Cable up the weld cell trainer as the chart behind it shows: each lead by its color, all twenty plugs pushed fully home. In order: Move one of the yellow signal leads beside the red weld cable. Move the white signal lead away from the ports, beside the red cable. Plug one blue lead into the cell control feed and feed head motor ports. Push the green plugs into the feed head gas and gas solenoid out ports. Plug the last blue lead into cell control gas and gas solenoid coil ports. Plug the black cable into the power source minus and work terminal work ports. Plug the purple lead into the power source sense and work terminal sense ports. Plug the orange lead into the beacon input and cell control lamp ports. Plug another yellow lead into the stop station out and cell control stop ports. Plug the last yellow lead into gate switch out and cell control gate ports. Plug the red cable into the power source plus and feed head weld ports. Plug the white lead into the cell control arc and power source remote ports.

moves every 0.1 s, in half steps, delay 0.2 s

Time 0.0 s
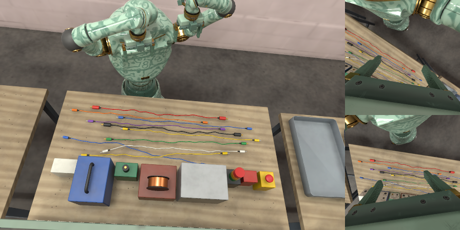C562 R482704428501600500594499533110e417678423 L539699456500600500594500533110e588680496

hold
R499494502 L499494502
R498482503e497480510 L498482503e495478513
R499466506498500499500e495460516 L497466505498500499500e491458523
R498450508e497450521 L498450508e484442530
R497442505e499448525 L499444506e473432547
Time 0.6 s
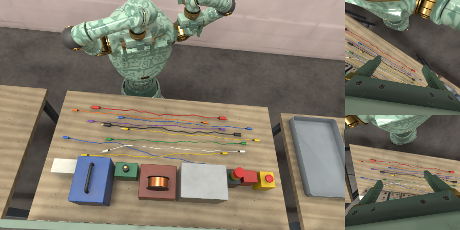C562 R482700429501600500594499533110e416674425 L539695457501600499594500533110e586675499

R500448500e501450522 L498446503499500502500e476436544
R501454498e500452516 L498448508497500501500e486444531
R501456498e501454514 L495446516497500498500e490450524
R500456500e501454514 L493444519497500498500e491452523
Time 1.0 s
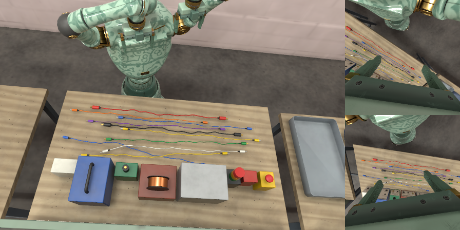C562 R482688429501600500594499533110e416663430 L538683458500600498594501533110e582661507

R498456499e499454513 L493444519497500498500e494452522
R499462497500500500500e499458509 L495452516497500498500e492450525
R502476497e499468502 L498468511e497462517
Le500482507
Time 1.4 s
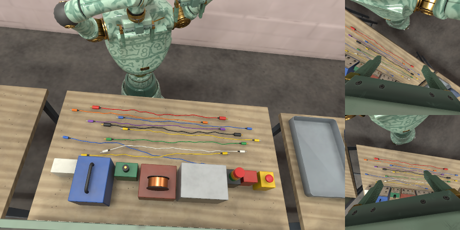C562 R482679429501600500594499533110e416653432 L537672462501600495594500533110e580650512

hold
hold
hold
hold
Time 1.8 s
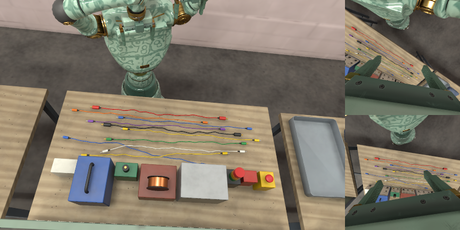C562 R483678428501600500594499533110e416651432 L537670462501600495594500533110e580648513

R499498502 L499498502 B500500499
B503503493
B509507482
B515512471
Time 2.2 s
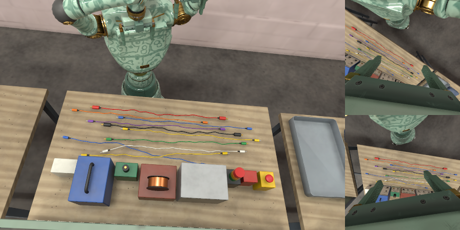C562 R482678428501600500595499532110e416651432 L537670462502600495595500533110e581648512

B520516461
B524518452
B527520447
B528521445
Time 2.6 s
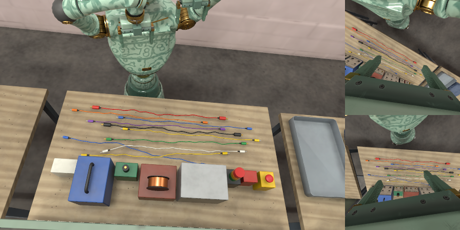C562 R481678422501600500598499521110e415651433 L540670449501600495598500522110e588648494

B528521445
B526520448
B523518455
B518514464
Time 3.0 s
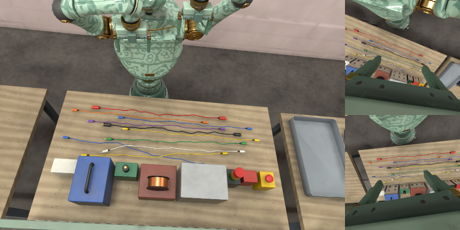C562 R478678413501600500600499505110e415651435 L540670430500600495600500506110e595648467

B512510475
B507506486
hold
hold
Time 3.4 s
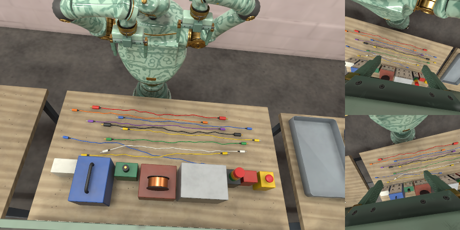C562 R476678409501600500600499497110e415651436 L539670421500600495600500498110e597648454

hold
hold
hold
R484504488495508492460 L512506484497492510460e523520485
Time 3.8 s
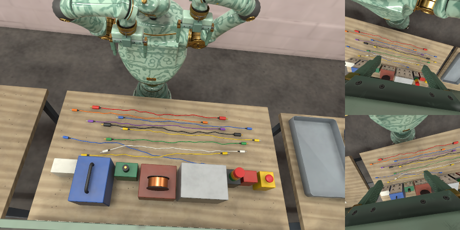C562 R476678409501600500600499497110e415651436 L539670421500600495600500498110e597648453

R470510476490518485460 L516512465491484523460e546542474
R479522465488526472460 L493520452492486542460e558562460
R501530459489528459460 L463522448493490559460e557574455
R521528464495530453461 L439512457499490569468
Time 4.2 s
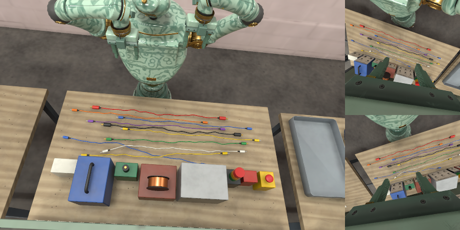C562 R472681404512599493598487486066e406656434 L540673415484598490598517505058e605656448

R533520471500530453500 L427496471505492570500
R543510479502528453500 L426478484510492571500
R544502480505528452500 L432466490515492569500
R545496478508528451500 L438456491520490568500
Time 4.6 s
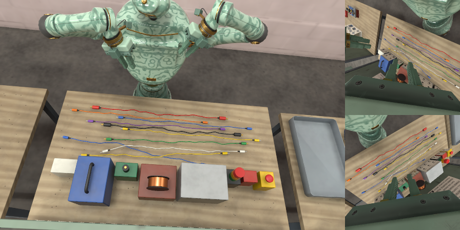C562 R479685397542590486583456466027e396671427 L526673408439579489578562512026e613670440

R546494474510530452500 L443450490523488567500e519542488
R541490473511530453500 L454444487527488565500e518540492
R539484474513530454500 L467438485531488562500e513538489
R534482469514532453500 L477438480536488561500e514538492
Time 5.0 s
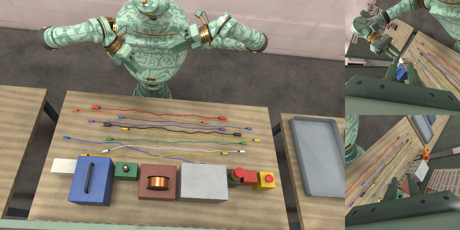C562 R488684392567572479554435446027e393681423 L514663405410543493539587531026e617679436

R529480466516532454500 L486442473537488559500
R521480464517532455500 L494444466540486558500
R516480461519532456500 L503448460544486556500
R511482458519534456500 L511456451546486552500
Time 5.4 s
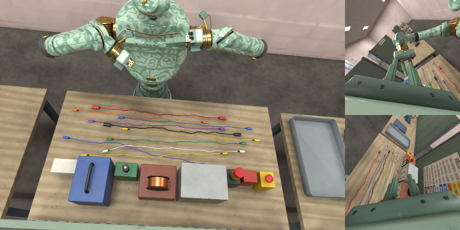C562 R494680384581550469516431430027e391690421 L510650399401504490498582557026e619686435

R506486455521536457500 L517464443548486549500
R498490452521536457500 L523476437549484547500
R492492451523536458500e490524501 L527486430552484547500
R484496451524536459500e493522500 L532498426553482545500
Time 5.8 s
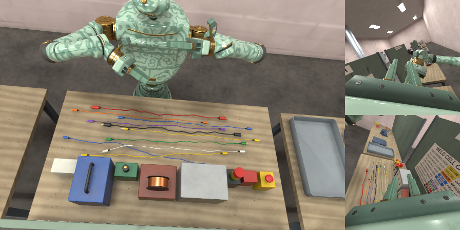C562 R495677374584529453475444421027e390696420 L514643388407474475465551579026e620691434

R478504447524536459500e497526498 L535512421554482543500
R473512447525538461500e499532495 L538526420554482539500
R469518447527540462500 L538540416555480537500
R463524448527540462500 L541554415556478535500
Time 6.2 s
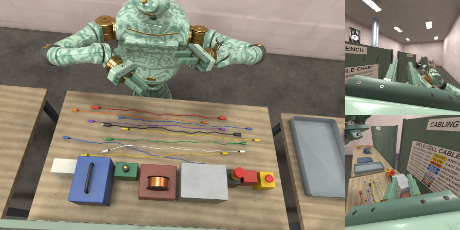C562 R491678363575515436441471424027e389702419 L521645371421462451446504584026e621693435

R458532452526542464500 L539568418558478532500
R453542454529544466500 L539584421559476530500
R451548457528542468500 L540592428558474527500
R455550466524538475500e504520498 L534592441551476520500
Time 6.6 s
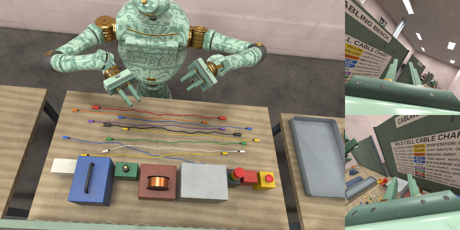C562 R482685352557512418418504443027e390710418 L530659353440471425439457566026e621692435

R463548476521534480500e494476506 L529586454544478516500
R466546482519530483500e482410522 L528582463541480513500
R462544485518528485500e487368534 L526578471536480510500
R457544486520528486500e500372535 L525578477534480509500
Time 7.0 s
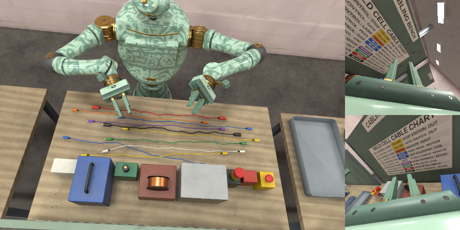C562 R474696346538518409409526467027e388704420 L537678342456492410438430536026e620692434

R453552489520530486500e514398527 L526586480537480508500
R450564491523536485500e519440511 L532602482542476508500
R446574496526540487500e519478495 L539616486547472507500
R448580502528540488500e517498487 L540622496549470503500
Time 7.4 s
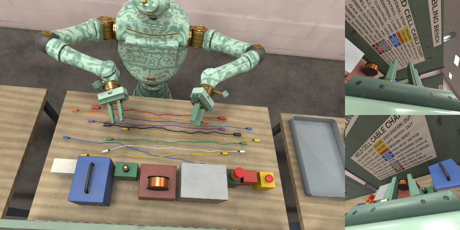C562 R465707343519528406408540493027e389683425 L544697338471515405440420506026e619692432

R448584509527540490500e515502486 L541620505547468500500
R450584517527540493500 L543618514546468497500
R451586524528542496500 L547618523546466492500
R452586530528542500500 L551616532547466488500
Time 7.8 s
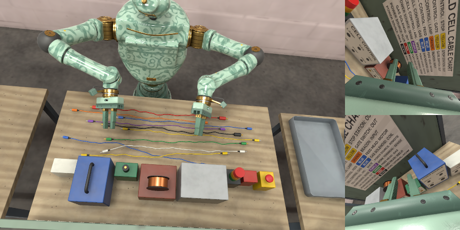C562 R455722344498543410414545523027e391683423 L552720337489543410444423470026e617692429

R453586537527540502500 L556610540545466482500
R453586544529540506500 L558602548545464478500
R453586552532540509500 L562596557544464473500
R457586558531538514500e538504476 L568586561544466465500
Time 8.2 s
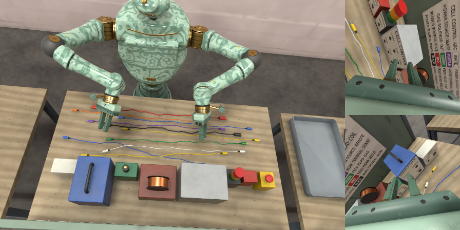C562 R443743352470562427428535559027e397686418 L565748346519572434451449430026e612692423

R459584562534534518500e539512474 L571572560541468457500
R465576560533530522500e542518472 L571552556539472449500e453510458
R473570542532522521500 L560540540534480450500e454520459
R487558487518512513500 L532540509519490472500e465526465
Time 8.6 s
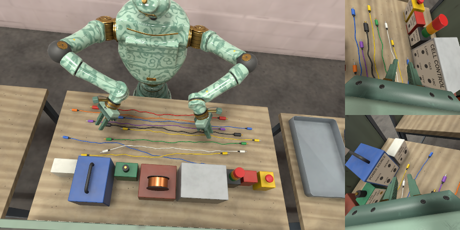C562 R434761364446570454443510582027e405689413 L580763359555576465460487409026e605693416

R492550439e519524483 L511544481506494490500e475532476
R488552426502506501500e527550479 L509552468501490498500e478540478
R484560433500512500500e524568479 L518560466500482500500e482556480
R475570444498520499500 L528568463500474500500e479570481
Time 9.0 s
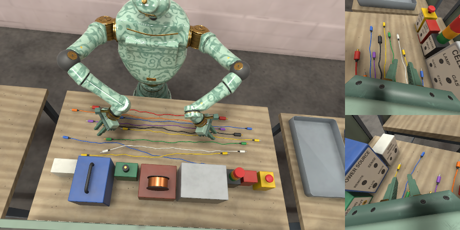C562 R431773356439571464449499586027e412697407 L585773357567571477467500406026e598700410

R471568455498522499500 L536568466499470502500
R474558469498520499500 L532558473497474501500
R482540480498514499500 L522542483497482501500
R490520489498506499500 L512520491497490501500
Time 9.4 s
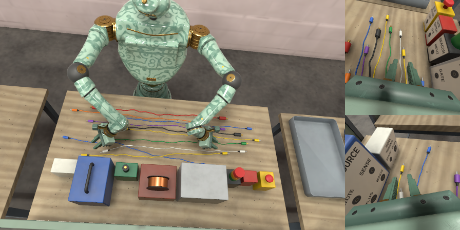C562 R425787345434571475464499593027e418712404 L591787350570571491486501401026e592713406

R496508495498502499500 L505506496
L500500500500500500500
hold
hold
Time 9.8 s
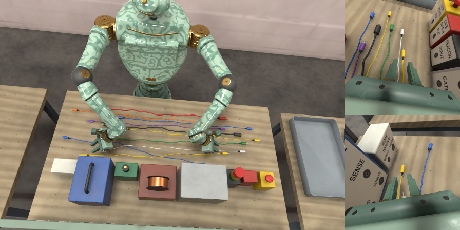C562 R423790344433571477467500594027e420715404 L593790349570571494491500400026e590716405

hold
hold
L500498500
R499496502
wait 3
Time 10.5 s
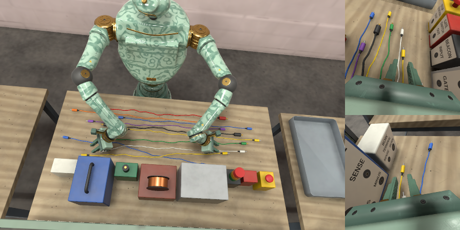C562 R423790344433571476467500594027e419715404 L593790349570571494491500400026e590716405

R502500501
R503502502503498499500
R505504503504496498500
R509508505508494495500
R514514508512490491500e497496501
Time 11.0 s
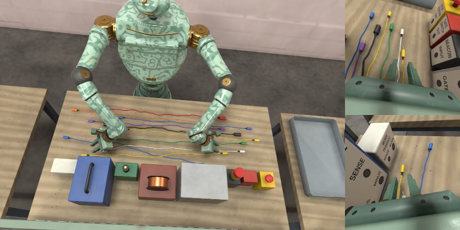C562 R424790344434572477465499594027e419715404 L593790349570571494491500400026e590716405

R520520509515486486500e496492500
R526522511517482482500e493494500
R532526512519480479500e492496502
R539526516521476475500e489494503
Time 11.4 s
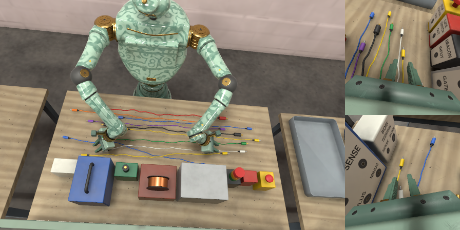C562 R428794346443580479456493589027e418714404 L593790349570571494491500400026e590716405

R549528519522474471500e489492503
R557528522520472466500e486492504
R566524522520470463500e485492505
R574518525516468456500e484492504
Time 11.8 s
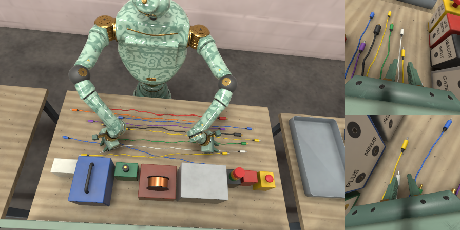C562 R439801349465592483438491578027e417713405 L593790349570571494491500400026e590716405

R583510525512468452500e481490505
R587500521507470448500e481492505
R592490517502472445500e480490507
R596476510496474444500e480492507
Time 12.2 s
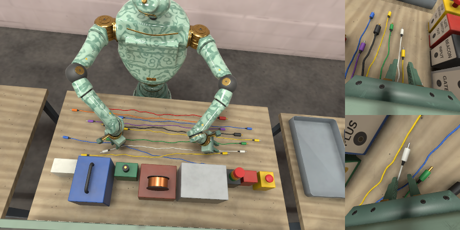C562 R456803354501599488421509561027e413711406 L593790349570571494491500400026e590716405

R594462502490478443500e479492508
R588448492482484443500e479490508
R578436478474492445500e475490511
R561428467469502447500e476492509
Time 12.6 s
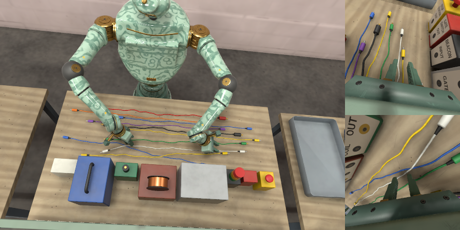C562 R476795354543589484423545545027e410708407 L593790349570571494491500400026e590716405

R544420454463510453500e475492511
R520418442461520461500e475494511
R498420436460528469500e474494513
R476428435462536478500e477492512
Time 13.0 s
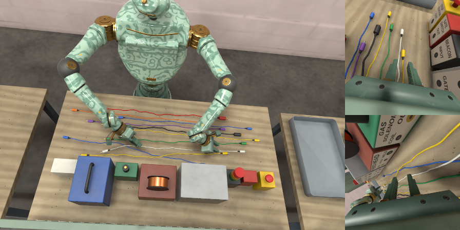C562 R486779345567563460447578533027e405706409 L593790349570571494491500400026e590716405

R459434436467544485500e481496509
R450440443474550489500e487496506
R445448456482554494500e492490505
R443460471490556497500e496494502
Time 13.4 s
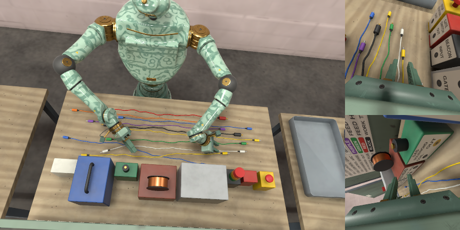C562 R479767333558544431464589527027e402704410 L593790349570571494491500400026e590716405

R440474488499556502500e496496502
R435486504507554509500e499492502
R433496519512550514500e502488501
R433506535518546520500e503494499
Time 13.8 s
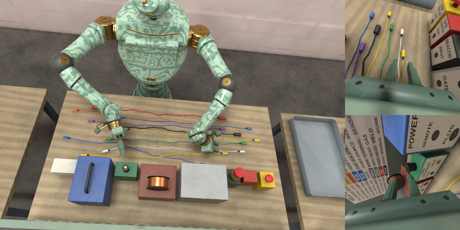C562 R465759328522542412477590537027e400702412 L593790349570571494491500400026e590716405

R437512549523540525500e503494499
R439514560527534530500e499492502
R444510567530528532500e502490501
R450508573534522534500e502490501
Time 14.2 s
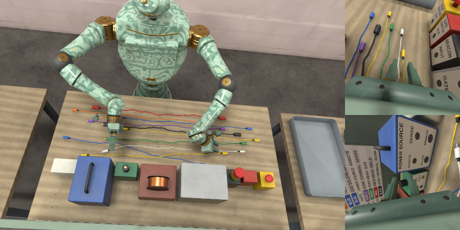C562 R451762337488556418476578557027e400700412 L593790349570571494491500400026e590716405

R456506574535516535500e503496499
R464500574535510535500e503494499
R468496570534506534500e503494499
R471492564533502531500e505494499
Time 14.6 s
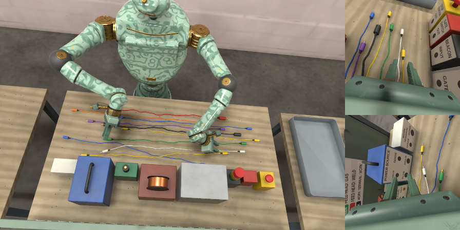C562 R441763353464568437467554577027e399699413 L593790349570571494491500400026e590716405

R476490560532500528500e503494499
R480486553529496526500e503496499
R483486545525494524500e503496499
R486488540523494520500e503496499
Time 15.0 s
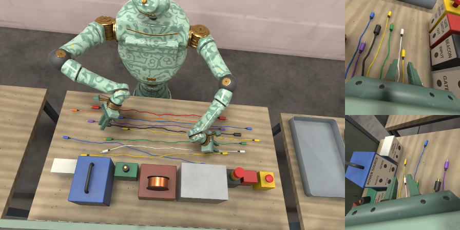C562 R436761366449572452456527586027e399698413 L593790349570571494491500400026e590716405

R491486532520494517500e503496499
R492488525517494515500e503496499
R494490522513494513500e503496499
R495492516511496509500e503496499
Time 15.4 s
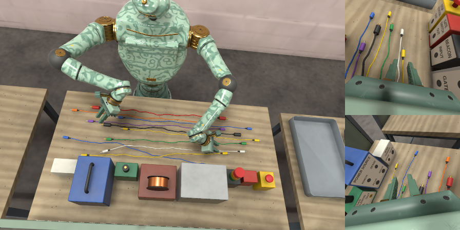C562 R433759373442571460449507586027e399697413 L593790349570571494491500400026e590716405

R497494510507498504500
R500498504503498502500
R499498502
hold
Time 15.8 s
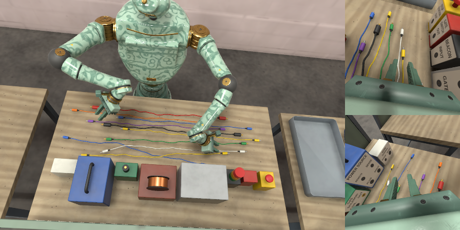C562 R433758375440571462447500585027e399697413 L593790349570571494491500400026e590716405

hold
hold
R500522468
R499546434
R495556423499502502500
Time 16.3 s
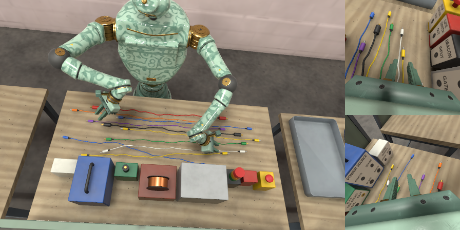C562 R433758375440571462447500585027e400699413 L593790349570571494491500400026e590716405

R495556423499502502500
R490560429498506499500
R483564434498510499500
R473570443497516501500
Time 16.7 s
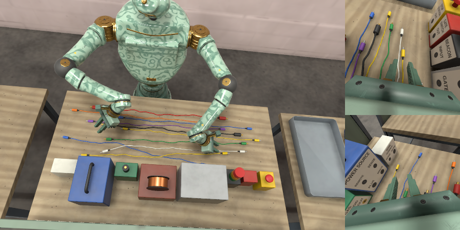C562 R431770358439571464449499586027e405713409 L593790349570571494491500400026e590716405

R469572454497520501500
R473562468498520499500
R478546478498516499500
R488526488498508499500
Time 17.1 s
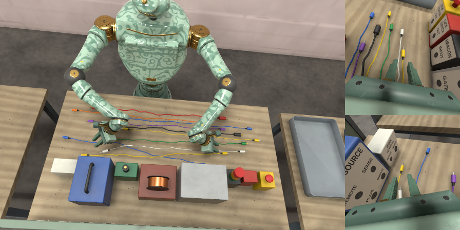C562 R426785346434570473461499592027e412724407 L593790349570571494491500400026e590716405

R496510495498502499500
hold
hold
hold
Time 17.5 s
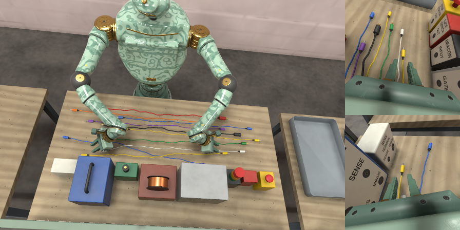C562 R423790344433571477467500594027e414727407 L593790349570571494491500400026e590716405

R471512490500506500505 L530510497500492500500
R444526481500512500500 L560522493500486500500
R439534478500512500500 L568530491498484499500
R447536480500510500500 L560530493498486499500
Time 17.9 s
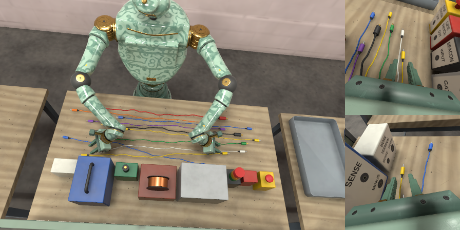C562 R418793342432571480471500596032e415729407 L599793348570571498496501400026e591718405

R466534487 L539530497
R484532495 L519530499499496502500
R496526500 L504526500
R498520499 L500520500498500499500
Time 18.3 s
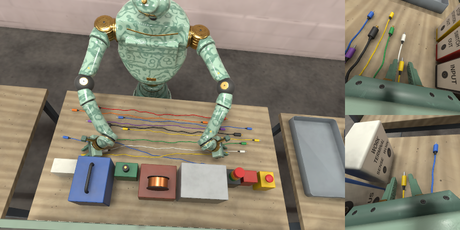C562 R410801339431571483476500597032e418734407 L608800347570571503504500400026e590725406

R500514500 L500514500
R501510503 L500510500
hold
R500500500
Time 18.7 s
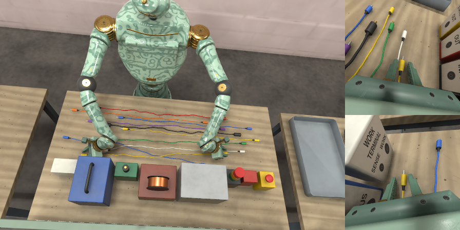C562 R410804339431571483476500597032e419736408 L608803347571571502504500400026e588727406

R500498500500500500468 L499498502500500500474
hold
hold
hold
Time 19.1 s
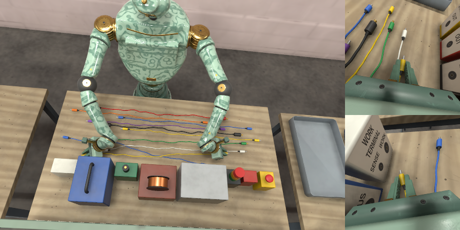C562 R410804339431571483476500597014e420736408 L608804347571571502504500400013e588727406

R499496502 L500496500
R501482503 L499482502500502500500
R504466505500498500500 L495466504500506500500
R509452512500490500500 L492452509500512500500e533454508
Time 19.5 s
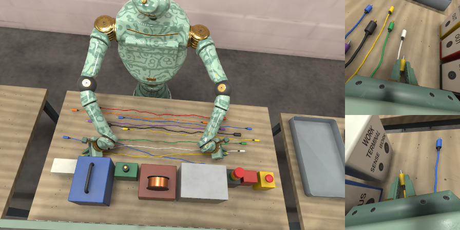C562 R410803339431571483475500597013e419735408 L608802347571571502503500400013e589726406

R511444516500484500500 L491446511500518500500e540448514
R509450517500486500500 L491452511500520500500e538458515
R506462513500490500500 L493466508500516500500
R503480506500494500500 L498484503
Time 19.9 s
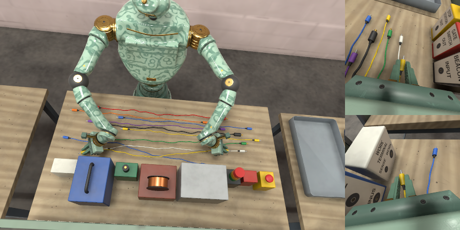C562 R412792341433571476466500594013e409728409 L606792349570571493491499400013e597717408

R501494503 L499494502502502501500
hold
hold
R492470533 L494470526
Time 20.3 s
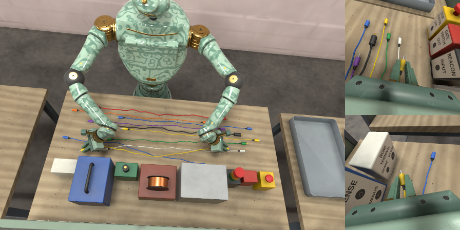C562 R412790342434571474464500593013e407727410 L606790349570571491487500401013e599715409

R486440564 L485442554
R480428581e432444529 L480428569
R479434583502504501500 L480434569
R480448586503508502500 L479448571503496499500
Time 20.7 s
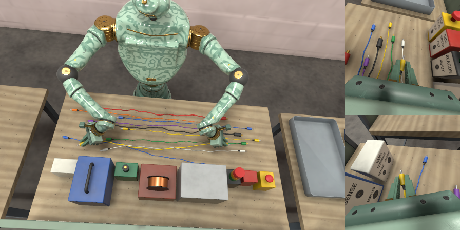C562 R411782351434571473463501593013e399723412 L603782356570571490486499401013e603710412

R477462593503512502500 L478464577e524478523
R475478601502518501500 L476480584501494498500
R475490606502522501500 L476492588501492498500
R476496604502522501500 L474498587503492499500
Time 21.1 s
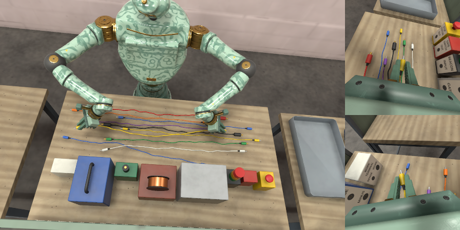C562 R406772372432570478470501595013e385711421 L598772374570571491488499401013e611701420

R476498604502522501500 L475500585503492499500
R475498606503524499500 L475500585e506496506
R475498606503524499500 L474500587503494499500
R476498604502522501500 L476500588502492501500
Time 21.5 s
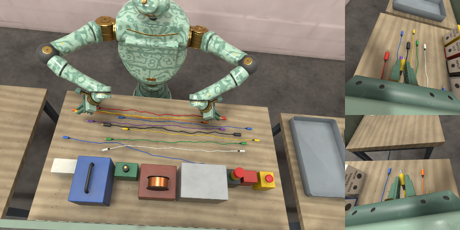C562 R400771394430571489485500599013e379704428 L592772392571571494492499400013e612698421

R477504602502522501500 L475504585500492500500
R477522593502520501500e476508530 L479522576501494498500
R478544577502516501500e486512515 L487542562503494499500e488534481
R482568550502510501500e488550509 L496566539e498568487
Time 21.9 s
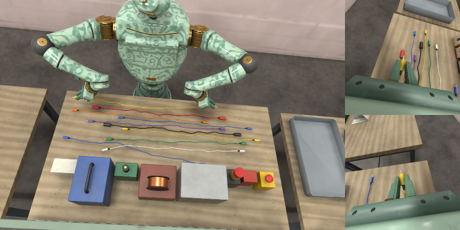C562 R396773416429571500500500600013e374702435 L587773409571570496496499400013e609695419

R491584520 L505582515e502580492
R490594508 L509588505e504580498
R492590502e499574506 L509586501e509584508
R495570501e497560512 L509568501e511570513
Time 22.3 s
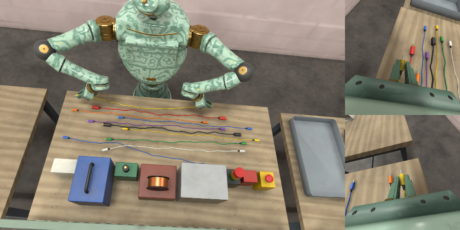C562 R393790422428570504505499600013e373714435 L588790414571570499498500400013e609711417

R495548501 L508546502e507542511
R496532502 L504530500e503526506
R496522502499500497510 L503522499500500500510
R498510499 L503512499
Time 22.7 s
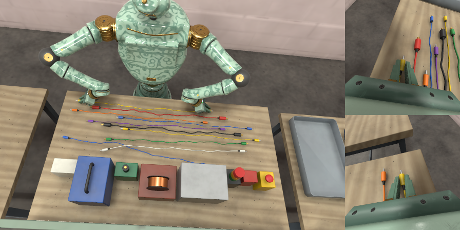C562 R391802422429570504505499600013e373724436 L589802414571571499498500400013e610722419

R500504500
hold
R499496502 L499494502
R500474500 L499474502
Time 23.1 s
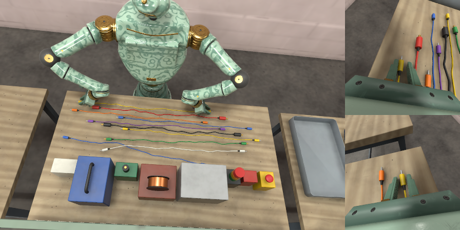C562 R391804422429570504505500600023e373725437 L589803414571570499498500400023e610723419

R500456500 L500458500
R501466503 L500468500
R499488502 L500488500
L500498500
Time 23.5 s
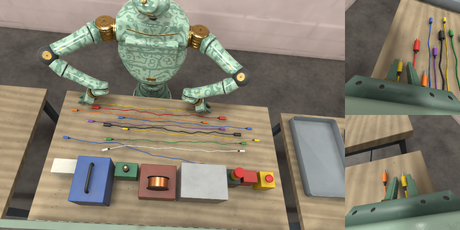C562 R391798422429571503505500600023e371721438 L589797414571571499498500400023e611718419

hold
hold
hold
R500472500499498502504 L499474502500502500504
R501442498499496502500 L500448500500504500500
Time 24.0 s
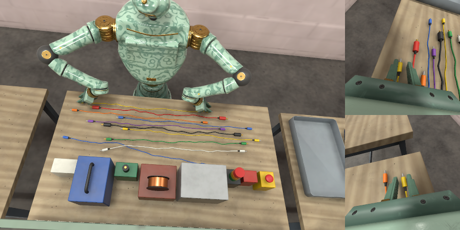C562 R391798422429571504505500600023e371721438 L589797414571571499498500400023e611718419

R505416496500492500500 L501422498500506500500
R511406490500488500500 L503410495500506500500
R533420468500484500500 L512420475498510499500
R555444449502482501500 L520442454500512500500e525476533
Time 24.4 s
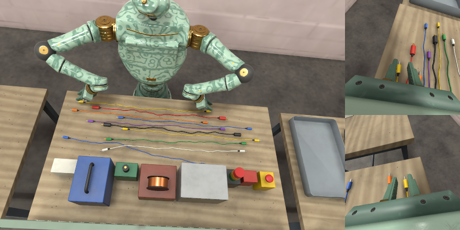C562 R392784421429571500500500600027e369711441 L589784413570571496494500400027e614706421

R574468434501480503500 L526470441500512500500e526504531
R579488428501480503500 L529490436500512500500
R579500428500480500500 L529498436499512497500
R578502427499480497500e561516443 L526498436498512499500
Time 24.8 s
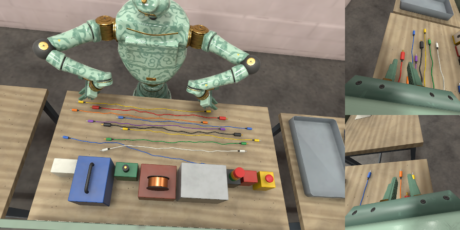C562 R404774410429570490486500599027e381704426 L594774403570571490486500401027e619705428

R579500426499478497500 L526498436498514499500
R580498427500478500500 L527498435498514499500
R580498427500478500500 L527498435497512501500
R580500427498480499500 L526498436497512501500
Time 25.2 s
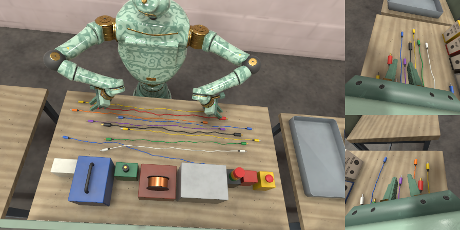C562 R421774394432570480471499596027e396706414 L599774390569570484478500403027e621709431

R578500427499480497500e562516469 L526498436498514499500
R578500427499478497500 L527498435500514500500
R579500426498478499500 L527500435499514502500
R576504426498480499500 L527504435497512501500
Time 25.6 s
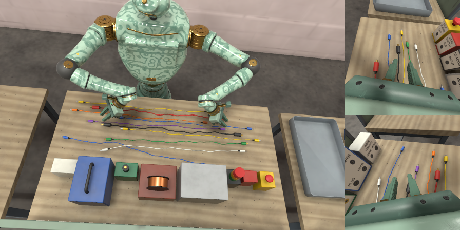C562 R438774378435570470457499590027e409710407 L605773376568570478469500405027e622712431

R559518428 L531518435497502501500
R536536431498498499500 L535534440498492499500
R507554441498508499500 L538550448498482499500
R482562455498516499500 L536560459497476501500
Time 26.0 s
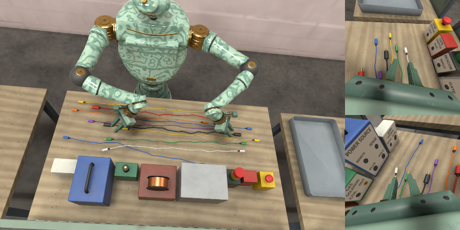C562 R452776363439570464448499586027e422720404 L612776362566571476466500406027e619715427

R474556469498518499500 L531556472497476501500
R478544478497514501500 L523542481500480500500
R486524489 L512524488
R493510496498502499500 L503510495498496499500
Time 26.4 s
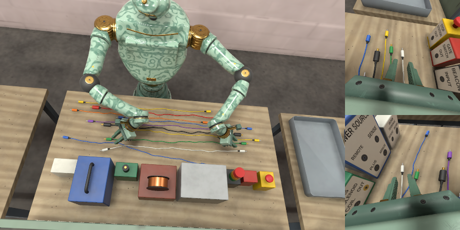C562 R450788354435571472459499591027e427729404 L619788354570571488483500402027e611721420

L500502500
R497500501
hold
hold
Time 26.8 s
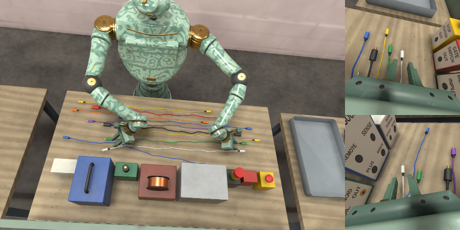C562 R449791352435570472460500592027e427730405 L620790353570570490486500401027e610722419

hold
R473512491500508500500 L529514498499494502500
R448524481498516499500 L557528494501486503500
R443530478498520499500 L563536491502484501500e481518489
R449530480500516500500 L553534492500486500500e477518484
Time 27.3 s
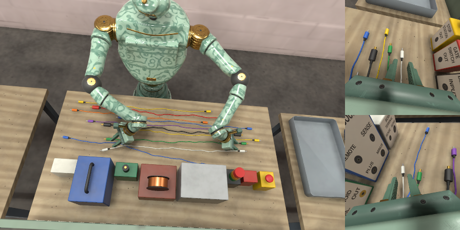C562 R445792351434570475464500593027e426732405 L624792352570571492489500401027e609724418

R467532490500510500500 L535532495500490500500
R486530496 L517530498
R496526500 L504526500
R499520502 L502520501497500501500
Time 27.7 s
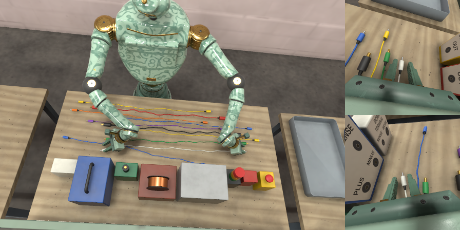C562 R436799347432571482474500597027e427736406 L634800351570571500499501400027e604728415

R500514500 L499514502
R500510500 L499510502
hold
L500500500
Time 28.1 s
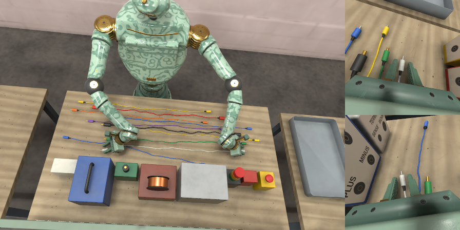C562 R436804347432571482474500597027e429738407 L634804351570571499499500400027e603730415

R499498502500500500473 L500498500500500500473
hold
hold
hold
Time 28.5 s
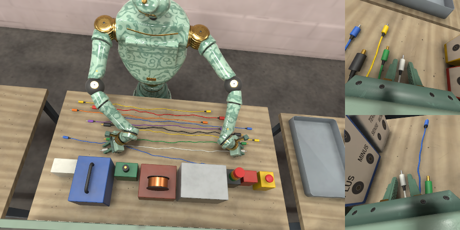C562 R436804347432571481474500596015e429738407 L634804351570571499499500400013e603731415

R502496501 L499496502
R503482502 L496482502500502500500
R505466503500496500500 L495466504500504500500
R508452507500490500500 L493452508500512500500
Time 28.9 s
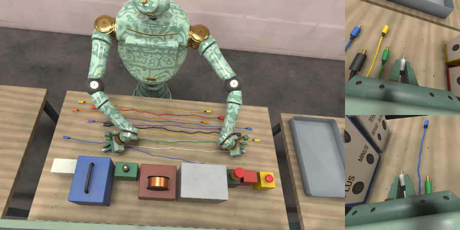C562 R436803347432571481474500596013e428737407 L634803351570571499498500400013e604730416

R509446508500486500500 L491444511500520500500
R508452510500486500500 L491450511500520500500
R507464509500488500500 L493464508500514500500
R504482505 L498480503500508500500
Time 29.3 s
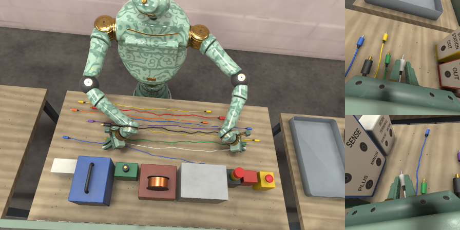C562 R438792349434571475465501594013e421732406 L632792353569571490486500401007e613723422

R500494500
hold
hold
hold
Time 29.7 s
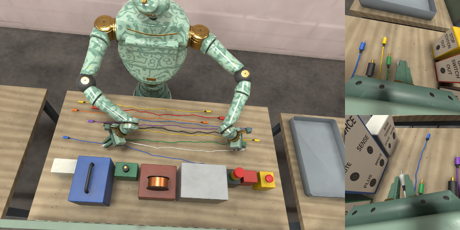C562 R438790349434571473462500593013e420730406 L632790353569571488483500402000e615721423

L495498501500498500527
L472500504500492500500
L448500506501486498500
L445500507501484498500
L458500505501488498500
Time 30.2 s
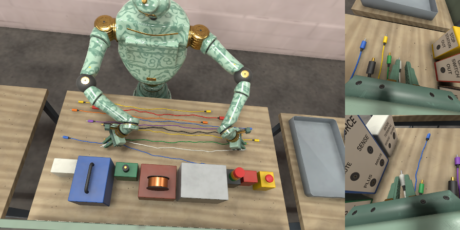C562 R439790349434571473462500593013e420730406 L628790353569571490486500401027e612722421

L476500505500492500500
L491500504
hold
hold
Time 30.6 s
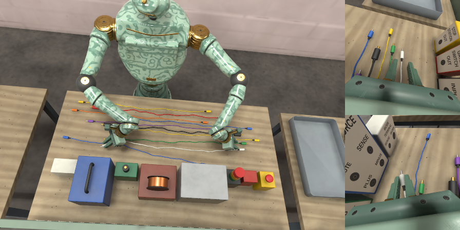C562 R438790349434571473462500593013e420730406 L620790354570571496494500400027e609722418

hold
L529512498500494500500
L555526497501488498500
L561534499501486498500
L553532496500488500500
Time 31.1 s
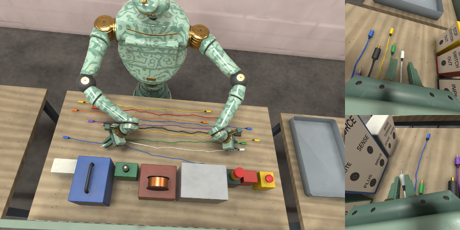C562 R438790349435571473462500593013e420730406 L624792354571571498497500400027e608724417

L533532499498492499500
L514530499498496499500
L504526500
L502520501
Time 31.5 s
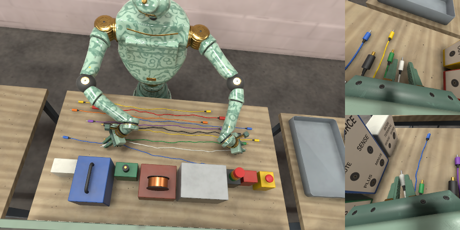C562 R438790349434571473462500593013e420730406 L634800354571570504505500400027e604729416

L500514500
L499508502
L499504502
hold
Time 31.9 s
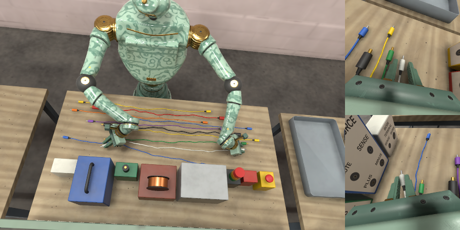C562 R438790349434571473462500593013e420730406 L634804353571570504506500400027e603732415

hold
L500498500500500500473
hold
hold
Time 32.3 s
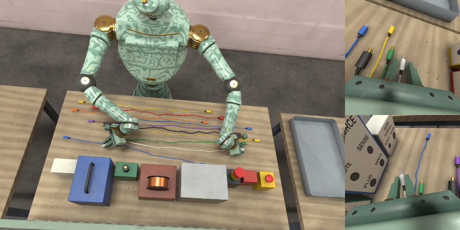C562 R438790349434571473462500593013e420730406 L634804353571570504506500400022e603732415

hold
L499496502
L496482502500502500500
L495466504500506500500
L493450508500514500500e539462521
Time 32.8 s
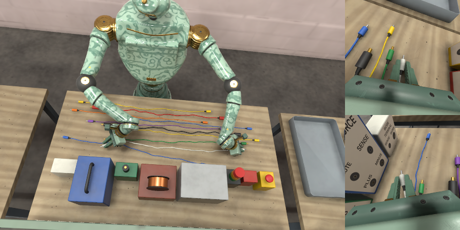C562 R438790349434571473462500593013e420730406 L634804353571570504505500400013e603732415

L489444510500520500500e546456529
L491452511500518500500
L495464509502514501500
L498480503502508501500
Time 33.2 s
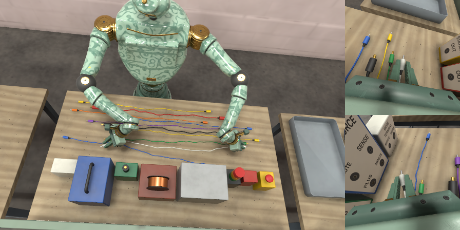C562 R438790349434571473462500593013e420730406 L632792355571570495493500400013e613723421

hold
hold
hold
R500468532 L500470528
R503440562 L501442554
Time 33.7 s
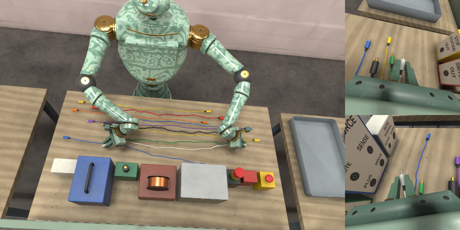C562 R438790349434571473462500593013e420730406 L632790355570571493489500401013e614722423

R503428578500502500500 L500430567
R502432580 L502434568
R501446584502508501500 L503450569
R502462592502514501500 L502464575
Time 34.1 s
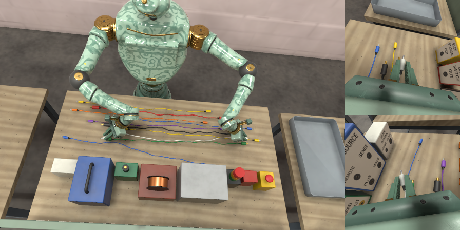C562 R439778362435571472462502592013e412718406 L632778366570571492488500401013e624715434

R501478600502520501500 L502478583501496498500
R504490604503522502500 L503490585
R504496604502522501500 L503498585500496500500
R504498604502524501500e524462498 L503500585500494500500
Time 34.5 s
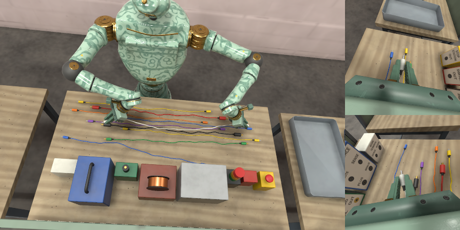C562 R440772382433571478470501596013e413703406 L632772382571570492490500401013e631714448

R504498604502524501500 L500502586
R504500604503524499500 L500502586503496499500
R505500605503524499500 L502500587503496499500
R505502603502522501500e533490496 L503504585500496500500
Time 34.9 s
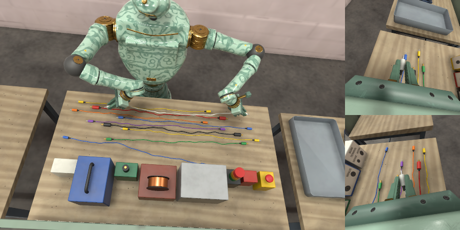C562 R441772404430570489486501599013e419695406 L632772400571570494492499400013e635714463

R502522592500520500500e526516492 L504524576500496500500
R498546578500518500500e521542487 L506546561501496498500
R495570548e511568486 L508568535
R493584519 L509582512
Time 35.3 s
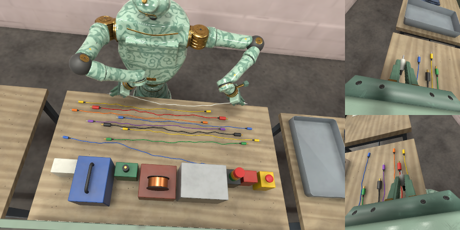C562 R442775424429570500501501600013e425698404 L633775417571570496494499400013e636714475

R491588504501502498500 L508586502
R492586502 L506582501499500502500
R492566502e490566506 L506564501
R495544501 L504544500
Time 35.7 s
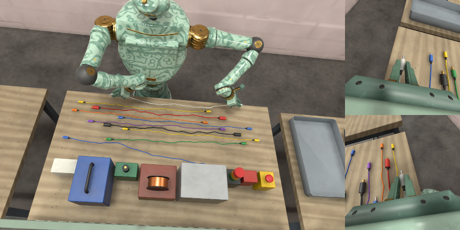C562 R440793428429570504505500600013e426715403 L635793420572569497495500400013e636717468

R495530501 L504528500
R497522501500498500510 L502520501500500500510
R499512502 L502510501
L500504500
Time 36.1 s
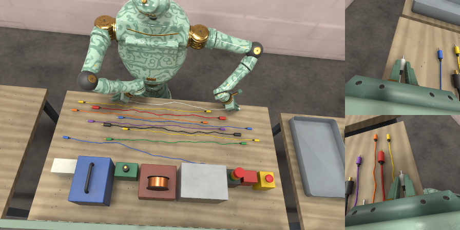C562 R439802428429570503504500600013e424723404 L636802420572570496495500400013e635718464

hold
R500494500 L499494502
R500474500 L499474502
R500456500 L500456500
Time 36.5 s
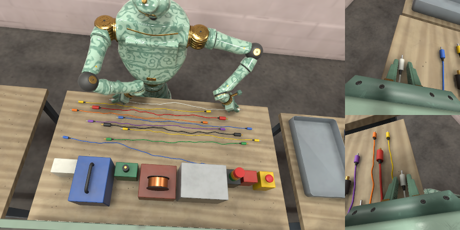C562 R439803428429570503504500600023e424723404 L637803420572570496495500400023e635718464

R499468502 L500466500
R499488502
hold
hold
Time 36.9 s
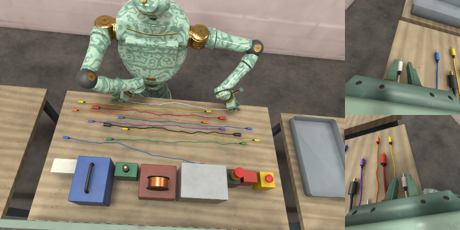C562 R439797429429570503504500600023e424717403 L636797420571570496495500400023e636717468

hold
hold
R500472500500500500503 L500472500500502500503
R498440499e493448500 L500442500500506500500
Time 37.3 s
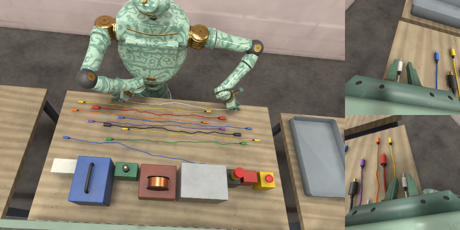C562 R439797428429570503504500600023e424717403 L636797420572570496495500400023e636717468

R497416498498498499500e488426505 L497416498499510502500
R491408495500496500500e485416510 L486406492500512500500
R478422478502494501500e468424516 L461422472500516500500
R464448458502494501500e446452521 L438448452500518500500
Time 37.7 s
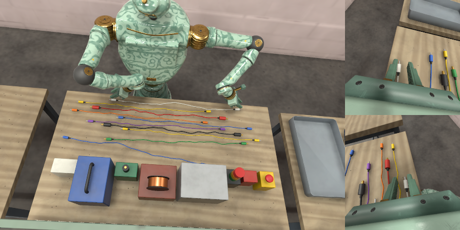C562 R439786428429571502503500600026e423707403 L636786420571570493491499400026e636714475

R456474449500494500500 L422472440501518498500
R452490448499494502500 L415490436501516498500
R450496447499494502500 L415498436500516500500
R453498447499494502500 L416498437500516500500e471500392
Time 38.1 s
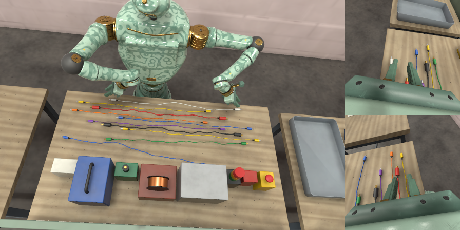C562 R431774419430571499498500600026e409696409 L622774409569570484477500403026e635715462

R453498447499494502500 L414498438500516500500e464498395
R452500448500494500500 L415498436500516500500e455498399
R452500448500494500500 L414498438502516501500
R453498447499494502500 L415496439500516500500
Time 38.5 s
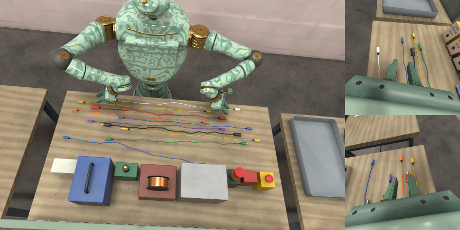C562 R421774408429571496494500600026e397698414 L603774395567570476466500406026e627715439

R453498447499492502500e456526527 L415498436499516502500
R454500448498492499500 L415498436499516502500
R454500448498494499500 L415498439501516503500
R454498448499494502500 L415498439499516502500
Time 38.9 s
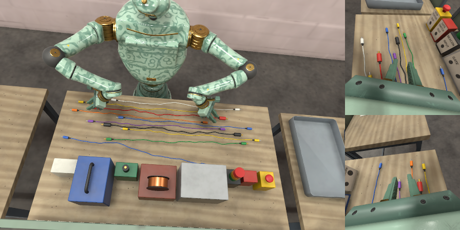C562 R411774396430571493489499599026e387703420 L585774381564570468455500411026e614715421

R454498448499494502500 L416498437499516502500
R454500448500492500500 L415498436499518502500
R453500447498492499500 L414498438499518502500
R453498449498494499500 L414498438499518502500
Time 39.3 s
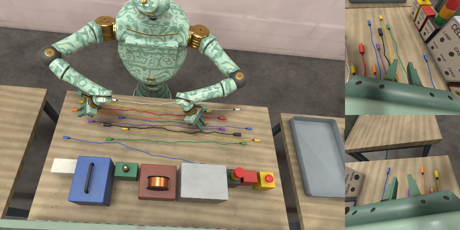C562 R400774385430571490486500599026e382708425 L566773368559571462446500416026e599717410

R454498448498494499500 L415498436499516502500
R456498449500494500500 L420498439500516500500
R463498457499494502500 L433498449500514500500e442528484
R473500468497494501500 L451500462499512502500e458522492
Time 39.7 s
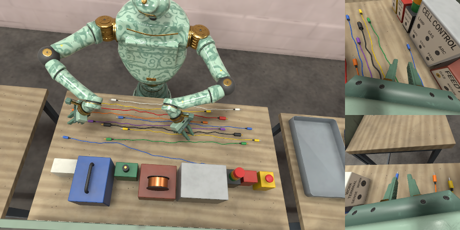C562 R390773373431571487482500598026e379712428 L548773354554571455436500423026e583721403

R487498483 L474500480e481510496
L494498494
hold
hold
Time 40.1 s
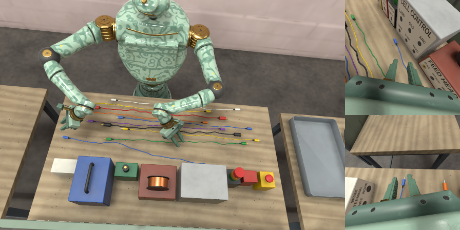C562 R385773368431571485479500598026e378714428 L538773347551571452431500427026e577724401

R500500500
hold
hold
L502500501
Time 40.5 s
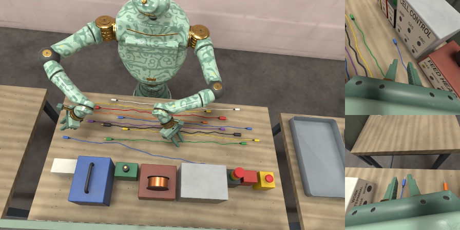C562 R385773367431571485479500598026e378714428 L539773347551571452431500427026e577724401

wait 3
B500504500
B500515499
B499529498
B499539497
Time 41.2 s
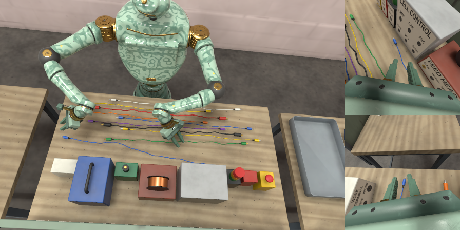C562 R386774367431571485479501598026e381714428 L539773347551571452431500427026e580724401

B499540497
B499534497
B499522498
hold
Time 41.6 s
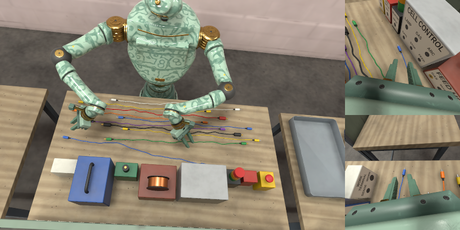C562 R402773368431570485479500598026e396714429 L556773347550571451431500428026e595724400

hold
hold
hold
hold
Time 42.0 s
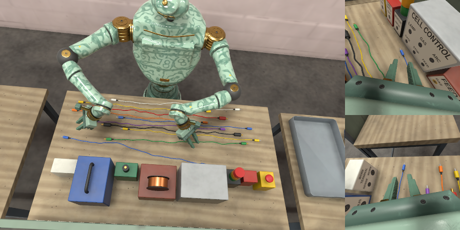C562 R404774369431571485480500598026e399714429 L558773347550571451430500428026e597724400

R486524492500512500500 L510524487500492500500
R469548482500526500500 L516550472500484500500
R463560476500530500500 L521562464500480500500
R465556477500528500500 L523560465498482499500
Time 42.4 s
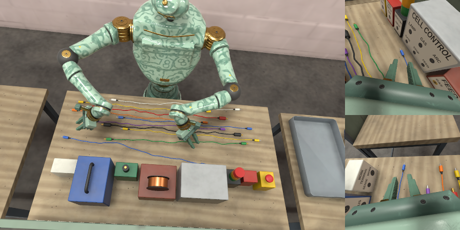C562 R402777367430571490486500599026e401716427 L559777345552571453433500425026e595727400

R472546484499524502500 L518548473498484499500
R481534489499518502500 L513536482497488501500
R488520493500510500500 L506520490499494502500
L503508495
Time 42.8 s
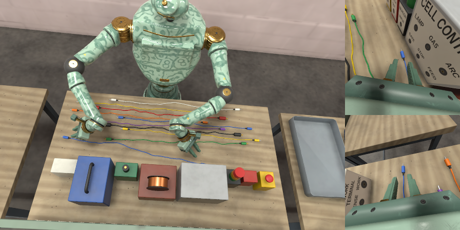C562 R396788363429570505506500600026e408723421 L563788338559571461444500417026e589733400

R500500500498500499500
hold
hold
hold
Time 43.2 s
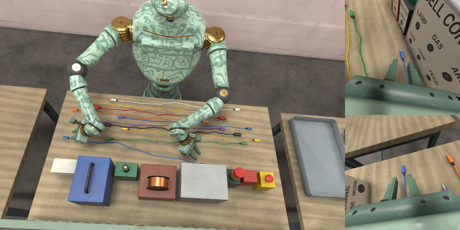C562 R394790362430571507509500600026e409724420 L564790337559571461445500416026e588733401

R472512504500504500500 L524514486500496500508
R446526510500510500500 L545528471500490500500
R437534512500510500500 L550534467500490500500
R448534509500508500500 L542534472498492499500
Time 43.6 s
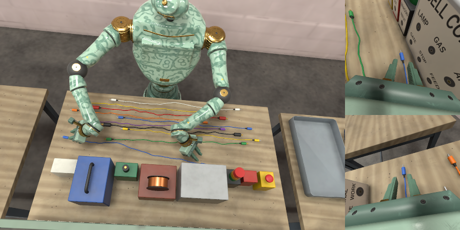C562 R389793363430571509513500599026e409725421 L569793334560571464448500414034e587735401

R467532509 L529534482498494499500
R486530504499502502500 L514532492
R496526502 L504526498
R500520500 L503520499
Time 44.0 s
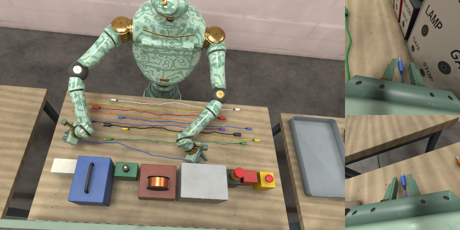C562 R381800364430570512517500599026e410730421 L575801329562571466452500412034e584738402

R500514500 L501514503
R500508500 L499510502
hold
hold
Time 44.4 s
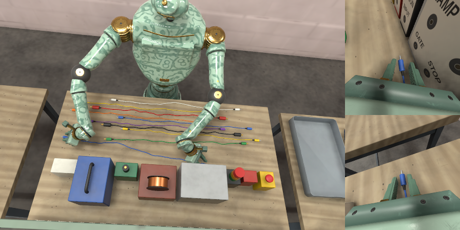C562 R381804364430570512517500599026e411732421 L575804329562571466452500412034e582740402

R501500503
R501500503498500499474 L502498501500500500466
hold
R500498500500500500500
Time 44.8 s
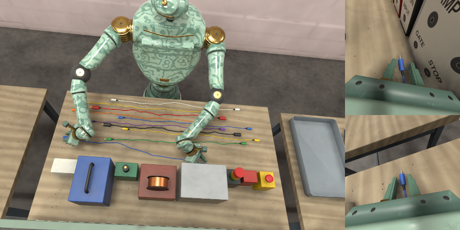C562 R381804364430570512517500599025e411732421 L575804329562571466452500412034e582740402

hold
hold
hold
R502490501 L498492503
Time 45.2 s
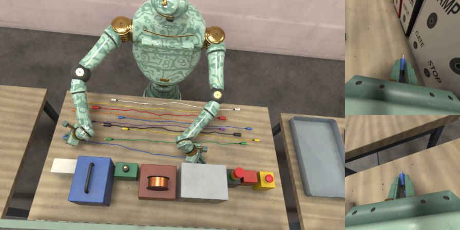C562 R381804364430570512517500599013e411732421 L575804329562570466452500412013e582740402

R503472502500498500500 L497476505500502500500
R507456504498490499500 L495456513499506502500
R509446508498482496500e456458527 L493444524498510503500e558470497
R510448511499480497500e459458530 L493446528498512503500e557468498
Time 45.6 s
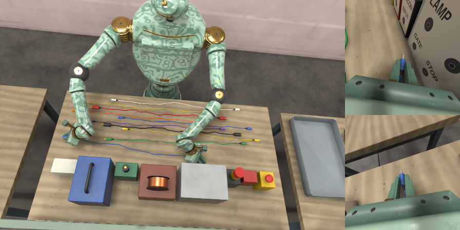C562 R381799364430571509513501599013e407729423 L574800330561571464450500413013e587738402

R508458510499482497500 L495458525499512502500
R504474505498488499500 L495472516502508501500
R502488501
L499496502500500500500
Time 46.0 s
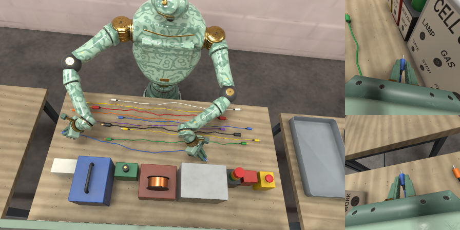C562 R383790366430572499500502600013e400722429 L573790335556571458443498418013e597732402

hold
hold
hold
R511466502498484499500 L490464506499510502500
R522432499498470496500 L480432511498520503500
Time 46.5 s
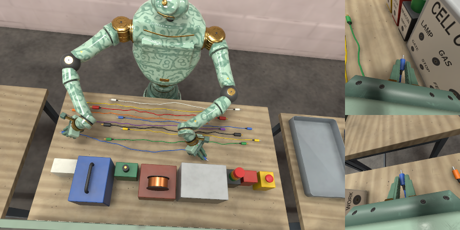C562 R383790366430572499500502600013e400722429 L573790335556571459443498418013e597732402

R532420500496464495500 L476420516497524505500
R543432498498464496500 L475430515498524503500
R561450492498464496500 L477448512498524503500
R578466486497464498500 L479466508498524503500
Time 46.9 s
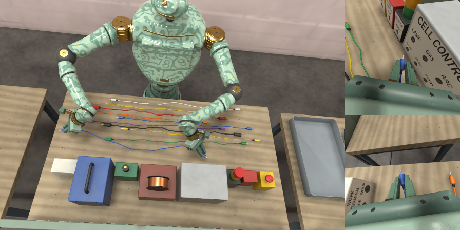C562 R389777366434573482479505598013e393715437 L569777338548572450432494427013e604725403

R595482484495466497500 L484480507498522503500
R601494485496470495500 L484492507498520503500
R604500485498470496500e524498468 L487500506497520505500
R607502484498470496500e525494466 L485502505497522505500
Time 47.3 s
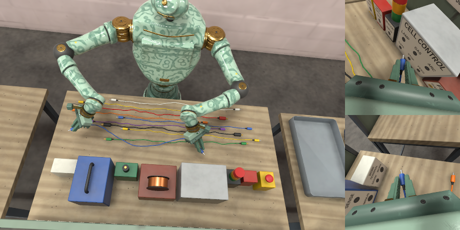C562 R407771363443574464455509589013e394715436 L564770339537572442421492440013e609724404

R607500484498470496500 L487500506498522503500
R606500486496470495500 L486500508498520503500
R604502485495470497500 L484500507498520503500
R606502486495468497500 L484500507498520503500
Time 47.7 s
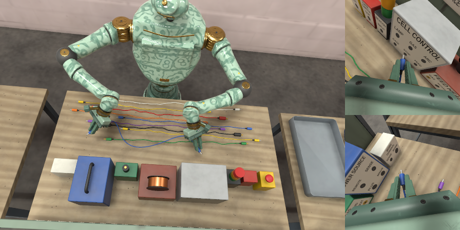C562 R429771359454574451436511576013e400714428 L561771340525572435412489453013e614725407

R607500484498468496500 L487500506497520505500
R606500486498468496500 L487500506497520505500
R606500486496470495500 L484500507498522503500
R604500485496470495500 L484500507498522503500
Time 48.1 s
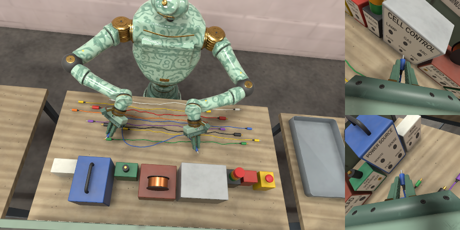C562 R452771356468573440421515559013e408716420 L558771342513572431407485467013e618726409

R604500485495468497500 L484500507497520505500
R606500486495468497500e551504469 L487500506497520505500
R606500486496470495500 L487500506498520503500
R604500485498470496500 L486500508498520503500
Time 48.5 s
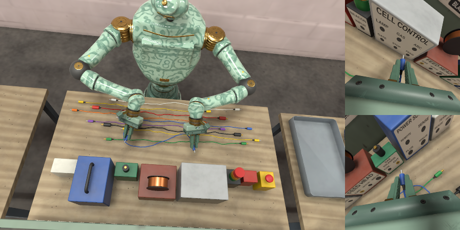C562 R475772352484572432410518540014e419718413 L554772343500571429403482482013e621726411

R604502485498470496500 L484500507498520503500
R602504484496470495500 L485504505497520505500
R592522478495472497500 L486522496497518505500
R578546469497476498500 L488544486498516503500
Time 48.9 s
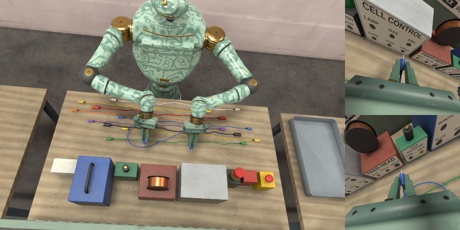C562 R498772349501571429404521519014e431721408 L551772344488569429402480497013e624727414

R547572463497484498500 L493568473499510502500
R518586462 L497582466
R501584463 L497578466
R496568467 L499566467
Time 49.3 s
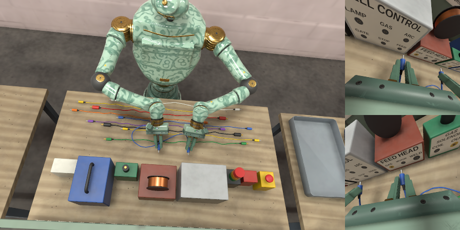C562 R512784342512569429403522504014e441730406 L549783340480568430403478506013e622733414

R495542469500498500500 L499542469
R495520474 L501518475
R496504484 L499502486
R496500495 L500498496
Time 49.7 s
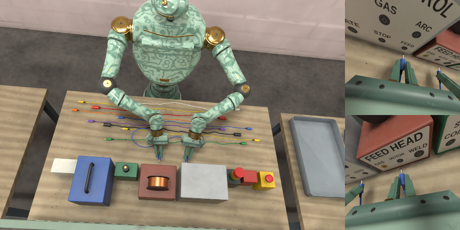C562 R512796334514569429403522503013e445735407 L549795333479568430403477506013e617738412

L500498500
hold
hold
hold
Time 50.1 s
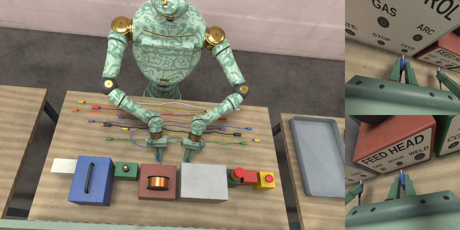C562 R511797333514569429403522503013e446735407 L549796331480568430403477506013e616738412

L500498500
R500498496498502499500 L498500496498502499500
R499496490 L497500494
R499496490 L498502492
R499494490 L499502490
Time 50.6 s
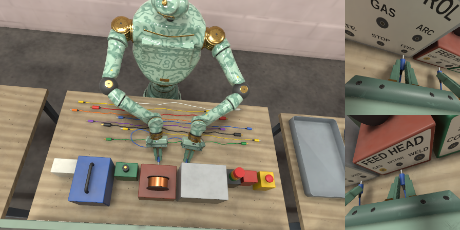C562 R511796332513568428403523504013e446735407 L549796331479568430403478507013e616738412

R500494488 L496502491
R502496489497502501500 L496500491497502501500
R501496491 L499500490
R499498490 L501500491
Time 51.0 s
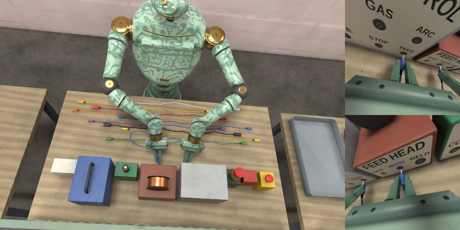C562 R511796329513568428403523504013e448734406 L548796328479567429403478508013e614738411

R499498490 L499498490
R497498489 L499498490
R496496486 L500498488
R496496484 L499498486
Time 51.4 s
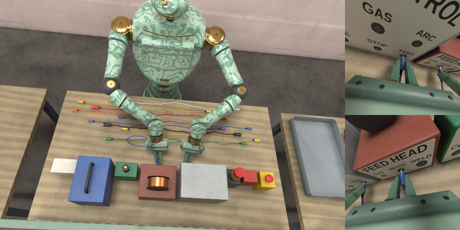C562 R511796328513568428403523504014e449734406 L548796326479567429403478508013e613738410

R496496484 L498498483
R496496484 L500498484
R495496481 L499498481
R494496478 L500498477497498501500
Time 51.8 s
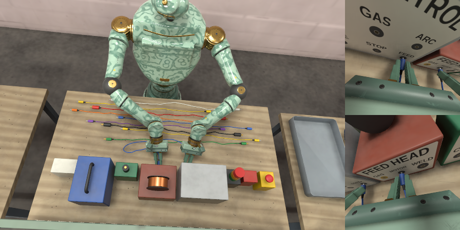C562 R511796326513569428403523504013e450734406 L548796325478568430403478508013e612737409

R493496477 L498498476
hold
R495496485
hold
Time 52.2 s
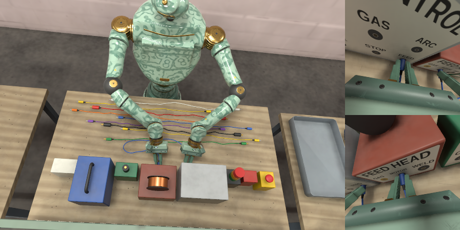C562 R511796325513569429403523504013e451734406 L548796324479568430403478508013e611737409

hold
R497498494498502499500 L500498493497500501500
R498498499 L500498500498500499500
R499498502 L499498502
R497498501500500500512 L499498502500502500512
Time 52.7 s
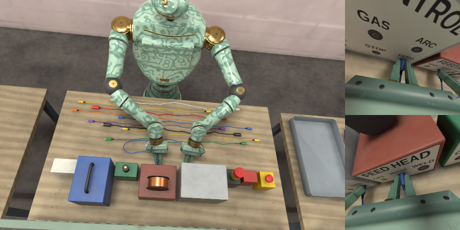C562 R511796325513569429403523505013e451734406 L548796324479569430403478508013e611737409

hold
hold
hold
R501496503 L501496503500498500503
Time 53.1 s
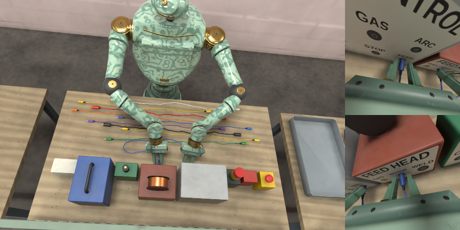C562 R511796324513569429403523505025e450734406 L548796324478569431403478508025e611737409

R502482517500502500500 L500482516e512490503
R501466533500504500500e477478496 L500464532500498500500e525480505
R502450548501506503503 L504448549501492498500
R502438559501512503500 L505436559501486498500
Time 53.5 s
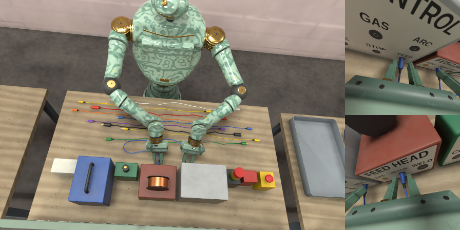C562 R511793327512569428403523506025e449733406 L548794326479569430403478507028e612736409

R496432570502518504500 L512430567502480497500
R485434573504524505500 L525432573503474495500
R471448564504530505500 L543446565504468493500
R459468555504534505500 L561468554506464494500
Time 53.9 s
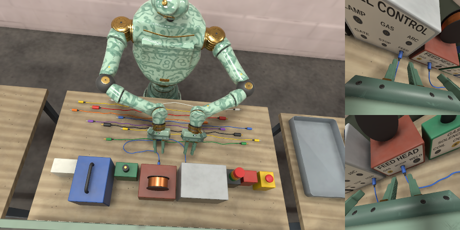C562 R510778342502570429404521518028e443725405 L551778341491569429402480493028e621730412

R448484546505536508500e497478498 L574484544506462494500
R441494537505536508500 L580494538505462491500
R440498534505536508500 L581498536505460491500
R440500534505536508500 L581500536504460493500
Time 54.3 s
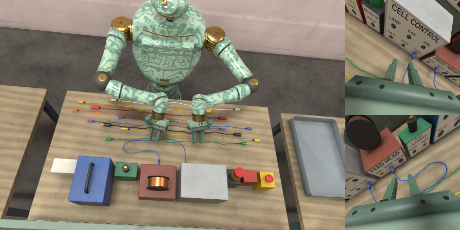C562 R500774352482572433410516541028e441721405 L566774351512571431407484467028e626727415

R439498533505536508500 L581500536506460494500
R439498533505538508500 L581500536507460492500
R439498533506538506500 L581500536505460491500
R439500533506536506500 L582500534504460493500
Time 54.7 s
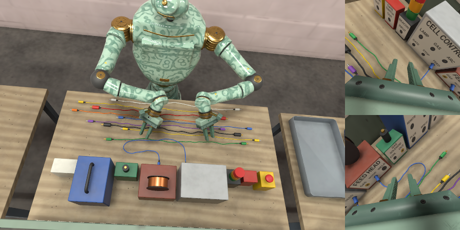C562 R487774359462572442424511564028e439718405 L582774358534573440419490442028e631725419

R440498534505536508500 L582498534504462493500
R440498534505536508500 L581498536504462493500
R440502532505536508500 L580502533506460494500
R439506529506538506500 L578508530506460494500
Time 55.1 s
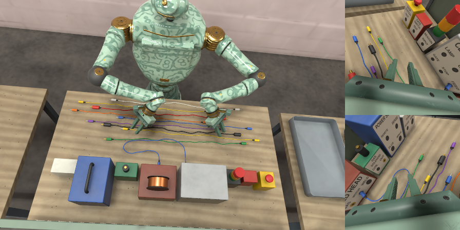C562 R474774366446572457442506581028e437712405 L600773365552572454438495422028e636723423

R442518519504538505500 L573518518504460493500
R445532507504536505500 L568532507503460495500
R450550491502536504500 L556548491504462498500
R457558479502534501500 L545558478501464498500
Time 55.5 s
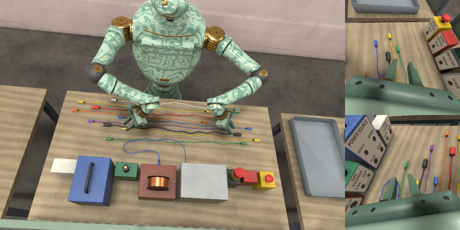C562 R462778370434571475466501594028e436710405 L616778369565571473463499407028e638723425

R466554480500528500500 L535556476500470500500
R475542483500518500500 L526542480500480500500
R486524492500510500500 L513522489500490500500
R495508497 L504508498
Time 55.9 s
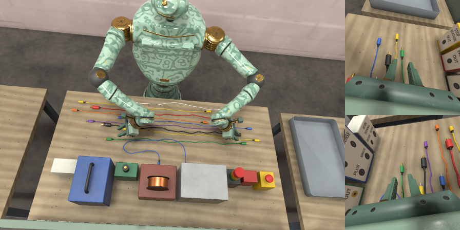C562 R454789366430571491486500599028e438718405 L624789365570570489485500401028e633728421

hold
hold
hold
hold
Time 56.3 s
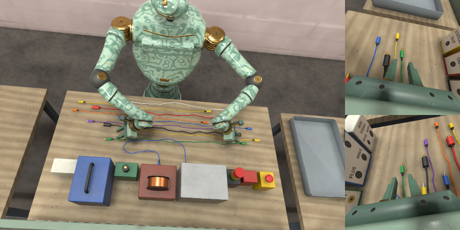C562 R454790365430571492488500599028e438719405 L624790364570571490486500401028e632728421

hold
L498498499
L498498499500498500500
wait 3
R472512497500508500500 L529512498499492502494
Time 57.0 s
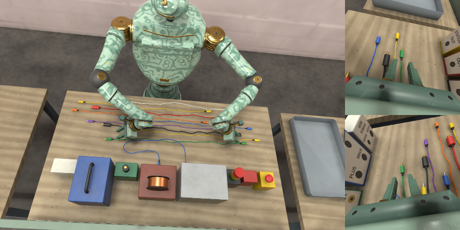C562 R454790365430571492488500599028e438719405 L624790364570571491487500401028e632728421

R446526494498516499500 L559528495499486502500e506502506
R437534493500516500500 L566534495498484499500e502508504
R446532494499514502500 L556532496498486499500
R466532499 L536534498500490500500
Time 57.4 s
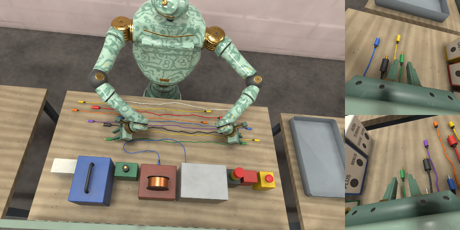C562 R445795364430571498496500600028e435723407 L634795363571571496495500400022e633729421

R486532501498504499500 L517532498
R496526500 L504526500
R500520500500500500500 L499520502
R502514501 L499514502
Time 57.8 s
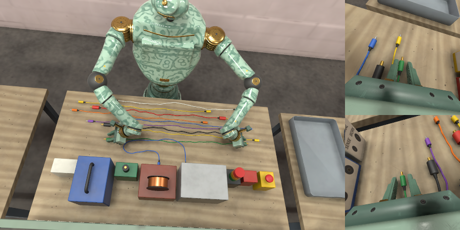C562 R440802363429571501501500600028e434728408 L639802363571571500500500400022e631733421

R502510501 L500510500
hold
hold
R499500502500500500472 L499500502499500502478
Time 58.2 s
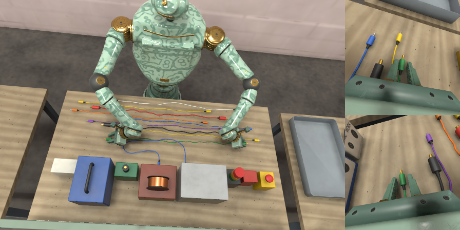C562 R440804363429571501501500600028e435730408 L638804363571571500499500400022e630734421

hold
hold
hold
R500496500 L500496500
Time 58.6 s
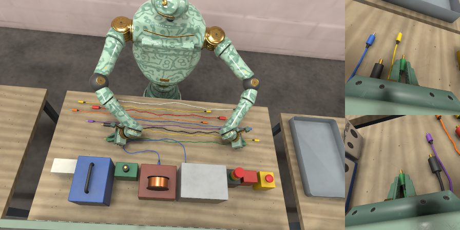C562 R440804363429571501501500600015e435730408 L638804363570571499499500400014e631734421

R502482501500498500500 L499482502
R505464503500496500500 L495464504500504500500
R508450507500488500500 L493450508500512500500
R510446511500482500500 L491444511501520498500
R508452510500482500500 L491450511501520498500
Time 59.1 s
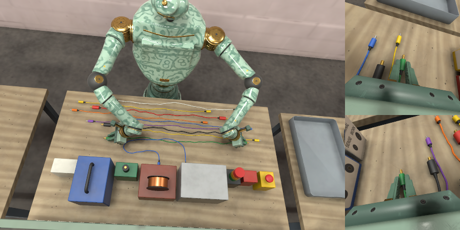C562 R441798364429571497496500600015e432725408 L637798363570571496495499400014e634731423

R506464506500486500500 L493462508498514499500
R503480502 L498482503500508500500
R502494501502498501500 L499494502
R499498502
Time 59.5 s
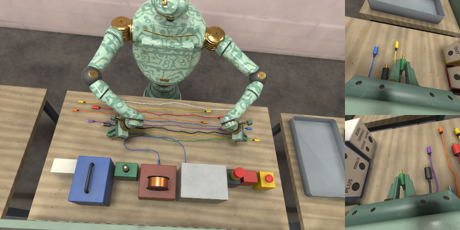C562 R442790365430571489486501599015e428719408 L636790365570571488484499401014e638727427

hold
hold
R500500500
hold
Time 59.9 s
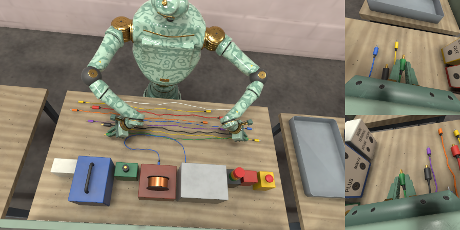C562 R442790365430571490486500599015e428719408 L636790365570571488484500401014e638727427

R501496505500498500500 L500496504500502500500
R511474529500486500500 L492474521500516500500
R520452556500472500500 L485452542500530500500
R526442571500466500500 L480442553498536499500
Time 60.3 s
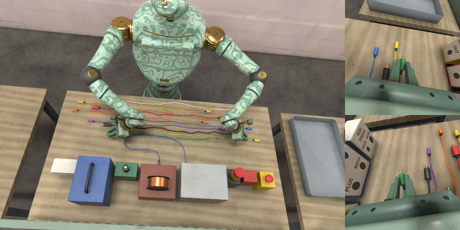C562 R443788367431571487481500598015e427717409 L635788366569571485479500402014e640726429

R523442571500466500500 L480444553500536500500
R523446567502466501500 L478446550501536498500
R525450561502466501500 L472448544501536498500
R523454544502466501500e486474512 L456456532500538500500
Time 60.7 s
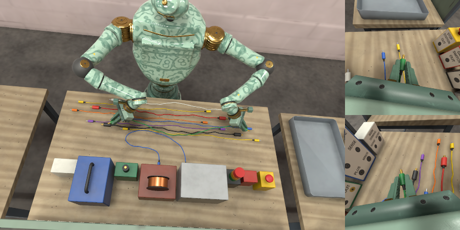C562 R449776382437571468456501590015e420706412 L631776377562571466453499412014e649720443

R523464525502466501500 L440466516500538500500
R519482495502468501500 L419480492501534498500
R516494472500470500500 L405494472500530500500
R514502460500472500500 L400500462500528500500e464510428
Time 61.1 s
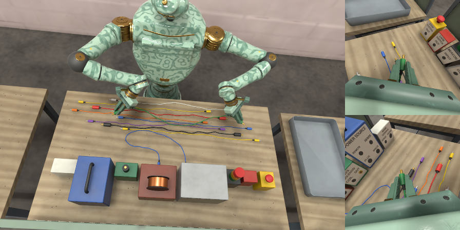C562 R454768388446571454435500576014e416703415 L618769381551570451431500427014e651718446

R513502459498474499500 L400502462500528500500e459508427
R513502459498474499500 L401502463500528500500
R514502457497474501500 L400502462500528500500
R514502457497474501500 L398502463499528502500
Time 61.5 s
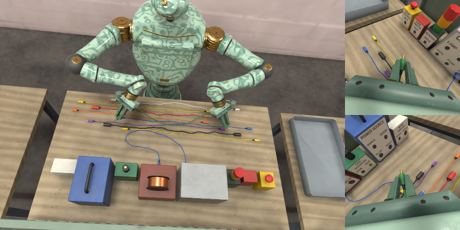C562 R456769379456571444421500562014e412710417 L597769372541570442418500443014e642721430

R512504456498474499500 L398504463499528502500
R514504457500474500500 L401502463499528502500
R514502457500472500500 L400502462500528500500
R515502458498472499500 L400502462500528500500
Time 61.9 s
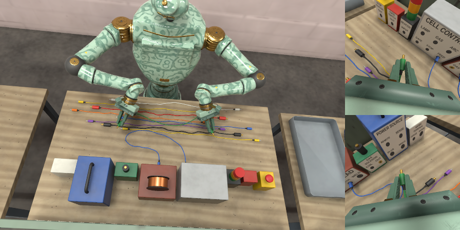C562 R459770369467570437411500546014e409715419 L575770364528570435408500461014e630724417

R513504459498474499500 L398502463499528502500
R513504459498474499500 L400502462499528502500
R514502457501474498500 L400502462499528502500
R514502457501474498500 L400504462499528502500e438502471
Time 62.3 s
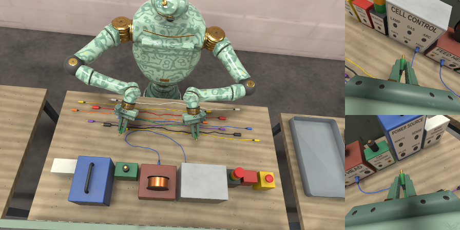C562 R462771360479570431404500528014e407717421 L553771356515571431402501480014e616727408

R514508457498474499500 L402508461499528502500
R513528454498476499500 L416526458499524502500
R511550451500482500500 L432550453499520502500
R506570450500488500500 L460574453
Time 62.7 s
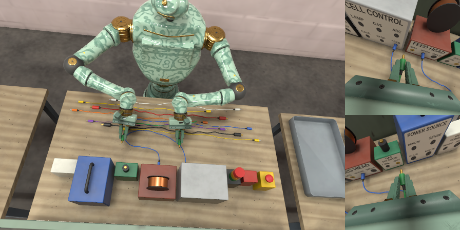C562 R464772351491570429401500512014e406718422 L534773348502571429400501497014e606727403

R501582454 L484586456497506501500
R500580461 L497584461
R500568465 L502570464
R499540469 L502544469
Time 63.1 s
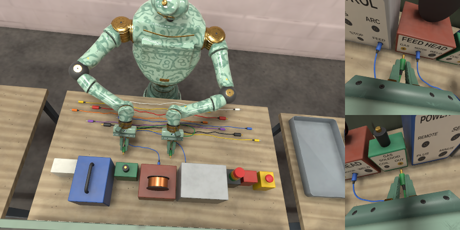C562 R465790340496570429400499505014e413727418 L526791337497570429400501505014e594736403

R501516475 L502518473
R501504487 L502504485
R500500496 L503500495
hold
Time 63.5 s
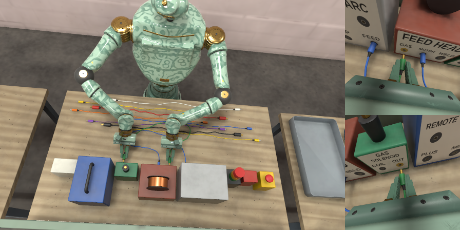C562 R465795334496570429400500506014e416730417 L526797332497570429400500505014e591739403

R500498500 L502500501
hold
hold
hold
R499500497 L500498500
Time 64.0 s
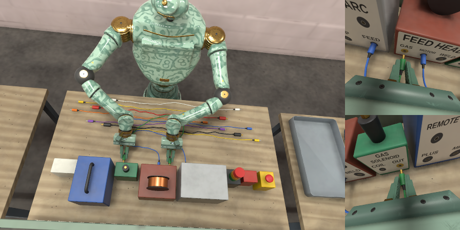C562 R465795334496570429400500505014e417730416 L526797331497570429400500505014e591739403

R500500493498498499500 L500498496
R501500491 L501498491
R501498491 L499498490
R501498491 L498498492
R500498488 L501498491
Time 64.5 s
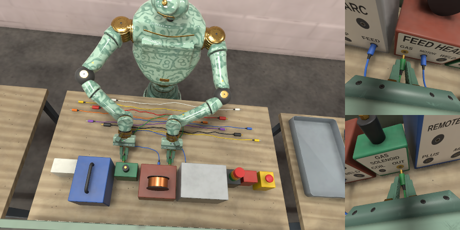C562 R465796332497569428400500505014e417730416 L527797330497570429400500505014e590738402

R500498488 L502498489
R499498490 L499498490
R499498490 L499498490
R498498487 L501498487
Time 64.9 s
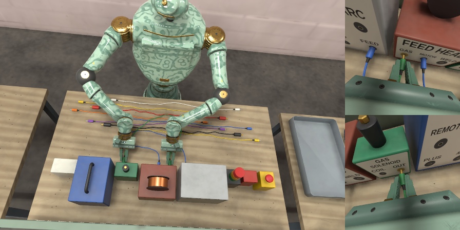C562 R465796330497570428400500505014e419730415 L526797328497570429400500505014e589738402

R497498485 L502498485
R497498485 L501498482
R497498485 L500498484
R496498479 L502500480497500501500
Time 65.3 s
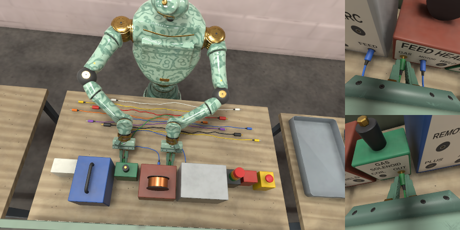C562 R465796328497570429400501504014e420730414 L526797326496571429400500505014e587738402

R497498477497500501500 L502500478
R495498476 L503498476
hold
hold
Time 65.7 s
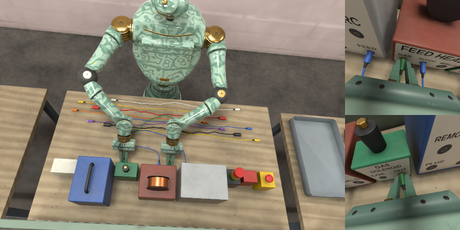C562 R465796327497570429400500504015e421730414 L526797325496571430400500506014e586738402

R498498492497500501500 L501498494497500501500
R500498500498500499500 L502498501500500500500
R499498502 L501498503
R499498502500500500512 L501500503500498500512
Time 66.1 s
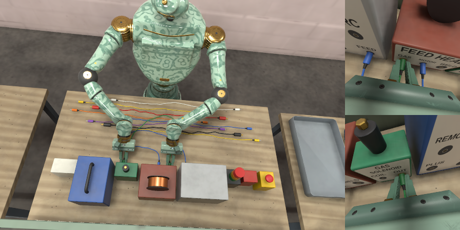C562 R465796327497571429400501504014e420730414 L526797325496571430400500506014e587737402

hold
hold
hold
R500496504 L501494503
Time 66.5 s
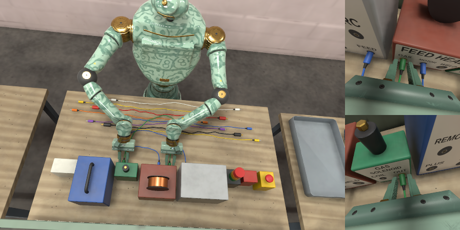C562 R465796327498571429400501504026e420730414 L526797325496572430400500505026e587738402

R500482516 L502480517
R502464532498504499500 L502464532498498499500
R504448549498508499500 L502446548500492500500e527476497
R501436561500512500500 L504434560500488500500e526468495
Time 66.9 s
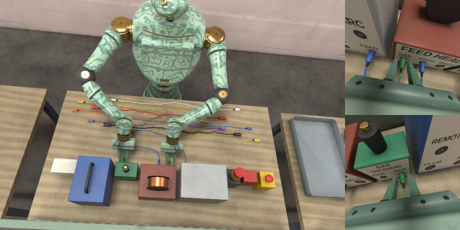C562 R465792330497570429400501505026e417728415 L526793328497571430400500504026e590736402

R502432571502518501500 L513428568500482500500e527472497
R507434574502524501500 L529432573501478498500
R513448568500528500500e504474493 L558446567501474498500
R516468560500530500500e519482483 L583468556501470498500
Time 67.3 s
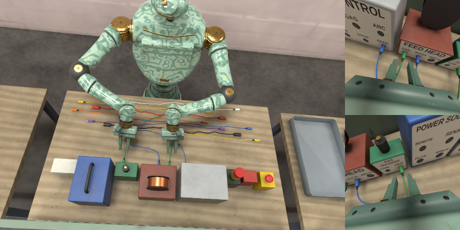C562 R466778345488570430402501517026e412722418 L529778342505571430400499492026e596730401

R518486552502530501500 L599486544501468498500
R520496544502530501500 L607496540501468498500
R521498543502530501500 L608500538503470499500
R520498544499530502500 L608500538503470499500
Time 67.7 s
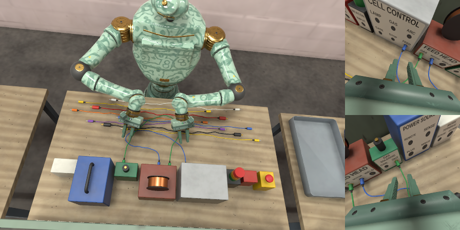C562 R469774356474571434407501538026e417720414 L549774352520571432404499471026e609729405

R521498543499530502500 L608500538501470498500
R521498543502532501500 L609500539501470498500
R521498543502532501500 L609500539501470498500
R519498543500530500500 L609500539501470498500
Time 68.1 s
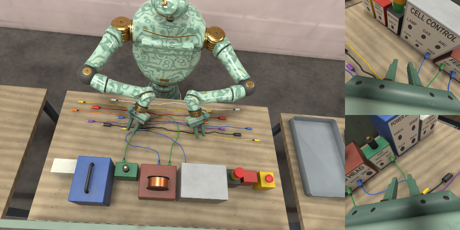C562 R473774365460571442418501557026e427718409 L572774360533571438412499452026e624727413

R519498543500530500500 L608500538501470498500
R519498543502530501500 L608500538501468498500
R520498542502530501500 L608500538501468498500
R519498543500530500500 L608500538500470500500
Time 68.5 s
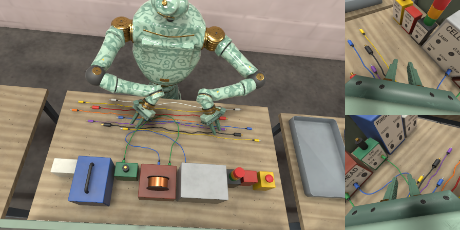C562 R478774374449571452432501573026e438711405 L595774368546571447425500434026e636724424

R519498543500530500500 L607498540500470500500
R520498544500530500500 L607498540501470498500
R520498544500530500500 L607498540501472498500
R518498541502530501500 L602498537500472500500
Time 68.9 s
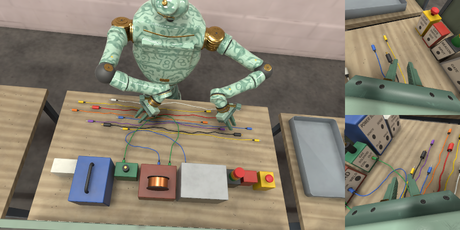C562 R482774383439571464450501586026e451703403 L618774376557571458441500419026e647721438

R516498535502524501500 L584498531500476500500
R513498526500518500500 L561498522500482500500
R505500515 L534498513
L511500504
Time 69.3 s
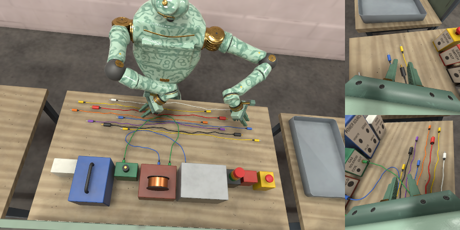C562 R486773391433570475466501594026e460698404 L636773382563571469456500410026e652719450

hold
hold
B499500500
B493495500
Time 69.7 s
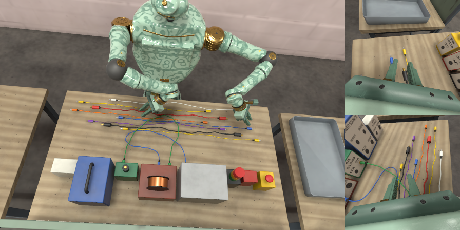C562 R486774391433571476467501594026e461698404 L638774383563571469457500410026e653718451

L499498502 B481487500
B472481500
B468479500
B472482500
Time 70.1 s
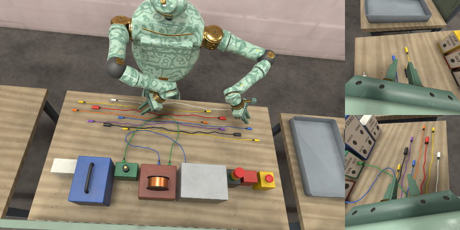C562 R481774398433571476467500594026e456698411 L633774390563571470457500410026e648718458

B482488500
hold
hold
hold
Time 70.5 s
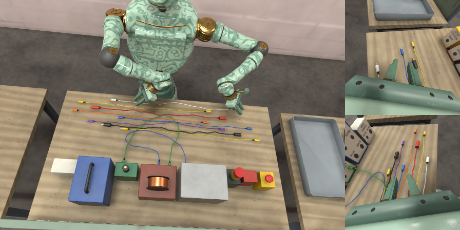C562 R476773407433571476467501594026e451698419 L628773399563571469457500410026e643718466

hold
hold
hold
hold
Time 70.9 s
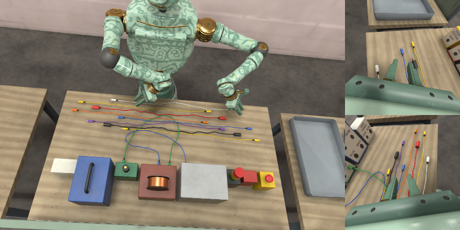C562 R476773407433571476467501594026e451698419 L628773399563571469457500410026e643718466

hold
hold
R484524491500512500500 L513524489500488500500
R471550478500524500500 L527548474500478500500
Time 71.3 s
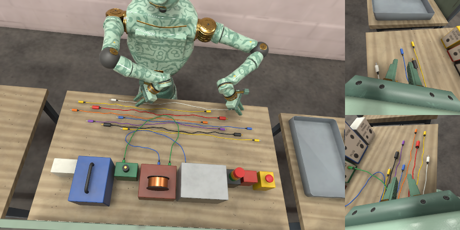C562 R476773407433571476467501594026e451698419 L628774399563571469457500410026e643718466

R466560471500528500500 L531560467500472500500
R467556474500526500500 L530556469500472500500
R472546481500522500500 L525546477498478499500
R479536488499516497500 L519534483498484499500
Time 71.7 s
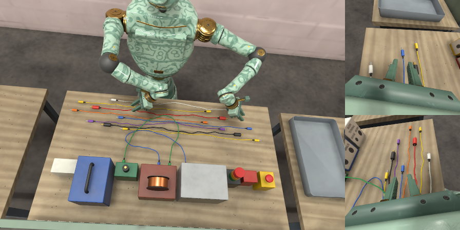C562 R470785401430570490485500599026e449708418 L635785392568571482474500403026e639723458

R488520493499508497500 L511520490
R495506497500504500500 L503506495500498500500
L500500500
hold
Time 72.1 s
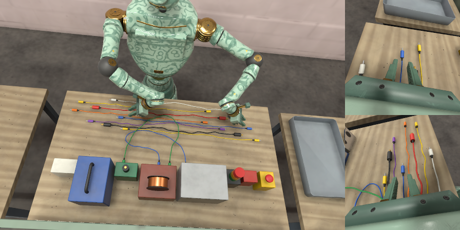C562 R467790399430571496494500600026e448712418 L637790390570571487482500402026e637726454

R500500500
hold
hold
hold
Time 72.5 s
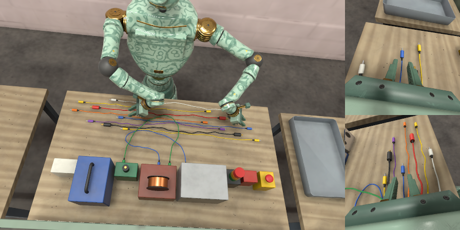C562 R467790399429571496494500600026e448712418 L637790390570571487481500402026e637726454

R472512500500506500500e474514501 L530512497500492500500
R444524500500514500500 L556526491499484502500
R437530497500516500500 L562534490499482502500
R445530498500514500500 L554534490498486499500
R466532499 L535532495498492499500
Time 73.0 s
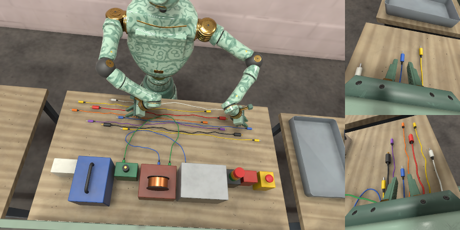C562 R459794399429571500500500600026e441716418 L645794389570571492489500401026e636727453

R484532500498504499500 L515530497500496500500
R496526500 L503526499
R499520502500500500500 L500520500
R500514500 L500514500
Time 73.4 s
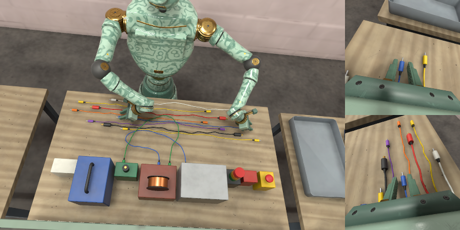C562 R453801399430571504506500600026e438721419 L651801388571571497495500400026e634730451

R502508501 L500510500
R501504503
hold
hold
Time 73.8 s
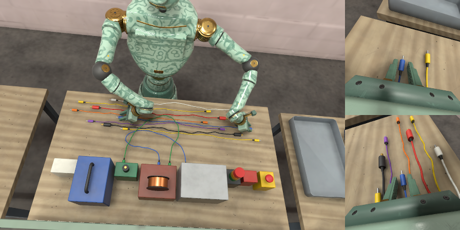C562 R453803399429571504506500600026e438723419 L652804388571571497495500400026e633731451

R500498500500500500474 L499498502500500500474
hold
hold
hold
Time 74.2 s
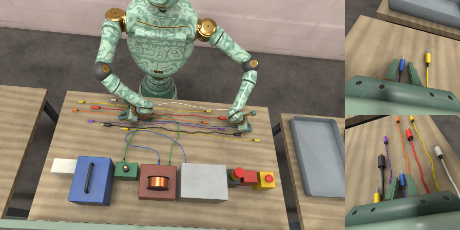C562 R453803399429571504506500600014e438723419 L651804388571571497495500400014e633731451

R500496500 L499496502
R502484501500498500500 L497482501500502500500
R505468503500496500500 L496466502500504500500
R508454507500488500500 L493452508500512500500
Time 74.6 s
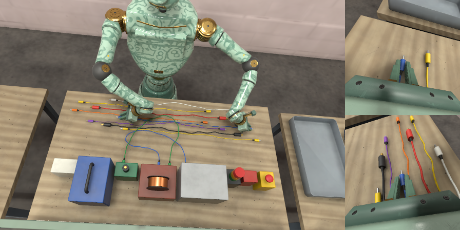C562 R453802399429571504505500600013e438721419 L651803388571571496494500400013e634731451

R508446510500480500500 L491444511500518500500
R508454510500482500500 L491450511500518500500
R506466506500486500500 L493462508500514500500
R503482502502492501500 L497480505500508500500
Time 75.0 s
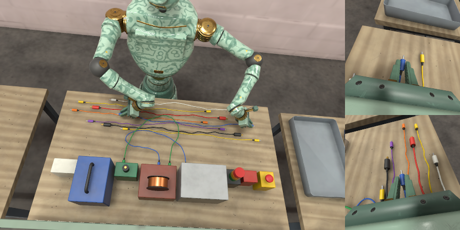C562 R455793400430571496495501600013e437715419 L650793389570571489485500401013e637727456

L499494502
hold
hold
hold
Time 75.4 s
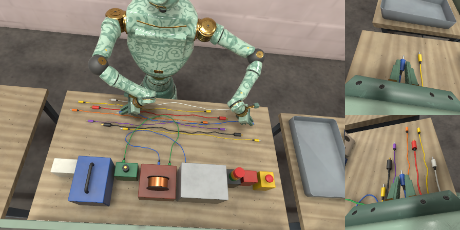C562 R456790400430571493490500599013e436711419 L649790390569571486480500402013e640724459

R508476514500484500500e495484501 L493476517500516500500
R520452526500470500500e494464503 L483452532500532500500
R523440532500464500500e495454504 L480440542498536499500
R523442532500464500500 L478442541498536499500
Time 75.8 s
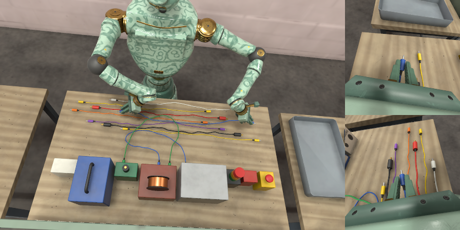C562 R458785403431571485479500598013e435707419 L647785393567571478469500405013e643721466

R521448524499464502500 L475448531500536500500
R521452515499464502500 L471450525500536500500
R523458504502464501500 L462456513500536500500
R522464490502466501500 L451466497500536500500
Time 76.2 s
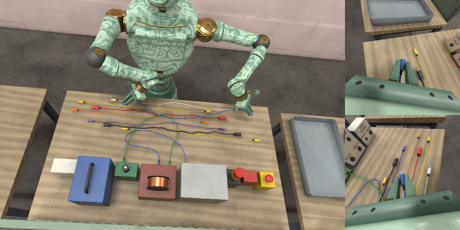C562 R463774408438571466452501588013e435698420 L642774400559571460444500417013e647714481

R520480463500466500500e473516503 L434480470500536500500
R517494443500468500500e465542500 L423490450500534500500
R516502433500470500500e458556501 L416498437500530500500
R517504431498468499500 L416504434500530500500
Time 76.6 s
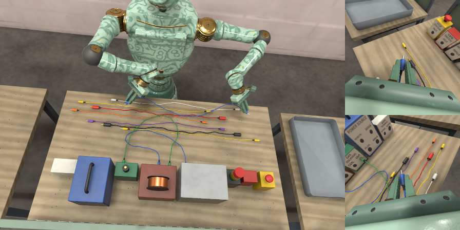C562 R467768403447571454434500575013e433697421 L631769396548571448427500432013e647713483

R516504430497468501500 L417502435498530499500
R516504430497470501500 L417502435497530501500e479514434
R516504430498470499500 L417502435499530502500
R514504429498470499500 L417502435500530500500
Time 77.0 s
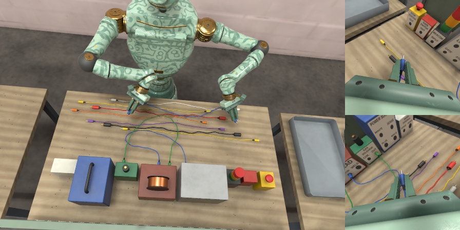C562 R471769386460570442417500556013e423713422 L611770380534570438412500452013e643719465

R514504429498470499500 L417504435498530499500
R516504430498470499500 L417502435497528501500
R517506431498468499500 L416502437499528502500
R516504430498468499500 L417502435499530502500
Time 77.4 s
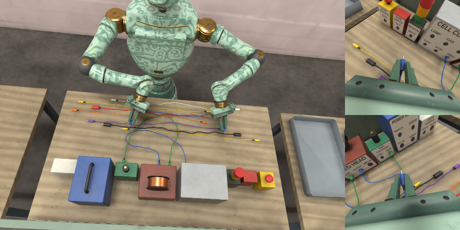C562 R474770371473570434407500538013e420721424 L593771366520570432404500472013e636722451

R516506430498468499500 L417502435498530499500
R516508430498470499500 L418504433498530499500
R514526429498472499500 L426510433497526501500e452506448
R510546427498476499500 L438518431499522502500
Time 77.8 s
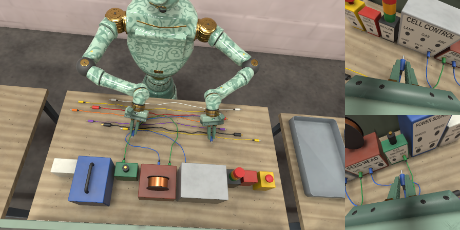C562 R477771356488570429401500516013e419723424 L575772352505570429400501493013e626725439

R505570436500486500500 L462524438499514502500
R504582446500492500500 L482528448
R500580456 L497528459497502501500
R498566464 L500524465
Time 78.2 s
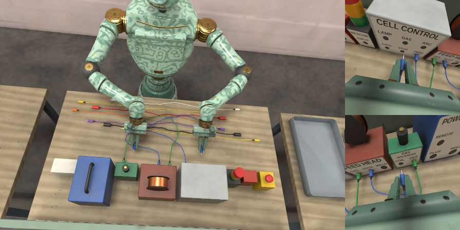C562 R479785342496570429400499505013e425730423 L565777338497570429400500504013e616727430

R497542470498500499500 L501516470
R498518476 L501506475
R501504487 L502500485
R500500496
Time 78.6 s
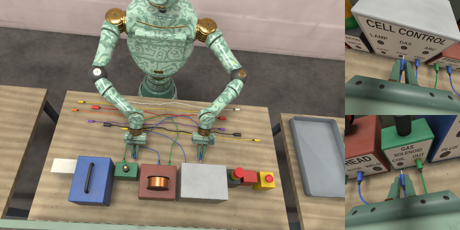C562 R478794334497570428400500504013e432735423 L565781331496570428400500505013e611729427

R500500500
R500500500
hold
hold
L500498500
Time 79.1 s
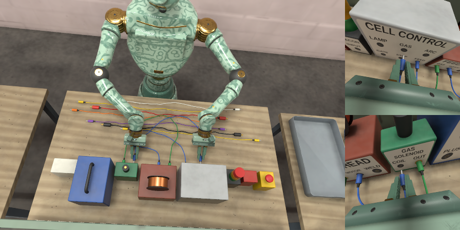C562 R478795333497570428400500504013e433735423 L565781330497570428400500505013e611729427

R499498497 L500498496
R500500493 L501498491
R499500490 L499498490
R501500491 L502498489
R498498492 L502498489
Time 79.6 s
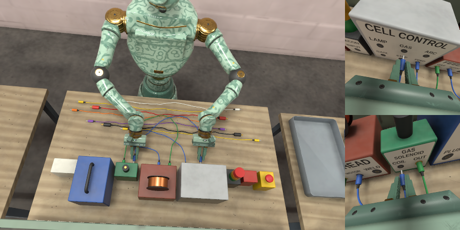C562 R478795332497570428400500504013e434735422 L565781329497570428400500505013e610729426

R501498491 L501498491
R499498490500498500500 L499498490
R499498490 L500498488
R497498489500500500500 L499498490
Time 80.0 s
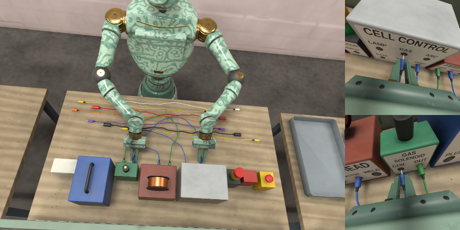C562 R478795330497570428400500504013e436735422 L565780327497570428400500505013e608729425

R500498488 L499498490
R498496487 L501498487500500500500
R497496485 L500498484
R497498485 L500498484
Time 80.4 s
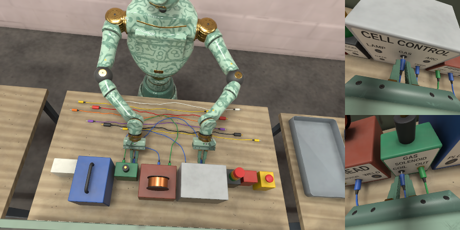C562 R478795328498570429400500504013e438735422 L565781325497570429400500505013e606729424

R498498483 L501500482
R498498480 L501500479
R497498477 L500500477
hold
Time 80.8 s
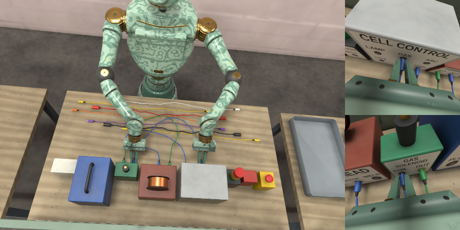C562 R478795327498571429400500504013e441735422 L565780324496571430400500505013e604729423

hold
R499498495498500499500 L500498493498500499500
R500498500 L500498500500500500500
R501498503 L499500502
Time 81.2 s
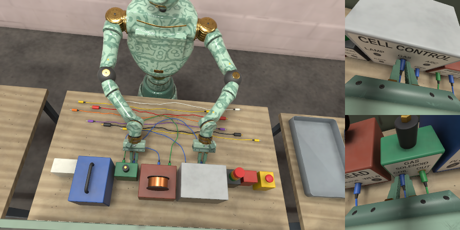C562 R478795326498571429400500504013e441735421 L565780323497571430400500505013e604728422

R499498502500500500512 L500500500500500500512
L500500500500500500500
hold
hold
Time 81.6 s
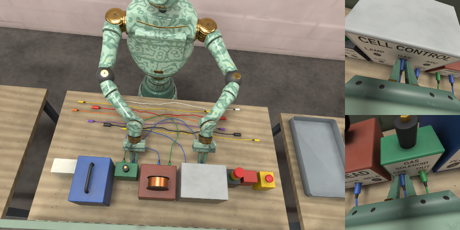C562 R478795326498571429400501504025e440735421 L565781323497572430400500505025e604728422

R502496504500500500509 L500494504500500500509
R503484515 L500484516
R501466531500502500500 L501472531500498500500
R499450546499508502500e452470502 L502466548500492500500
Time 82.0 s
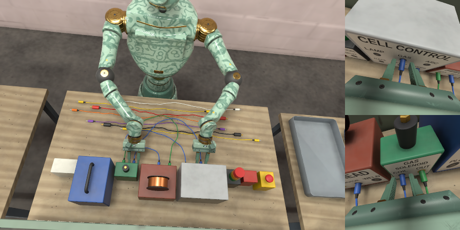C562 R478794327498571430400501504034e438734421 L565780323497572430400500505034e605728423

R499442560500512500500e455466501 L502468559500488500500
R499438569500518500500e459468503 L509470568500482500500
R497440577500524500500e466472503 L516474575500476500500
R488452579502530501500 L528482575500470500500
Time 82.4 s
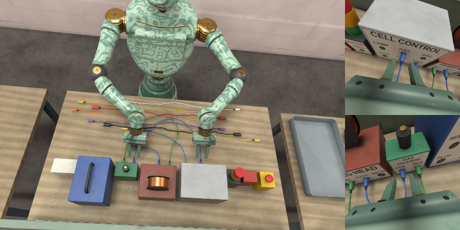C562 R478783337493570429400500510034e428728422 L566773334501571430400500499034e614725428

R481466575502536501500 L539490572501466498500
R478482568502538501500 L548498565503462499500
R475492562500538500500 L549504559503462499500
R473498558500538500500 L551506555501462498500
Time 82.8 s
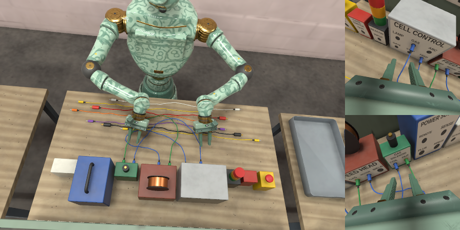C562 R476775352480571432404501529034e425725422 L571770347515571431402500479034e619724432

R472500560502538501500 L553506556501462498500
R474498559502538501500 L551506555502462501500
R474498559502538501500 L554506555502462501500
R474498559502540501500 L554506555501462498500e512490512
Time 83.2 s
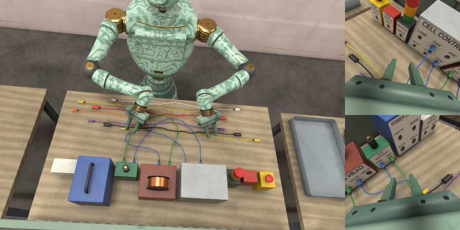C562 R470774366461571441417501556034e425724422 L583771361535571438413500451034e624724437

R474500559502540501500 L553506556501460498500
R474498559502538501500 L551506555501460498500
R473500558502538501500 L551508555503462499500
R471502553502538501500 L551510551503462499500
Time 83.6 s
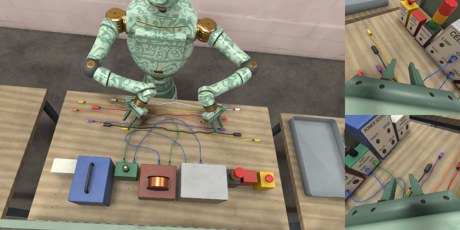C562 R465774379447571454436501577034e427717421 L594772373550571450430500429034e628722440

R472508548502538501500 L551514544501462498500
R468520535502540501500 L550526529501462498500
R465532521500540500500 L548536517500462500500
R462548501500536500500 L545552499500462500500
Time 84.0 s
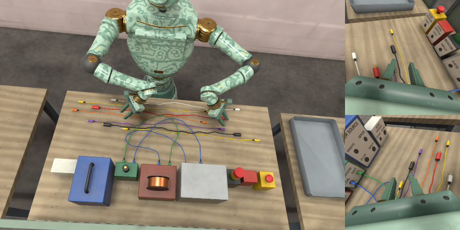C562 R459775389436571470458500591034e429710420 L605774382562571466452500413034e630722442

R461558487502534501500 L541560482500466500500
R466554482502528501500 L530554476500474500500
R476542486500518500500 L521540480500482500500
R488522493498510499500 L512522491500490500500
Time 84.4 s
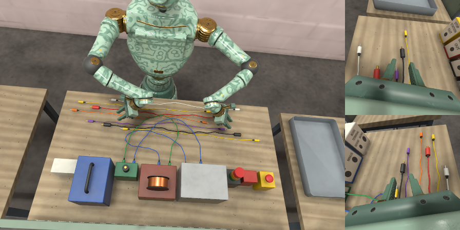C562 R451786388430571489484499599034e430717420 L615786381569571483476500403034e626727439

R497508498 L504506498500496500500
L500500500
hold
hold
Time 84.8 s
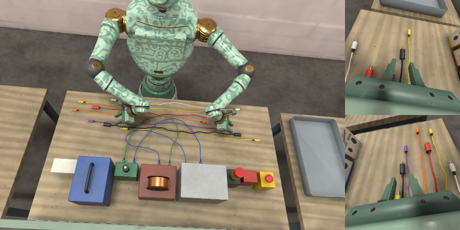C562 R449790387430571494491500600034e430720420 L617790379570570488483501401034e624728437

hold
R466508499500510500500 L533512496500492500494
R436520495500518500500e462522513 L562524490499484502500
R431528494500518500500 L565532487499484502500
R448530497500514500500 L552534491498488499500
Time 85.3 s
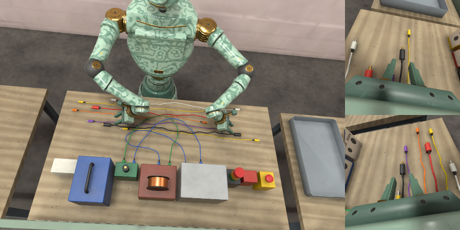C562 R444791386430571497496500600034e426722422 L622792378570571491487501401028e624729438

R470532499499508502500 L531536495498492499500
R488534500499504502500 L512534500
R497530501 L504528500
R499522502 L500522500
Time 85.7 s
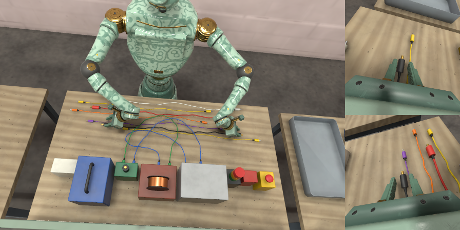C562 R435798385429570503505500600034e424728423 L631800376571571497495500400028e623733438

R502514501 L499516502
R502510501 L499510502
hold
L500500500
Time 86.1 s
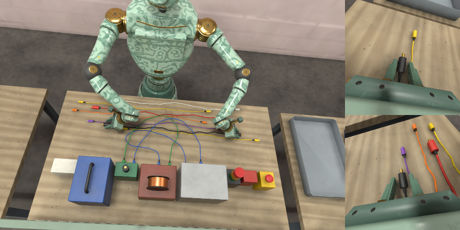C562 R434803385429570504505500600034e425730424 L631804376571571497495500400028e622735437

R500500500500500500466 L500500500500500500472
hold
hold
hold
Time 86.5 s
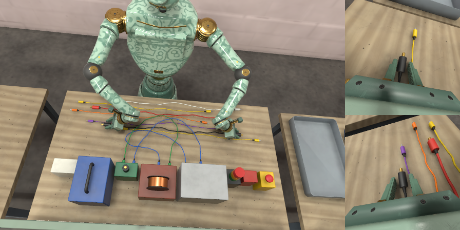C562 R434804385429570504505500600021e425731424 L631805376571571497495500400020e621735437

R502496501 L499496502
R503482502498498499500 L496482502500502500500
R503466502498494499500 L495464504499504502500
R506454506499488497500 L493448508498512503500
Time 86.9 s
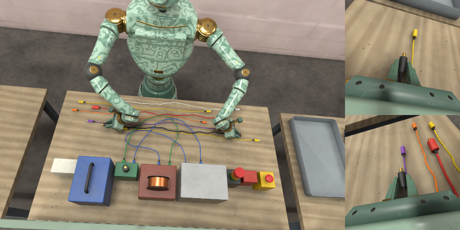C562 R435803385429570504505500600020e425729423 L631804376571571496495500400020e622734438

R508448510499482497500 L491442511498518503500
R508452510498482499500 L492450509499518502500
R507464509498486499500 L493462508499514502500
R502482504 L495480504500508500500
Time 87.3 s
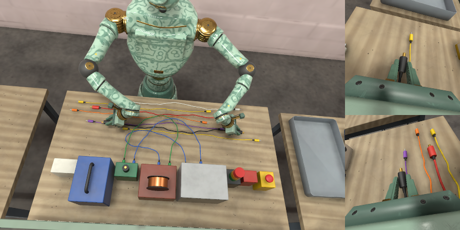C562 R436793387431572495494502600020e419722424 L629793378568572488485498401020e629729443

R502494501500498500500
R500500500
hold
R501496505500498500500 L499494506497502501500
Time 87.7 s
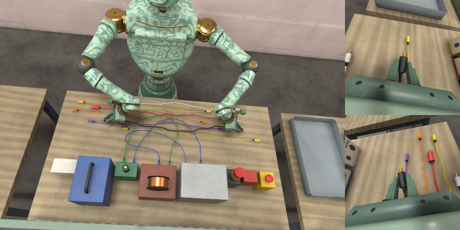C562 R437790387431572491489502599020e418720424 L628790378568572485480498402020e630728444

R511474529497484498500 L492474530496516502500
R520452553496470495500 L485452556495530504500
R524442570496464495500 L482442573495536504500
R524442570498464496500e469460517 L481442575497536505500
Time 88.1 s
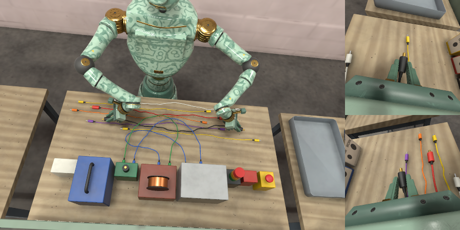C562 R439787391433572484481504598020e414715426 L627787382565573478472496404020e636724452

R525444564498464496500 L478444568497536505500
R526446555496464495500 L469448561495536504500
R527456537496464495500 L454456543495536504500
R528468512497464498500 L435466520495534504500
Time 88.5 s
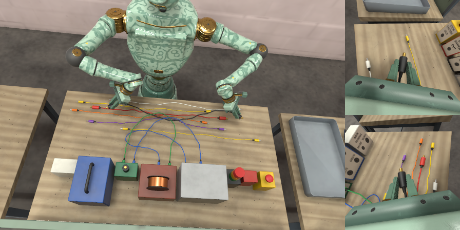C562 R444774405443574464455509589020e408706429 L622774397554574459448491415020e645717471

R528484480497466498500 L418482489498528503500
R528496456496468495500 L405496468498522503500
R526502448496470495500 L400500457496520502500e470516413
R524502447496472495500 L400500457496520502500
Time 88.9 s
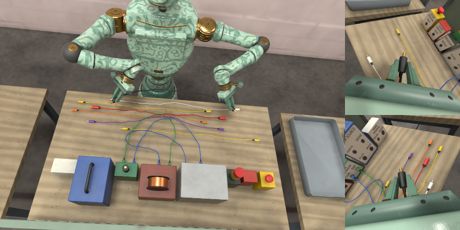C562 R450769405456574449434512574020e405709431 L607769399541574446430488430020e643718467

R525502445496472495500 L400500457498520503500
R525502445495472497500e485544514 L401502456497520505500
R525504445495470497500 L401502456495522504500
R524504447496470495500 L400502457495520504500
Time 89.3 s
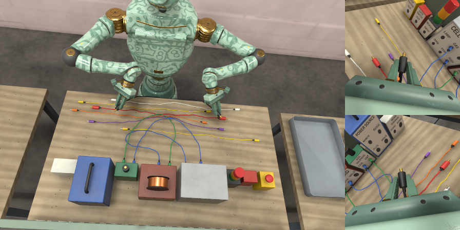C562 R456769393470574439421516559020e402719434 L586769389531573439421485441020e634721448

R526502448496472495500 L400502457496520502500
R527502446496472495500 L400502457496520502500
R525502445496470495500 L403502457495520504500
R525502445496470495500 L401502456495522504500
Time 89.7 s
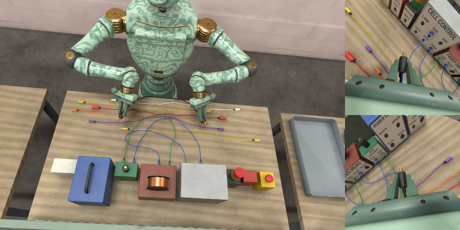C562 R461770382484572433411519541020e400723435 L564770380520572434413482454020e621725434

R526502448495472497500 L400500457495522504500
R527502446495472497500 L400500457495520504500
R525502445496472495500 L403502457495520504500
R525500445496470495500 L403502457495520504500
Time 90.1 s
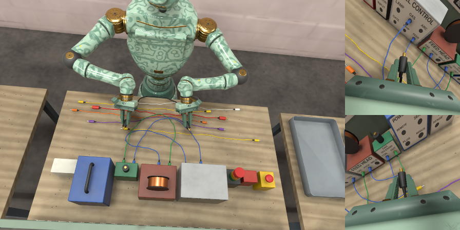C562 R467771370500571429405521521020e401725435 L542770370508570430408479467020e607728424

R526500448496470495500 L403500457497520505500e433500472
R525500450496472495500 L404500458497520505500
R521502457495478497500 L419500464496518502500
R515500467497484498500 L441500474496514502500
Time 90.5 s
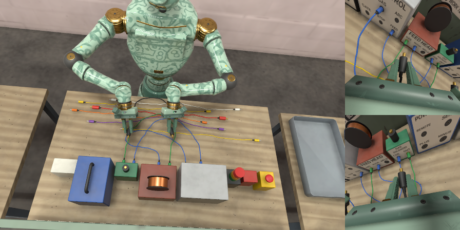C562 R472771358517569429403524500020e402725434 L521771361497569428405476481020e592729418

R507500483498490499500 L470498487
R505498496 L493498496
R502498501
hold
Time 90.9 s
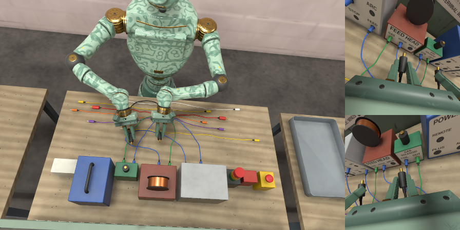C562 R475772352525567430404525489020e404725433 L510771356490568427404474489020e586729416

hold
L500498500
B501497499
B503488496
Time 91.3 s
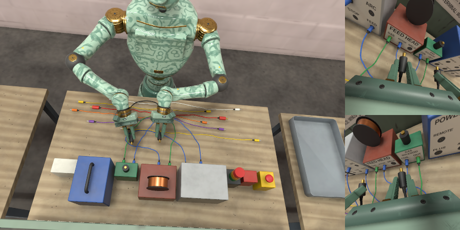C562 R475772352526567430404525489020e404725433 L510772356490568427404474489020e586729416

B505476491
B508464487
B510453484
B512445481
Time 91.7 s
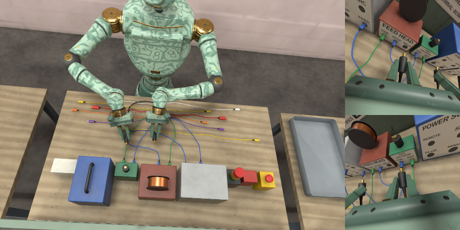C562 R462771351523567430404525492020e392725434 L497771354488568428404474492020e574729413

B513441479
B513439478
B513440479
B513443480
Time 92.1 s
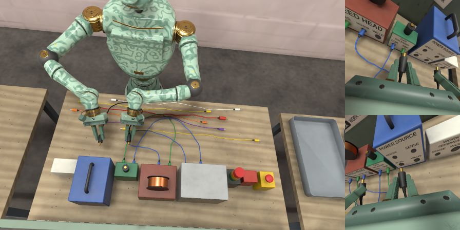C562 R427772350520567428403525498020e363725437 L463772351484568428403474497020e543729405

B511450482
B509459485
B506472490
B504484495
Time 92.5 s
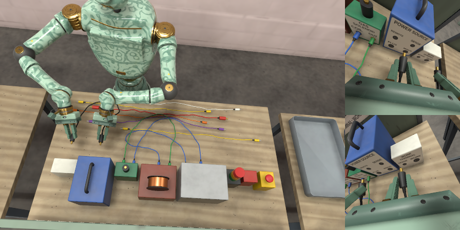C562 R396772351516567427403526503020e338725441 L432772350480568429403475502020e515729400

hold
hold
hold
hold
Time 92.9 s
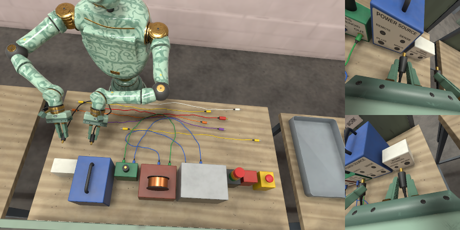C562 R392772352515567427403525503020e333725442 L427771350479568430403474503020e510729399

hold
hold
hold
hold
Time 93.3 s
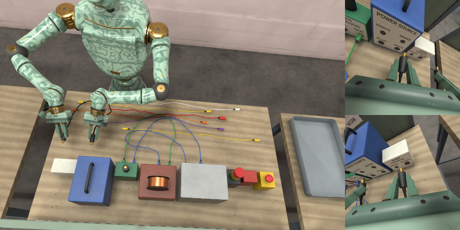C562 R391772352515567427403525503020e333725442 L427771350479568430403474503020e510729399

R500534488 L500536488
R500568472 L500574472
R502584464 L500592465
R501580466 L501588466
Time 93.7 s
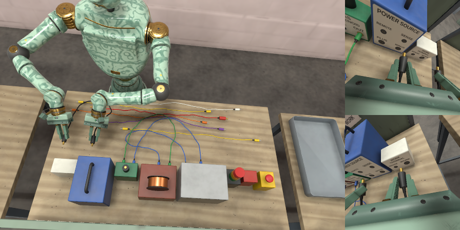C562 R391779349515567427403525504020e336729441 L427779347480568430403474503020e509733400

R500570472 L500576472
R501554475 L501560475
R501532475 L501536475
R500514477 L500514477
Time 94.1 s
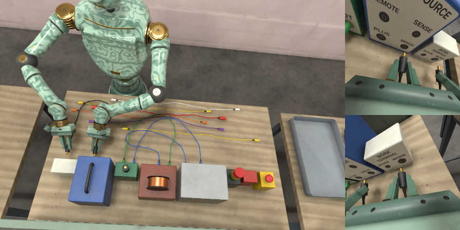C562 R391794342515567427403526504020e343736437 L427796341480568430403474503020e505740402

R499502486 L499502486
L500500496500500500500
hold
hold
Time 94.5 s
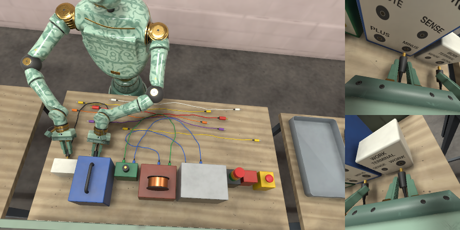C562 R391796338515567427403526504020e346737436 L427798337479568430403474503020e503741402

R500498500
hold
hold
hold
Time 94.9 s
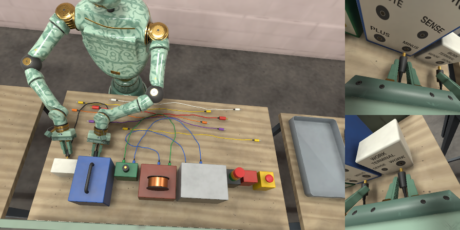C562 R391796338515567427403526504020e346737436 L427798337480568430403474503020e503741402

R500498500 L498498499
R499498495 L497496494
R496498491 L496496491500502500500
R497496489 L496498491
R499496490 L498498492
R498498492 L498496492
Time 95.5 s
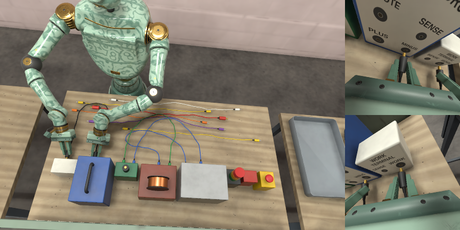C562 R391796336515567427403526504020e347736435 L426798336479568430403474504020e502740402

R498498492 L499496490
R497498489 L499498490
R500498488 L499498490
R500498488 L500498488497500501500
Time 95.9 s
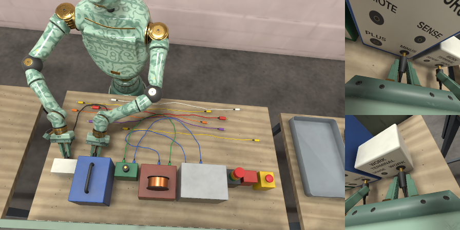C562 R390795334515567427403526504020e349736433 L426798333479568430403474504020e501740402

R498498487 L501498487
R497498485 L500498484
R497498485 L500498484
R497498482 L499498481
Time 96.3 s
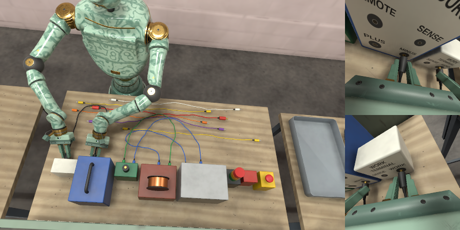C562 R391796332515567428403526503020e351735432 L426798332479568430403474504020e499740402

R497498477 L499498478
R496498475 L499498474
hold
R497496482
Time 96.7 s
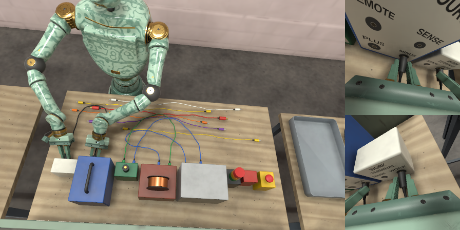C562 R390796331515568428403526504021e353735431 L426798330479569431403474504020e498739402

hold
hold
R498498492497502501500 L501496491497500501500
R500498500500500500500 L500496500500500500500
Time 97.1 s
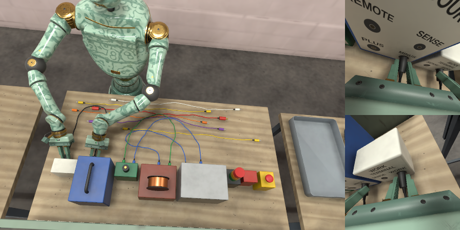C562 R390796331515568429403526504020e353735431 L426798330479569431403475504020e498739402

R501498503 L499496502
R501498503500500500512 L499498502497500501512
hold
R499500502
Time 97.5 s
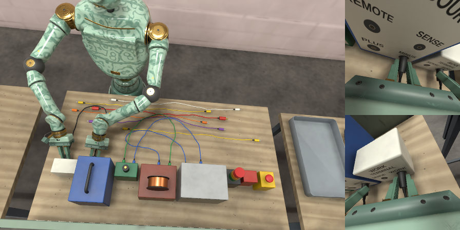C562 R391795331515568429403526504033e352735431 L426798330479569431403475504028e499739402

hold
R500496504500500500495 L501496503500500500495
R501482514500502500500 L503482515
R502466529500504500500 L503464530501498498500
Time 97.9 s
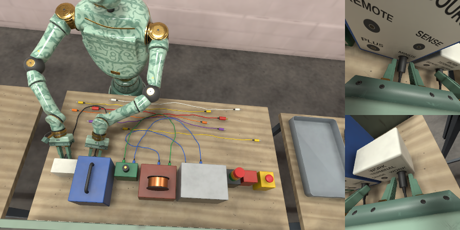C562 R391795331515569429403526504027e352734431 L426797330479569431403474505028e499739402

R502452543502508501500 L502448543501494498500e522476490
R504440553501512503500 L502436552501490498500
R503432562501518503500 L511428560502486497500
R504432568503524502500 L524424563503484495500
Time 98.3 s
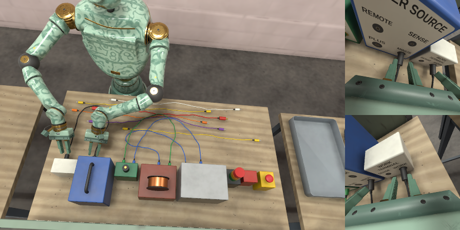C562 R391786340511569428403524509027e343731435 L426787339482569430403475501027e504735400

R505446566504528505500 L551440555504480493500
R508464561506530506500 L579460544504476493500
R507480551506532506500 L596482533504476493500
R510492543504532505500e523490481 L604494524502476492500
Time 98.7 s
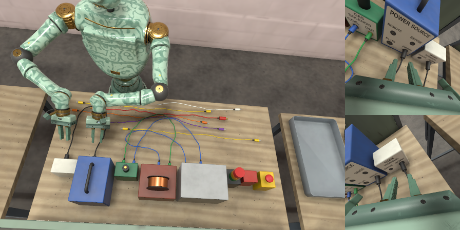C562 R392775354495571429406521528027e339726437 L436775350494571430403479487027e512730399

R509498540504532505500 L606498521502476492500
R507498539506532506500 L608498522504478493500
R509500540506530506500 L609498520504478493500
R509500540504530505500 L609500520504476493500
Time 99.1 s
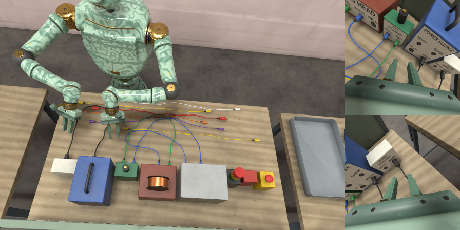C562 R393774363477573435415517550027e344725433 L459774355508572431406483471027e526729402

R508498542504532505500 L609500520501476494500
R508498542506532506500 L606498521501476494500
R508498542506530506500 L608498522504476493500
R508498542506530506500 L608500522504478493500
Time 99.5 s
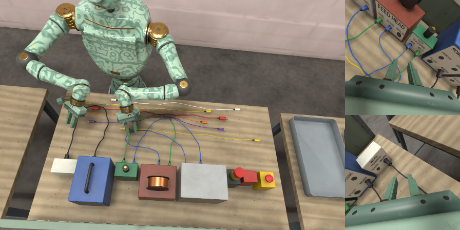C562 R395774371461573444428513568027e351724429 L481774359522572435411487456027e541727407

R508498542506532506500 L608500522504478493500
R507498539504532505500 L608500522504476493500
R507498539503530506500 L606498521502476492500e556478542
R506498541506530506500 L605498522501478494500
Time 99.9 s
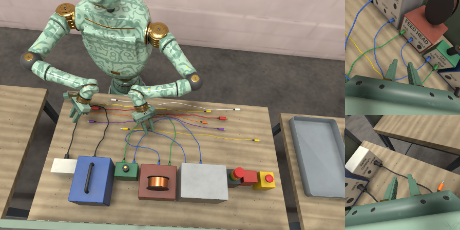C562 R396773380447573457444508582027e359718425 L504773364535573441419492441027e554725416

R508498542506532506500 L606498521503478495500
R508498542504532505500 L606500521504478493500
R506498541504532505500 L606500521504478493500
R504498540504532505500 L602498520501478494500
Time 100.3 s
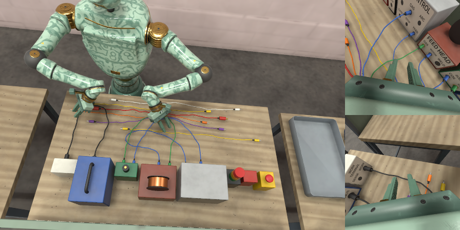C562 R398773388437572472463504593027e368709422 L527773368547572449429496429027e566721427

R506498534504526505500 L585498517500482496500
R506498525503518502500 L562498513502486497500
R504498514502510501500 L533498508
hold
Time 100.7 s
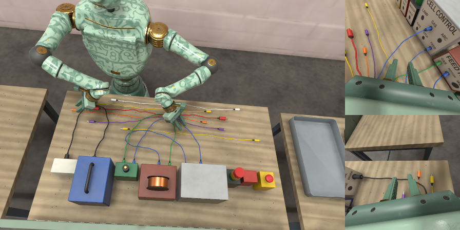C562 R399773395431571486481501598027e375704421 L545773372556571457439499420027e573719436

hold
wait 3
R499500502
R499502502
hold
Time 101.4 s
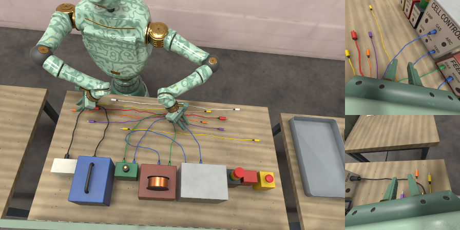C562 R399773396430570488483500599027e376703421 L547773372556571458440500420027e573719437

hold
hold
B499502502
B495508510
R502498501 B490517520
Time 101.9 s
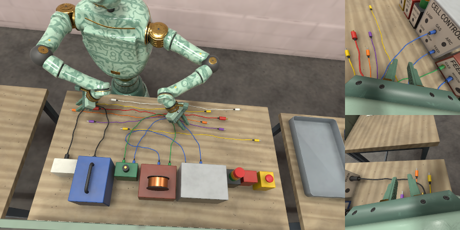C562 R400774396430571488483500598027e376703421 L547773372557571458440500420027e574719438

B486525529
B483529534
B482529534
B484526530
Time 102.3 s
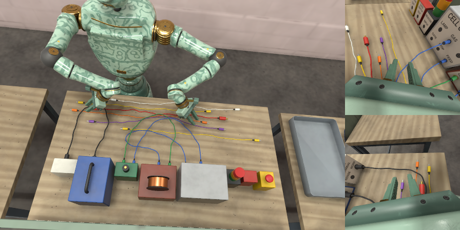C562 R419773396431571482475500597027e393703419 L568773384560571462447500415027e589719451

B488520524
B493512514
hold
R494502499501500498500
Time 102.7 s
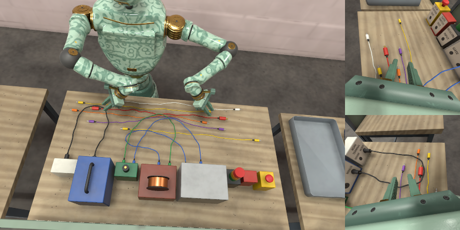C562 R436773398433570477468500595027e409703419 L585773397562571466453499412027e601719465

hold
hold
hold
hold
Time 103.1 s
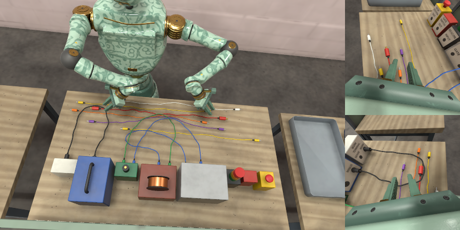C562 R436773398433571478468500595027e409703419 L585773397562571467453500412027e601719465

hold
hold
hold
R484524491500512500500 L512524488500490500500
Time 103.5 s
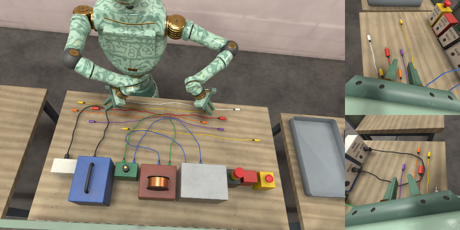C562 R436774398433571478468500595027e409703419 L585773396562571467453500412027e601719465

R470548480500524500500 L524550475500478500500
R462560473500528500500 L529564466500474500500
R463558476500526500500 L527560470500474500500
R471548483498522499500 L522548478500478500500
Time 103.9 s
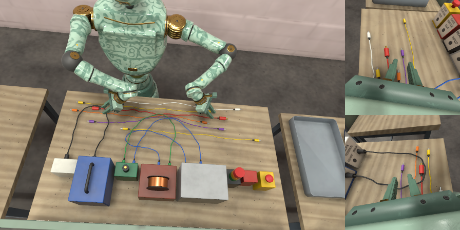C562 R431782394430571487482499598027e408710419 L589782392566571475464500407027e598722459

R478534487498516499500 L516534484500484500500
R488518493498510499500 L511520490
R494506499 L504508498498498499500
R499500502
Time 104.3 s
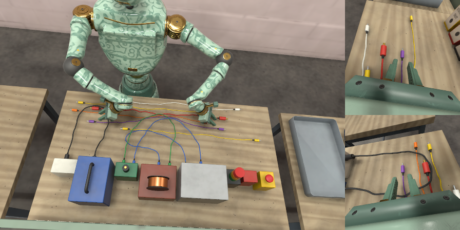C562 R426790391429571497495500600027e407717419 L593790388569571484476501403027e594726453

hold
hold
hold
hold
L500498500
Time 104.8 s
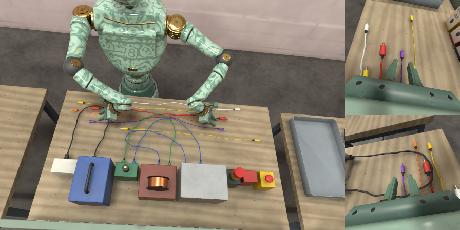C562 R426790391430571496495500600027e407717419 L593791388569571483476500403027e594726453

R500498500
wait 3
R472512500500506500500 L526512495500492500500
R443526499502514501500 L554526488502484501500
R434534498502514501500e455530506 L559534486502484501500
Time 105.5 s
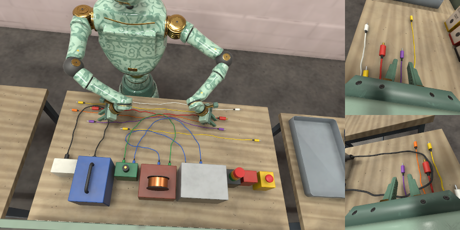C562 R424791391430571498497500600027e405718419 L595792387569571485479500402027e594727453

R444534500500512500500 L553532489499488502500
R465532500497508501500 L535532495497492501500
R485530503499504502500 L517532498498496499500
R496526502 L504528500
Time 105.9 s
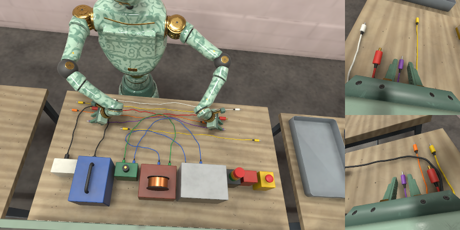C562 R412798390429571504506500600027e398724420 L606799385570571492488500401027e592729451

R500520500 L500520500500500500500
R500514500 L499512502
R500510500 L499510502
hold
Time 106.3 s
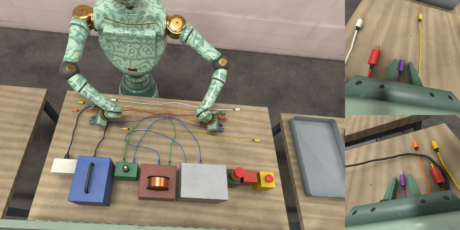C562 R412803390429570505507500600027e399728421 L607804385570571492489500401027e591732450

hold
R499500502500500500473 L500498500500500500473
hold
hold
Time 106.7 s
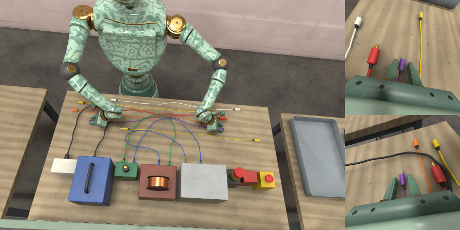C562 R412804390429570505506500600014e399728421 L607805385570571492489500401023e591732450

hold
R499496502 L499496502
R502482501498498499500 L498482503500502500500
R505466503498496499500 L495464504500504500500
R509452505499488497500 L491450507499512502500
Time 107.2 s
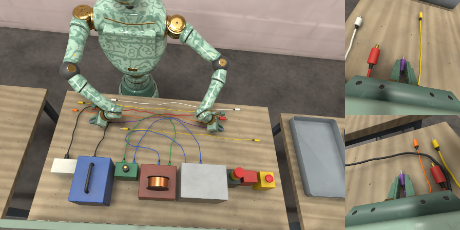C562 R412803390429570504506500600013e398727421 L606803385570571492488500401013e591731450

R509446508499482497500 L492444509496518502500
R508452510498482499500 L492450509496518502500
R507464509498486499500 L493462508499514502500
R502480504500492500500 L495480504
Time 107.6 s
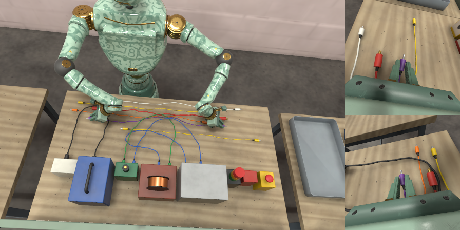C562 R414792392430572495494502600013e395718420 L605792386567572483477498403015e597726457

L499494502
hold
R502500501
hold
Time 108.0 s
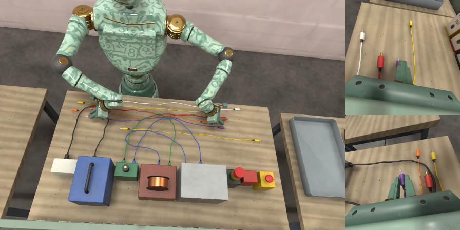C562 R414790392431572492491502600013e394716420 L604790387567572481475498403000e598725459

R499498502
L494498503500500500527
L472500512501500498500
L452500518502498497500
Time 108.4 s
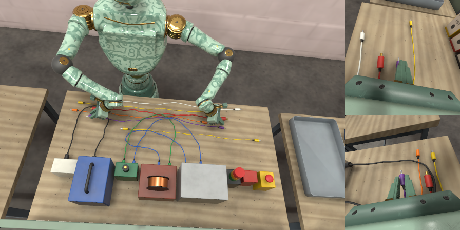C562 R414790392431572492491502600013e394716420 L604790387567572481475498403009e598725459

L452502518502498497500
L464502514
L481500509501498498500
L492498505
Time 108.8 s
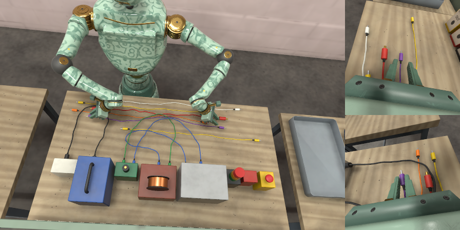C562 R414790392431572492491502600013e394716420 L595790390568571482475499403027e596726456

hold
hold
L500500500
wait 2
L504500500
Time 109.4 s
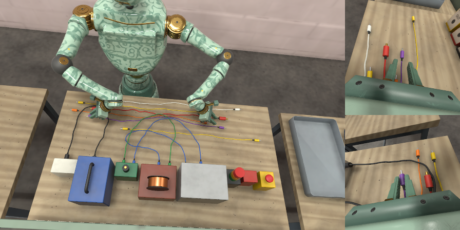C562 R414790392431572492491502600013e394716420 L594790391569571483476500403027e596726456

L528512496500494500500
L553526489500486500500
R500500500 L559532486500486500500
L552534487500488500500
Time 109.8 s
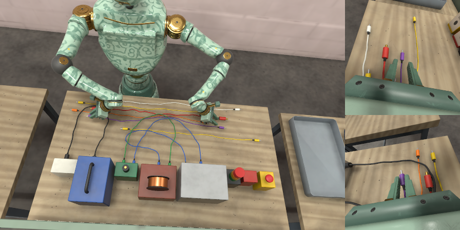C562 R414790392431572492491502600013e394716420 L598792390569571485479500402027e596727456

L533532491500492500500
L513530498
L502526501
L502520501
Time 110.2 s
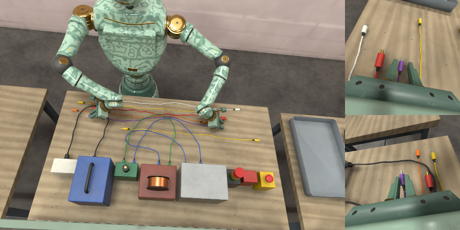C562 R414790392431572492491502600013e394716420 L607801387570571492487501401027e593730453

L500514500
L500510500
hold
hold
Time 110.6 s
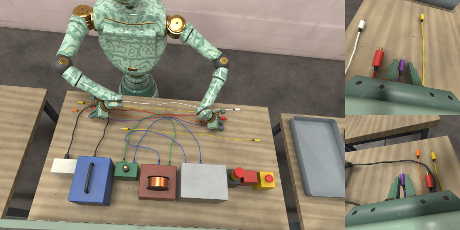C562 R414790392431572492491502600013e394716420 L607804387570571491487501401027e593732453

L499500502500500500473
hold
hold
hold
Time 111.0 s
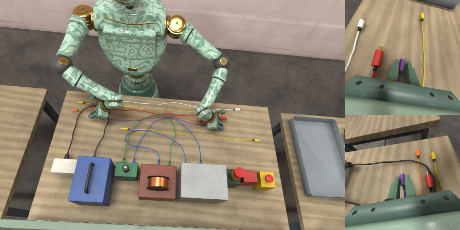C562 R414790392431572492491502600013e394716420 L607805388570571491487501401013e592732453

L499494502
L497482501
L495466501497504501500
L491450507496512502500
L491444511498518503500
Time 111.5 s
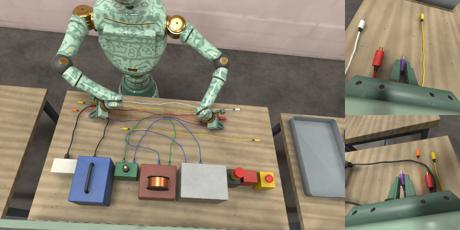C562 R414790392431572492491502600013e394716420 L607802387570571491487500401013e594730454

L492450509499518502500
L493462508499514502500
L497478505
hold
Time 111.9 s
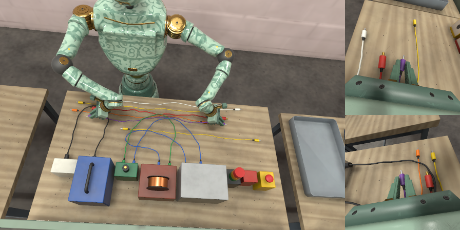C562 R414790392431572492491502600013e394716420 L605792389567572481475498403013e599725461

hold
hold
R510474522498484499500 L490474524497516501500
R521450543496468495500 L483450548495530504500
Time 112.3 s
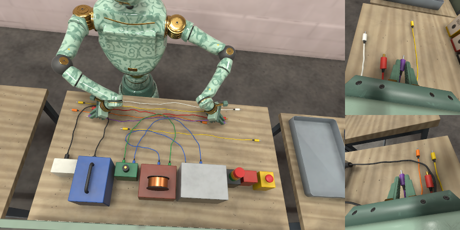C562 R414790392431572492491502600013e394716420 L605790390566572480473498404013e599725462

R525440556494462494500 L480440562494536506500
R523442555496464495500 L478440561496536507500
R524446546498464496500 L475444555497536505500
R524448538498462496500 L468448546497536505500
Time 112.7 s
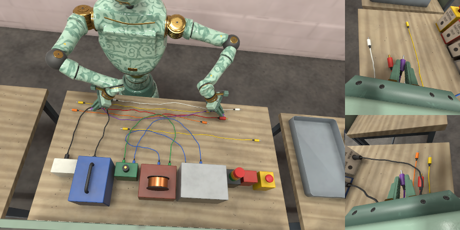C562 R418780401437573474469506595013e390708421 L601780399558573464454494412013e604718475

R526456522496464495500e484478507 L448456530495534504500
R527466505496464495500e483498506 L427466510495534504500e501492533
R525484477497468498500e480520502 L411482485497530505500
R523496458497472498500 L403496464497526505500
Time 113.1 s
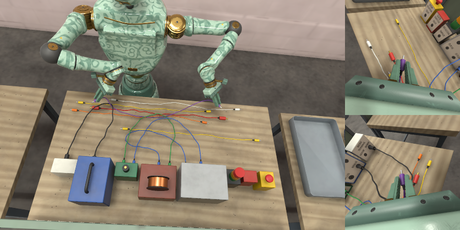C562 R424770407449574456444511582013e388700423 L592770407545573449433489427013e606710493

R520502449496476495500 L399502455498524503500
R518504450496476495500 L397502454496524502500
R518502450495476497500 L398502456495522504500
R519502451495474497500 L398502456497522505500
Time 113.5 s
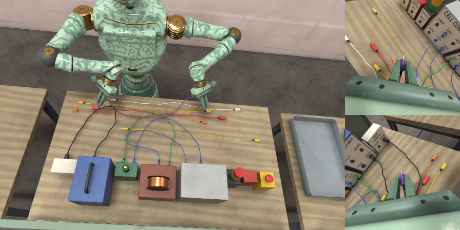C562 R429769397462574444428514568013e381708423 L569769398530573439419486443013e605715480

R519504451495474497500 L398502456498522503500
R519504451496476495500 L399502455496524502500
R519502451496476495500e481540512 L401502456495524504500e464520423
R519502451495476497500 L400502457495522504500
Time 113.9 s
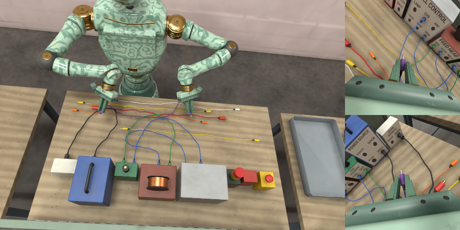C562 R433770386474573436417517553013e377717425 L547770389518572433411483457013e600721462

R519504451495474497500 L398502456496522502500
R520504449496474495500 L398502456498522503500
R520502449496476495500 L398500456497524505500
R519502451496476495500 L401500456495524504500
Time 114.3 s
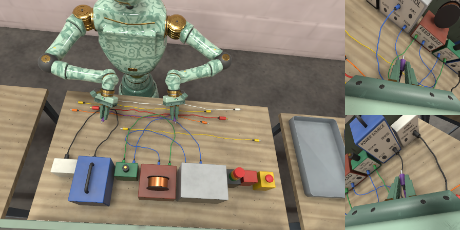C562 R437770376488571431409520537013e374723427 L525771379505571430406480473013e589726445

R519502451495474497500 L401500456495522504500
R519502451495474497500 L398502456495522504500
R519502451496476495500 L398500456495524504500
R520502454496476495500 L404500458495522504500e441502458
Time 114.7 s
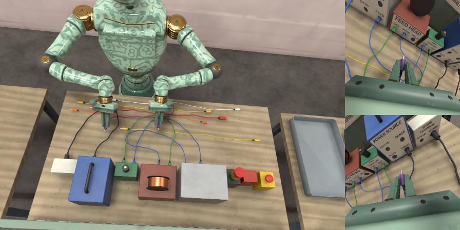C562 R442771365502569428405523520013e373724428 L503771369491570429403477489013e576730433

R518502462498480496500 L419500464495518504500e448500467
R513502470498484496500 L439500473498514503500e459504478
R508500486 L469500486499508502500
L493498496
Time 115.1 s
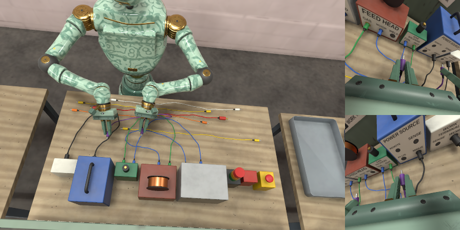C562 R445772356514567428403526505013e374725428 L485772361480568429403475503013e564731425

R502498501
hold
hold
hold
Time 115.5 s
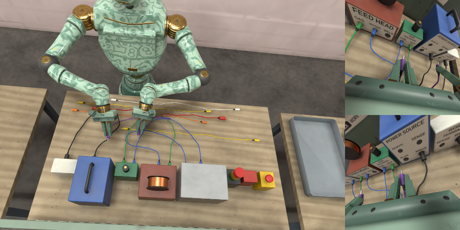C562 R445772355515567427404526504013e374725428 L484772361479568429403474504013e564731425

R499482534 L504484537
R499466569 L507466574
R500456583 L509458591
R499456581 L508458588
R498452575 L507452583
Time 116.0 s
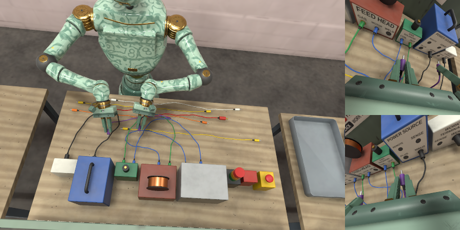C562 R445767365515567427404526504013e369722430 L485767371479567429404474504013e568729427

R497444572 L505444577
R497432568 L503434569
R497424561 L502426559
R497420552 L499420548
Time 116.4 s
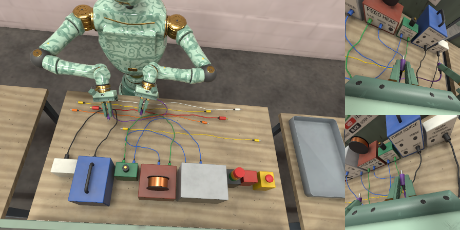C562 R445756381515567427404526504013e365716431 L486756388478567429404474504013e571723428

R499418546 L497420540
R497430537 L499432534
R497448528 L499450530
R500472516 L499470518
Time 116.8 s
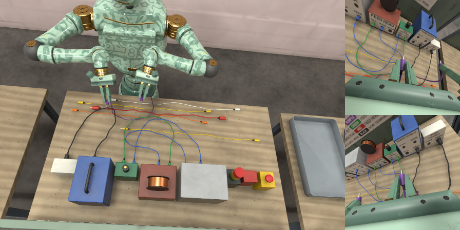C562 R444739392515567427404526504013e364703433 L486740398479567429404474504013e569709426

R501488505 L500488507
R500496500
L500498500
L499498502
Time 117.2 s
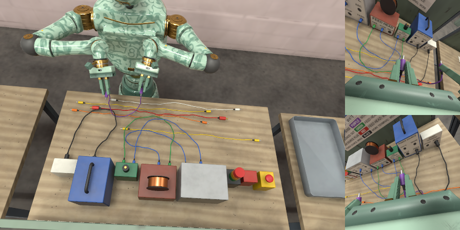C562 R444734394515567427403526504013e364700433 L486734401479567429404474504013e569705426

hold
hold
hold
B501497500
B502487500
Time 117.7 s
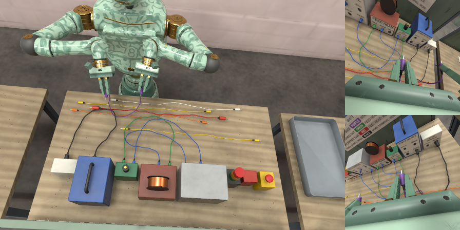C562 R444734394515567427403526504013e364700433 L486734401479567429404474504013e569705426

B504473500
B506460500
R490500501 B507452499
B507448499
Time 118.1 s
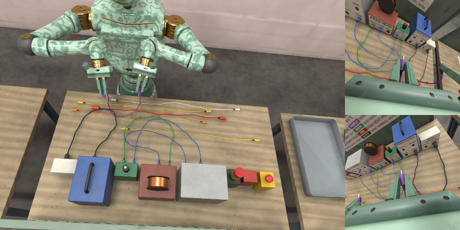C562 R437734394515567427403525504013e354700432 L479734400478567429404474504013e558705425

B508448500
B507451500
B506460500
R503498502 B504471500
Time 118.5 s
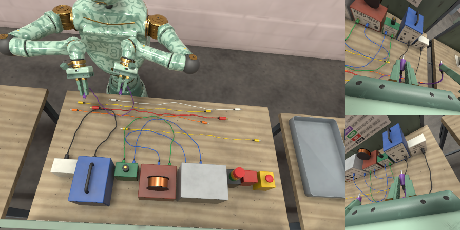C562 R414734391515567427404526504013e332700430 L456734398479567429403474504013e536705422

B502486500
hold
hold
hold
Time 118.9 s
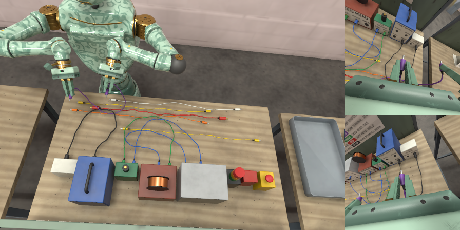C562 R403734390515567427404526504013e324700429 L445734396479567429403474504013e528705421

hold
hold
hold
R504530470 L500530468
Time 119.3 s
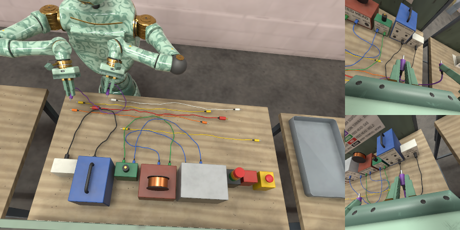C562 R403734390515567427404526504013e324700429 L445734396479567429403474504013e528705421

R504562438 L499560434
R504578419 L498576417
R504576421 L499574418
R504574426 L500572421
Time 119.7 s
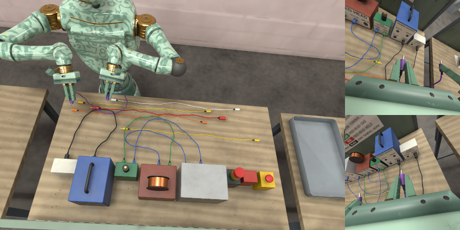C562 R404740384514567428403526505013e325706428 L445741390479568430403474504013e529712421

R504572426 L499570423
R503576423 L498572420
R503578423 L498572420
R502580429 L499564430
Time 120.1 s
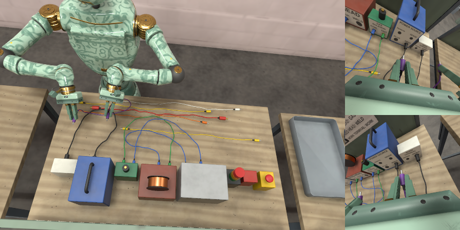C562 R405759365514568428403526505013e330721425 L445759370479568430403475504013e527728422

R502584434 L501554440
R501590443 L500540453
R499592451 L498530464
R498584457 L497522470
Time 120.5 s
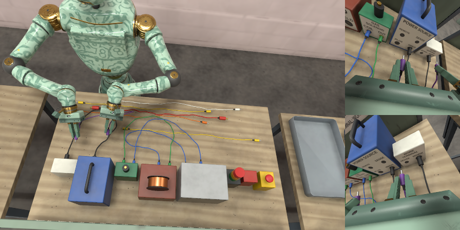C562 R406776349515568428404526505013e337731423 L445772356479568430403475504013e524734422

R497570461 L499516474
R499544467 L501508475
R499520474499500502500 L500502477
R499502486 L499500486
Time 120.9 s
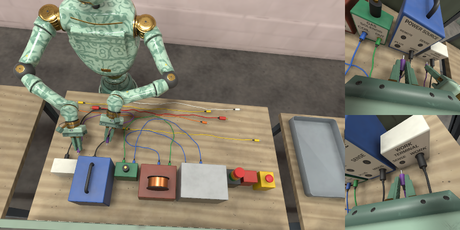C562 R405794340515567428404526505013e344738423 L445777349479568430403474504013e521735421

R499498495
hold
R500498500 L499498502
L500498500
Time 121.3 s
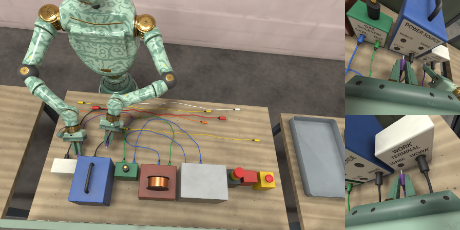C562 R405795337514567427403525505013e346738422 L445777346479568429403474504013e520735420

hold
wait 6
R498500499
R497500494
R499500490500498500500
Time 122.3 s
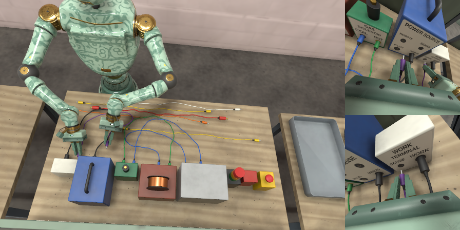C562 R405795336514567427403525505013e346738422 L445777346479568429403474504013e520735420

R499498490
R499498490
R499498490
R499498490
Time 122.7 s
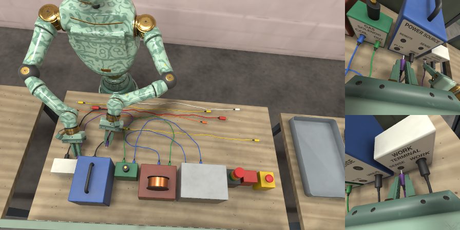C562 R405795334515567427403525504013e347737422 L445777346479568429403474504013e520735420

R499498490
R499500490
R497498489
R496498486
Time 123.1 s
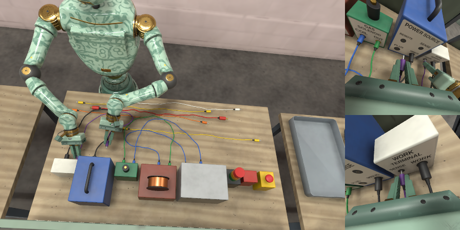C562 R405795332515568428403526504013e349737421 L445777346479568429403474504013e520735420

R497498485
R497498485
R497498482
R496498479
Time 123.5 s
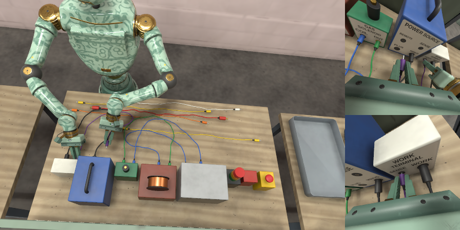C562 R405795330515568428403526504013e351737421 L444777347479568429403474504013e520735420

R496498479
hold
hold
hold
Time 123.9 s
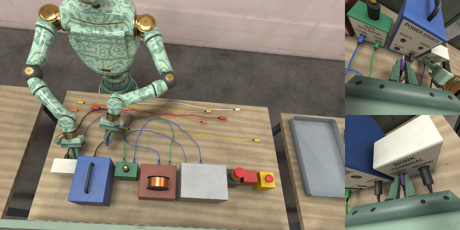C562 R405795329515568429403526504013e352736420 L444777347479568429403474504013e520735420

R497498494497500501500
R499500502500500500500
hold
R501500503500500500512
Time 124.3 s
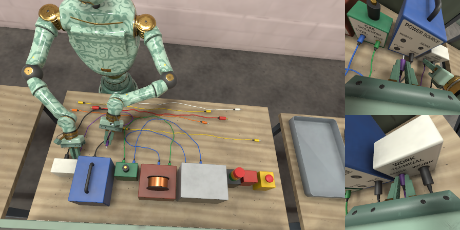C562 R405795329515568429403526504013e351736420 L445777346479568429403474504013e520735420

hold
hold
hold
R498496503
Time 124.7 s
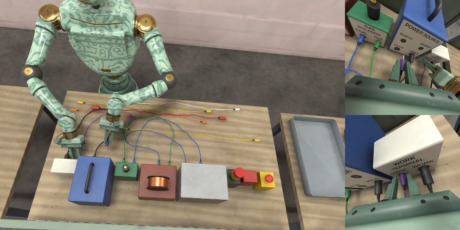C562 R405795329515569429403526504025e351736420 L445777346479568429403474504013e520735420

R499484513
R498470527 L499498502
R494460538 L495498501
R488452544e449472507 L492498502
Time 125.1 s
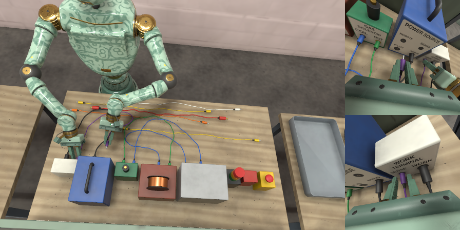C562 R405792332515568429403526504025e348735421 L444777346479568430403474504013e520735420

R482444554 L487500502
R476440560 L483500502
R461442558 L469500501
R446448549 L458502496
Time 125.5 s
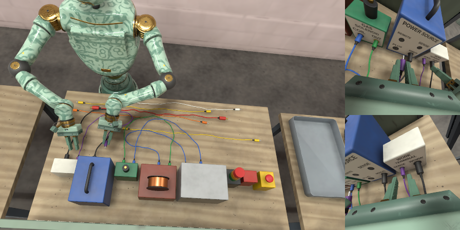C562 R401781343515568428403526503025e335729424 L442777346479568430403474504013e518735419

R426462531503500499500 L443508490
R420478513 L436512483
R439488506 L448512470
R467494504 L472510460
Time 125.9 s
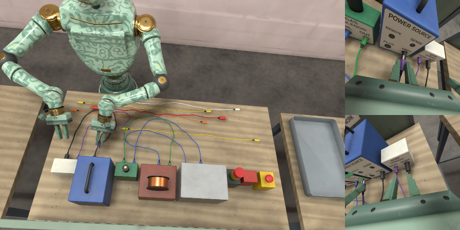C562 R387772350516569429403526504025e321724431 L431779344479568430403475504013e507737416

R490498501 L492506463
L498504471
L498500483
L500498493
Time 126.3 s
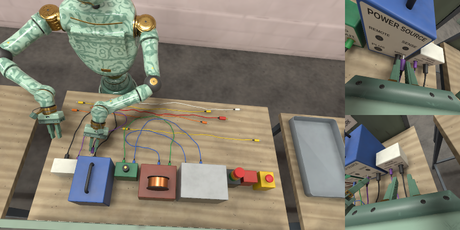C562 R383772351516569429403526504025e318723433 L427781336479568430403474504013e499737414

R499498502
hold
hold
hold
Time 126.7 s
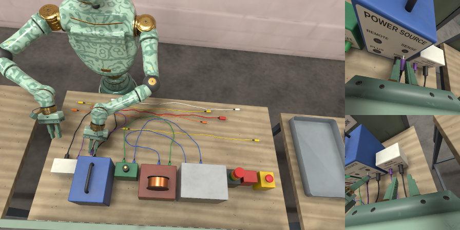C562 R382772351516569429403526504025e318723433 L427781335479568430403474504013e498736414

hold
L500498496500502500500
L500496493
L499496490499502502500
L499496490
L499496490
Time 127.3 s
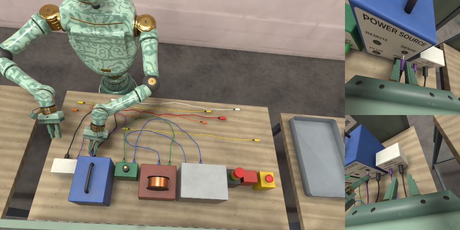C562 R382772351516569429403526504025e318723433 L426781334478568430404474505013e498736414

L499498490
L500498488
L501498491
L502498489
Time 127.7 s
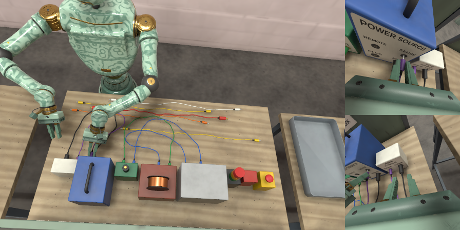C562 R382772351516569429403526504025e318723433 L426781331478568430404474506013e496736414

L502498485
L500498484
L502498485
L502498480
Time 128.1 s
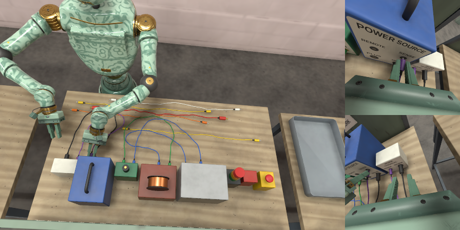C562 R383772351516569429403526504025e318723433 L426781330477568430404474506013e495735414

L502498478
L502498480
hold
hold
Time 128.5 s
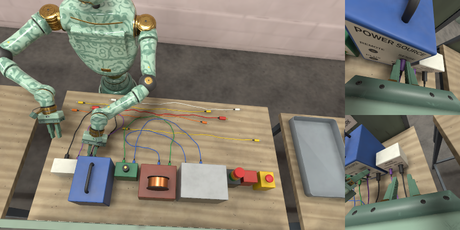C562 R383771351516569429403526504025e318723433 L426781329477569431404474506013e493735413

hold
L501498494497500501500
L500498500500500500500
L501498503
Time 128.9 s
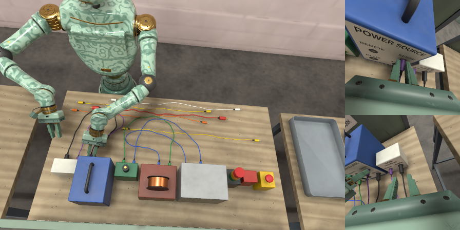C562 R382772351516569429403526504025e318723433 L426781329477569431404474506013e494735413

L499498502500500500512
hold
hold
L502500501
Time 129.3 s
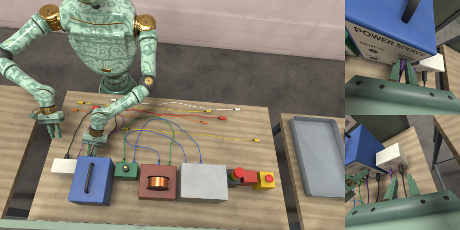C562 R382772351516569429403526504025e318723433 L426781329477569431404474506025e494734413

L502498504
R499498502500502500500 L502484520
R499498502500504500500 L501468538500496500500
R499498502501512503500 L503460562501490498500
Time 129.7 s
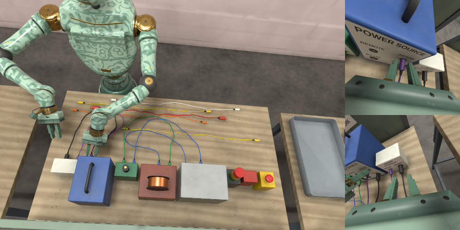C562 R382772351515569429403526504025e318723433 L426779330477569431404474506025e496734413

R495500504502520504500 L505460582502482497500e530484501
R473498519503528506500 L512466590504476493500
R445500535503534506500 L517478589505470491500
R422500547503536506500 L523490576505468491500
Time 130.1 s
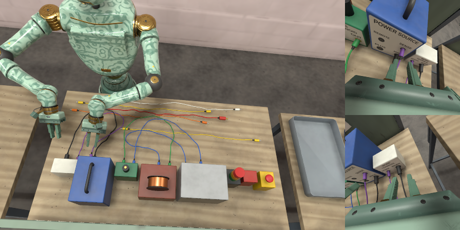C562 R380772352504570429404523518025e319723432 L428771346487570430403476494025e502732414

R410502554505536508500 L523500564507466492500
R404502557506536506500 L525504556507466492500
R403502559506534506500 L526506555505468491500
R403502559505534508500e463486539 L526506555505468491500
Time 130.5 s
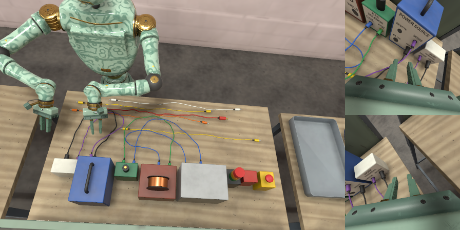C562 R362772363482572433412518543025e312722439 L433770360507573432406481470025e500732413

R403502559507536509500 L526504555505468491500
R403500559507536509500 L527504553505468491500
R404500560505536508500 L524504554505468491500e477464489
R404502560505536508500 L523504555505468491500e474436485
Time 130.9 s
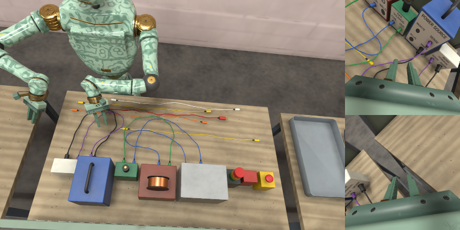C562 R341773376463573443424512564025e304720448 L438771372526574437415487450025e497732413

R402502561506536506500 L526504555506468490500e470418484
R402502561506536506500 L528504556506468490500e462414489
R403502559507536509500 L528502556505468491500
R403500559507536509500 L528502556505466491500
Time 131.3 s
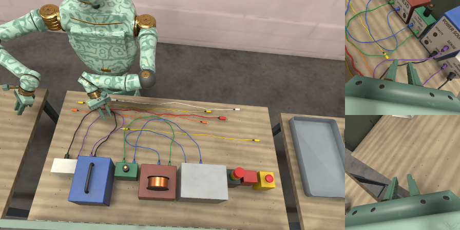C562 R320773388447573457443507582025e297718458 L443773383543573447427493432025e491717410

R405502558505534508500 L527504553505468491500
R422502549504528505500 L520502544504474493500
R443500538504522505500 L515500534503480495500
R469498521 L509500519504488498500
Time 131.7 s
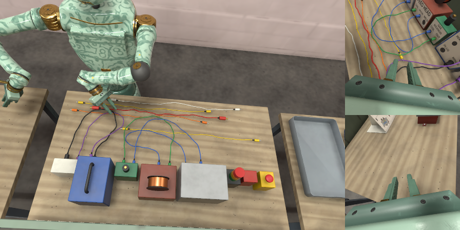C562 R301774400435571474464501593025e293717468 L449773393557571459443498418025e485706410

R489500507502504501500 L505500508
R500500500500502500500 L502500501500498500500
hold
hold
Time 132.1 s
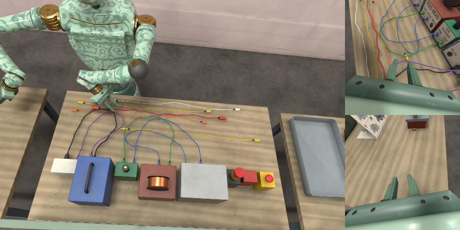C562 R297774402433571478469500595025e293717470 L450773396560571463448500415025e483704410

hold
B500503500
B499510500
R502496501 B497518500
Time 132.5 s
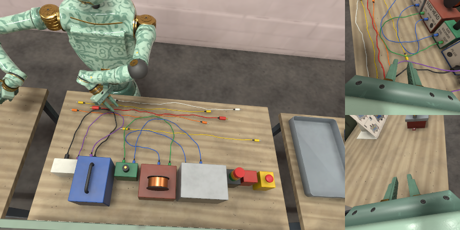C562 R297774402433571478469500595025e293717470 L450773396560571463448500415025e484704410

B496525499
B495531499
B494538500
B494544500
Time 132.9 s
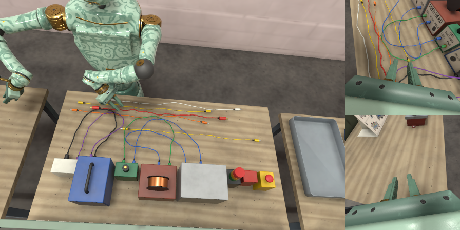C562 R308774404433571478470500595025e303717471 L460773397560571463448500415025e494704411

B493549499
B492554499
B491557499
B491559499
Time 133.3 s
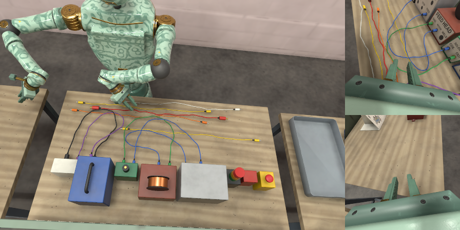C562 R328774406433571479470500595025e324717474 L481773399560571463447500415025e514704414

B491561499
B491562499
B491561499
B491561499
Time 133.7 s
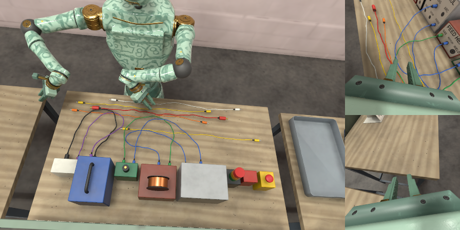C562 R354774409433571479470500595025e350717477 L507773402560571463447500415025e540704416

B491559499
B492556499
B493552500
B493548500
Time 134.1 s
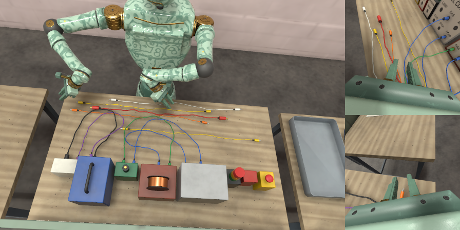C562 R380774412433571479470500595025e376717480 L532773404559571463447500415025e566704418

B493542499
B494536499
B496530500
B497523500
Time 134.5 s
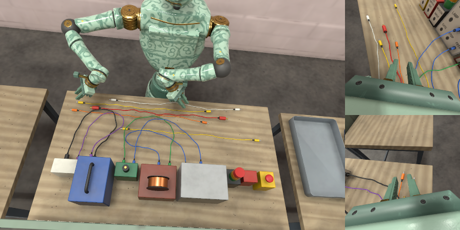C562 R398774414432571479470500596025e394717482 L551773406559571462447500415025e584704420

B498516500
B499508500
hold
hold
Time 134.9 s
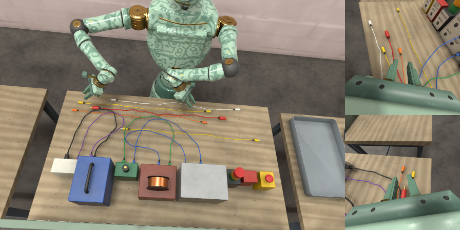C562 R406773415432571479470500596025e402717482 L558773407559571462447500415025e591704421

hold
hold
hold
hold
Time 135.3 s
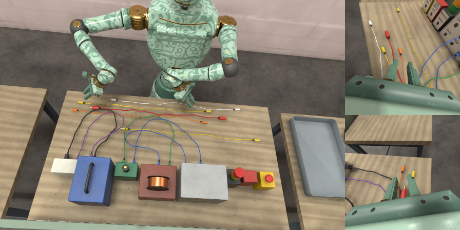C562 R406774415433571479470500596025e402717483 L558773407559571462447500415025e591704421

R498504499500502500500 L503504499500498500500
R489524491500512500500 L515524490500490500500
R481546482500522500500 L529548478500480500500
R475556476500526500500 L537560473500474500500
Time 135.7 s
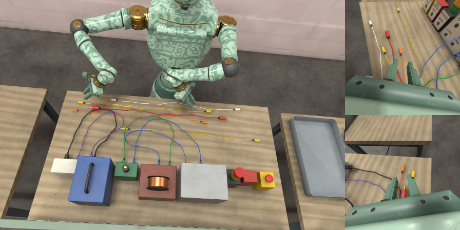C562 R404776414432571482474500597025e402718481 L559775406561571464449500414025e592706421

R475556476499526502500 L536560475500474500500
R480546483499520502500 L528548480500480500500
R486532489500516500500 L523536485500486500500e511538502
R491518495 L514520492500492500500e511524502
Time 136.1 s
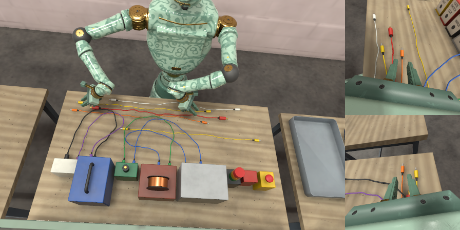C562 R399788409429571495492500600025e406722471 L566788400566571476466500406025e594716420

R498506496498504499500
L500500500
L499498502497500501500
hold
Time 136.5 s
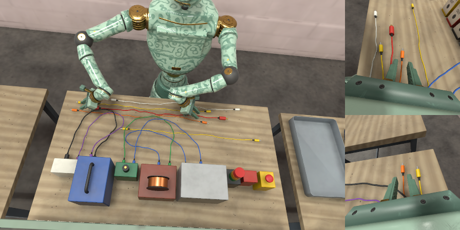C562 R398790408429571498497500600025e408724469 L568791399567571479469501405025e595719420

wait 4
R502500501
hold
R502500501
hold
hold
R471512502500506500500 L528514491500492500500
R444524500500514500500 L556528484500486500500
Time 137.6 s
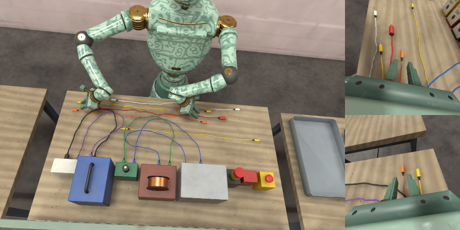C562 R398790408429571498497500600025e408724469 L568790399567571478469500405025e595719420

R438530498502516501500 L561534483503486499500
R447530499500512500500 L550534486502490501500
R467532501499508502500 L531532490500494500500
R485530503 L515530497
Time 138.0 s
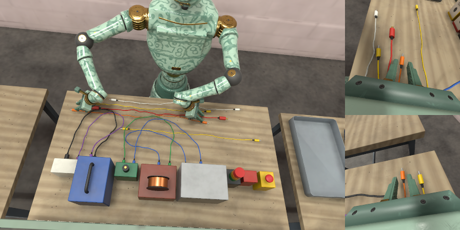C562 R388796408429571505506499600025e409726468 L578796396569571485478501402025e603724421

R495526501 L504526500500498500500
R500520500 L502520501
R502514501 L500514500
R502510501 L500508500
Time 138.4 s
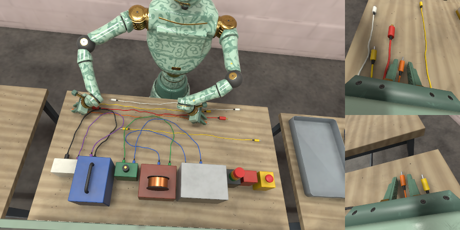C562 R384802408429570506509500600025e410729466 L581803395569571487481501402025e604728422

L500504500
hold
hold
R500498500500500500475 L501498503500500500475
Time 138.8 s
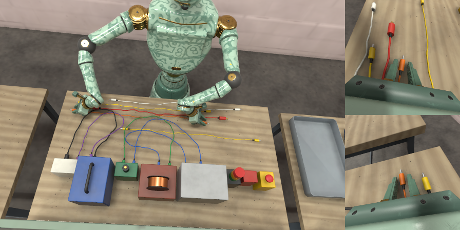C562 R384804408429570506509500600025e411730466 L581804395569571487480501402025e603730422

hold
hold
L500500500
hold
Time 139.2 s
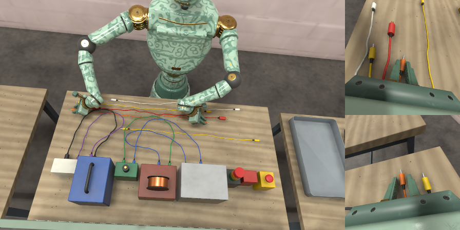C562 R384804408429570506509500600025e411730466 L581804395569571487480501402013e604729422

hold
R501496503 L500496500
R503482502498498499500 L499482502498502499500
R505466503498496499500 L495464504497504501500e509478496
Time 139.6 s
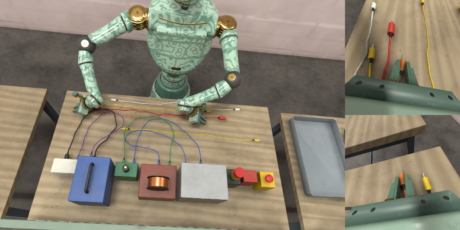C562 R384804408429570506509500600014e411730466 L581804395569571487480501402013e603729422

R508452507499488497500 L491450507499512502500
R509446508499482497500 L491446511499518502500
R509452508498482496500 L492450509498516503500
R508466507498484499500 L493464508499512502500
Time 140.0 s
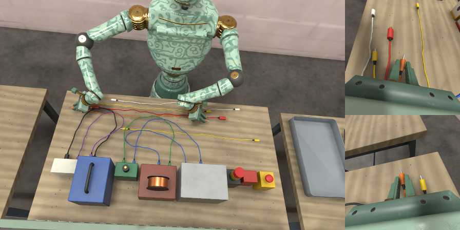C562 R386794409430571499500501600014e406725472 L580795396567571480472499404015e606723421

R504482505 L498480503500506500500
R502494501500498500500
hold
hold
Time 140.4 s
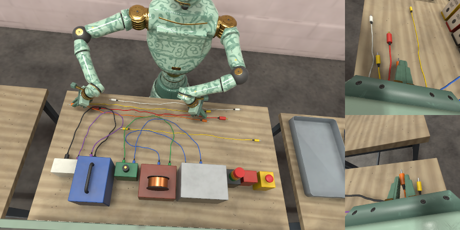C562 R387790410431572494493502600014e404723476 L579790397565572476467498406000e608718421

L496498502500498500527
L474500513501494498500
L450502522502488497500
L447500522502488497500
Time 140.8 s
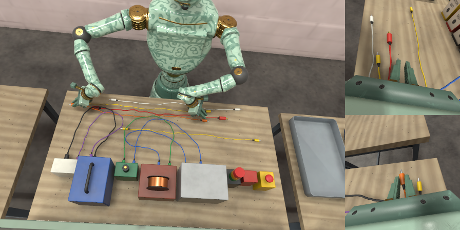C562 R387790410431572494493502600014e404723476 L577790398566572477469499405027e605718421

L459500518501490498500
L480500511
L492500505
hold
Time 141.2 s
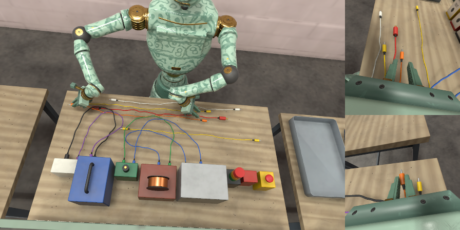C562 R387790410431572494493502600014e404723476 L568790402569571483476500403027e594717420

hold
L500498500
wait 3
L526512495500492500500
L554526488500486500500
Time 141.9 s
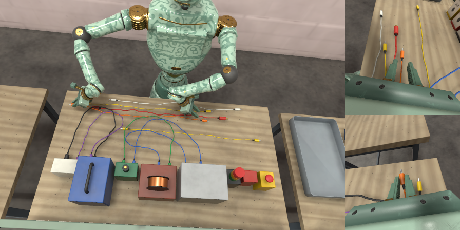C562 R387790410431572494493502600014e404723476 L568790402568571483475500403027e594717420

L562534485500486500500
L551536488500490500500e541534505
L532532493500494500500
L514530496500496500500
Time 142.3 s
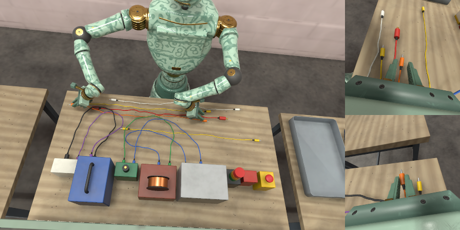C562 R387790410431572494493502600014e404723476 L579797399570571489485500401027e602722421

L504526500
L502520501
L500514500
L500510500
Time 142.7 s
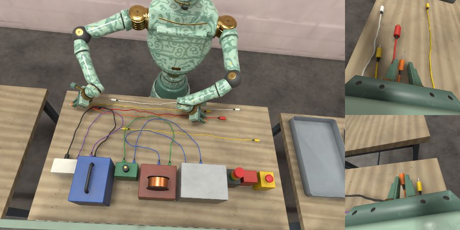C562 R387790410431572494493502600014e404723476 L581803398570571491487501401027e603727422

hold
hold
L499498502500500500473
hold
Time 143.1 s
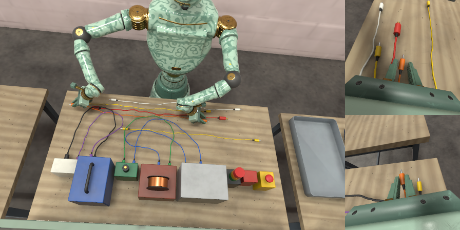C562 R387790410431572494493502600014e404723476 L581804398570571491486500401027e603728422

hold
L502500501
L502498501
L499484502499502502500
L496466502499504502500
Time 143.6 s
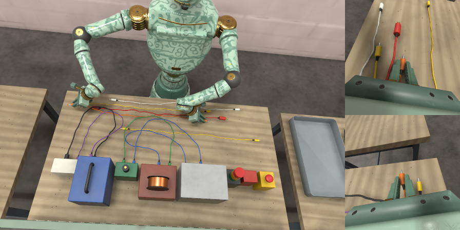C562 R387790410431572494493502600014e404723476 L581804398570571491486501401013e603728422

L491452507499510502500
L489444510497518501500
L492450509497518501500
L495462509499514502500
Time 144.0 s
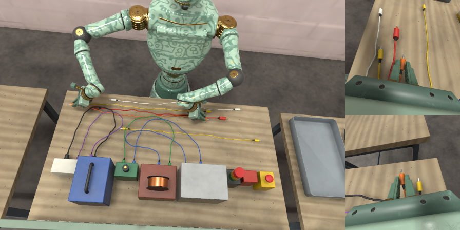C562 R387790410431572494493502600014e404723476 L579795399568572484478499402013e605720421

L498480503
L499492502500502500500
hold
L500500500
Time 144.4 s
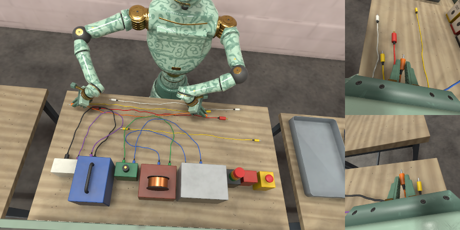C562 R387790410431572494493502600014e404723476 L579790400566572479472498404013e606716421

hold
hold
R509470517498484499500 L493470519498514503500
R517440531496470495500 L486440536495528504500e515456502
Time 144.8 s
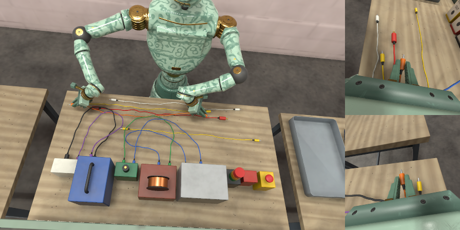C562 R387790410431572494493502600014e404723476 L578790400566572479472498404013e606716421

R521426540494466494500 L484428544495532504500
R522428538494464494500 L485430542496532502500
R523432532496464495500 L485432538498532503500
R526434527496464495500 L482434534497532505500
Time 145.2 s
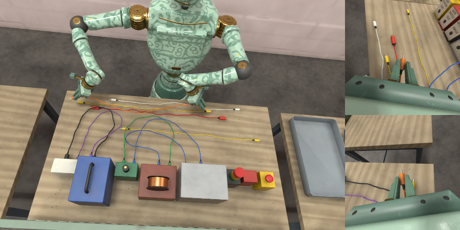C562 R391776417437573475469506595014e399716494 L575776408557573463451493413013e609705422

R541442517496464495500 L481442521495532504500e517466507
R556454503494464494500 L478454506495532504500
R575474479496468495500 L476476481495530504500
R589492459496472495500 L477494461496526502500
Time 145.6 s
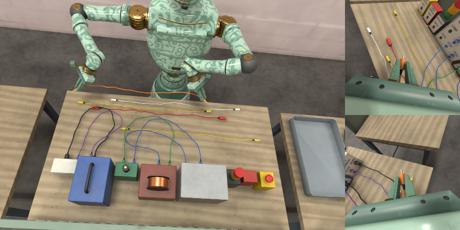C562 R400764421448574456445511583014e398712508 L571764413543574448432489427013e613698423

R595504449498474496500 L477504449498524503500
R595506449497476498500 L478506447497522505500
R593506453495478497500 L479506448495522504500e527570505
R593506453495478497500 L479506448495522504500e524574507
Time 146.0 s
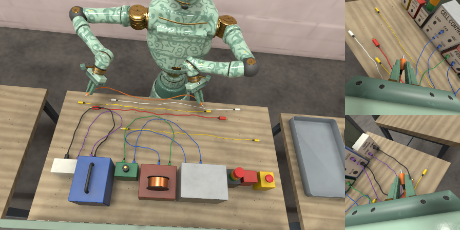C562 R419764411459574446431514571014e398714498 L565764403532574441421486441013e618707423

R592508450496478495500 L479508448495522504500
R593508448498478496500e520510423 L478508447495522504500
R594506451497478498500e524508424 L478508447495520504500
R594504451495476497500e528510428 L479506448495522504500
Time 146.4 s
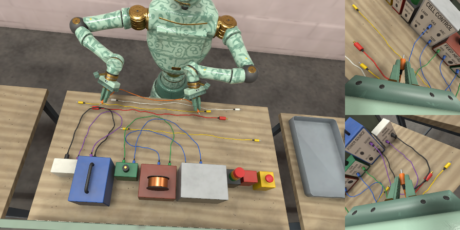C562 R439766400470573438421517558014e402717481 L561766392520573435413483454013e622721425

R593508453495476497500 L478506447494522503500
R593508453495478497500 L477506449495522504500
R594508451498478496500 L477506449495522504500
R594506451498478496500 L477506449495522504500
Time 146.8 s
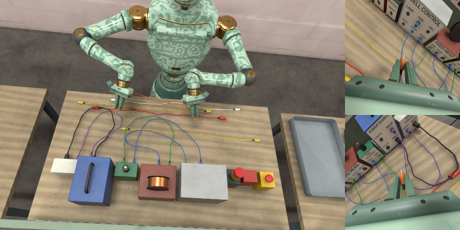C562 R459767389482571432412520544014e409720466 L556768381509572431407481468013e624728426

R591506452495478497500 L477506449497522505500
R591506452495476497500 L478506450497522505500
R591506452495476497500 L478506450495522504500
R593506453496476495500e552506452 L477506449495522504500
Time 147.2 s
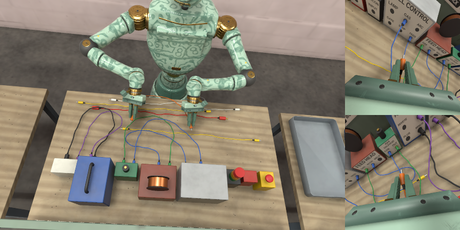C562 R479769378495570429407522528014e419724452 L551769370496570429404478483013e624729427

R591506452496478495500 L476506451497522505500
R588506452497478498500 L477506452497520505500
R573506462497482498500 L481506461497518505500
R556504472497486498500 L485502470496514502500
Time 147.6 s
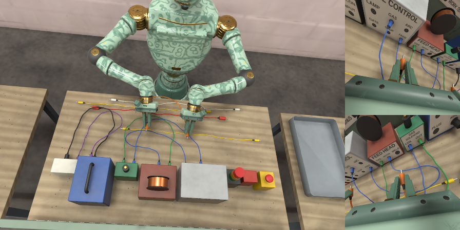C562 R499771367509568428404525512014e432725442 L546771359484569429403475498013e622730426

R530500485 L490500485
L496498495499502502500
L499498502
hold
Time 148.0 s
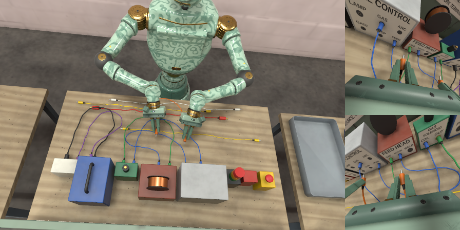C562 R506771363514567427404526506014e437726439 L544772354478567429403474505013e621730426

hold
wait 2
R497500501
hold
hold
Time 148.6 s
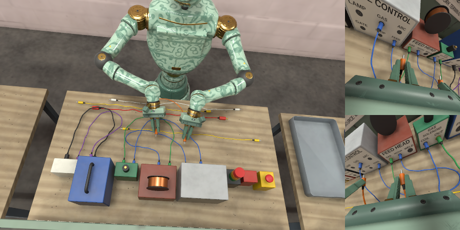C562 R506771363514567427404526506014e437727439 L544772354478567429404474505013e621730426

hold
B500503500
B502512500
B504524501
B505536501
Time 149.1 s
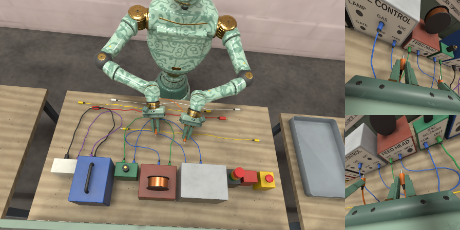C562 R506771363514567427404526506014e437727439 L545772354478567429404474505013e622730426

B507546502
B508554502
B509559502
B509562501
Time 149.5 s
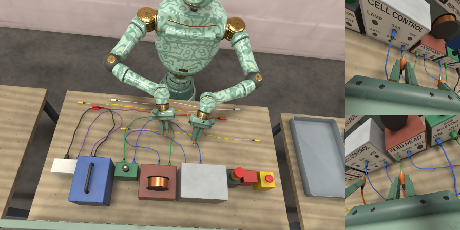C562 R524771360514567427404526505014e458727434 L563772351479567429404474504013e642730422

R502498501 B509562502
B509558502
B508553502
B506544501
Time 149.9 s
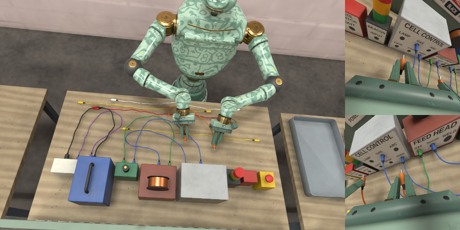C562 R551771354515567427403526505014e484727429 L590772346479567429404474504013e669730418

B505533501
L496498502 B503520501
B501509500
hold
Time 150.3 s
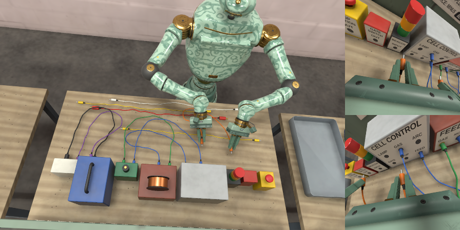C562 R569771351515567427403526504014e499727426 L608772343479567429404474504013e684730415

hold
hold
hold
hold
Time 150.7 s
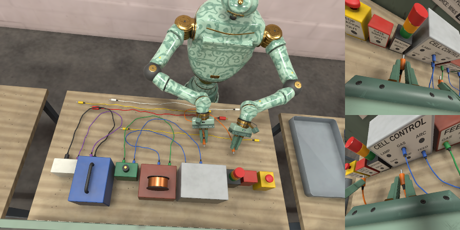C562 R570771351515567427404526504014e499727426 L608772343479567429403474504013e684730415

hold
R498504492 L496534486
R498510483 L496570472
R496514479 L495586465
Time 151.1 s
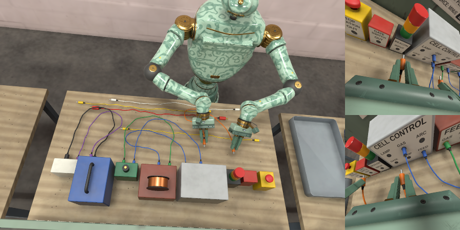C562 R570771351515567427404526504014e500727425 L608772342479567429404474504013e683731415

R496512479 L495584465
R498510480 L495572469
R497508482 L496554475
R498504480 L498530476
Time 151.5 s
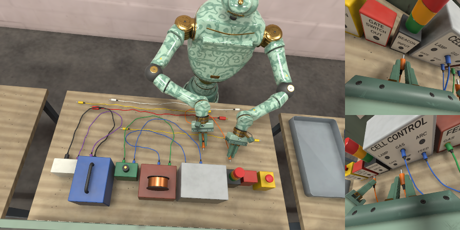C562 R569774346515567428404526504014e502728425 L607791334479568430403474503013e675739416

R499500481 L499514478
R500498488 L499502486
R499498495
L500498500
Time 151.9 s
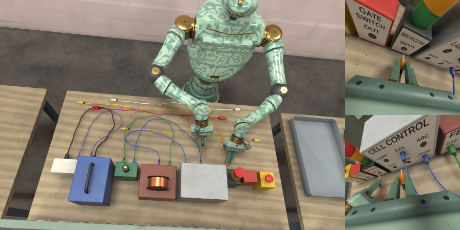C562 R569775342515567428404526504014e503728424 L606796330479568429404474504013e671741415

hold
hold
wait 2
R502498501
R503498502 L502498501
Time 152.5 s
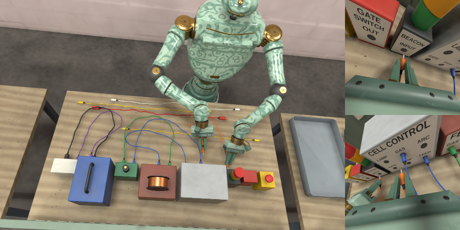C562 R568775341515567427404526504014e503728424 L606797329479568429404474504013e670741415

hold
hold
hold
R499500502 L501500498500502500500
L501500494
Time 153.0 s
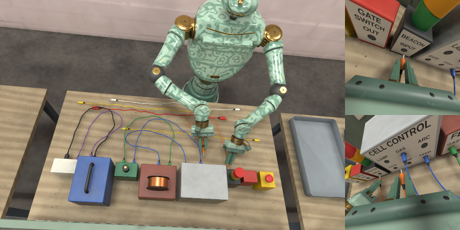C562 R569775341515567427404526504014e504728424 L607796329479568429404474504013e670740415

L502500492
L501498491
L502498489498502499500
L502498489
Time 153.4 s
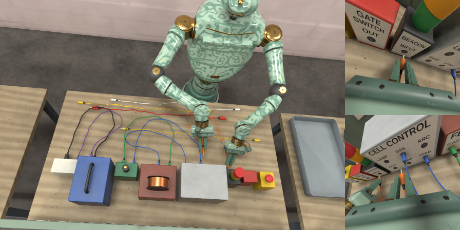C562 R569775341515567427404526504014e504728424 L607797327478568430404474505013e669740415

L499498490
L499498490
L502498489
L502498489
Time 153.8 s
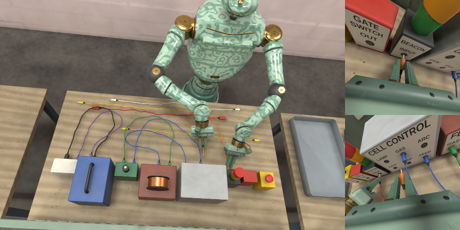C562 R569775341515567427404526504014e504728424 L607797325478567429403475506013e667740414

L501498487
L502498485
L502498485
L501498482
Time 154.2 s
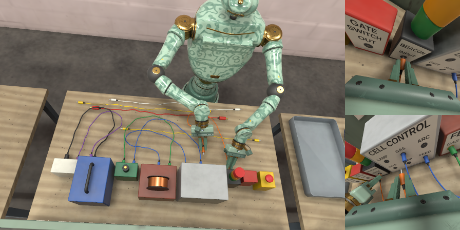C562 R569775341515567427404526504014e504728424 L607797323478568430403475506013e665739414

L501498479497498501500
L501498479
L502498485
hold
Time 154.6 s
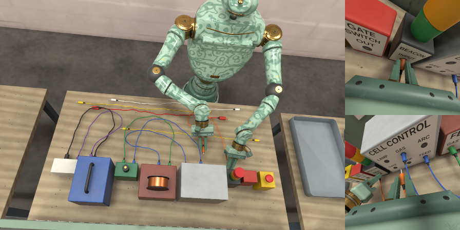C562 R569775342515567427404526504014e504728424 L607797322478568431403474506013e663739414

hold
L501498494497500501500
L501498503500500500500
hold
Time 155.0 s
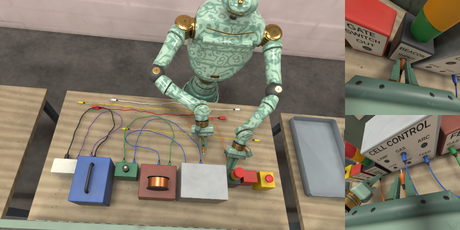C562 R569775342515567427404526504014e503728424 L607797322478569431404474506013e663739414

L498500503500500500512
hold
hold
L502500501
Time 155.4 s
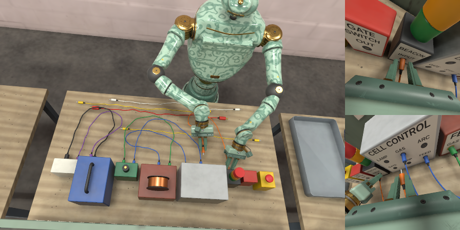C562 R569775341515567427404526504014e503728424 L606797322478569431403474506025e663739414

L502496504
R502498501 L503482515
L503464530
R506498501 L513448545
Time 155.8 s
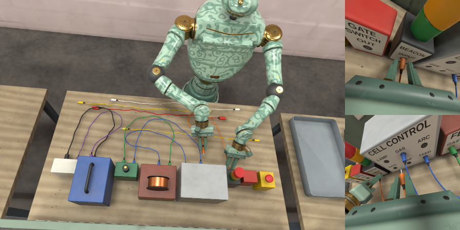C562 R569775341515567427404526504014e504728424 L607795323478569431404474506025e666738414

R512498503 L521436554
R519498499 L530428559
R525500496 L541428561
R540506491 L561438545e583460521
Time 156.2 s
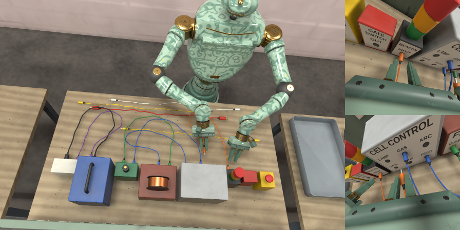C562 R571775341515567428404526504014e505728423 L611783334478568430404474506025e681734415

R554510483 L579452528
R545514466 L569472513
R530514453 L545486503
R510510455 L519494499
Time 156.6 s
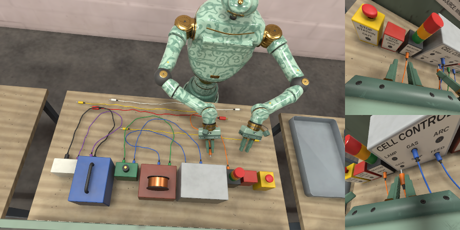C562 R581778337515568428403526505014e516730419 L625772341478568430404474505025e697727420

R501504466
R498500480 L502498501
hold
hold
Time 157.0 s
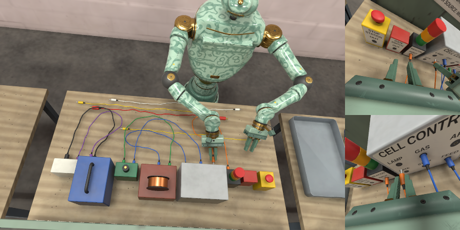C562 R582780329515568428404526505014e522730417 L627772340478569431404474506025e698727421

hold
hold
R501498498
R501498494
R502496492
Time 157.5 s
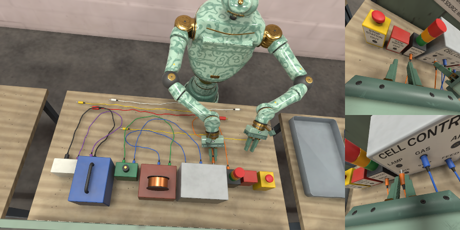C562 R582779328515567428404526504014e523730417 L628772340478569431404474505025e699727421

R502496489499500502500
R502496489
R501496491
R501498491
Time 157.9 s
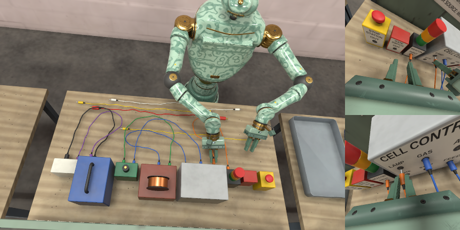C562 R582779326514567427403525504014e525730417 L628772340478569431404474505025e698727421

R499498490
R497498489498500499500
R496496486
R496496486
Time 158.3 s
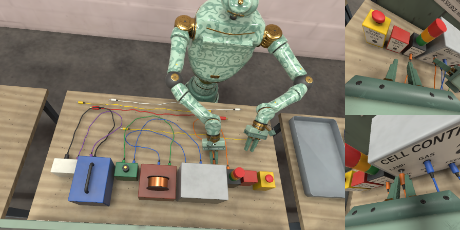C562 R583779324515567428403526504014e527730417 L628772340478569431404474505025e698727421

R496496486
R496496484
R496496479
R495496476
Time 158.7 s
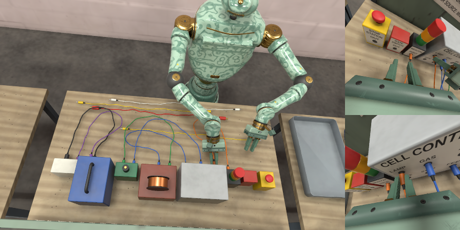C562 R582779323515568428404526504014e528730416 L628771341478569431404474505025e698727421

hold
R496496484 L500502500500502500500
L499502497
hold
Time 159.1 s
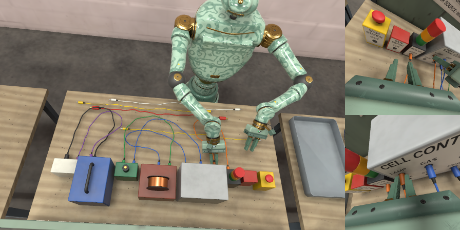C562 R582779322515568428404526504014e530730416 L628771341477568431404474506025e699727421

hold
R496498491497500501500
R498498499
R499498502499500502500
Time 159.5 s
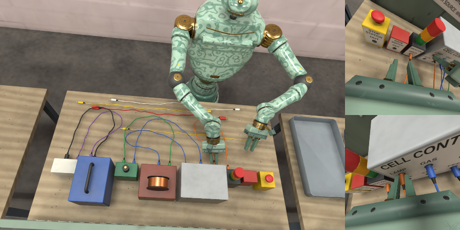C562 R582779322515568429403526504014e530730416 L628771341477568431404474506025e699727421

R499498502500500500512
hold
hold
hold
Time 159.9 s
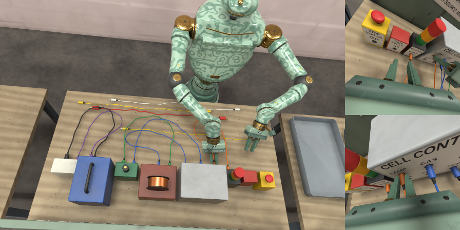C562 R582779322515568428403526504014e529730416 L628772340477569431404474506025e699727421

hold
hold
hold
hold
hold
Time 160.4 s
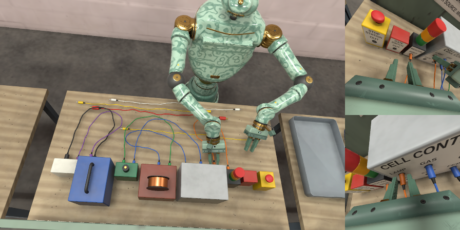C562 R582779322515568428403526504026e529729416 L628772340477569431404474506025e699727421

R502488513
R503474530500502500500
R501462554502508501500
R499458576502516504500e459474503
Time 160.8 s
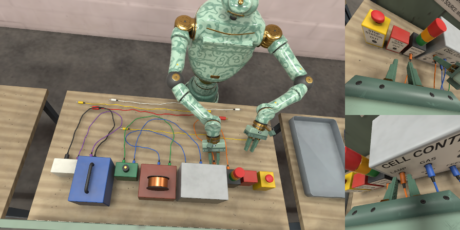C562 R583777325515568428403526504026e526729416 L628772340477569431404474506025e699727421

R481462588504524505500
R455474588505530508500
R429486574505532508500
R409496560506532506500
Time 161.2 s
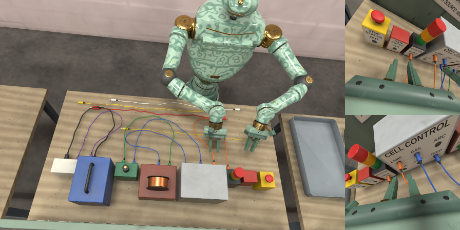C562 R578769342501570428405522520026e516724418 L628772340477569431404474506025e699727421

R401502551506532506500
R397506549505532508500
R397506549505532508500
R397504549505530508500
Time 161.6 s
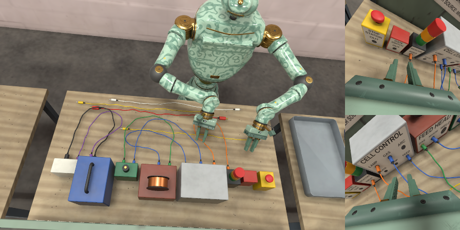C562 R561769353485572432410518539026e507723421 L628772340477569431404474506025e699727421

R395504548505530508500
R395504548505532508500e451486532
R397506549506532506500e456486532
R397506549506532506500e453488537
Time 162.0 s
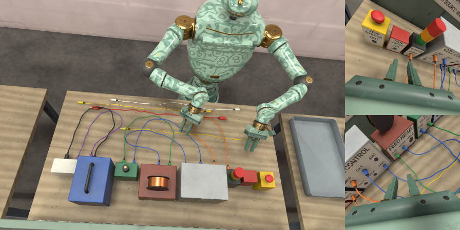C562 R536770364465572440422513561026e492721429 L628772340477569431404474506025e699727421

R397506549505532508500
R397504549505532508500
R397504549505532508500
R397504549505532508500
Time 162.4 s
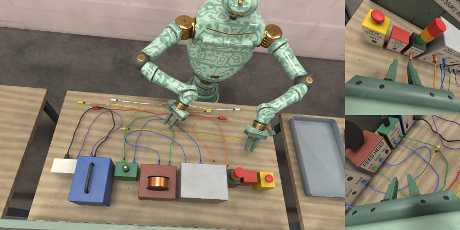C562 R515772374450572452437507577026e482719438 L628772340477569431404474506025e699726421

R395506548506532506500 L502500504501496498500
R398508547506532506500 L504504509501490498500
R414512535504528505500 L509508517502480497500
R439514520502522504500 L515514523503468495500
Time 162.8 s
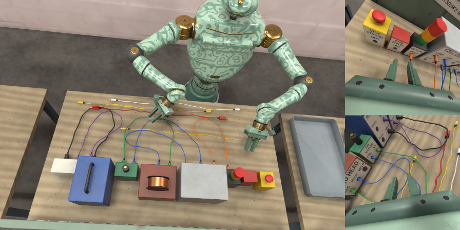C562 R493773384438571468456502590026e474718448 L628772341480569430403475503025e698727421

R460514509502516504500 L517516526506462494500
R473516503501512503500 L516518528506462494500
R482516499499510502500 L516518528504462493500
R488514497500510500500 L518518529504460493500
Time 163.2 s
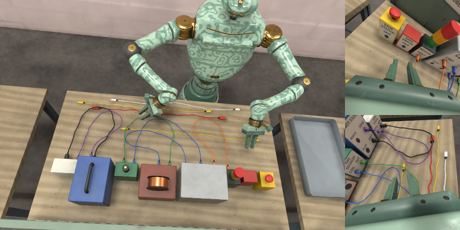C562 R483776387433571477468500595026e472719450 L631775346500572430405479478025e695729420

R491514495500508500500 L518518529507460492500
R492514493500506500500 L518518529507462492500
R492514493500506500500 L518518529504462493500
R491514495500506500500 L518518529504460493500
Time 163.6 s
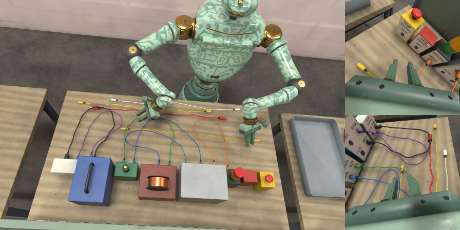C562 R480780386431571482474500597026e474721449 L635779352523573436414484451025e689731417

R491514495500508500500 L517518531507460492500
R491514495500508500500 L517518531507460492500
R492514493500506500500 L518518529506460494500
R491514495500506500500 L518518529506462494500
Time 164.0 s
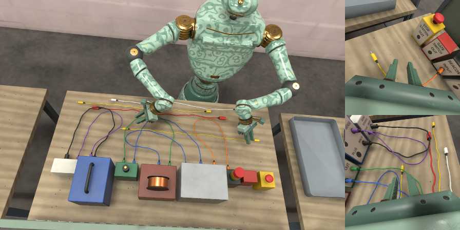C562 R478783384431571486480500598026e475722447 L638783359543574448431490428025e681733415

R491512495500506500500 L517516531505462491500
R491514495498506499500 L515516530505462491500
R492514493498508499500 L515516530506460494500
R492514493499508502500 L517516531506460494500
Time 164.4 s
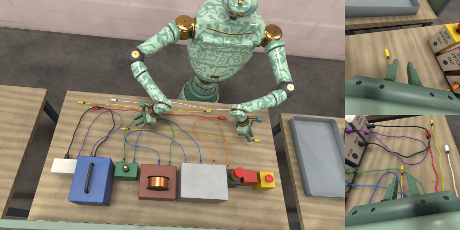C562 R476787383430571489484500599026e477724445 L642787365559572465453496412025e675733413

R493510496499506502500 L515514525503466495500e474478489
R495508497500504500500 L511510520503474495500e477474491
R497506498 L506504513504484498500e485480494
hold
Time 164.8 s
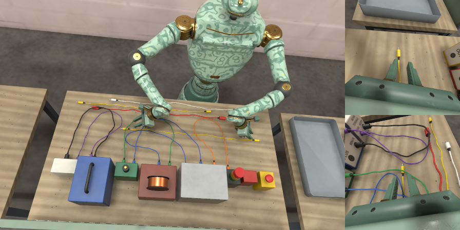C562 R475789382429570492489500599026e478725443 L645790370569571483476499403025e669729411

L501502503500498500500
hold
hold
R465510500500508500500e499498502 L527510497502492501500
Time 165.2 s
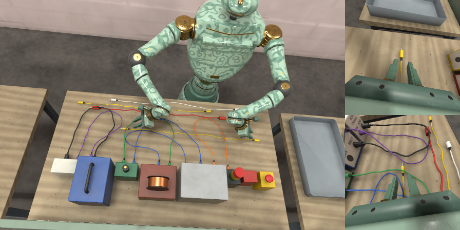C562 R475790381429571493489500599026e479726443 L645791371570570485480500402025e668728411

R429524498500514500500e499504502 L552522494502484501500
R419530496500516500500 L561530492500482500500
R425530498500514500500 L556530491499484502500
R450532498498510499500 L537532496499490502500
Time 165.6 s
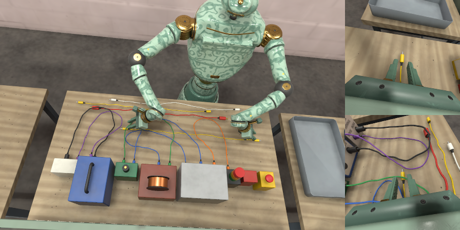C562 R463794381429571499498500600026e479727443 L654795369570571493489501401025e672731412

R475534499 L520532498
R493528500 L504530500
R499522502500500500500 L502522501500500500500
R502516501 L499516502
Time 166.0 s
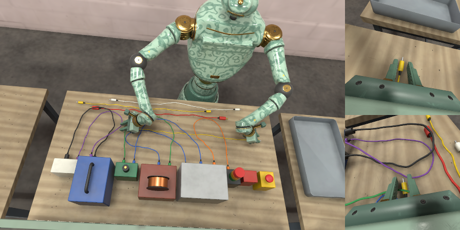C562 R456801380429571502503500600026e480730442 L659802368570571496493500400025e673735414

R502510501 L500510500
R509504501
R519500499
R523498500
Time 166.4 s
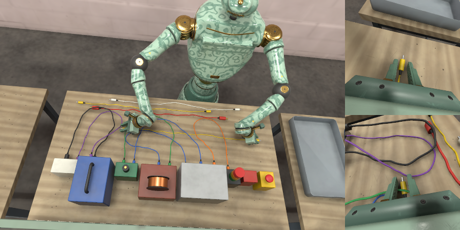C562 R456804380429571502503500600026e481732442 L659804369570571496494501400025e672737414

R523498500
hold
R504500500
hold
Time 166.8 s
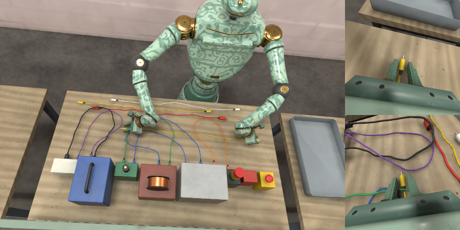C562 R461803380429571502503500600026e482732441 L659804369570571496494501400025e672737414

R501500503500500500475 L502500501500500500475
hold
R500498500
R500498500 L499498502
R502490501 L499490502
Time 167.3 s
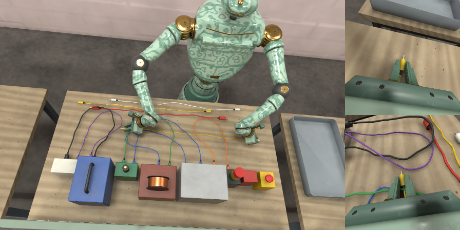C562 R461804380429571502503500600014e482732441 L660804369570571496494501400013e673737414

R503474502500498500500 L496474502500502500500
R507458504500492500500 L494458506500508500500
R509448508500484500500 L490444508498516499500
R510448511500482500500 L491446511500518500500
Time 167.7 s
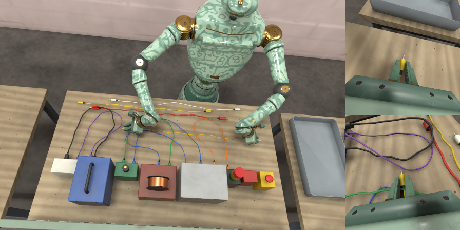C562 R461800380429571501501500600013e480729443 L659801369570571495492500400013e675734414

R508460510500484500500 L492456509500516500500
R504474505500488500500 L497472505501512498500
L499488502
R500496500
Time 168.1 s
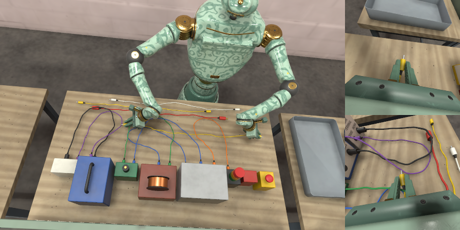C562 R463791382430571492489501599013e475725448 L657791371569571485479500402013e679728413

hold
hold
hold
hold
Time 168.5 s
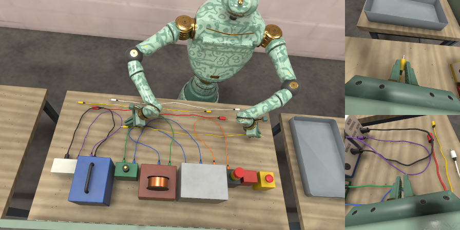C562 R463790382430571491487500599000e474725448 L657790371569571485478500402013e679727413

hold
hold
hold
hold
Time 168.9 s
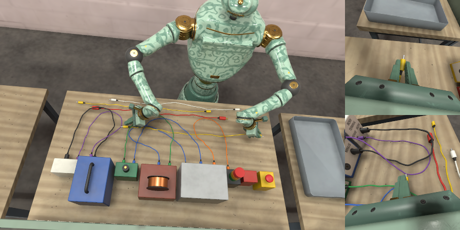C562 R463790382430571491487500599000e474725448 L657790371569571485478500402013e679727413

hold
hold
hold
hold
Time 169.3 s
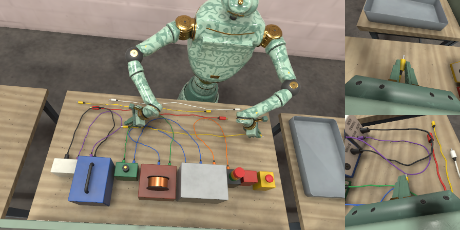C562 R463790382430571491487500599000e474725448 L657790371569571485478500402013e679727413

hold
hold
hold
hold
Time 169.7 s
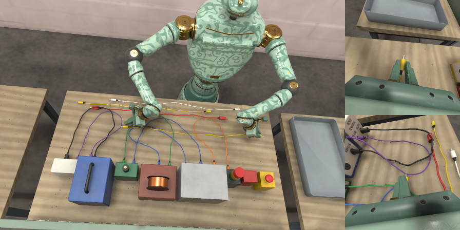C562 R463790382430571491487500599000e474725448 L657790371569571485478500402013e679727413

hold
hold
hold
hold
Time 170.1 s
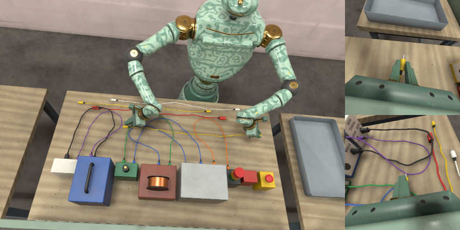C562 R463790382430571491487500599000e474725448 L657790371569571485478500402013e679727413

R530498508500500500527
R555498516
R555498516
R541500513
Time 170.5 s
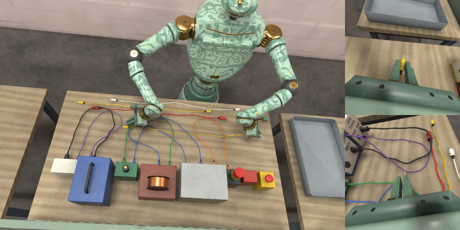C562 R469790384430571491487500599027e475725447 L657790371569571485478500402013e679727413

R524500507
R510500503
hold
hold
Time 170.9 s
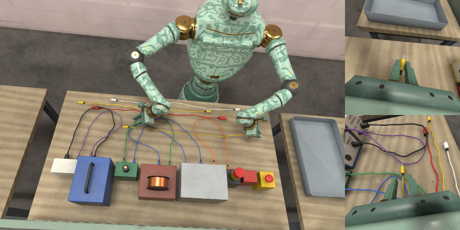C562 R475790385430571491487500599027e476726446 L657790371569571485478500402013e679727413

hold
R472512497500506500497
R446528494502512501497
R439534494502514501500
R446534494500512500500
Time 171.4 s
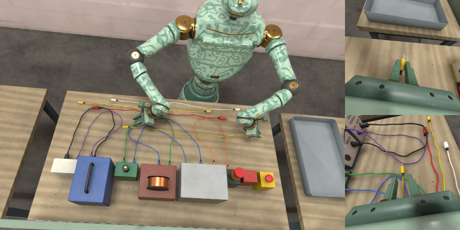C562 R471792385430571493491500600024e477727446 L657790371569571485478500402013e679727413

R467532497
R487530499497502501500
R496526500
R499520502
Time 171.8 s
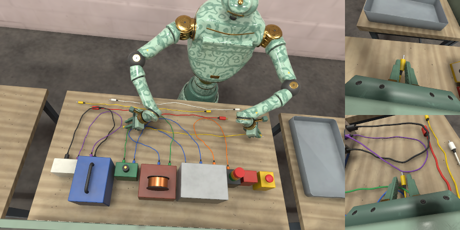C562 R462799383429571499498499600024e478730445 L657790371569571485478500402013e679727413

R499514502500500500500
R499510502
hold
R502500501
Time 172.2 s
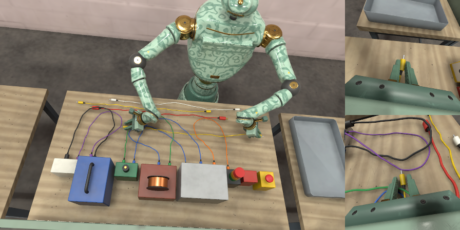C562 R461804383429571499498500600024e479732444 L657790371569571485478500402013e679727413

R502500501500500500476
hold
hold
hold
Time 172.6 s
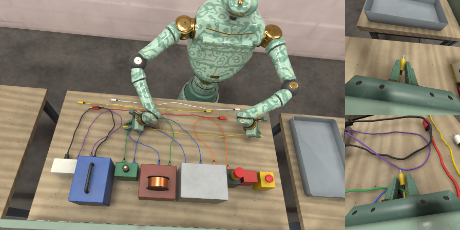C562 R461804383429571499498500600014e479732444 L657790371569571485478500402013e679727413

R500496500
R502482501500498500500
R505466503500496500500
R509452505500490500500
R509446508500482500500
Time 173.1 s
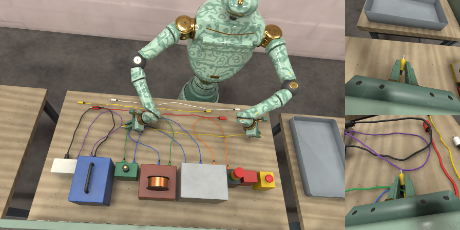C562 R462800383429571498496500600013e478731445 L657790370569571485478500402013e679727413

R509450508500482500500
R507464509500486500500e483476518
R504480505
hold
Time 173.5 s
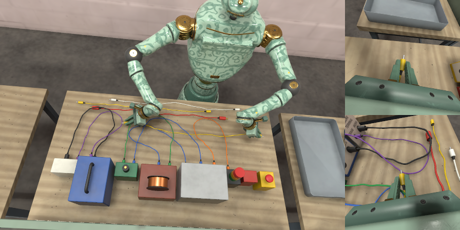C562 R464791385430570489484500599013e473725451 L657790371569571485478500402013e679727413

hold
hold
hold
R508474530500488500500 L495472536500512500500
R516448560500474500500 L488446572500524500500
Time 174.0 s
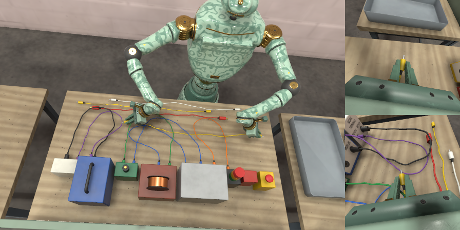C562 R464790385430571488484500599013e472724451 L657790371569571485478500402013e679727413

R518434576501470498500 L487434592500530500500e531416502
R518436576501472498500 L489436593501528498500e520410502
R517438570502472501500 L490438587503528499500
R518438568502472501500 L489438586503528499500
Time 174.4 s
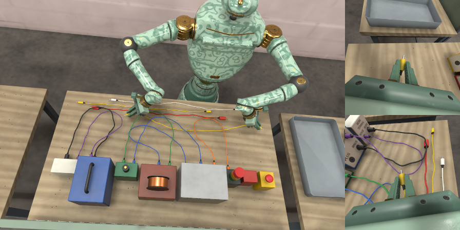C562 R467781395433571478469500595013e466720464 L655781382565571473463499407013e685717414

R524436565501470498500 L490438584501528498500
R535440551501468498500 L490442576501530498500
R555458505500468500500 L492456537501532498500
R577478460500470500500 L497478494501532498500
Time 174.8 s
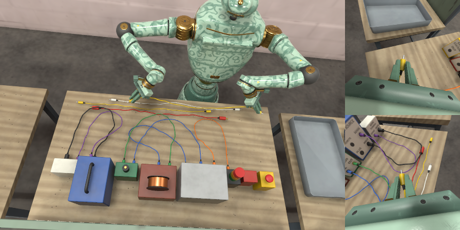C562 R472766411441571462446500584013e460714488 L652766403557571458441499419013e687697416

R593496441502472501500 L499498455503528499500e544532512
R598506444500474500500 L500508437500526500500
R598510448498474499500 L500508433497526501500
R598510448498474499500e530508409 L502508434497526501500
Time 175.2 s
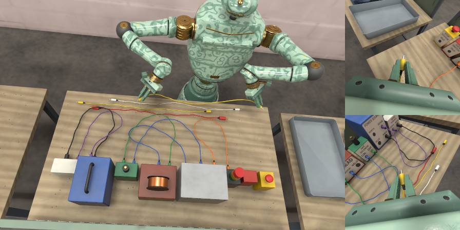C562 R489762404450571450429499571013e462716474 L651762399547571448425501434013e695702418

R595508442500476500500 L502508434497526501500
R590508437500478500500 L503510437497526501500
R591510435500476500500 L501508436497526501500
R589510436498476499500 L500506437497524501500e524546523
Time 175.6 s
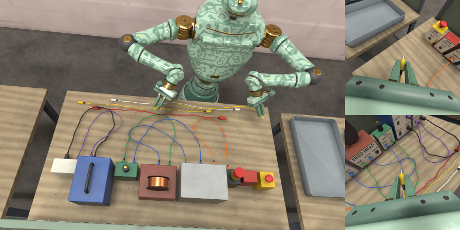C562 R509764391459571442418499557013e470718454 L651764385537571440414501448013e704717423

R589508436498476499500 L500508437497524501500
R589508436499476497500 L500508437497524501500
R591508435499476497500 L500508437497526501500
R590510434498476499500e558508446 L500508437499526502500
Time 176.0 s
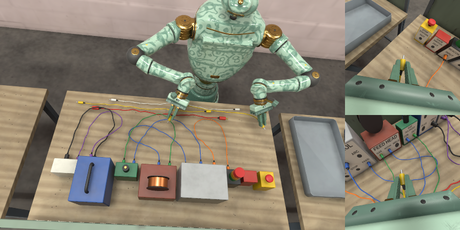C562 R529767377470571436409499542013e481721439 L652767372526571434407501463013e708724427

R589510436498476499500 L499506439499524502500
R589508436498476499500 L499506439499524502500
R588506438498476499500 L499506439496524502500
R589510436498476499500 L500510437496524502500
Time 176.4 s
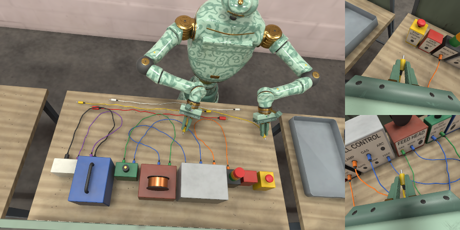C562 R548769363481571432403500526013e495723428 L652769358515571431402501480013e709725428

R582518435498478499500 L500518437497524501500
R575528432498480499500 L496530435499522502500
R554548436498484499500 L494556439499516502500
R530568441498490499500 L497578442499510502500
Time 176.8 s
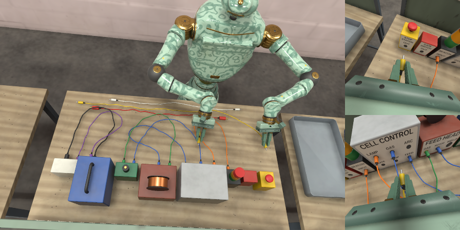C562 R567773349492571430401500510013e510726420 L652773345503570429400501497013e708727428

R507580448 L497590450
R490576457 L497586459
R475560467 L496564467
R463540476 L495536476
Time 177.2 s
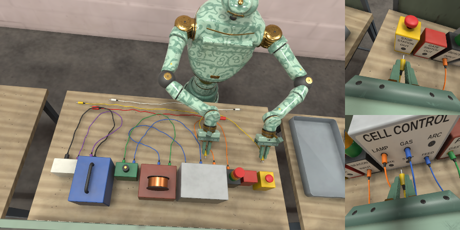C562 R573787336497571429400500505013e520734419 L652790333498571429400500503013e699735424

R463522483 L497514482
R470510487 L496502486
R482502492 L500498493
L499498497
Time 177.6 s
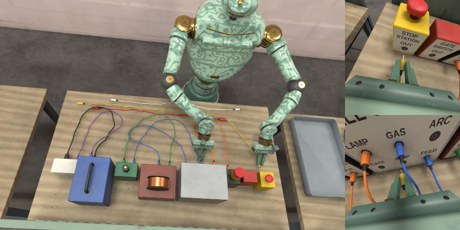C562 R567795331497570429400500504013e520736420 L651797327498570429400500503013e695737422

L498498499498500499500
hold
R498500499 L499500502
hold
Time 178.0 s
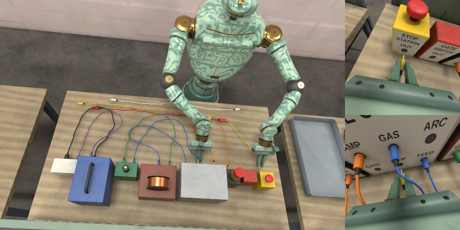C562 R565795330497570429400500504013e519736420 L651797326498570429400500503013e694737422

hold
hold
hold
hold
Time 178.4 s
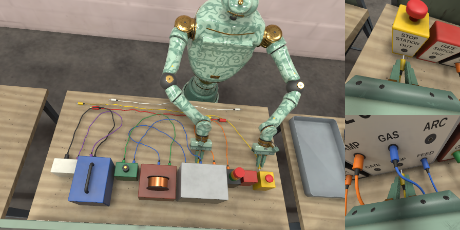C562 R565796330497570429400500504013e520736420 L651797327498570429400500503013e694737422

L497498501
R497498501
hold
hold
hold
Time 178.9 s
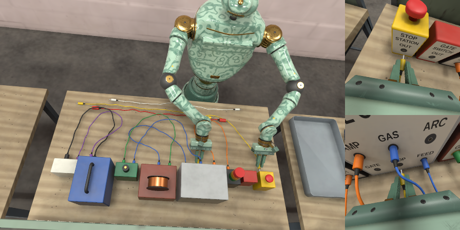C562 R565795330497570429400500505013e519736420 L651797327498570429400500503013e694737422

hold
R501500498 L501498498
R501500494 L501500494
R501498491 L502500492502502501500
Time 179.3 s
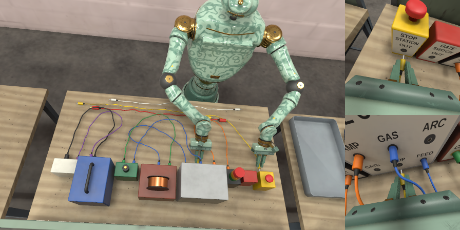C562 R565795330497570429400500505013e520736420 L651797326498570429400500503013e694737422

R500498488 L503500490
R502498489 L503498490500502500500
R502498489 L502498489
R500498488 L500498488
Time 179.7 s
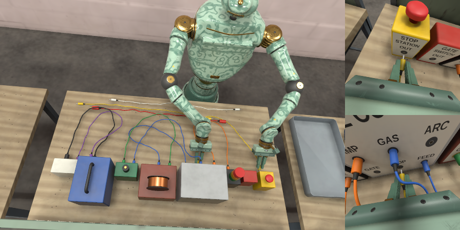C562 R565796328497570429400500505013e522736419 L652797324497571429400500504013e693737421

R500498488 L500498488
R501498491 L499498490
R499498490 L501498491
R498498487 L500498488
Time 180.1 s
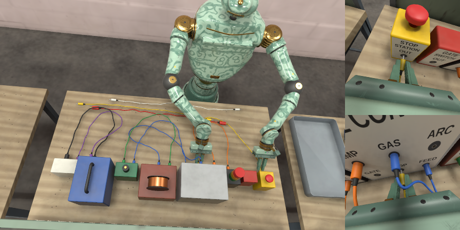C562 R565796325497570429400501504013e524736419 L651797322496571429400500505013e690737420

R497496485 L502498485498500499500
R496496484 L500498484
R497496485 L502498485
R498496480 L502498480
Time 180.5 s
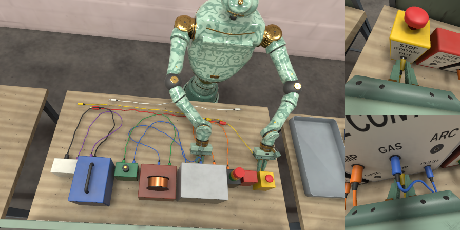C562 R565796324498571429400501504013e526736418 L651797320497571430400500505013e688737419

R497496477497500501500 L502498478
R496496479 L501498479
R497496485
L502498485
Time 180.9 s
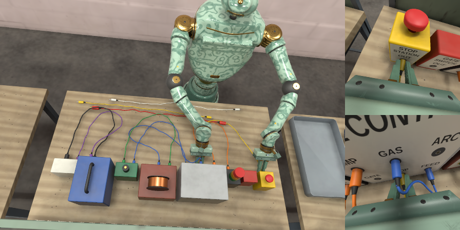C562 R565796322498571430400501504013e528736418 L651797319496572430400500505013e687736418

hold
hold
R499498495 L501498494497500501500
R500498500500500500500 L502498501500500500500
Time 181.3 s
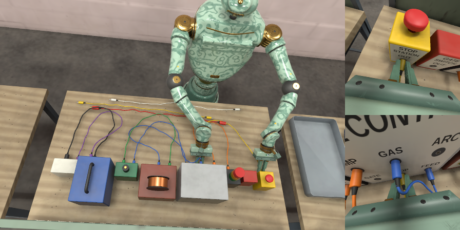C562 R565796322498571430400501504013e529736418 L651797319496572430400500505013e686736418

R501498503
R499498502500500500512 L500500500500500500512
hold
R500500500
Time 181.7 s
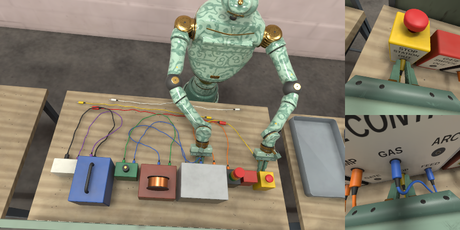C562 R565796322498571430400501504026e527736418 L652797319496572431400500505025e687736418

hold
R500498504 L501498503
R501494522 L501494505
R502488540e459488503 L500490507
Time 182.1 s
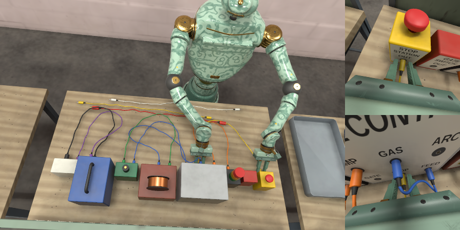C562 R565796323497571430400501504025e527736418 L652797319496572431400500505025e688736418

R502484552 L499488509e511488502
R501484554 L500488512
R501484549 L502486513
R503482550 L500484516500498500500
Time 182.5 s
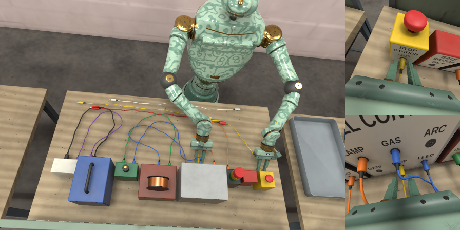C562 R565793332497571429400501504025e517734420 L652795321496572430400500505025e690734419

R502472552502504501500 L502472524500494500500
R502462552502506501500 L502460536500492500500
R499448548500510500500 L502442552500488500500
R495442544500514500500 L501430566500484500500
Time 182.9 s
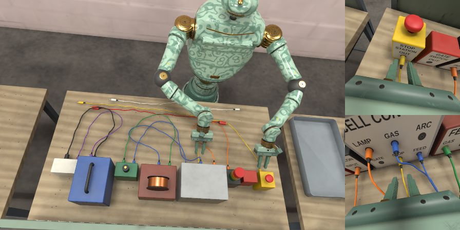C562 R566787343496571430400500506025e510732421 L652789326499572430400500502025e695732421

R478444545500520500500 L497434580502476501500
R457454549502524501500 L492448588503470499500
R434472554502528501500 L485468589501468498500
R418488556500528500500 L479486583501466498500
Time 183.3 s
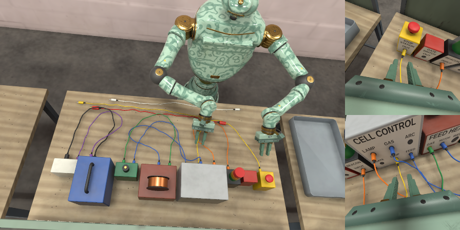C562 R561776353487571431402501519025e505727423 L652776342510572431401500485025e703727424

R412496559500528500500 L478496580503466499500
R410498558502528501500 L477498579503466499500
R410500558502528501500 L477500582501466498500
R410500558502528501500e448486541 L477500582501466498500e461494475
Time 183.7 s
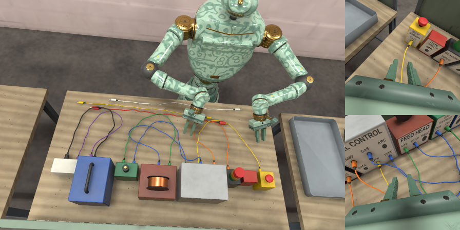C562 R543774365473571435408501539025e493726430 L647774360526572435407500462025e700728423

R410500558502528501500 L478500580501466498500
R408498557502528501500 L477500579503466499500
R409500560502528501500 L474500580503466499500e439434462
R409500560502528501500 L476498581501466498500e427410462
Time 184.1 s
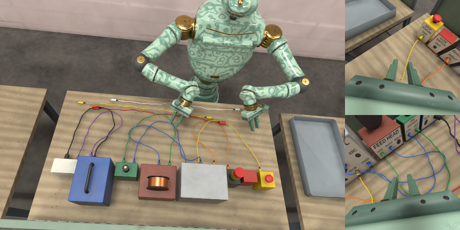C562 R524773377461571441417501556025e481724440 L642774377541572443419499441025e692726417

R407500559502528501500 L480498581501464498500
R409500560502528501500 L480498581503464499500
R409500560501528503500 L479498583504464498500
R409500560499528502500 L479496583502464497500
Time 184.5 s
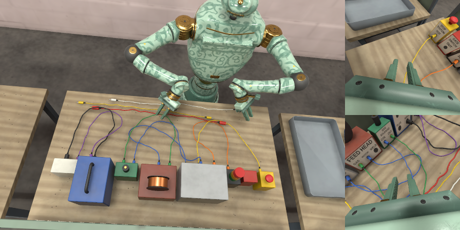C562 R505773390450571450430500571025e471722453 L637774393553571454436499424025e676708411

R409500560500528500500 L477496582501466498500e425458498
R413498558502528501500 L478498580502466501500
R430498547502522501500 L484500567503472499500
R449500535502516501500 L488498548501478498500
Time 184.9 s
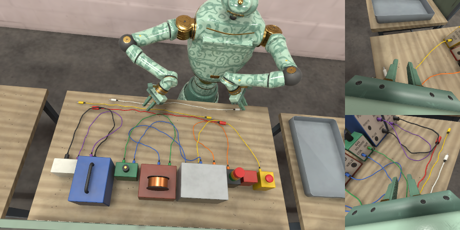C562 R486773402441571461446500584025e464719468 L633773410563571469456499410025e660699410

R472500520500510500500 L491498527
R489498507 L497500510502494501500
hold
L502500501
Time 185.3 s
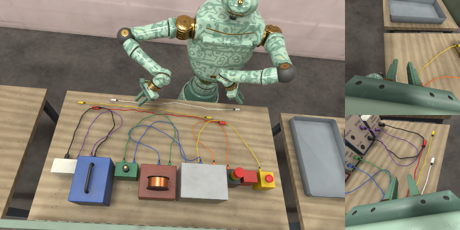C562 R478773407438571466452500588025e462718474 L631773417566571475465500406025e654696411

hold
hold
B500498499
B501491496
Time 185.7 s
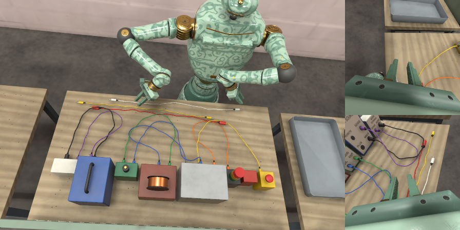C562 R478773407438571466452500588025e462718474 L631773417566571476466500406025e654696411

B501481492
B501471488
R495502501500500500500 B502463484
B503457481
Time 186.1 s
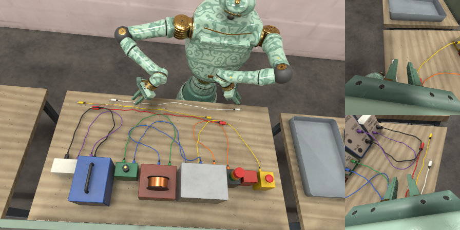C562 R469773410437571468454500589025e454718477 L622773416565571474463500407025e645696410

B503453479
B502450479
B502451479
B503452479
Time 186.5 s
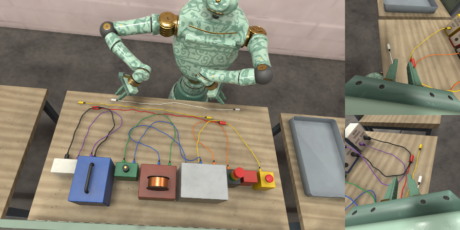C562 R444773417435571472460500592025e433718486 L597773415564571471458500409025e619696407

B503456481
B502463484
B501471487
B501481491
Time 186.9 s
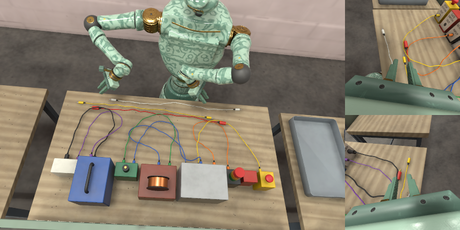C562 R420774426434571475465500594025e413718495 L572773415562571467453500412025e595696406

B501490496
hold
hold
hold
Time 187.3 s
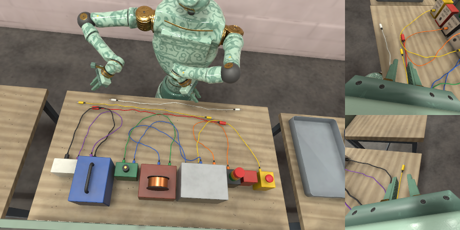C562 R414773429433571476466500594025e408718498 L566773415562571466451500413025e588696406

hold
hold
hold
hold
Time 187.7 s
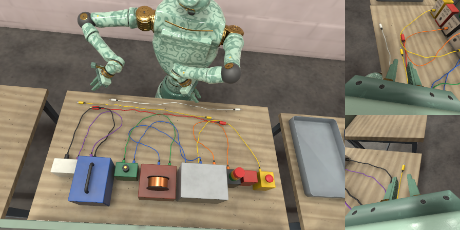C562 R414773429433571476466500594025e408718498 L566773415562571466451500413025e588696406

hold
hold
R487524490500512500500 L514526488500490500500
R474550480500524500500 L529552475500478500500
R471560474500528500500 L533562468500474500500
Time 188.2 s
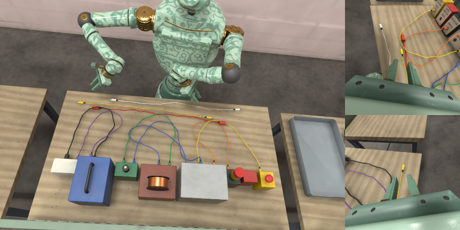C562 R413774429433571477467500595025e408719496 L566773415562571466452500412025e589698405

R472556477500526500500 L532558470498476499500
R477546484500522500500 L527546479498480499500e530546492
R482534487499516502500 L521534484500484500500e526538495
R491518492499510502500 L512520491
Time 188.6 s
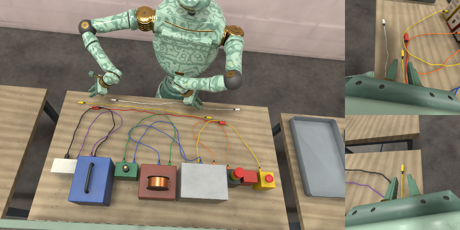C562 R407786424430571491487500599025e411724486 L573786409568570478469500405025e595708403

R498506496 L505508496499498502500
hold
hold
hold
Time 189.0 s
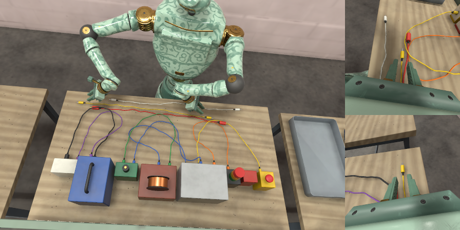C562 R405790422429570495493500600025e412725483 L576790407568571482474500403025e597711403

R500500500
hold
hold
R472512500501506498500 L526512495500492500496
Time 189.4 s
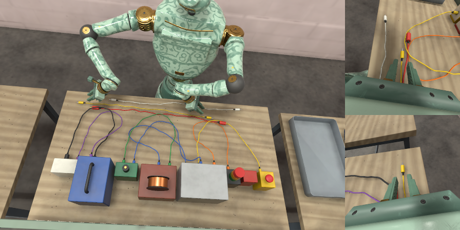C562 R405790422429570495493500600025e412725483 L575790407568571482474500403025e597711403

R443526499501512498500 L554526488500486500500
R435532496500514500500 L562534485500486500500
R444532497500512500500 L552534487500488500500
R466532499498508499500 L533532491
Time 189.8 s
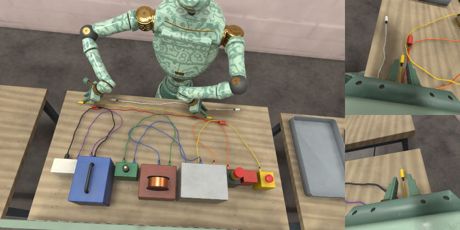C562 R396795421429571501500499600025e412726483 L584795405570571487482500402021e605714402

R484530500 L516530496
R495526501 L504526500
R500520500 L502520501
R502514501 L500514500500498500500
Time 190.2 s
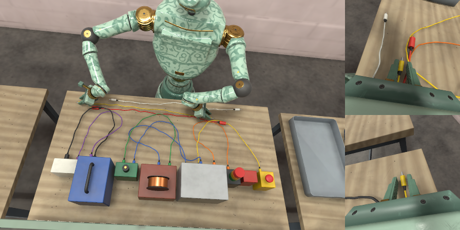C562 R391801421430571503504500600025e413729481 L589802404570571489485500401021e609720403

R502510501 L500510500e503514502
hold
hold
hold
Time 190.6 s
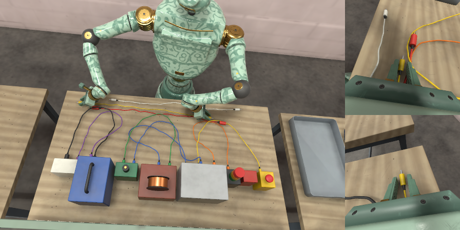C562 R391804421430571503504500600025e413730480 L589804403570571490486500401021e609722403

R500500500500500500475 L501500503500500500479
hold
hold
L500500500
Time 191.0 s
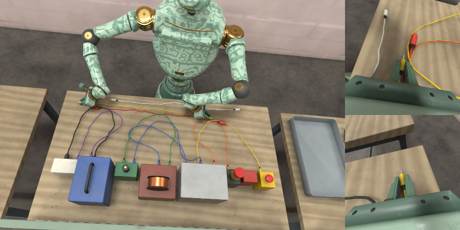C562 R391804421430571503504500600014e413730480 L589804404570570490486500401013e609722403

R502490501 L500492500500502500500
R503474502500498500500 L496476502
R505458503500492500500 L494458506500508500500
R509448508500484500500 L492446509500516500500
R510448511500480500500 L492448509500518500500
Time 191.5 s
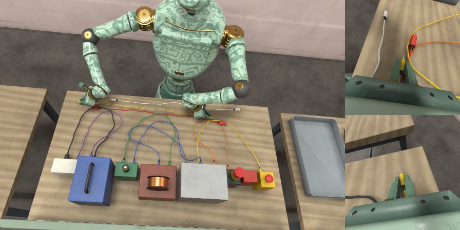C562 R391801421430571502503500600013e413729481 L589802404570571489485500401013e609720403

R508458507500482500500 L492458509500516500500
R504474505500488500500 L494472506500510500500
L499488502501504498500
hold
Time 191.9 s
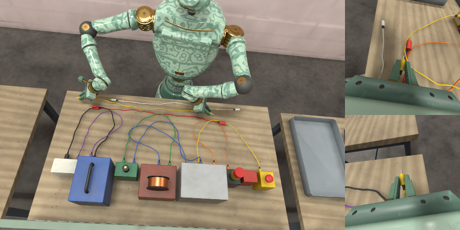C562 R393791423430571492489500599013e410724490 L587791406567571480472500404013e608710402

R500498500
hold
R507478500500492500500 L493480500500508500500
R519442499500478500500 L481444501499522502500e496458502
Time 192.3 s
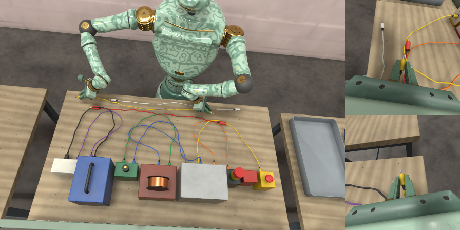C562 R393790423430571491488500599013e410723490 L587790405568570480471500404013e608710402

R531420495500466500500 L475420499499532502500e491444507
R544422489500462500500 L471420494498536499500e491446507
R559440474500466500500e498482508 L470440480499536497500e497462505
R575462459500468500500 L470462464501534498500
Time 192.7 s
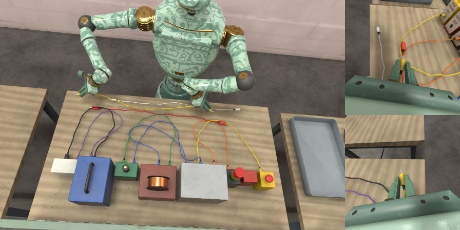C562 R397780422432571481473500596013e408720496 L583780405564571470458500409013e607702403

R587482447500470500500 L471480455500532500500
R591496444500474500500 L475496453499532502500
R592498443500476500500 L473500452499532502500
R595500442500476500500 L474500450498530499500e525544496
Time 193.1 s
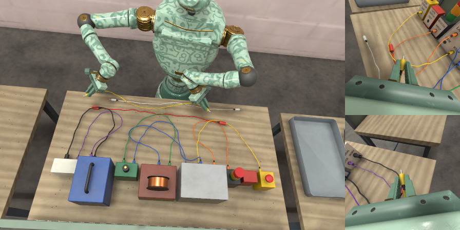C562 R415771413439571464449500586013e409719490 L576771397553571453434500425013e609700403

R593502444500476500500 L474500450497530501500
R592500445500476500500 L474502450499530502500
R593500444498476499500 L473502452499532502500
R591500444498476499500e535506432 L473500452497530501500
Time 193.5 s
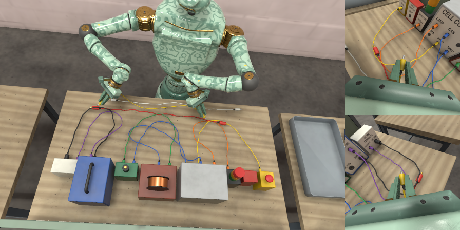C562 R435771400446571454434499575013e414722474 L570771387542570443419500441013e615710403

R592500445498476499500e540504433 L474500450497530501500
R592500445500476500500 L474502450499530502500
R593502444500474500500 L474502450499530502500
R591500444498474499500 L473500452497532501500
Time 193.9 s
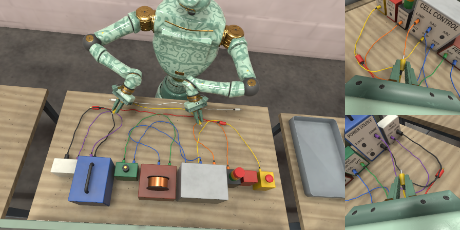C562 R455771388455571445422500563013e423724459 L564771376528570435408500460013e620721404

R592500445498476499500 L473498452497532501500
R592500445498476499500 L473500452499530502500
R593500444498474499500 L473500452499530502500
R592500445500474500500 L473500452499532502500
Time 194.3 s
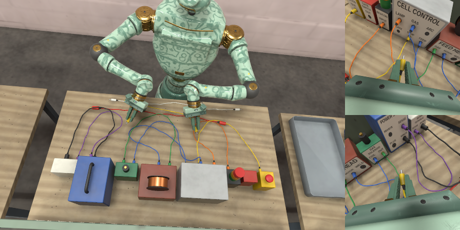C562 R474772376466571438412500548013e434726447 L558771365514570430402500481013e623726406

R590500446500476500500 L472498453499532502500
R592498445498476499500 L472498453499532502500
R583498449498478499500 L474498457499528502500
R566498460498482499500 L479498465499522502500
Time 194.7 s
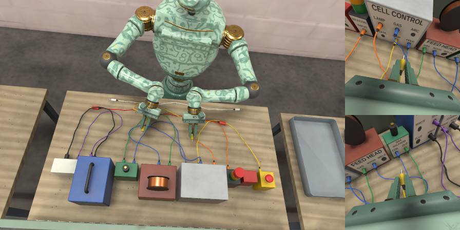C562 R494772363477571433405499531013e448727437 L552771355498570429400501503013e625727406

R542498476498488499500 L485498477499516502500
R517498491 L493498491
hold
hold
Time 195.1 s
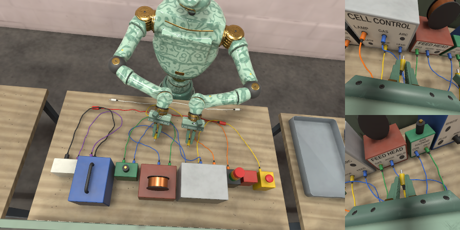C562 R507772356485570430402500521013e455727433 L549771348488570430402500518013e625726406

hold
hold
hold
B500506502
B500515506
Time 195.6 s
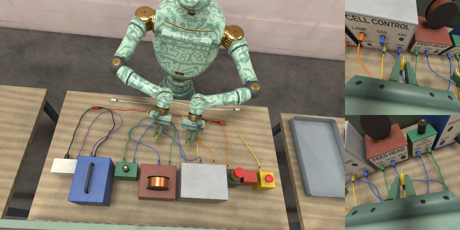C562 R507772356485570430402500520013e455727434 L549771348487570430402500518013e626726407

L504500500499500502500 B500526510
L507500500 B501536513
B501544516
B500550519
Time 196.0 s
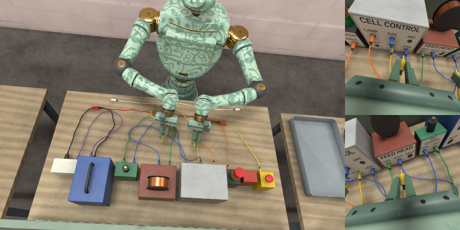C562 R521772353487570430402500518013e467727429 L563771346489570429401500515013e638727407

B500554520
B500556521
B500556521
B500552519
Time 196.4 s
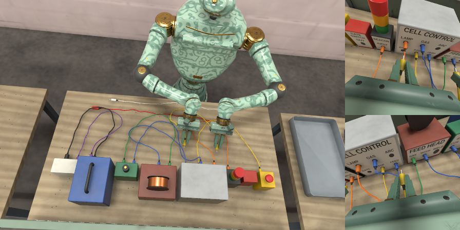C562 R552772347491570429401500512013e494727420 L595771343493570429400500509013e667727408

B500547517
B500540515
B501531512
B501520508
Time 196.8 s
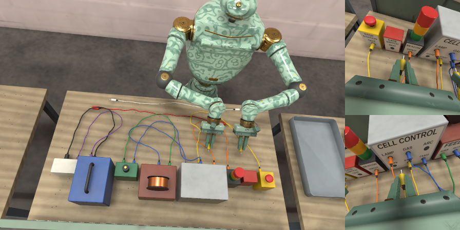C562 R581772344495570429400500507013e519727414 L624772342497570428400499504013e692727411

B500509503
hold
hold
hold
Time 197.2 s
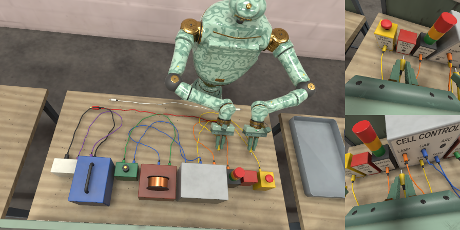C562 R588772343496570429400500505013e525727412 L631771342498570428400500503013e698727411

hold
hold
hold
R501528487 L501532487
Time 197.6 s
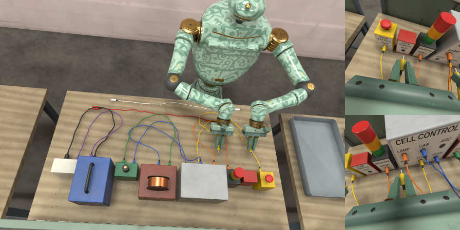C562 R588772343496570429400500505013e525727412 L631772342498570428400500503013e698727411

R503556472 L503566472
R504570465 L502582464
R503566467 L501578466
R497560470498498499500 L501568470
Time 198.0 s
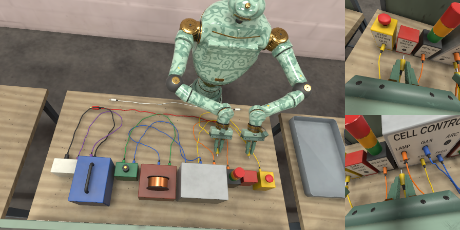C562 R588782338496571429400500506013e529732412 L631783337498570429400500502013e695732411

R491552472 L497556473
R481540477 L493540477
R473526482 L488522481
R473514487 L488508486
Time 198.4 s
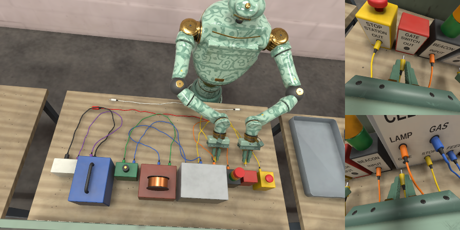C562 R586793332496570429400500505013e533737413 L631795330498570428400500502013e689738411

R480506491 L490500489
R488502493 L495498492
hold
hold
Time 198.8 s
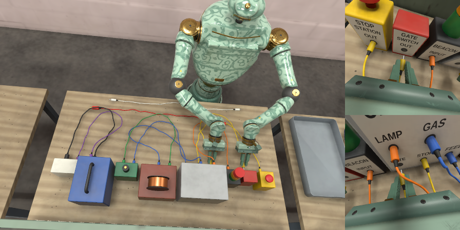C562 R582795329497570429400500505013e531738414 L629796328498570428400500503013e685738410

R500498500
hold
L500500500501500498500
hold
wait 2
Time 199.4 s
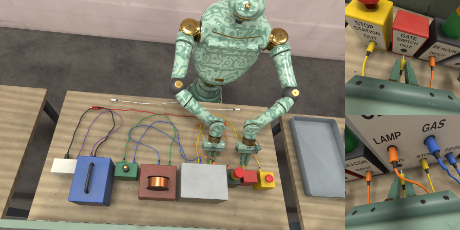C562 R582795329497570429400500505013e532738414 L629797327498570429400500503013e685738410

hold
R502500501 L501498503
hold
L502498501
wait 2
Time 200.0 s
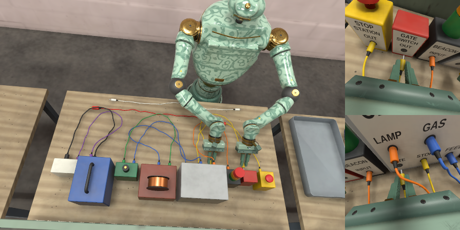C562 R582795329497570429400500505013e532738414 L629796328498570429400500503013e685738410

hold
R501498498 L501500498
R501498494 L501500494
R501498491 L501500491
R501498491 L502498489
R502498492 L502498489499502502500
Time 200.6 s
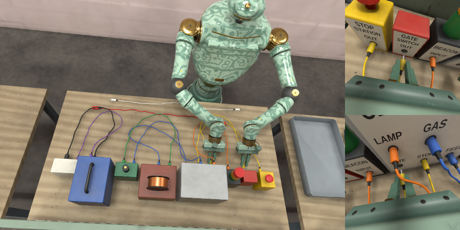C562 R582795328496570429400500505013e533738413 L629797327498570429400500503013e684738410

R502498489 L502498489
R502498489 L502498489
R500498488 L499498490
R499498490 L499498490
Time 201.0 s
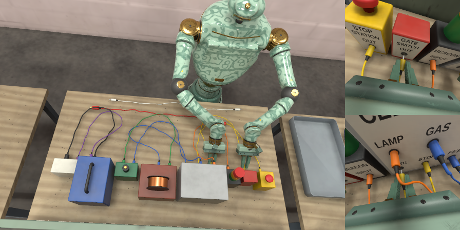C562 R583795326497570429400500505013e535737413 L629797324497570428400500503013e683738409

R499498490 L500498488
R499498486 L501498487
R498498483 L502498485
R498496480 L500498484
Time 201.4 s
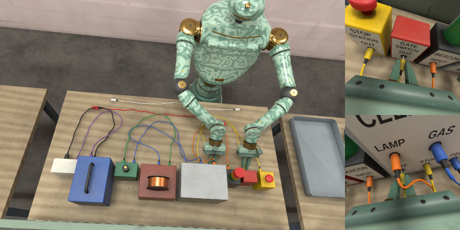C562 R583796325497571430400500505013e537737413 L629797322497570429400500504013e681737409

R498496483 L500498484
R498496480 L501498479
R497496477 L503498476
R497496477 L502500478
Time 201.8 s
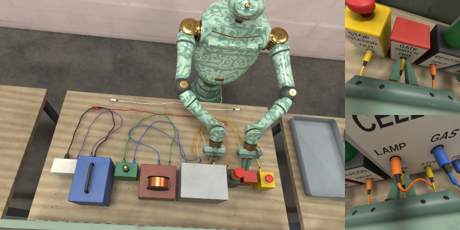C562 R583796323497571430400500505013e539737413 L629796321497571430400500503013e680737409

hold
hold
R499496495497500501500 L501500494497500501500
R500498500500500500500 L500500500499500502500
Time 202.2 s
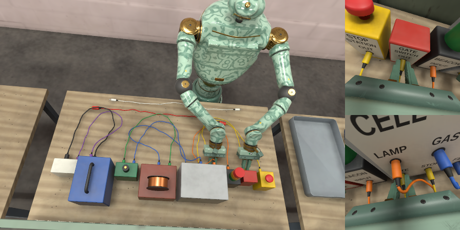C562 R583796322497571430400501505013e540737412 L629796320497571430400500504013e679737408

R501498503 L501500503
R499498502500500500512 L499500502500500500512
hold
hold
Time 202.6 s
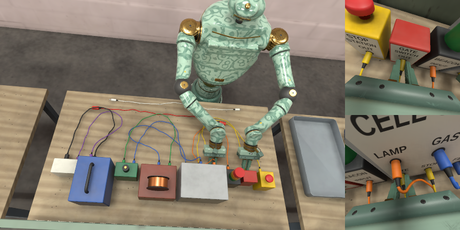C562 R583796322497571430400501505016e538737412 L629796320497571430400499504013e680737408

hold
R500498504500500500509 L501498503500500500509
R501494522 L500494504
R502488540 L500490507
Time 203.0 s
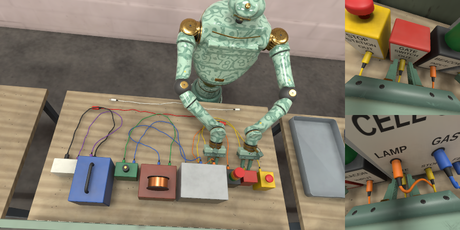C562 R583795322497571430400500505034e538737412 L629797320497571430400499504034e680737408

R501486549 L499488509
R503484550 L501488510
R503484550e467492504 L503488511
R503482550 L501484514500498500500
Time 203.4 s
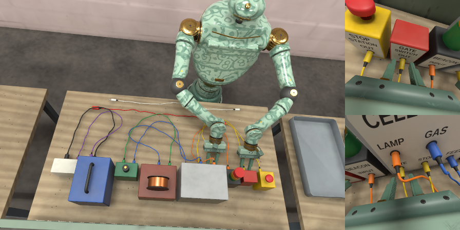C562 R583793330497571429400501505034e530737414 L629795322497571430400499504034e682736409

R502472552502504501500 L499472525500496500500
R504462553501506498500 L501460538500492500500
R502448548500510500500 L504444553500486500500
R499440546502516501500 L505434566500482500500e530472501
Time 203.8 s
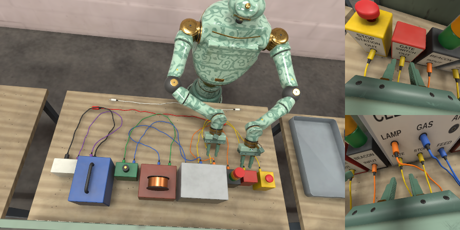C562 R583788341496571430400501507034e524735415 L629790326498571430400499502034e686734409

R491444546502520501500 L510438578501476498500
R480456551500524500500 L517450586503470499500
R470470554500528500500 L520470588503464499500
R463484559499530502500 L524484586501462498500
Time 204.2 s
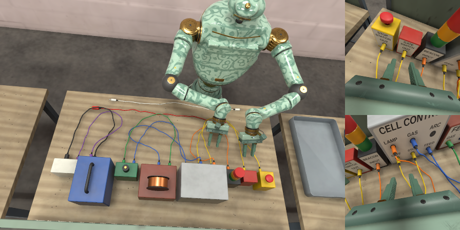C562 R582777351488571431402501518034e521731414 L631777341509571430401499487034e692730410

R458494559501530503500e487494502 L524494581501462498500
R457498561502530501500e487490502 L526498582501462498500
R458498559500530500500 L525500580501462498500
R457498561500530500500 L524500581503462499500e480464486
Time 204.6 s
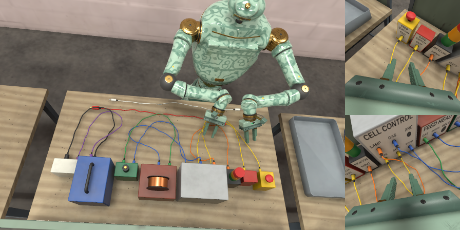C562 R575774362475571434407501536034e519731415 L635774357524571434407499464034e693730410

R455498561501530503500 L523500583503462499500e474426478
R456498560501530503500e495448492 L524498581502460497500e464398474
R456498560502530501500e500426488 L527498581502460497500e455396483
R455496561502530501500 L528498582503460499500
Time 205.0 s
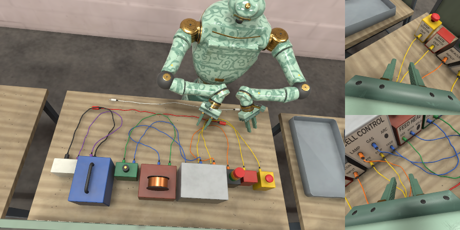C562 R566774375462571440416501555034e516728415 L640774374540571442419498441034e690723408

R455498561502532501500 L527498583503460499500
R456498560502532501500 L527498583503460499500
R457498561502530501500 L527498583502460497500
R458498559502530501500 L525498580502462497500e469466501
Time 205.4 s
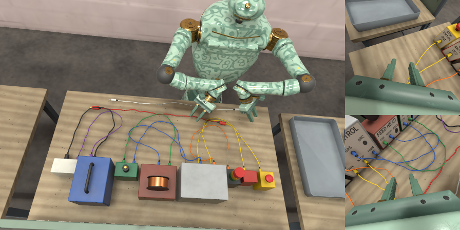C562 R555773389449571451432501573034e515711414 L647774393556571458441499419034e679702405

R463498550501526503500 L520498568501466498500
R475498539502518501500 L516498551502474501500
R487498522500510500500 L509500528
L503500511
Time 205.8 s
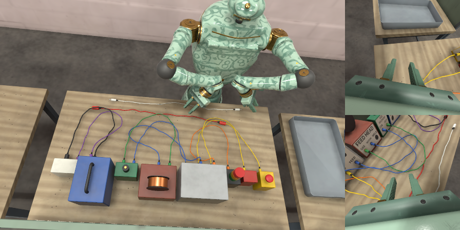C562 R547773400440571462447500585034e515704414 L651773408565571473463499407034e675696405

L501500503501498498500
R500498500
hold
hold
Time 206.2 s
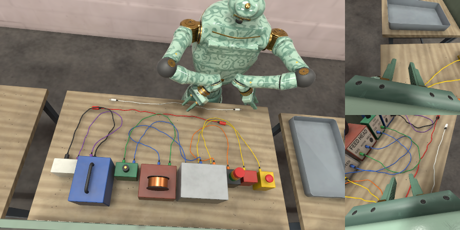C562 R546773402439571464449500586034e515703414 L652774410566571476466500406034e674695405

B500496499
B500490498
B500482497
B501474495
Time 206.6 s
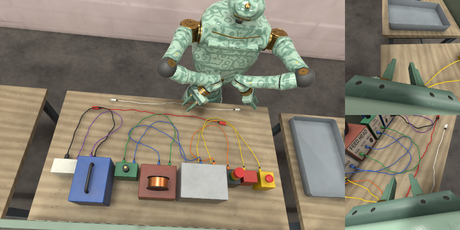C562 R545773402439571464449500586034e513703415 L651774410566571476466500406034e672695405

B501467493
B500461491
B500455490
B501450490
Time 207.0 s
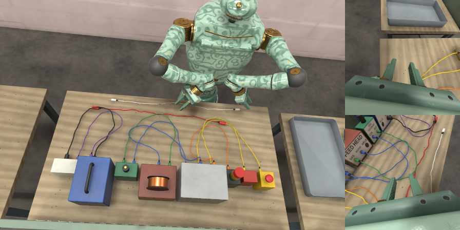C562 R531773403438571465451500587034e498703417 L637774410566571475465500406034e657695404

L497498501 B501446489
B500442488
B500441488
B501440488
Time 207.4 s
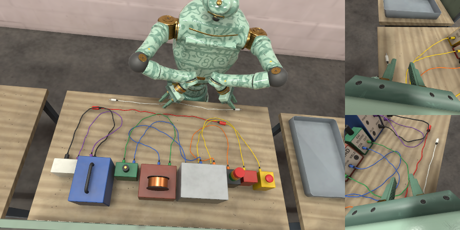C562 R506773407437571467454500589034e472703422 L612774410565571473462500408034e631695404

B501441487
B500442487
B500444488
B501447489
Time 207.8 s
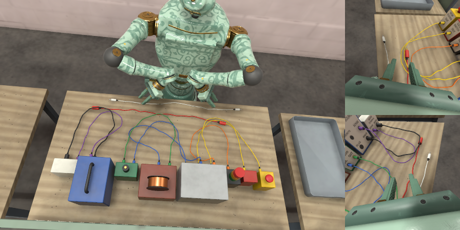C562 R477773412436571470457500590034e444703428 L583774410564571471458500409034e601695404

B501451490
B500457491
B500463493
B501470494
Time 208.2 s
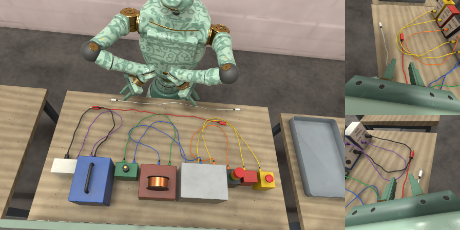C562 R452773417435571472460500592034e421703434 L558773412563571469455500411034e577695405

B501477495
B500484496
B500492498
R503498502
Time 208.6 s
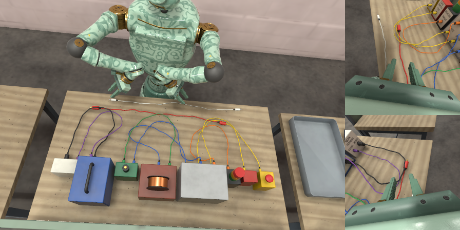C562 R438773420435571473462500592034e409703437 L545773413563571467454500411034e566695405

hold
hold
hold
hold
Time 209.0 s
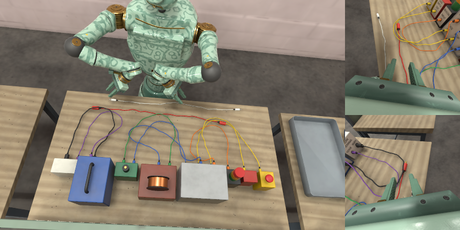C562 R438773420435571473462500592034e409703437 L544774413563571467454500411034e565695405

hold
R484524491500512500500 L512524488500490500500
R468548483500524500500 L521550475500480500500
R461560479500528500500 L526560471500476500500
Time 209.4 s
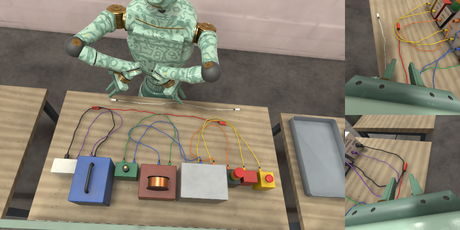C562 R437773420435571473462500592034e409703437 L544773413563571467454500411034e565695405

R464556479500526500500 L525558473500476500500
R470546484500522500500 L520546477500480500500e523548497
R478534490500516500500 L515534483499486502500
R487518495498508499500 L510520492499492502500
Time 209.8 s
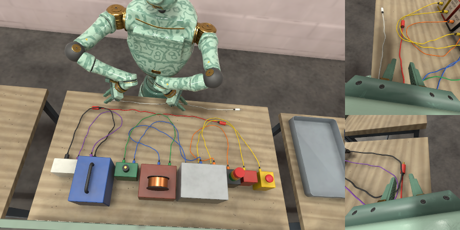C562 R429786415430571488482500598034e406714438 L549787407568570480471501404034e571708404

R495506497498504499500 L504508498
Re496508502
hold
hold
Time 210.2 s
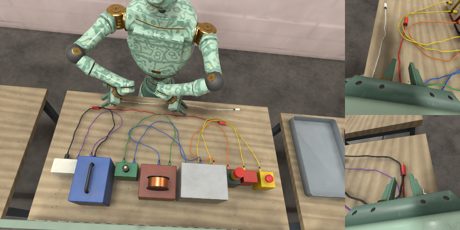C562 R427790414430571492489500599034e405717438 L551790405569571483476500403034e573710404

hold
hold
hold
R499500502 L499500502
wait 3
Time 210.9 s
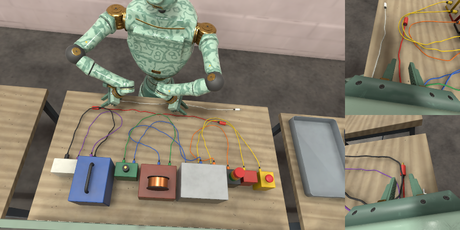C562 R427790414430571492489500599034e405717439 L551790405569571483476500403034e572710404

R482518527500514500500
R467538548502528501500
R472546537502520501500
R487544513500508500500
R497528498 L500498500
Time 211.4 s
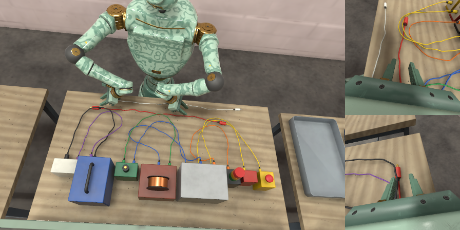C562 R422795420429571501501500600034e403721440 L551790405569571483476500403034e572710404

R500510488
R502500478
R500500468
R500508461
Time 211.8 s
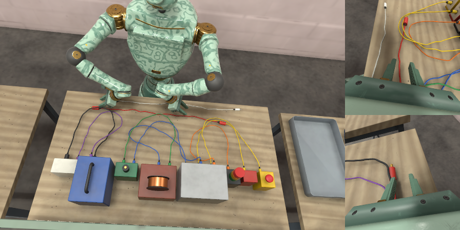C562 R421800419429570502502500600034e404724440 L551790405568571483476500403034e572710404

R501510463
R504486481e504500498
R508462502
R508466507
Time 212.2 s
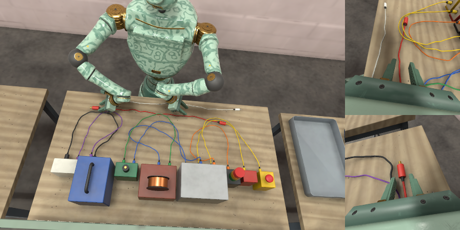C562 R421802411429570502503499600034e406725439 L551790405569571483476500403034e572710404

R502484504
hold
hold
hold
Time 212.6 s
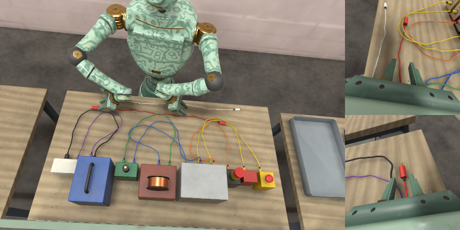C562 R423796412429571502502500600034e405722439 L551790405569571483476500403034e572710404

hold
R470500503
R444504504
R453518505 L499500502498498499500
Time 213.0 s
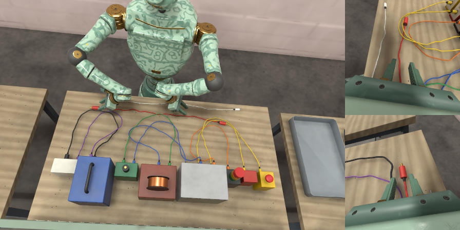C562 R420796412429571502502500600034e404722440 L551790405568571483476500403034e572710404

R482530503
R497530501 L502500501
R502522501
R502516501
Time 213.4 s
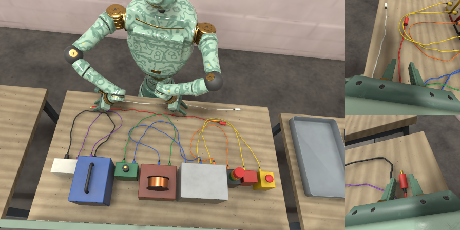C562 R414801413429571502502500600034e400726444 L551790405569570483477499403034e572710404

R500512500
hold
hold
R502498501498500499466
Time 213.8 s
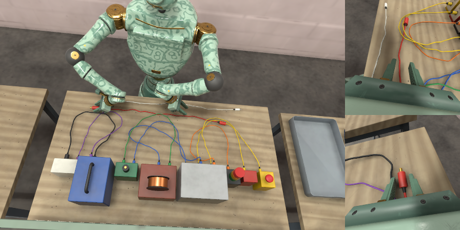C562 R414804413429571502502500600034e401728444 L551790405569570483476499403034e572710404

hold
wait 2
R499496502
R495476501
R489458503
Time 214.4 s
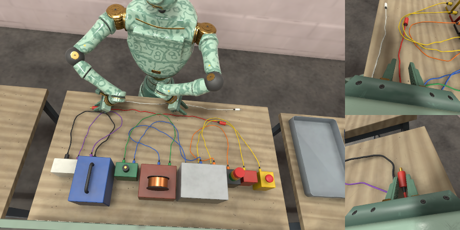C562 R414804413430571501502500600020e400728444 L551790405569570483477500403034e572710404

R472458509
R453468512
R441480514
R438486515
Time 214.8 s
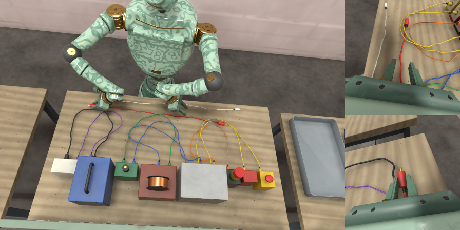C562 R410796414430571501502501600020e394722448 L551790405569570483477500403034e572710404

R438488515e460500548
R435488515501500503500e462502549
R435488515
R437488516
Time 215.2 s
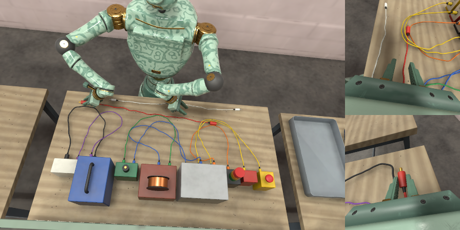C562 R398794416430571501502500600020e387721455 L551790405569570483477500403034e572710404

R438488515
R438488515
R435488515
R438488515
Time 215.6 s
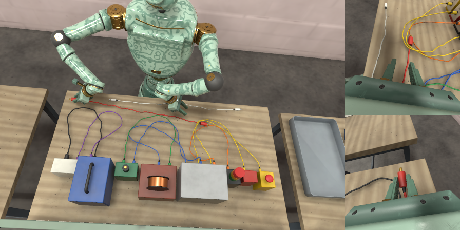C562 R384791419429570501502500600020e380721466 L551790405569570483477499403034e572710404

R451490513500500500500
R462492510
R478496506
R492498502
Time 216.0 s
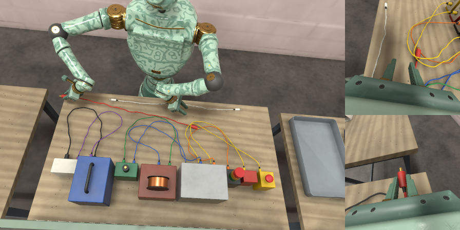C562 R371789422429571501502500600020e375719477 L551790405569570483477500403034e572710404

hold
R500498500
hold
hold
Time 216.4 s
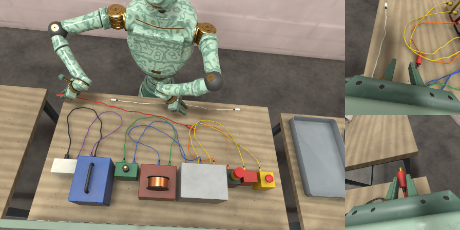C562 R369789423429570501502500600020e375719478 L551790405569570483477500403034e572710404

hold
R482498503 L476500486500508500493
R462498505 L452500472500516500500
R451500508 L440498467500518500500
R454500508 L440498467502518501500
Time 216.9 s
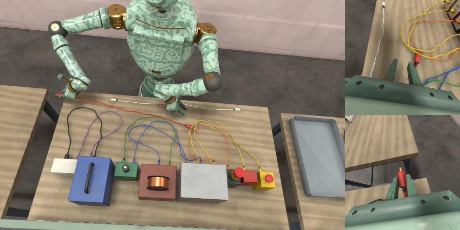C562 R365789423429570502503500600020e374719480 L546791402568570479471500404027e568711403

R465498505 L453500473502514501500
R475498504 L466500480499512502500
R486498504 L481500489
R494498503 L493498496
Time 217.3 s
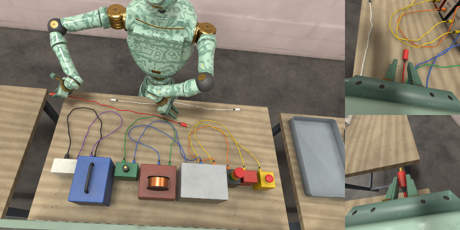C562 R356789424429570501502500600020e373719484 L535790396565571473461500408027e561713404

L498498499500502500500
hold
hold
L530512488500494500507e533516499
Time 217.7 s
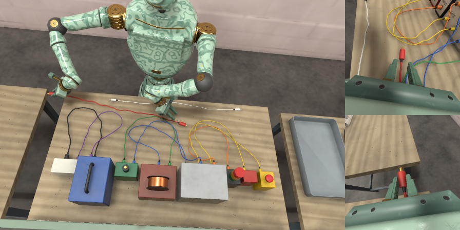C562 R356789424429570501502500600020e373719485 L534790396565571471459500409027e560713404

L558524476500490500500e557528498
L562532474500492500500
L547532479500494500500
L525534489
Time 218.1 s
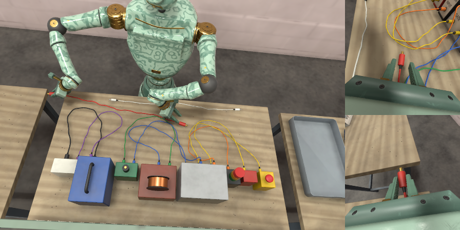C562 R356789424429570501502500600020e373719485 L543795392566571475464500407034e569718404

L511534497
L503528499
L500522500
L499516502499500502500
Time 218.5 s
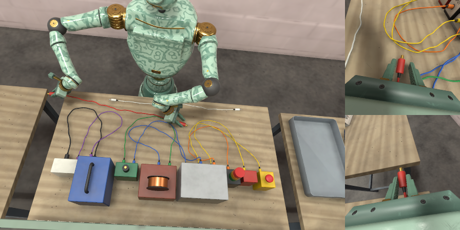C562 R356789424429570501502500600020e373719485 L547802390567570476466501406034e571723404

L501510503
hold
hold
L500500500500500500466
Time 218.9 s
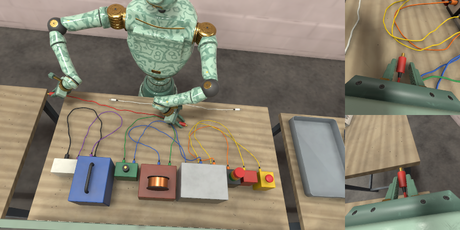C562 R356789424429570501502500600020e373719485 L547804390566571476466500406034e571725405

hold
hold
hold
L500496500
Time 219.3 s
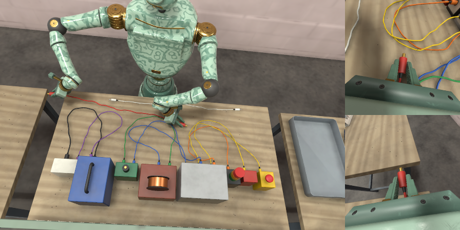C562 R356789424429570501502500600020e373719485 L547804390566571476466500406020e571726405

L499482502
L496466502500502500500
L491452507500510500500
L489446510500516500500
L492450509500514500500
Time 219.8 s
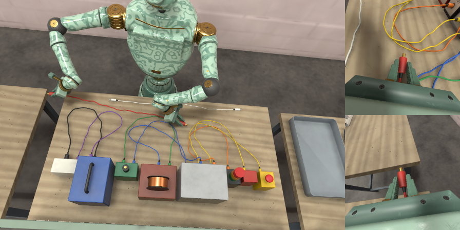C562 R356789424429570501502500600020e373719485 L545798390565571473463500407020e571720404

L495462509501512498500e503476499
L497480505
L499492502
hold
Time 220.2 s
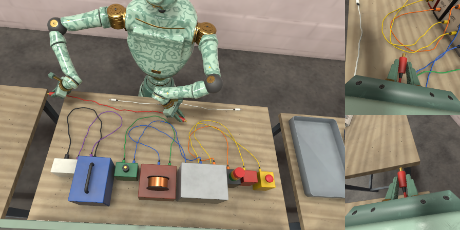C562 R356789424429570501502500600020e373719485 L544790392563571468454500411020e572714404

hold
R518482478500486500500 L494480490500512500500
R535464453500470500500 L487462479500524500500
R545454443501464498500 L485454475499526502500
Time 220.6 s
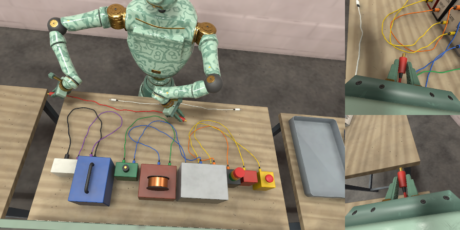C562 R357788423429570499498500600020e373719484 L543788391562571466452501413020e573713404

R542454444500462500500 L483454474497526501500
R542458444500462500500 L482454475498528499500
R544458445500464500500 L482454475500528500500
R550462443500464500500 L480460472500526500500
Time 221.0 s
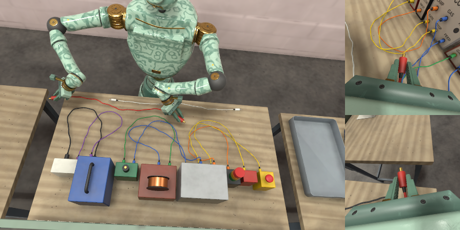C562 R366778410432571479471500596020e373717483 L540779386554571454435500424020e576709404

R555468442498464499500e506486478 L476468470498526499500e515510502
R565478441498464499500 L469476466498528499500
R575486440500464500500 L463486464500528500500
R582494439500464500500 L460492462499528502500
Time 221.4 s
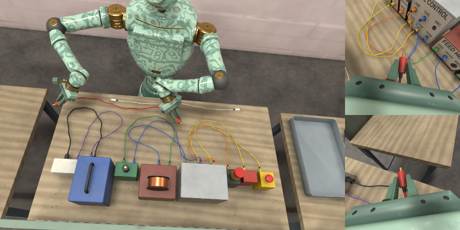C562 R378771398440570462447500585020e375714478 L534771379544570444421500439020e579710404

R585498439499464497500 L456498460499526502500
R586500441498464499500 L456500460497526501500
R587500442500466500500 L453500461497528501500
R588500441500466500500e530502448 L453500461499528502500
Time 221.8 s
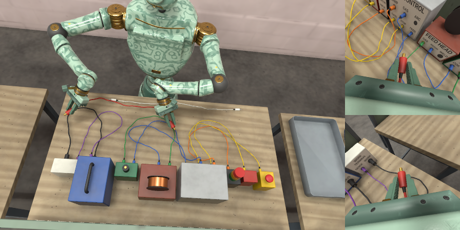C562 R396771384452570448426500567020e379715468 L525771370533570437411501455020e578717404

R587502440498466499500e531500451 L453502461499528502500
R587502440498464499500e532500454 L453502461499528502500
R586500441498464499500 L452500463499528502500
R587498442498466499500 L452498463499528502500
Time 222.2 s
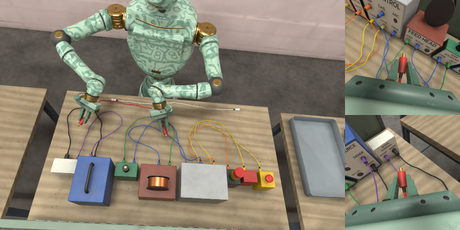C562 R415771371467570437411500546020e386715457 L515771362519570432404501473020e576722405

R587500442500466500500 L452502463499526502500
R586504441500466500500 L453502461499526502500
R581510441499468497500 L456508460499526502500
R572528440498470499500 L460530458499524502500
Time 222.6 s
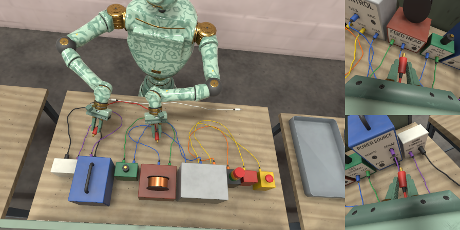C562 R433772358484570431403499523020e395717447 L505772353506570429400501492020e573724405

R555548442498476499500 L468554456499518502500
R532572449498486499500 L480576456499512502500
R511582458 L491588460
R501578466 L495584465
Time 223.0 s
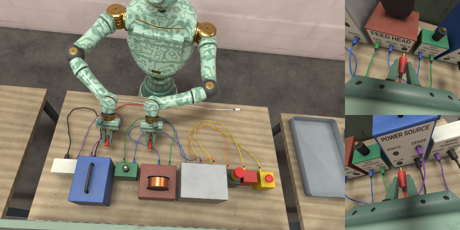C562 R445782345496570429400500506020e406723439 L499782343497570429400501505020e568729405

R498564468500500500500 L498570468
R496540472 L499542474
R495516476 L499516478
R495504488 L499504486
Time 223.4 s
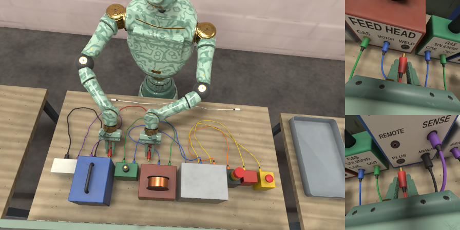C562 R446795338497570429400500505020e415731436 L498797336496570429400500506020e562736408

R498500496
hold
hold
hold
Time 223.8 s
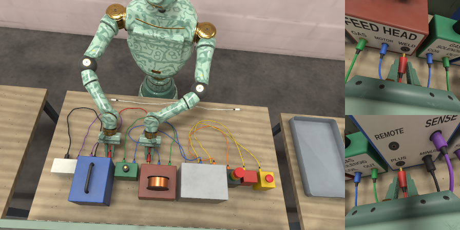C562 R445796336497570429400500505020e417732435 L498798334496570429400500506020e560736408

R498498499 L499498497
R499498495 L499498495
R499498490497500501500 L498498492
R499498490 L499498490
R498498492497498501500 L497498489
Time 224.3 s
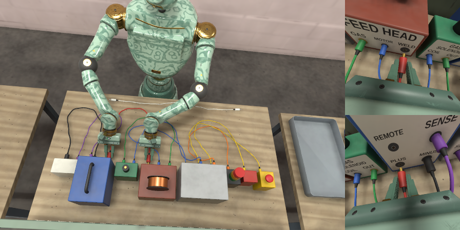C562 R445796334496570428400500505020e418732434 L498798333496570429400500506020e559736408

R498498492 L497498489
R499500490 L499498490
R500500488 L502496489
R500498488 L501496491
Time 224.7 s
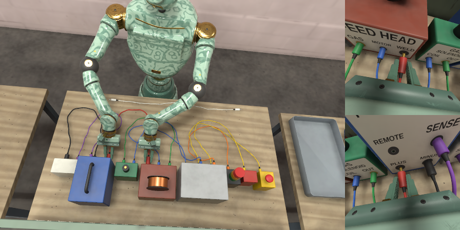C562 R444796332497569428400500504020e420732434 L497798330496570429400500506020e557736408

R496498486 L500498488
R496498486 L499498486
R496498486 L500498484497500501500
R497498485 L500498484
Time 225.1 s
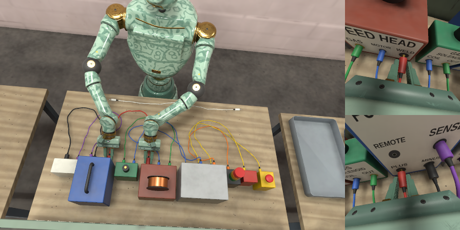C562 R445796330497569428400500504020e423733433 L497797328496571429400500506020e555736408

R495498481 L501498479
R494498478 L500498477
R495498476 L500498477
R495498481 L499498481
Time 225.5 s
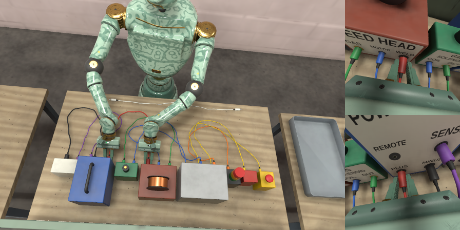C562 R445796329497570429400500504021e426733432 L497797327496571430400500506020e553736409

hold
hold
R498498492497500501500 L501498491497500501500
R500498500499500502500 L500498500
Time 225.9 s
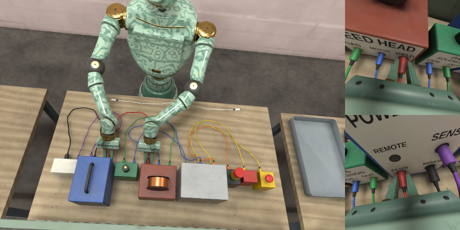C562 R445796329497570429400500504020e427733432 L497797327496571430400500506020e552736409

R499498502 L502498501
R500498500500500500512 L500498500500500500512
L500498500500500500500
R502500501
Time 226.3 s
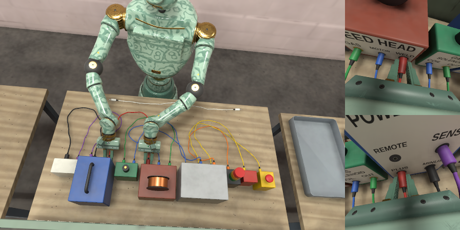C562 R445796329497570429400500504033e425733432 L497797327496571430400500506033e554736408

hold
R500496504500500500494 L500496504500500500495
R500482516e475480504 L502482517
R501464531500504500500 L502464532500498500500
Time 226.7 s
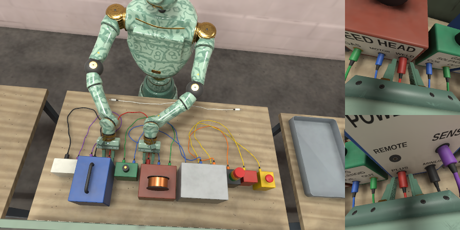C562 R445796329497570429400500504026e424732432 L497797327495571430400500506031e554736408

R500446547500508500500 L503444546500492500500e538472487
R503436558500512500500 L506434557500486500500e533468487
R503430567500516500500 L512426567500482500500
R506432573500520500500 L522428573501478498500
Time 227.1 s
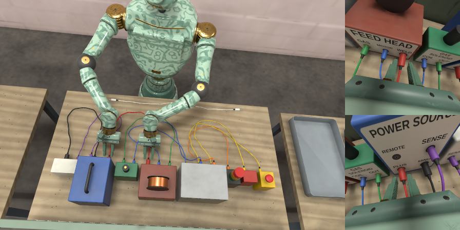C562 R445786338493570429400500509026e413725435 L498787336499571429400499501027e562731406

R508446577500524500500 L544444575501476498500
R510466578500526500500 L567464576501474498500
R514482575500524500500 L583484572501472498500
R514494571501524498500 L589494566501472498500
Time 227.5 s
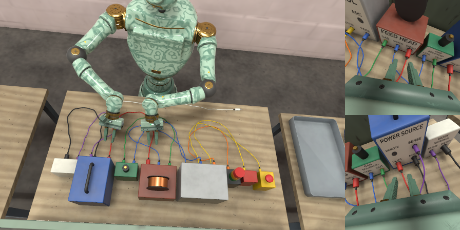C562 R447775354482570431403500525026e405719439 L506775352510571430401499485027e572727405

R513498568501524498500e506492494 L590500564501474498500e559488507
R514500571502526501500 L592502568501474498500
R517498570502526501500 L592500568501474498500
R515498569502524501500 L593500566503472499500
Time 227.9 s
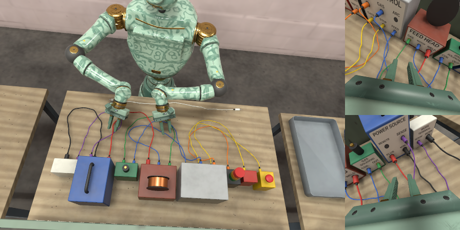C562 R449774369471570435409501542026e405717439 L525774366523570433406499467027e585725407

R512500570500524500500 L593500566503472499500
R514500571500524500500 L591500565501474498500
R515498569502524501500 L590502567502474497500
R515498569502526501500 L592502568501472498500
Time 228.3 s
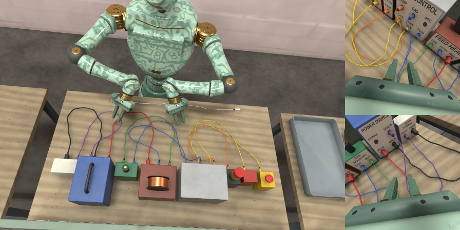C562 R453774384460570441418501557026e408716436 L545774380534571438413498450027e597720410

R515500569502526501500 L593500566501472498500
R514500571502526501500 L592500564501472498500
R515500576500526500500 L594500558501472498500
R517498582500528500500 L600498547501470498500
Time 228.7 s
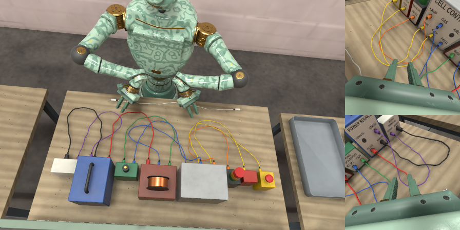C562 R456774398450570449429501570026e416710432 L564774393545571446424499435027e608714415

R518498587502532501500 L605500534503466499500
R517498593502534501500 L610500523503464499500
R517498593502534501500 L610500523501466498500
R516500591502532501500 L608500529500466500500
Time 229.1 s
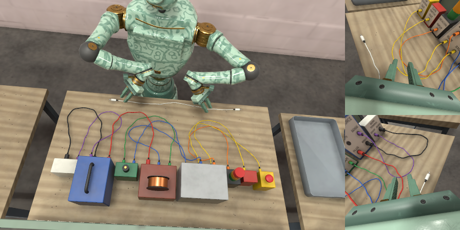C562 R459774417441570461446501584026e431698429 L586774401557571458441499419027e624712428

R509508575500532500500e558486497 L599508537500468500500
R503518555501532498500e528506496 L586518546499470497500
R490530529503530499500 L571530553499470497500
R480538507502526501500 L559538558500472500500
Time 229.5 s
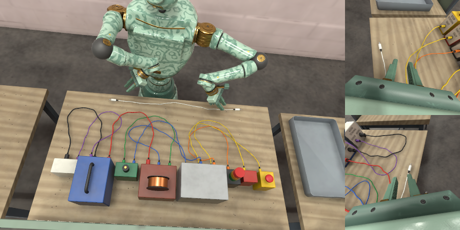C562 R462776432433570475466501594026e443694428 L608776408565571473462499408027e637714446

R475544492500524500500 L550546562500474500500
R474544485501522498500 L544546559501476498500
R475542483501520498500 L535542535501480498500
R477536484500518500500 L525536508500482500500
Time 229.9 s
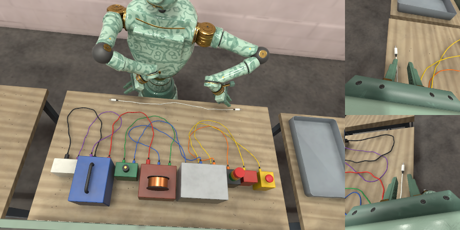C562 R457785432430570489484500599026e440701427 L619785421569571486480499402027e641717456

R487522490e484524500 L514522496500488500500
R496510495498504499500 L504510498
hold
hold
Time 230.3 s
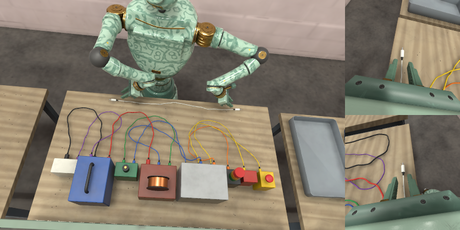C562 R454790429429570495493500600026e437707426 L623791422570571492489499401027e641717455

L500498500
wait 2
R499498502
R495500501500502500500 L504502500500498500500
R469512501500508500500 L529512498500492500500
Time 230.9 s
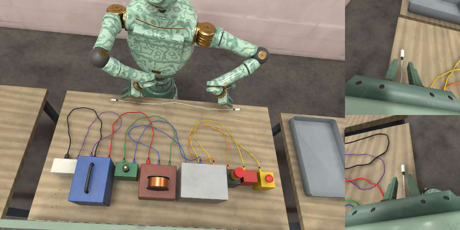C562 R454790429429571495493501600026e437707426 L623791422570571492489499401027e641717455

R444524500502512501500 L554522495502486501500
R436530499503514499500 L562528493502484501500
R443532499501514498500 L557530494500486500500
R462532501500510500500 L537530496
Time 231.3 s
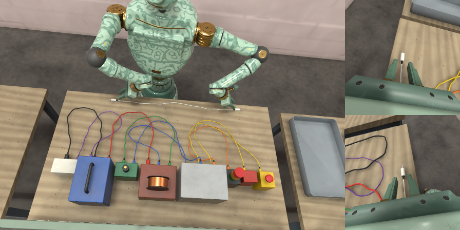C562 R446794429429570500500500600026e428709428 L631794421571571498496500400027e642717459

R485532503e485534505 L516530500499496502500
R496526500 L504526500
R499520502 L500520500
R500514500 L499514502
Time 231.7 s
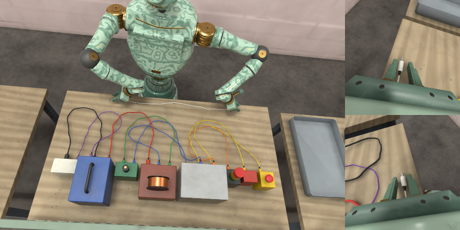C562 R439801429429571505506499600026e424716430 L637801420570571502502500400027e642718457

R500510500 L499510502
hold
hold
R502500501500500500474 L500498500500500500473
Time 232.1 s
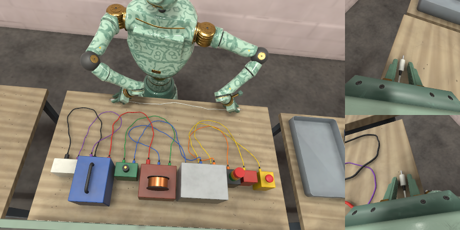C562 R439804429429570504506499600026e424718430 L637804420570571502502500400027e641718456

hold
hold
hold
R499496502 L499496502
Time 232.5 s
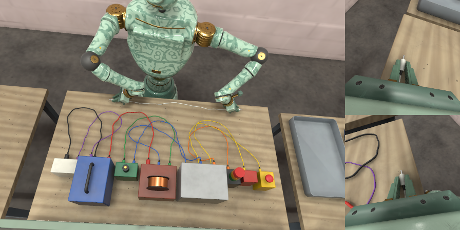C562 R439804429429570504506499600013e424718429 L637804420570571502502500400013e641718456

R502482501498498499500 L496482502498502499500
R503466502500496500500 L494466503498506499500
R508452507500488500500 L493452508500512500500
R511446509500480500500 L492446509500520500500
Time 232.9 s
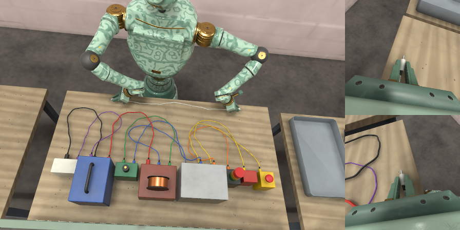C562 R440800429429571503504500600013e424715429 L637800420570571500500500400013e642718459

R509452508500482500500 L492452509500520500500
R506466506502486501500 L493466508501516498500
R503482502502492501500 L496482502
hold
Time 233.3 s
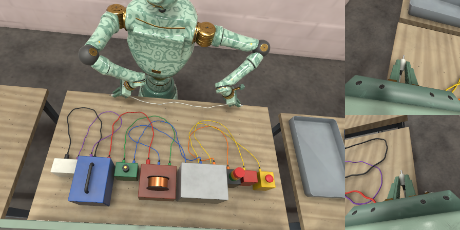C562 R442791431430571494491500600013e425706429 L635791422570571491487500401013e644716469

hold
R499500502
R499496497500498500500 L498494499500504500500
R501476479500486500500 L487476483500516500500
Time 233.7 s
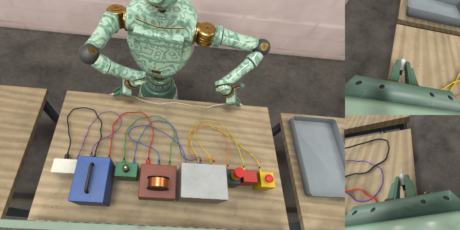C562 R442790430430571493490499599013e425705429 L635790422570571491486500401013e644716469

R503456460500472500500e481478509 L474456466499528502500
R502448450500466500500 L468446456497534501500
R501446447499464502500 L467444450498536499500
R502446445499464502500 L463446441498538499500
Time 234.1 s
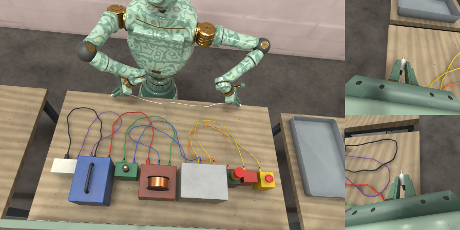C562 R442782423432571482473499596013e421701431 L630782416567571478469500405013e645715471

R504450446500466500500 L460450434500538500500
R501458443500466500500 L454456436498538499500
R501466440500464500500 L447462441498536499500
R504478435498464499500e454536519 L435476445498536499500
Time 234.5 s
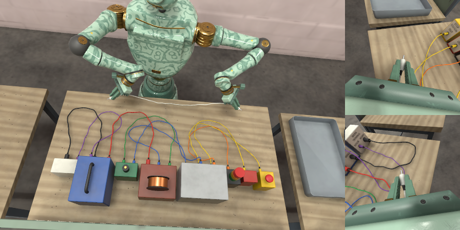C562 R443772411439571465449499586013e414697435 L622772403559571461444500417013e644714468

R505490429498464499500 L424488448499536502500
R503498428497466501500 L418496447499536502500
R504502430497468501500 L416500441500534500500
R505506433498468499500 L417504440498532499500e473494428
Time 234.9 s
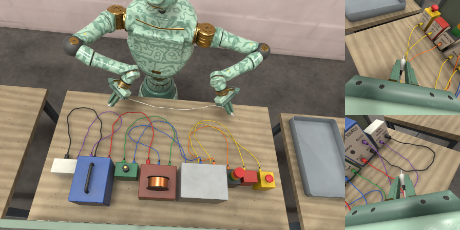C562 R443769396450571450429499570013e405706439 L606768391546571446424500435013e642715457

R505506433498468499500 L418504438497532501500e466492431
R504506435498468499500 L419502436499532502500
R505506436498468499500 L419502436499530502500
R505504436498468499500 L417502435499530502500
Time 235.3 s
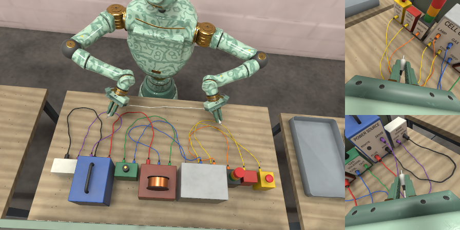C562 R444769381462570440415499552013e401713442 L588769377533570437411500454013e634714442

R504504435498470499500 L417504435500532500500
R504506435500470500500 L419502436499532502500
R505506436501468498500 L419502436497532501500
R506504434499468497500 L420502434497532501500
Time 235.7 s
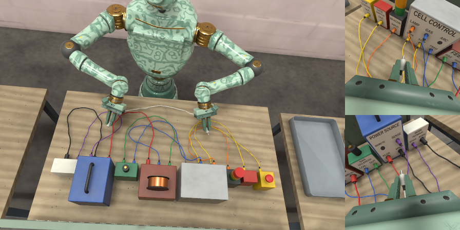C562 R444770367476570433405499532013e399715443 L570770363517570431403500476013e625714429

R505506433498470499500 L423504434499530502500
R504514430498474499500 L429512431499526502500e452502460
R504524426498478499500 L441524426499522502500e449506461
R503532423499486497500 L463538425499514502500
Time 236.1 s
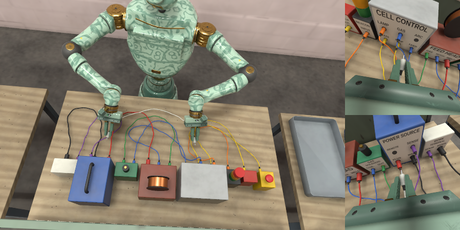C562 R445772352491570429401499511013e401717441 L553772348502570429400500497013e615715420

R500536428499494497500 L485544431497506501500
R501524447 L498530448
R502510469 L501512466
R502502485500500500500 L502500485500500500500
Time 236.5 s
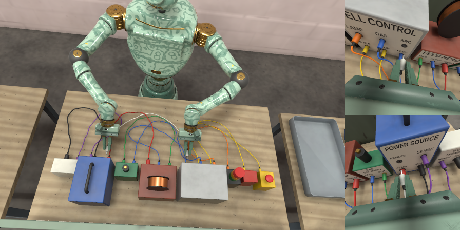C562 R445779337497570429400500505013e410722436 L548780334497570428400500504013e606719414

hold
R501500498 L503500499
hold
hold
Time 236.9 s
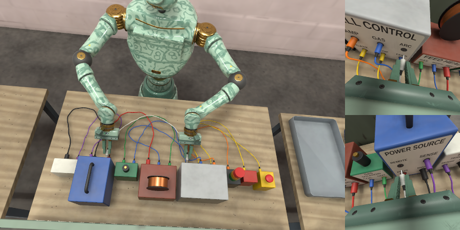C562 R445779335497570429400500504013e413722435 L548780332497570428400500504013e605719413

hold
R500500500 L501498498
R499500497 L501498494
R501498494 L501500491
R501498494 L502500489
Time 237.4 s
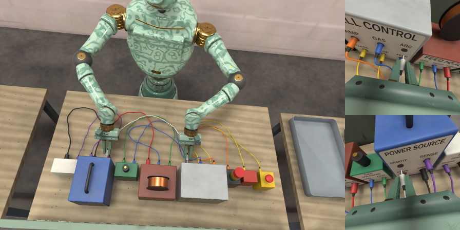C562 R445779334497570429400500505013e413722434 L548780331497570429400500504013e604719413

R500498493 L502500489
R500498493 L501500491
R500498493 L501500491
R498498492 L502500489
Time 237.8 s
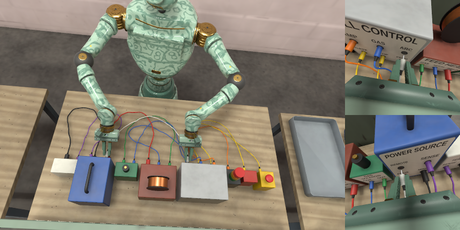C562 R445779332497570429400500505013e415722434 L548780328497570429400500504013e603720412

R499498490 L500500488
R502498489 L499498490
R500498488 L500498488
R500498488497500501500 L501498487
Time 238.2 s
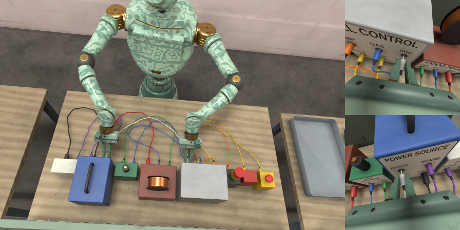C562 R445779330497570429400500505013e417723433 L548781326497570429400500504013e602720412

R499498486 L502498485
R497498485 L502500485
R497498485 L501500482
R498498480 L502500478497500501500
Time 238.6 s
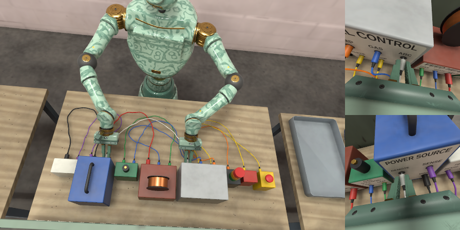C562 R445779329497570429400500504013e419723432 L548781325497571429400500504013e600720411

R499498478 L503500476
R499498478 L502500478
hold
hold
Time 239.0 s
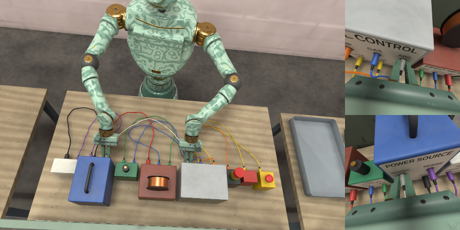C562 R445779328497571429400500504013e422724431 L548781323496571430400499505013e599720411

R499498495498500499500 L502498492497500501500
R501500503 L502498501500500500500
L501498503
R501500503500500500512 L501498503500500500512
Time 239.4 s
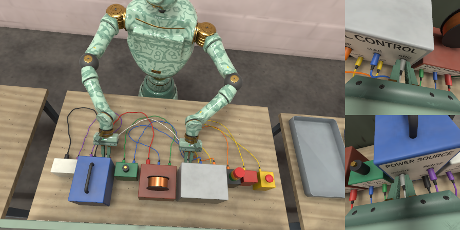C562 R445779328497570429400500504013e420723431 L548780323496571430400499505013e600720411

hold
hold
hold
R500496504 L501496503
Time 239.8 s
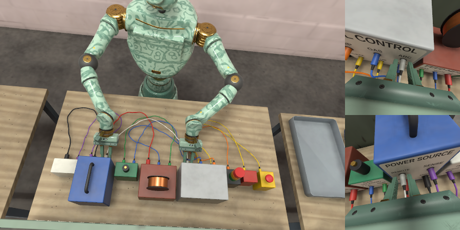C562 R445779328497571429400500504025e420723431 L548780324496572430400499505025e600720411

R500484516 L501484514
R501472531e465472512 L502472532
R500464551 L503464555
R502464568 L502462571
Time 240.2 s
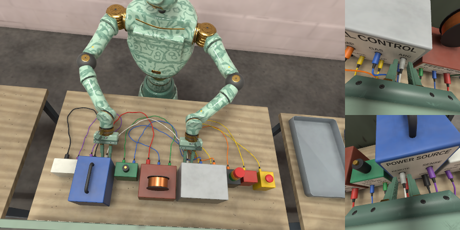C562 R445776331497570429400500504025e416721433 L548777327496571430400499505025e603718412

R500462579 L504460579
R498458582 L509458584e546472529
R492454584 L514450583
R488452579 L517446577
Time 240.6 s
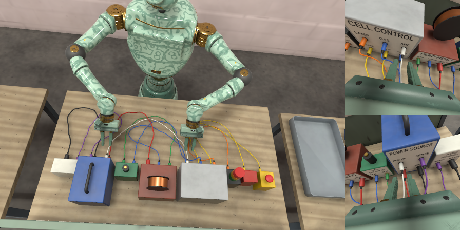C562 R445768347497570429400500504025e402714440 L549769343496571430400499505025e613713418

R489456566 L516452563
R490468548 L513464545
R494482526 L508482526
R497492510 L504492509
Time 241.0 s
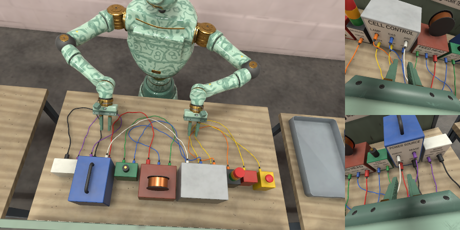C562 R443759361497570429400500504025e393709448 L553759356496571430400499505025e621709425

R498498503 L501498503
hold
hold
hold
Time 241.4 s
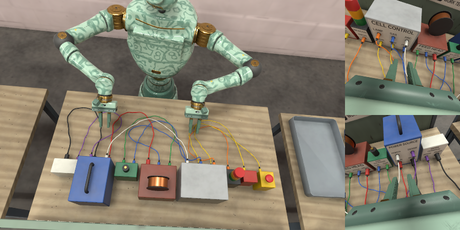C562 R442758362497570429400500504025e392708449 L553758357496571430400499505025e621708425

hold
hold
hold
hold
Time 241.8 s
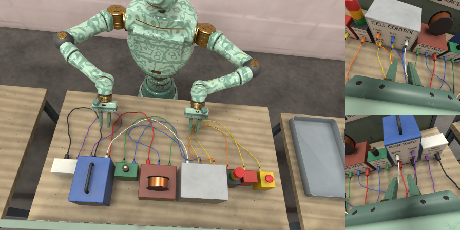C562 R442758362497570429400500504025e392708449 L553758357496571430400499505025e621708425

hold
hold
hold
hold
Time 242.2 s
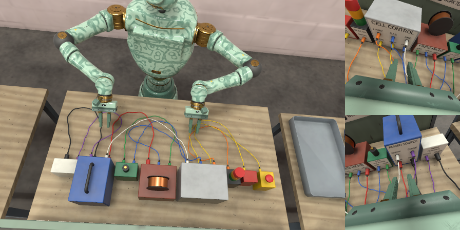C562 R442758362497570429400500504025e392708449 L553758357496571430400499505025e621708425

done
